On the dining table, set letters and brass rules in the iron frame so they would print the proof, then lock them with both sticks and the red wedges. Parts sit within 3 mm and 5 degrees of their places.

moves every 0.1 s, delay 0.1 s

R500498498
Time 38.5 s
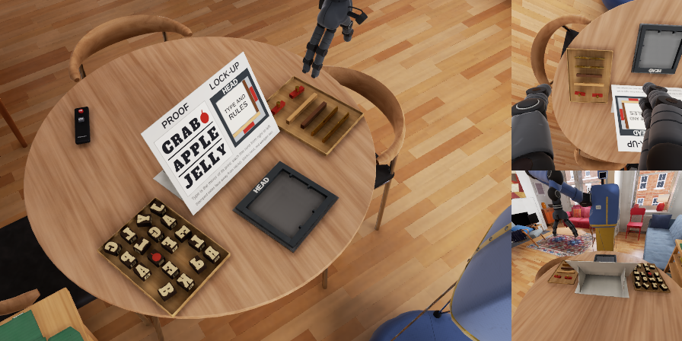C554 R549725518501600500436500423152t500408677i515590678m485590678e655612527

B500500504
B500502513
R500499499 B501503525
B501504537
B501506549
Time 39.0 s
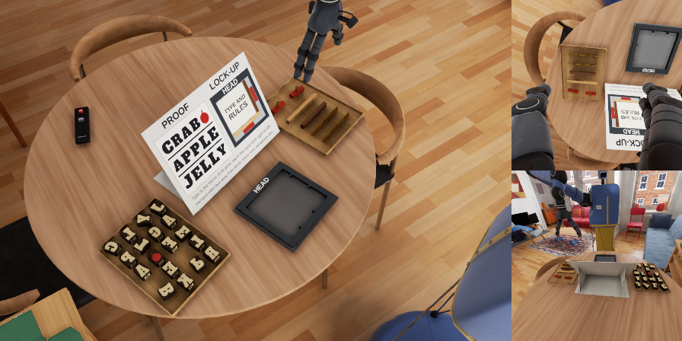C554 R540725512500600500440500420152t500408677i515590678m485590678e647612526

B502507558
B502508566
B502509572
B502509575
R501498498 B502509577
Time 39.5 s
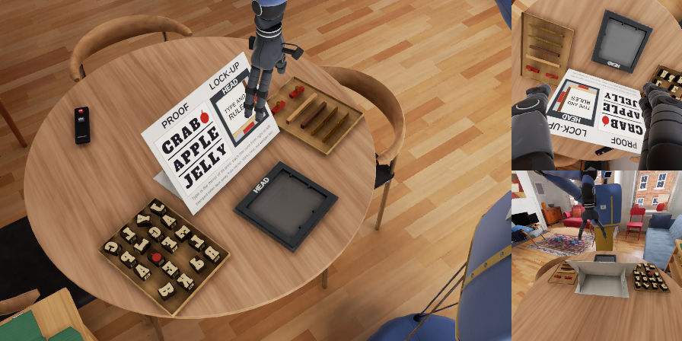C554 R501725476501600500461500408152t500408677i515590678m485590678e605612517

B502509575
B502509571
B502509566
B502507559
B501506549
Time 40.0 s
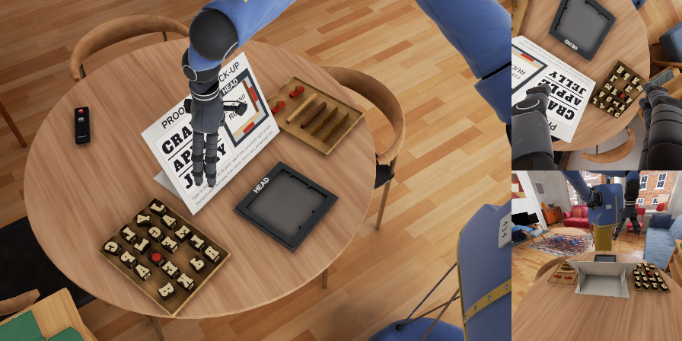C554 R470725427501600500487500401152t500408677i515590678m485590678e558612493

B501505538
B501503526
B501501513
hold
hold
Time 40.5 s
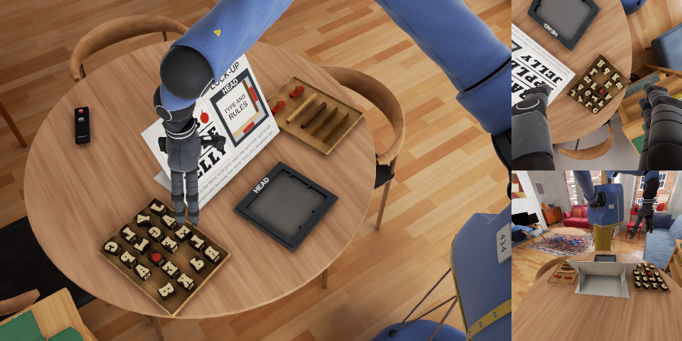C554 R461725406501600501497501400152t500408677i515590678m485590678e539612479

hold
hold
B500500500
hold
hold
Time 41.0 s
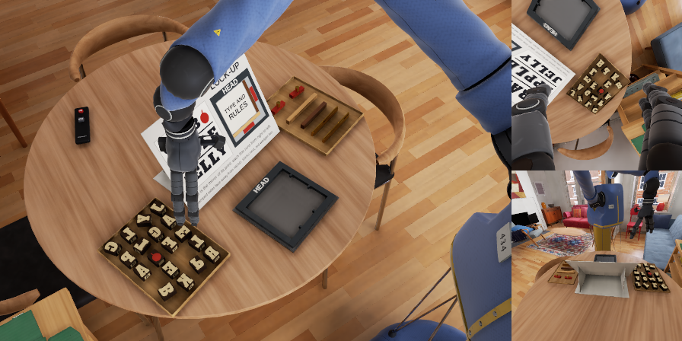C554 R461725406501600500497500400152t500408677i515590678m485590678e539612478

hold
hold
hold
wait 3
R498505495500503500500t500501500i500499500m500499500
R495513489500508500500t500510500i500490500m500490500
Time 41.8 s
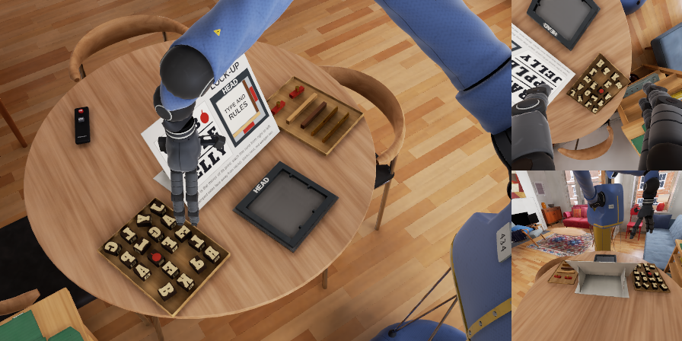C554 R461725406501600500497500400152t500408677i515590678m485590678e539612478

R491522483500515500500t500512500i500488500m500488500
R488527478500523501500t500511499i500489499m500489499
R486532476500528501500t500508499i500490499m500490499e474524484
R485534474500529501500t500506500i500489500m500489500e474525482
R487529477500526501500t500506500i500495500m500495500e477524484
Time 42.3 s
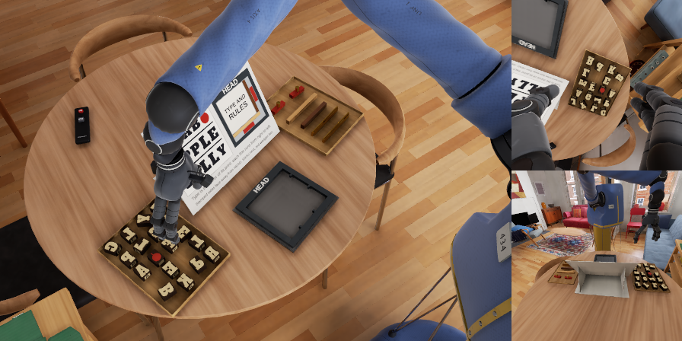C554 R454740396501600500459501409126t500424676i515573678m485573678e528621472

R491523482500520501500t500506500i500495500m500495500e483521489
R494514488499511501500t500498500i500497500m500497500
R498509492499504501500t500509502i500487501m500487501
R499503495t500503500i500499500m500499500
R500501497t500508500i500496500m500496500
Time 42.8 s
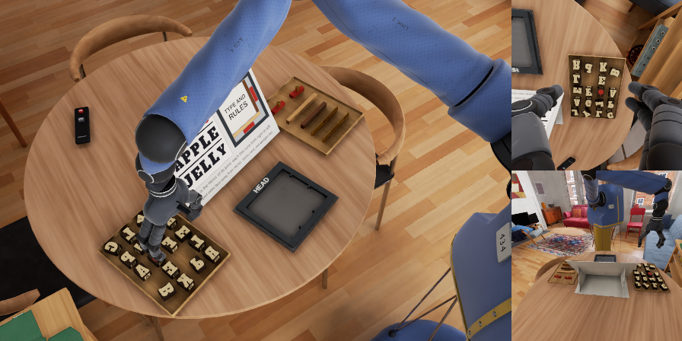C554 R450750389500600500438500422112t500429677i515564678m485564678e520629466

Rt500499499i500505500m500505500
R501499499i500504500m500504500
hold
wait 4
R502497499
hold
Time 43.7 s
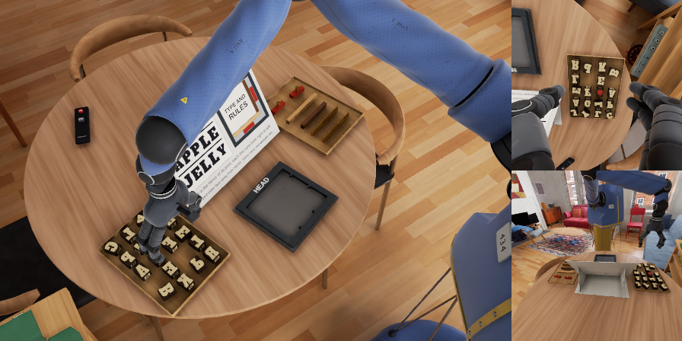C554 R450751389500600500438500422111t500432677i515566678m485566678e520630466

hold
hold
R501499498 B501503498
B504512491
B509525480
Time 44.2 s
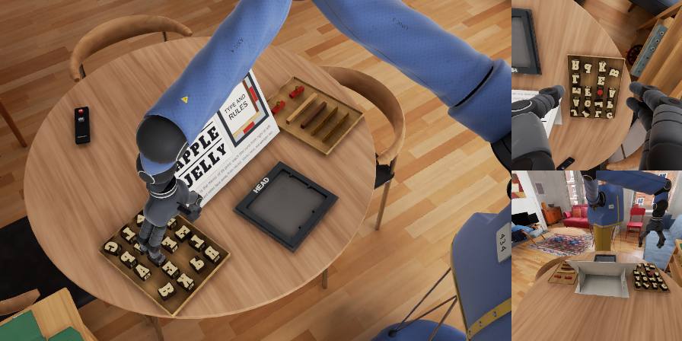C554 R450750389500600500438500422111t500432677i515566678m485566678e520630465

B515538471
B519547464
B520552460
B520553459
B519549463
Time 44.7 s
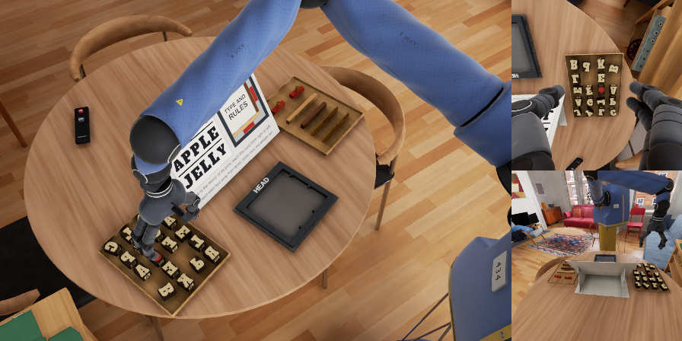C554 R448750390500600500429500429111t500432677i515566678m485566678e525630458

B516541469
B511529478
B505515489
hold
hold
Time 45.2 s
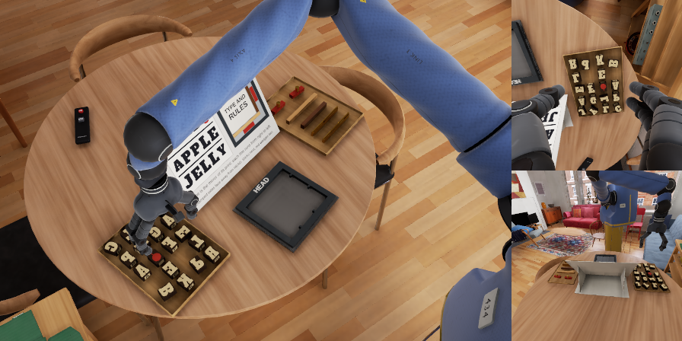C554 R445751391500600500423500437111t500432677i515566678m485566678e531630453

hold
hold
hold
hold
hold
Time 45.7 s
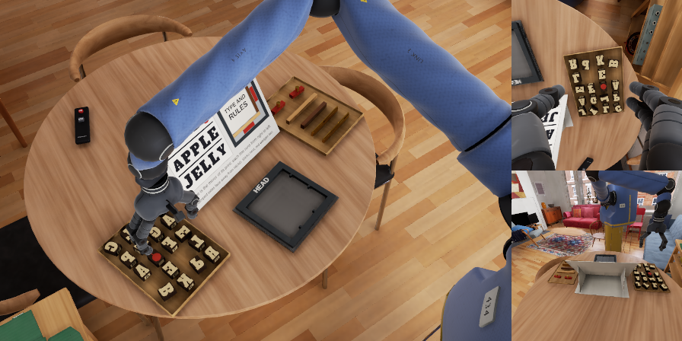C554 R446750392500600500423500437111t500432677i515566678m485566678e530630452

R500501500t500504500i500499500m500499500
R498505500t500512500i500491500m500491500
R496510500500499500500t500513500i500489500m500489500
R494515501500498500500t500508500i500489500m500489500
R493520503500497500500t500504500i500489500m500489500
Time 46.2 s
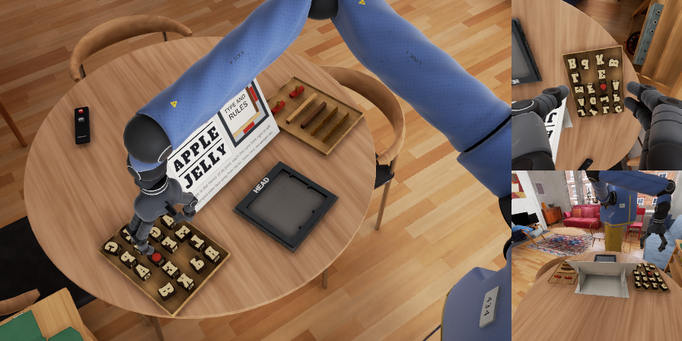C554 R445753392500600500423500436094t500442677i515559678m485559678e529631452

R492525504501497500500t500503499i500488496m500488496
R490526504501497500500t500504500i500488492m500488492e489516495
R490527504500496500500t500508497i500488485m500488485e489516495
R490526504500496501500t500512490i500489486m500489486e490517496
R490526504500496501500t500512486i500490491m500490491e490517495
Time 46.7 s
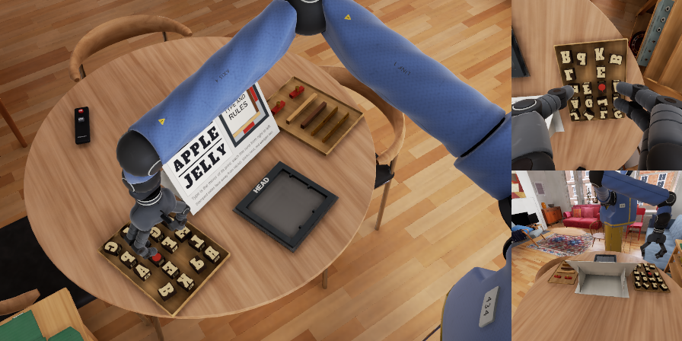C554 R439767395501600500427501431067t500450676i515539669m485539669e524639449

R490527504500496501500t500512486i500497496m500497496
R490526504500496501500t500509491i500497499m500497499
R491527504501496500500t500506496i500497500m500497500
R490526504501497500500t500503501i500499500m500499500
R490526503500497501500t500496504i500497499m500497499
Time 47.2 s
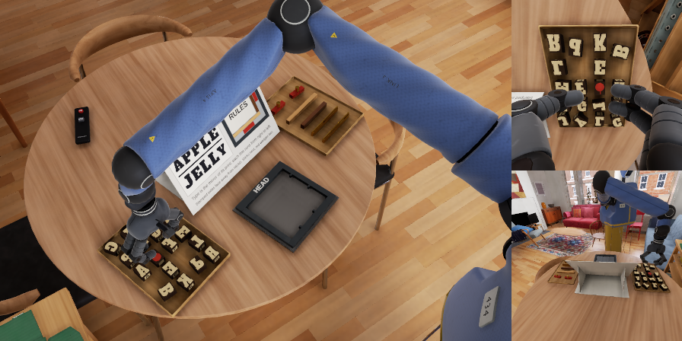C554 R434782397501600500433501426039t500468658i515530660m485530660e518648446

R491524504500496501500t500502500i500499500m500499500e491516493
R494521503i500499500m500499500
R495515500500498501500
R498511501
R500507500
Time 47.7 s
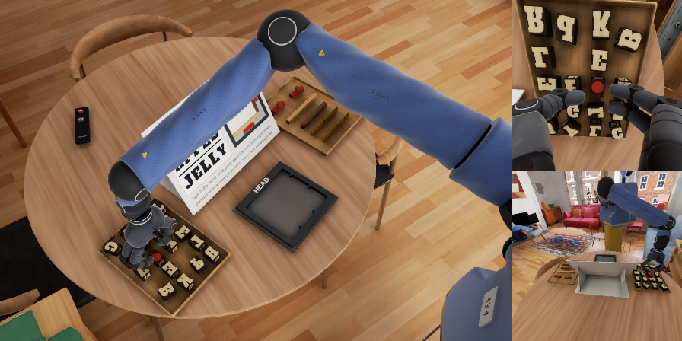C554 R429795399501600500437501423035t500470659i515528660m485528660e514656443

hold
R500500499
hold
R501499499
hold
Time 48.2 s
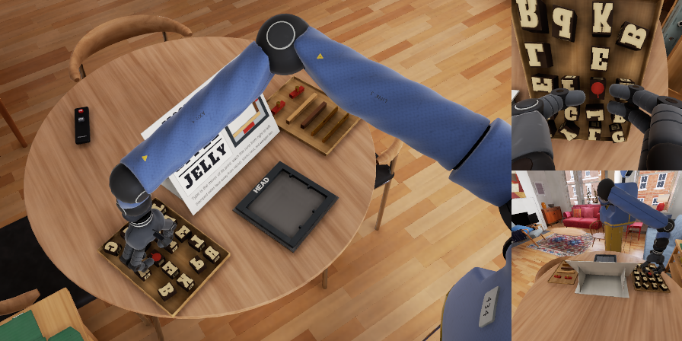C554 R429798399501600500437500422035t500471659i515528660m485528660e514658443

hold
R501504498
R502509498501500500500e497517500
R502510498e498521502
R501507499t500503500i500496500m500496500e499517502
R500503499t500511500i500488500m500488500
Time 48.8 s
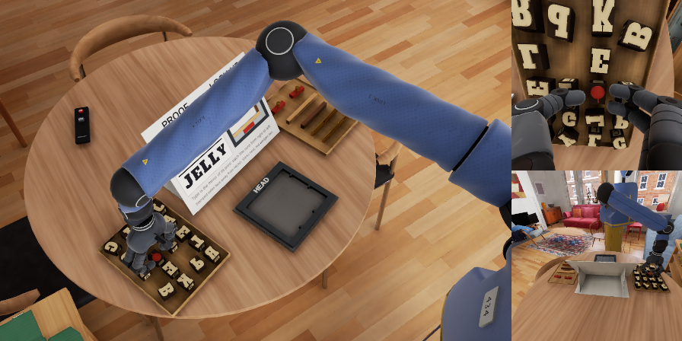C554 R429802399501600501437501422035t500471659i515528660m485528660e513662444

R501501499t500511500i500488500m500488500
Rt500499500i500500499m500500499
Rt500500497i500499498m500499498
Rt500503496i500498498m500498498
Rt500505497i500495498m500495498
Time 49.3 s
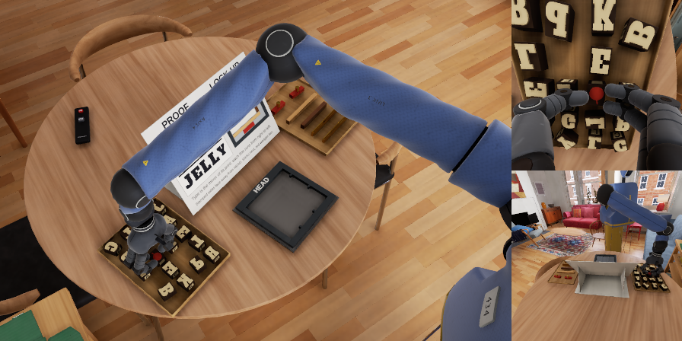C554 R429803399501600501437501422023t500476658i515521659m485521659e513664444

R500497498i500496499m500496499
R500494498t500504499
R501489499
R501483499t500503499i500497499m500497499
R502480500
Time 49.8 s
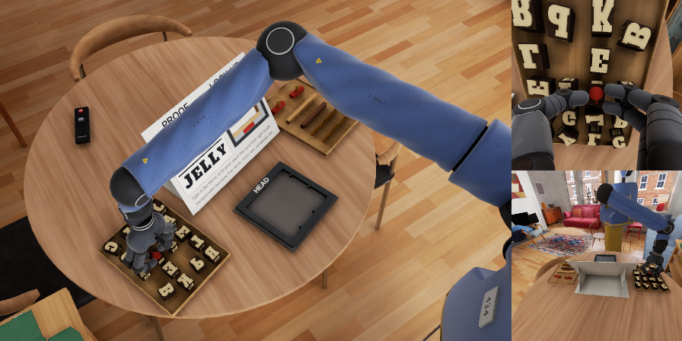C554 R429800399501600501437501422022t500476659i515521660m485521660e514663444

R509480504
R519483510
R531489518499500500500
R540496523498499501500i500498499m500498499e531497535
R545498525e536496537
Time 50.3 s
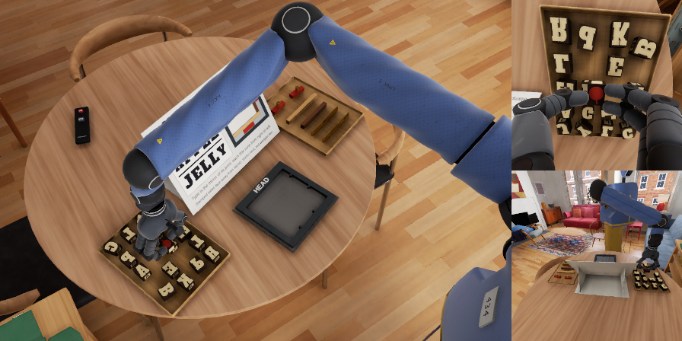C554 R437792404500600501437500422022t500476659i515521660m485521660e521657453

R545498525499500501500e537497535
R545499525
R545498526499500500500
R545499525498500500500
R545499525e544502531
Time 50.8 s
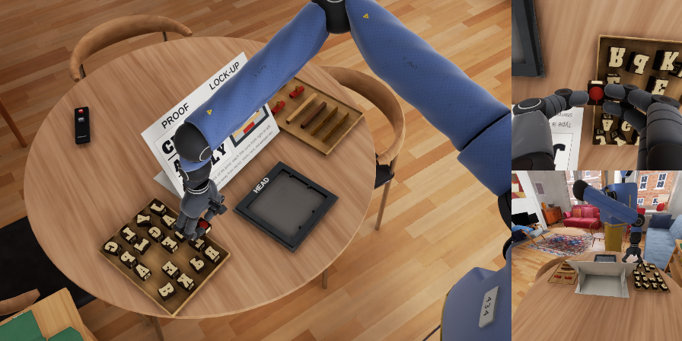C554 R463792419497600498438497422022t500476659i515521660m485521660e543655473

R544499525499500500500e544501528
R543498525499500500500e547506528
R544499525499500500500e550519528
R541499524499500500500e551520526
R536501520e542514519
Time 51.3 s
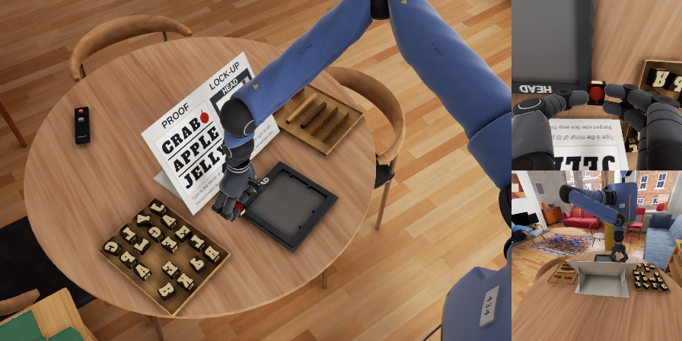C554 R487792434496600495438494422022t500476659i515521660m485521660e569659490

R527501514500499500500e533513514
R517502509e522515509
R510503505500500500500e513514505
R505503502
R502501500
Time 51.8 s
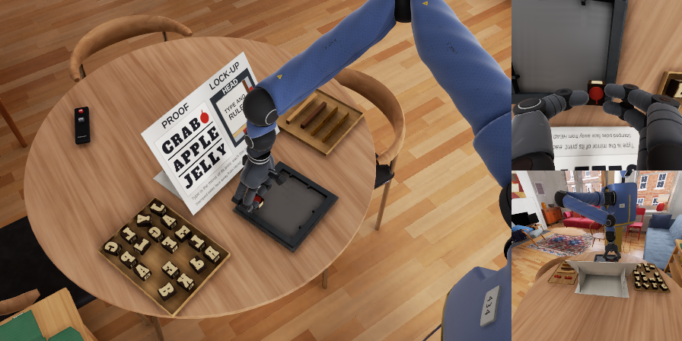C554 R498794440496600494438493422022t500476659i515521660m485521660e586666497

hold
hold
hold
R500505497t500504498i500497499m500497499
R499511496t500505498
R500512497i500496499m500496499
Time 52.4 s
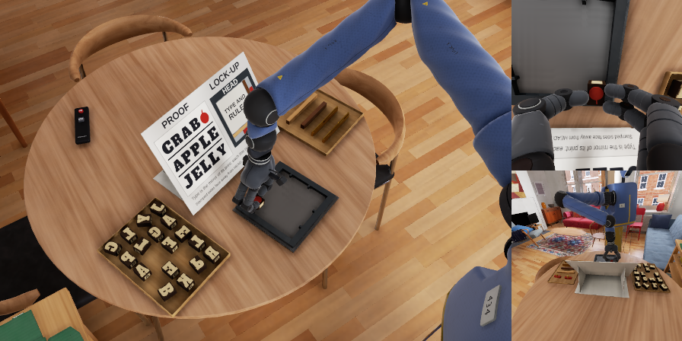C554 R498795440496600495438493422022t500476659i515521660m485521660e586667497

R500509498
R499506498500500500500t500505497i500495498m500495498
R498503498
R498501498
R498500499t500504498i500496499m500496499
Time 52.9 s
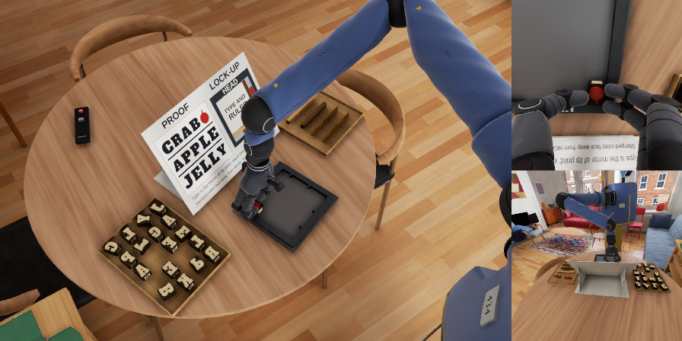C554 R497801439496600494438493422022t500476659i515521660m485521660e583670496

R498499499t500501500i500499500m500499500
Rt500499500i500501500m500501500
R500498499t500498501i500502500m500502500
Rt500496500i500504500m500504500
Rt500498500
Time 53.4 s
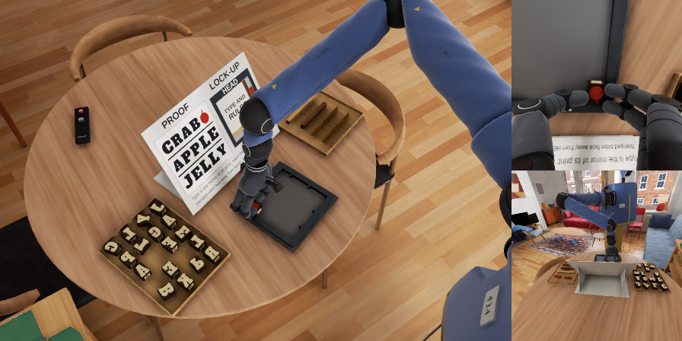C554 R496801439496600494438493422024t500475659i515522660m485522660e582670496

hold
hold
hold
R501493499
R500488497500499500500t500497500i500503500m500503500
R493485490501495500500
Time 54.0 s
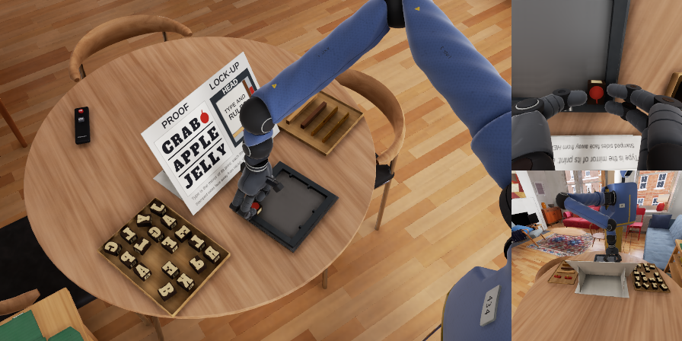C554 R496800439496600494438493422029t500473659i515525661m485525661e583669496

R485485481501490500500t500498500e477491491
R475489470501484500500i500501499m500501499e463490485
R468495462502478500500e452491479
R464498458502475500500e445494473
R463498457502475500500e445495470
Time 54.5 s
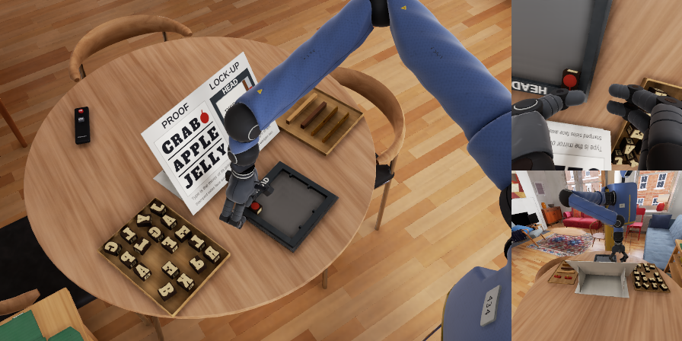C554 R486795427497600495458495409034t500471659i515528660m485527660e568665489

R463498457502475501500e449495469
R464498458502475501500e452497468
R465498457502475500500e453496465
R464498457501475500500e454496462
R464499457501475500500e456498460
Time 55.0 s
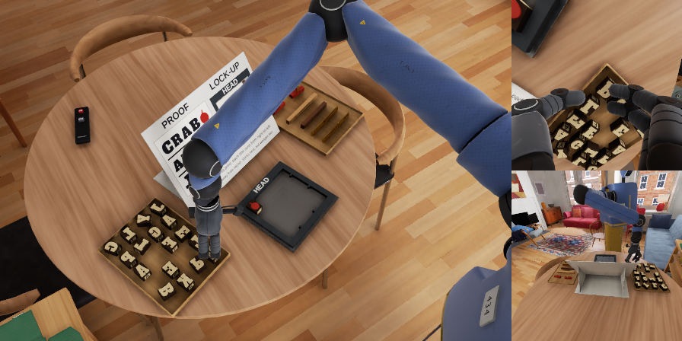C554 R466795405499600498505498400034t500471659i515528660m485528660e539661471

R464498459502475500500e458497458
R465499459502476501500e461497457
R467498461501477500500
R473499467501481500500
R479502475500485500500
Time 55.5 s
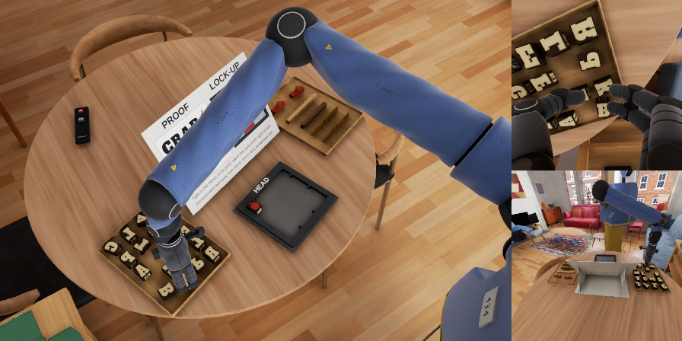C554 R446795383501600500550500413034t500471659i515528660m485528660e517658447

R487505484500491501500
R494506492
R499504496
R500501499
hold
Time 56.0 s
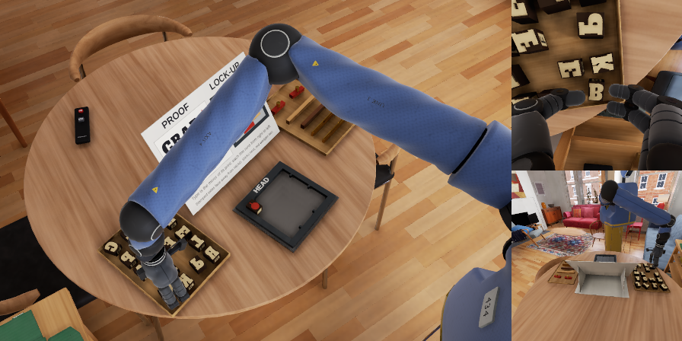C554 R439798375501600501562500421034t500471659i515528660m485528660e510660438

R500499499500500500500
hold
hold
hold
R500503499
R500508499
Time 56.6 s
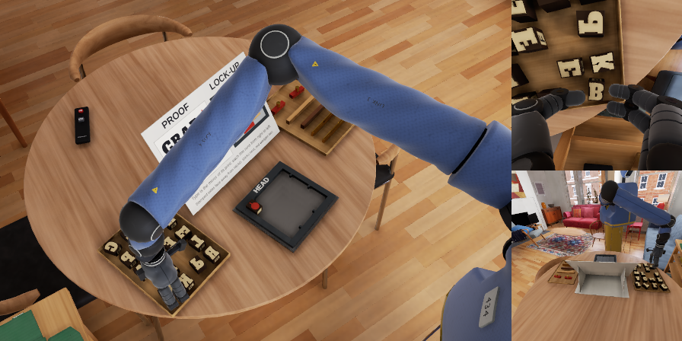C554 R439798375501600500562500421034t500471659i515528660m485528660e510660438

R500509499
R500507499t500505500i500496500m500496500
R501503499t500512500i500488500m500488500
R501501499t500508500i500492500m500492500
R501499499t500500499i500500499m500500499
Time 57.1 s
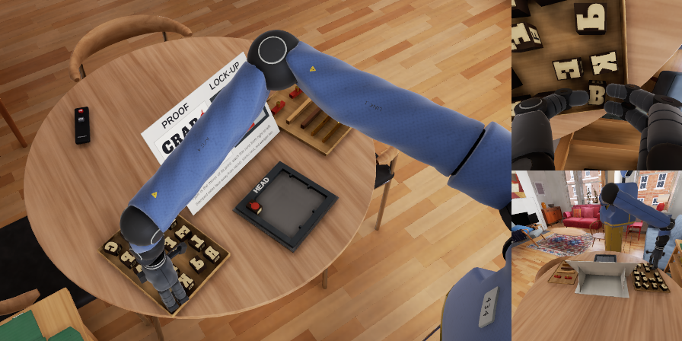C554 R439802375501600500562500421022t500477659i515522660m485522660e509663438

Rt500502497i500500498m500500498
Rt500504497i500498498m500498498
Rt500503498
Rt500504498i500496499m500496499
R501494499
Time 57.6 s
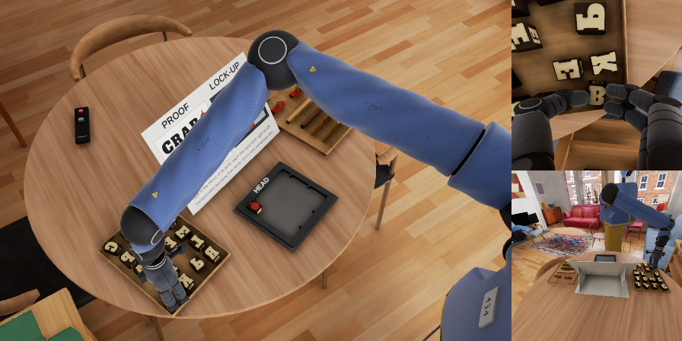C554 R439803375501600500562500421023t500477658i515522659m485522659e509663438

R501489499t500503499i500497499m500497499e499493497
R501483499
R502480500
R507480507500504500500m500497499
R515483516500509500500
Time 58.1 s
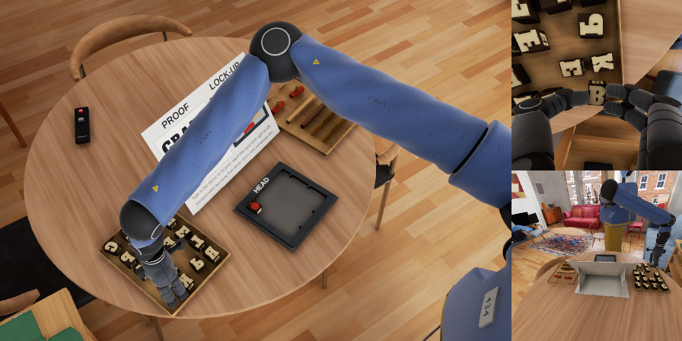C554 R439796375501600500561500421022t500477658i515522660m485522660e511659439

R526490526500515500500
R533495535499519501500
R535498538499521501500e536504543
R536498538499522500500e537503540
R536498538499522500500e539506539
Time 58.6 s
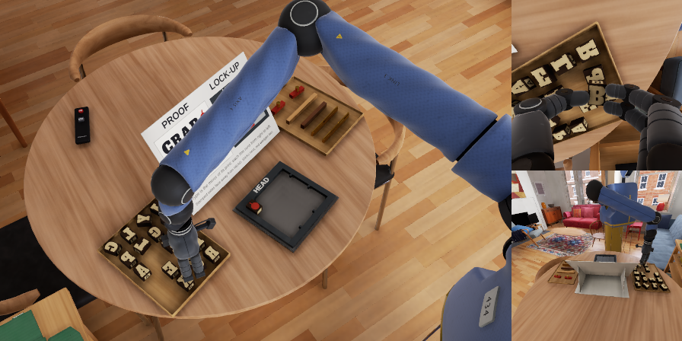C554 R455792393499600499533500406022t500477658i515522660m485522660e525658457

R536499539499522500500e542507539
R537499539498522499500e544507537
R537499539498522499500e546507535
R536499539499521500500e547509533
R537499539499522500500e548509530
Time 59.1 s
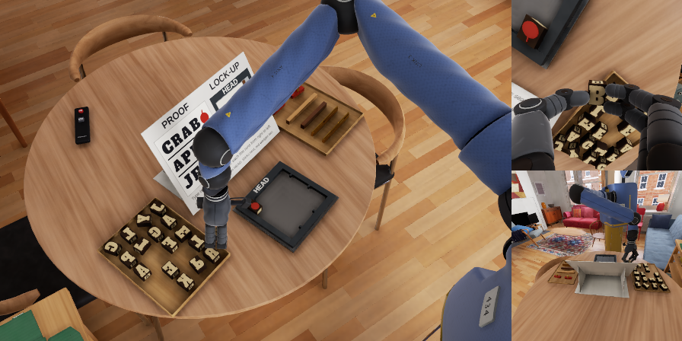C554 R474792414498600497491497400022t500477658i515522660m485522660e549660478

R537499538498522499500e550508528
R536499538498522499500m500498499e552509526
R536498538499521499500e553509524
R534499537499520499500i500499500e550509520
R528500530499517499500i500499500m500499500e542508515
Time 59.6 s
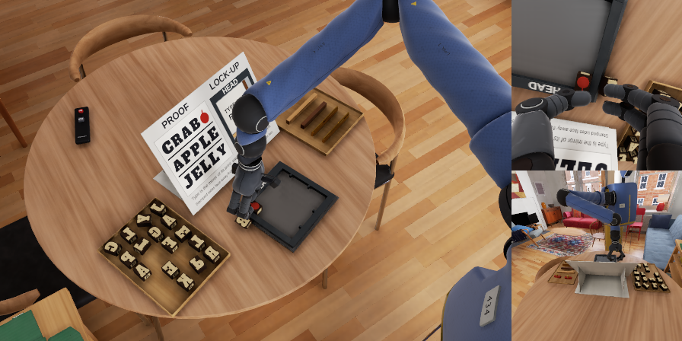C554 R494792436496600495452494412018t500480657i515520659m485520659e577664494

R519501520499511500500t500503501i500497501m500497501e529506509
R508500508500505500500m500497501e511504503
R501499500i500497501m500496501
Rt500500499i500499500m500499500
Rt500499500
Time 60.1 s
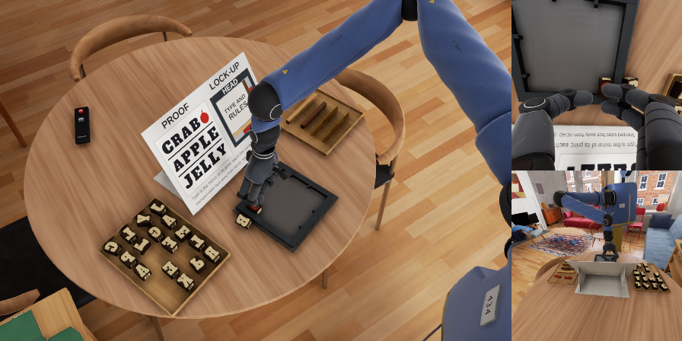C554 R500793443496600495440493420012t500483658i515517660m485517660e590666498

Rm500499500
R500497500t500498501i500501500m500501500
R498495501t500494501i500506501m500506501
R496492502t500490501i500510501m500510501
R494489503t500491500i500510500m500510500
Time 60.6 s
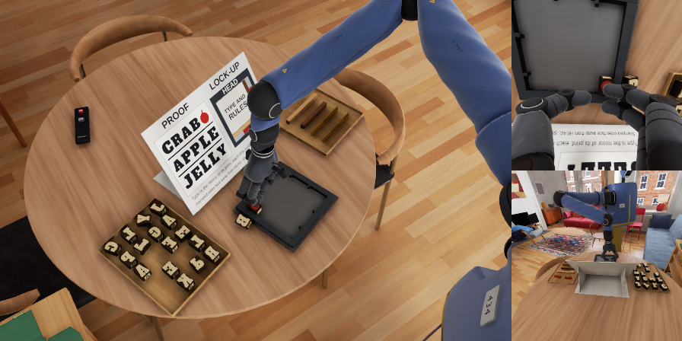C554 R500792444496600495440493420019t500478659i515520660m485520660e590666498

R495490503i500506500
R497493502
R499496501m500501500
R500498500
hold
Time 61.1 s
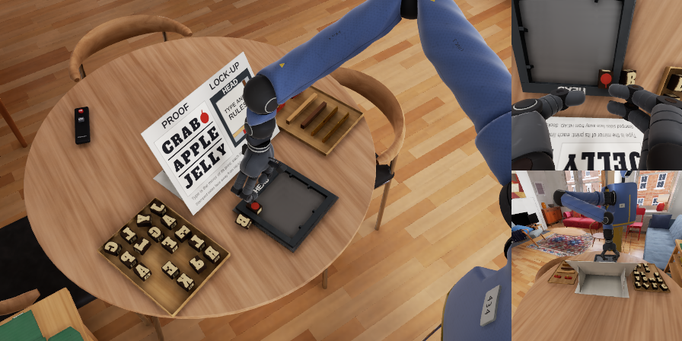C554 R497789445496600495440493420034t500471658i515527660m485528660e590665498

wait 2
R499500495
R496503490501500499500
R493505483506499496500
R490507478511497493500
R488508475513496492500
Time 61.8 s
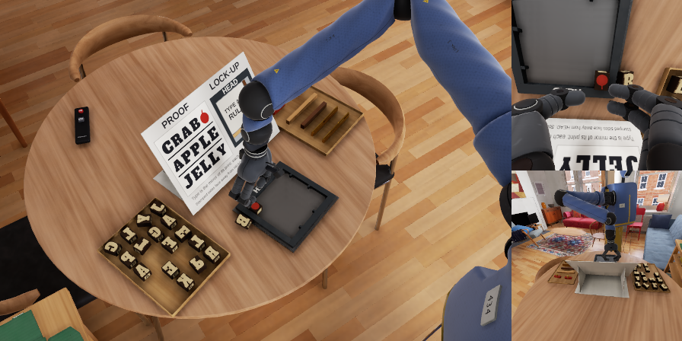C554 R496791442498600498441497419035t500471658i515527660m485528660e582664495

R488509474514496491500
R489509474514497491500
R490509475513497491500
R490508478511497492500
R493505483507498495500e462502471
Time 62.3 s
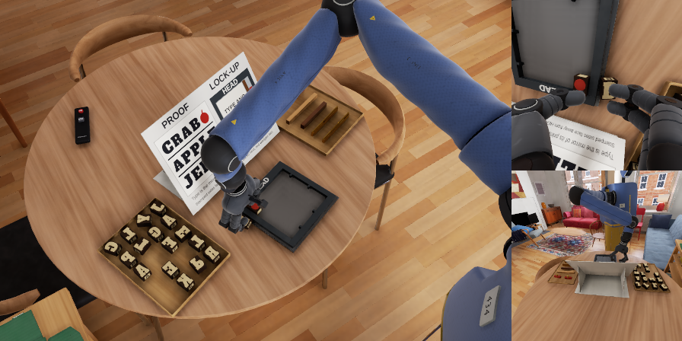C554 R490796430514597522448526419034t500471658i515528660m485528660e546662476

R497503490e481497484
R499501495e490493490
R500500498500500500500e494492493
hold
hold
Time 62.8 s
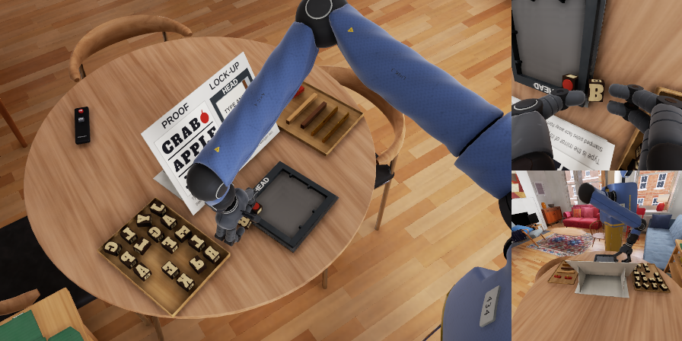C554 R488799425518594529451534420034t500471658i515528660m485528660e534660466

hold
R501499499
hold
hold
R501503501502500500500e495501496
R502507503503500500500e491497491
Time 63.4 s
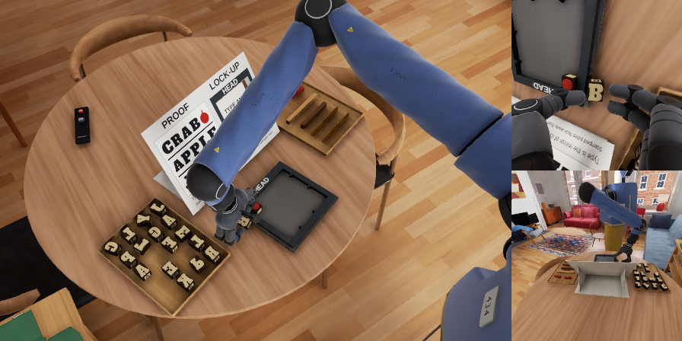C554 R487799425518594528451533419034t500471658i515528660m485528660e534659466

R502508503e493497493
R502506502501500500500t500505500i500496500m500496500e495498495
R501503501t500512500i500488500m500488500e497500497
R501501500t500505500i500495500m500495500
Rt500500499i500499499m500500499
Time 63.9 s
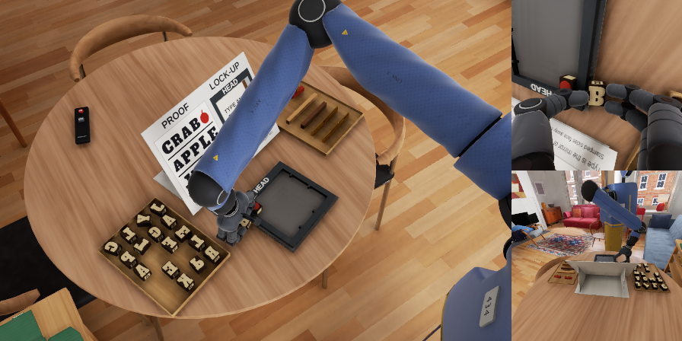C554 R488803427518593531451536421023t500476659i515522661m485522661e531657463

Rt500501498m500501498
Rm500500499
Rt500502499i500498499m500498499
Rm500498500
R501498499t500502500
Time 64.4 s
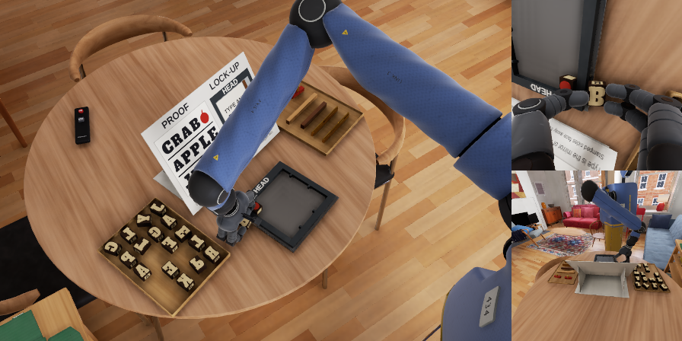C554 R488803427518593531451536421024t500476658i515523660m485522659e531657463

R501497499
R500497499
R500496498t500503499i500498500m500498499
R500494497i500497500m500497499
R499492497t500504499
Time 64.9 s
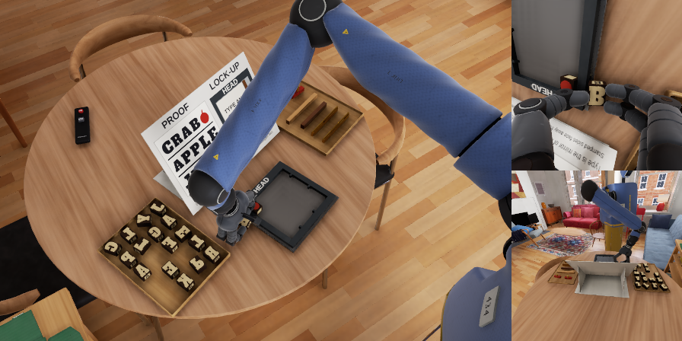C554 R488802427518593531451536421023t500477658i515522660m485522660e531657463

Rt500504498i500496499m500496499
Rt500505498
hold
hold
R501492499m500496498
R502486500498501502500t500504498
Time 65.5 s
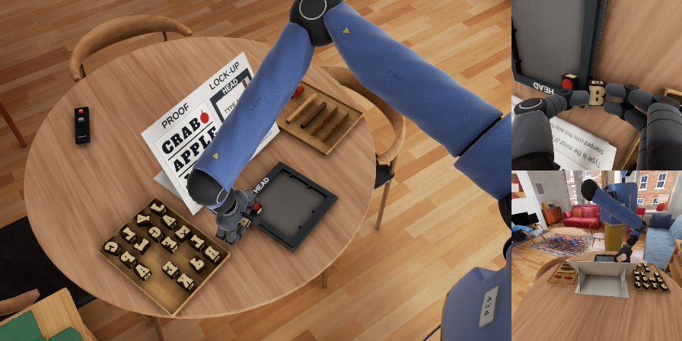C554 R488801426518593531451536421022t500477659i515522660m485522660e531656463

R506480505493502505500
R512479513489503507500i500497499e552490540
R516485520488504508500t500503498e561491543
R519493522488504508500e565499542
R519497523488504508500
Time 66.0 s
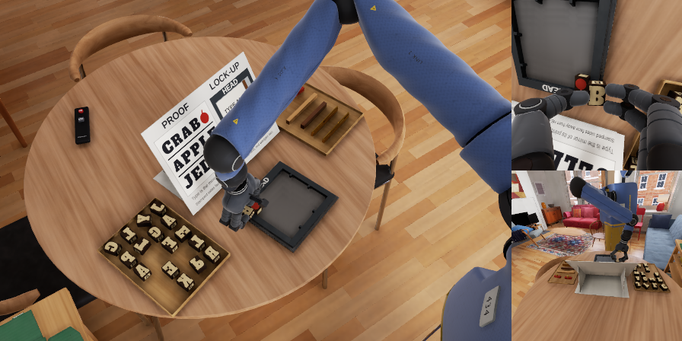C554 R491793432510598518445520419022t500477659i515522660m485522660e551651477

R519498524488504508500m500497499
R520501525488504507500
R517502521490503506500i500498499
R511504513494501504500
R505504505e517514507
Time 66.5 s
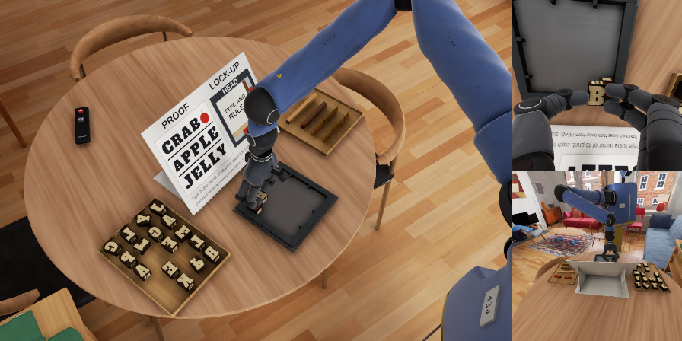C554 R501793444497600496438495421022t500477659i515522660m485522660e586658496

R502502501e506513503
R501501499e505510503
hold
hold
hold
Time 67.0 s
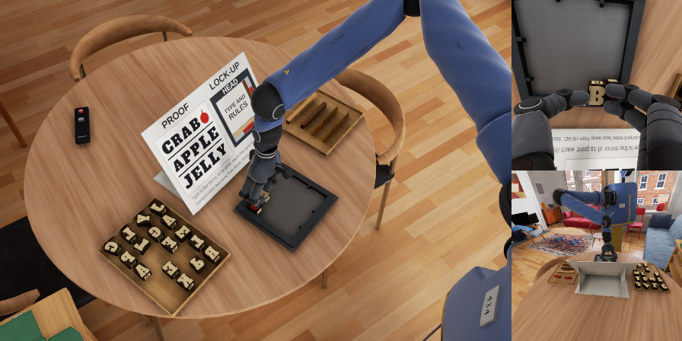C554 R502795445496600494438493421022t500477659i515522660m485522660e591663498

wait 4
R500498499
hold
hold
hold
R501503499m500496497
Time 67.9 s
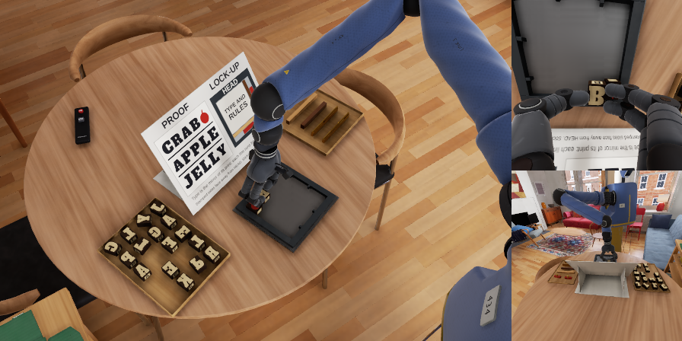C554 R502795445496600494438493421022t500477659i515522660m485522660e591663498

R501508499t500505498i500497499m500495497e500512501
R501510499e501514502
R501510499e500514501
R499506498
R499504498
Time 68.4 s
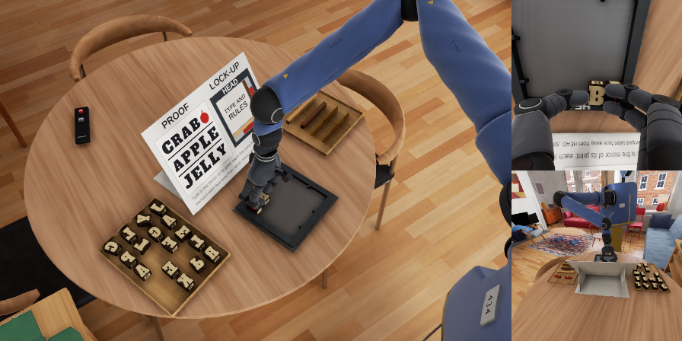C554 R502799445496600494438493421022t500477659i515522660m485522659e590667498

R497500498
R498500498t500504498m500496498
Rt500501500i500499500m500499500
R499498499t500499500i500501500m500501500
Rt500498500i500502500m500502500
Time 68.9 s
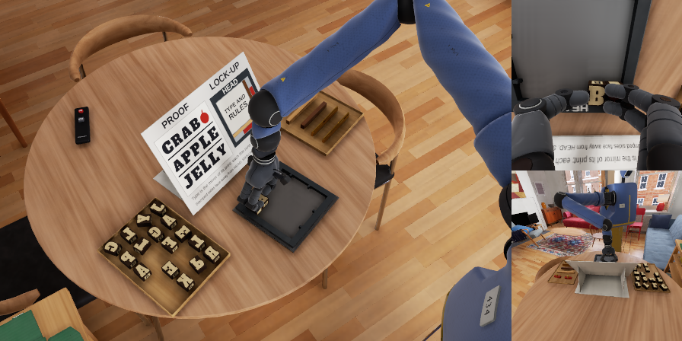C554 R501801445496600494438493422022t500477659i515522660m485522660e589668498

Rt500497500i500503500m500503500
Rm500502500
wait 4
R501498499
hold
hold
R501493498
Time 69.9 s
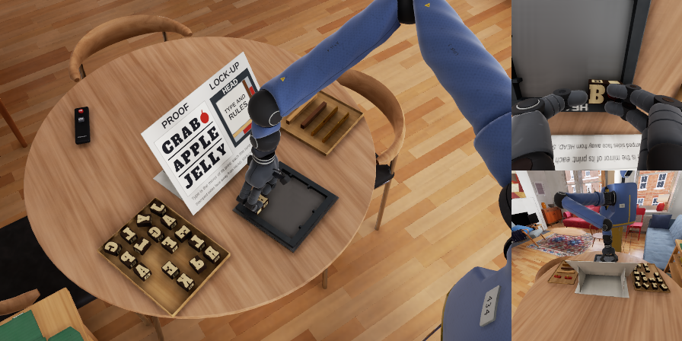C554 R501801445496600494438493421028t500474659i515525660m485524660e589668498

R499488497t500497500i500503500m500504501
R491486492500501500500
R481486485
R468490477501501499500m500501500
R459495471e446493479
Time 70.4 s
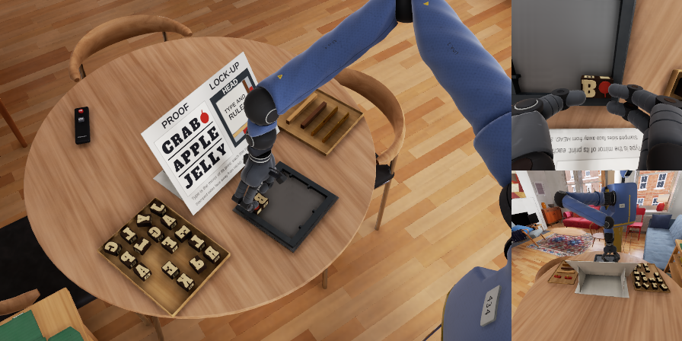C554 R497796442496600494438493422033t500471659i515527661m485528660e585666497

R455498467501501499500
R455498467
R456498468501501500500
R456498468502501500500e449499470
R455498467e450498467
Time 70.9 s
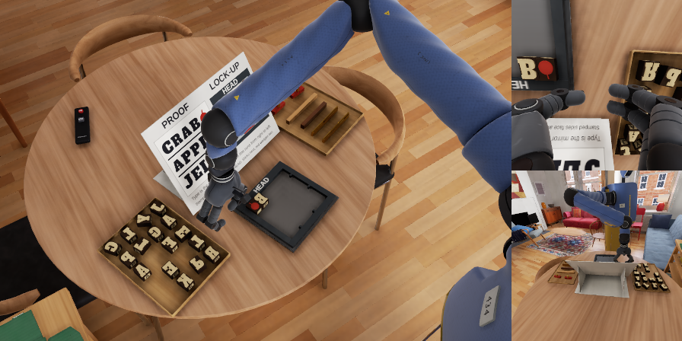C554 R475795427498600496436496423034t500471659i515527661m485528660e557664484

R455498467501500500500
R455498467501501500500
R455498468501501500500
R455498467501501500500e458505461
R456499468501501500500e459505458
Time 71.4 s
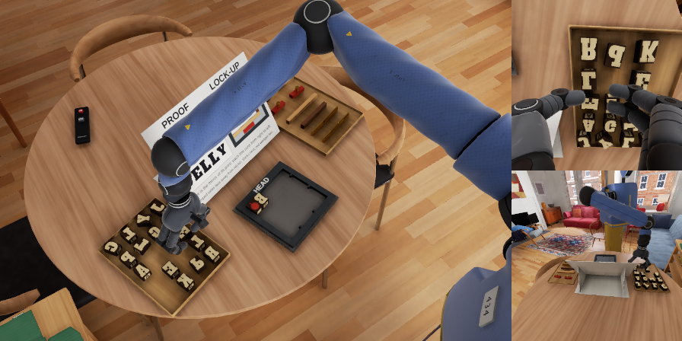C554 R450795410499600498435498424034t500471659i515527661m485528660e531664464

R457498468501501500500e461504456
R459498470
R465500474501500501500
R474502480
R485505488501501501500
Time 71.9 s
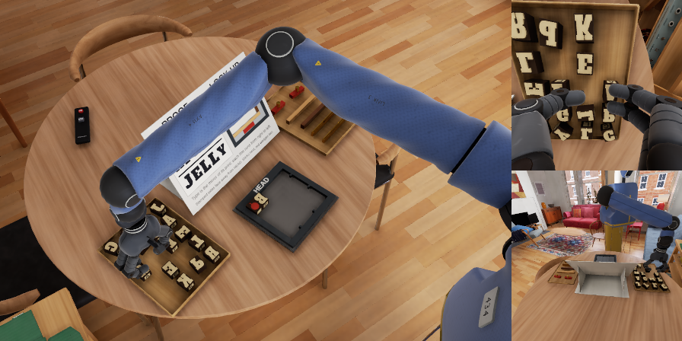C554 R425795392501600500434500425034t500471659i515527661m485528660e512666442

R493506494
R498504498
hold
R501499499
hold
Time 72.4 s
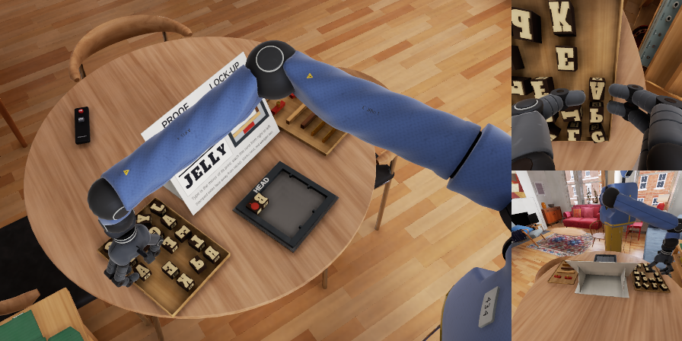C554 R420798389500600500434501425034t500471659i515527661m485528660e508669437

hold
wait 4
R502504499500499500500
R502508499500498499500
R501509499
R500506499t500505500i500495500m500495500
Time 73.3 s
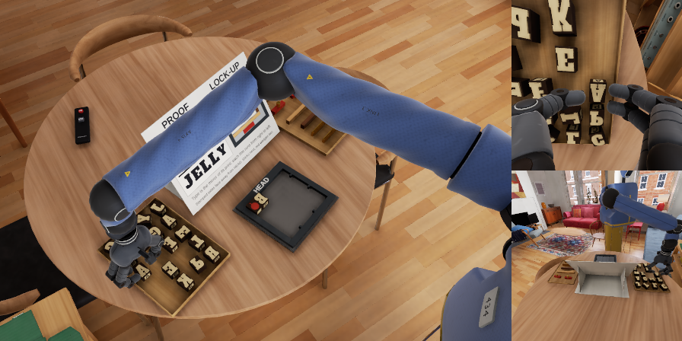C554 R421800389501600500435501424034t500471659i515527661m485528660e508670437

R501504499t500512500i500488500m500488500
Rt500502499i500498499m500498499
Rt500500499i500500499m500498499
Ri500498499
Rt500502499i500496499m500496499
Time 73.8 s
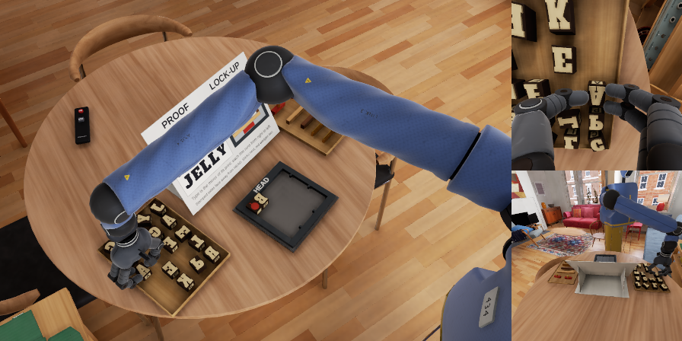C554 R421803389501600500435501424024t500476658i515522660m485522660e508672436

Rt500501499m500497499
Rt500502499i500496499m500497499
R501494500t500503498
R501489499t500504498m500497499
R501483499
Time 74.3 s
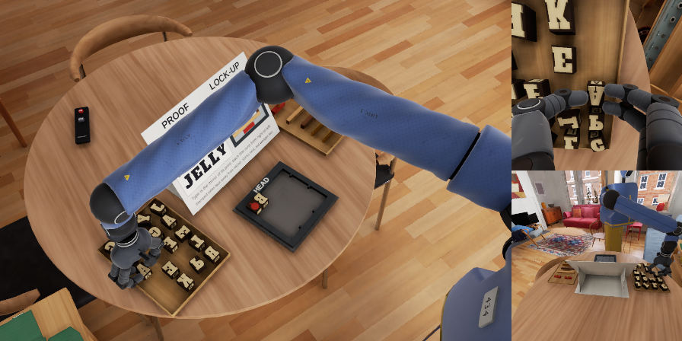C554 R421802389501600500435501424022t500475658i515520660m485520659e508671436

R502480500e501488500
R509480505m500497500
R518482511
R531489521500500501500
R539495527499499501500t500503499
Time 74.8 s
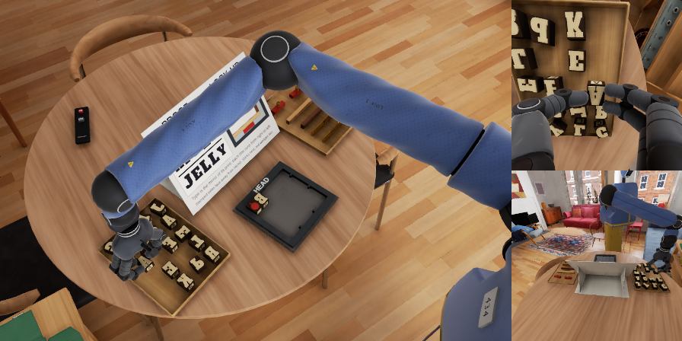C554 R425793392501600500435501424022t500475658i515520660m485520660e512665441

R543498530
R544498530e535499539
R544499530499500500500e537496537
R544499530499499500500
R545499531499499500500
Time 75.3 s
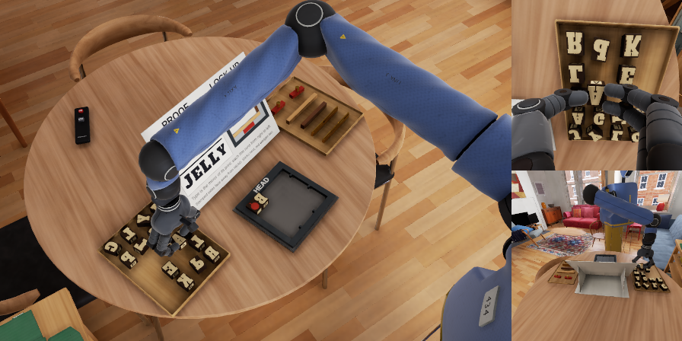C554 R444792406499600499436499424022t500475659i515520660m485520660e531662464

R544498530
R544499530499500500500e544502532
R544499530499499500500e544502529
R544498531e546503528
R543498530499499500500e548504526
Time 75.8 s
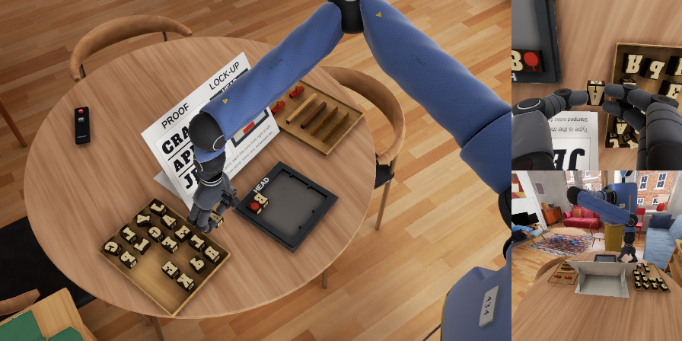C554 R471792425497600497437496423022t500475659i515520660m485520660e555662483

R544499530e550503524
R544499530499500500500m500498498e553505523
R543499530e552507520
R541499528500499500500e550507517
R535501523500499500500e543508513
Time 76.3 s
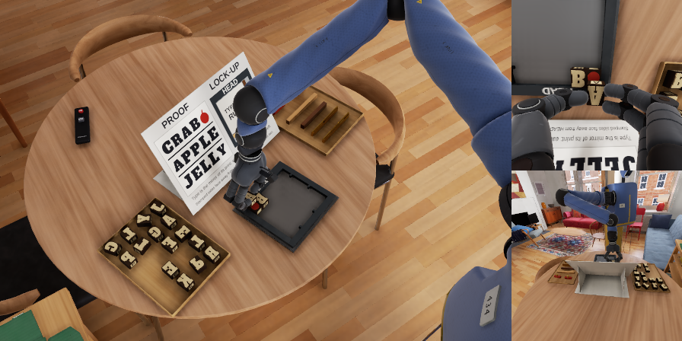C554 R494792442496600495437494422022t500475659i515520660m485520660e584664496

R526501517e533507509
R517503511e520506505
R509504506e510504503
R504503502
R501501499
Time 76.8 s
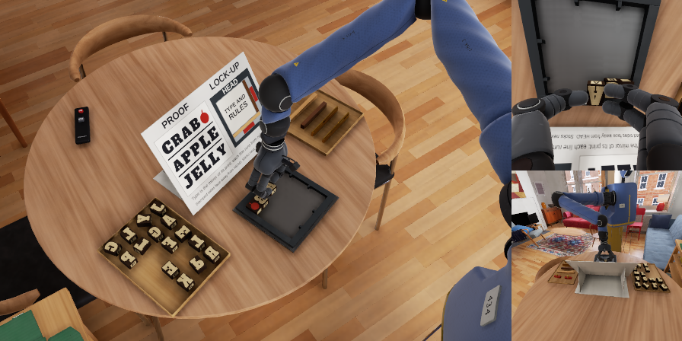C554 R507794451496600495438493422022t500475659i515520660m485520660e600667500

hold
R501499499
hold
R501498499
hold
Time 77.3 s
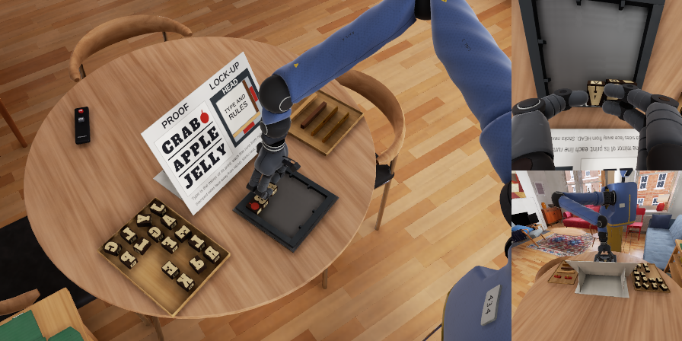C554 R507795451496600495438494422022t500475659i515520660m485520660e599667500

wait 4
R500498498
hold
hold
hold
R500504499t500505498m500497499
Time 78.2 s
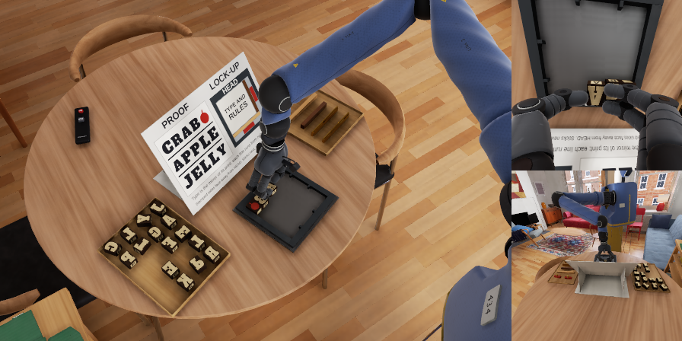C554 R507795451496600495438494422022t500475659i515520660m485520660e599667500

R499509498i500496499
R499511498t500506498m500496499
R500509499t500506497e501511501
R499506499500500501500i500495498m500495498e502511501
R498503498e501509501
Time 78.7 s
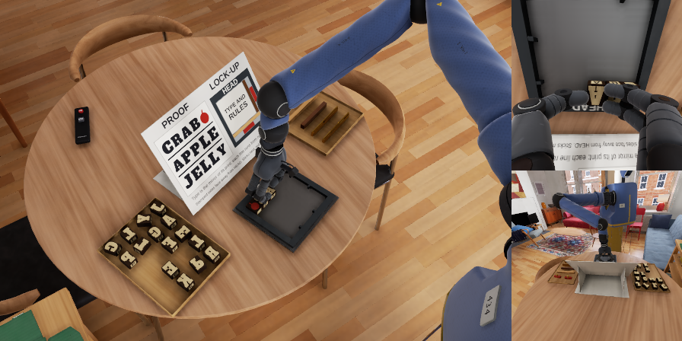C554 R506800451496600495438494422022t500476659i515520661m485520660e598670500

R497500498
R499500498t500504498i500496499m500496499
R499499499t500501499i500499499m500499499
Rt500499500i500501500m500501500
Rt500498500i500503500m500503500
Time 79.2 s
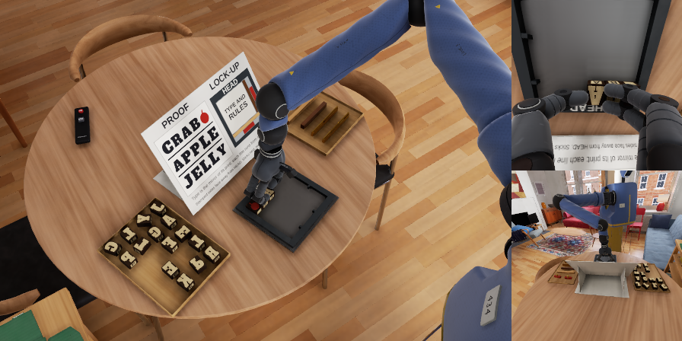C554 R505801451496600495438493422022t500475659i515520660m485520660e597672500

R500498498t500496500i500504500m500504500
Rt500498500
Ri500503500m500503500
R501498499
Rt500501500m500501500
R501497499
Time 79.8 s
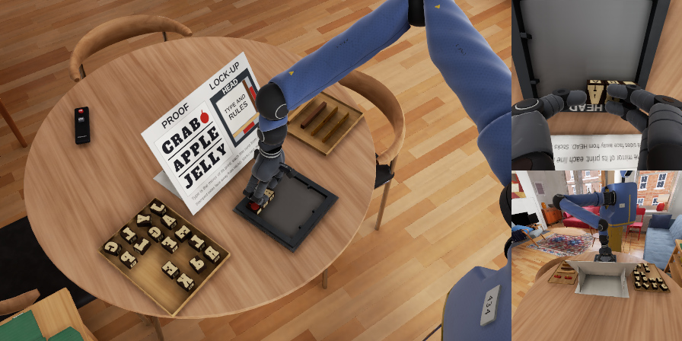C554 R505801450496600495438493422030t500473659i515525660m485525660e597672500

R501493499
R500489498500499500500t500497500i500503500m500503500
R497487494500493500500t500497500
R493487490501485500500
R488491485502475501500
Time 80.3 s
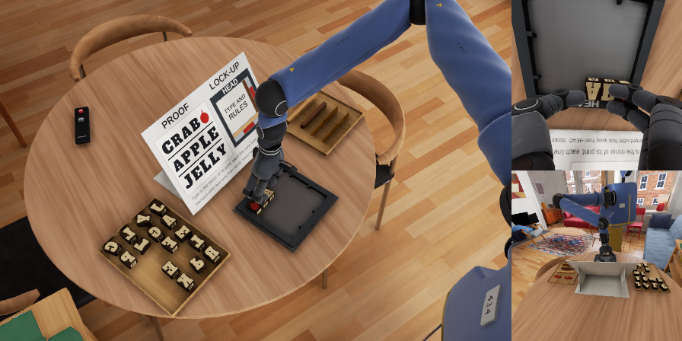C554 R505797450496600494442493419033t500471659i515527660m485527660e597671500

R486495481502467501500e475494493
R485497479502464501500e473492492
R484497479502463501500e473493492
R486498479502463501500e473495491
R486499479502463501500e474494491
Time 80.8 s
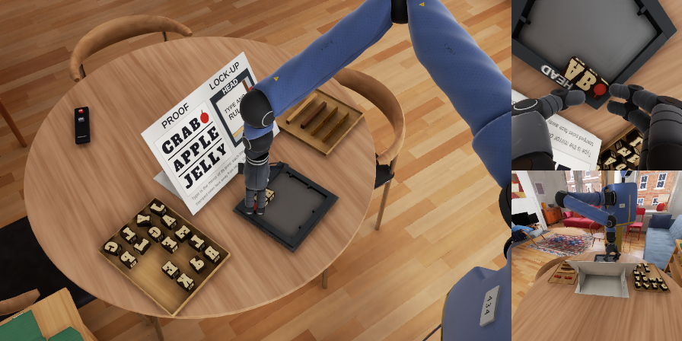C554 R496795439497600496504496400035t500471659i515528661m485528661e584667496

R485499479502463501500e474495490
R484498479502462501500e472494488
R485498479502463501500e475494489
R485498479502463501500e473494487
R485498480502463501500e473494486
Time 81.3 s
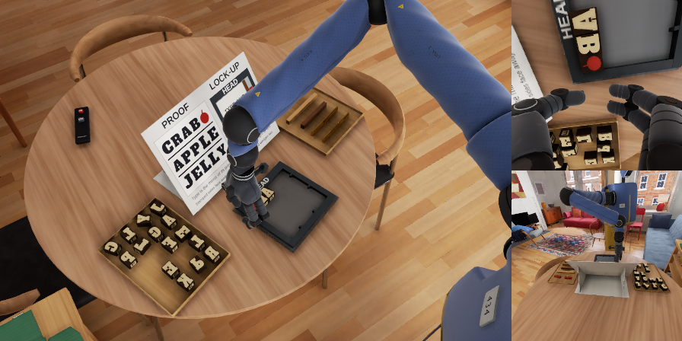C554 R488795428499600497569499427035t500471659i515528661m485528661e569663490

R485498479501463501500e475493486
R485498479501462501500
R485498480501462500500
R485498480501463500500
R485499479501463500500e474493482
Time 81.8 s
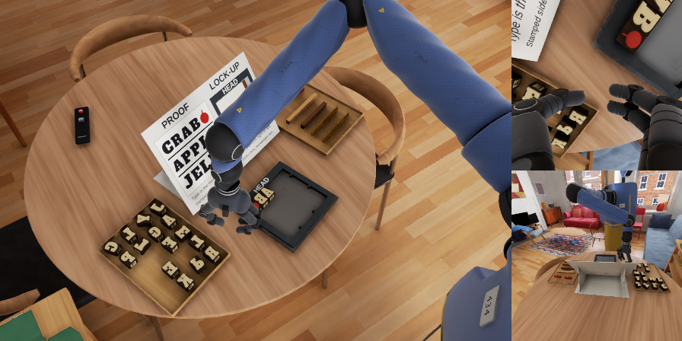C554 R479795418500600498600500490035t500471659i515528661m485528661e554658481

R486499479501463501500e475491481
R485498479501463501500e476492481
R485498480501463500500e477495481
R486499481501465500500e481508486
R489501484501471500500e486512491
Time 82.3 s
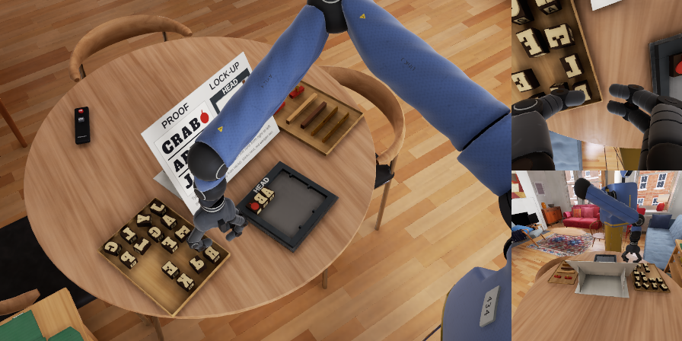C554 R471795407501600500582499557035t500471659i515528661m485528661e540653471

R492502487500478500500e488508492
R494504491500487500500
R497505494500494500500
R499504497
R500501499
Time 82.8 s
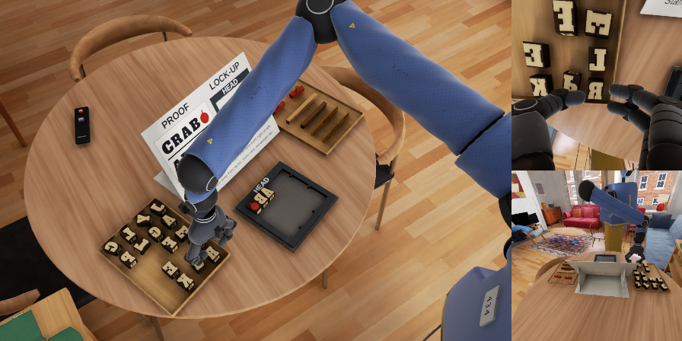C554 R467798402501600501562499578035t500471659i515528661m485528661e534657466

hold
R501499499
hold
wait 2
R501503498
R502508498500501501500
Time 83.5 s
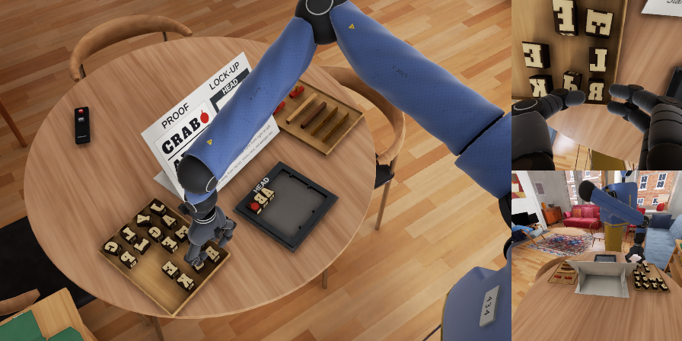C554 R467798402501600500562499578035t500471659i515528661m485528661e534657466

R501509498
R500506499t500506500i500495500m500495500
R500502499t500512500i500488500m500487500
R501500499t500503499i500499499m500499499
Rt500503498i500498498m500499498
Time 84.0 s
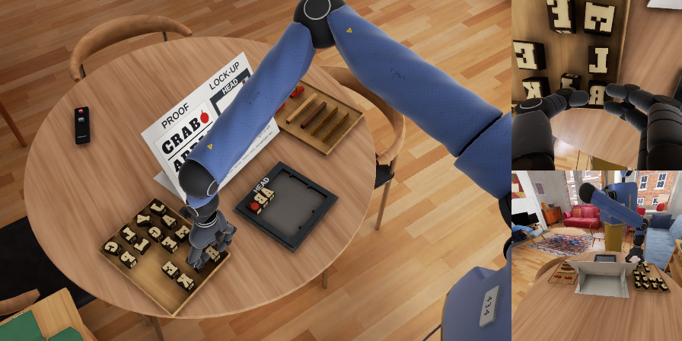C554 R467802402500600500563500578024t500476659i515523661m485523661e534660466

Rt500505497i500497497m500497497
hold
hold
R501495499i500496499
R501490499t500503498i500497499m500497499
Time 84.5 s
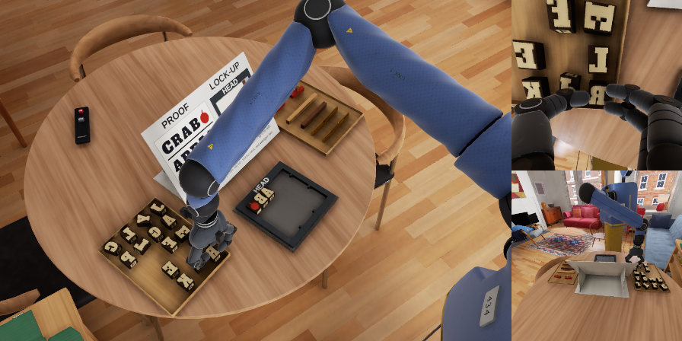C554 R467802402500600500563500578023t500478658i515523660m485523659e534660466

R501483499
R502480500
R507480507t500503499
R515484516i500498499m500498499e519491514
R523489528499500500500t500502499e531494523
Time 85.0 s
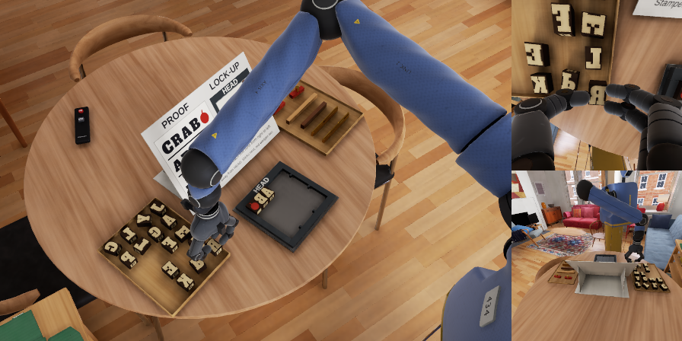C554 R468795403500600500563500578023t500478658i515523660m485523660e537656468

R531495536499500501500e541501530
R534498541499500501500m500498500e547503532
R534498541499500501500e550504531
R534499540499499500500e550506529
R534498540499499500500e552506527
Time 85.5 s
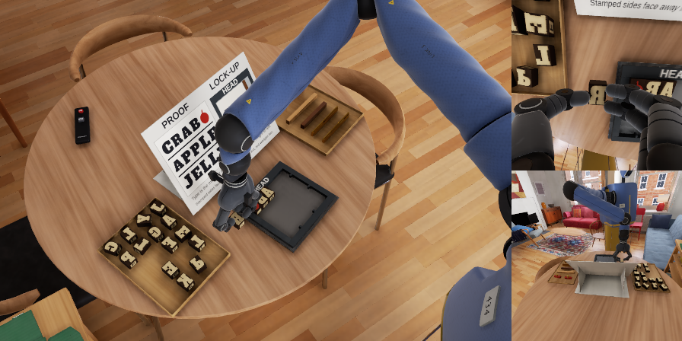C554 R486792425498600498563503578023t500478658i515523660m485523660e560654484

R535499540499500500500e553506524
R535499541499500501500e557511523
R533498540e558524522
R532499537500500500500e558534520
R528501532499500500500
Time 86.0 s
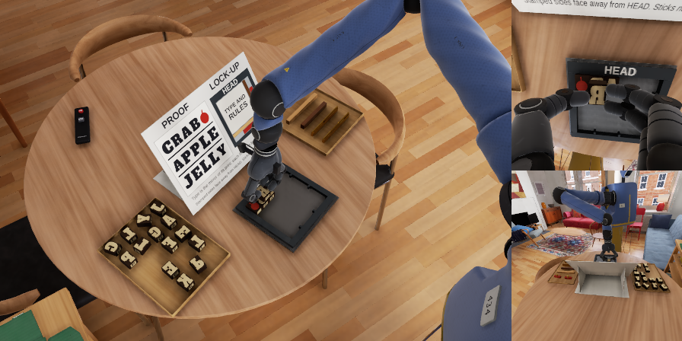C554 R504792447496600495562506578023t500478658i515523660m485523660e590661497

R521502525
R512503515t500503499m500498499
R507505507501500500500i500498500
R503504502
hold
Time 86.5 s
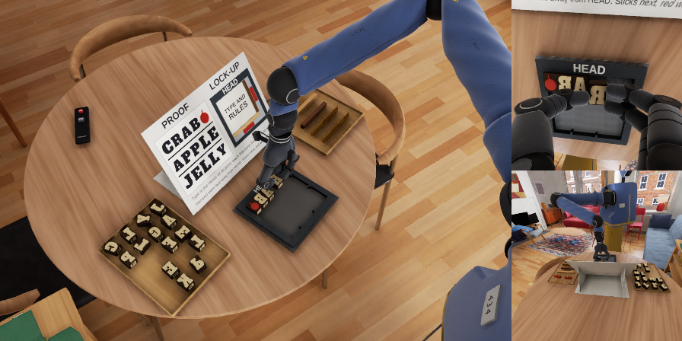C554 R512795457496600495562507578022t500478658i515523660m485523660e607668502

hold
hold
R501499499
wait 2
R500498499
R500499499i500497499m500497499
R499503497t500504498i500496498m500496498
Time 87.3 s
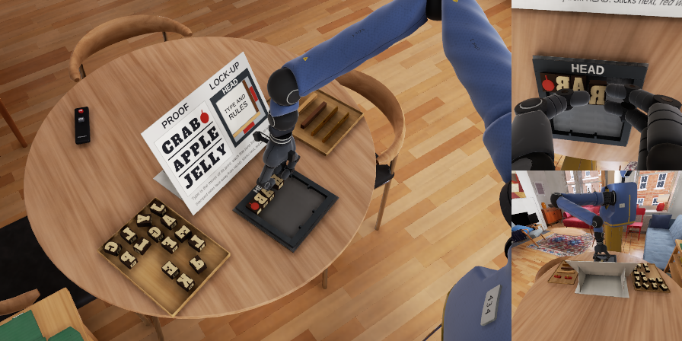C554 R512795458496600495562507578022t500478658i515523660m485523660e607669502

R499508496
R499510497
R500510498t500505498e500509501
R499507498e500510501
R498503498e498508500
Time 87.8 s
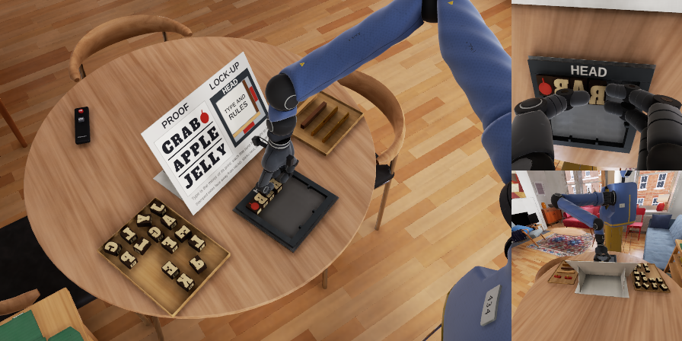C554 R511799457496600495562507578022t500478658i515523660m485523660e605671502

R497500498e498505500
Rt500504498i500497499m500497499
R499499499t500501499i500499500m500499500
Rt500499500i500501500m500501500
Rt500498500i500503500m500503500
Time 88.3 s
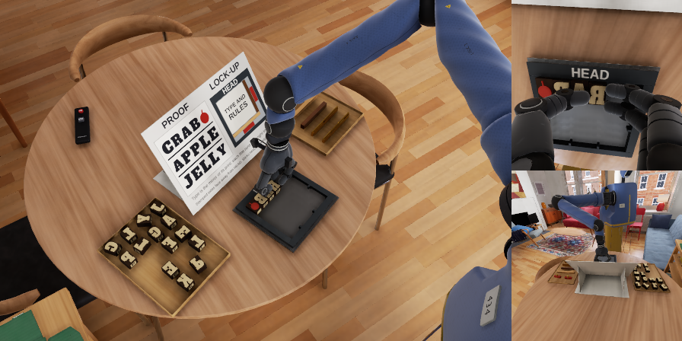C554 R510801456496600495562507578022t500478659i515522660m485523660e604673502

R501498498t500497500
Rt500498500i500501500m500501500
Rt500498500
hold
hold
R500494499
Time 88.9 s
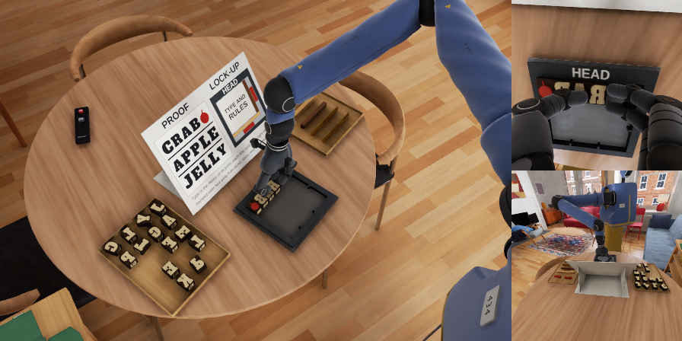C554 R510801456496600495562507578028t500474658i515525660m485525660e604673502

R499488498t500496500i500503500m500503500
R492485493
R483485487
R471489479t500499500
R463494473
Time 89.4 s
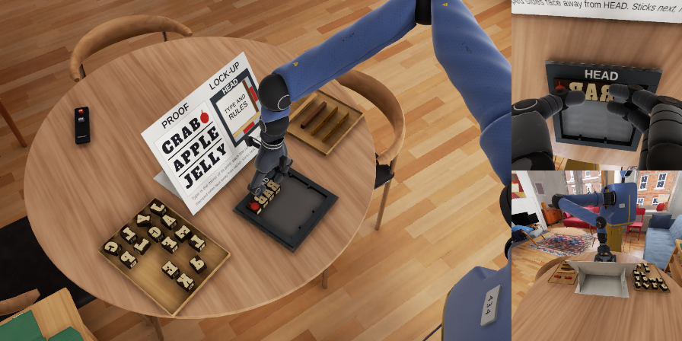C554 R505795453496600495562507578034t500471658i515527660m485527660e601671501

R459498470e451495487
R458498470e450496484
R459498471e453497483
R459498471e455499482
R457498472e454500479
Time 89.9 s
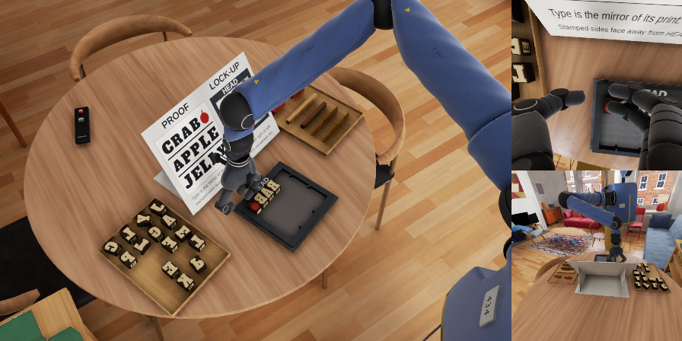C554 R482795437497600495562506578035t500470658i515528660m485528660e574668493

R455498474e456500478
R454498475
R455498478
R454498479500497500500
R453498480501494500500
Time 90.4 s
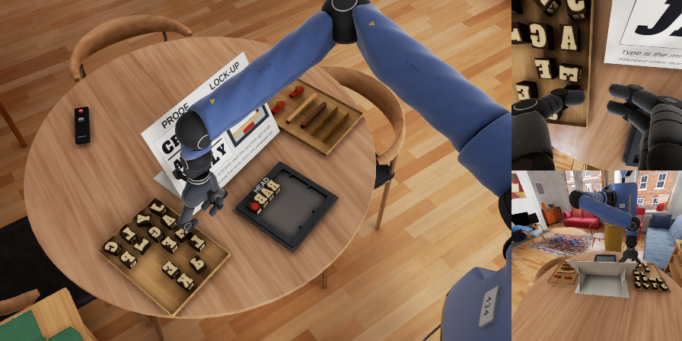C554 R457795424497600495562506579035t500470658i515528660m485528660e550668480

R452498482502493501500
R452498483502492501500e458498463
R452498484502492500500e458498460
R451498486502492500500
R451498486502492500500
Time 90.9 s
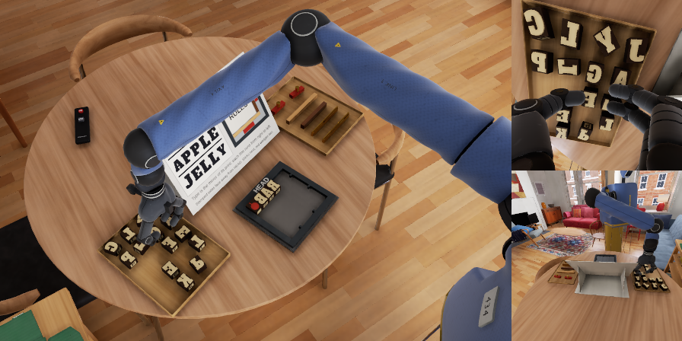C554 R433795416499600496551504586035t500470658i515528660m485528660e526667460

R452498486503492500500
R452498487503493500500
R454498488502493500500
R462500490502494501500
R471502492502495501500
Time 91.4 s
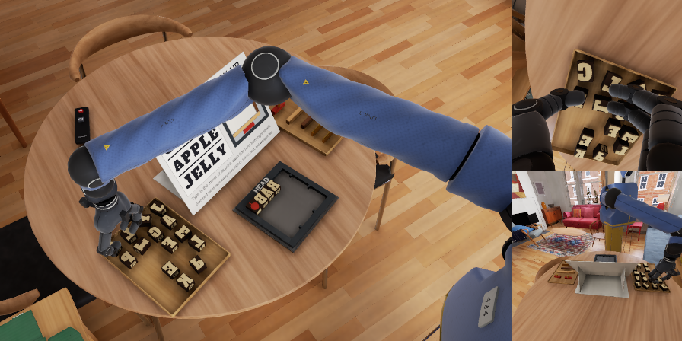C554 R404795408501600499537501593035t500470658i515528660m485528660e506670433

R483504495
R491505497
R498503499
R500501499
hold
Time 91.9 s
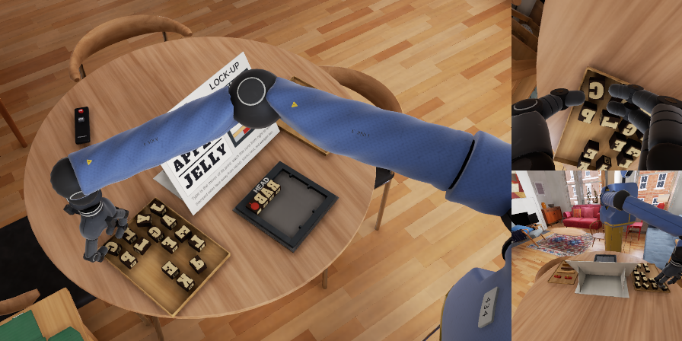C554 R397798407501600500534499594035t500470658i515528660m485528660e500674421

hold
hold
R502499499
R502500499
R501504499
R501508498500501500500
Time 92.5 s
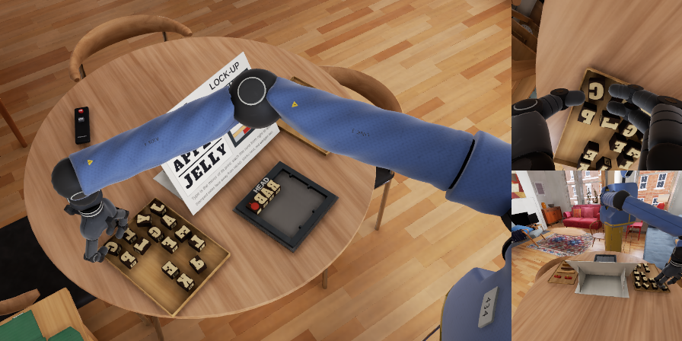C554 R397798407500600500534499594035t500470658i515528660m485528660e500674422

R501509498
R501506499t500505500i500496500m500496500
R501503499t500513500i500488500m500488500
Rt500502500i500499500m500499500
R501499499t500499500i500498500m500498500
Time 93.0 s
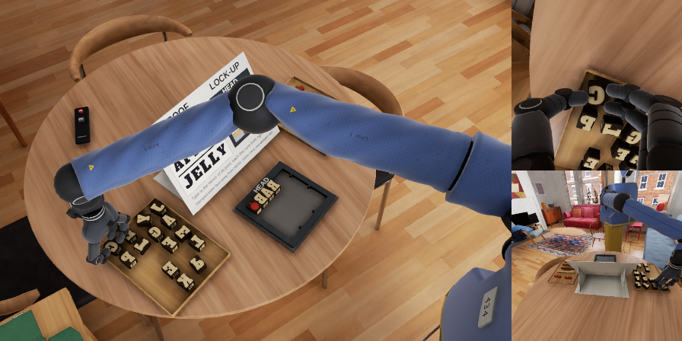C554 R397803407501600500535500594023t500477659i515522661m485522660e499677421

Rm500499499
Rt500502499i500496499m500496499
Rt500503500i500497500m500497500
Rt500501500i500499500m500500501
Rt500503498i500499499m500499499
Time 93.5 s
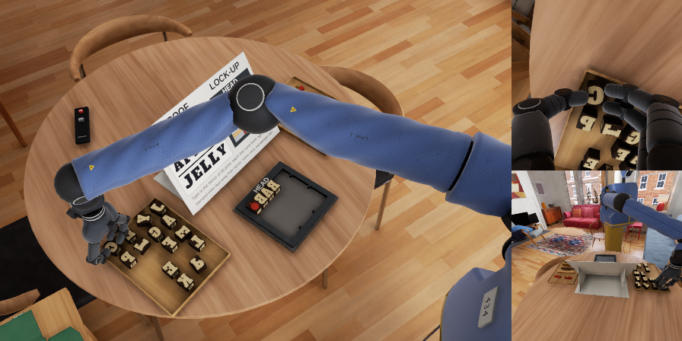C554 R397803407500600500535500594023t500476659i515521660m485521660e499677421

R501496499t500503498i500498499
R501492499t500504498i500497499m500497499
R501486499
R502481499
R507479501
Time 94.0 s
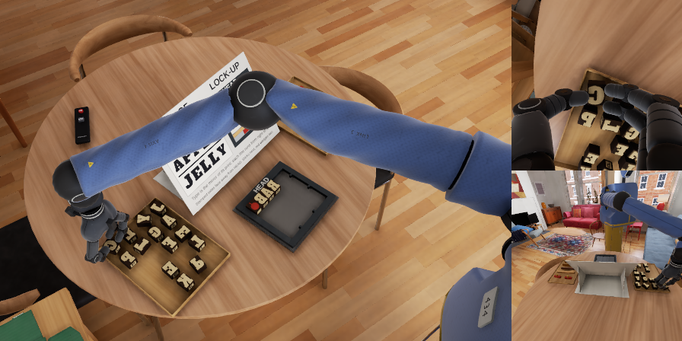C554 R397799406500600500535500594022t500476658i515521660m485521660e500675421

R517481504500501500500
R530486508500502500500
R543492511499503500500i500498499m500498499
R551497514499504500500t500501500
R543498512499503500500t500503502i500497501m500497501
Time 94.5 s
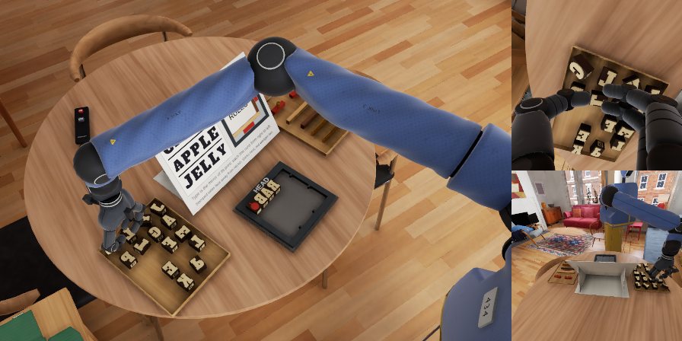C554 R412792411499600500538500592016t500480657i515518659m485518659e509667438

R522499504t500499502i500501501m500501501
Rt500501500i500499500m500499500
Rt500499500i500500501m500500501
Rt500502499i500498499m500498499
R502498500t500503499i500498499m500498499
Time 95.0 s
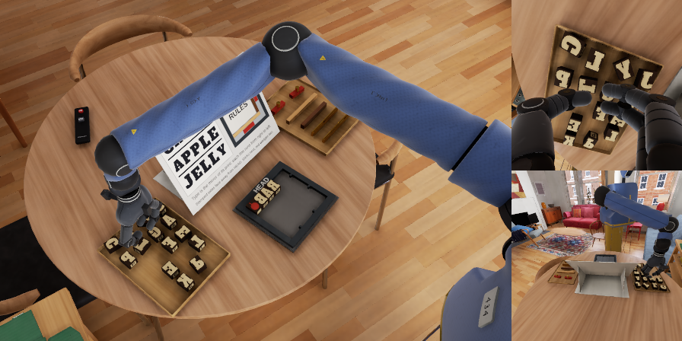C554 R420792413499600500540500592014t500481658i515517660m485517660e516666448

R500498499
R495499498500502500500t500498500i500503500m500503500
R492500497500506500500t500491501i500509501m500509501
R492500497500513500500t500488501i500511501m500511501
R492499498500521500500i500509501m500509501
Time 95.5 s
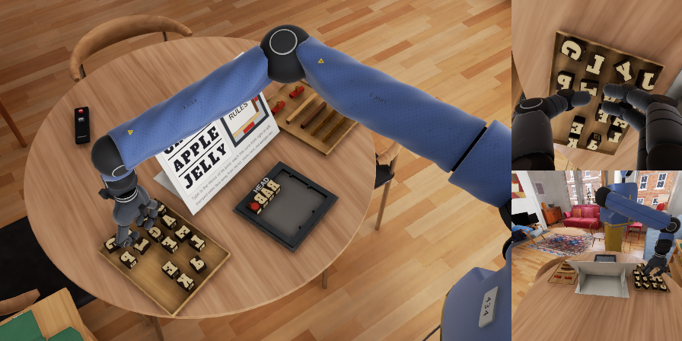C554 R417793413500600499546501589021t500477658i515521660m485521660e515667447

R490499498500529500500
R489499497501535500500i500502500m500502500
R488500496501537500500
R488500497500537500500e489507484
R488500497500537500500e488504482
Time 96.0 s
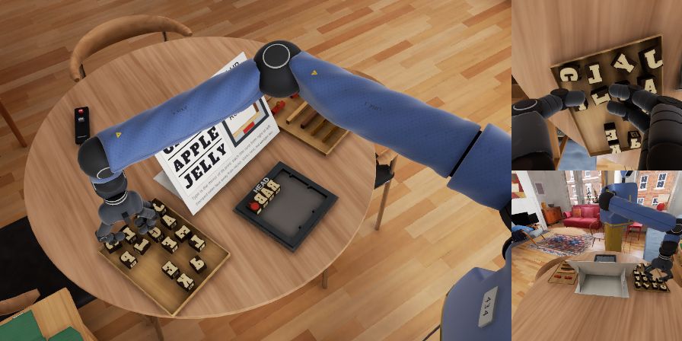C554 R411793412500600500588500547035t500470658i515528660m485528660e511673442

R488499497501537500500e488509483
R488499496500537500500e488508483
R489502497500537500500e489507481
R487500497501537500500e487508479
R488501497501536500500e487509480
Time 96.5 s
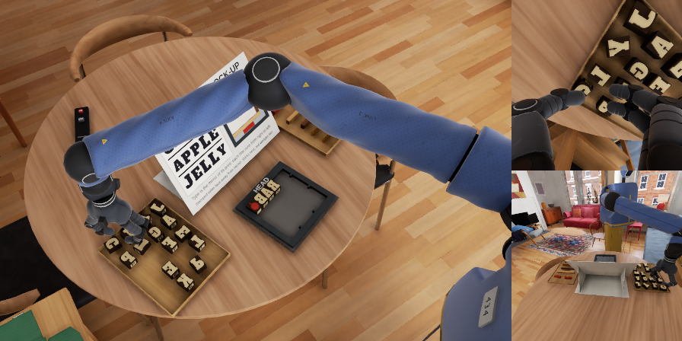C554 R404794411501600500598500479035t500470658i515528660m485528660e506674434

R488499497500535500500e488508479
R491502497501533500500
R493503497501528500500e490511482
R494503498501520501500e492506486
R495503499500511501500e493504488
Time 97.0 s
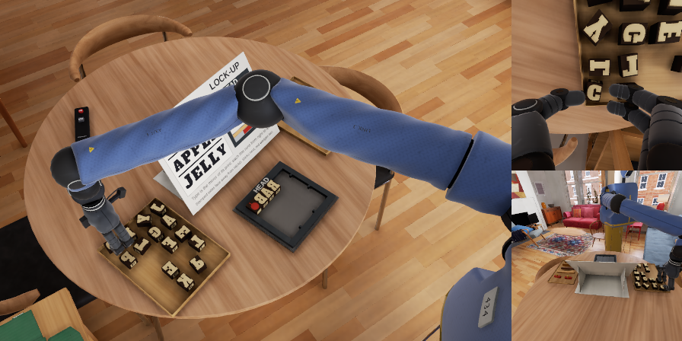C554 R398796410501600501568500427035t500470658i515528660m485528660e502678426

R497504498500504500500e493507486
R499503498e494509489
R501501499
hold
hold
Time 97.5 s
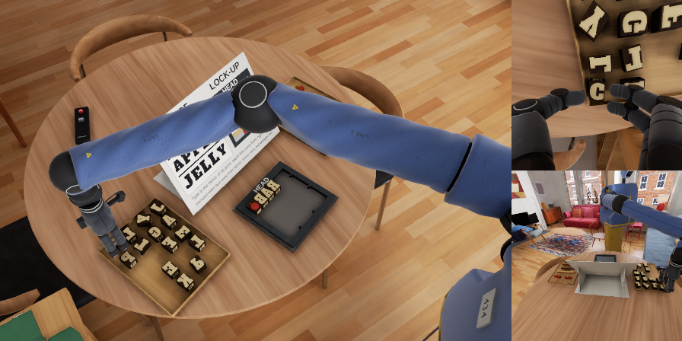C554 R397798409501600501564500423035t500470658i515528660m485528660e500679423

R501498499
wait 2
R501504499500501500500
R500508498
R500509498
R501505499t500505500i500496500m500496500
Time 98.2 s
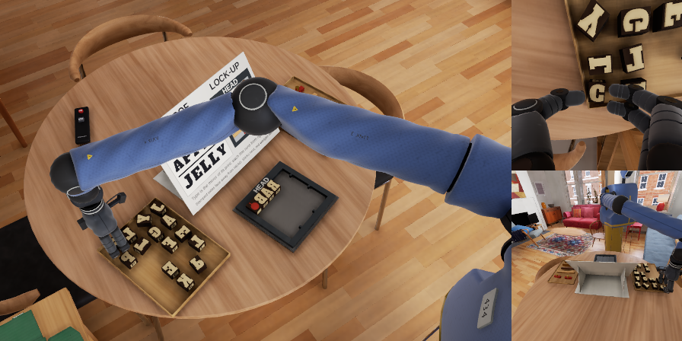C554 R397800409501600501563500422035t500470658i515528660m485528660e500681422

R501502499t500513500i500488500m500488500
R501500499t500502499i500499499m500499499
Rt500499500i500498500m500498500
Rt500498499i500498499m500498499
R501499499t500502499i500496499m500496499
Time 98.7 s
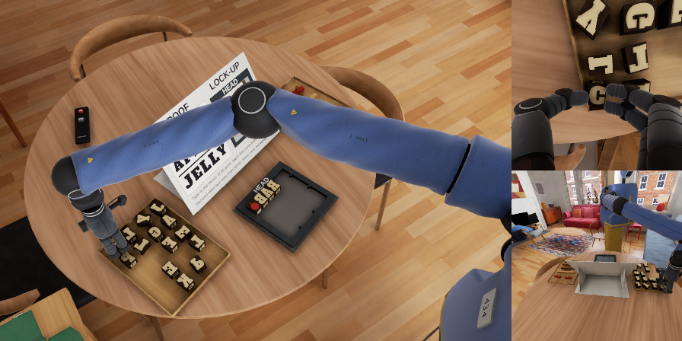C554 R397802409501600501563500422024t500476658i515523660m485523660e500682422

Rt500503500i500497500m500497500
Rt500501500i500499500m500499500
Rt500502500
Rt500504498i500497498m500497498
Rt500505498i500496498m500496498
hold
Rt500506497i500495498m500495498
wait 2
R501494499t500505498
R501490499i500496499m500496499
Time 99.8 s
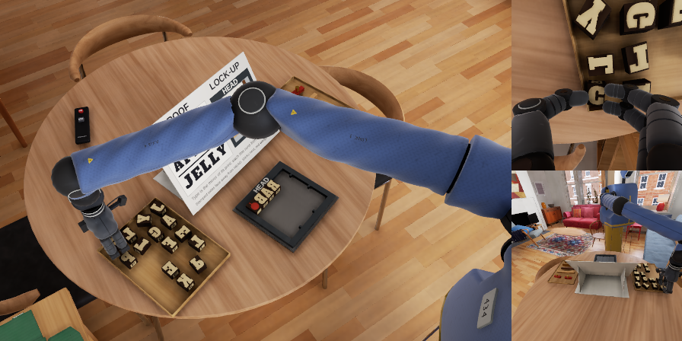C554 R397802409501600501563500422022t500476658i515521660m485521660e500682422

R501484499t500504498
R503480499m500497499
R511479500500503500500
R521483502500506500500i500497498
R534488504499509500500e521488538
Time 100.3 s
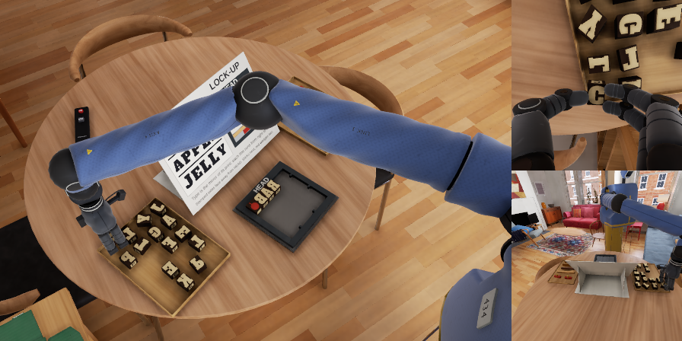C554 R397796409501600501563500422022t500476659i515521660m485521660e502677426

R545494505499512500500e528486545
R552497506499515500500e531491545
R553499505499515500500e533498544
R553499506498515500500
R552498506498515499500
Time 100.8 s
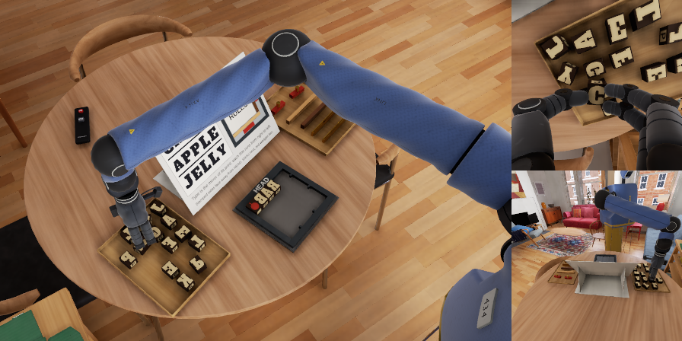C554 R421792413499600501542501409022t500476659i515521660m485521660e518670451

R552499507498515499500e532493532
R552500507499515499500e533489530
R553499509499515499500e535498531
R552500510498515499500e538506532
R551499513498515499500e539505530
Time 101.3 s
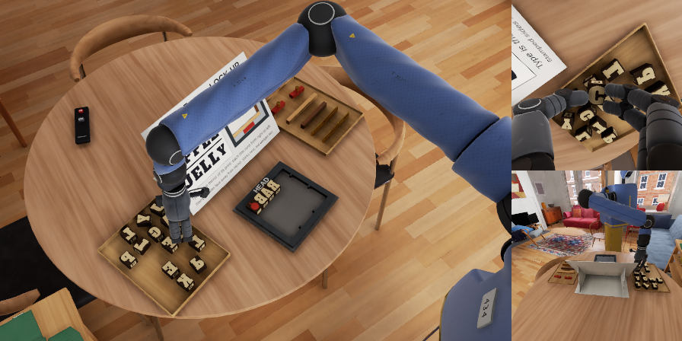C554 R449792417498600499515500401022t500476659i515521660m485521660e538668471

R550500516498515499500i500497499e542505529
R548498518499515499500
R548499521499515499500
R546498524499515499500
R545499527498515499500
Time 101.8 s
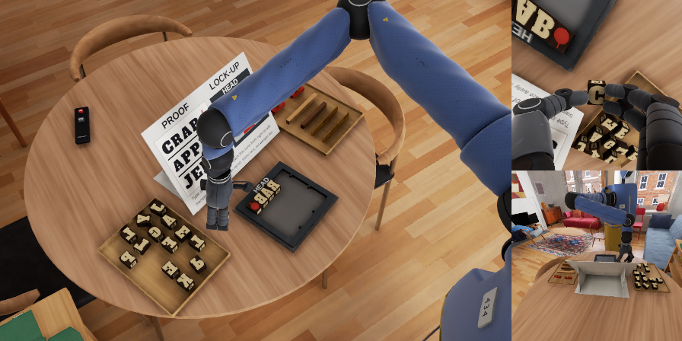C554 R476792427497600498487497401022t500476659i515521660m485521660e562670487

R542499530498514499500
R539499532499514499500e550503519
R537499534499515499500e548503515
R536498535499515499500e551506514
R537499536499514499500e552508512
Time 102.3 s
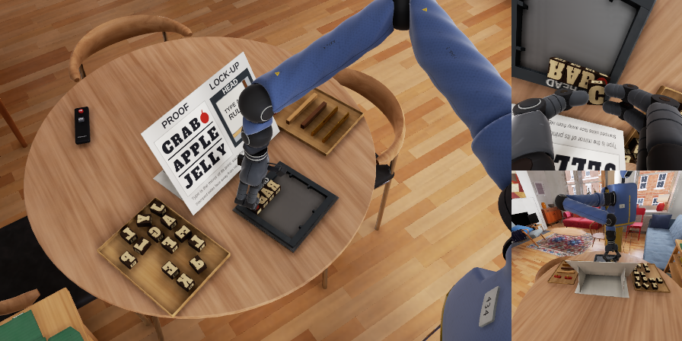C554 R498792444497600496460495409022t500476659i515521660m485521660e589672498

R534499534499513500500e549507509
R528500529499512500500e541506506
R523502522500509499500e530506504
R515503514500506499500e518504502
R508504507
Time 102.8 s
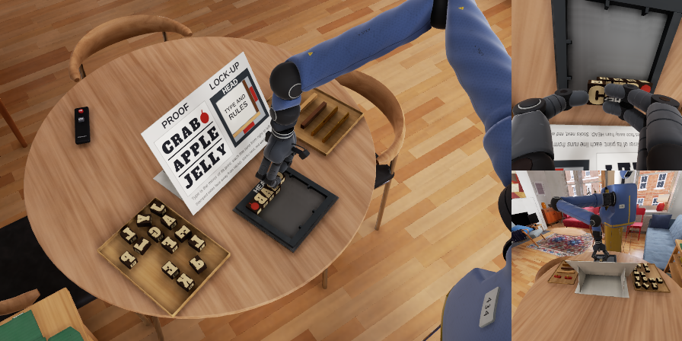C554 R514793461496600494440493420022t500476659i515521660m485521660e614676503

R504503503
R502502500501500500500
hold
hold
hold
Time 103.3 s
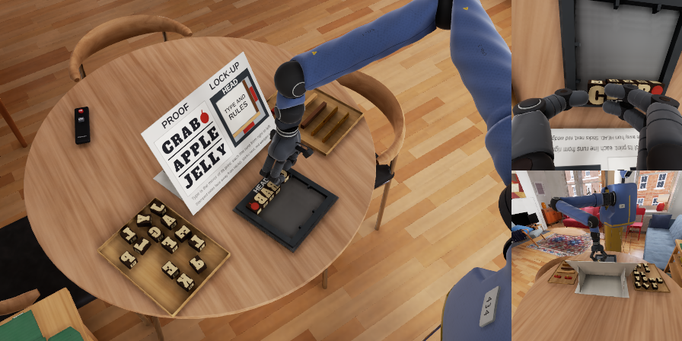C554 R517795463496600495438493422022t500476659i515521660m485521660e616676503

R499503499
R499509499t500505497i500496498m500496498
R500511499t500506497
R500509499i500495498m500495498
R499506498
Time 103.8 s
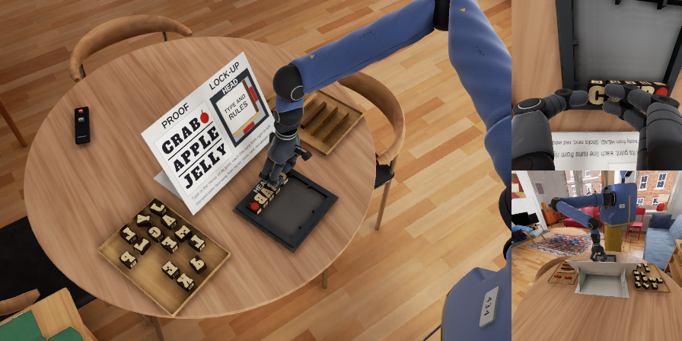C554 R516799463497600495438494422022t500476659i515521660m485521660e615677503

R498503497
R497501498
R498499498t500505498i500496499m500496499
R499498499t500502500i500499500m500499500
R499499499t500499500i500501500m500501500
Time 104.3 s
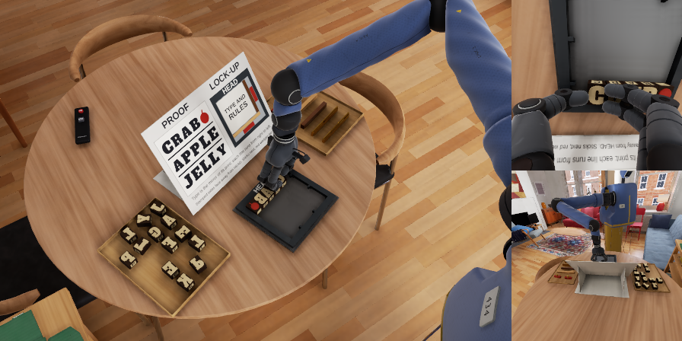C554 R515801463496600495438494422022t500476659i515521660m485521661e613678503

R499498499t500498500i500503500m500503500
Rt500496500i500504500m500504500
Rt500498500
hold
hold
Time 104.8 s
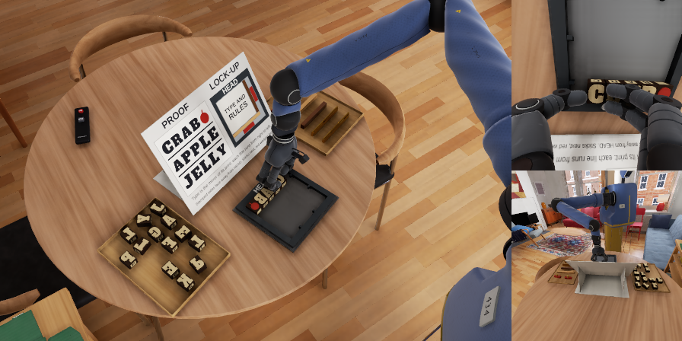C554 R514801463496600495438494422029t500473659i515524660m485524660e612678503

Rm500501500
R501497499
R501493499
R502489499500499500500t500505500i500495500m500495500
R505483503500494500500t500506500
R511480510501489501500i500494500m500494500
R521486521502481501500t500503500m500495500
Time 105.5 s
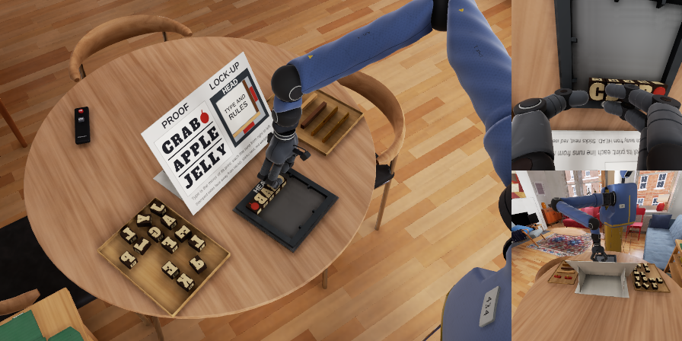C554 R515797463496600495441493419022t500477659i515521661m485522661e615677503

R530493531503474501500t500503500
R534497536503472500500t500499499i500498499m500499499
R534498537503471500500t500502498i500496498m500497498
R533499536503471500500t500500499i500499499m500499499
R534499536503471500500t500503499i500498499m500497499
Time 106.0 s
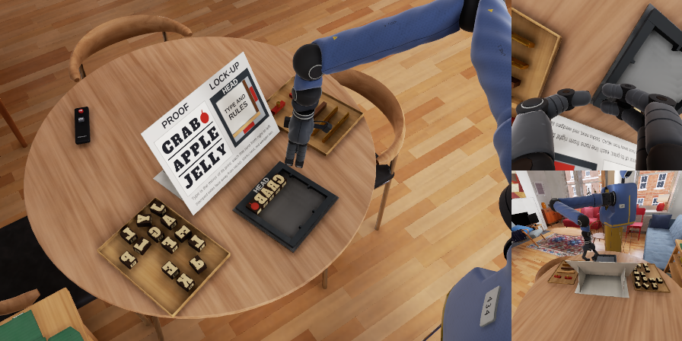C554 R530793480496600497484496401014t500480658i515517660m485517660e635679503

R534498536503471500500t500501501i500501501m500501501
R535498536504470500500
R535498536504470500500
R535499536503471500500e534509492
R533499535503472500500i500501500e530511491
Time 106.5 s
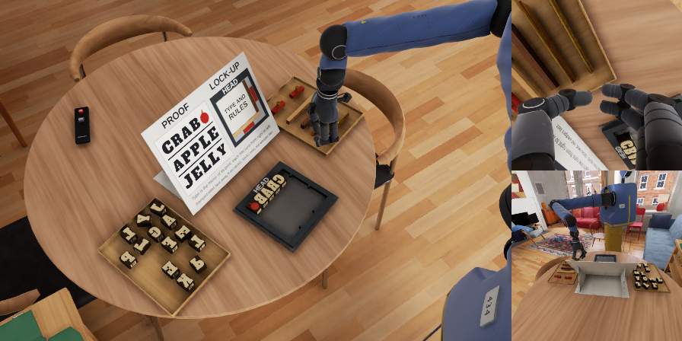C554 R547793499497600499533500406012t500481658i515516660m485516660e656682501

R532499534503473499500
R527499529503476499500
R522501522503482499500
R514500514502490500500
R509502508501496500500
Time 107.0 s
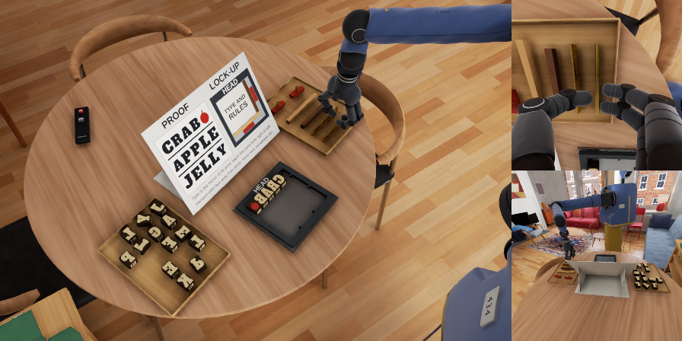C554 R564794518497600502575503434013t500481658i515517660m485517660e670686497

hold
R501501499
hold
hold
hold
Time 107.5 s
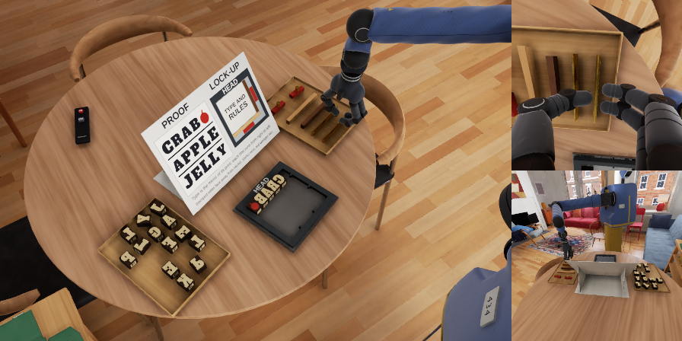C554 R566795520497600502578504437013t500481658i515517660m485517660e671686496

R496503495
R493509491
R495512492
R499511496
R501508499
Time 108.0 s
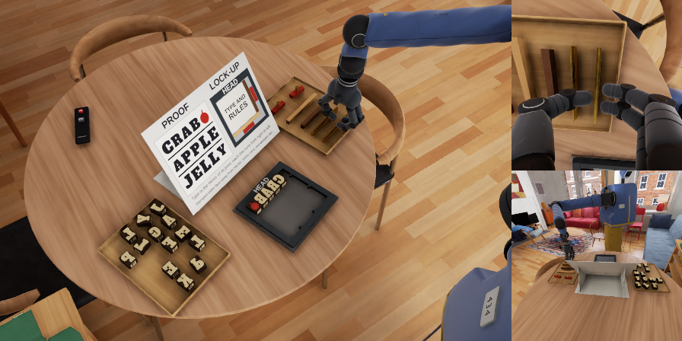C554 R564799518497600502578503437013t500481659i515517660m485517660e669686497

R500504499
R500502499
hold
R501499499
Rt500504500i500496500m500496500
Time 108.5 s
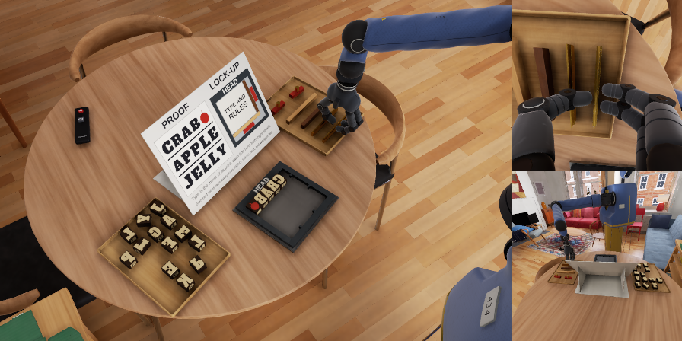C554 R564802518497600502578503437013t500481658i515517660m485517660e668685498

Rt500505500i500495500m500495500
Rt500505500i500495500m500495500
Rt500504500i500495500m500495500
Rt500503500i500495500m500495500
Rt500504500i500495500m500495500
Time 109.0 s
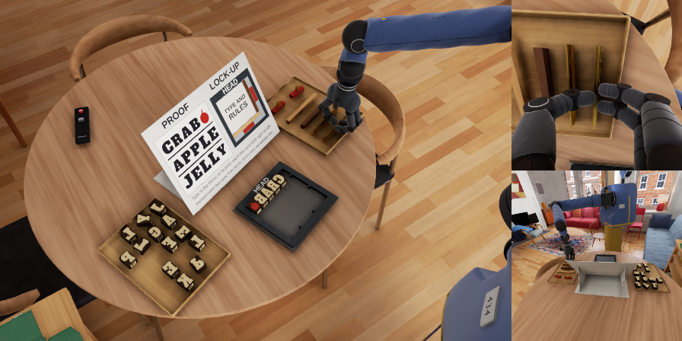C554 R564802518497600502578504437000t500488659i515511660m485510660e668685497

Rt500501500i500499500m500499500
Rt500501499i500498499m500498499
Rt500504497i500497498m500496498
Rt500507496i500494497m500494497
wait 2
R500497499
R500495499
R501493499
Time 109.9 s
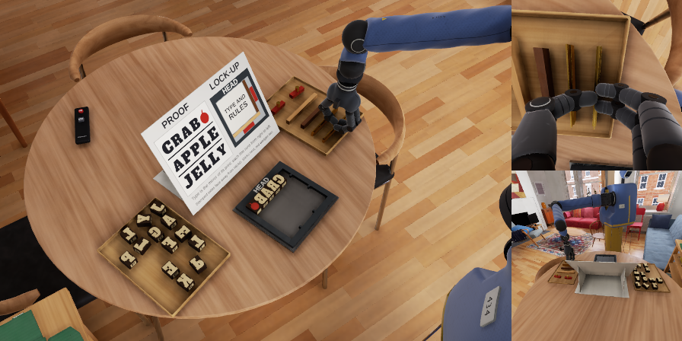C554 R564802518497600502578504437000t500490659i515508660m485508661e668685497

R501493498
R501494498
hold
hold
hold
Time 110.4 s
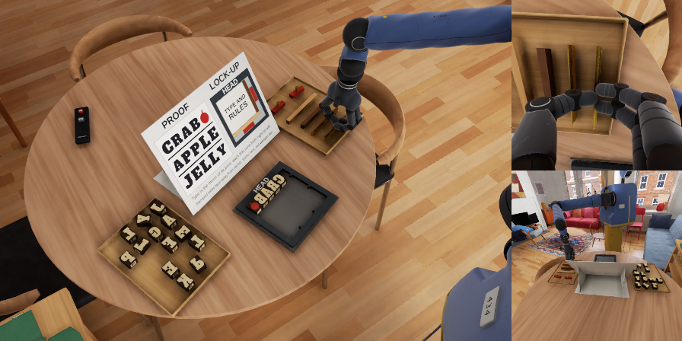C554 R564800518497600502578504437000t500490659i515508660m485508661e669685497

R500493499
R500488499
R500482499e502502499
R500480497e500503500
R493483488e493502502
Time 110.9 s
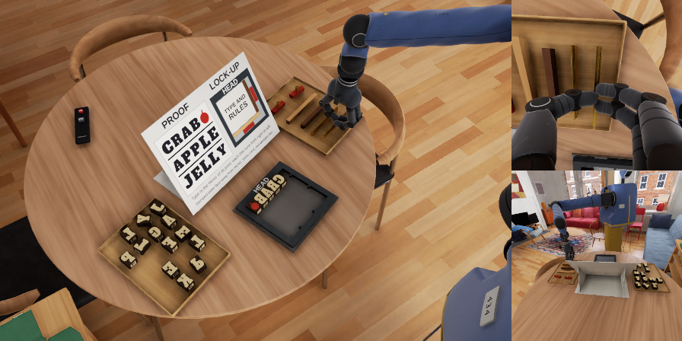C554 R564797518497600502578504437000t500490659i515508660m485508661e670686497

R484490477
R475494466
R470497458
R468497455
R467497454
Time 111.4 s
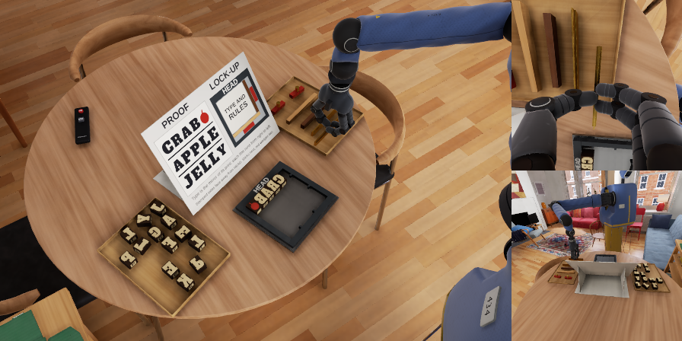C554 R554792504497600503578504437000t500490659i515508660m485508661e661684499

R467498454499499500500
R467498454
R468498454e456491505
R467498454
R467498454
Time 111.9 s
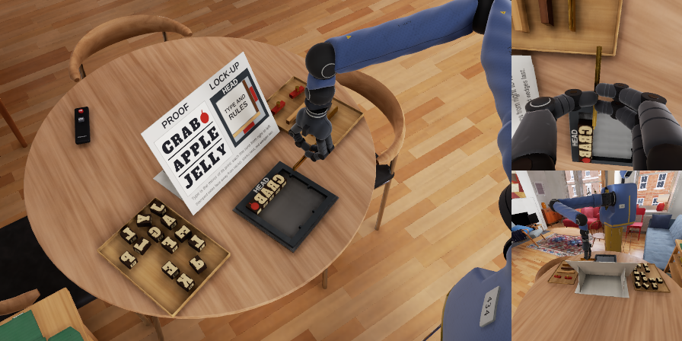C554 R536792480498600503578503438000t500490659i515508660m485508661e639680503

R468498454
R469497456
R471498458e451487495
R475499464
R480499472
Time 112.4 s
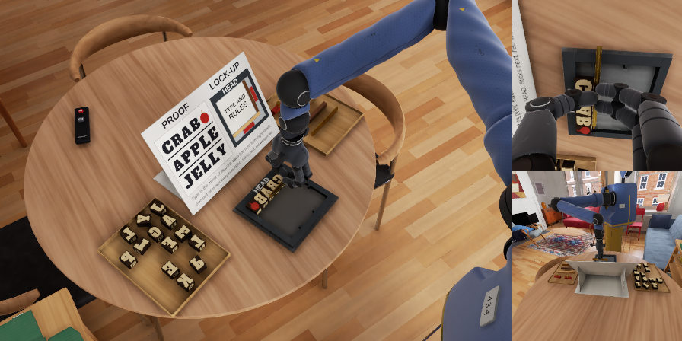C554 R520792458498600502578503438000t500490659i515508660m485508661e610675503

R488503482
R494504490
R498503496
R500500498
hold
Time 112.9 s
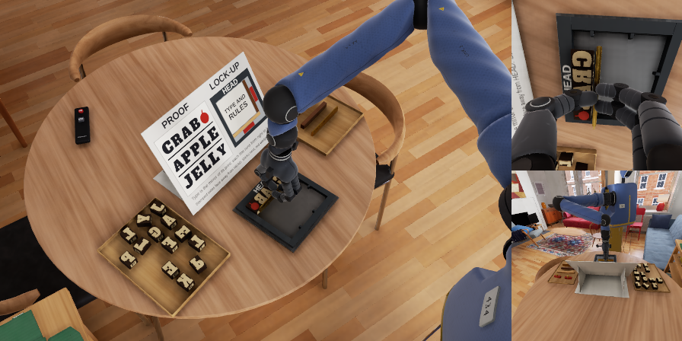C554 R512795447498600502578503438000t500490659i515508660m485508661e599674501

hold
R500498499
hold
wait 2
R500503498
R499508498
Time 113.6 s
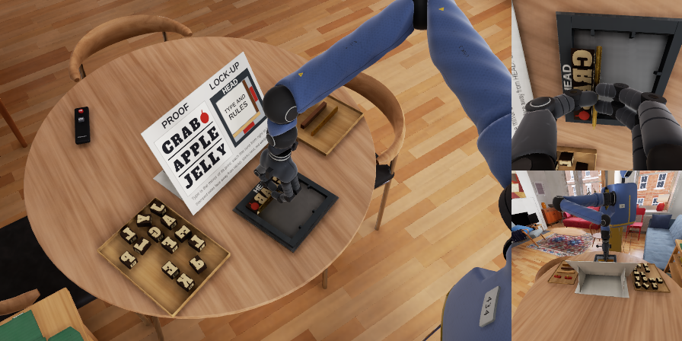C554 R512795447497600502578503438000t500490659i515508660m485508661e599675501

R499510499500500499500
R500509499
R499506499
R497502499
R497500499
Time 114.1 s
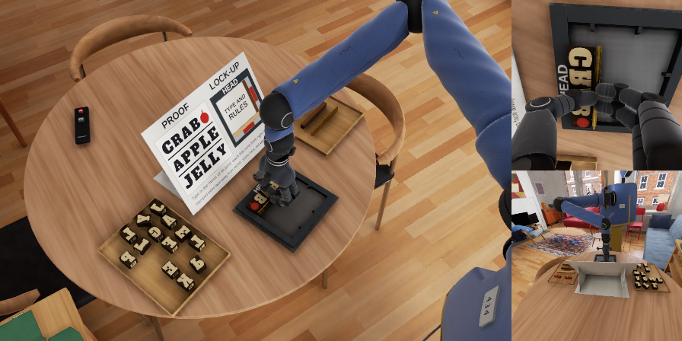C554 R511801447498600502578502438000t500490659i515508660m485508661e597677500

R498499499t500505497i500495497m500495497
R499499499t500502499i500498499m500498499
R499499499t500499500i500501500m500501500
Rt500498500i500502500m500502500
Rt500496500i500504500m500504500
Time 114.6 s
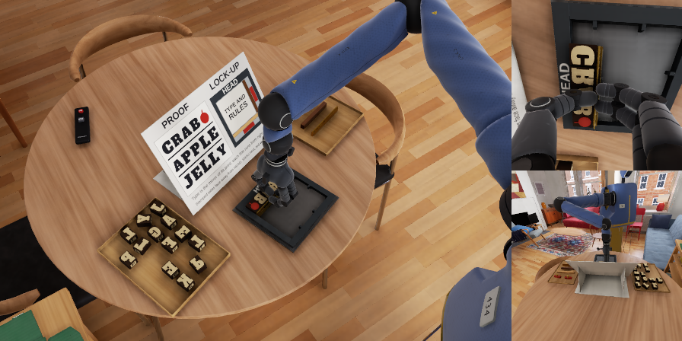C554 R510801447498600502578503438000t500490659i515508660m485508661e596677500

R501498498t500495500i500505500m500505500
Rt500491501i500507500m500508500
R501497499t500493500
Rt500497500
hold
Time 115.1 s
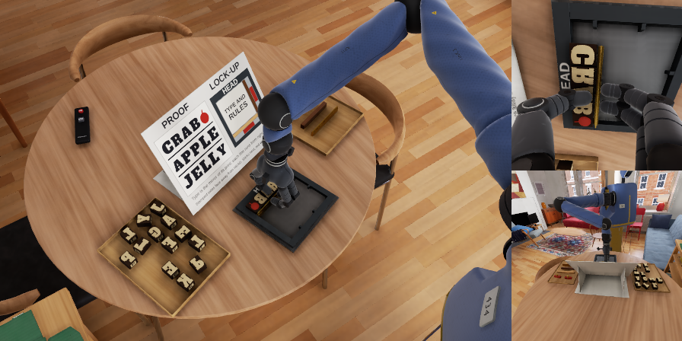C554 R510800447498600502578503438013t500480659i515516660m485517661e596677500

Rt500501500i500501500
Rm500500499
R501494499
R499489498501499500500t500497500i500504500m500504500
R492486492501495500500t500490500i500511500m500511500
R483486485500490500500t500490500e479491494
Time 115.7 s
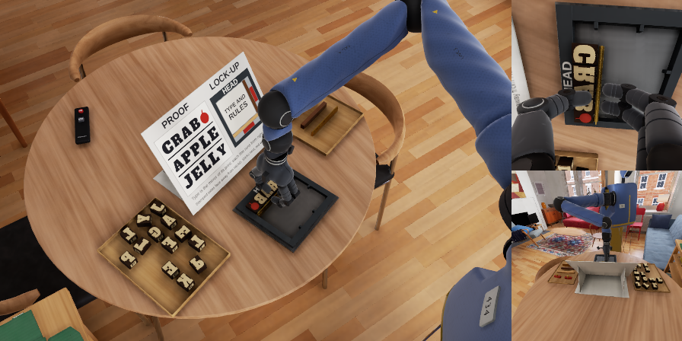C554 R509798446498600502579503439017t500479659i515519660m485520660e596676500

R473490477500484499500m500506500
R465495471500478499500
R462498467500475499500
R461498467501475499500
R461498467501475500500e450494477
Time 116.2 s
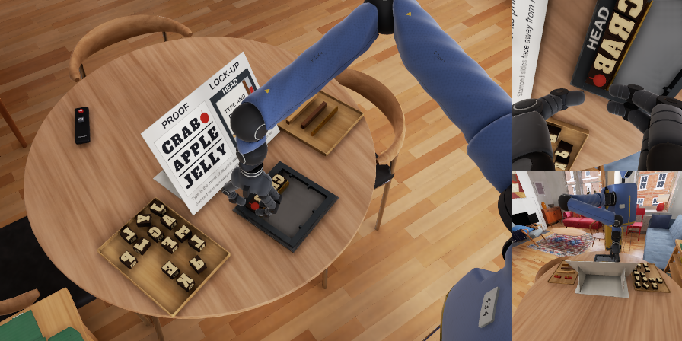C554 R492795433499600502596501472035t500470659i515528660m485527660e576672494

R462498467500475500500
R461497467500475500500
R461498468500475500500
R461499467500475500500
R461498467500475500500e460496471
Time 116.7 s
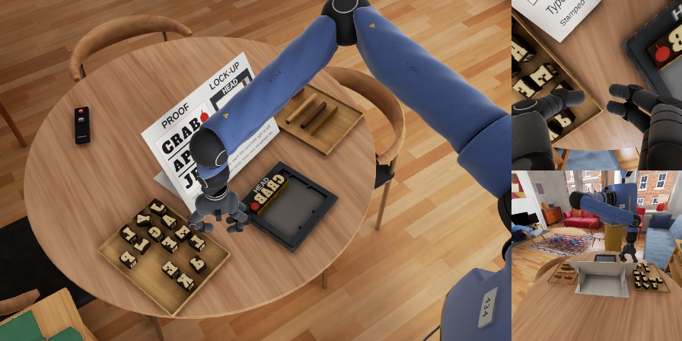C554 R470795415500600502598500519035t500470659i515528660m485527660e550669480

R461498467500475500500e461495469
R462498468500475500500e463497468
R462498468499476500500e464498466
R464498469499477501500
R470500474500481501500
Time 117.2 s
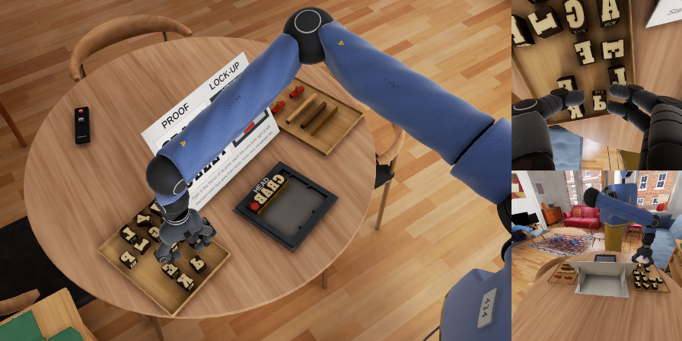C554 R449795398501600500579499561035t500470659i515528660m485527660e528667461

R477502480500485501500
R486504488500491501500
R493504493
R498503497
R500501498
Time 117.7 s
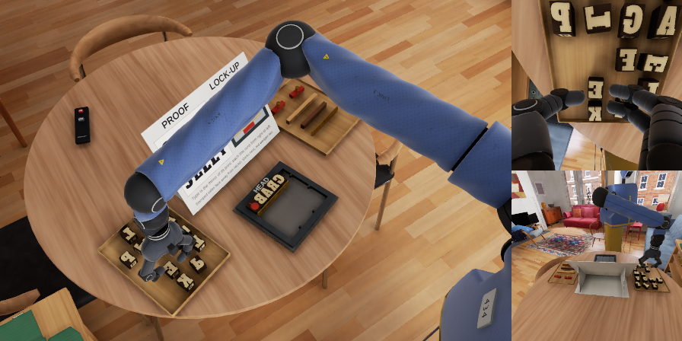C554 R440797390501600500566499575035t500470659i515528660m485527660e518667451

R501500499
hold
hold
R501504499500499500500
R501509499
R501510499
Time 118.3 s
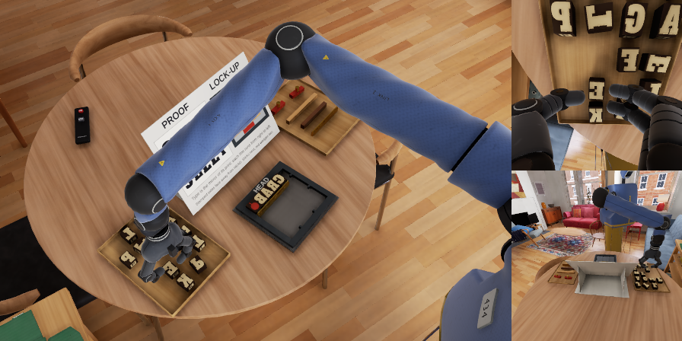C554 R440798390500600500566500575035t500470659i515528660m485527660e518668450

R500506499t500506500i500496500m500496500
R500503499t500513500i500488500m500488500
Rt500503499i500499499m500499499
Rt500497500i500498500m500498500
Rt500499499i500498499m500498499
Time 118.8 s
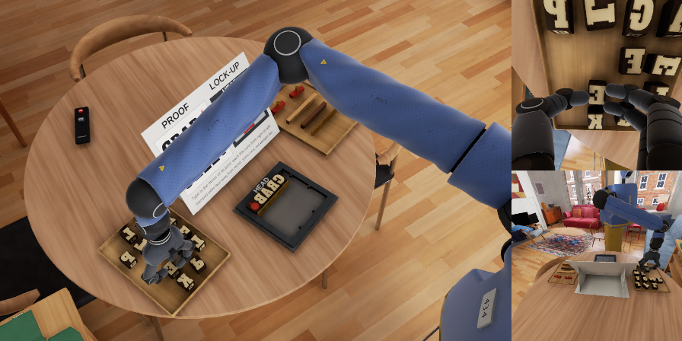C554 R440802390500600500565499576023t500477659i515522661m485522661e518670450

Rt500502499i500496499m500496499
Rt500503500i500497500m500497500
Rt500501500i500499500m500500501
Rt500502499m500499499
Rt500504498i500497498m500497498
Rt500505497i500496498m500496498
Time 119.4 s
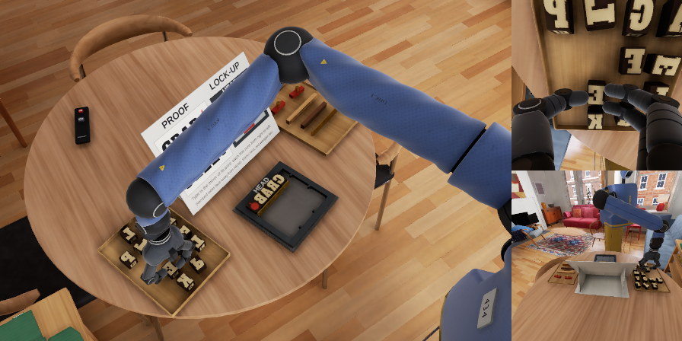C554 R440802390500600500565500576022t500476659i515521660m485521660e518670450

hold
Rt500506497i500495498m500495498
hold
hold
R501495499t500505498i500496498m500496498
R501490499
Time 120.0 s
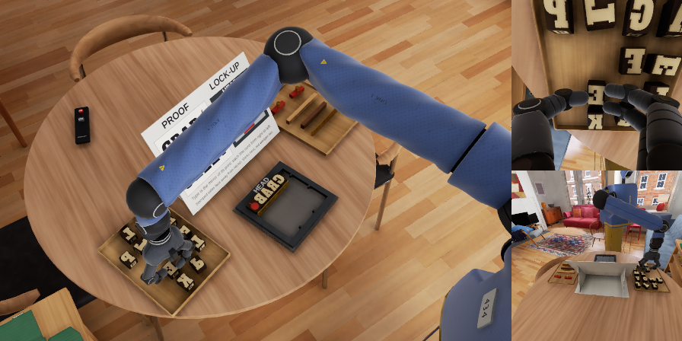C554 R440802390500600500565500576022t500476659i515521660m485521660e518670450

R501484499t500504498i500496499m500496499
R502480500i500497499
R508480504m500497499
R517483509
R529489517499499501500
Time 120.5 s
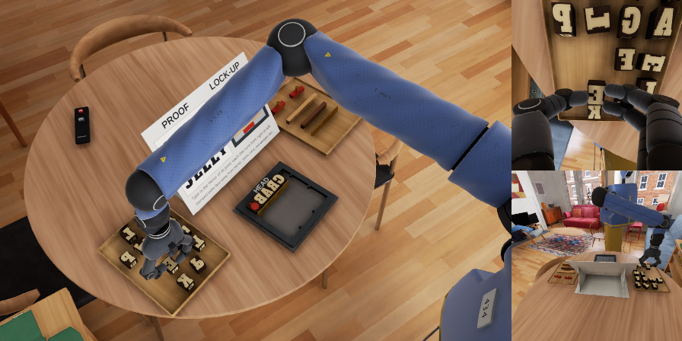C554 R441795391500600500565500576022t500476659i515521660m485521660e520666452

R539494523e532496533
R544498525e535497534
R544498525499499500500e537499533
R543499525
R544499526499500500500
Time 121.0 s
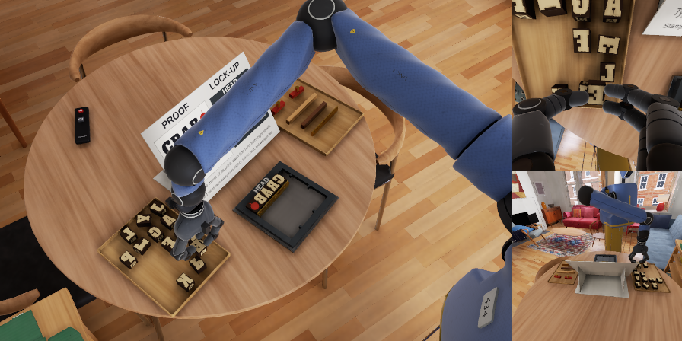C554 R461792403498600499564502577022t500476659i515521660m485521660e537663469

R544499526499500500500
R545499527499499500500
R544499526499499500500
R544499525499499500500e549503526
R543498525499499500500e549503523
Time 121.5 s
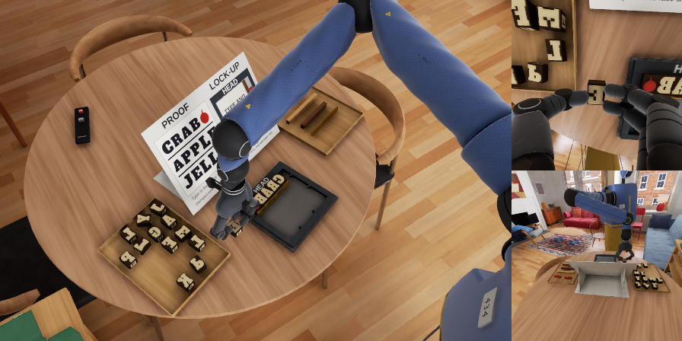C554 R485792418497600497563504577022t500476659i515521660m485521660e562665487

R542499524499499500500e550504521
R536501520499500500500
R527502515499500500500
R517504510
R510505505
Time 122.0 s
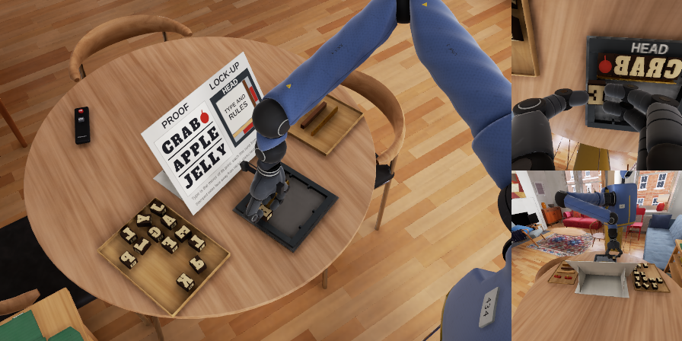C554 R505793430496600494562507578022t500476659i515521660m485521660e587667497

R504504501
hold
hold
hold
hold
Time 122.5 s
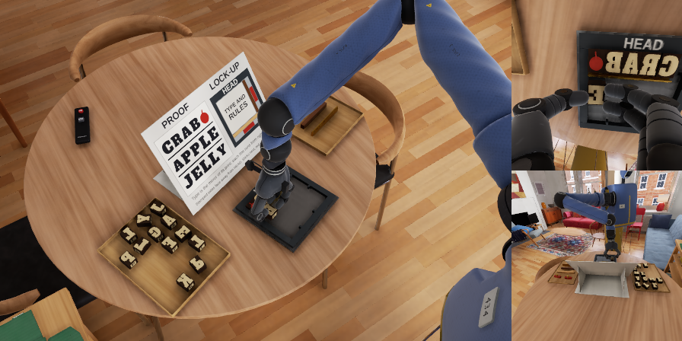C554 R507795432496600494562507578022t500476659i515521660m485521660e589668498

R501504499m500496498
R500508499t500505498i500496498
R500510499
R500509499t500506498i500495498m500495498
R500507499
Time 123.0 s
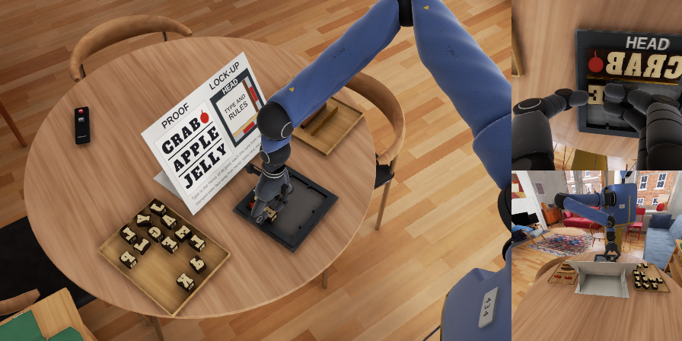C554 R507799432497600494562507578022t500476659i515521660m485521660e588670498

R498503499t500506497
R497501499
R497500498t500504498i500497499m500496499
Rt500502499i500499499m500499499
R500498499t500499500i500501500m500501500
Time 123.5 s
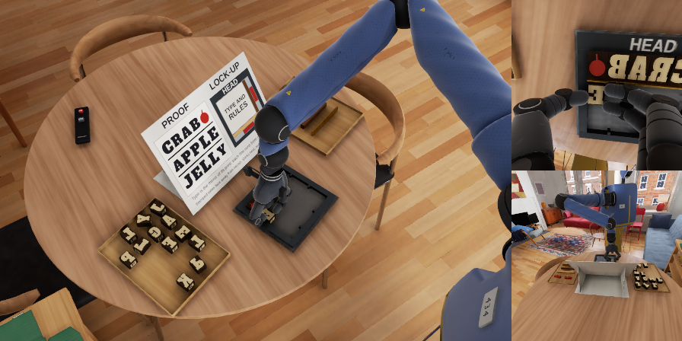C554 R506801432496600494562507578022t500476659i515521660m485521660e586671497

R500498499t500497500i500502500m500502500
Rt500496500i500504500m500504500
R501498498t500498500
hold
Rt500501499
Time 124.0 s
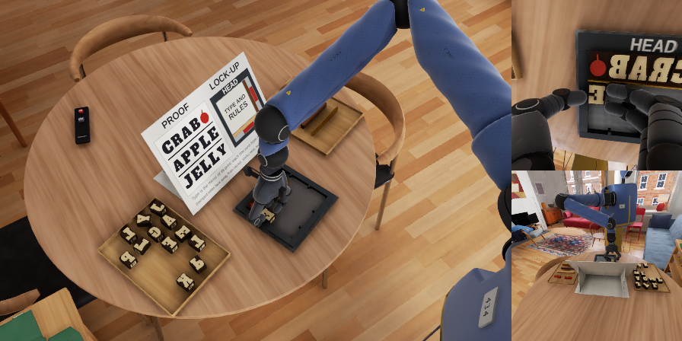C554 R506801432496600494562507578029t500473659i515524660m485524660e586671497

hold
R500497499
R500493499
R499489498t500497500i500503500m500503500
R492486495
R482486492501499500500e481490493
R470490486502499499500
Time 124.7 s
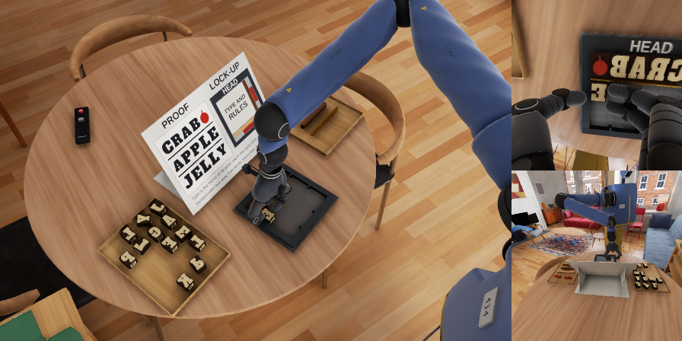C554 R504797431496600494562507578032t500472658i515527660m485527660e586670497

R461495481
R456498480502499499500
R456498480502499499500
R456497480502500499500e453496475
R456498480e455496473
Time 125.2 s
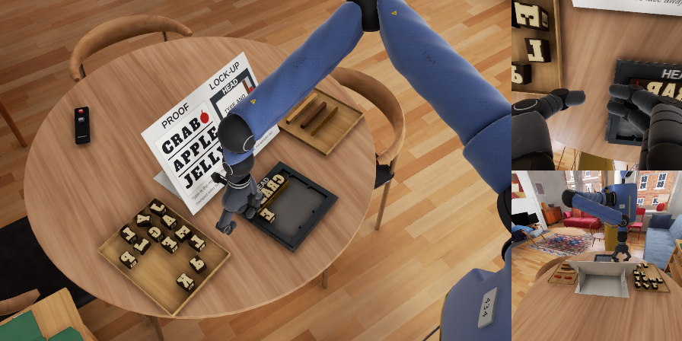C554 R483795422498600497561503579034t500471658i515528660m485528660e562666487

R457498480502499500500
R459499481502499500500
R466500484502499500500
R475502488
R485503492
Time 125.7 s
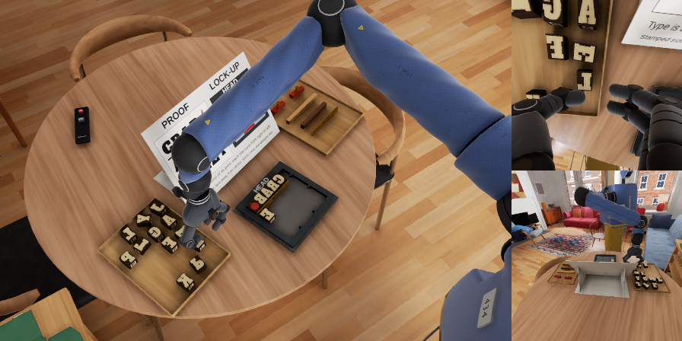C554 R461795413501600500560500580034t500471658i515528660m485528660e540664471

R492504496
R497503498
R500501499
R501500499500500500500
hold
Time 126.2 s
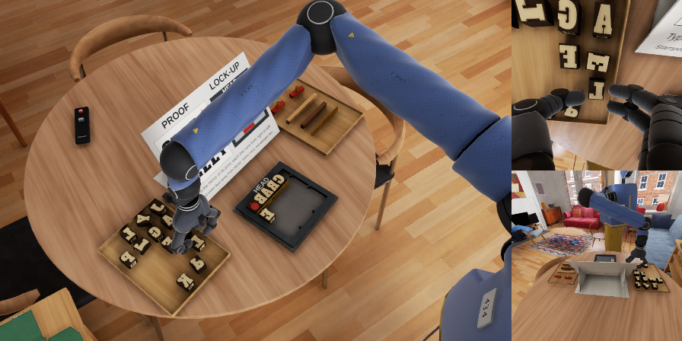C554 R456798410500600501560499580034t500471658i515528660m485528660e535666468

hold
hold
R501504499
R501509499
R501509499
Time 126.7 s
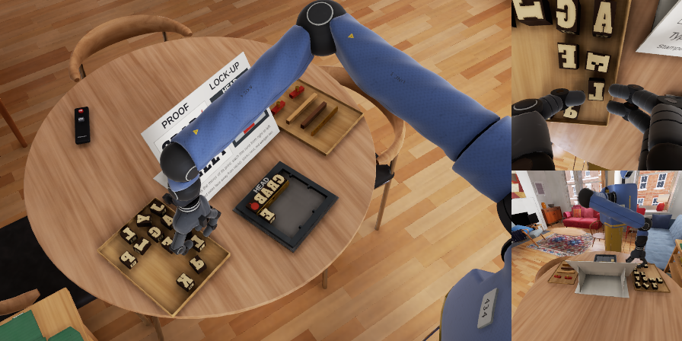C554 R456799411500600500560499580034t500471658i515528660m485528660e535667468

R500506499t500506500i500496500m500496500
R500503498t500512500i500488500m500488500
Rt500503499i500499499m500499499
R501499499t500497500i500498500m500498500
Rt500499499i500498499m500498499
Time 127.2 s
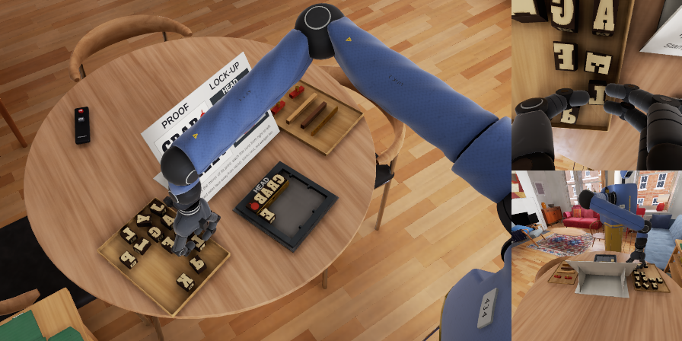C554 R456802410500600500560499580024t500477658i515523660m485523660e534669468

Rt500502499i500496499m500496499
Rt500503500i500497500m500497500
Rt500501500i500500501m500499500
Rt500503499i500499499m500499499
Rt500505497i500497498m500497498
Ri500496498m500496498
hold
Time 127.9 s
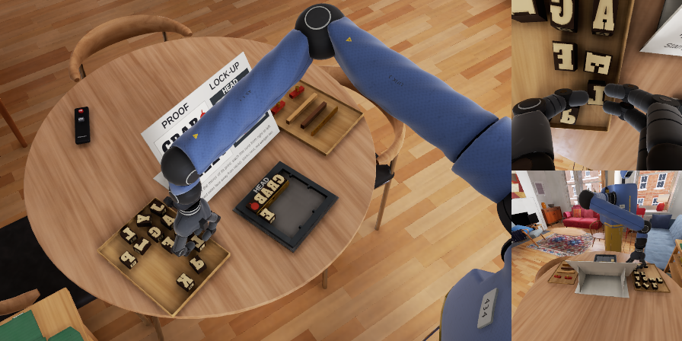C554 R456803411500600500560499580022t500476658i515521660m485521660e535669468

Rt500506497i500495498
hold
R501498499t500505498
R501494499i500496499m500496499
R500489499
R500483499t500504498i500497499m500497499
R502480500
R511480504e511488508
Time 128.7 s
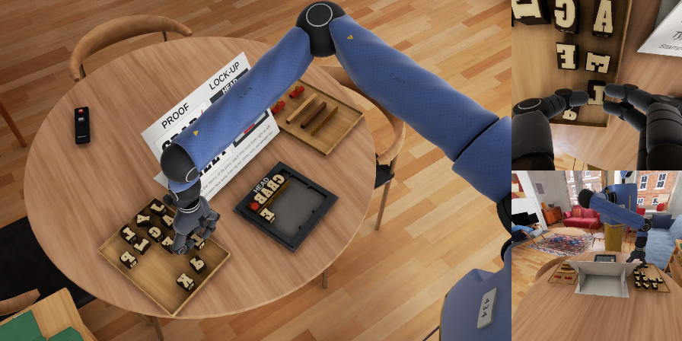C554 R456799411500600500560500580022t500476659i515521660m485521660e535667468

R522483509
R535489516499501501500
R545495521498501501500
R550498524
R550499524499500500500
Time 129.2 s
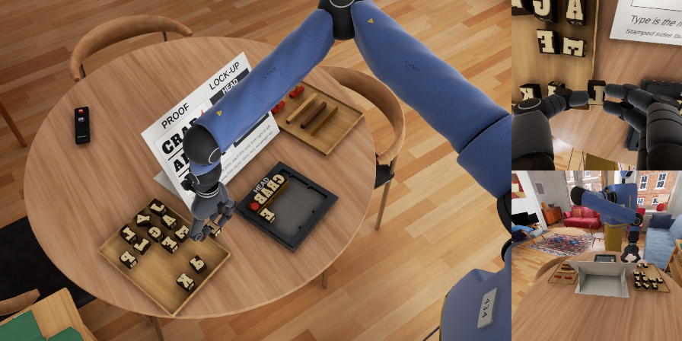C554 R470792417499600499561502579022t500476659i515521660m485521660e550663479

R551499523498501500500e552504528
R551499523498501501500e557503527
R550499523
R547499522499501500500
R539500518498501500500
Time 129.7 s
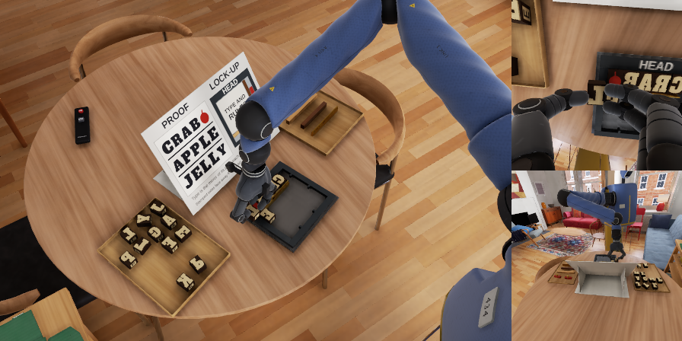C554 R495792429497600497561505579022t500476659i515521660m485521660e579665494

R531502514
R520504509
R511505504
R504504501
hold
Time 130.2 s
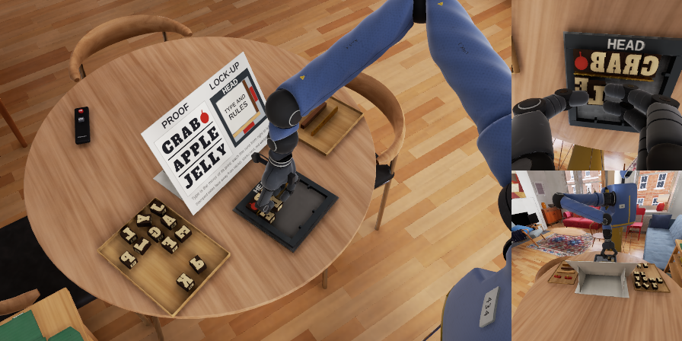C554 R511794438496600494562507578022t500476659i515521660m485521660e597669500

R501499499
hold
hold
hold
R500504498t500505498
R500509498i500496498m500496498
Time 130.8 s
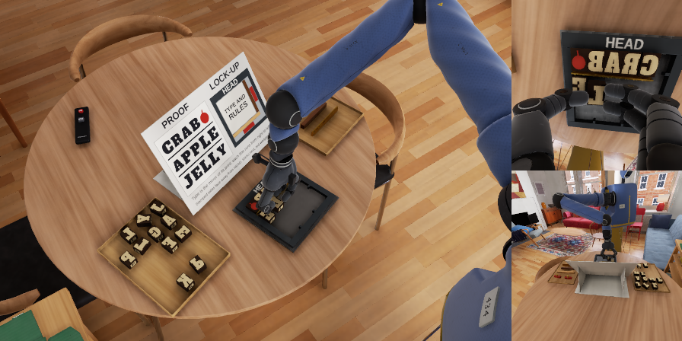C554 R512795438496600495562506578022t500476659i515521660m485521660e597670500

R500510499t500506497i500495498
R500509499
R499507499
R498503498e498500500
R497500498e498498500
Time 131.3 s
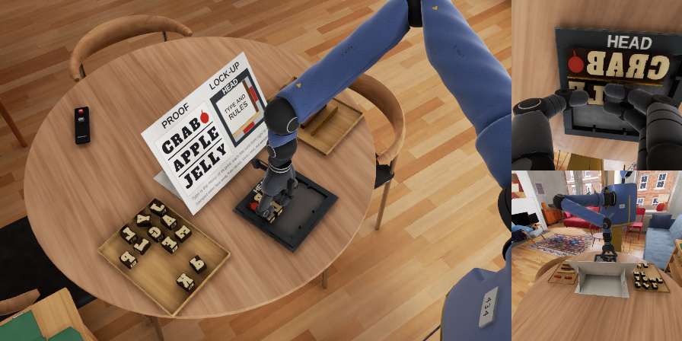C554 R511801438497600495562506578022t500476659i515521660m485521660e595672500

R498499499t500504498i500496499m500497499
R499499499t500501500i500499500m500499500
Rt500499500i500501500m500501500
Rt500497500i500502500m500502500
Rt500496500i500503500m500503500
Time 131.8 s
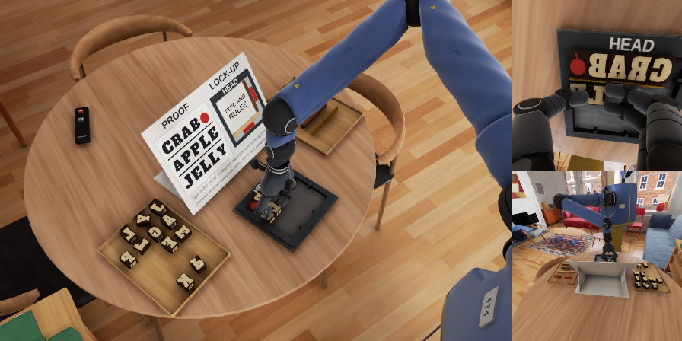C554 R510801438497600495562506578022t500476659i515521660m485521660e594671499

Rt500498500i500503500m500503500
R501498499
Ri500502500
hold
R500498499
R500494499
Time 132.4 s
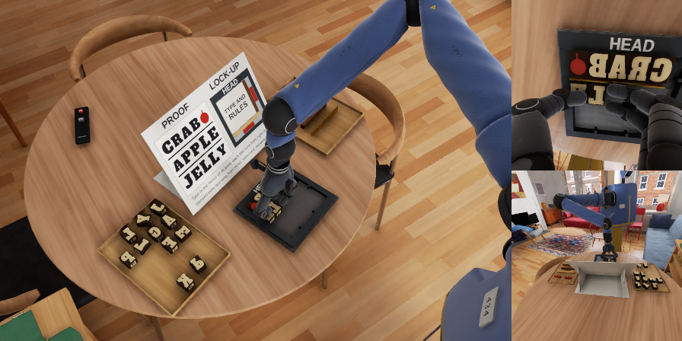C554 R510801438496600495562506578029t500473659i515525660m485525660e594671499

R499489498t500498500i500503500m500503500
R493485492500501500500
R485485485501502500500t500498500
R473490476501502499500
R465495469501503499500e450492483
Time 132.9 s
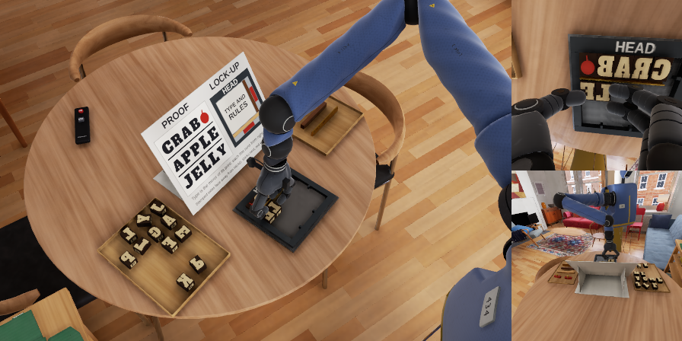C554 R507796435496600495563506577033t500471659i515528660m485527660e590669498

R461498466501504499500e444493478
R461498466501504499500
R462498466501504499500
R461498466501503500500
R461498467502503500500e453499472
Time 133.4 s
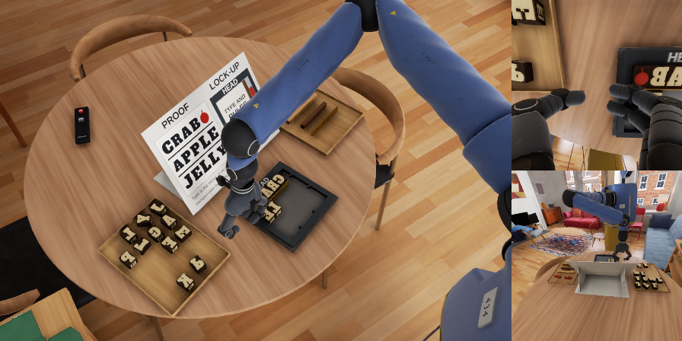C554 R486795417499600497568503573034t500471659i515528660m485527660e561666486

R462498467502504499500e454499470
R463498467501504499500e458501470
R464499469501503500500e461502469
R470500474501503500500
R477502479
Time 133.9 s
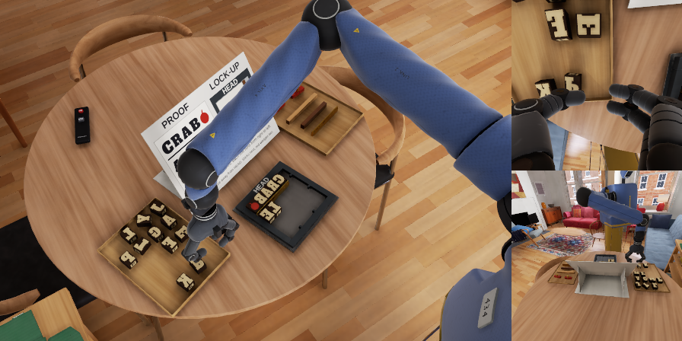C554 R467795402501600499573500569034t500471659i515528660m485527660e536665469

R486504487500501501500
R494505493
R498503497
R500501499
hold
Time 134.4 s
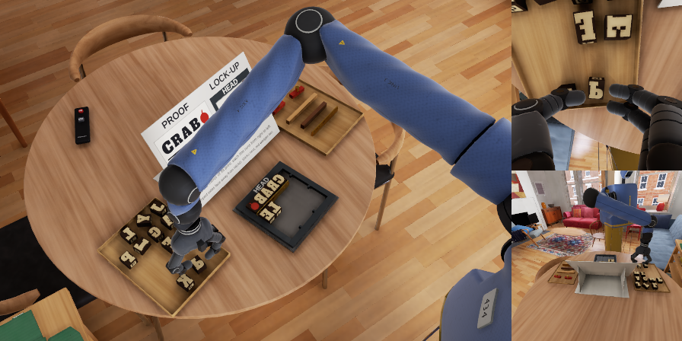C554 R458798394501600500574499567034t500471659i515528660m485527660e529667462

hold
hold
R500504499
R500509499
R501509499
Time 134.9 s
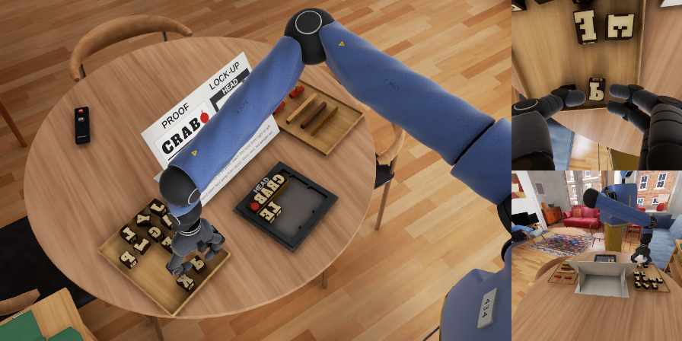C554 R458800394500600500574500567034t500471659i515528660m485527660e529668462

R501506499t500506500i500495500m500495500
R501503499t500512500i500488500m500488500
R501501499t500503499i500498499m500498499
Rt500500499i500497500m500498500
Ri500498499m500498499
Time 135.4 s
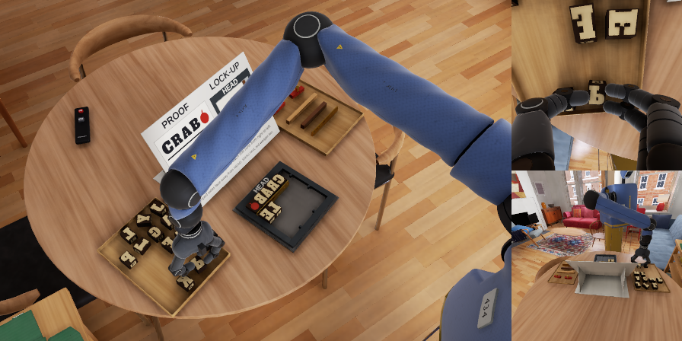C554 R458802394500600500574500567023t500477659i515522660m485522660e528670462

Rt500501499i500496499m500496499
Ri500498499m500497499
Rt500503499i500497499m500497499
Ri500497499m500496499
Rt500504499i500496499
R501495499t500505498
R501490499t500504498
R501483499
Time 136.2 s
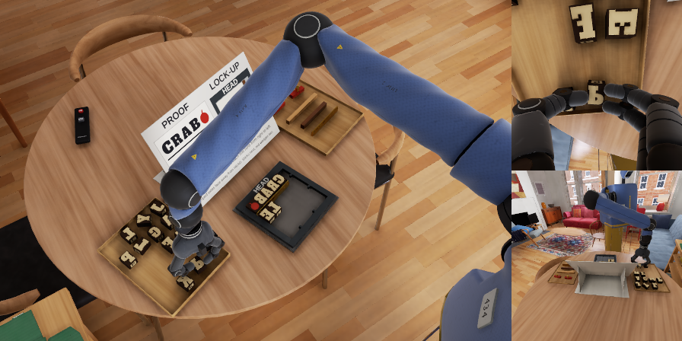C554 R458802394500600500574500567022t500476659i515521660m485520660e528670462

R502480499501502500500
R506481504501508500500
R512484509500516500500i500497499e514494513
R519489515499527500500e520500518
R524494519499535500500e525506522
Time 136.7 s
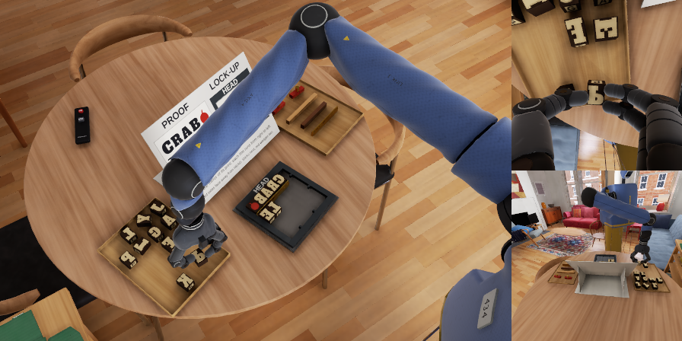C554 R460793396500600500582500557022t500476659i515520660m485520661e532665465

R527498521499538500500e529510525
R527498521499539500500e530509524
R526499521499538500500
R526499520499538499500
R527498521499539499500
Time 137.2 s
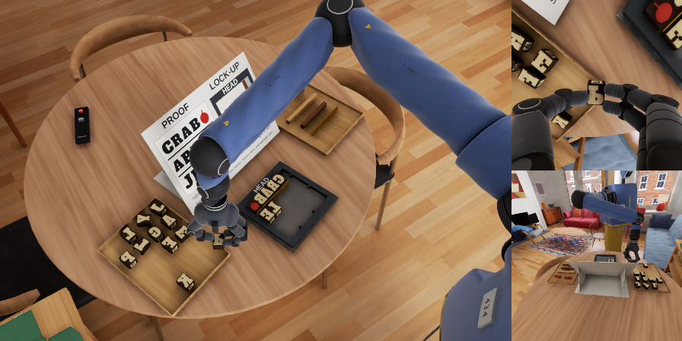C554 R474792408499600499600501491022t500476659i515521661m485520661e548669478

R527499521499539499500e532507520
R527499521498539499500e535507520
R526498521498539499500e536507519
R527499521499539499500e536507518
R527498521499539499500
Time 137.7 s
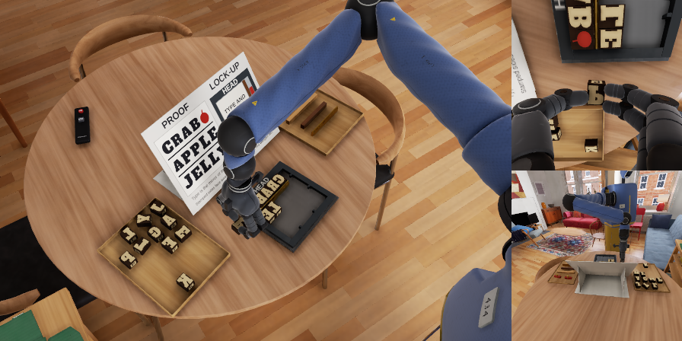C554 R488792420498600497567499426022t500476659i515521661m485520661e566673489

R527499521498538499500
R527499522498539499500
R527499521498539498500e538505513
R527499521498538498500e539504512
R526499520498538499500e540506510
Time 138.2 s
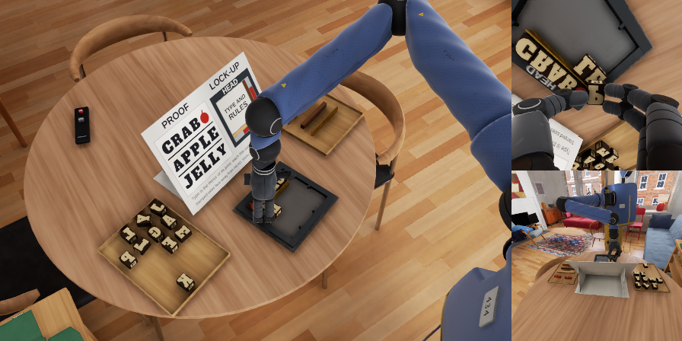C554 R503792432497600496500496400022t500476659i515521661m485520661e587676498

R525499519498536499500e536505507
R520499516498530498500
R516501512499523498500
R512505508500514499500
R507504505500506500500
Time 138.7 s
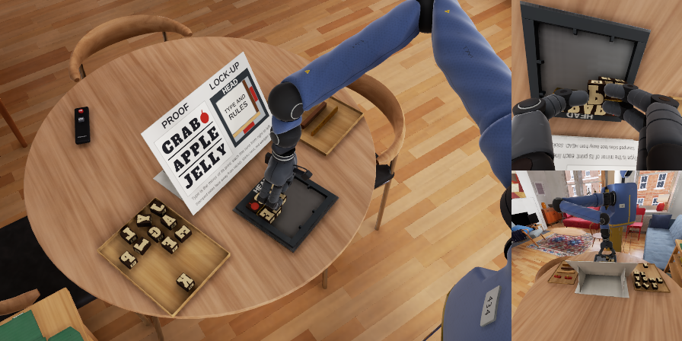C554 R514793442497600494443494418022t500476659i515521661m485520661e604678502

R504503502500502500500
R502501500
R501500499
R501499499
hold
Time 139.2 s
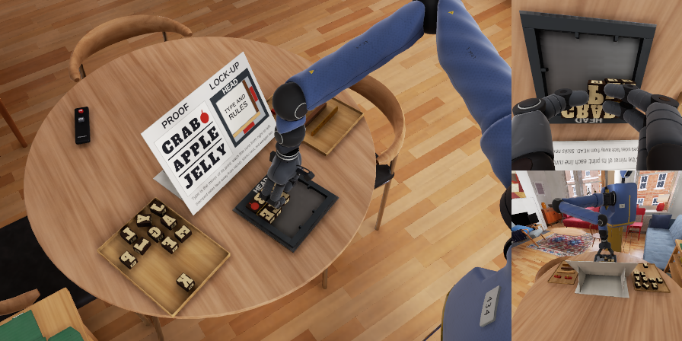C554 R516795444496600494438493422022t500476659i515521661m485520661e607679502

hold
R500503499t500505497i500496498m500496498
R500509499
R500511499m500495498
R499509499
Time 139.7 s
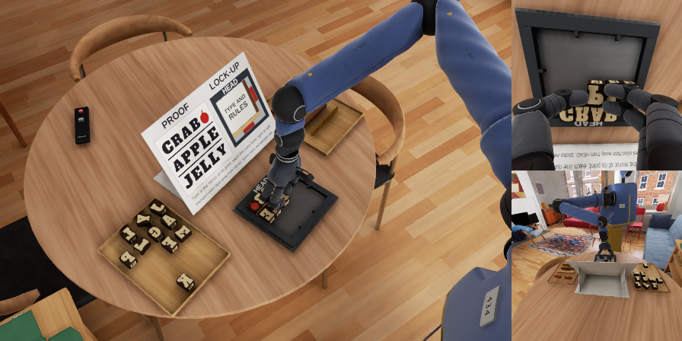C554 R516798444497600494438494422022t500476659i515521661m485521661e606680502

R498506498
R498504498
R498501499
R498499499t500504498i500497498m500496498
Rt500502500i500499500m500499500
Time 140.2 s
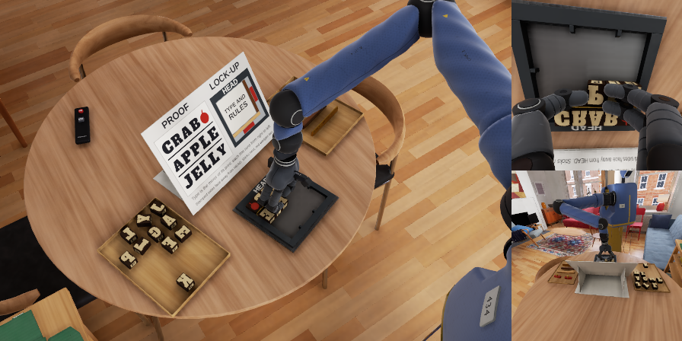C554 R515801443497600494438494422022t500476659i515520660m485520660e605681502

R499499499t500499500i500501500m500501500
R499498498t500498500i500503500m500503500
R500498498t500496499i500504500m500504500
Rt500498500
Ri500503500m500503500
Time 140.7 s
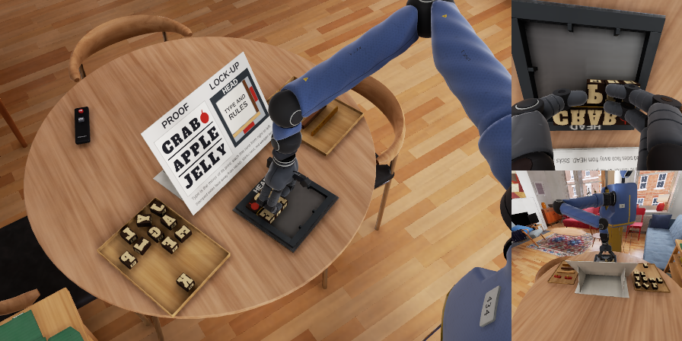C554 R514801443497600494438494422028t500473658i515523660m485523660e604681502

hold
Rt500501500i500501500m500501500
R501497499
R501493499
R499489498t500497500i500503500m500503500
R491486495
R480486490t500498500i500502500e480492497
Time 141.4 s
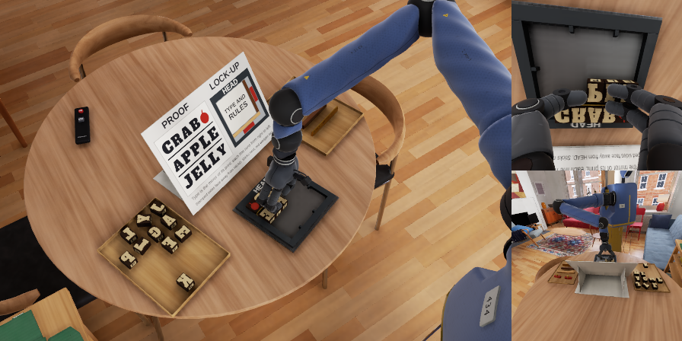C554 R515799443496600494438493422029t500473659i515525660m485525660e604681502

R467490484
R457494480501501499500
R453497479
R453498478501500499500
R454498479501500500500e451498482
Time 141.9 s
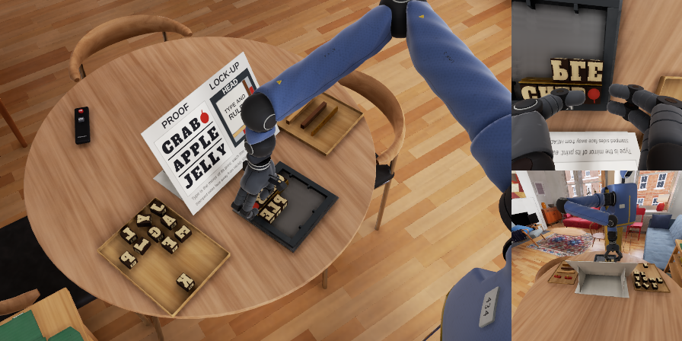C554 R496795435497600495438495422035t500471658i515528660m485528660e583678496

R453498478e452498479
R453498478501500500500e452499477
R454499478e453499474
R452498478502501500500e451488471
R453497479e453487469
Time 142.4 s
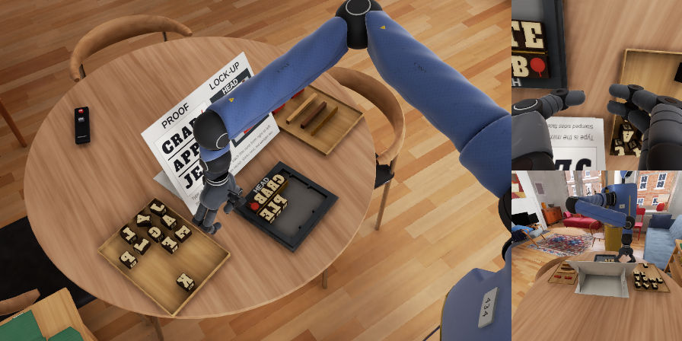C554 R470795424499600496438496422035t500471658i515528660m485528660e556676484

R453496478e458493470
R455501479501500500500e459503468
R453498479e459503465
R453499478
R453498478501500501500
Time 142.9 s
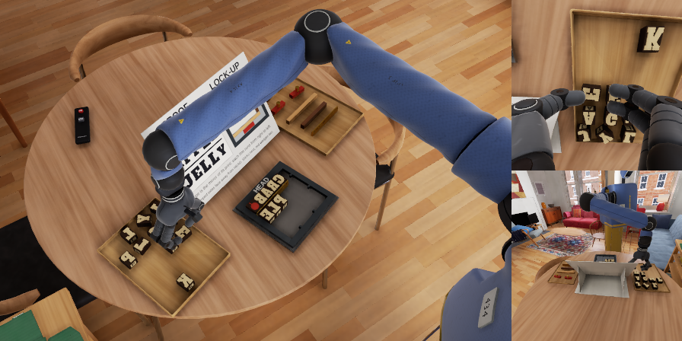C554 R444795413500600498437499423035t500471658i515528660m485528660e532672466

R453498478502501500500e459497454
R454498479e461491452
R456498480e466495454
R464500483501500501500e472506460
R473502487e479509468
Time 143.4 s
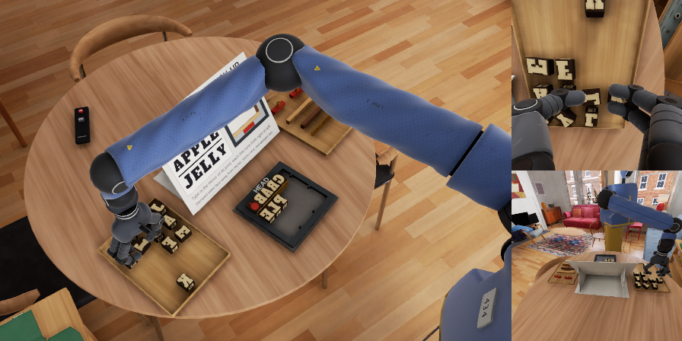C554 R418795401502600499436500423035t500471658i515528660m485528660e511670442

R483504492501500501500e486508478
R492506496e492509488
R498504498e496507494
Re498505497
hold
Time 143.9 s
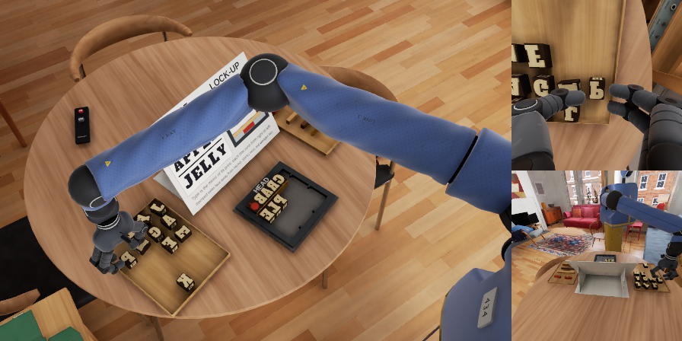C554 R409798398501600500436501423035t500471658i515528660m485528660e505673432

hold
hold
hold
R501504499500499500500
R501509499
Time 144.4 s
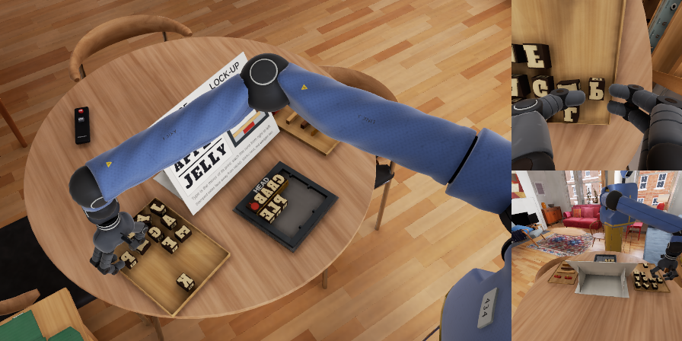C554 R409798397501600500436501423035t500471658i515528660m485528660e505673432

R501510499
R501506499t500505500i500495500m500495500
R501503499t500512500i500488500m500488500
Rt500502499i500499499m500499499
R501499499t500499500i500498500m500498500
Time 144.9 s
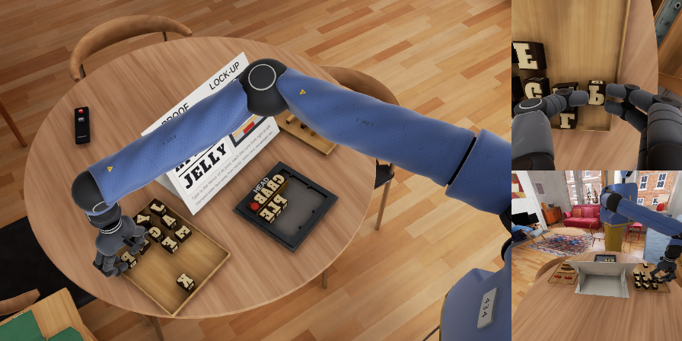C554 R410802398501600500437501423024t500476659i515523661m485523661e505676432

Rt500499499i500498499m500498499
Rt500502499i500495499m500495499
hold
Rt500503499i500496499
Rm500496499
Rt500504498
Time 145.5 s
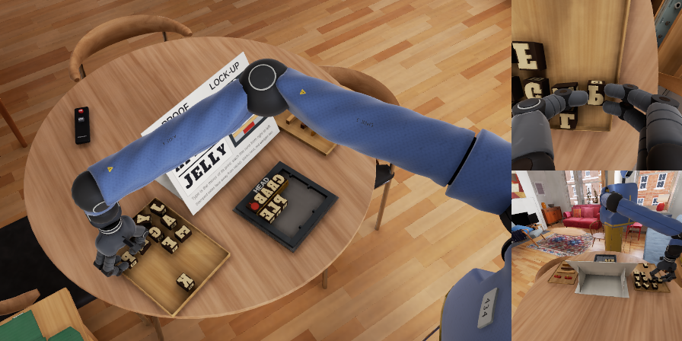C554 R410803397501600500437501423023t500475658i515521660m485521660e505676432

Rt500505498i500495498m500495498
hold
hold
R501495499
R501490499
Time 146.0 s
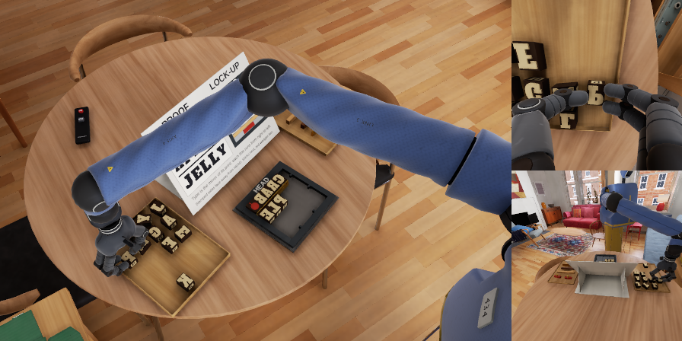C554 R410802397501600500437501423022t500476659i515520660m485520660e505676432

R500483499t500504498m500496499
R502479499i500496499
R511480503m500497499
R522483509
R535489516499499501500
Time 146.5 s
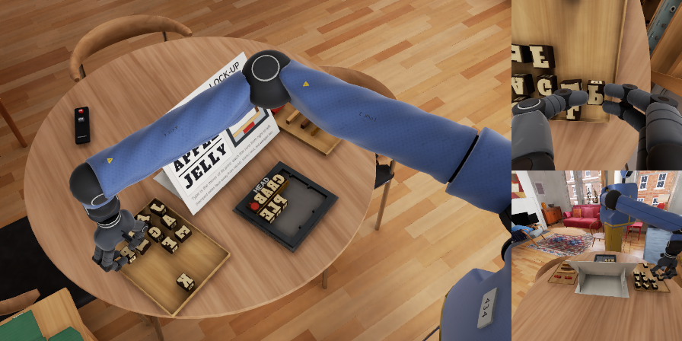C554 R411795398501600500437501423022t500475659i515520661m485520661e507671435

R546495520i500497498e531493542
R551498522
R551498521499500500500
R552498522
R551498523
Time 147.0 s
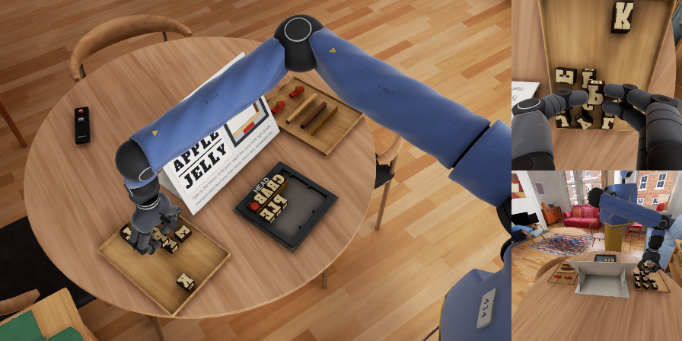C554 R435792409499600500437499422022t500475659i515520660m485520661e525667458

R551499523499500499500e540501536
R552499523498500500500e542500534
R551499522e545500533
R552499523e545503530
R551499523e547504529
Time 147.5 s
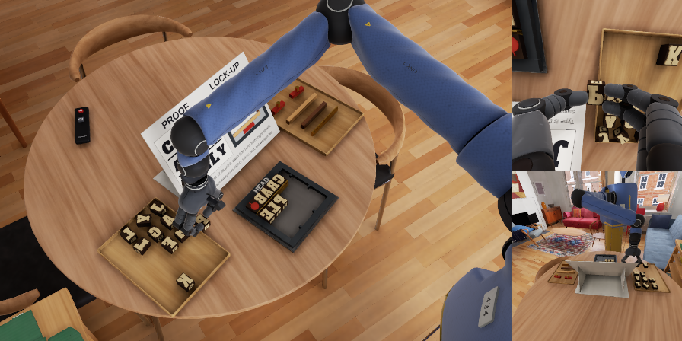C554 R462792422498600498437497422022t500475659i515520660m485520661e549666479

R550498522499499500500e549504527
R551499522e552505526
R551499523499500500500e553505523
R552499522e556506522
R551499522499500500500e557507519
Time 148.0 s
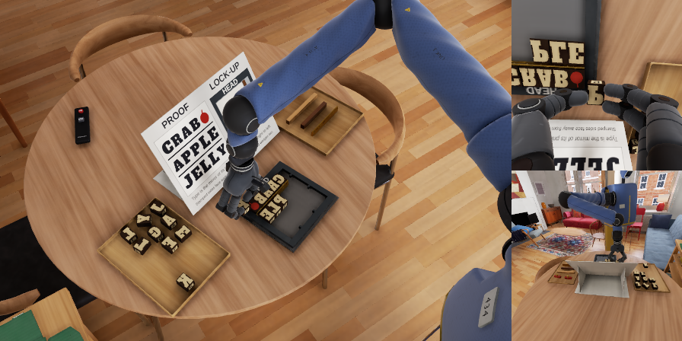C554 R490792435497600496438495422022t500475659i515520660m485520661e577668494

R549499522
R548500521
R540500517
R531501513499500500500
R519504508
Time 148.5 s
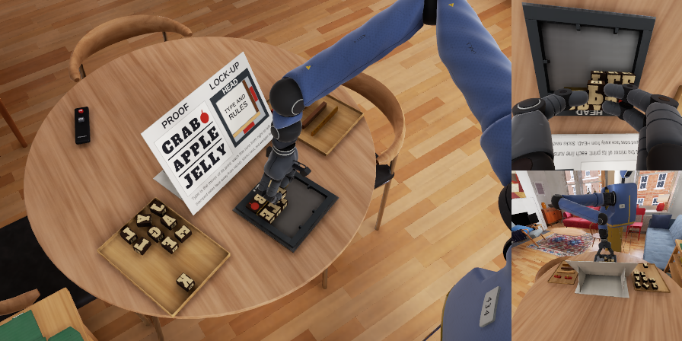C554 R515793447496600495438494422022t500475659i515520660m485520661e607672502

R511505504
R504504501501500499500
R501501499
hold
hold
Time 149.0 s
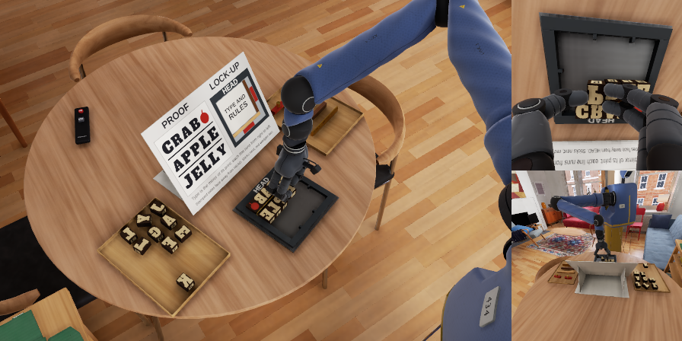C554 R521795449496600495438493422022t500475659i515520660m485520661e613674503

hold
R500503499t500505497i500496498m500496498
R499509499t500506497
R499511499
R500509499e498500500
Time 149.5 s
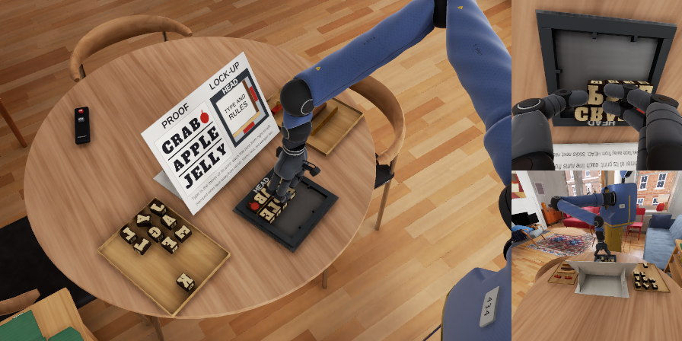C554 R521798449496600495438494422022t500475659i515520660m485520661e612675503

R500506498
R498503498
R497501498
R498500499t500504498i500497499
R499499499t500501500i500499500m500499500
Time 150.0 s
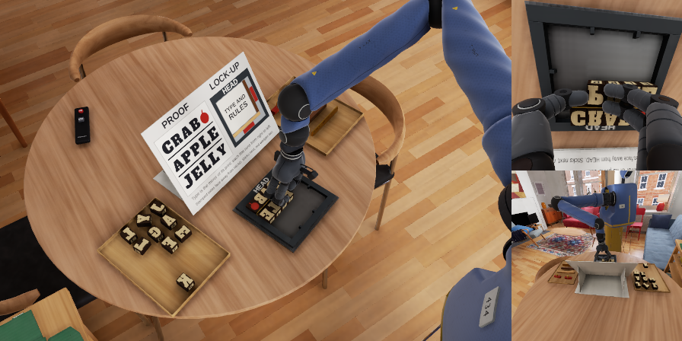C554 R519801449496600495438494422022t500475659i515520660m485520660e610675502

R499499499t500499500i500501500m500501500
Rt500498500i500503500m500503500
R500498498t500496500i500504500m500504500
R501498498t500498500
Ri500503500m500503500
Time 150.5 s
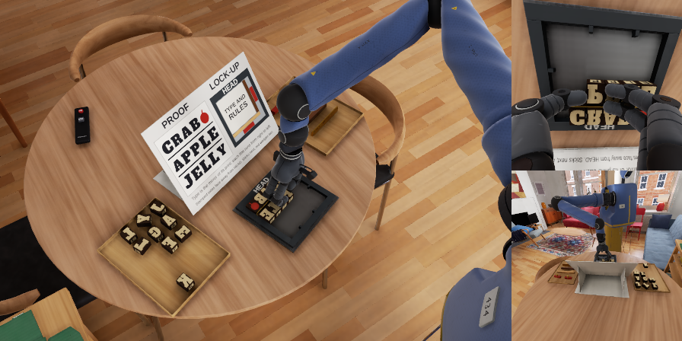C554 R519801449496600495438494422028t500472659i515523660m485523660e609675502

Rt500501500
hold
R501498499
R501494499
R499489498t500497500i500504500m500504500
R494485491t500495500i500506500m500506500
R486485483
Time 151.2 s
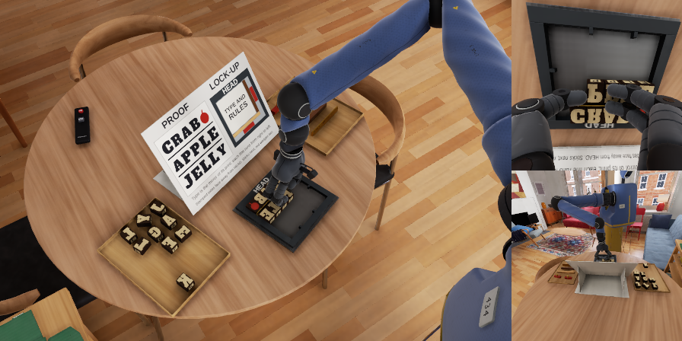C554 R519799449496600495438494422031t500473659i515526660m485526660e610674502

R476489473
R470495465e454493491
R465498464e449493488
R461498467e451495487
R458498473e453497485
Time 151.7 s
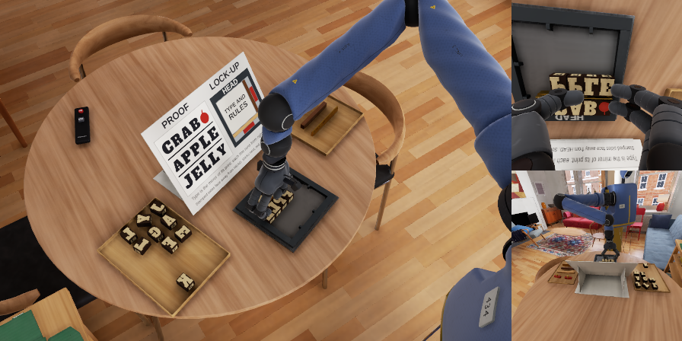C554 R506795435497600495438494422040t500468659i515531660m485531660e589671498

R455498480e456498484
R453498487499504500500e459499483
R454498492499510500500e463500483
R458498496500520499500
R462498498501530499500
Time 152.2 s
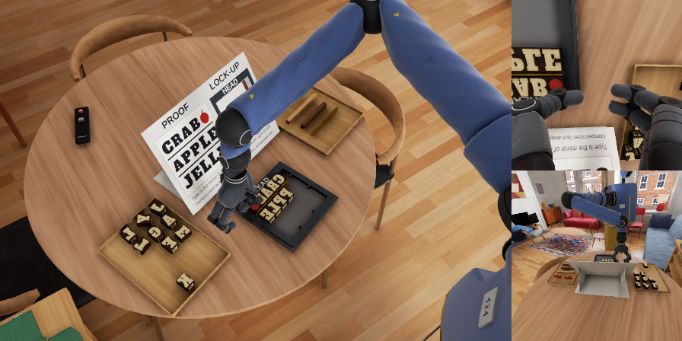C554 R481795425497600494432494426040t500468659i515531660m485531660e565669488

R465498500501535499500
R466498501500535499500e476506486
R465498502500536498500e475505485
R464499502501536498500e472508482
R465499502502535499500e473509482
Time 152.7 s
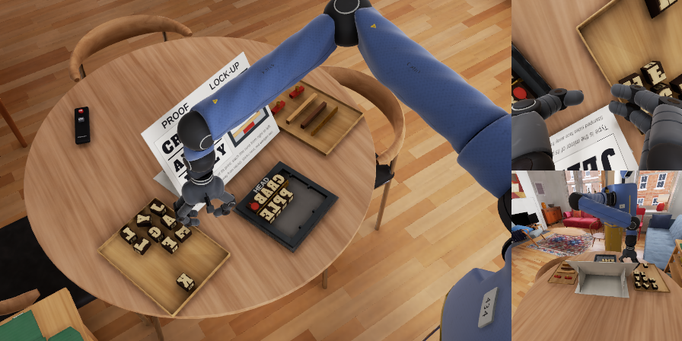C554 R460795426499600496402498480040t500468659i515531660m485531660e549671480

R465498502502534499500e475509483
R466498502501534499500e475511481
R468500502502533500500e477510482
R473500502502528500500
R478500501501521500500
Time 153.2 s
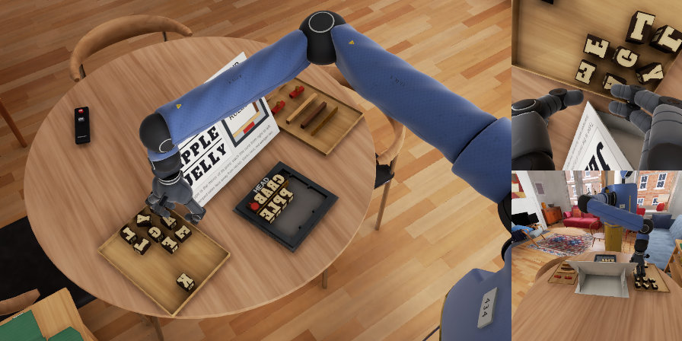C554 R441796427500600499410501544040t500468659i515531660m485531660e536676469

R486504500501513500500
R493505499501505501500
R498503499501501501500
R500501500
hold
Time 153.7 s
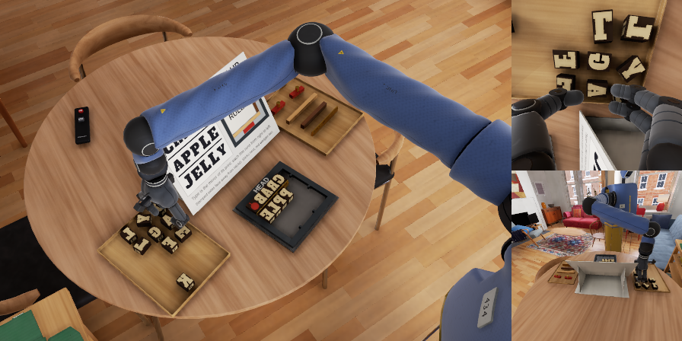C554 R434798428501600500422501563040t500468659i515531660m485531660e530679465

hold
hold
R501504499t500498500i500502500m500502500
R502509498
R501509498
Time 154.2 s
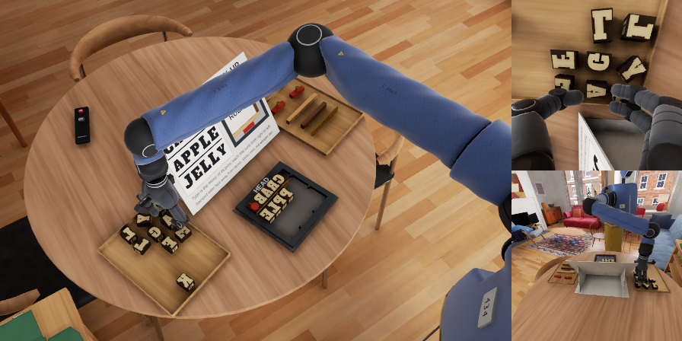C554 R434800428501600500422500562042t500467659i515532660m485532660e530679464

R500505499
R502502498
R503501497
hold
hold
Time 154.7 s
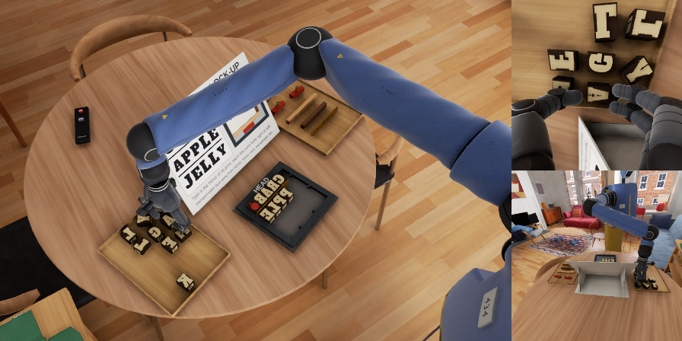C554 R435802428500600501422500562043t500467659i515533660m485532660e530681464

R501500499t500506500i500495500m500497501
Rt500511500i500488500m500489501
Rt500503499i500498499m500499500
Rt500503498i500498498m500499499
Rt500505497i500498498m500498498
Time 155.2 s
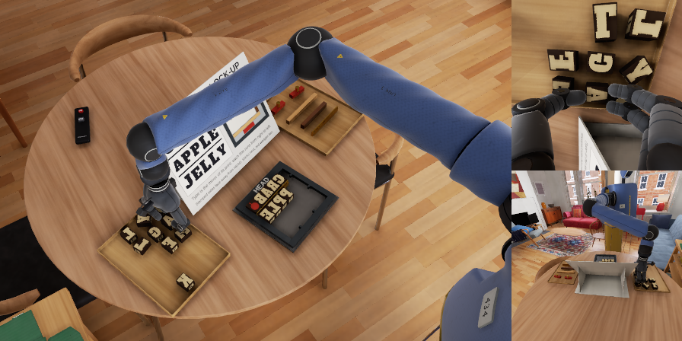C554 R435803428500600501422500562032t500472659i515527660m485527660e530681464

hold
Ri500496499m500496499
R501499499t500505498
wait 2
R501495499
R501490499t500504498m500497499
R501483499i500497499
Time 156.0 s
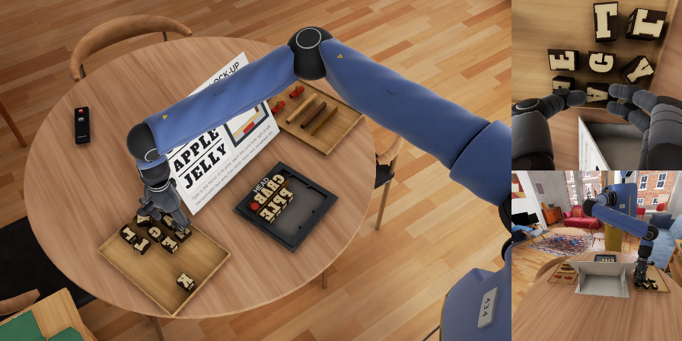C554 R435803428500600500422500562032t500473658i515527660m485527659e530681465

R502479497e500489500
R509479492t500503499m500498500e502483502
R518481485e505479504
R529488475e508483506
R539497468501500500500
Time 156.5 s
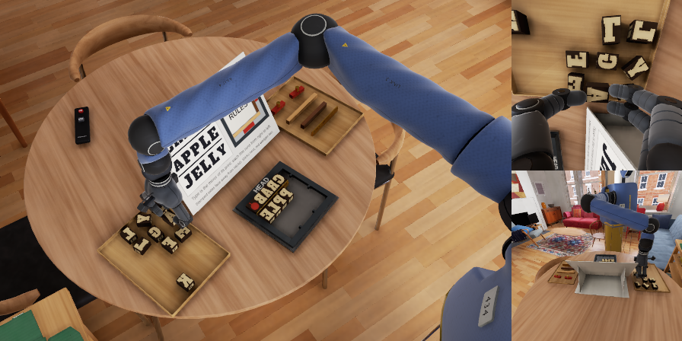C554 R438793425500600500422500562032t500473659i515527660m485527660e533673467

R545497470
R548497477
R542499488e523515520
R534500498e524530520
R530500504500500499500
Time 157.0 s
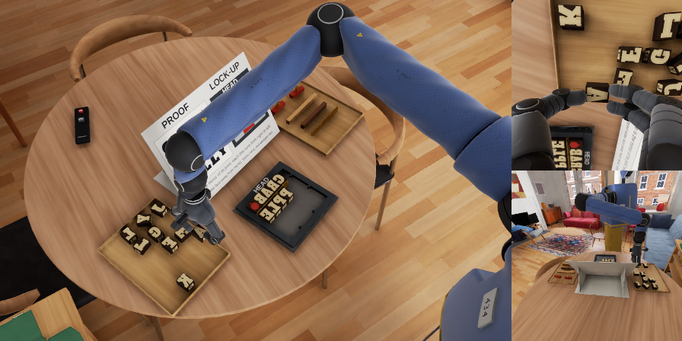C554 R461792412499600502422498562032t500473659i515527660m485527660e542674475

R532500508e530545519
R539497515500500500500e541542524
R550501526500500500500e551523528
R550499531e551488527
R546499531501500500500
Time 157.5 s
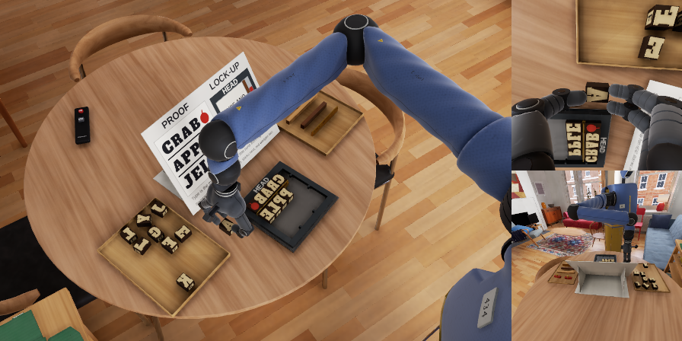C554 R481792419498600502422497562032t500473659i515527660m485527660e562689487

R544499532
R543499534500500500500
R543499535
R543499534501500500500
R543499533501500500500
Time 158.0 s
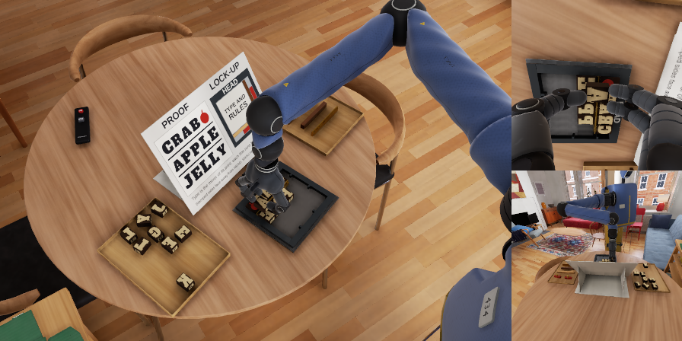C554 R502792436497600502422496562032t500473659i515527660m485527660e591685499

R540499530
R534500526
R524502519501500500500
R515504511
R508505505
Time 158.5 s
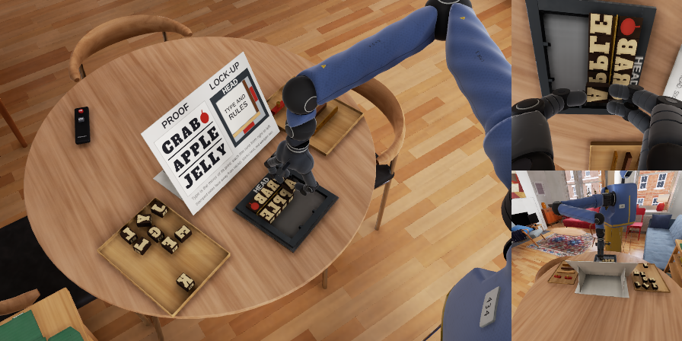C554 R524793453496600503422495562032t500473659i515527660m485527660e617685503

R503503502
R501501500
hold
hold
Re498478500
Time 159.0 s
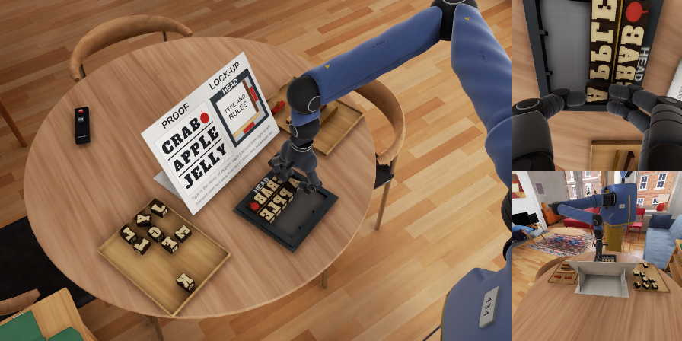C554 R526795455496600504422495562032t500473659i515527660m485527660e619685503

Re498478500
Re498478500
Re498478500
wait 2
R501503498m500497499
R501508498t500504498i500496499m500496498
R501510498
R500509499
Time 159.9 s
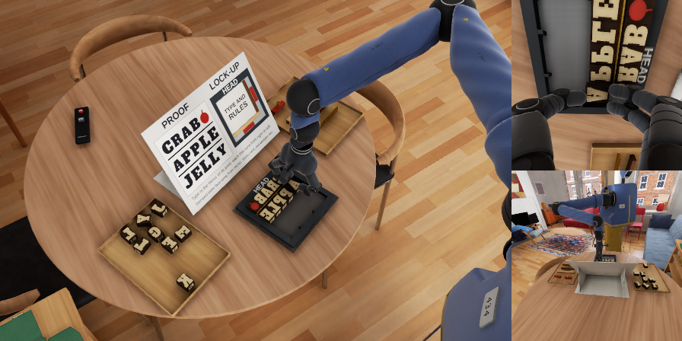C554 R526798455497600503422495562032t500473659i515527660m485527660e619686503

R499507499
R497504498
R497501498
R498499498t500504499i500497499m500497499
R499499499t500501500i500499500m500499500
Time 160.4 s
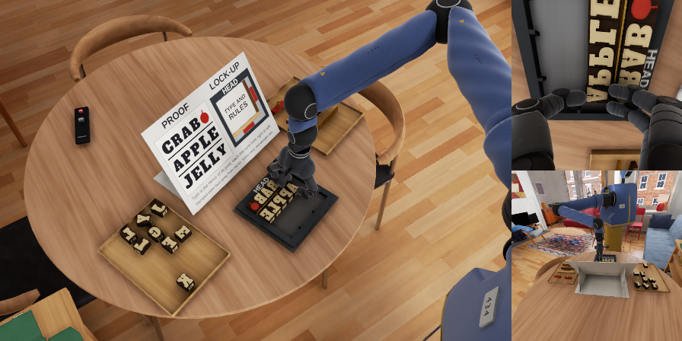C554 R525801455496600504422495562032t500472659i515527660m485527660e617687503

R499499499t500499500i500501500m500501500
R499498498t500498500i500503500m500503500
R500498498t500498500
Rt500498500
hold
R501498499
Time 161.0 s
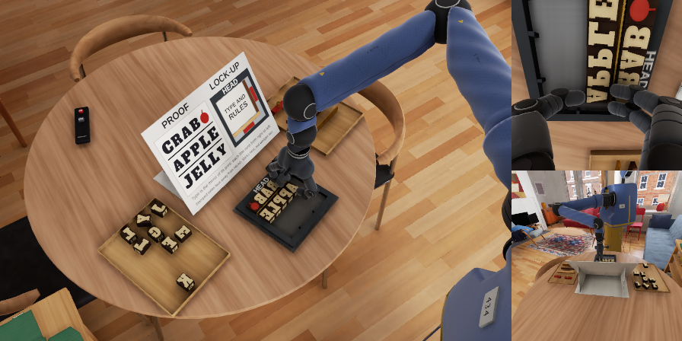C554 R524801454496600504422495562037t500470659i515530660m485530660e617687503

Rt500499499
R500497499t500499499
R500493499t500499500
R501489499500499500500t500505500i500496500m500496500
R503484503500492500500t500512500i500488500m500488500
R505482508500484499500t500511500
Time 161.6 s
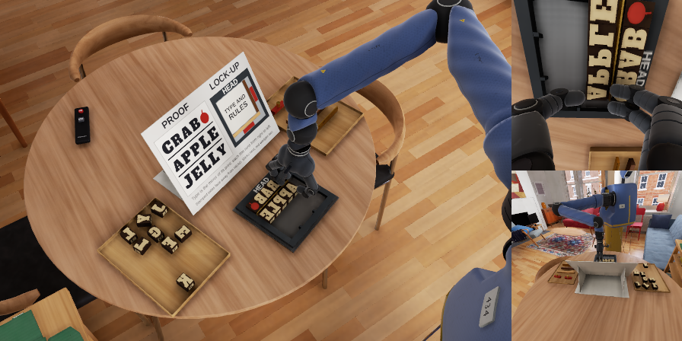C554 R524798455496600503420495560033t500472658i515528660m485528660e617687503

R509485517501475499500t500499500i500501500m500501500
R512491524502467499500t500500499i500500499m500500499
R514496528502464499500t500500501i500496500m500496500
R514498528501463499500t500503500i500496500m500496500
R514499529501463499500t500504501i500496501m500496501
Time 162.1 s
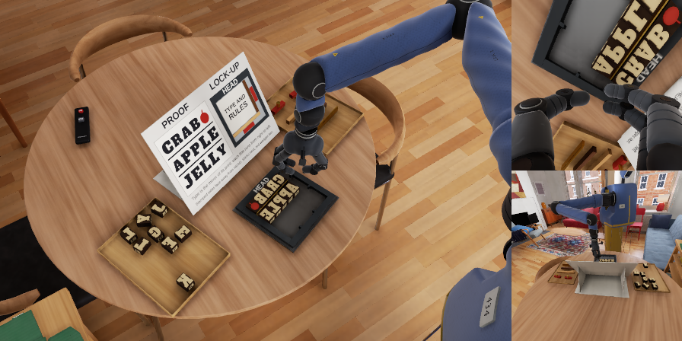C554 R530793467496600503400496509019t500478659i515520660m485520660e628684504

R513498528502463499500t500503499i500499500m500499500
R514498529502462499500t500502500i500499500m500499500
R514499529502463499500t500501499i500498499m500498499
R515499528502463499500t500499500i500499500m500500501
R515498528502463499500t500500501m500499500
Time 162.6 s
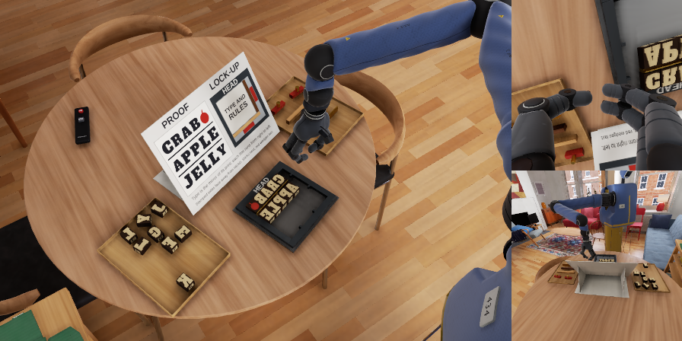C554 R537793483497600502418498442013t500482658i515517660m485517660e641683503

R514498528502463499500
R514498529502462499500
R514498529502462499500
R514498529502463499500t500500499
R514498528502463499500
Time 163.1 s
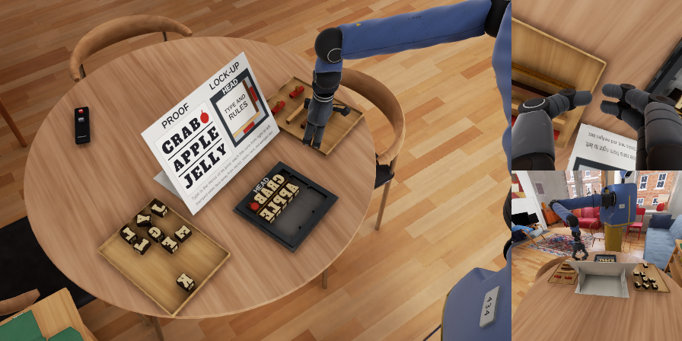C554 R545793499497600502476501403013t500481659i515517660m485517660e650682502

R514498528502462499500
R514498529502463499500
R514499529502463499500
R513499527502463500500
R513498526502465500500
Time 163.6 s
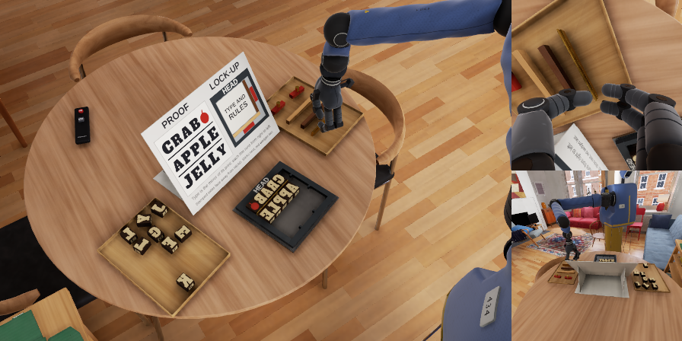C554 R552793515498600501545502411013t500481658i515517660m485517660e657681501

R512499522502471499500
R509500517502478499500
R506502512501486500500
R505503508501494500500
R503502504501498500500
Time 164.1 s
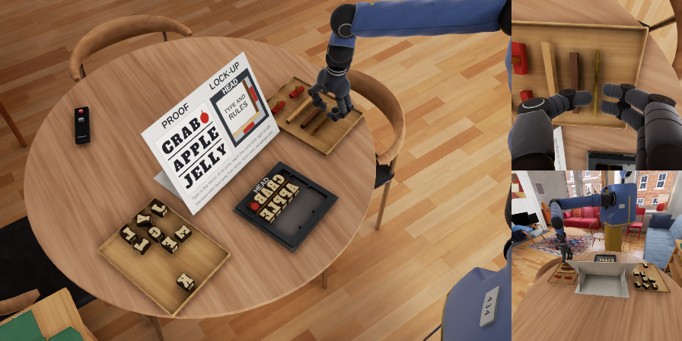C554 R556795526498600502578503437013t500481658i515517660m485517660e660680500

R501500500
hold
hold
hold
R498504495
R495509492
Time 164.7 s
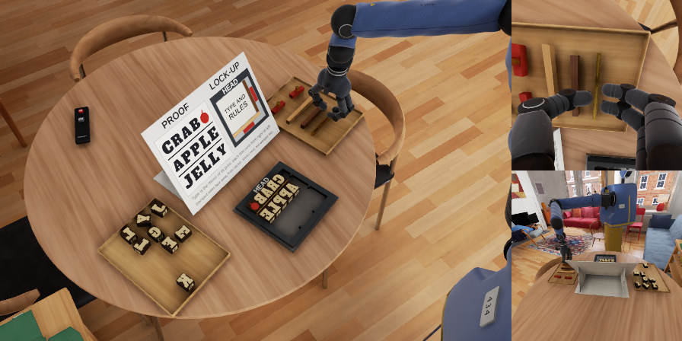C554 R557795526498600502578503438013t500481658i515517660m485517660e660680500

R496511494
R499510498
R501507499
R501505499
R501502499
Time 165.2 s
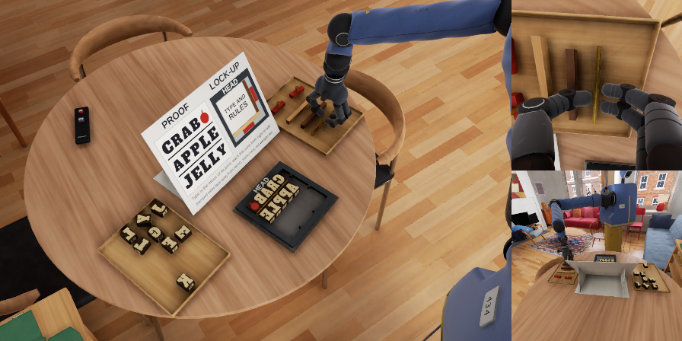C554 R555801525498600502578503438013t500481658i515517660m485517660e658681500

R500500499
hold
Rt500504500i500496500m500496500
R501498499t500505500i500495500m500495500
Ri500495500m500495500
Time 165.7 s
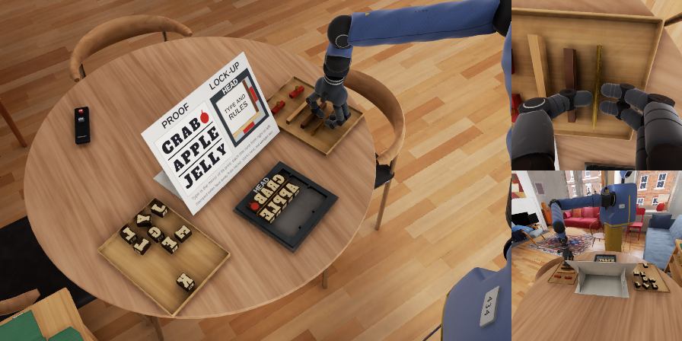C554 R555803525498600502578503438009t500483658i515515660m485515660e657681500

Rt500504500i500495500m500495500
Rt500503500i500495500m500495500
Rt500503500i500495500m500496500
Rt500504500i500497500m500497500
Rt500500499i500499500m500499500
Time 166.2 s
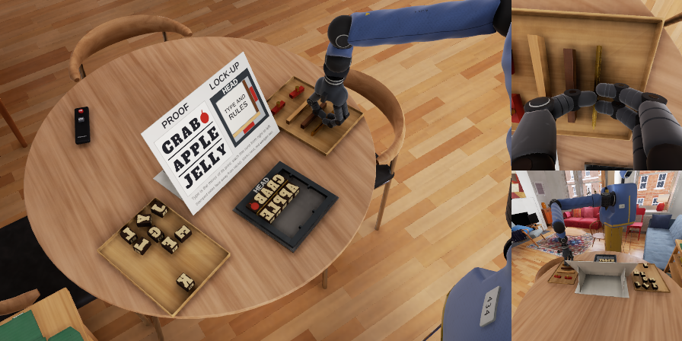C554 R555803525498600502578503438000t500489658i515507660m485508660e657681500

Rt500502498i500498498m500497498
Rt500505496i500495497m500495497
Rt500506496i500495497m500495497
Rt500507496
R500497499
R500495499m500494497
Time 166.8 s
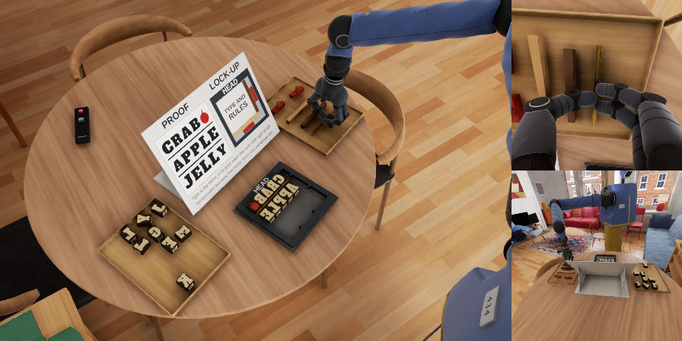C554 R555803525498600502578503438000t500489658i515507660m485507660e657681500

R501493499i500494497
R501492499
hold
R500496498
hold
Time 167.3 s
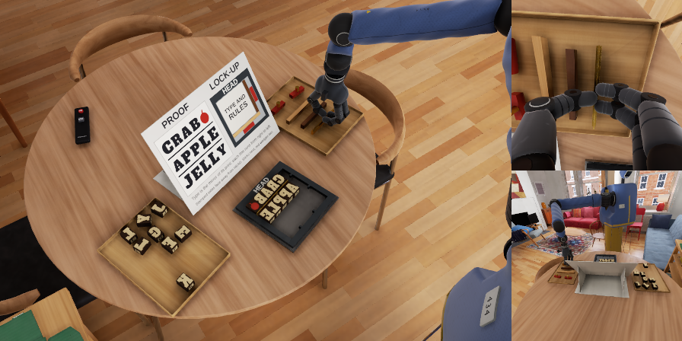C554 R555801525497600502578504438000t500489658i515507660m485507660e658681500

hold
R501493499
R501488499
R501483499
R500480497
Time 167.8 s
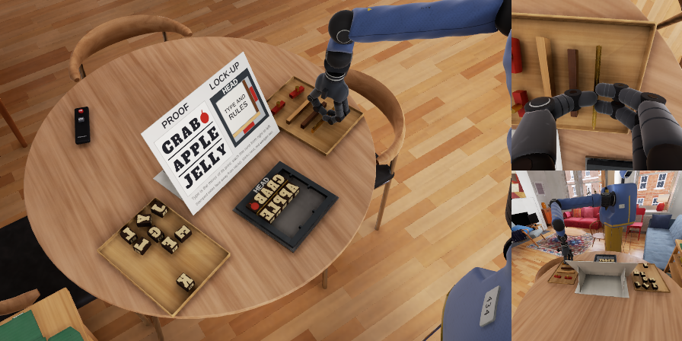C554 R555798525498600502578503438000t500489658i515507660m485507660e658680500

R496483487
R490489475
R485494463
R482497456
R482498453
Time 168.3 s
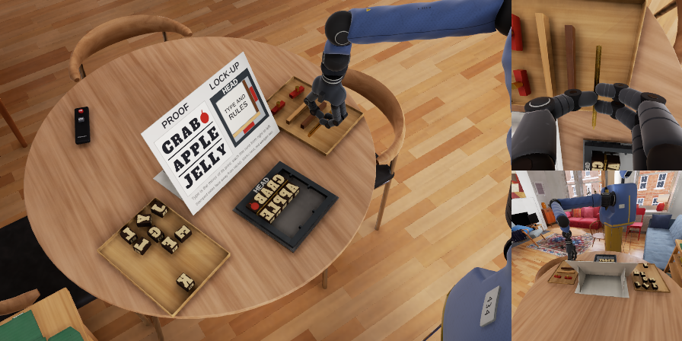C554 R550792513497600503578504438000t500489658i515507660m485507660e657680500

R481498451499500500500
R481498451
R481498451
R481498451
R481498451
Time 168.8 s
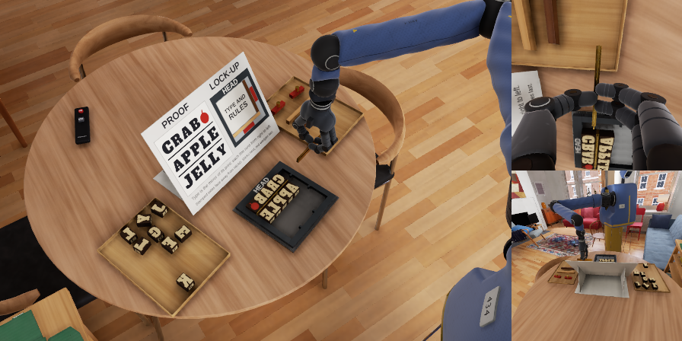C554 R540792487497600503578504438000t500489658i515507660m485507660e647683502

R481498451e467506503
R481498452e465505502
R480497452e463506501
R482498452
R482498452
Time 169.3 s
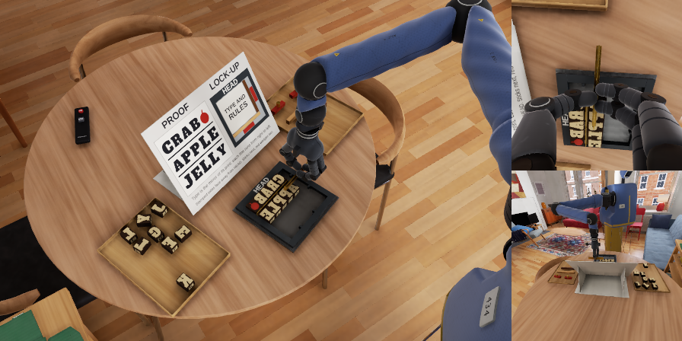C554 R529792461497600503578504438000t500489658i515507660m485507660e629687503

R483499455
R485500461e464499497
R489501470e470490497
R493502481e482492498
R497504490e490497498
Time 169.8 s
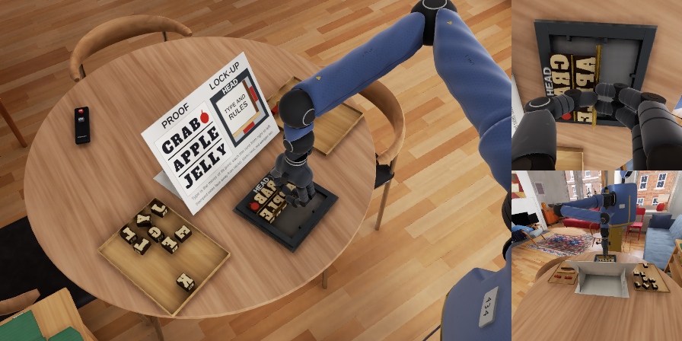C554 R521793441498600503578504438000t500489658i515507660m485507660e608688502

R500503496e497498499
R501500498e501496500
hold
R501498499
hold
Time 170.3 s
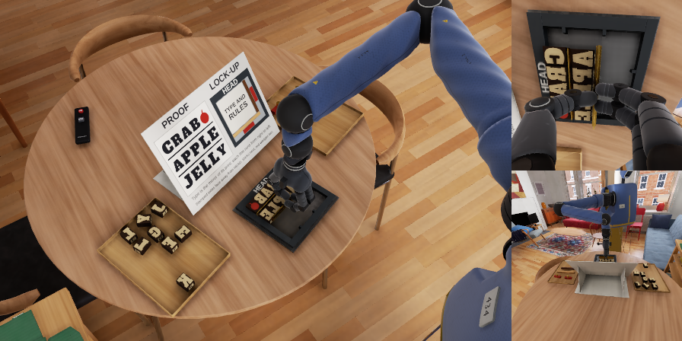C554 R521795440498600502578503438000t500489658i515507660m485507660e605686502

hold
R501503499
R501508498e499498500
R501510498e497497499
R500508498e497497499
R499506499e498500499
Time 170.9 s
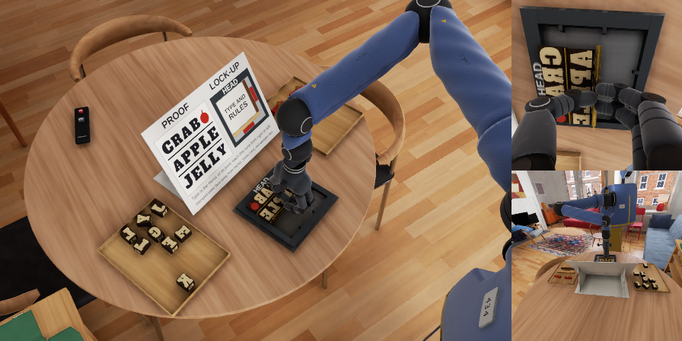C554 R521798439498600502578503438000t500489658i515507660m485507660e604685502

R497503499500499500500
R497499499
R498499499500500500500t500505497i500496497m500495497
R499499499t500502499i500498499m500498499
Rt500499500i500501500m500501500
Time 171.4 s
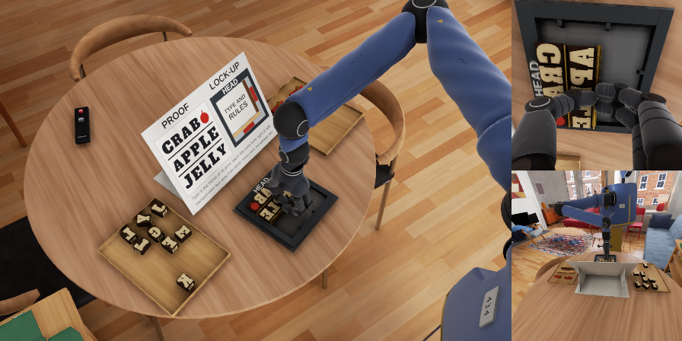C554 R520801439498600502578503438000t500489658i515507660m485507660e602685501

Rt500498500i500502500m500502500
Rt500496500i500504500m500504500
R501498499t500495500i500505500m500505500
R501497499t500491501i500508500m500508500
Rt500494501
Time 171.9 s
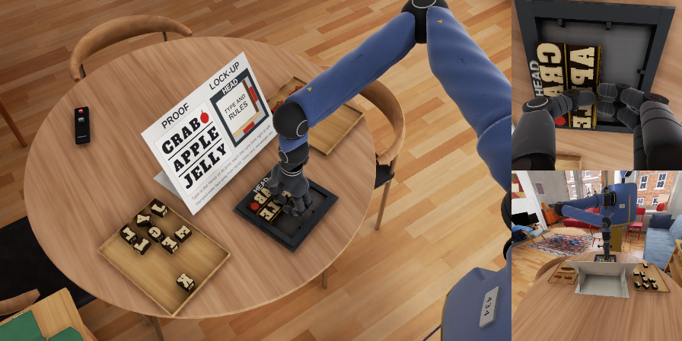C554 R520801439498600502578503438001t500487658i515510660m485510660e602685501

Rt500498500
hold
hold
R501494499
R499489498t500497500i500504500m500504500
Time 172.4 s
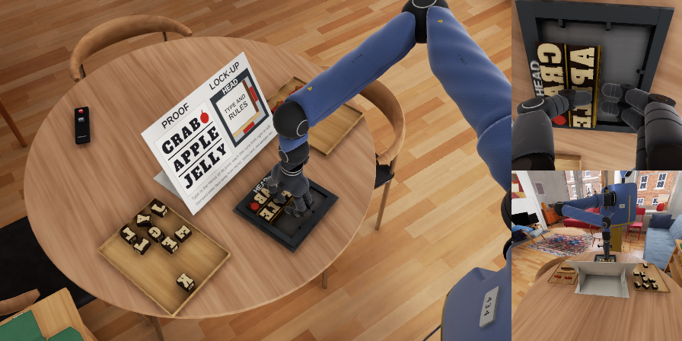C554 R520800439498600502578503438013t500481658i515517660m485517660e602685501

R490486494500502500500t500490500i500511500m500511500e488488498
R479486488500504500500
R467489483500507500500
R459496479500510499500
R454498478500511499500
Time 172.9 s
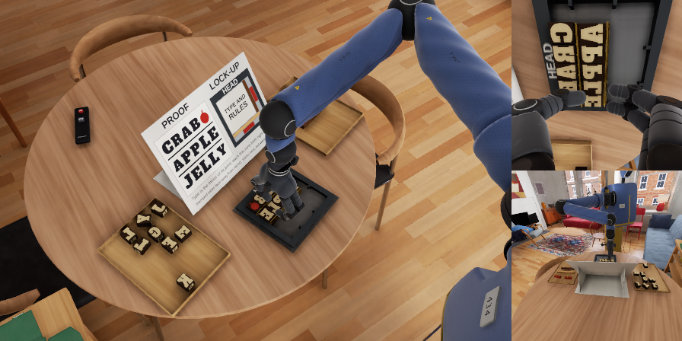C554 R511795435498600502574503433033t500472658i515527660m485527660e592681499

R453498478500510500500
R454498477500510501500
R455498478500511501500
R453497478499511501500
R453498478499510500500
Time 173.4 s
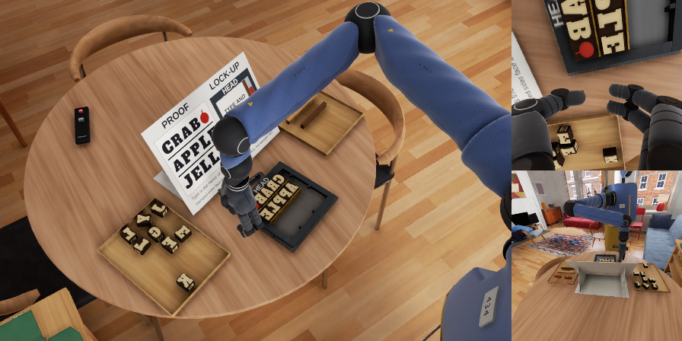C554 R483795423499600502557502418034t500471658i515528660m485528660e565683489

R453499479500510500500
R452498481500511501500
R452498485500511501500
R452498489500510501500
R450498494501510501500
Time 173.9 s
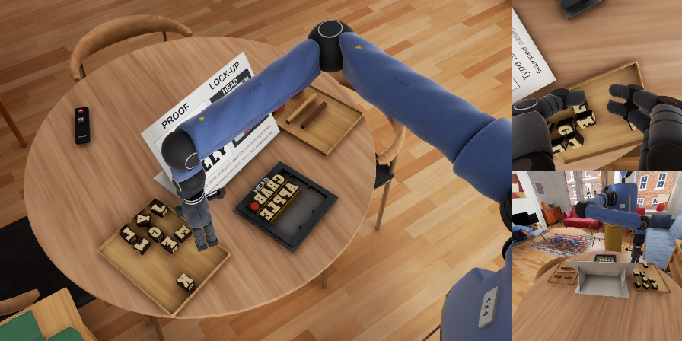C554 R456795413501600500540500408034t500471658i515528660m485528660e543685475

R450498500501511501500
R452498509500511501500
R454498518500510501500e470453470
R458498526501510501500e470445468
R458493534501511501500
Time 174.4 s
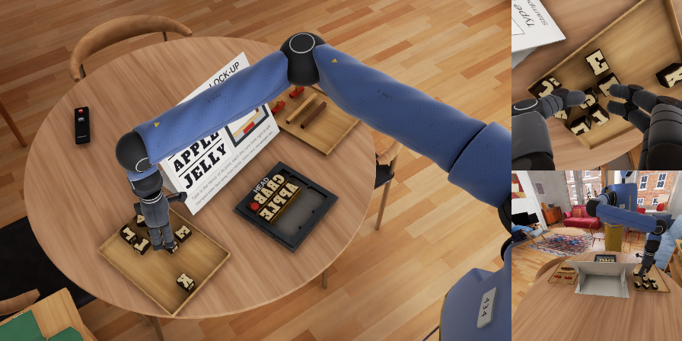C554 R431797416502600500522499402034t500471658i515528660m485528660e526682460

R465494530500509501500
R479505521500506501500
R486505514501504501500
R494505506
R499503501
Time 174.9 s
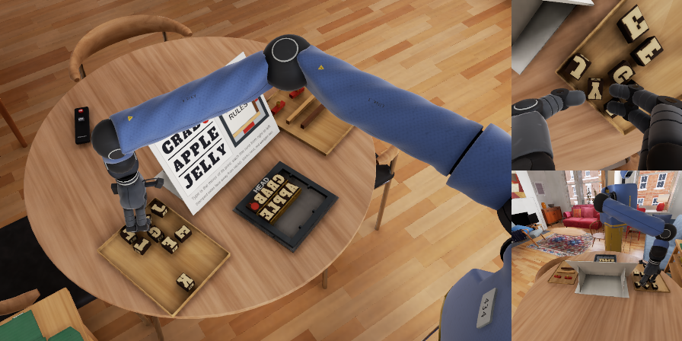C554 R416797428502600500509499400034t500471658i515528660m485528660e517675449

R501501500
hold
hold
hold
R501504499
R501509499
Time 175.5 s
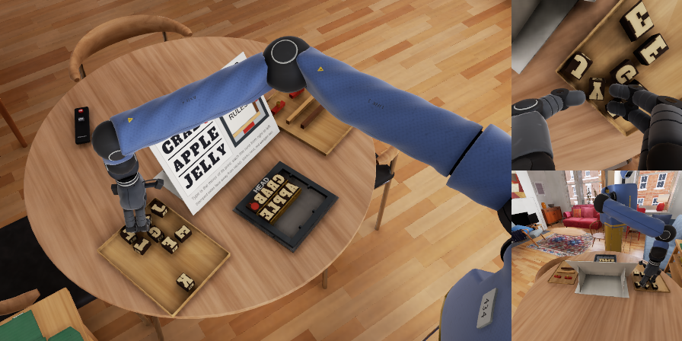C554 R416798429501600500509500400034t500471658i515528660m485528660e516676449

R502510499
R501506499t500506500i500495500m500495500
R501502499t500512500i500488500m500488500
R501500499t500502499i500499499m500499499
Rt500497500i500498499m500497499
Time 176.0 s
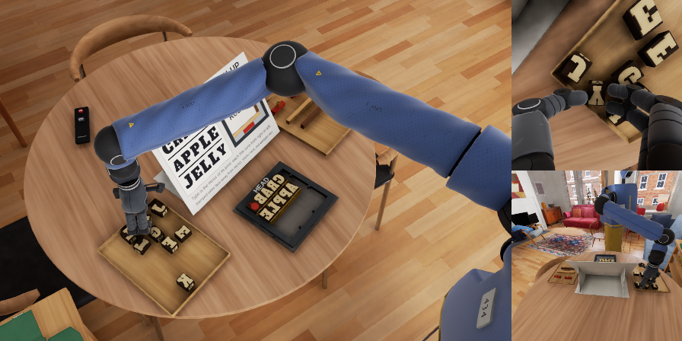C554 R416803429501600500509500400024t500477659i515523661m485523661e516679449

Rt500499499i500498499
Rt500502499i500496499m500496499
Rt500502499
Rt500503499
Ri500498500m500498500
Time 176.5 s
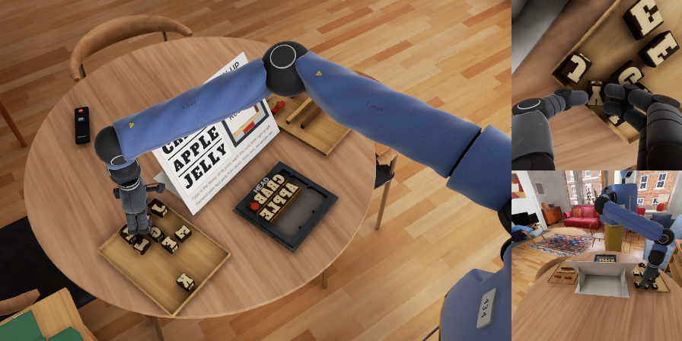C554 R416803429501600500509500400023t500475658i515521659m485521659e516679449

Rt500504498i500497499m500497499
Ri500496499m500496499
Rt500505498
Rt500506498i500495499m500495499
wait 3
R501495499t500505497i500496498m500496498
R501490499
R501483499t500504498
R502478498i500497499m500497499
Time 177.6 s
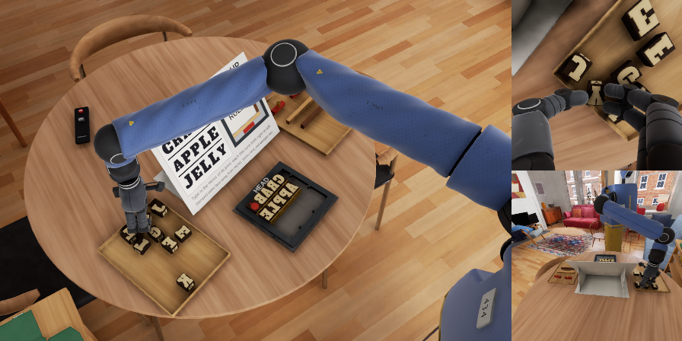C554 R416800429501600500509500400022t500475659i515520660m485520660e516678449

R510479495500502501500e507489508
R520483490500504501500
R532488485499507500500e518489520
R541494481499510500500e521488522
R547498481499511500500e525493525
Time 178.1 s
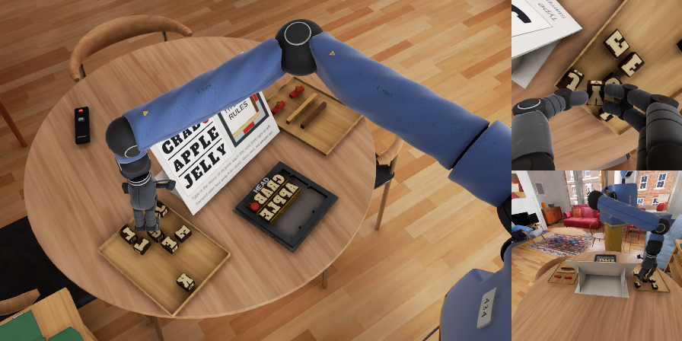C554 R427792424500600500501500400022t500475659i515520660m485520660e523671457

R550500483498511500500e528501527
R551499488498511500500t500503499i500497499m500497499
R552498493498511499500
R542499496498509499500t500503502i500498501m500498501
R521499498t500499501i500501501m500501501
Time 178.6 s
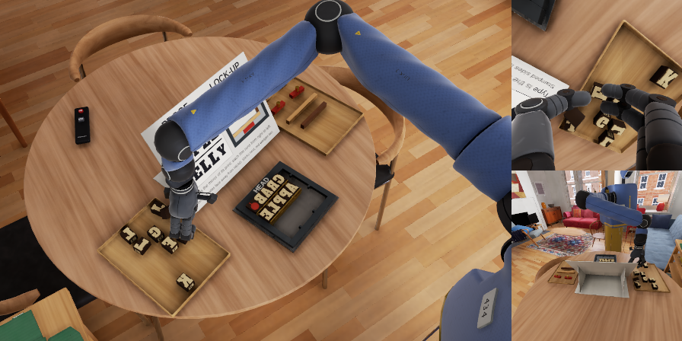C554 R453792418498600499480498402014t500480657i515517659m485516659e540669472

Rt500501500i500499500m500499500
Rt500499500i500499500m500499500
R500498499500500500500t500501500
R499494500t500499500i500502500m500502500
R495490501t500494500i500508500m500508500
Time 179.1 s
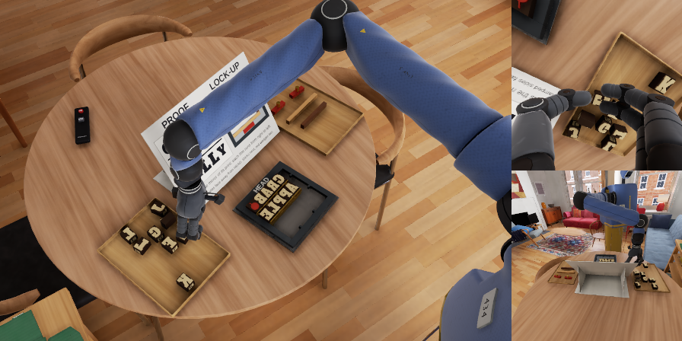C554 R456792418498600498478498403013t500480658i515516660m485516660e543670475

R492489501t500491500i500511500m500511500
R493491500t500492500i500510500m500510500
R495494500
R498498500
hold
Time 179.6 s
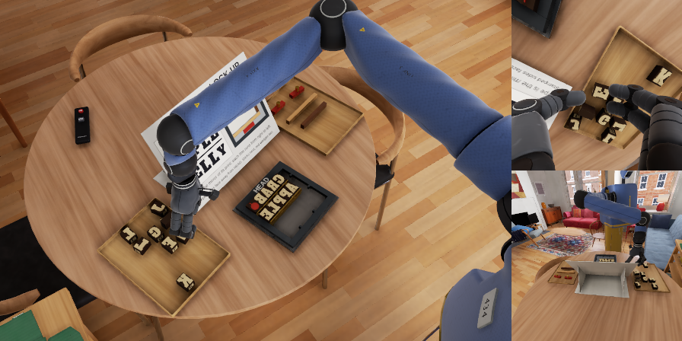C554 R453788419498600498478498403034t500471658i515528660m485528660e542668474

hold
hold
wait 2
R504499495500499500500t500502500
R506501492501497500500t500505499i500498499m500498499
R506503491501490500500t500502500i500499500m500499500
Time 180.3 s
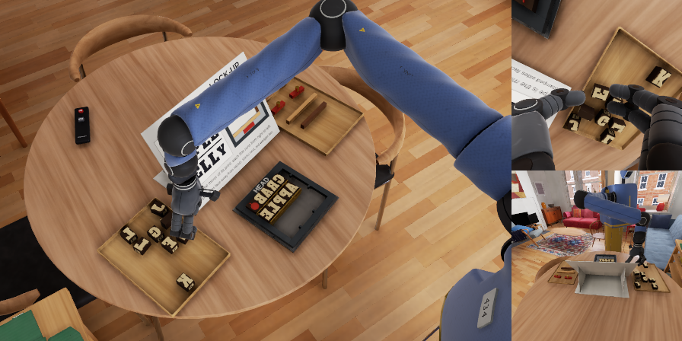C554 R454789418498600498479498402034t500472658i515528660m485528660e542668474

R504504491501483500500t500503499i500497499m500497499
R497506495501475500500t500505499i500496499m500496499e492499494
R490507501501470500500t500506498i500495498m500495498e488497490
R485506506501468500500t500497501i500501501m500501501e487497489
R484504509501467500500t500495502i500501502m500502502e488496489
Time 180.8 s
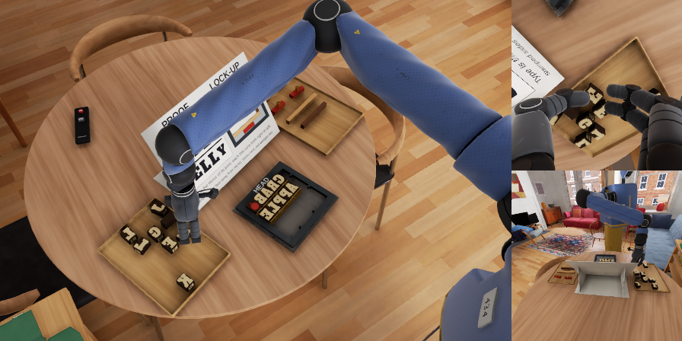C554 R451793416499600499521499402022t500478656i515523658m485523658e539667471

R484502509501467500500
R484502510501467500500
R483501511501469500500
R482501511502474500500
R481501513501485500500
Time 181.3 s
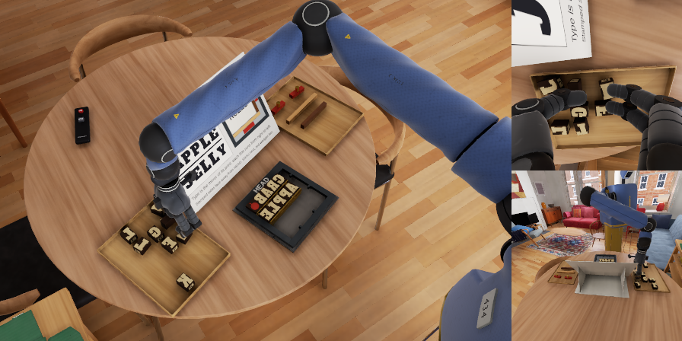C554 R443795422501600499570499428030t500473659i515525660m485526660e532664465

R480501513
R485501511
R491500506501500501500e494500494
R497499502e496499496
R500499499e497504498
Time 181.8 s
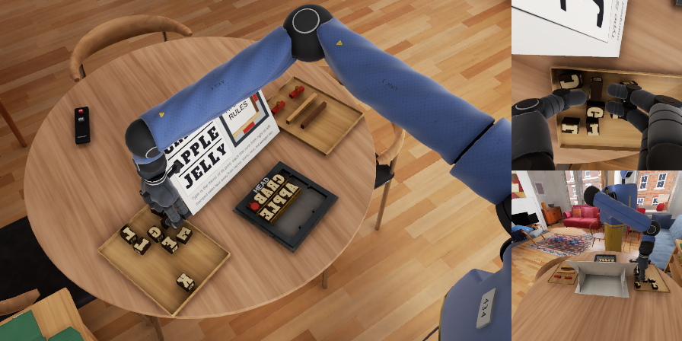C554 R434796428501600500579499438030t500473659i515525660m485526660e528664461

Re498505499
hold
hold
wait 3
R500503499500501500500
R500508499
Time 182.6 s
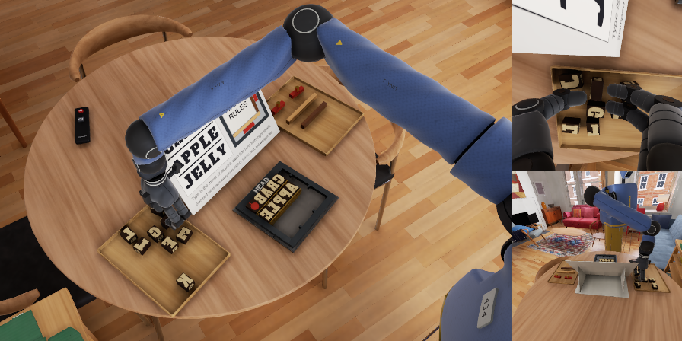C554 R434797428501600501579500438030t500473659i515525660m485526660e527664460

R501509499
R501506499t500506500i500495500m500495500
R501503499
Rt500505500i500494500m500495500
Rt500503500i500495500m500495500
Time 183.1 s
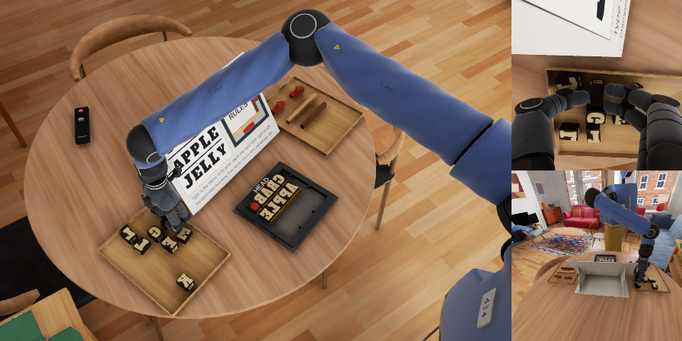C554 R434801428501600500578500438020t500478659i515521660m485522660e527667460

Rt500502500m500496500
R500499499t500499500i500499500m500499500
Rt500500499i500498499m500499499
Rt500501498i500497498m500498498
R501498499t500503498i500496498m500497498
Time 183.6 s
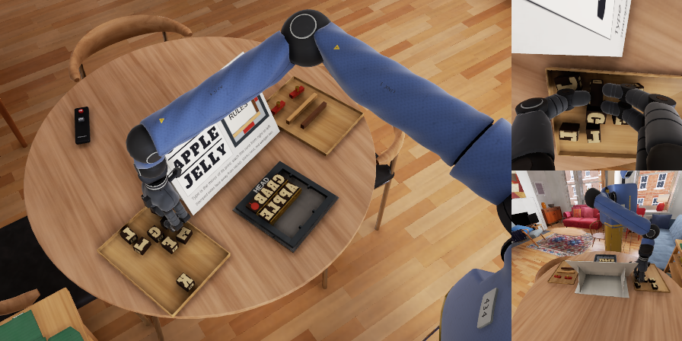C554 R434801428501600500578500438016t500479658i515517660m485518660e527667460

Rm500497499
R499498499
R496498499
R495498498
R496498498t500503499i500498499m500498499
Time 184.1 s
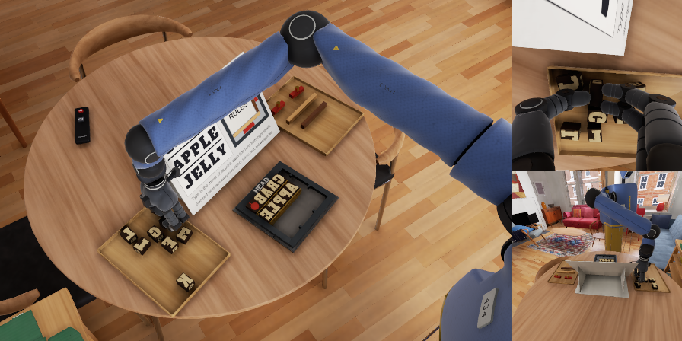C554 R432801428501600500578500438016t500479658i515517660m485517660e526667459

Rt500501500i500499500m500499500
Rt500499500i500501500m500501500
Rt500497500i500502500m500502500
Rt500496500i500504500m500504500
Rt500495500i500507500m500507500
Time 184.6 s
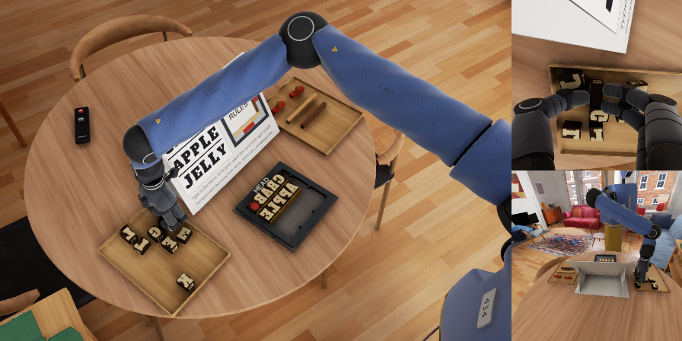C554 R432801428501600500578500438019t500477659i515518660m485518660e525668459

Rt500497500i500506500
hold
Ri500502500
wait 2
R502499498
R503499497
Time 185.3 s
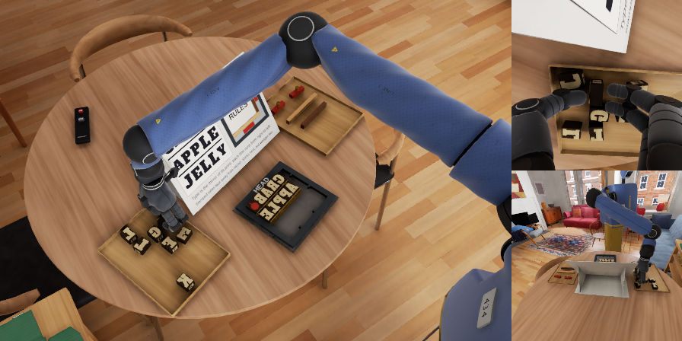C554 R432801428501600500578500438029t500473659i515525660m485525660e525668459

R503498497
R503498497
R504497497
R504496497
R504495496
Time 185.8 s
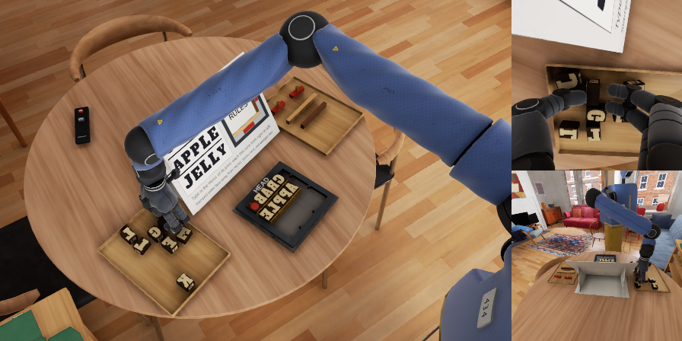C554 R433801427501600500578500438029t500473659i515525660m485525660e526667459

R505496496
R505496496
R506496495
R507496494
R507497494
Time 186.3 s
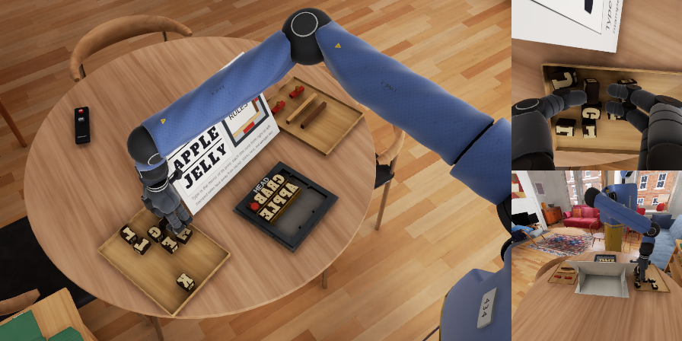C554 R435799425500600500578500438029t500473659i515525660m485525660e527666461

R506498494
R506498494
R506499495
R505499496t500498500i500503500m500503500
R502497498
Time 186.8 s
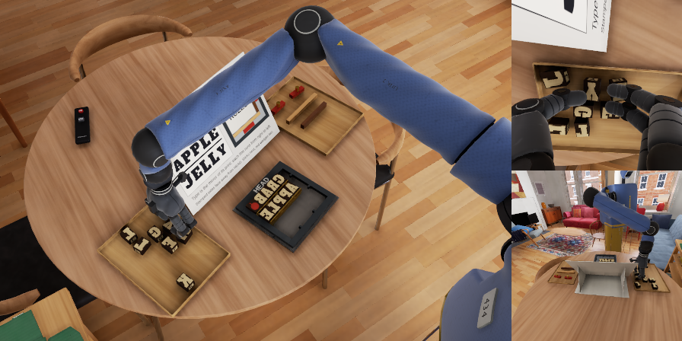C554 R438799423500600501578500438029t500473659i515525660m485525660e528666462

R499494501i500502500
R496494502
R496496503
R497498502
R499499500
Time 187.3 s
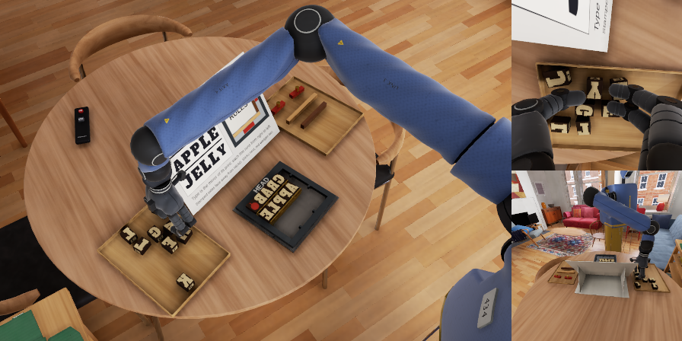C554 R437798424501600500578500438034t500471659i515528660m485528660e528666462

hold
hold
hold
R500504500
R500509500
R500510500
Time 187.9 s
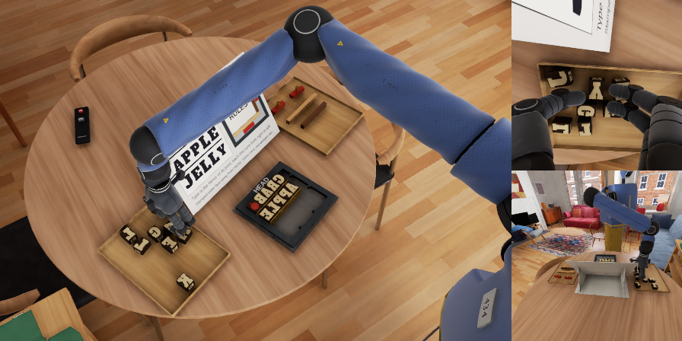C554 R437799424501600500578500438034t500471659i515528660m485528660e528666461

R499506500e496503496
R499502500e496502496
R499499500
R499499501
R500499500
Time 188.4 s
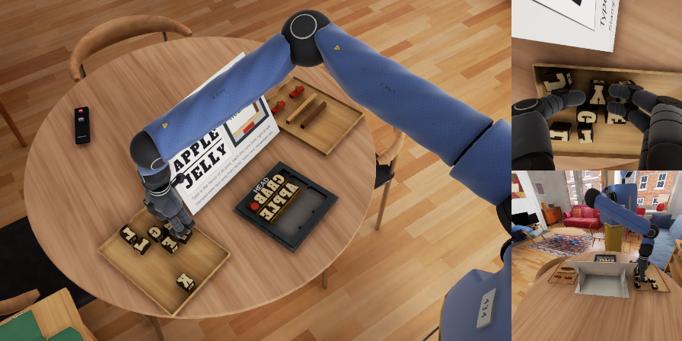C554 R436802424501600500578500438034t500471659i515528660m485528660e527668460

hold
Rt500505500i500496500m500496500
Rt500512500i500488500m500488500
R501499499t500504500i500496500m500495500
Rt500501499i500499499m500500499
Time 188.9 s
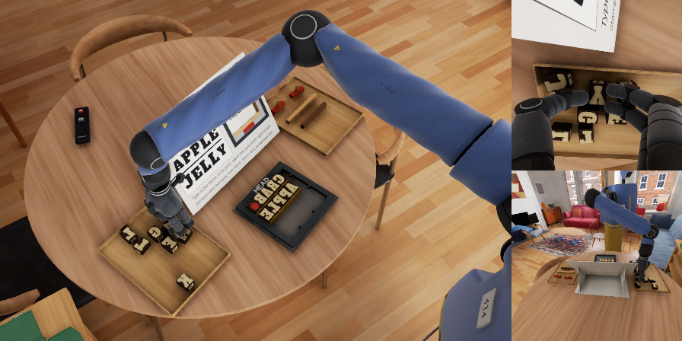C554 R436802425501600500578500438022t500477659i515522661m485522661e527668460

Rt500502497i500499498m500500498
hold
Rm500498499
R500498499m500498500
Rt500502500
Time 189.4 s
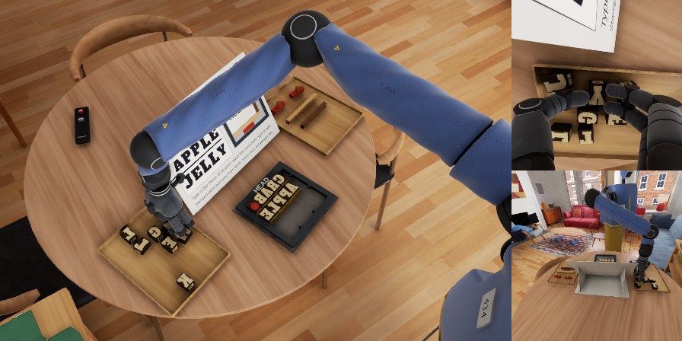C554 R436803425501600500578500438023t500477658i515523660m485523659e527668460

hold
Rm500498499
R501498499t500503499i500498500
R501496499
R501494499
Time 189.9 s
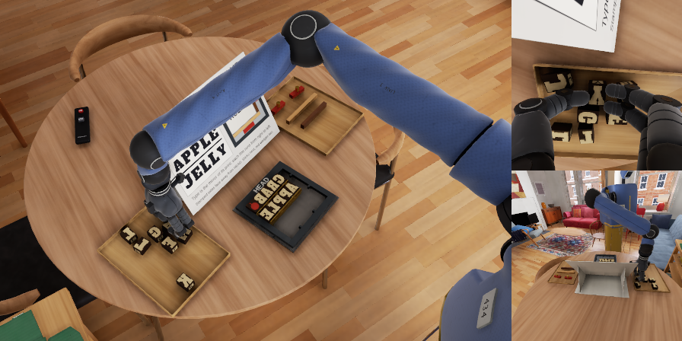C554 R436802425501600500578500438022t500477658i515522660m485522660e527668460

R501491499i500497499m500497499
R501489499
R501485499
R503481499
R512481499
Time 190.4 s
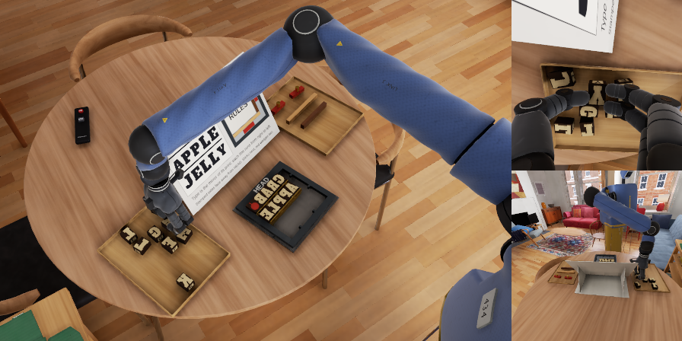C554 R436797425500600500578500438022t500477659i515522660m485522660e528666461

R523485498
R536491499e522493519
R545496499
R549498499500505500500
R549499498500511500500
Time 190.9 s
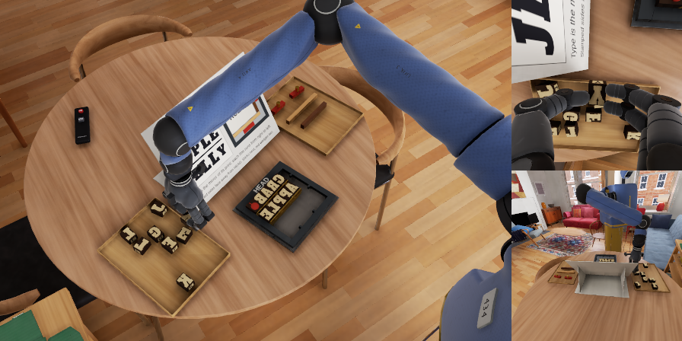C554 R453792425500600501578501437022t500477659i515522660m485522660e539661470

R547499498499521500500
R544499499498531500500e533507523
R544499499497535499500
R544499499497535499500
R545500499498535499500
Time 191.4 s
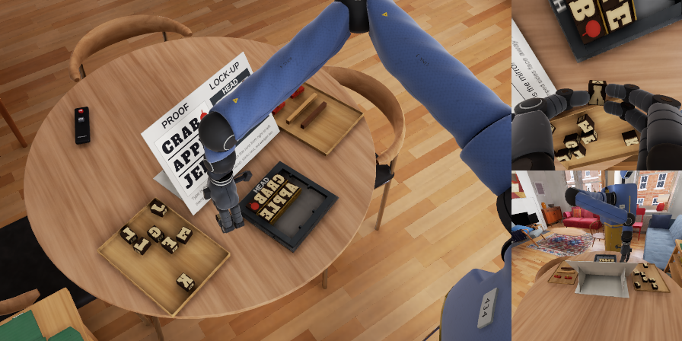C554 R478792424499600499538499408022t500477659i515522660m485522660e557664483

R543499499498535500500e534509517
R543498498498535499500
R544498498497535499500
R543499499497534499500
R541500499497532499500e537507513
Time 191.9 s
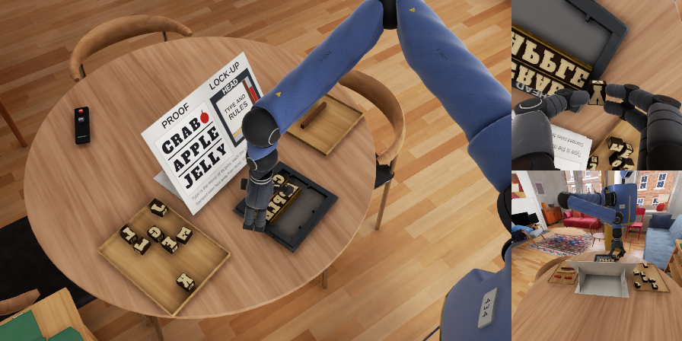C554 R502792424497600497473496404022t500477659i515522660m485522660e577669494

R534501499498527499500
R526502499498521499500
R518504498499512499500
R511505499499505499500
R504503499
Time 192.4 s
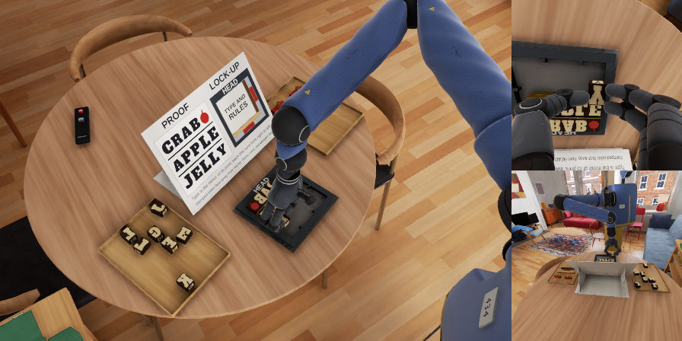C554 R516794424496600495439494421022t500477659i515522660m485522660e592672499

R501501499
hold
hold
hold
R500504500t500504498m500496498
R500509500i500497499
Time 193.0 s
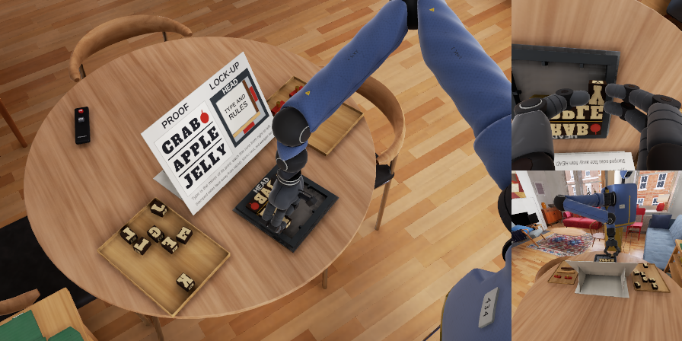C554 R517795424497600494438493422022t500477659i515522660m485522660e592673499

R500511499t500505498m500495498
R500509498
R499506498
R498503499
R498501499
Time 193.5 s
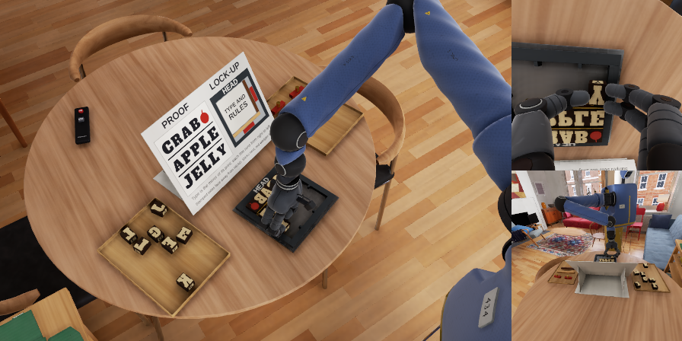C554 R516800424497600494438494422022t500477659i515522660m485522660e591675499

R498500499t500504498m500496498
Rt500501500i500499500m500499500
R499499499t500499500i500501500m500501500
R499498498t500498500i500503500m500502500
Rt500497500m500503500
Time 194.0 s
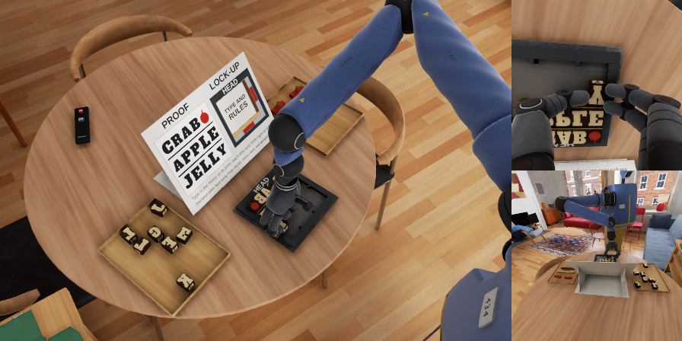C554 R515801424497600494438493422022t500477659i515522660m485522660e590676498

Rt500497500m500501500
Rm500501500
hold
hold
R501494499
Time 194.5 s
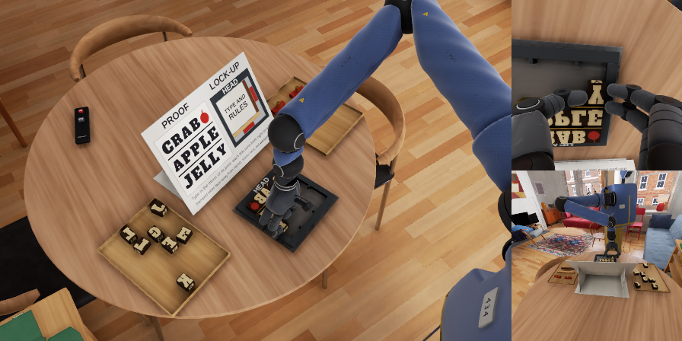C554 R515801424497600494438493422028t500474659i515525660m485525660e590676498

R499488499t500497500i500503500m500503500
R490485498e493492497
R478485497501500500500
R462489496
R452495495501501499500
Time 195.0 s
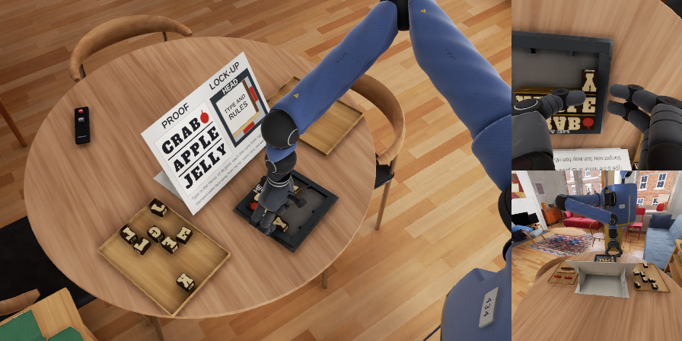C554 R508795424496600495438494422034t500471659i515528660m485527660e586672497

R448498495e455495482
R447499495501501500500e457495481
R446497495501501500500e458497480
R447497496501501500500e457499477
R446498495e457499475
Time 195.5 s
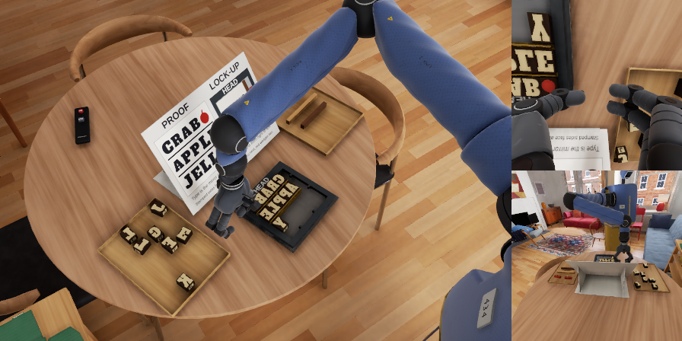C554 R482795422498600496437496423034t500471659i515528660m485528660e562670487

R447499495502500501500
R446498495502501501500
R446498496502501500500
R447498496e460502468
R447499495e461502466
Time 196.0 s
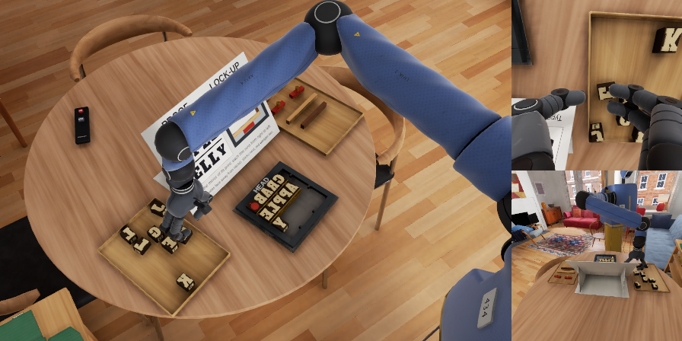C554 R449795420500600498436499423034t500471659i515528660m485528660e539670472

R447498495501501501500e462503464
R447498496502501500500
R448498496
R451499495502501501500
R459500496
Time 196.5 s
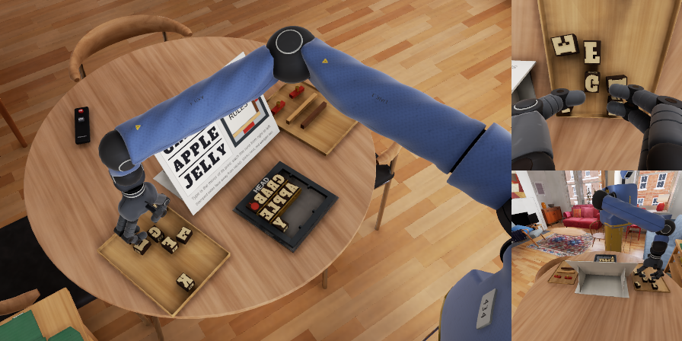C554 R422795418501600499435500424034t500471659i515528660m485528660e518671451

R468502497
R481505499
R491506500
R497503500
R500501499501500500500
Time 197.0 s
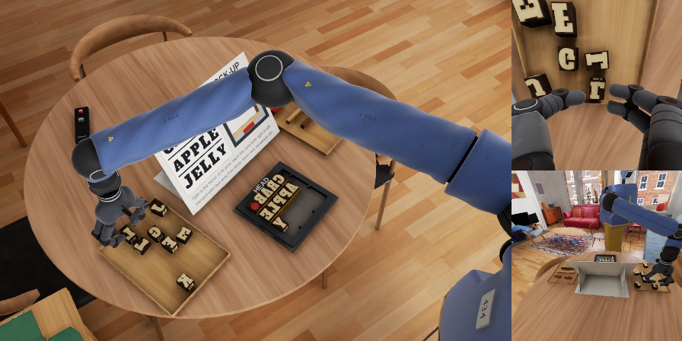C554 R407798417501600500434501425034t500471659i515528660m485528660e508675437

hold
hold
hold
R501504499
R502509498500499500500e496507494
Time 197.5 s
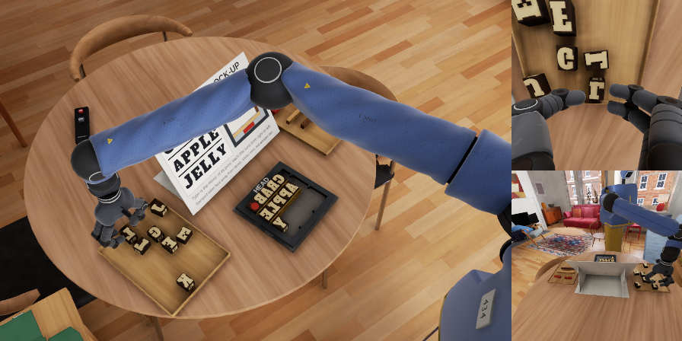C554 R407798416501600501434501425034t500471659i515528660m485528660e508676436

R502510498
R501506499t500506500i500495500m500496500
R501503500t500512500i500488500m500488500
R501500500t500502500i500499500m500499500
R501499499t500501499i500500499m500500499
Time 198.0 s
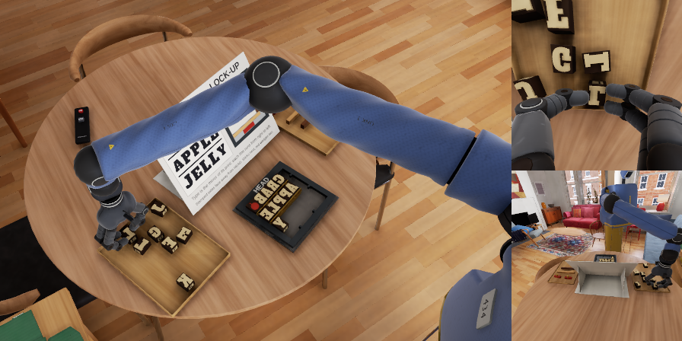C554 R407803416501600501435501424023t500477660i515522661m485522660e507678436

Rt500502497i500500498
Rt500503498i500498499m500498499
Rt500502499
hold
hold
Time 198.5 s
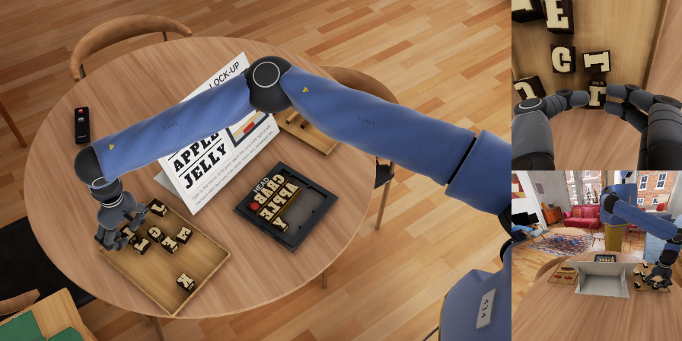C554 R407803416501600501435501424023t500477658i515523659m485523659e507678436

R501496499
R501494499
R501491499
R501488499t500503499
R501484499
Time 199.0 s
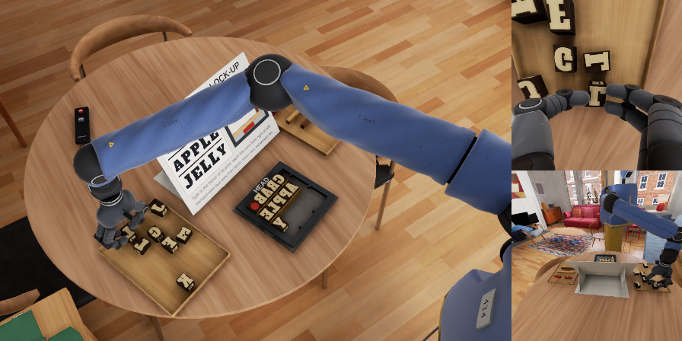C554 R407800416501600501435501424023t500477658i515523660m485523659e507677436

R503481498i500498499
R512482499m500498499
R523485502
R538490505499500501500e525491534
R547495505
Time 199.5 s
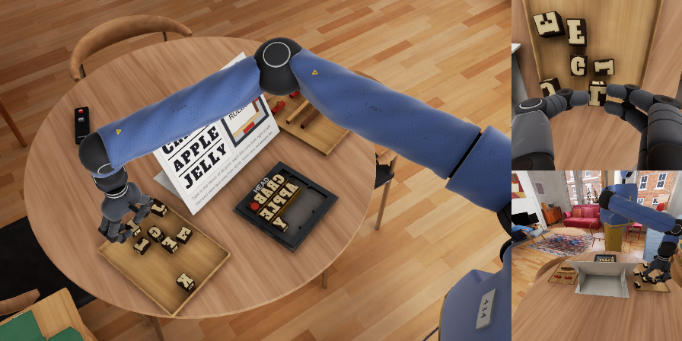C554 R414793417500600501435501424023t500478658i515523660m485523659e512671442

R552497505499499500500
R552499504499499500500
R552499505e535501536
R553499505498500500500e536498533
R552499505
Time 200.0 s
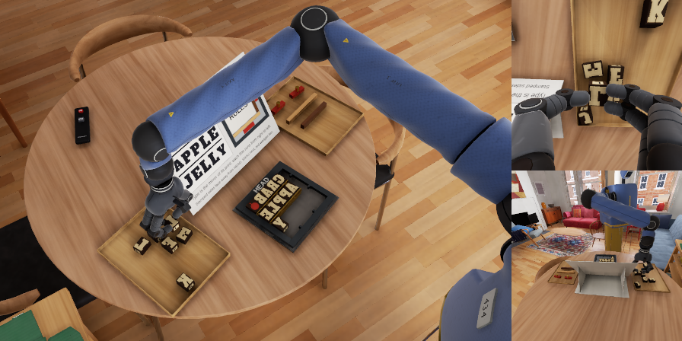C554 R441792421498600500436499423023t500478658i515523660m485523659e532668465

R553500505499499499500
R552498505499499499500
R552499505e537504526
R552499505498500500500e539502524
R552499505
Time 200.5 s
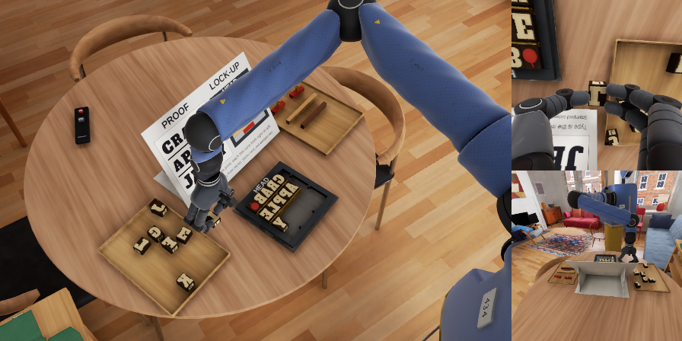C554 R470792424498600498437497423023t500478658i515523660m485523659e553668481

R553500506499499500500
R551498505
R552499505e543504519
R552499505499500499500e544504517
R550499505499499500500e547506516
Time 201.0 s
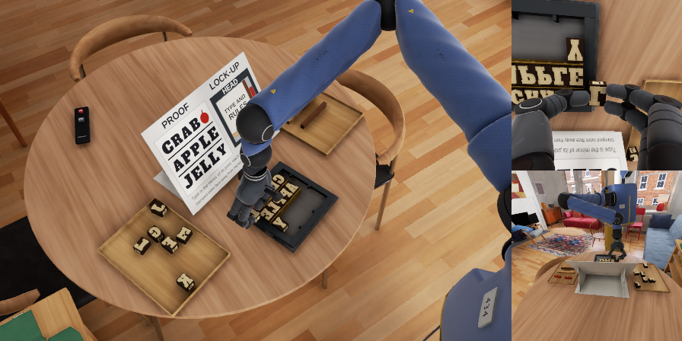C554 R498792427496600497437495422023t500478658i515523660m485523659e577670494

R549500504499499500500e548507515
R540500504e541507512
R531501503499500499500e530505507
R520504501
R511505500
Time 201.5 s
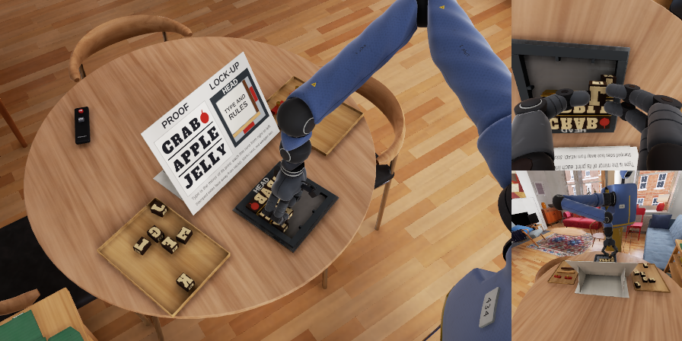C554 R518793430496600495438493422023t500478658i515523660m485523659e599672500

R504504499
hold
R501499499
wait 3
R500499499
hold
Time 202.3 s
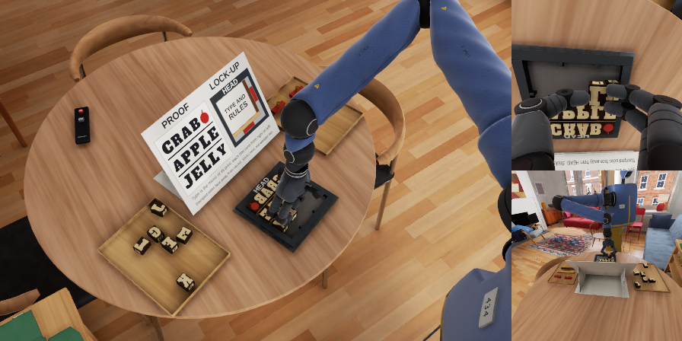C554 R521795430497600495438494422023t500478658i515523660m485523659e601674501

R500499499
R500499499
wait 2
R501503499t500503499i500497499m500496499
R501508500t500504499
R501511500
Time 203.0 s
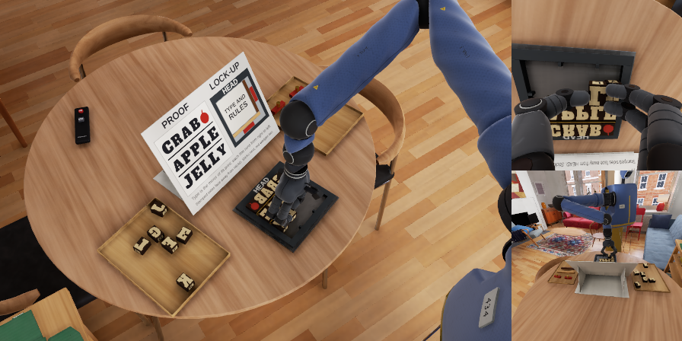C554 R521797430497600495438494422022t500478658i515523660m485523659e600674501

R500510499i500496499m500496498
R499506498
R498503498
R497501498
R498500499t500504498i500497499m500497499
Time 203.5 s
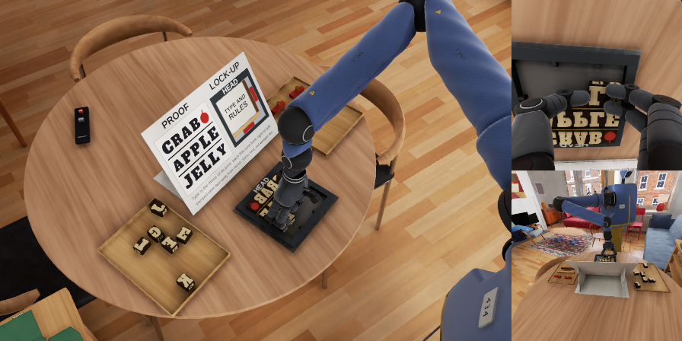C554 R520801430497600495438494422022t500477659i515522660m485522659e599676501

R498499499t500501500i500499500m500499500
Rt500499500i500501500m500501500
Rt500498500i500503500m500503500
Rt500498500
hold
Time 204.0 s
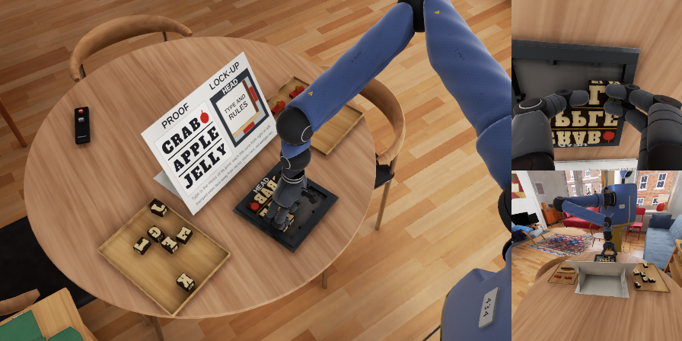C554 R519801430497600495438494422025t500476659i515523659m485523659e598676500

hold
Ri500502501
R501498499m500501500
hold
Rm500499500
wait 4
R501498499
hold
Rt500499499i500499500
Ri500499500
Rm500501501
R501498499
R501494499
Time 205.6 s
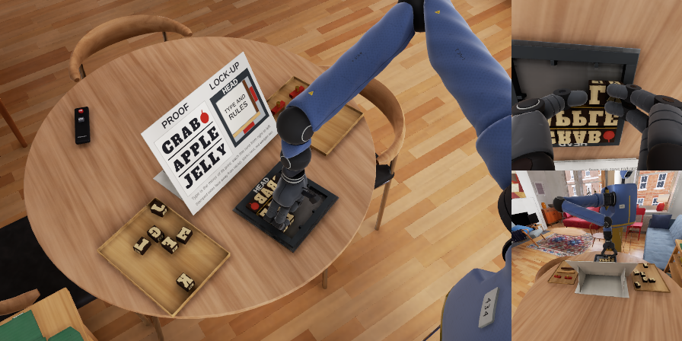C554 R520801430497600495438494422028t500474658i515525660m485524659e598676500

R499489498t500497500i500503500m500503500
R490485496500504500500
R479485494500508499500e480492495
R465490491500514499500e466491491
R454495489500519499500e456495487
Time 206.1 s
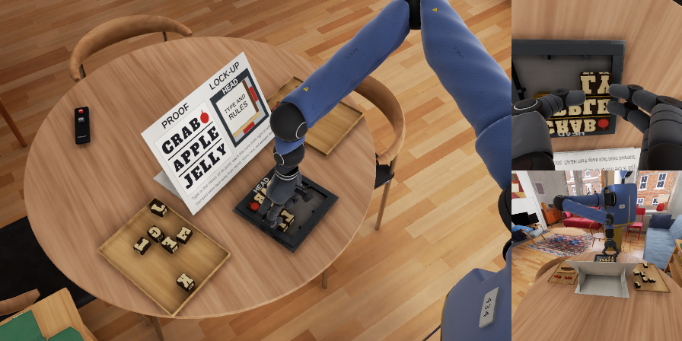C554 R515796429496600495433494426033t500471658i515527660m485527660e594674499

R451498488500520498500e450497483
R449498488501521498500e450497482
R450498488501521499500e454500481
R450498488501521500500e457502480
R450498489500521500500e458503478
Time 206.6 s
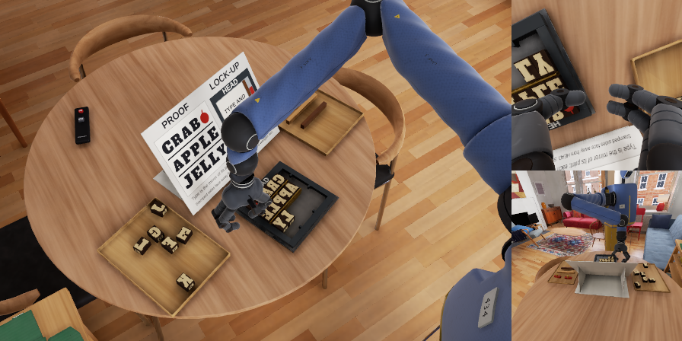C554 R486795423499600497409498460034t500471658i515527660m485527660e568671490

R449498489500521500500e458504476
R449498488501521500500e459505475
R450499488501521500500e460506473
R450498488501521500500e462506473
R449498488501521500500e462507471
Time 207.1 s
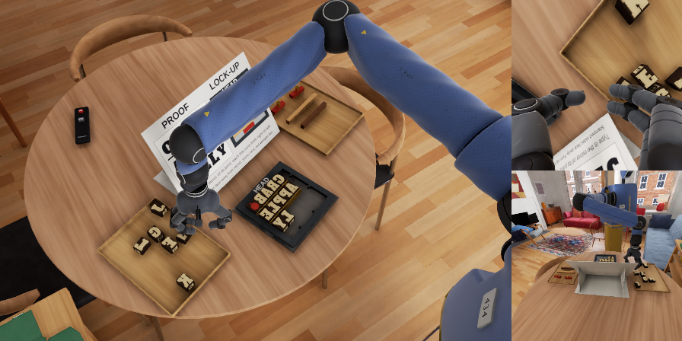C554 R457795417500600498400500499034t500471658i515527660m485527660e544672476

R449498488501521500500e462509468
R449499488501521500500e462508465
R451498488502520500500e463501463
R453498489502519501500e464496460
R461500491502517501500e469500463
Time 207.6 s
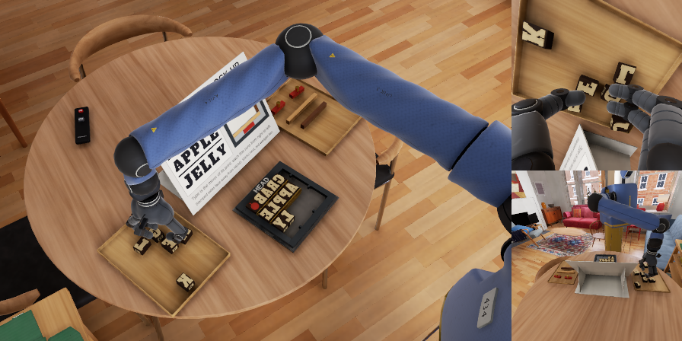C554 R430795411502600499407502537034t500471658i515527660m485527660e523674457

R469501493501513501500
R481504496501507501500
R492506498
R498504499501501501500
R501502499
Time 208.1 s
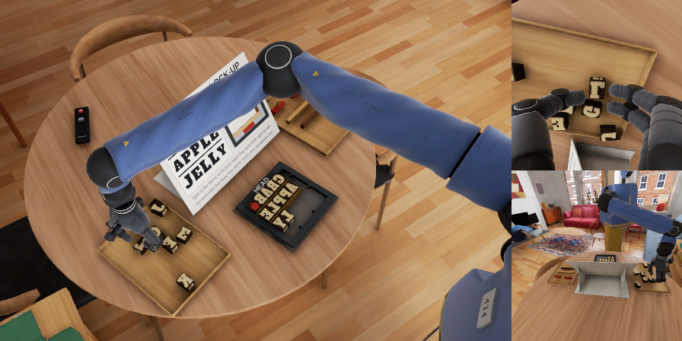C554 R418797408502600500415501552034t500471658i515528660m485527660e513675444

hold
hold
hold
R501503499500499500500
R501508499
R501509499
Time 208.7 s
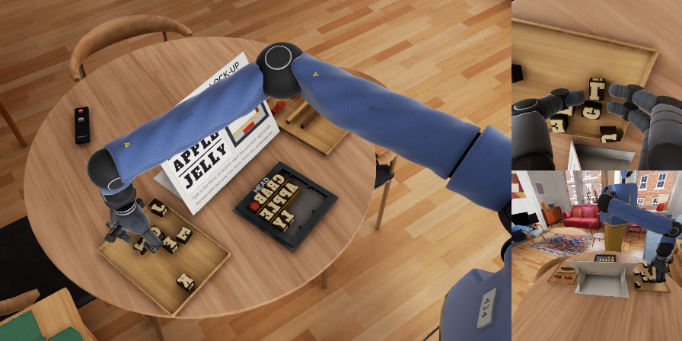C554 R418799408501600501415500552034t500471658i515528660m485527660e513676444

R500506499t500506500i500496500m500496500
R501503499t500512500i500488500m500488500
R501501499t500503500i500499500m500499500
Rt500499500i500498500m500498500
Rt500499498i500499499m500499499
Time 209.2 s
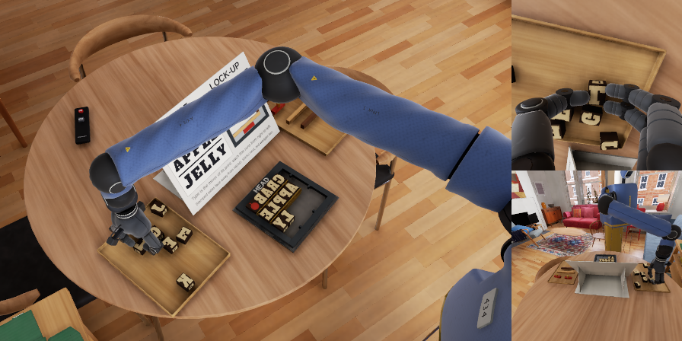C554 R418802408501600501414500552023t500477659i515522661m485522661e512678444

Rt500501499i500496499m500497499
Ri500497499
Rt500502499i500497499m500497499
Rt500503499
hold
R501497499
R501495499
R501491499t500504498
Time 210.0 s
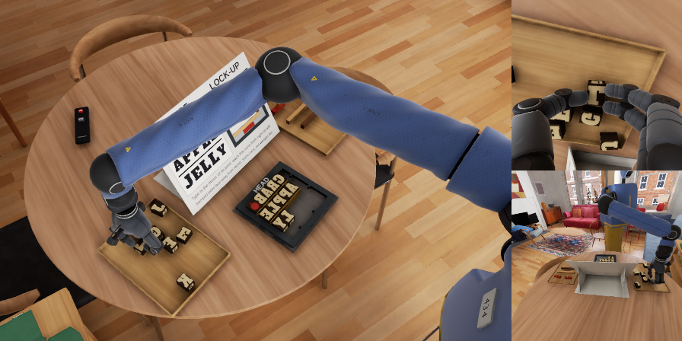C554 R418803408501600501414501552022t500476659i515521660m485521660e512679444

R501488499
R501484499
R502481499500499501500e502491502
R512480502500496501500e509488511
R525484506499491500500e517489521
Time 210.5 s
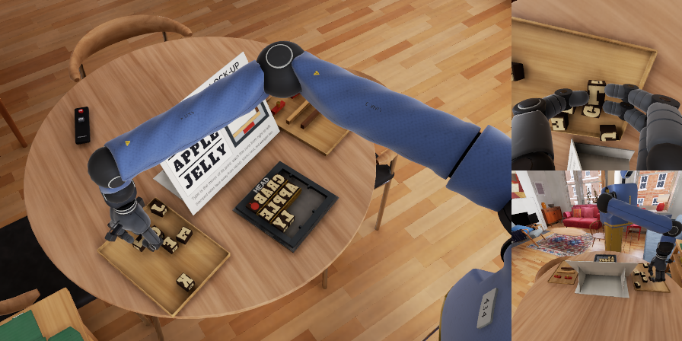C554 R418796408500600501414500551022t500476658i515521660m485521660e514675445

R539490510499486500500e526491531
R549496512499482500500e532494536
R554498512499479500500e536495537
R555498512499478500500e537495535
R555499513499479500500e539497534
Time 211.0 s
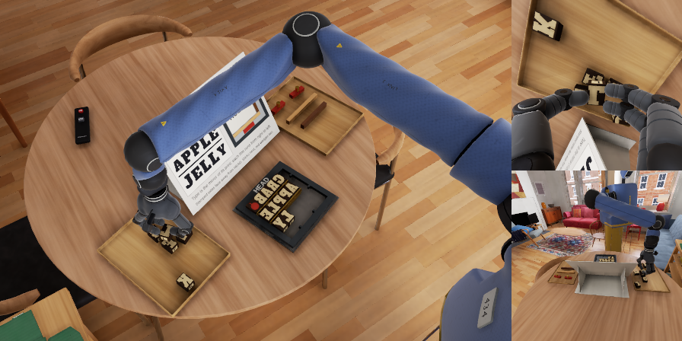C554 R436792413499600500405499530022t500476658i515521660m485521660e529668463

R555499513499479500500e540497532
R555499513499479500500e540497529
R554498513499479500500e542497528
R554499513500479500500e543500527
R555499513500479500500e547501527
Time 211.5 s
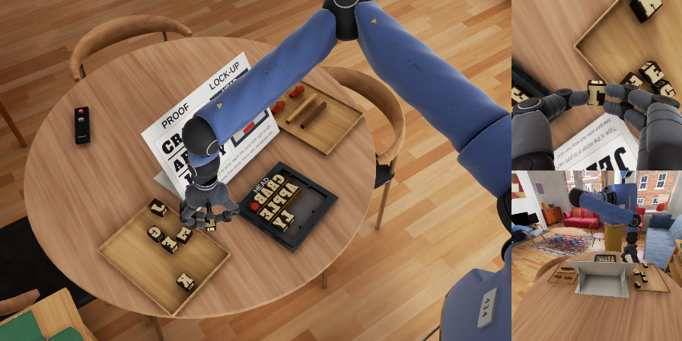C554 R468792421498600498401497486022t500476658i515521660m485521660e552665481

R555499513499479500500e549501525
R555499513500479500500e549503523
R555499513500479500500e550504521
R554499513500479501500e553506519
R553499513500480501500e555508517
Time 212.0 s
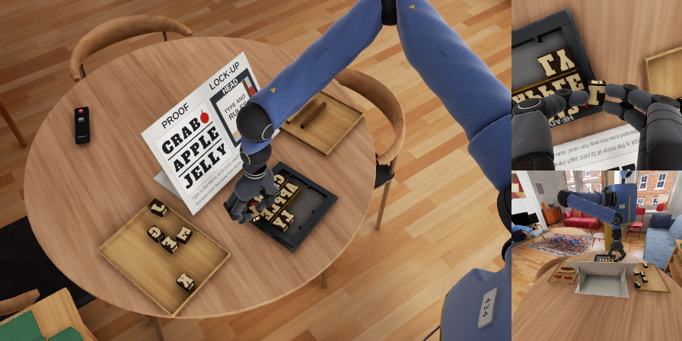C554 R498792429497600496415495448022t500476658i515521660m485521660e579666494

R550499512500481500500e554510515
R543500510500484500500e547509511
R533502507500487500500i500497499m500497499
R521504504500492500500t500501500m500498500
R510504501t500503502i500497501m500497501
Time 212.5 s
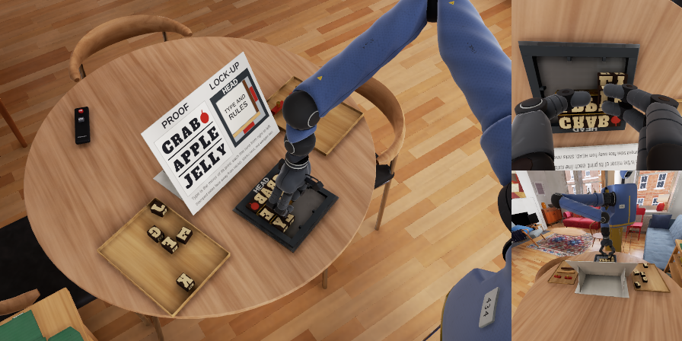C554 R523793435496600495436493423017t500479657i515519659m485519659e606670502

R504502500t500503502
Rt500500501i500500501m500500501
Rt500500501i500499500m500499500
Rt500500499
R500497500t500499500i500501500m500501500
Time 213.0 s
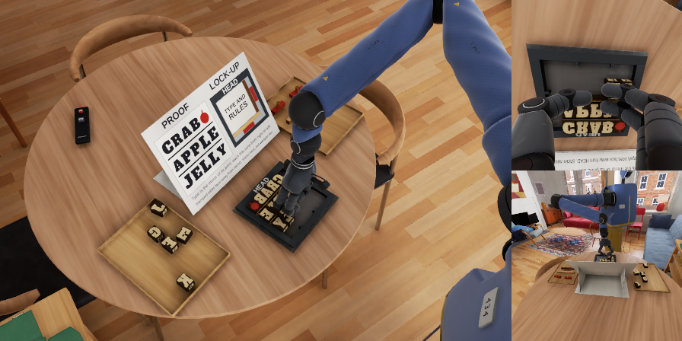C554 R525794436496600494438493422012t500481659i515516660m485516660e609671502

R498494501t500494500i500506500m500506500
R496490502t500490500i500511500m500511500
R495486504t500491500i500510500m500510500
R495487504
R496491502
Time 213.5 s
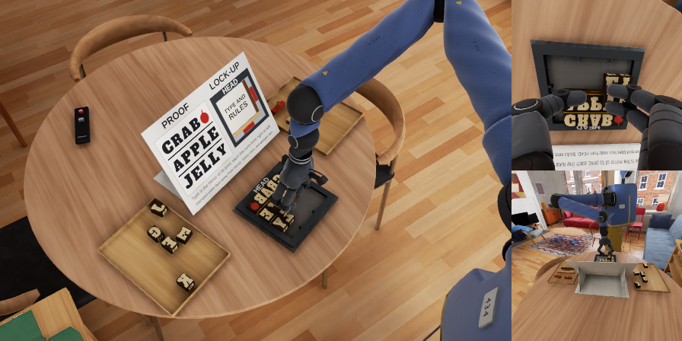C554 R523790438496600494438493422032t500472658i515526660m485526660e609670502

R498495500
R500498499
R501500499
hold
hold
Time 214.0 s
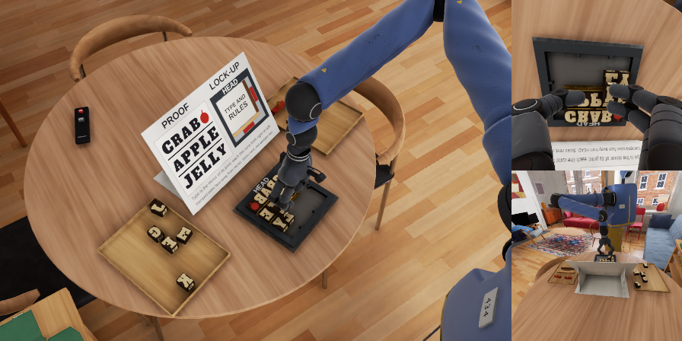C554 R523789438496600494438493422034t500471659i515528660m485528660e609670502

R497499496
R493500493501500500500
R487502489504501498500
R484503487505501496500
R487502489504501496500
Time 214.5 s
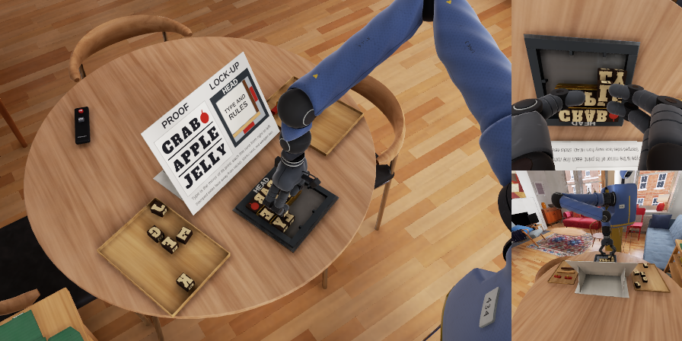C554 R518790435498600498437497422034t500471659i515528660m485528660e601669501

R492501493e481495495
R498500496
hold
R501499499
hold
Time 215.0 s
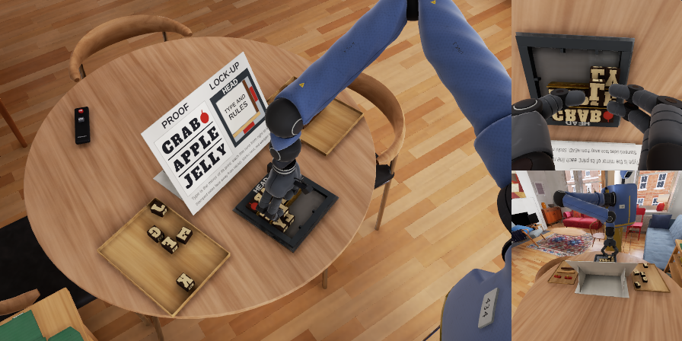C554 R516791433501600500437501423034t500471659i515528660m485528660e591666498

hold
hold
R501499499
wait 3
R501498499
hold
hold
R501499499
hold
hold
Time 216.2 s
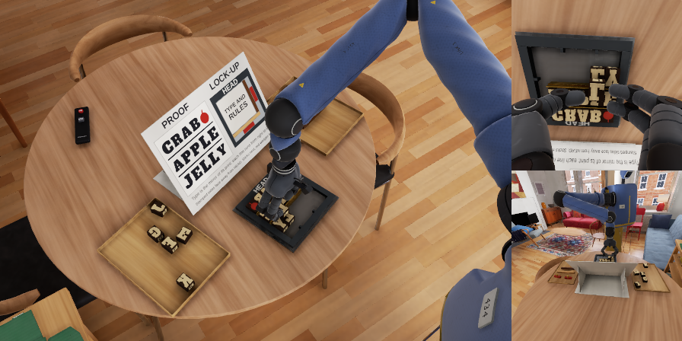C554 R516792433501600500437501423034t500471659i515528660m485528660e591666498

R500503499
R500507499
R500508499
R500505499t500506500i500496500m500496500
R501502499t500512500i500488500m500488500
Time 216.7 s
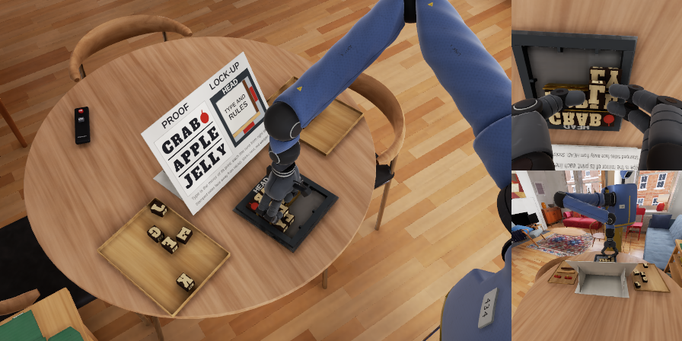C554 R515795433501600500437501423034t500471659i515528660m485528660e590667498

R501500499t500501500i500499500m500499500
Rt500501499i500500499m500500499
Rt500502498i500500499m500500499
R500499499t500504498i500498499m500498499
Rt500501501i500497501m500497501
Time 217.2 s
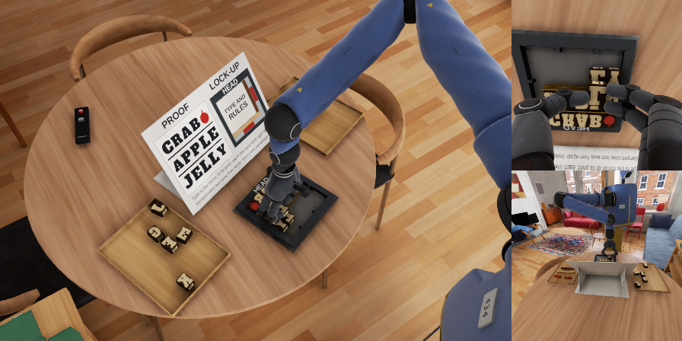C554 R515796433501600500437501423023t500477658i515523660m485523659e590668498

Rt500499500i500500501m500500501
Rt500501499i500499499m500499499
Rt500502499i500499499m500499499
R502496499t500503499i500498499m500498499
R505492500
R512491502498499502500
R519493504497499503500
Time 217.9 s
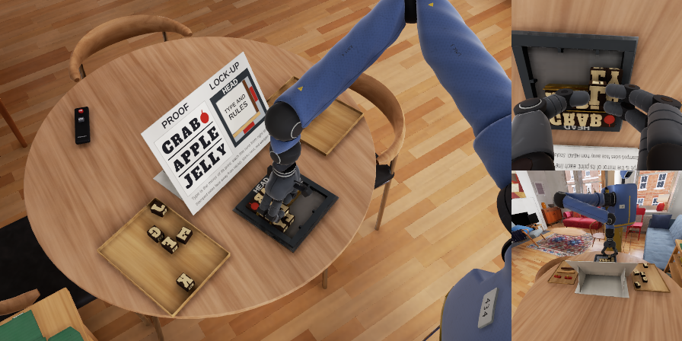C554 R516794434501600500437501423023t500477658i515522660m485522660e591668498

R522496506497499503500
R520500505497499502500
R513503503
R507504501499500501500
R503503499e505500500
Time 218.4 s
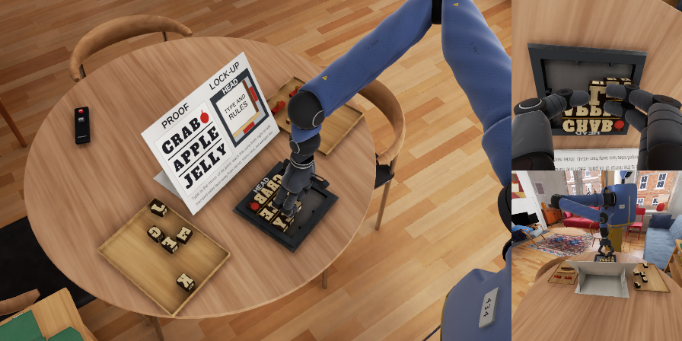C554 R525794436496600495438494422023t500477658i515522660m485522660e608672502

R502501499500500500500e502500500
Re501500500
hold
R500498499
hold
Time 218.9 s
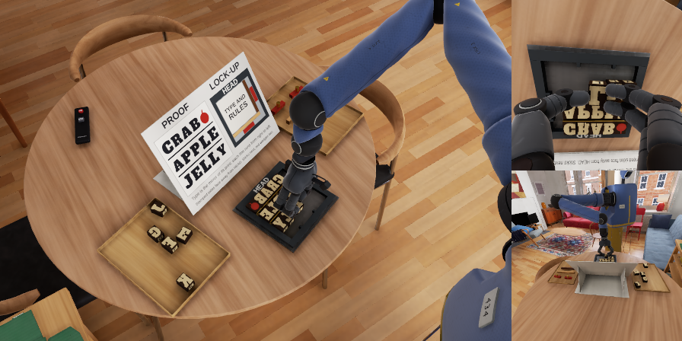C554 R526795436496600494438493422023t500477658i515522660m485522660e609671502

hold
R500503499t500504498i500497499m500497499
R501508499i500496499m500496499
R501511499t500505498
R500510499
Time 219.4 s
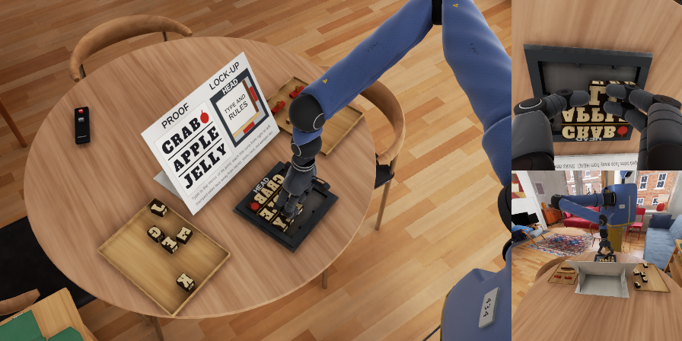C554 R526798436496600494438493422022t500477658i515522660m485522660e609672502

R499507499
R497503498
R497500498
R498499498t500504499i500497499m500497499
R499499499t500501500i500499500m500499500
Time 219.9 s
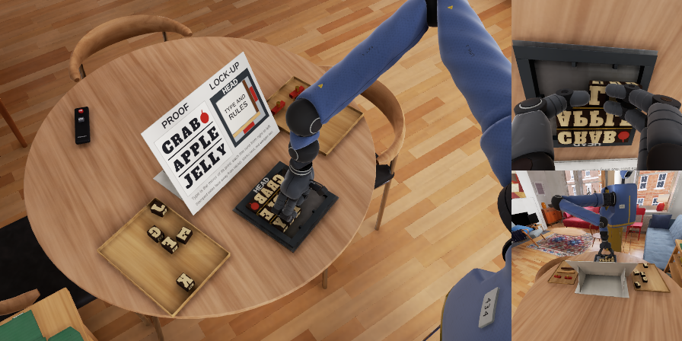C554 R525801436496600494438493422022t500478658i515522660m485522660e606673502

Rt500499500i500501500m500501500
Rt500498500i500503500m500503500
R500499499t500497500
hold
hold
hold
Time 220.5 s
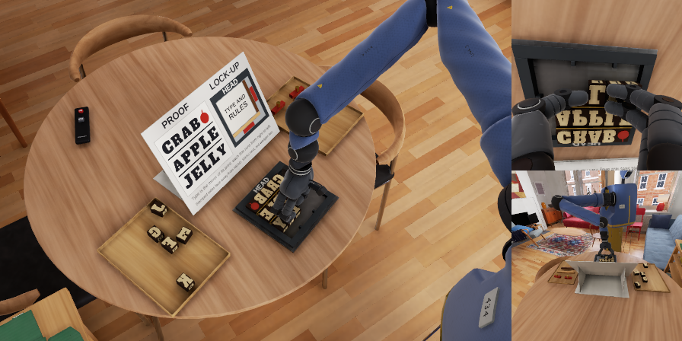C554 R524801436496600494438493422028t500474659i515525660m485525660e606673502

R501498498i500502501
Rm500502501
Ri500501500m500501500
hold
Rm500499500
R500498499i500499500
R501494499
R499489499500499500500t500497500i500502500m500503500
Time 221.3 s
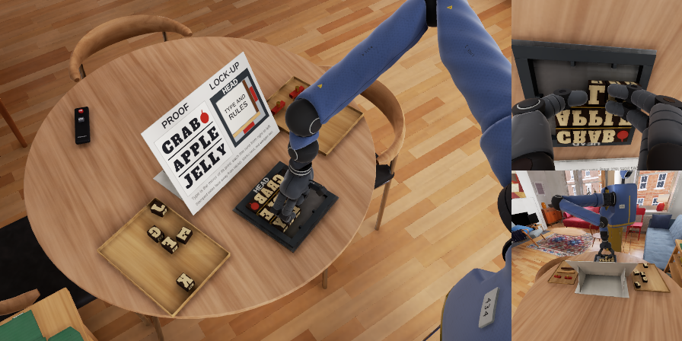C554 R524801436496600494438493422028t500474659i515526660m485525660e606673502

R490485496501494500500
R479485493501487500500t500497500
R466490490502478500500e462489492
R456496488503471501500e451487488
R451498487503468501500e446487484
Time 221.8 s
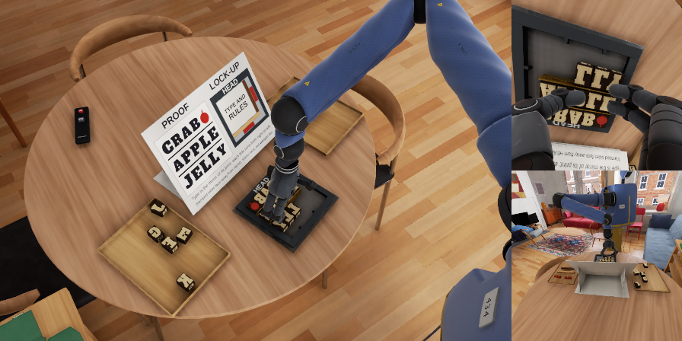C554 R513795433497600495460494409034t500471659i515528660m485528660e596669500

R451497487502467501500
R451497486502467501500
R450498486502467501500
R450499486502467500500e449492475
R450498486502467500500e451490473
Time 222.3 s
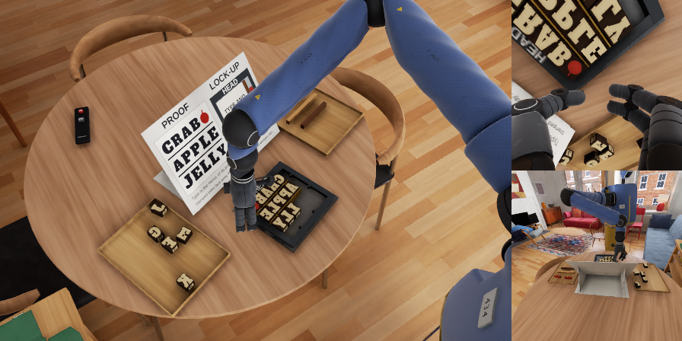C554 R486795426499600497521497402035t500471659i515528660m485528660e568664489

R451497487502467501500e455491472
R452498487502467501500e457495471
R452498487502468501500e458495469
R454499487501470501500e461496469
R461500489501474501500
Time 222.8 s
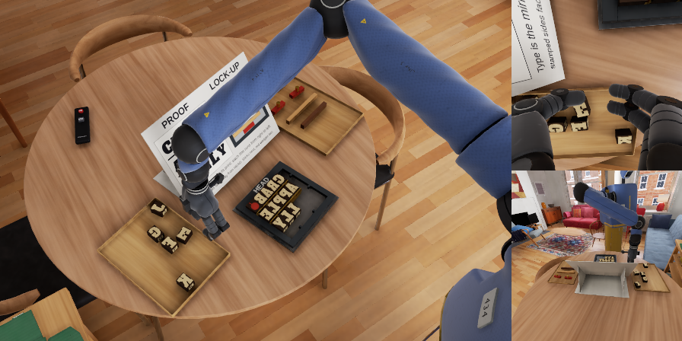C554 R461795420501600499570499428035t500471659i515528660m485528660e542658472

R471501492501480501500
R482503494501489501500
R491504497501495501500
R497504499
hold
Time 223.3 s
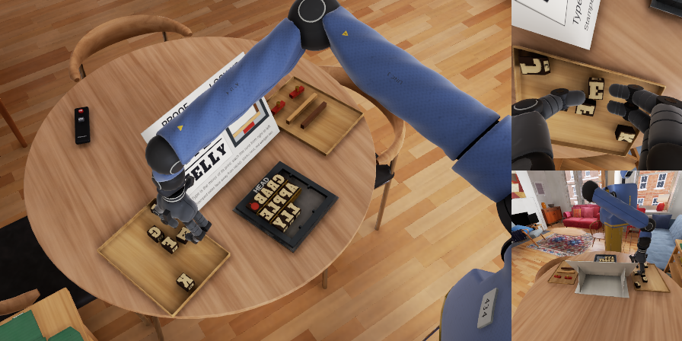C554 R447797417501600501589499454035t500471659i515528660m485528660e530658462

hold
R501499498
hold
hold
hold
R501503499
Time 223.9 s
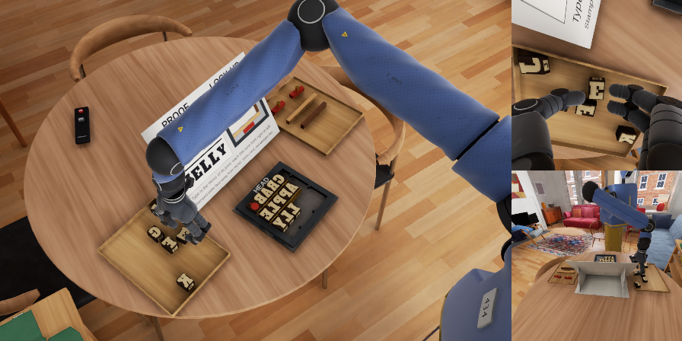C554 R446798416500600501589500454035t500471659i515528660m485528660e530658462

R501508499
R501509499
R501507499t500506500i500495500m500495500
R501503499t500512500i500488500m500488500
R500500499500500500500t500502499i500499499m500499499
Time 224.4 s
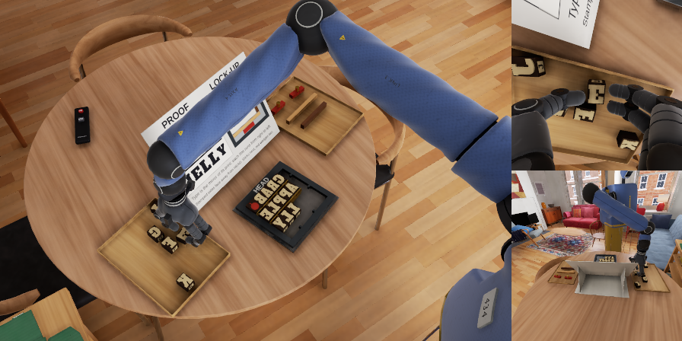C554 R447802416501600501589500454034t500471659i515528660m485528660e529661462

Rt500500499i500498500m500498500
Rt500499499i500498499m500498499
R501499499t500501499i500496499m500496499
Rt500502499i500496499m500496499
hold
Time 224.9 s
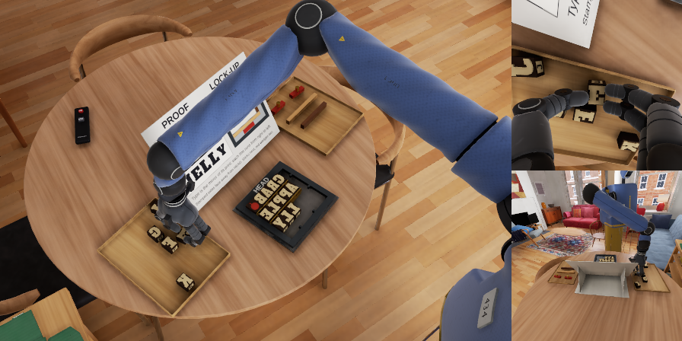C554 R447803416501600501589500454023t500476658i515521660m485521660e529661462

Rt500503499
hold
R501497499
R501494499
R500491499
R500488499
R501484499e501492499
R503481499500501500500e503489500
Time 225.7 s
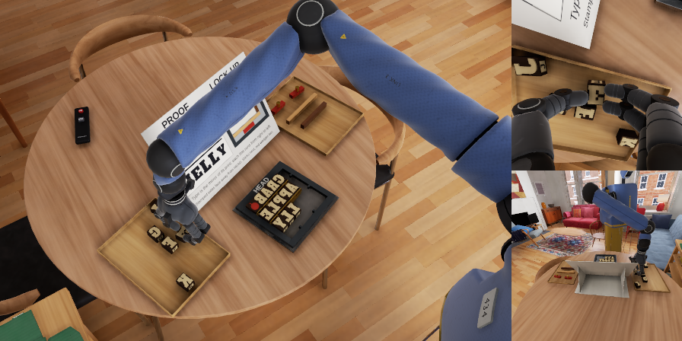C554 R447800417501600501589500454022t500476659i515520660m485521660e530660462

R513482502500506500500
R525485507500513500500
R539492512499522500500
R549496514498529500500
R553498515498532500500e545510535
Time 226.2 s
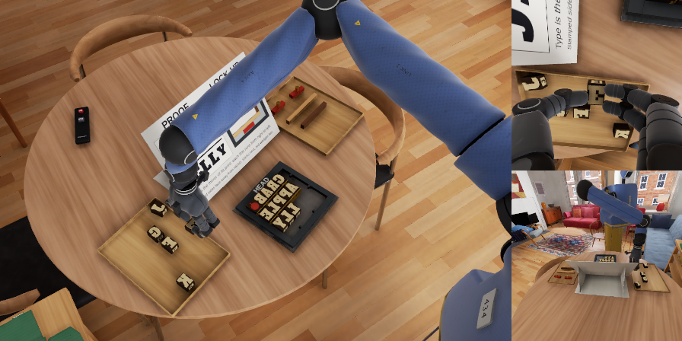C554 R457792420500600500578500437022t500476659i515520660m485521660e540656470

R554499515499533500500e546508532
R554499515499533500500e548510530
R554499515498533499500e551512529
R554498516498533499500e553512527
R554499516498533499500e556512525
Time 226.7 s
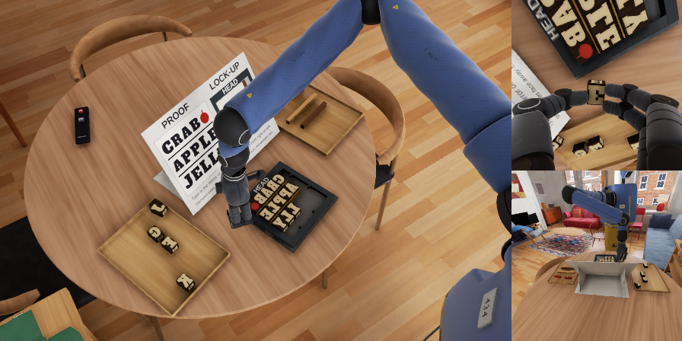C554 R486792428498600498527499404022t500476659i515520660m485520660e567661488

R555499515497533499500e557513521
R554499515497533499500
R552499515498532499500
R549499514498530498500
R542500511498525498500
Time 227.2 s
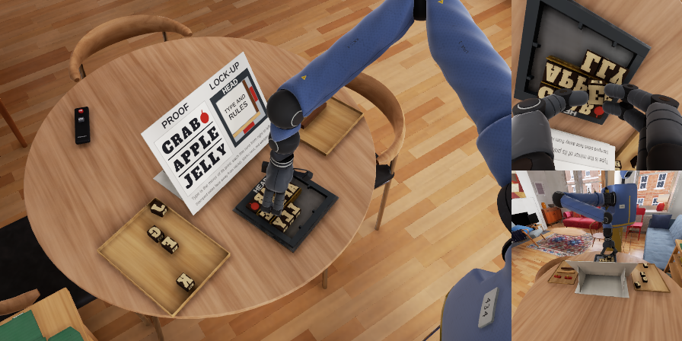C554 R512792437496600496471495405022t500476659i515520660m485520660e600668500

R533502509499519499500
R521505505499511499500
R511506502500505499500e510501501
R505504500e502499500
hold
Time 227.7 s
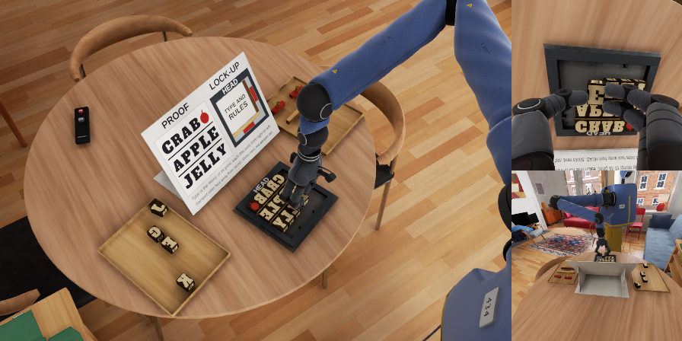C554 R530794442496600494438493422022t500476659i515520660m485520660e617673503

R501499499
R500498500500500500500
hold
R501499499
hold
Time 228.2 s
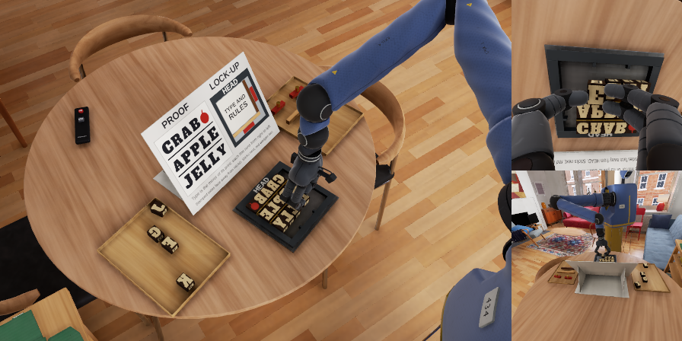C554 R530795442496600495438493422022t500476659i515520660m485520660e618673503

hold
R500503499t500504498i500497499
R500508498t500505498i500496499m500497499
R500510498t500505497i500496498
R500510499t500506497i500495498m500496498
R498507499
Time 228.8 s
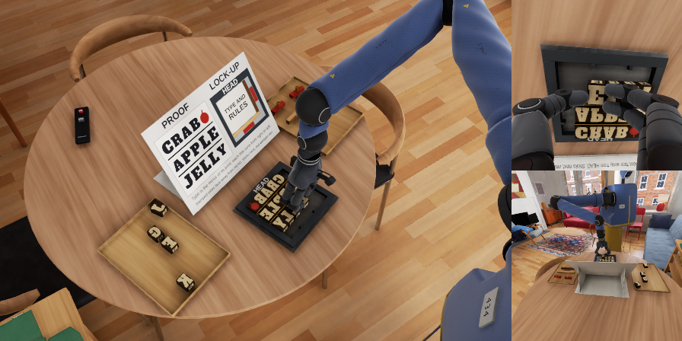C554 R530798442496600495438494422022t500476658i515521661m485521660e616674503

R497503498
R497500498e499506500
R498500498t500504498i500496498m500497499e503509501
R499499499t500501500i500499500m500499500
R499499499t500499500i500501500m500501500
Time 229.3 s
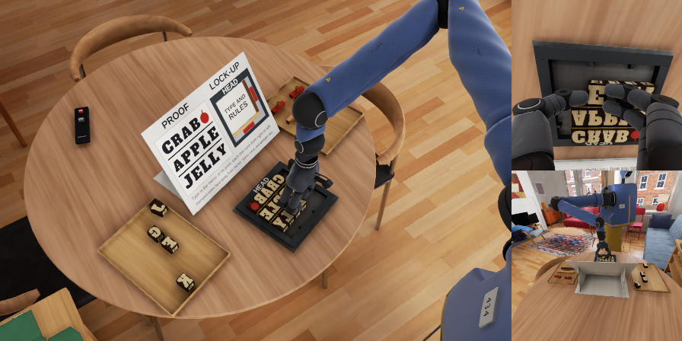C554 R529801442496600495438494422022t500476658i515520660m485521660e614676503

Rt500498500i500503500m500503500
R500498499t500497500i500504500m500504500
R501498499t500498500
Ri500503501m500503501
Ri500502500m500501500
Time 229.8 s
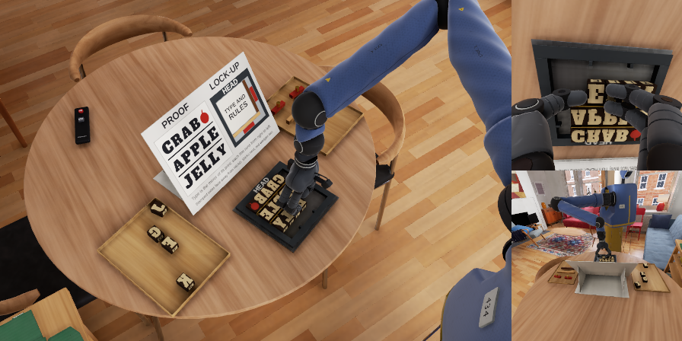C554 R528801442496600495438493422028t500473659i515524660m485524660e614676503

Rm500501500
R501498499t500501500
R501494499
R499489498500501500500t500496500i500504500m500504500
R491485495500503500500t500492500i500508500m500508500
R480485491500507499500i500507500
R467490486500512498500i500504500
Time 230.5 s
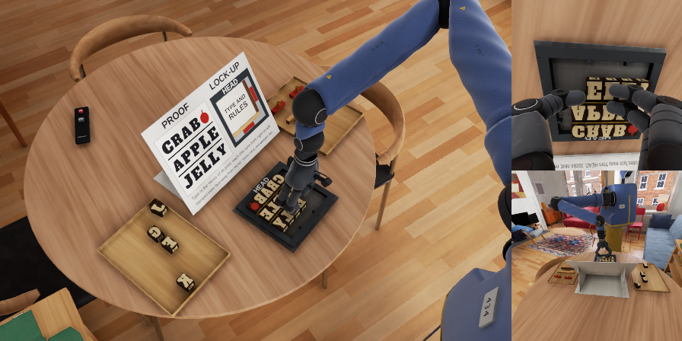C554 R527797441496600495437493423037t500469659i515529660m485528660e614675503

R457495483500515498500t500499500
R454498482500517499500e447493488
R453498482500518500500e449493486
R454497482501518499500e451495486
R454497482501518499500e449498482
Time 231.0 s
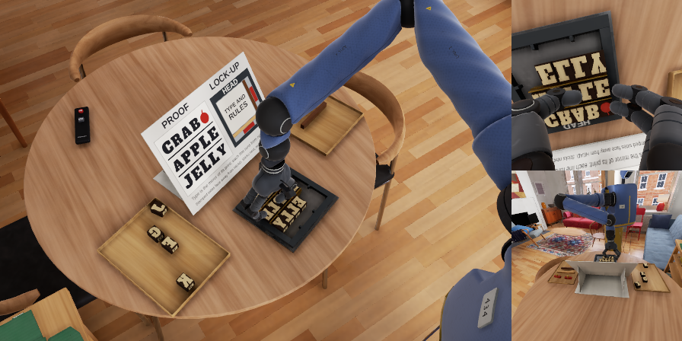C554 R505795433498600496417496444044t500466658i515533660m485533660e587671497

R453498482500517500500e452499480
R453499482500518500500
R452498484501518500500
R451498486501518500500
R452499490500517500500e460503476
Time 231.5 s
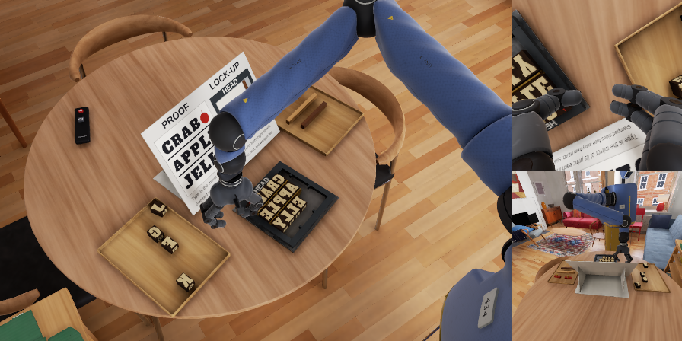C554 R481795425499600497404498472044t500466658i515533660m485533660e560670486

R451498493500517500500e464502477
R451497498501518500500e465504476
R452498504501518500500e467508476
R453498512501517500500e471506478
R456499519502517501500e476506480
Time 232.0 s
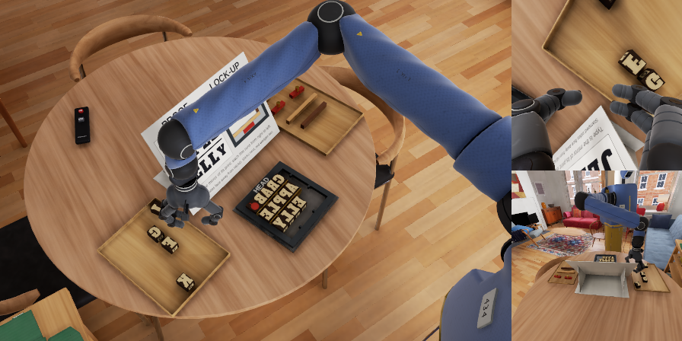C554 R451795422501600498400501509044t500466658i515533660m485533660e540671472

R460499526502517501500e480508483
R465499528501517500500e481508483
R470498525501514501500e482506483
R478503519502510501500
R486503512502506501500
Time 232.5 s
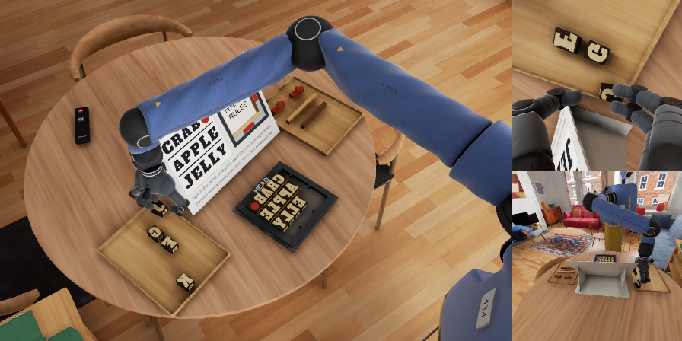C554 R430796435501600499408502539044t500466658i515533660m485533660e528674462

R494505506
R499504502
R501501500
R501499499
hold
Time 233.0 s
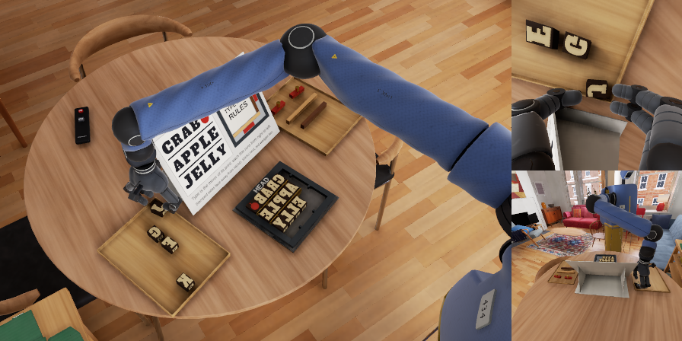C554 R426798438501600501410501544044t500466658i515533660m485533660e526676460

hold
R501503499500501500500
R501508499
R501509499
R501507499t500506500i500495500m500495500
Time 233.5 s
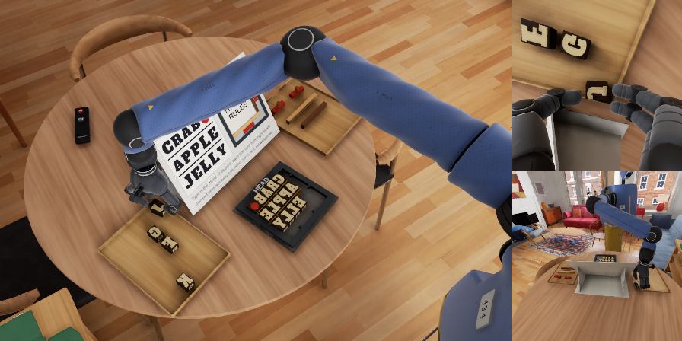C554 R426801438501600501410501544044t500466658i515533660m485533660e526677460

R501503499t500512500i500488500m500488500
R501500499t500503499i500498499m500498499
Rt500498500i500498500m500498500
Rt500499499i500499499m500499499
Rt500502499i500497499m500497499
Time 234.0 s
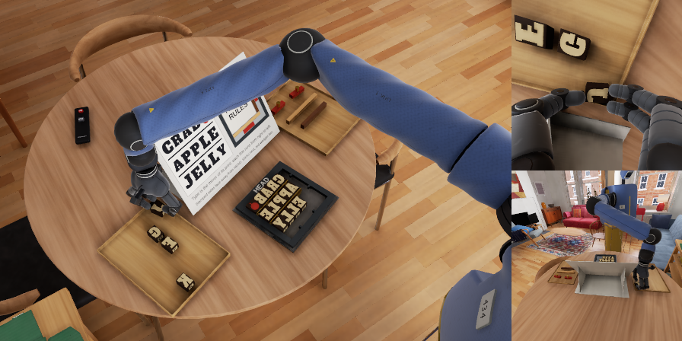C554 R426803438501600501410500544034t500471658i515527660m485527660e525679460

R501499499t500502499
Rt500503499i500497499m500497499
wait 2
R500497499
R500494498
R500491497
R500488497
R499484497
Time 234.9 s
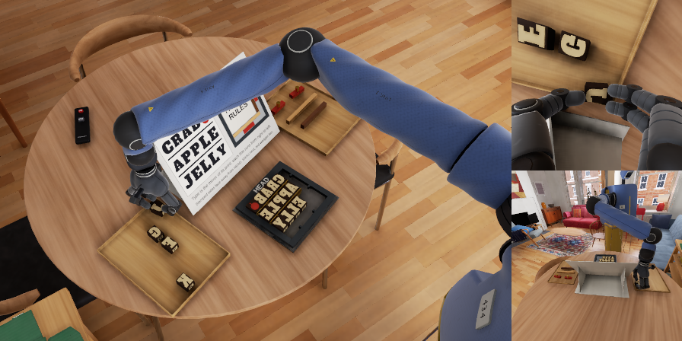C554 R425801438501600501410500544032t500471658i515526660m485526660e525678460

R501481496
R509482490
R519485483500501500500e510491509
R531490475500502500500
R540495471500502500500
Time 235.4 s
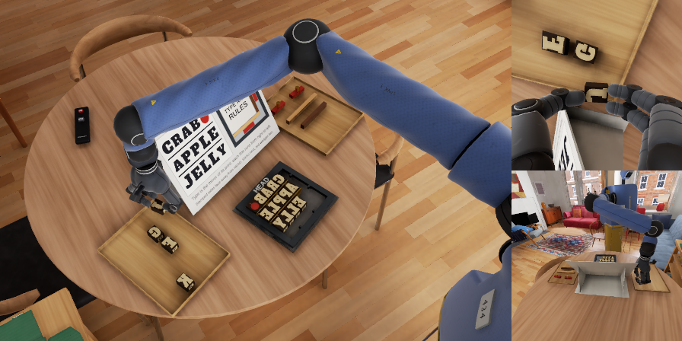C554 R429793434500600501411500545032t500471658i515526660m485526660e529673462

R546498472500503500500
R549499477500503500500e523502520
R552499485500503500500e527501522
R554499493500503500500e532501524
R554500501499503499500e537504526
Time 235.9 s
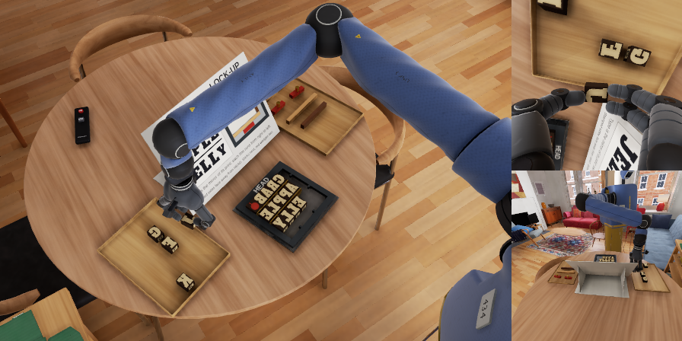C554 R454792422499600502413498549032t500471658i515526660m485526660e542672474

R554499506499503499500e540504526
R553499511500503499500e542503526
R552499514500502500500e544502524
R552499517500502500500
R551499519500503499500
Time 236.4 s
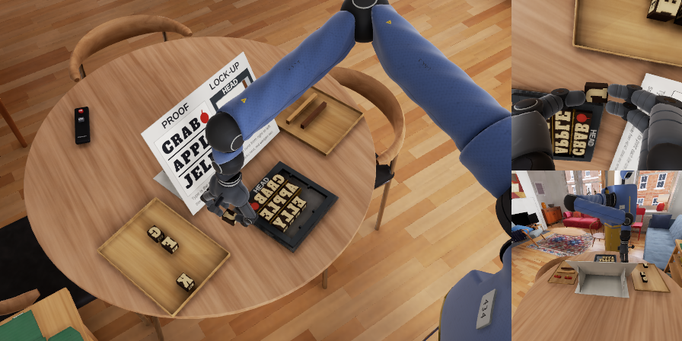C554 R482792426497600502416497554032t500471658i515526660m485526660e564673488

R550498519500503499500
R551499519500503500500e553506518
R551499519500503500500e553504515
R550499520500503500500
R549499519500503500500
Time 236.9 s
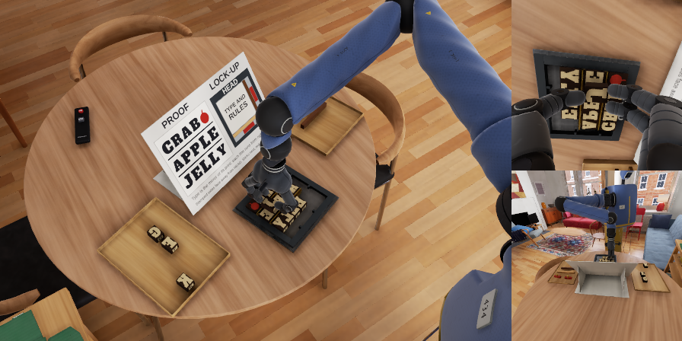C554 R510792437497600503419496558032t500471658i515526660m485526660e593675499

R547500517501503499500
R540501515501502499500
R530502511
R519503507500501500500
R511504504
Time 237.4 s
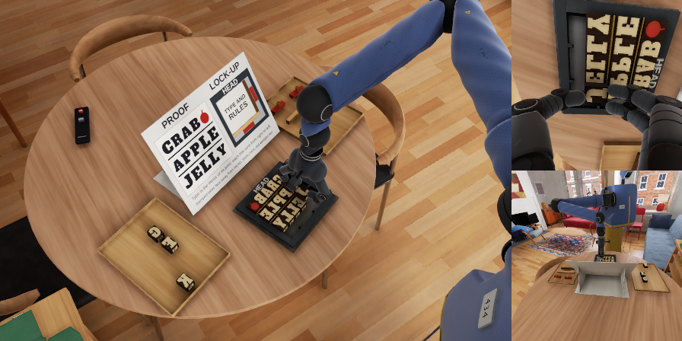C554 R532793446496600503421495561032t500471658i515526660m485526660e619679503

R505504501
hold
hold
hold
hold
R501504499t500504498i500496499m500496499
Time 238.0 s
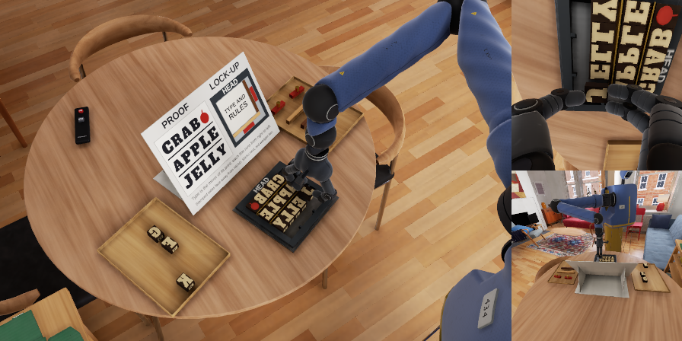C554 R535795448496600503422495562032t500471658i515526660m485526660e623680504

R500509499t500505498
R500510499
R500509499
R498506498e496499499
R497503497
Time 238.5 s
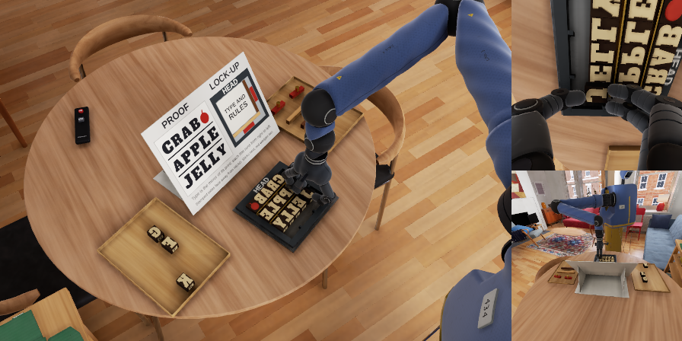C554 R535800448497600503422495562032t500471658i515526660m485526660e622682503

R497501498
R498500498t500504498i500497499m500497499
Rt500501500i500499500m500499500
R499499499t500499500i500501500m500501500
Rt500498500i500503500m500503500
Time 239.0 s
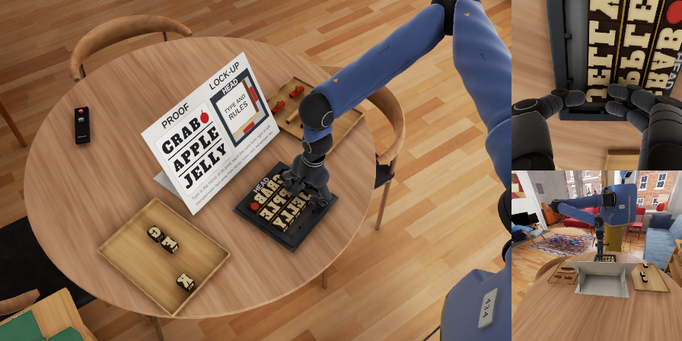C554 R534801447496600503422495562032t500471658i515526660m485526660e619681503

R500498499t500497500i500504500m500504500
Rm500503500
Rt500499500m500502500
hold
hold
R501494498
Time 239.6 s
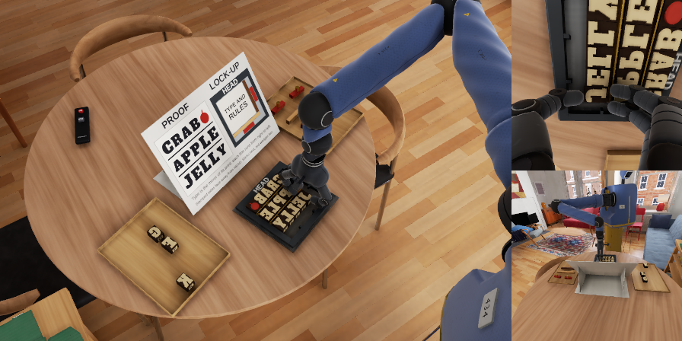C554 R533801447496600503422495562039t500468658i515529660m485529660e619681503

R501488499500499500500t500506500i500496500m500496500
R501483503501492499500t500512500i500489500m500489500
R502482509501484499500t500503500i500499500m500499500
R502486518501475499500t500499500i500498500m500498500
R502492526501468499500t500501500i500495500m500495500
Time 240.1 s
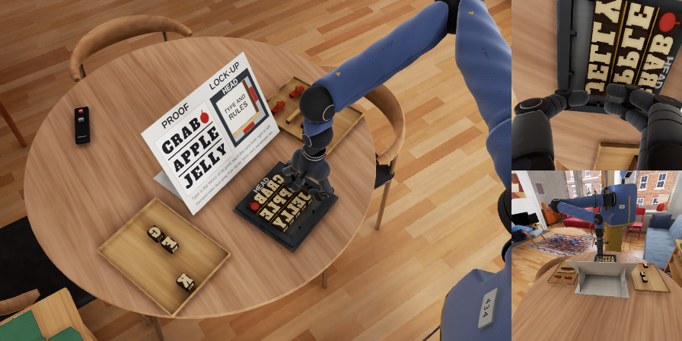C554 R534795449497600503415495552024t500476659i515523660m485523660e622680504

R502496531501464498500i500495500m500495500
R503498532501463498500t500504500i500495500m500495500
R503498532501463499500t500504500
R503498531502463499500t500500499i500499500m500499500
R503498530502463499500t500502498i500497499m500497499
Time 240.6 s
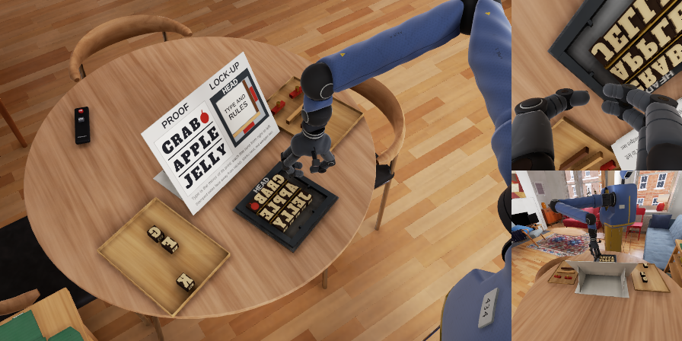C554 R535793466498600502401498488018t500478659i515519660m485519660e633681504

R502499531501462499500t500500499i500499500m500499500
R503499532501463499500t500503499i500498499m500497499
R503498532501463499500t500500501i500500501m500499500
R503498531501462499500t500501501i500501500m500501500
R503498531502462500500i500501501
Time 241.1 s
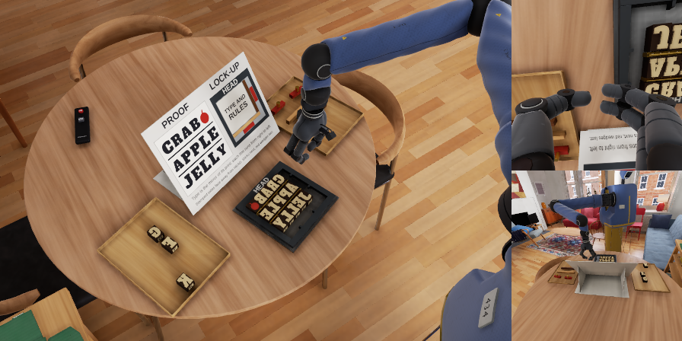C554 R536793483499600501432499427014t500480657i515517659m485516659e639682503

R503498532502463500500
R503498531501463499500
R502498530501463499500
R502498531501462500500
R503498532501462500500
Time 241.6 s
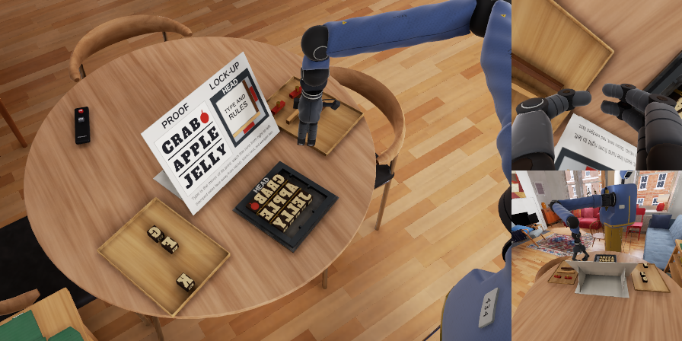C554 R537793501499600500496500400015t500480658i515518660m485518660e642682503

R503498531501463500500
R503499530501464500500
R502501528501465500500
R502505521501470500500
R501508512501478500500
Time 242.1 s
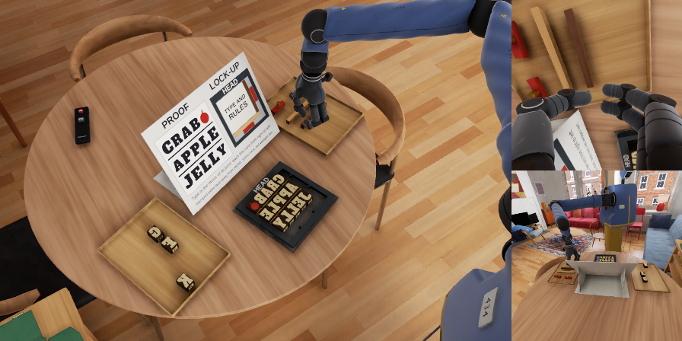C554 R538794518500600499561499421015t500480658i515518660m485518660e642683503

R501509505501487500500
R501509501501494500500
R501505499501498500500
R501501499
hold
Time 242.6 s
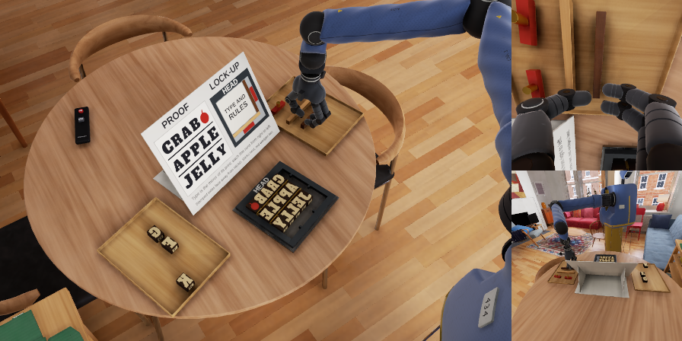C554 R538799522500600499577499437015t500480658i515518660m485518660e640683503

hold
hold
R501504498
R501508498
R501509499
R501506499
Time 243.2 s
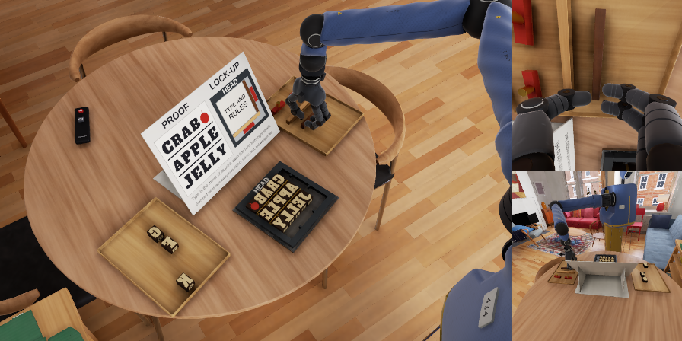C554 R539801522500600500577499437015t500480658i515518660m485518660e640684503

R501503499
hold
R500499499
Rt500504501i500495500m500496501
Rt500505501
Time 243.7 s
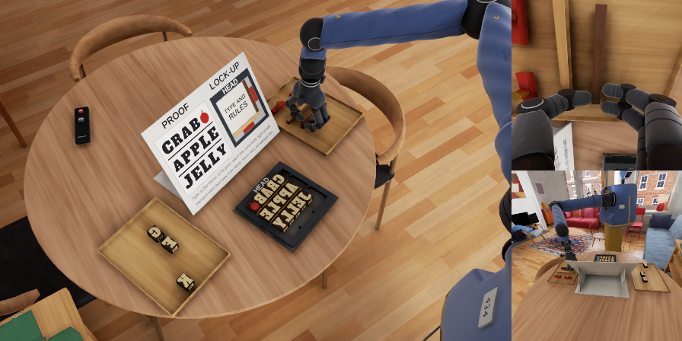C554 R538804522500600500577500437015t500480658i515518660m485518660e639684503

Rt500505500i500495500m500495500
Rt500501500i500495500m500494500
Rt500501499i500498499m500499499
Rt500503497i500498498m500498498
hold
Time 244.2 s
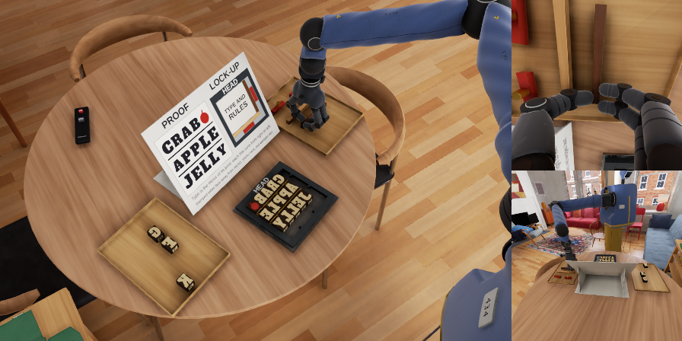C554 R538804522500600500577500437007t500483659i515513661m485513660e639684503

Rt500505498i500497499m500497499
Rt500505498i500496499
hold
Rt500506497i500495498m500496498
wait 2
R501498498t500507496i500494497m500495498
R501496498
R501493499t500508495i500493496m500494497
R501488499
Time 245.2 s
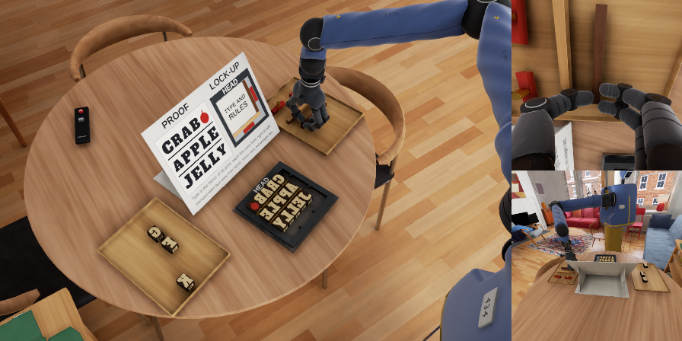C554 R539804522500600500577500437006t500484659i515513660m485513660e640684503

R500484499
R500481499
R501479498500499500500
R501478492500494500500
R501478483500488500500
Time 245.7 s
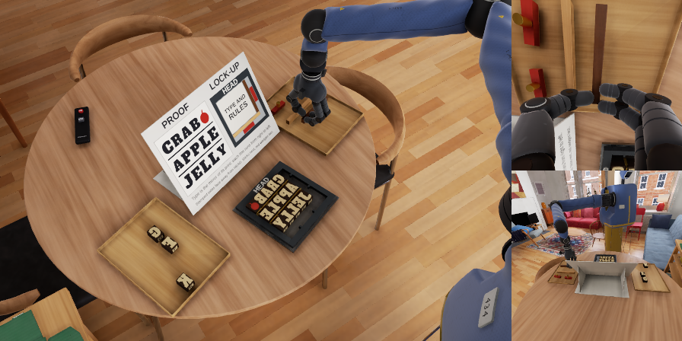C554 R539797522500600500578500437006t500484659i515513660m485513660e642683503

R502485468500480500500
R504492455500474499500
R505497448500471499500
R504498447500470500500
R505499447500470500500
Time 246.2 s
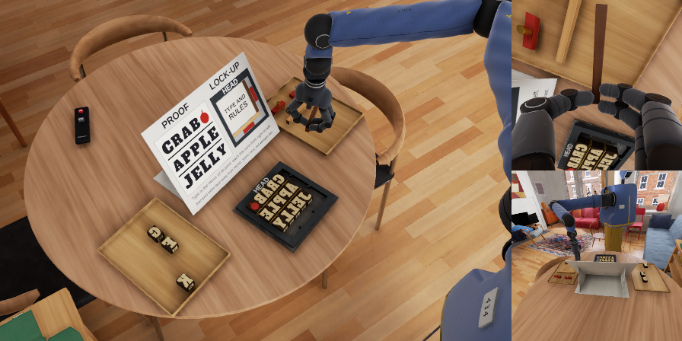C554 R540790507500600500594500466006t500484659i515513660m485513660e645683503

R505499447499470499500
R504499447499470499500
R504499447499470499500
R504499448499470500500
R504499448499470500500
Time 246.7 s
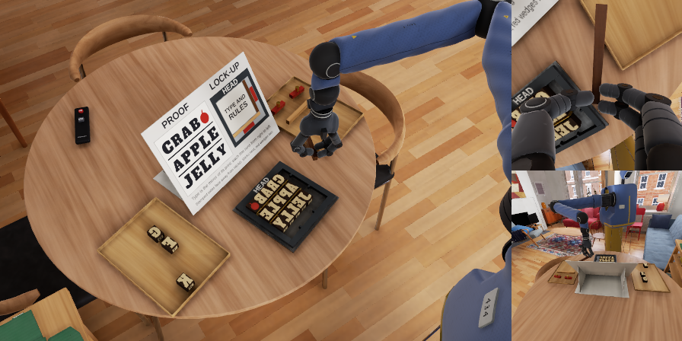C554 R542790478500600501597500522006t500484659i515513660m485513660e643683503

R504499448499471499500
R504501452499473499500
R503507462499477500500
R502512475499482500500
R501512488499489500500e493496501
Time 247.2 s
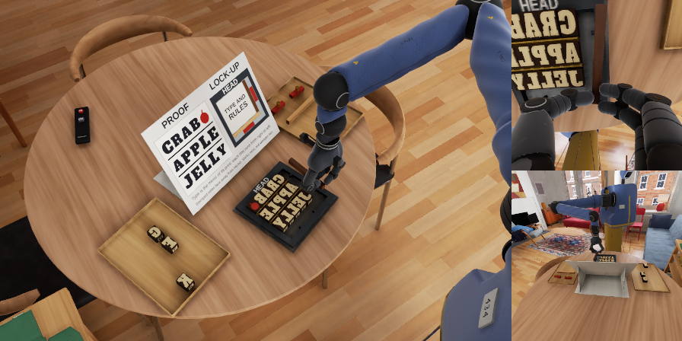C554 R544791451500600501570499572006t500484659i515513660m485513660e634685503

R501510496
R500505499
R502502499
hold
hold
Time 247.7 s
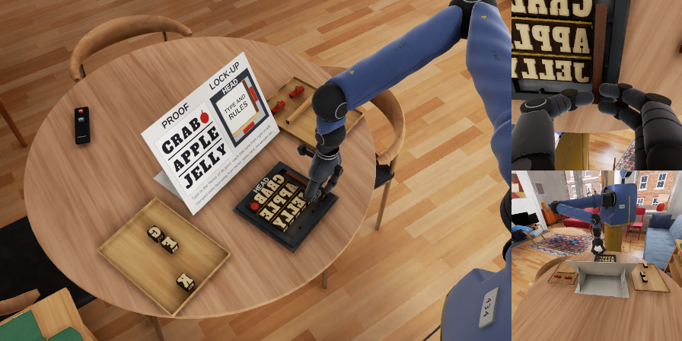C554 R545796448501600500562500578006t500484659i515513660m485513660e631684504

hold
R500503499
R500508500
R501510500
R501509499
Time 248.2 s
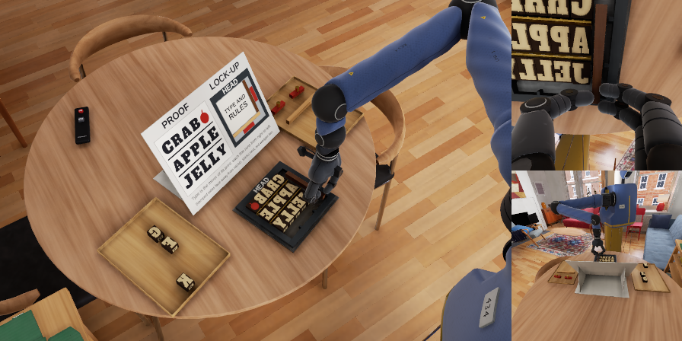C554 R544798448501600500562500578006t500484659i515513660m485513660e631684504

R501507498
R500504497
R499501497
R498500497
hold
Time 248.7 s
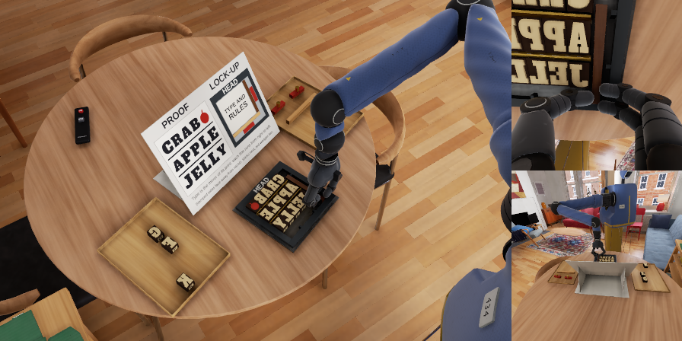C554 R544802448501600500562500578006t500484659i515513660m485513660e629685504

R499499498t500506496i500495497m500496498
R500498498t500502499i500498499m500499499
R501498497t500499500i500501500m500501500
Rt500498500i500502500m500502500
R502499498t500496500i500504500m500504500
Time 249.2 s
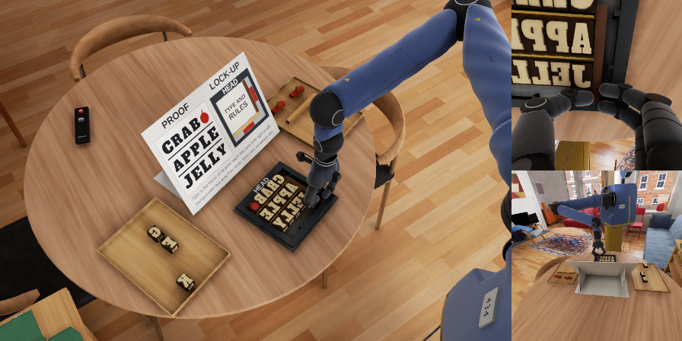C554 R544802447501600500562500578007t500484659i515513660m485513660e629686504

Rt500496500i500505500m500505500
R501498499
Rt500499500
hold
R501499498
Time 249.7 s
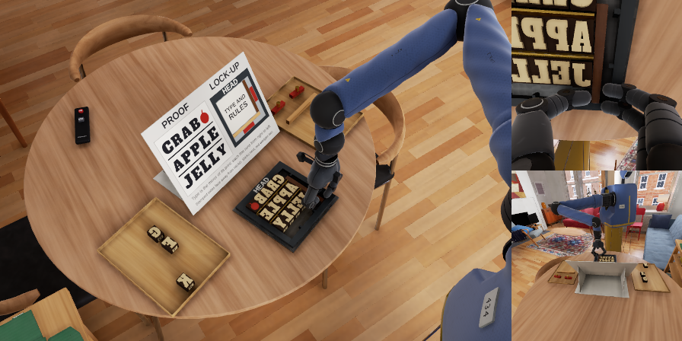C554 R544802447500600500562500578016t500479659i515518660m485518660e629686504

R504499496
R508499493
R512498490
R514498488
R514499486
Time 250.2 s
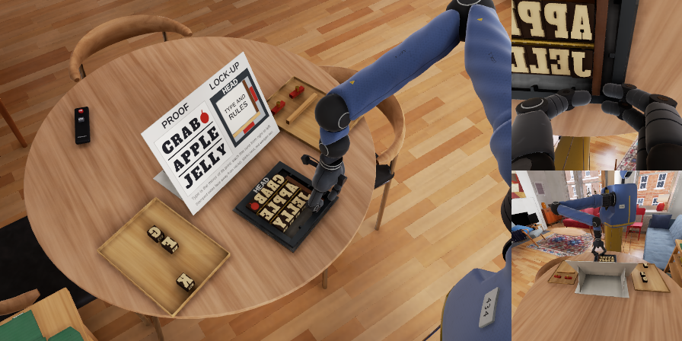C554 R548802444500600500562500578017t500479659i515519660m485519660e630686504

R512499486
R502500488
R491500490
R486500498e485498500
R486499507
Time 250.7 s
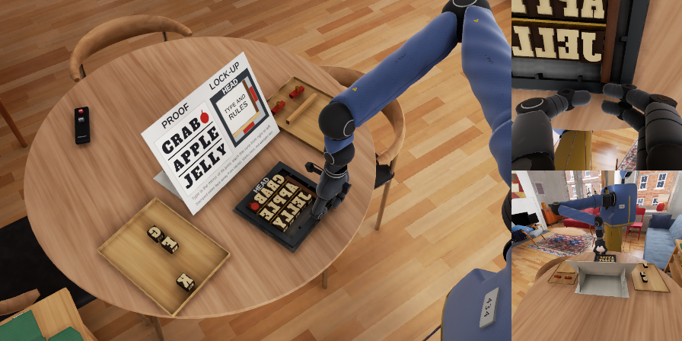C554 R549803438500600500562500578017t500479659i515519660m485519660e628687503

R488498509
R491498507
R494498504
R497498502
R499499500
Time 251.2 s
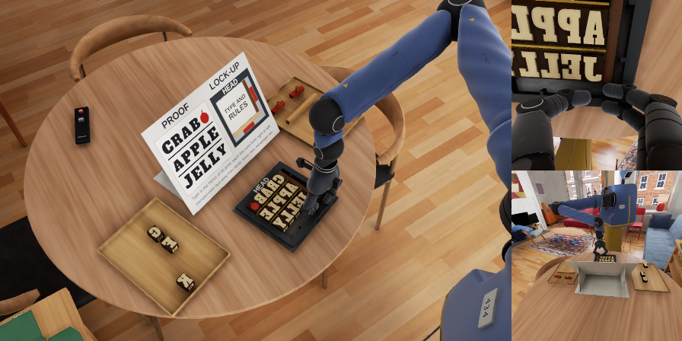C554 R543803442501600500562500578017t500479659i515519660m485519660e625686504

hold
R502498498
R503497497
R503493497
R503489497
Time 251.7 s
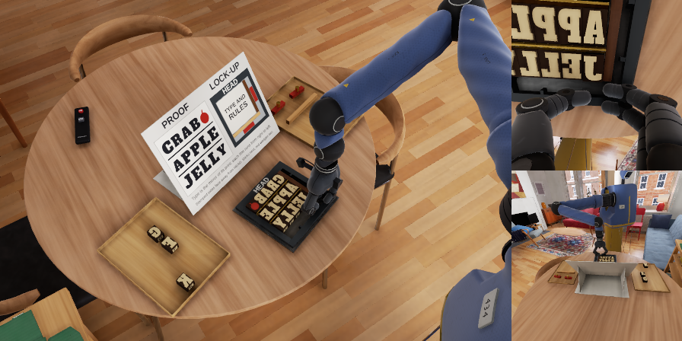C554 R544802442500600500562500578017t500479659i515519660m485519660e625686504

R502491498
hold
hold
hold
R501494498
R501488500t500501500m500499500
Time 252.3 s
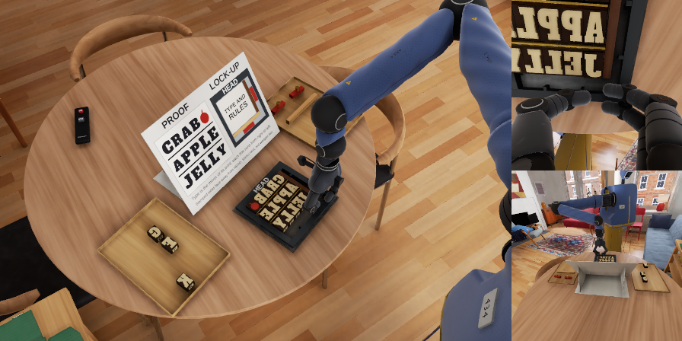C554 R544800442500600500562500578017t500479659i515519660m485519660e626685504

R501484508500504500500
R501483518500508500500
R502488533500514500500
R502494544500518500500
R502498551501520500500
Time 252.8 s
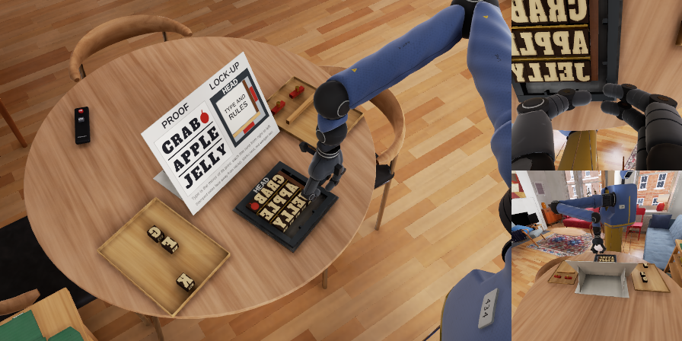C554 R544793450500600499571500570015t500480659i515519660m485518660e633684503

R502498551501521500500
R502498551501521500500
R503498552501521500500
R503498551501521500500
R502498551501521500500
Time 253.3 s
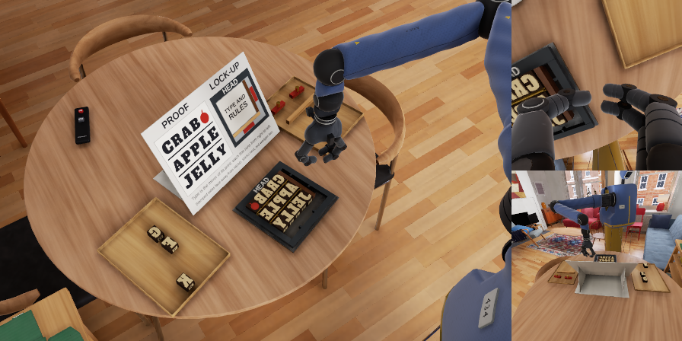C554 R545793475500600499591500541015t500480659i515519660m485518660e646684502

R502499551501520500500
R502499550501520500500
R502498550501521500500
R502498551501521500500
R503498551501521500500
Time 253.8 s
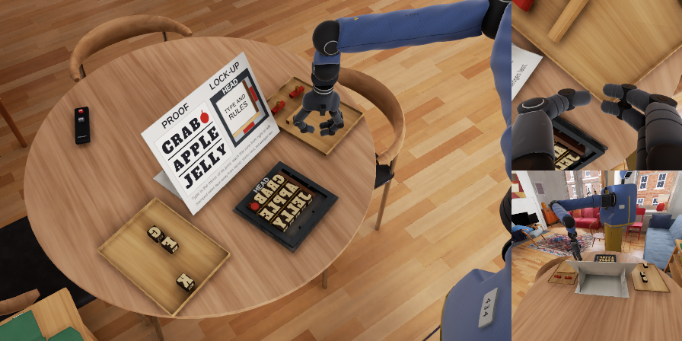C554 R546793506501600499600499499015t500480659i515519660m485518660e650683502

R502498551502521500500
R502498551502521500500
R502498551502520501500
R502498549501520501500
R502499546501519500500
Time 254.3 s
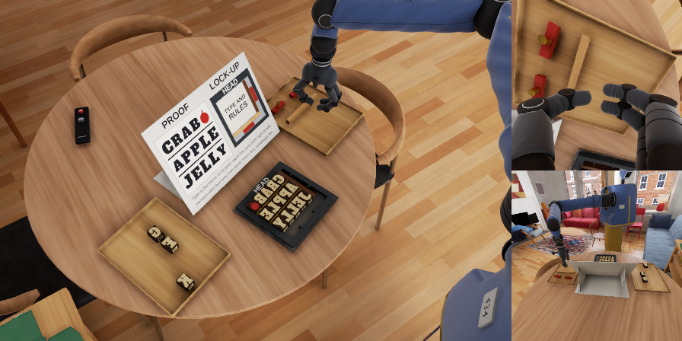C554 R547793535500600499592499460015t500480659i515519660m485518660e647684502

R501505536502516500500
R500510524502512500500
R500510511501507500500
R500508502501503500500
R501505499
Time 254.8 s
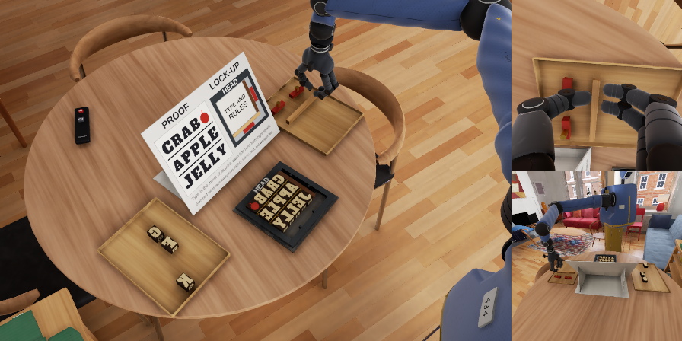C554 R547797553500600499578499438015t500480659i515519660m485518660e640685503

hold
R500499499
Re495493500
Re495493500
hold
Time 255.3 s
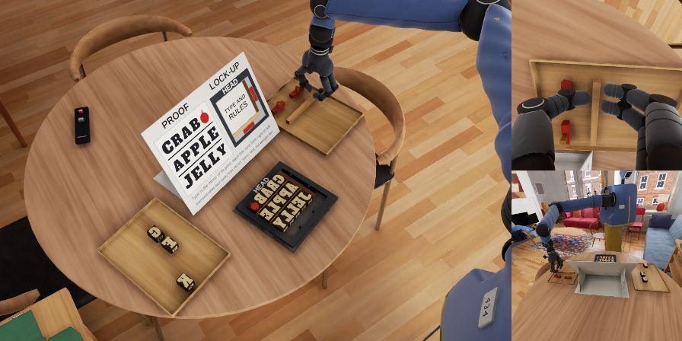C554 R547799553500600500578500437015t500480659i515519660m485518660e640685503

hold
R501498498
hold
hold
hold
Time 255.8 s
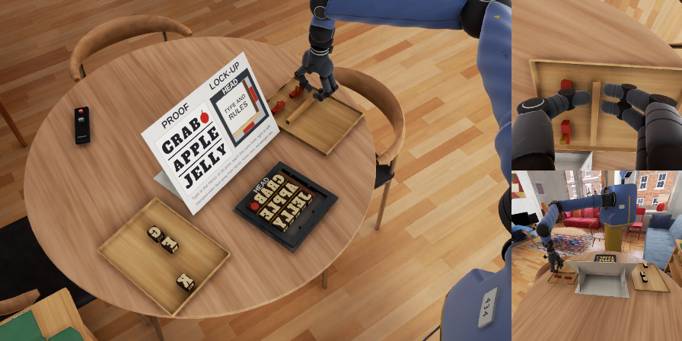C554 R547799553500600500578500437015t500480659i515519660m485518660e639683503

R501503499
R501508499
R501508499
R501505499
R501503498
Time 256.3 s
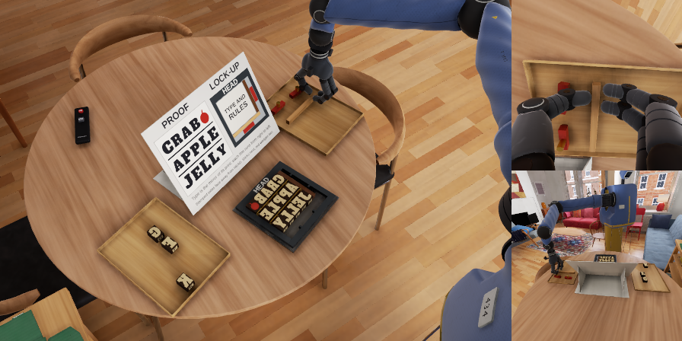C554 R547803553500600500578500437015t500480659i515519660m485518660e639684503

hold
R500499499
Rt500504500i500496500m500496500
Rt500505500i500495500m500495500
Rt500505500i500495500m500495500
Rt500504500i500495500m500495500
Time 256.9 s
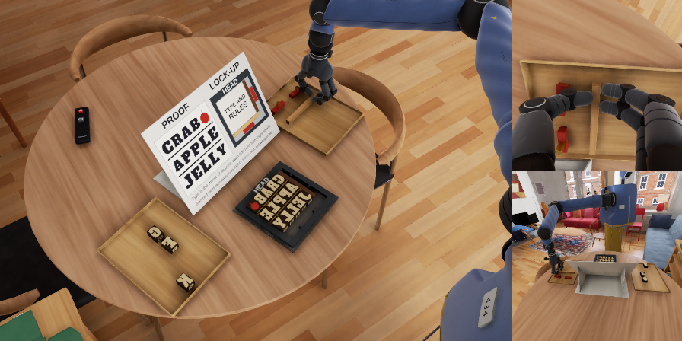C554 R547804553500600500578500437011t500482659i515517660m485516660e638684503

Rt500500499i500499499m500499499
Rt500502497i500498498m500497498
Rm500498498
Rt500504498i500497499m500497499
Rt500505498m500496499
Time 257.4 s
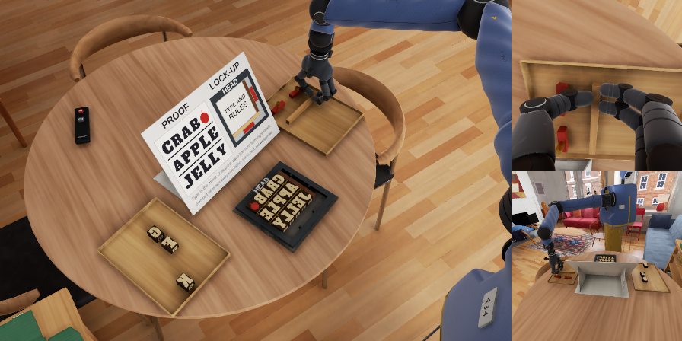C554 R547804553500600500578500437007t500484659i515513660m485513660e638684503

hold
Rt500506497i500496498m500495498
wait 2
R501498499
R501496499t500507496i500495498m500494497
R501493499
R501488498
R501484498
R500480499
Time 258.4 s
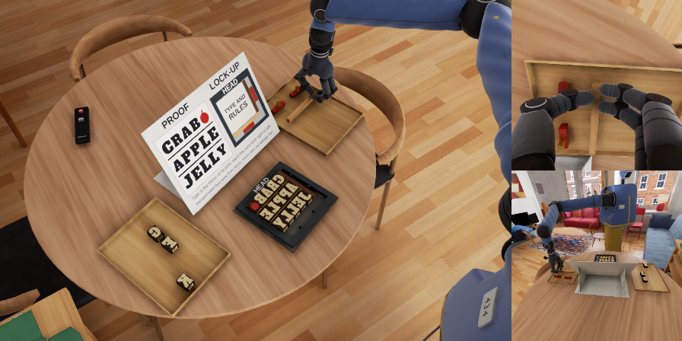C554 R548801553500600500578500437007t500484659i515513660m485513660e639684503

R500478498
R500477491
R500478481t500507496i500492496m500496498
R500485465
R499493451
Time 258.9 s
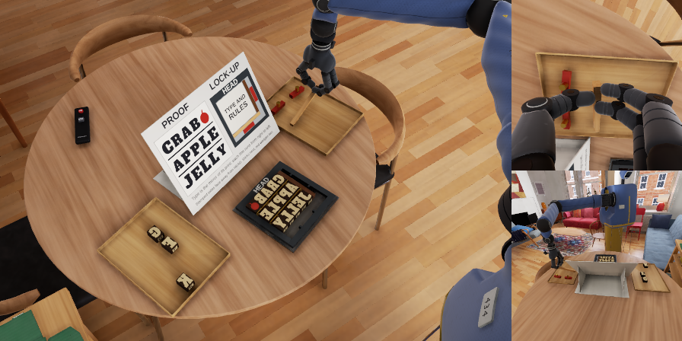C554 R547791549500600500578500437003t500486658i515515661m485507657e643683503

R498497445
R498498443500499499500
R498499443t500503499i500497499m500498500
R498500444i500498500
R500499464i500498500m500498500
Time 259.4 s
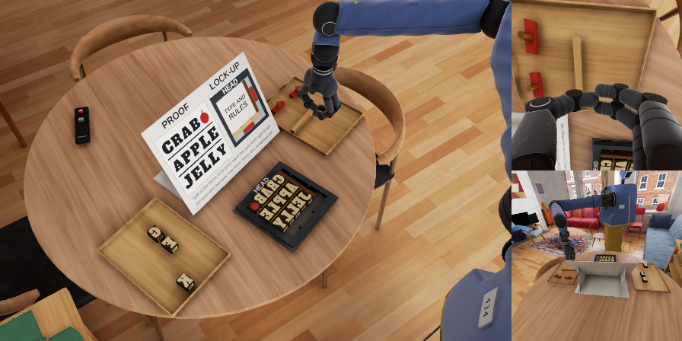C554 R546790521501600502578501438000t500492655i515507657m485506657e650683502

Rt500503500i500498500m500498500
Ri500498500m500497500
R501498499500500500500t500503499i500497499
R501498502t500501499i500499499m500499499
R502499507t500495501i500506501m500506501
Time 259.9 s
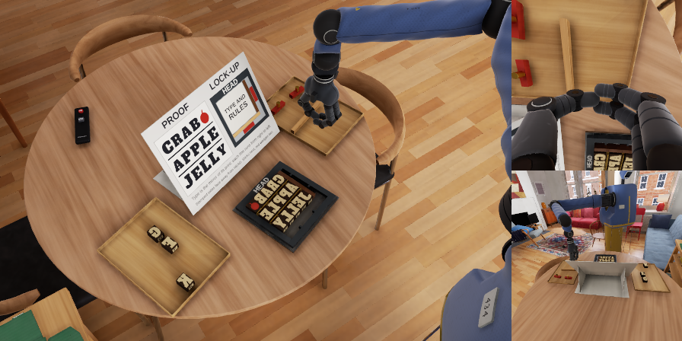C554 R546790512501600501578500438000t500493656i515506658m485505658e651683502

R503500514t500489503i500511502m500511502
R503501521500499500500t500489503i500511502m500512502
R504502531t500493501
R505503538500499501500t500497500
R507504541500499501500m500501500
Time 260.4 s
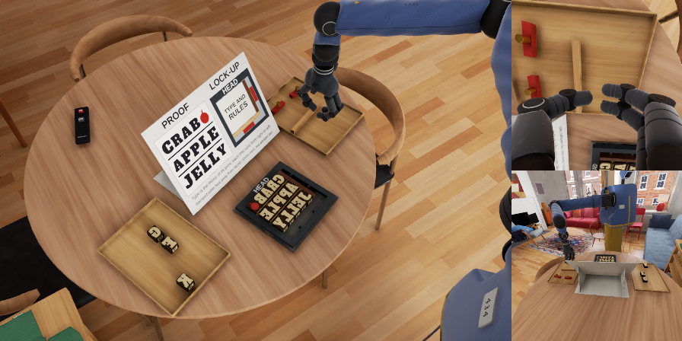C554 R548791524501600501579500439014t500481659i515517660m485518660e650683502

R507505540500498500500
R505508533
R503512522
R502512510501500501500
R502509503
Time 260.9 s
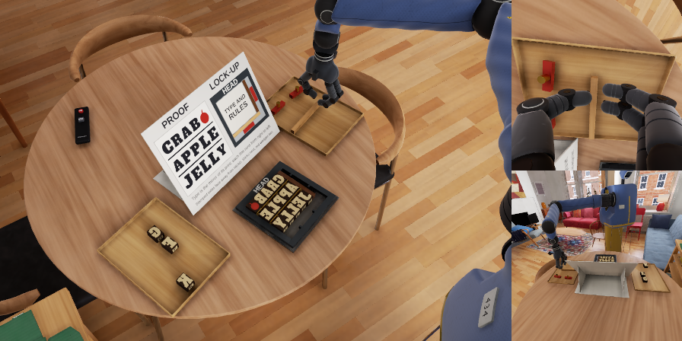C554 R550797542501600499580499440015t500481659i515518660m485518660e647684502

R502505499
R500502498
hold
hold
R501498499
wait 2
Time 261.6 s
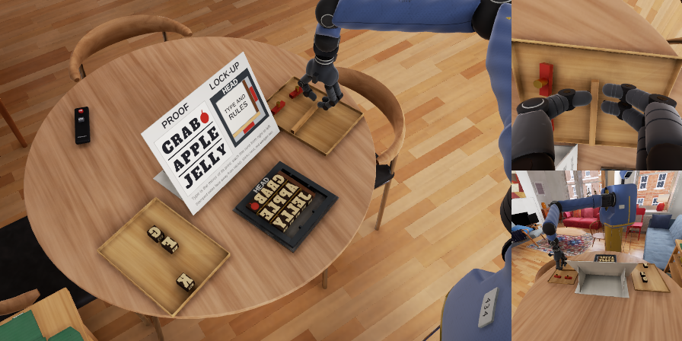C554 R550799542500600500580500440015t500481659i515518660m485518660e647684502

R499503500500499500500
R499508501
R499508501
R500505500
R500502499
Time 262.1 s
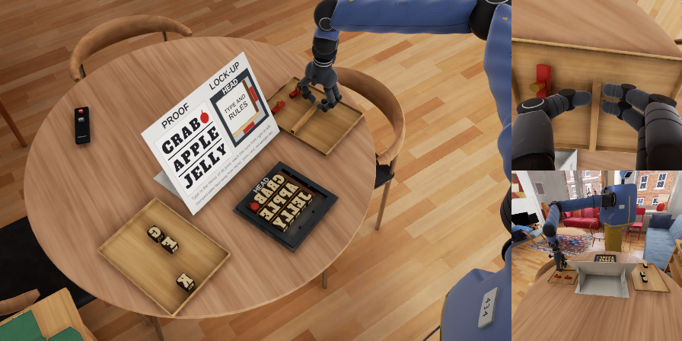C554 R549803543500600500581500441015t500481659i515518660m485518660e645685502

R501500498
hold
hold
Rt500505500i500496500m500496500
Ri500495500m500495500
Rt500505500i500495500m500495500
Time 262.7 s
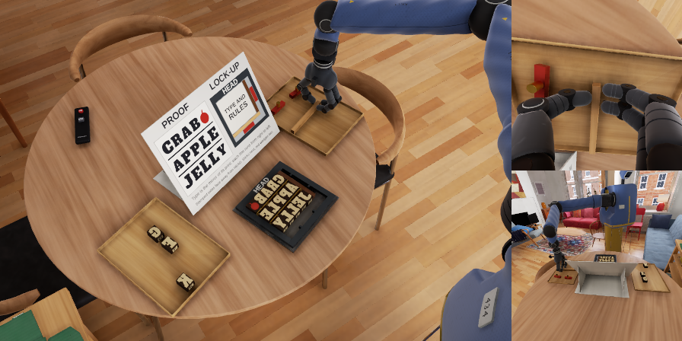C554 R550804543500600500581500441013t500482659i515517660m485517660e645685502

Rt500504500i500495500m500495500
Rt500500499i500499499m500499499
Rt500503497i500497498m500497498
Rt500505496i500495497m500495497
Rt500507496i500495497m500495497
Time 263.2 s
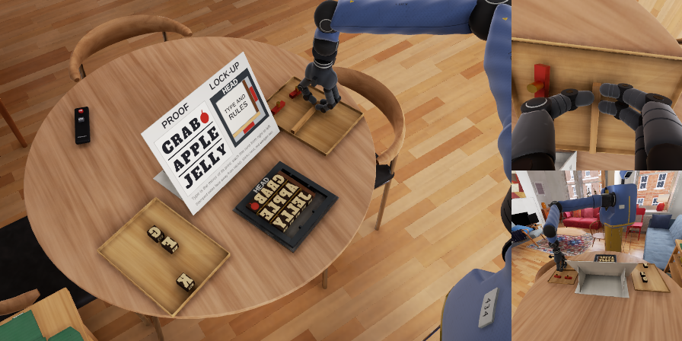C554 R550804543500600500581500441007t500484659i515514660m485514660e645685502

Rt500508496i500494497m500494497
hold
hold
R501497499
R501496499
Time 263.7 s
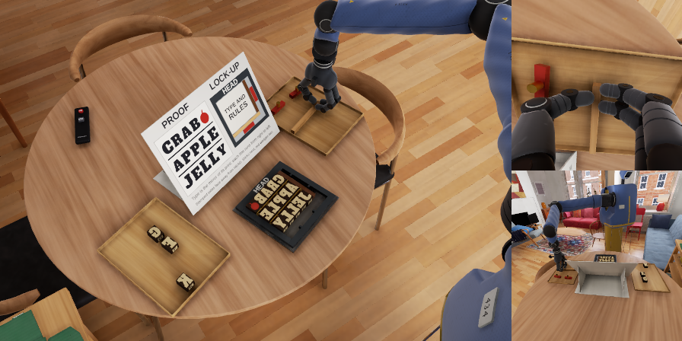C554 R550804543500600500581500441007t500484659i515514660m485514660e645685502

R501494500
R501493500
R501492499
R500492499
R500494499
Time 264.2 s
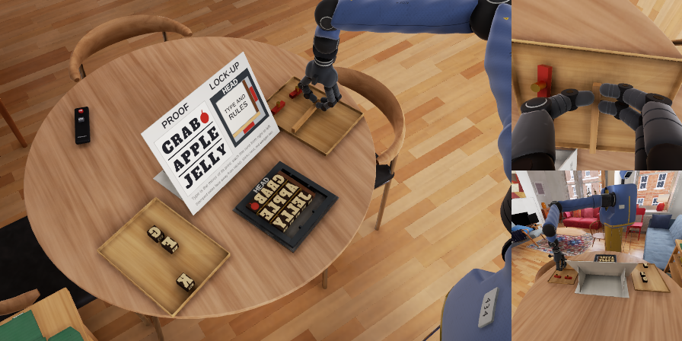C554 R550802543500600500581500441006t500485659i515514660m485514660e646685502

hold
hold
R501493499
R501487498
R501480494
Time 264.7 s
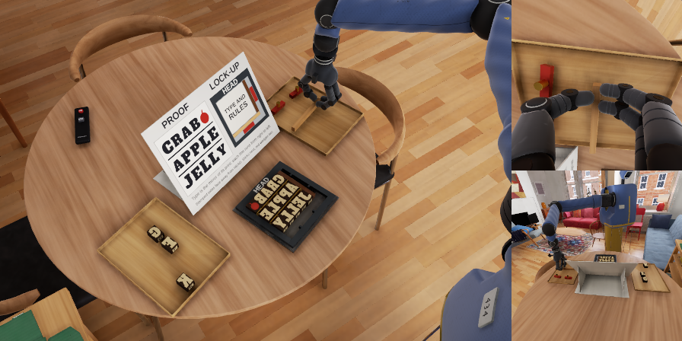C554 R550800543500600500581500441006t500485659i515514660m485514660e646684502

R500477486
R498483471
R497491457
R497496451500501499500
R497498448
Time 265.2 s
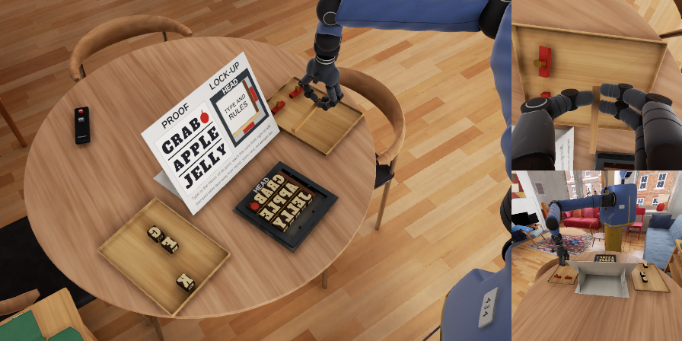C554 R549792534500600501581501441006t500485659i515514660m485514660e651683502

R497499448
R497499448
R497498448499501500500
R497499448
R497499448
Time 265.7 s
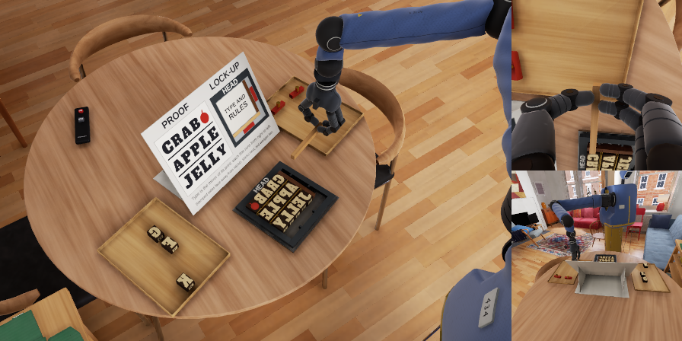C554 R547792505500600502580501440006t500485659i515514660m485514660e652683501

R497499448
R497499449499501499500
R497499448
R497498448
R497498449
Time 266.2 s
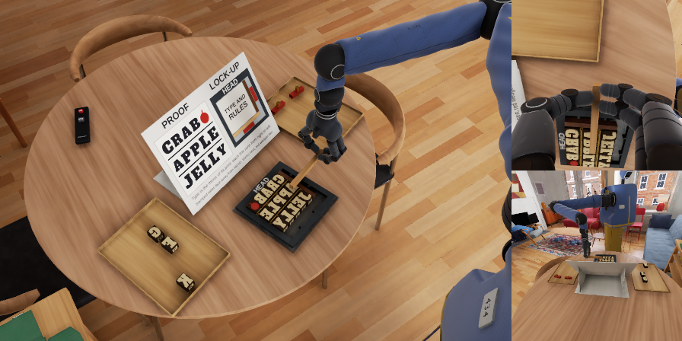C554 R546792477501600502579500439006t500485659i515514660m485514660e646684502

R497499450499501500500
R497500452
R498502460
R499505470e479493502
R500507482
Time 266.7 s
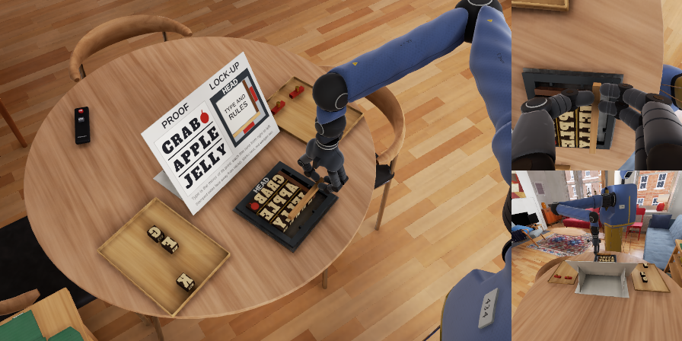C554 R544792454501600502579500438006t500485659i515514660m485514660e634687503

R500507490
R501505496
R501502499
R500500499500500500500
Rt500508494
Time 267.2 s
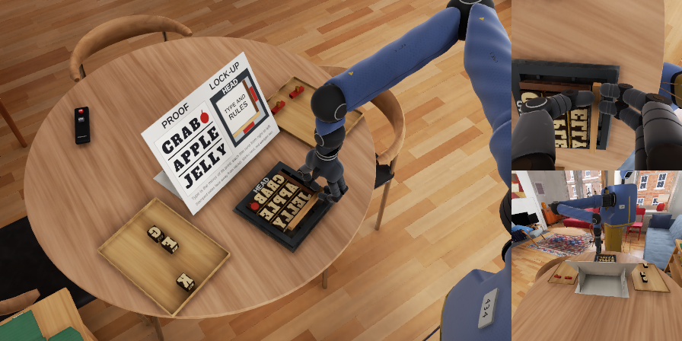C554 R544796447501600501579500438006t500485659i515514660m485514660e630685504

hold
R501498499
hold
hold
R501503499
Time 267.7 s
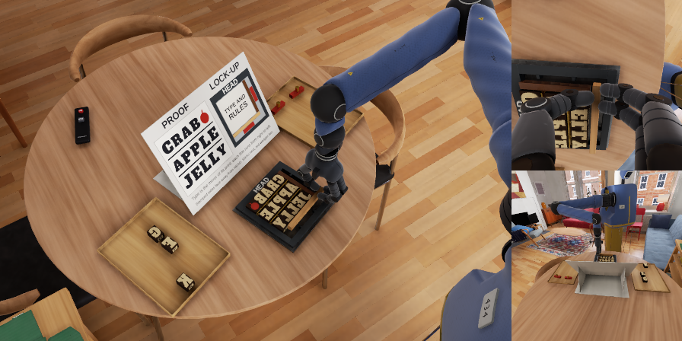C554 R544796448501600501579500438006t500485659i515514660m485514660e629685504

R501508499
R501510499
R500509499
R500506499
R500503500
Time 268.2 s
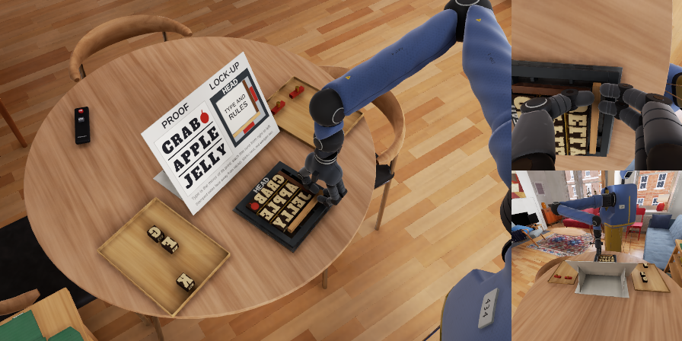C554 R544800448501600501579499438006t500485659i515514660m485514660e628686504

R499501500
R498499501
hold
R499499500t500506496i500496498m500495498
Rt500502499i500498500m500498500
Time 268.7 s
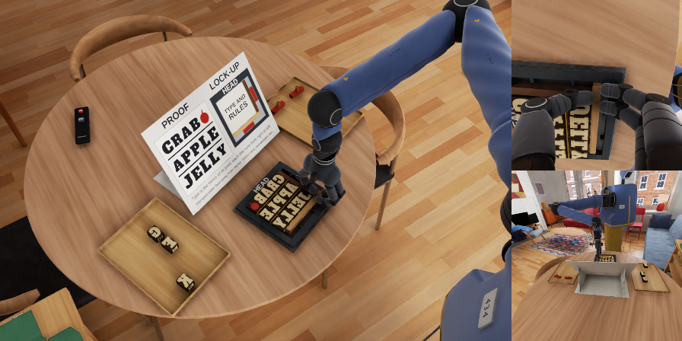C554 R543802448501600501579500438006t500485659i515514660m485514660e628687504

R500498499t500499500i500501500m500501500
Rt500497500i500502500m500502500
Rt500496500i500504500m500504500
Rt500496500i500504500m500504500
hold
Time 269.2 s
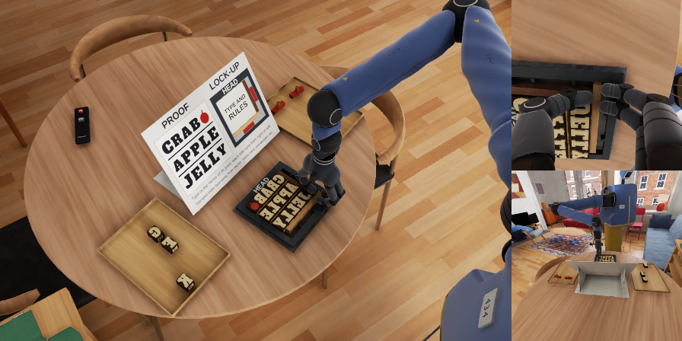C554 R543802448501600501579500438010t500483659i515515660m485515661e628687504

hold
R501499499
R501499500
R504498503
R507497507499500501500
R510498510
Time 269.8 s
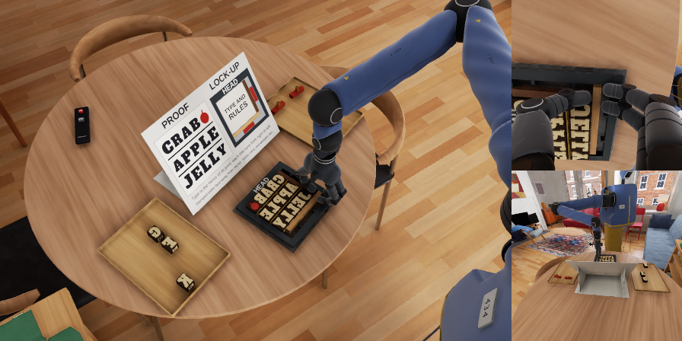C554 R544802450501600501579500438016t500480659i515518661m485518661e629687504

R512499513
R512499514
R510499514
R500501511
R491502506
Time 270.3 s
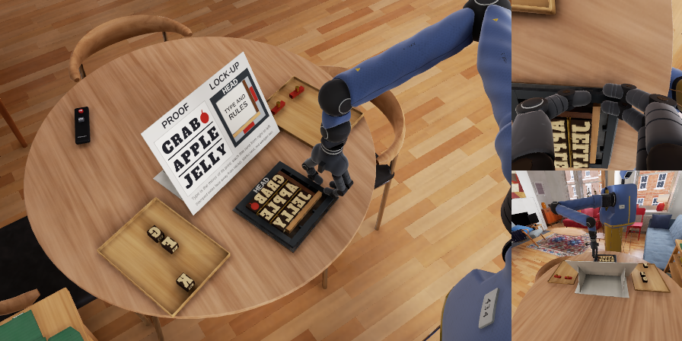C554 R549802457500600500579500438016t500480659i515518661m485518661e640686503

R489501499
R492499493
R495498492
R498498495
R500499497
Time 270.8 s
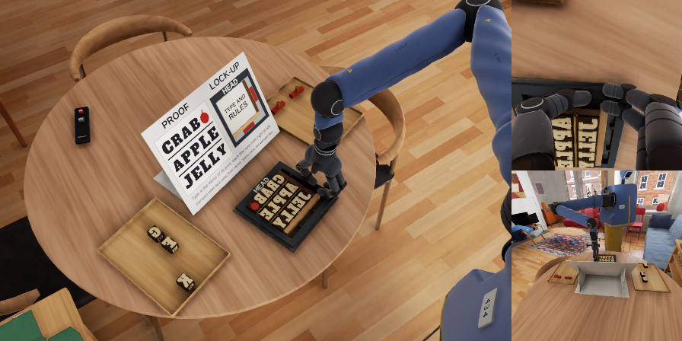C554 R544803456501600500579500438016t500480659i515518661m485518661e635686503

hold
R501498500
R502497502
R503492502
R503489501
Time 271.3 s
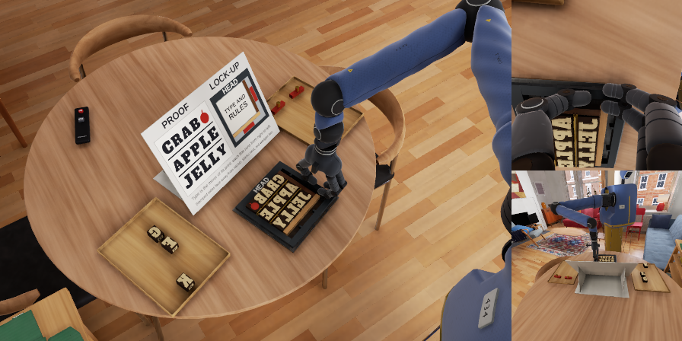C554 R545803457501600500579500438016t500480659i515518661m485518660e635686503

R502491500
hold
hold
R500499499
R500498499
R501494499
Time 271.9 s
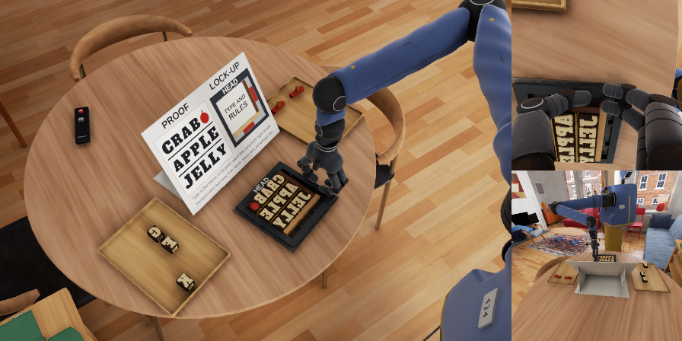C554 R545800457501600500579500438016t500480659i515518661m485518660e637686503

R501489500500501500500
R499484508500505500500
R497482519500510500500
R496488533500516500500
R495495545500522500500
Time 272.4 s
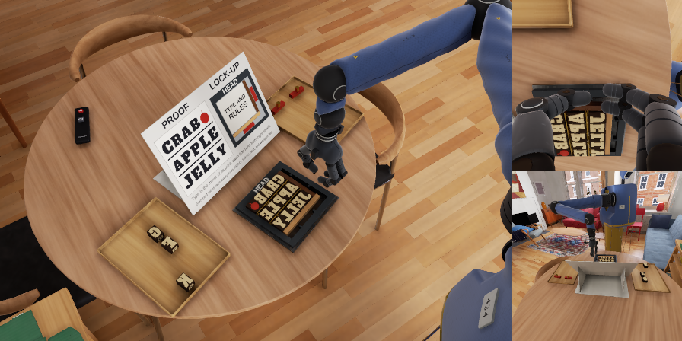C554 R544794463500600500572500430016t500480659i515518661m485518660e640685503

R494497551500525500500
R494498552501525500500
R494498551501525500500
R493498551501525500500
R493498552501525500500
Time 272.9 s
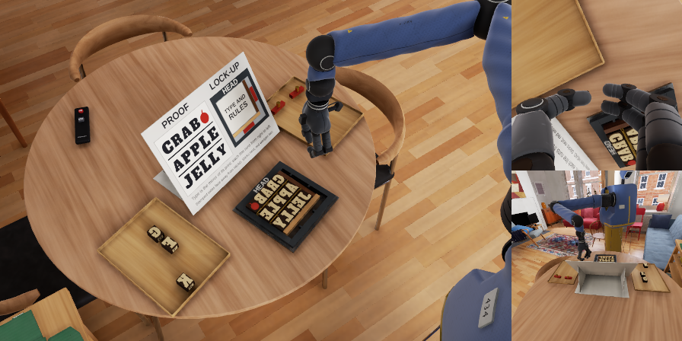C554 R541793491501600499532499405016t500480659i515518661m485518660e644684503

R494498552501525500500
R494498552502525500500
R493498551502525501500
R493498551501525501500
R494498551501525500500
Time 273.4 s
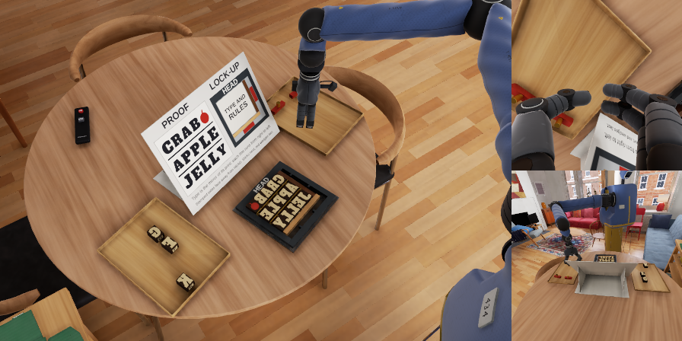C554 R537793520500600499485499401016t500480659i515518661m485518660e641685503

R493498552502525500500
R493498551502524500500
R494498550502524500500
R494499547502523500500
R495501540502520500500e470493501
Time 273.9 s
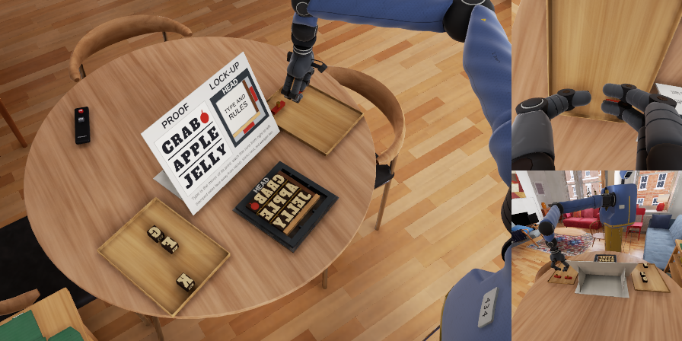C554 R533793549500600499443499418016t500480659i515518661m485518660e630686503

R496503530501515500500
R496503520502510501500
R499506509502504500500
R501504502
R500501499
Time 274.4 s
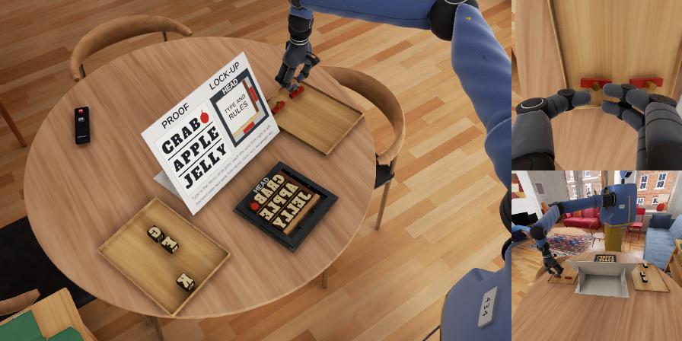C554 R531796561500600499428500431016t500480659i515518661m485518660e620685503

hold
hold
R501498498
hold
hold
hold
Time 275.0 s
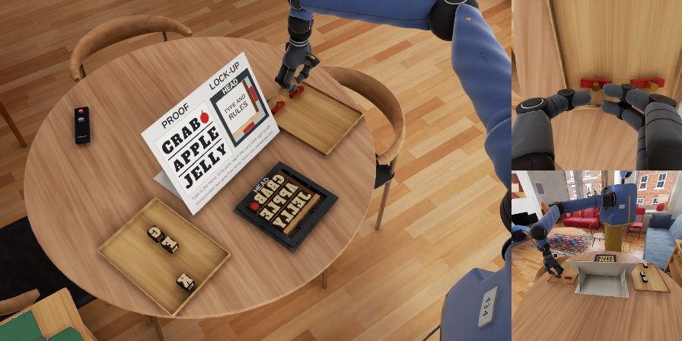C554 R531797561500600500428500431016t500480659i515518661m485518660e620685503

R502504499
R503509499
R502511499
R501510499
R501507498
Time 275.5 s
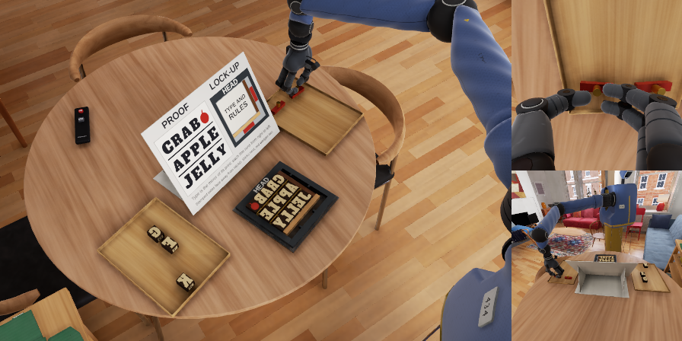C554 R532801561500600500428500431016t500480659i515518661m485518660e620686503

R501503498
hold
hold
Rt500506500i500495500m500494500
hold
Rt500505500i500495500m500494500
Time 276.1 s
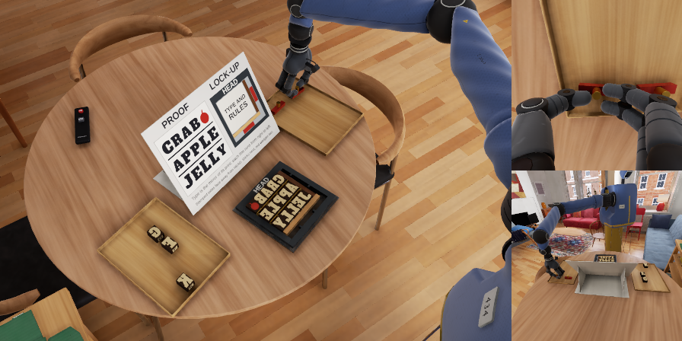C554 R532803560500600500428500431013t500481659i515517660m485517661e620687503

Rt500499500i500498500m500494499
Ri500500499m500494500
Rt500500499i500499499m500500499
Rt500503499i500498499m500500499
Rt500505498i500496499m500499498
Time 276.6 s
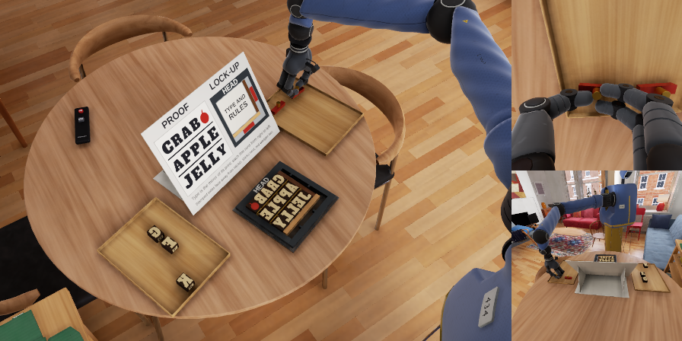C554 R532803560500600500428500431006t500484658i515514660m485509660e620687503

hold
Rt500504498i500495499m500498499
Rt500504498
Ri500495498
Rm500499500
R500496499
R500492499
R501486499
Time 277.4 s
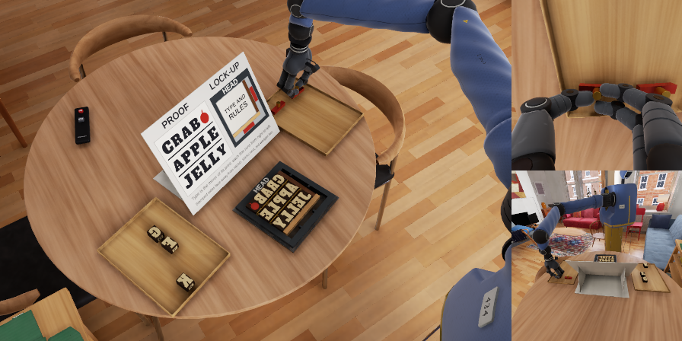C554 R532803561500600500428500431003t500485658i515514660m485507658e620687503

R501480499
R501475497500502500500
R500471494500506500500
R500474483500511500500
R500483465500516501500
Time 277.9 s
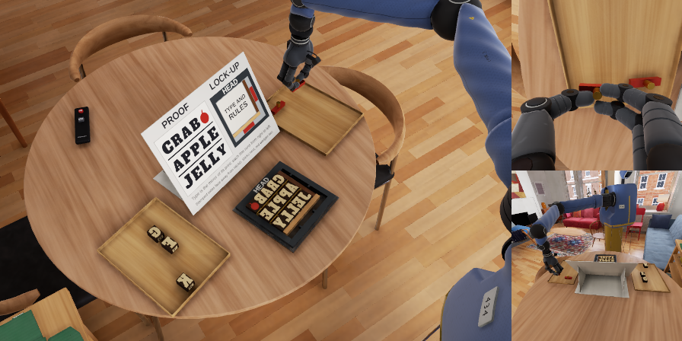C554 R532794560500600500426500432002t500485658i515514660m485507658e623685503

R500491452500520501500
R501496447500521501500
R500498445499521501500
R500499446499521501500
R499499447499521501500
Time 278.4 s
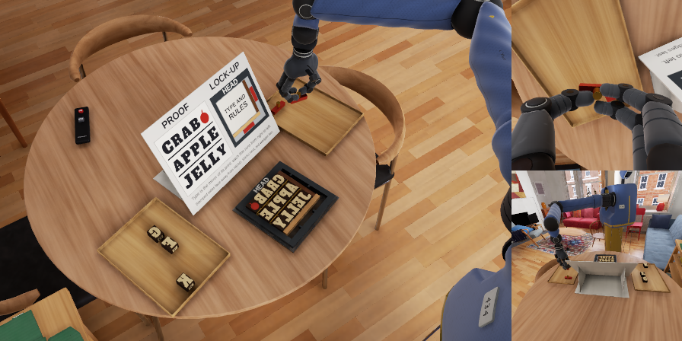C554 R532789536498600502407499464002t500485658i515514660m485507658e635684503

R500499446498521501500
R501499446498521501500
R500498446499521501500
R499498446499521501500
R500499446498521501500
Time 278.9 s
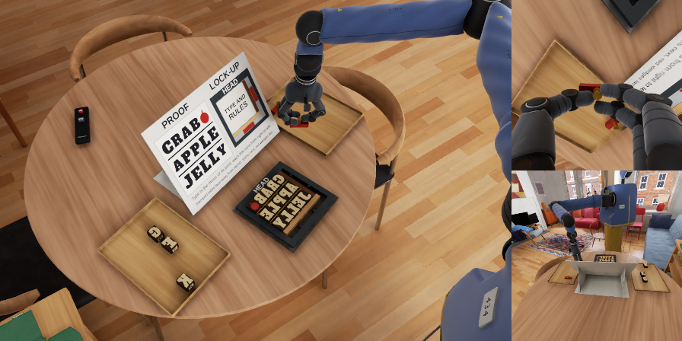C554 R532788508497600504400497503002t500485658i515514660m485507658e640684503

R500499446498521502500
R500499446499521502500i500494497m500499500
R500499447499521501500
R500500447498520501500
R500502455498518501500
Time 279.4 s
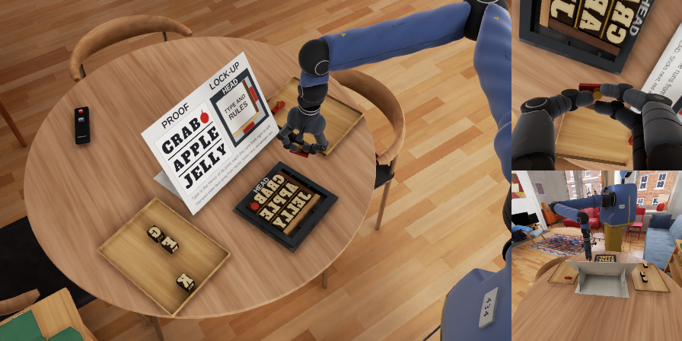C554 R532789479496600505409494542002t500485658i515514660m485506658e637685503

R500507467499515501500
R500511480499510500500
R501511492499505500500
R501507498e500492501
R501503499
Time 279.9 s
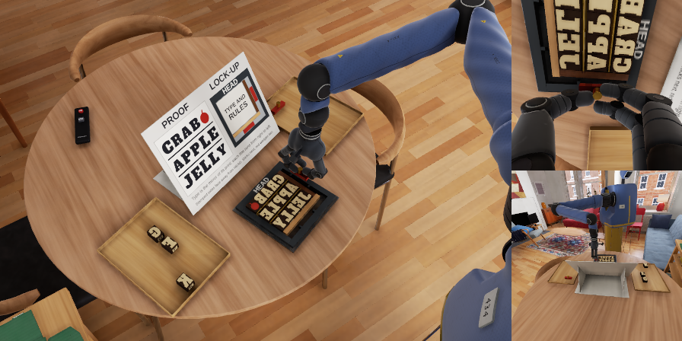C554 R531794465496600505422494562002t500485658i515514660m485506658e631688503

hold
hold
hold
hold
R500502499500501500500
R501506498500502500500
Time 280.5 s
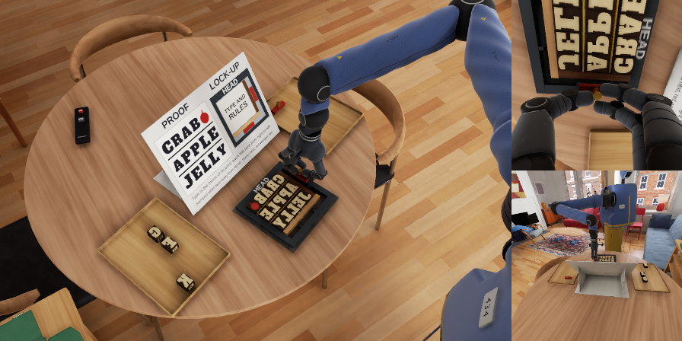C554 R531795465495600504422494562002t500485658i515514660m485506658e630686504

R501506498
R500503498500501501500
R499501497
R499500497
R499500497
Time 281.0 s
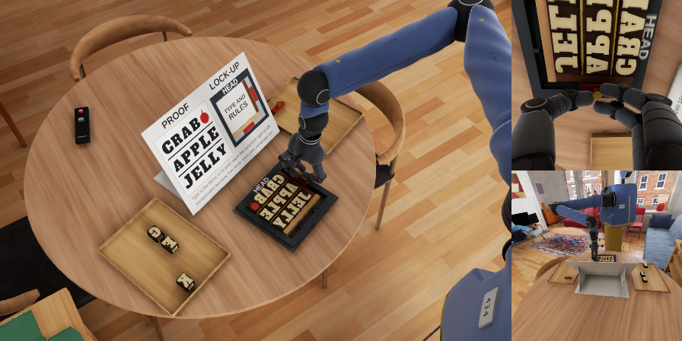C554 R531798464495600504423494564002t500485658i515514660m485506658e630686503

R500500498
R501500498
R503500497
R502501498499500498500
R501502499498500497500
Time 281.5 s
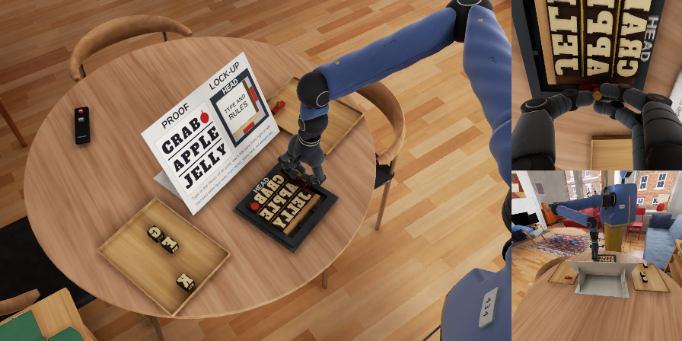C554 R531799463495600504423494564002t500485658i515514660m485506658e629687503

R499503500497500497500
R500504500497500497500
R500504501
R500502500500500499500
R500500499
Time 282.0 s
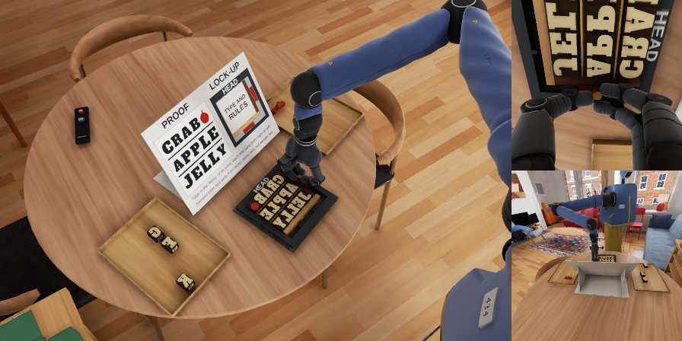C554 R531802464500600500423500564002t500485658i515514660m485506658e626688503

hold
hold
R501499499t500502499i500497499
R501498499t500501500i500499500
R500497499t500498500i500502500m500502500
R500496499t500497500i500503500m500503500
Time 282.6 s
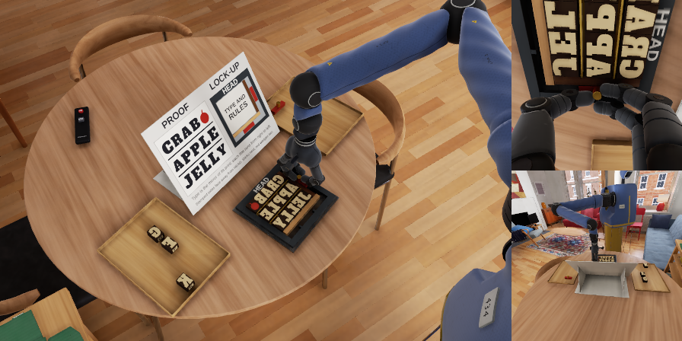C554 R531802464500600500423500564002t500485659i515514660m485506658e626688503

R501493499t500496499i500504499m500505500
R501489499t500495500i500504500m500510501
R501485499t500498500i500502500
R501485499m500507501
R501490499m500503501
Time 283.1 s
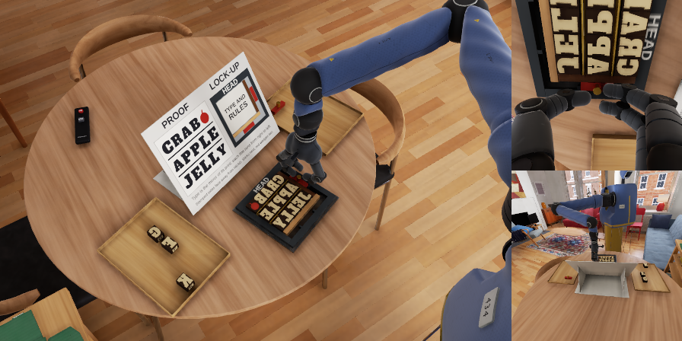C554 R531797464500600500423500564015t500480658i515519660m485516659e627687503

Rm500502501
hold
hold
R500495503
R499491508
R497491518
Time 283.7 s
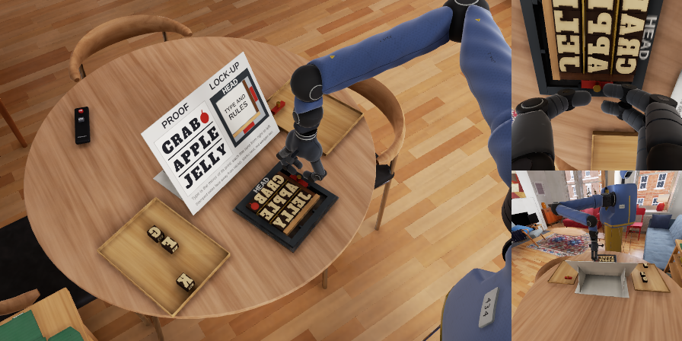C554 R531795465501600500423500564016t500480658i515519660m485518660e627686503

R494494529
R492497540
R492498546500497500500
R494498539500485500500e502496501
R496498527501473501500
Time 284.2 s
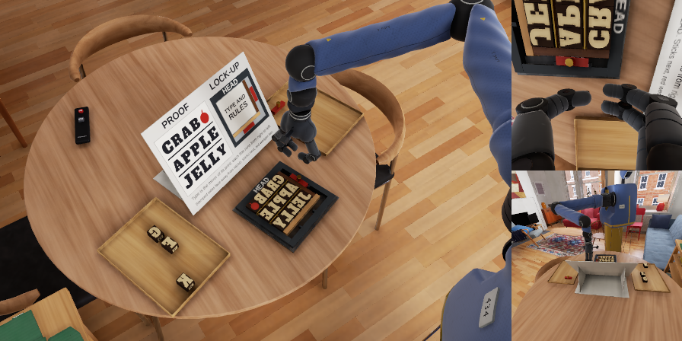C554 R528793482501600499422501563016t500480658i515519660m485518660e630686504

R496497520501464501500
R497497517501462500500
R497498516501462500500
R497499516501461501500
R497499517501461501500
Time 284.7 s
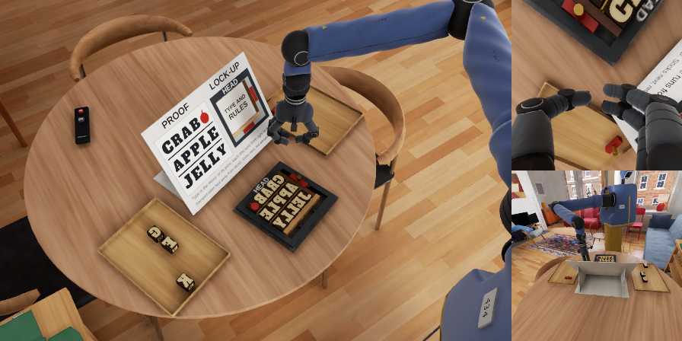C554 R525793495501600499400501505016t500480658i515519660m485518660e629685504

R497498517501461500500
R497497516501461500500e495496501
R497498516500462500500
R498498517500462500500
R498499516501462500500
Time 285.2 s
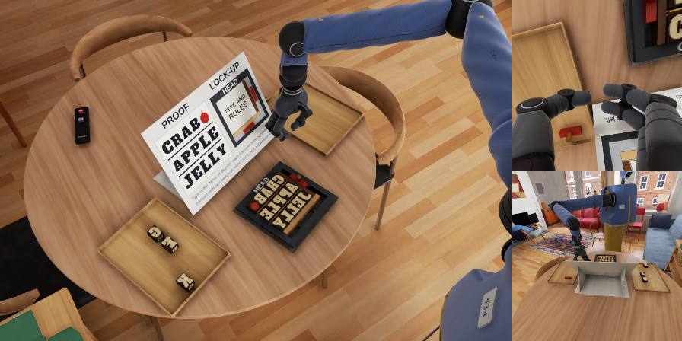C554 R523793504501600499423500437016t500480658i515519660m485518660e628684504

R498498517501461501500
R498498517501461501500
R498498516501462500500
R497498516501462500500
R497498516501461500500
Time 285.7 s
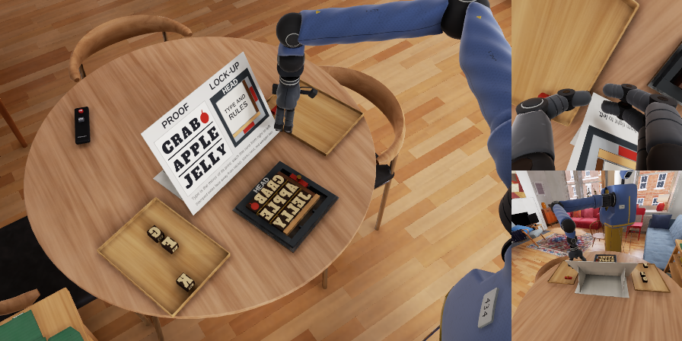C554 R522793514501600499484500401016t500480658i515519660m485518660e626684504

R497498516500461500500e491498500
R497498516500462501500e493496500
R497497516501462501500
R498498516501462500500
R497498517501462500500
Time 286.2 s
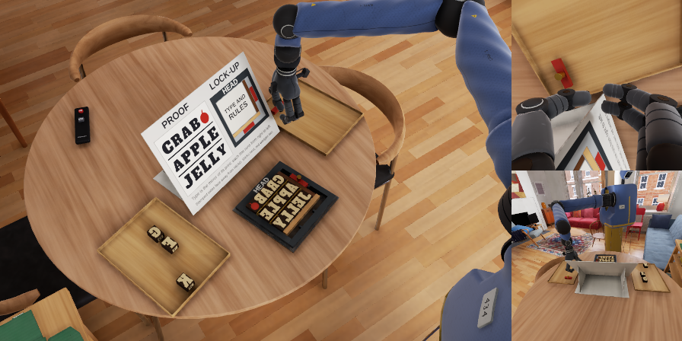C554 R520793523500600499554499416016t500480658i515519660m485518660e623683504

R497498516501462501500
R498498516501461501500
R498499515501463500500
R497500515501465500500e487498500
R497501513501469500500e488498498
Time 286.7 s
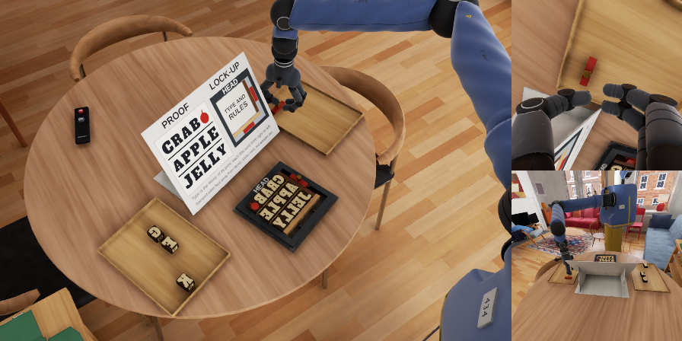C554 R518793532500600499594499466016t500480658i515519660m485518660e619683503

R499501510501476501500e493500500
R500503506501486501500
R500505503501493500500
R500504500
R500501499
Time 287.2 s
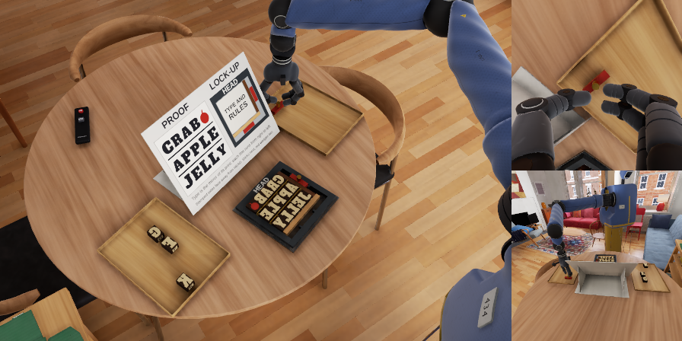C554 R517796538500600500600500510016t500480658i515519660m485518660e616682503

hold
hold
hold
R500504499500501500500
R500509499
R500511499500501500500
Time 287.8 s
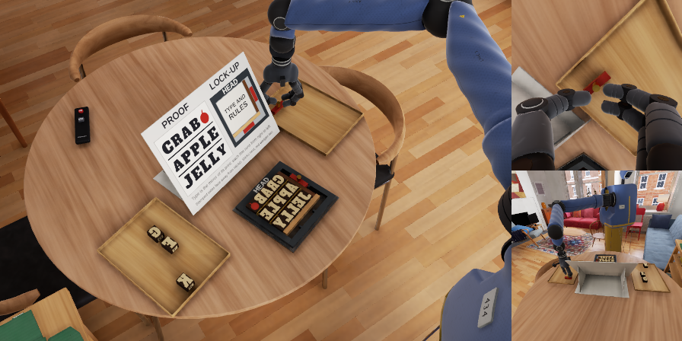C554 R517797538500600500599500511016t500480658i515519660m485518660e615683503

R500510499
R501506499500500501500
R501503498
hold
hold
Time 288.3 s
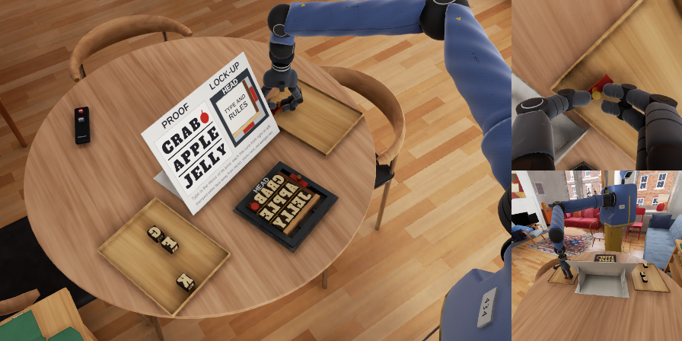C554 R517803539500600500600500510016t500480658i515519660m485518660e614684503

Rt500504500i500496500m500496500
Rt500505500m500495500
Ri500495500m500495500
R501498499t500503500i500496500m500495500
Rt500498500i500501500m500495500
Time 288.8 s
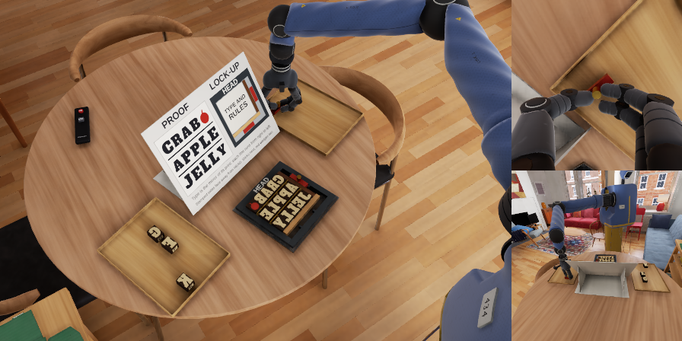C554 R517803538500600500600500510008t500484658i515515660m485514660e614684503

Ri500501500m500495500
Rt500500499i500499500m500500499
Rt500503499i500498499m500500499
Rt500505499i500496499m500499499
Rt500505498m500498499
Ri500496498m500498499
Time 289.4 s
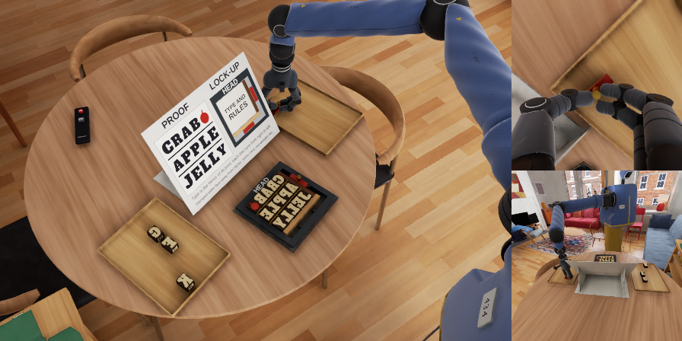C554 R517803538500600500600500510004t500485658i515514660m485509659e615684503

Rt500504498i500495498m500498499
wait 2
R501494499m500499500
R501489499
R501483499
R501478498
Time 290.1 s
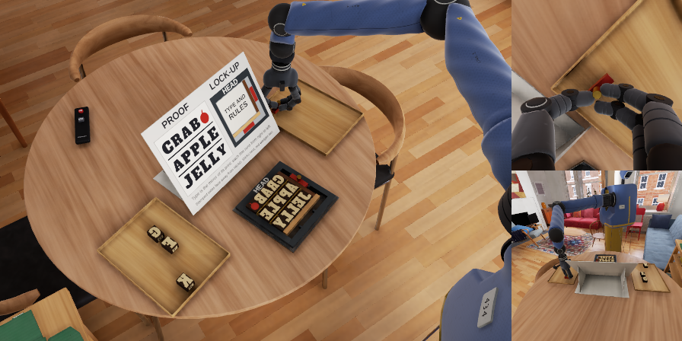C554 R517802538500600500600500510003t500485658i515514660m485507658e615684503

R502473497
R506471494
R520478483500501499500
R533488472501501499500
R540494465
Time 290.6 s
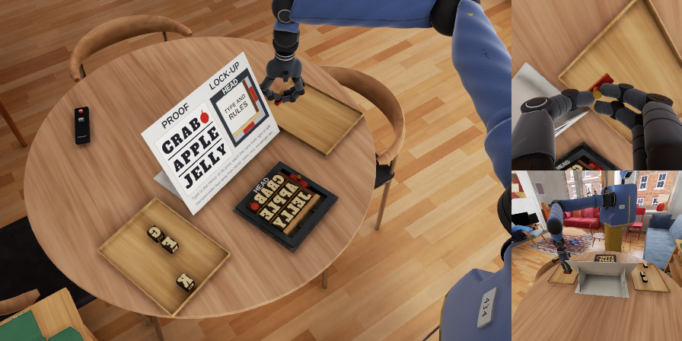C554 R521790535500600500600500509002t500485658i515514660m485506658e622682504

R539497462500500499500
R532499457
R524499453500501499500
R517499449
R511499447
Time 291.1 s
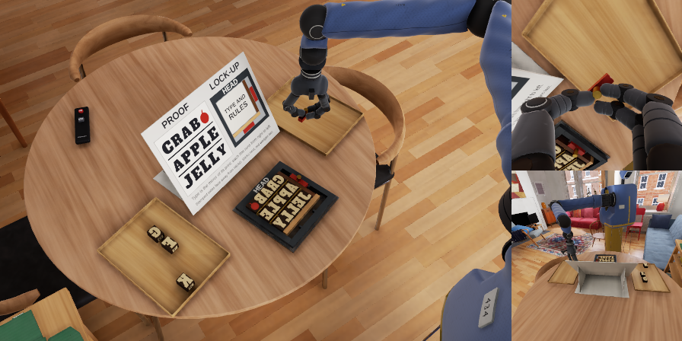C554 R539789514501600503600499508002t500485658i515514660m485506658e643683503

R506499445499500498500
R502499445
R498499445500501499500
R497499446
R495499445
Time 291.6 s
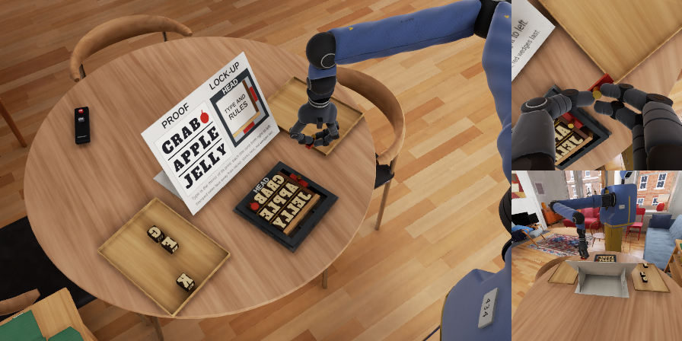C554 R542789486502600504600498507002t500485658i515514660m485506658e643683503

R493499446499500499500
R493499445500501498500
R493498446
R493498446
R493499445
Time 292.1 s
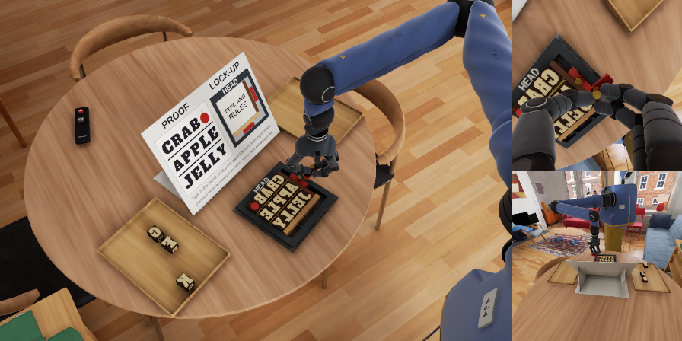C554 R538789457504600505600496506002t500485658i515514660m485506658e626683504

R494499447500500499500
R494500451500501499500
R496505462
R498510474
R500511486
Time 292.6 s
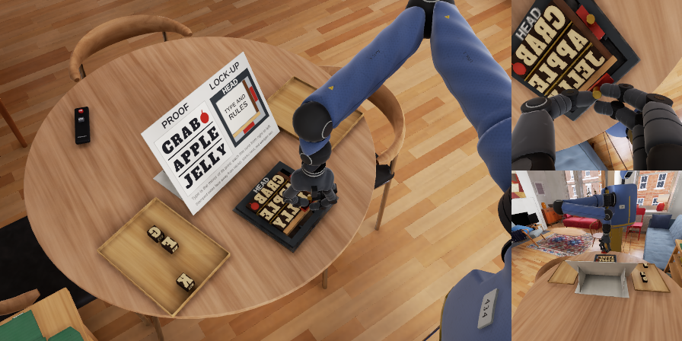C554 R535790431505600506600495505002t500485658i515514660m485506658e603682501

R500509495
R500505498500500500500
R500502499
hold
hold
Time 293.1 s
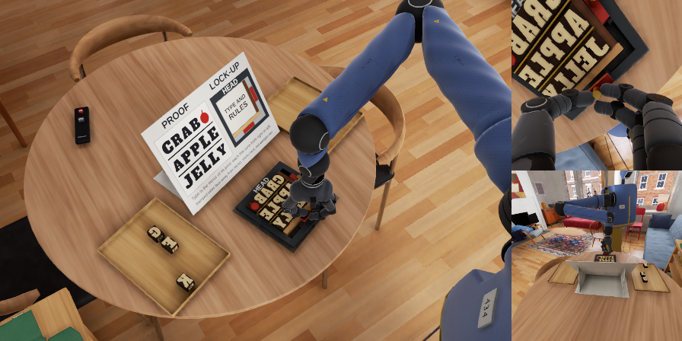C554 R535795428505600506600495505002t500485658i515514660m485506658e599684501

hold
R499502498500499500500
R498507498500498500500
R499507499500498500500e499496500
R499504500e499491500
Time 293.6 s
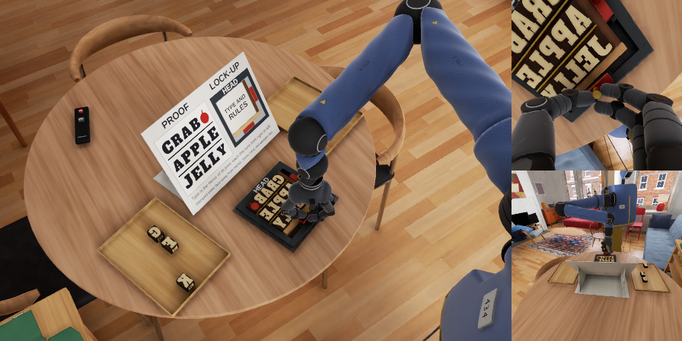C554 R534797428505600505600495507002t500485658i515514660m485506658e598685500

R499500500e500493500
R499499501e502495501
R499500500e502494501
R499501499
R499500498
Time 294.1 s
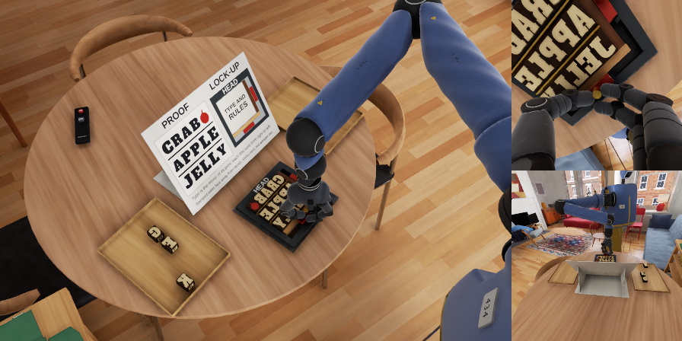C554 R533799429505600505600495508002t500485658i515514660m485506658e596681500

R499500497
R500501497499500502500
R501502499497500503500
R502503500496500503500i500494498
R502504500497500503500
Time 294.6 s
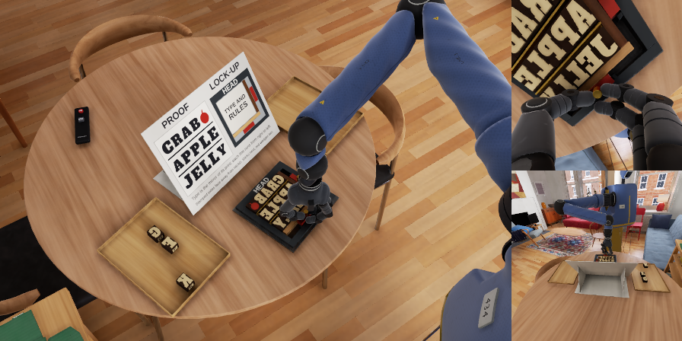C554 R533800428503600503600497507002t500486658i515515660m485506658e599681501

R501504499498500502500t500504498
R501503499i500493497
R501501499
hold
hold
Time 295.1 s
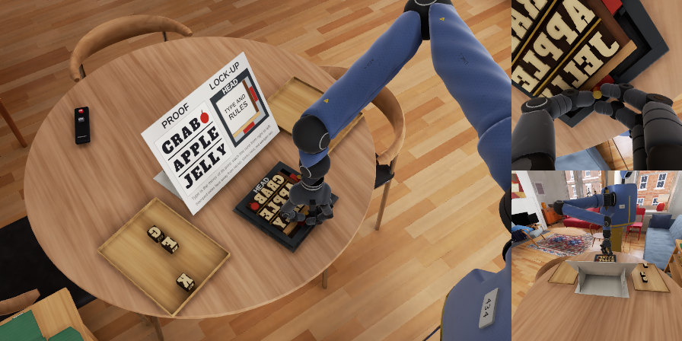C554 R533802428500600500600500508002t500486658i515514660m485506658e603683501

R501500499t500502499i500497499
R501499499t500501500i500499500
R501498499t500498500i500501500m500502500
R501497499t500497500i500503500m500503500
R501494499t500496500i500504500m500505500
R501490499t500495500i500505500m500509501
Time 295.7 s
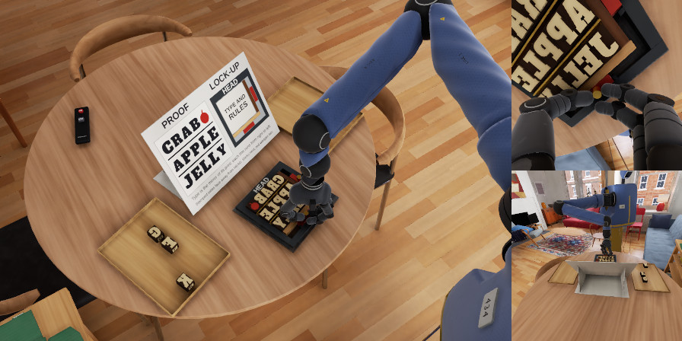C554 R534802428500600500600500508005t500484658i515516660m485508658e603683502

R501486498t500497500i500502500m500508501
R501485498m500506501
R501489499i500499500m500503501
Re497484499
hold
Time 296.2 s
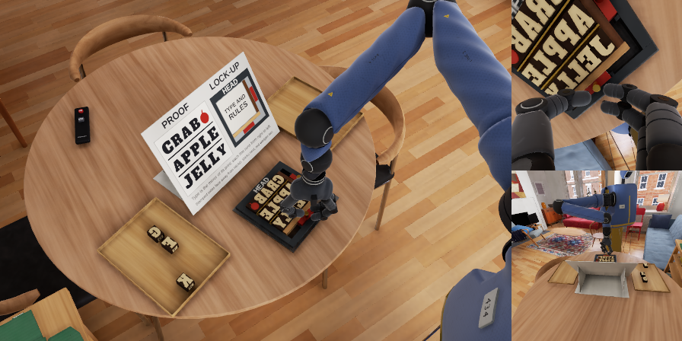C554 R534796428500600500600500508016t500480658i515519660m485518660e605681502

R500499499
R499497499t500496500i500504500m500505500
R497490502t500487502i500512500m500513501
R495482506t500483504i500519506m500520506e506490500
R493474509t500485506e506483500
R491468511m500509504e507483500
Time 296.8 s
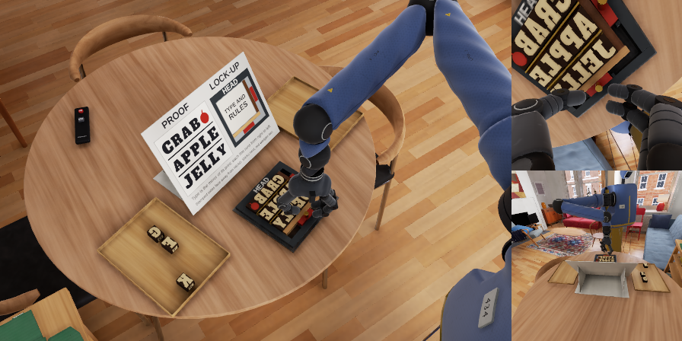C554 R533794429500600500600500508032t500471660i515526661m485526661e605679502

R488461513e507484500
R486456516
R486457515e506485500
R489464513e504481499
R490468511e501475497
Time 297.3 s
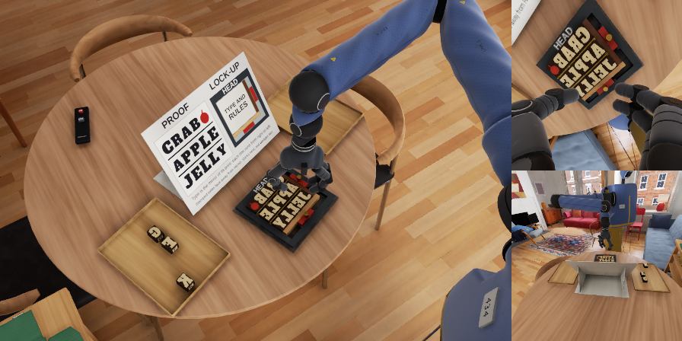C554 R526772438500600499600500507056t500460665i515538666m485538666e609670502

R491470510e500474496
R491471509e502476497
R493476508e502481497
R496483505e502487498
R498490502
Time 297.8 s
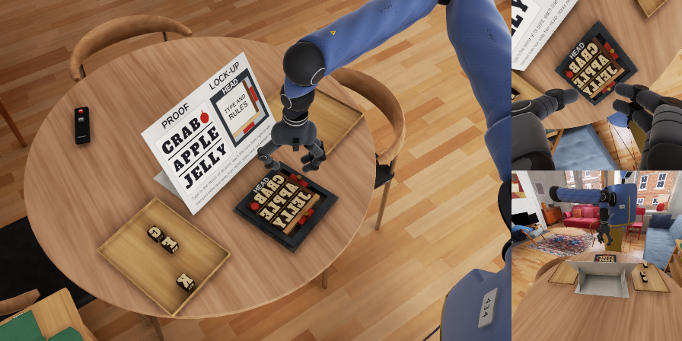C554 R521758443500600500600500507056t500460665i515538666m485538666e610656500

hold
hold
hold
hold
hold
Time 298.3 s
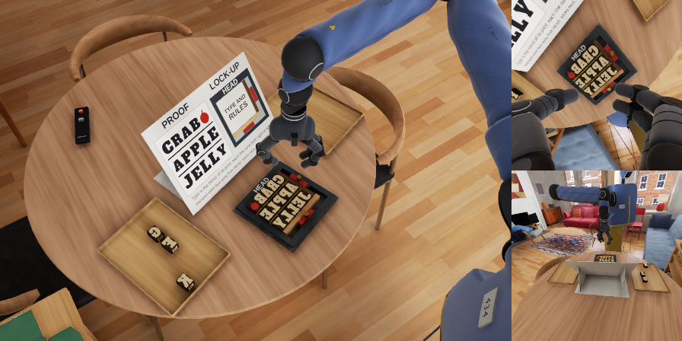C554 R520755444500600500600500507056t500460665i515538666m485538666e609654500

hold
hold
hold
hold
hold
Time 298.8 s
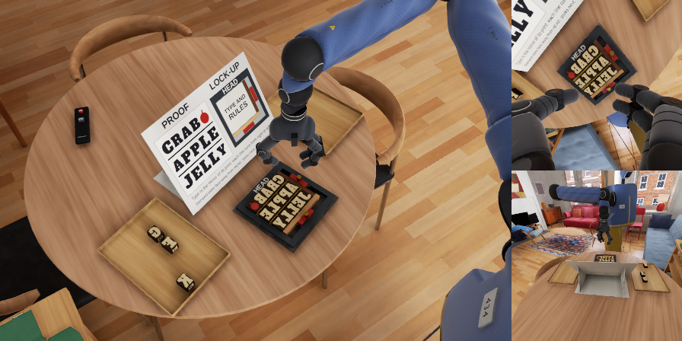C554 R520755444500600500600500507056t500460665i515538666m485538666e609654500

done
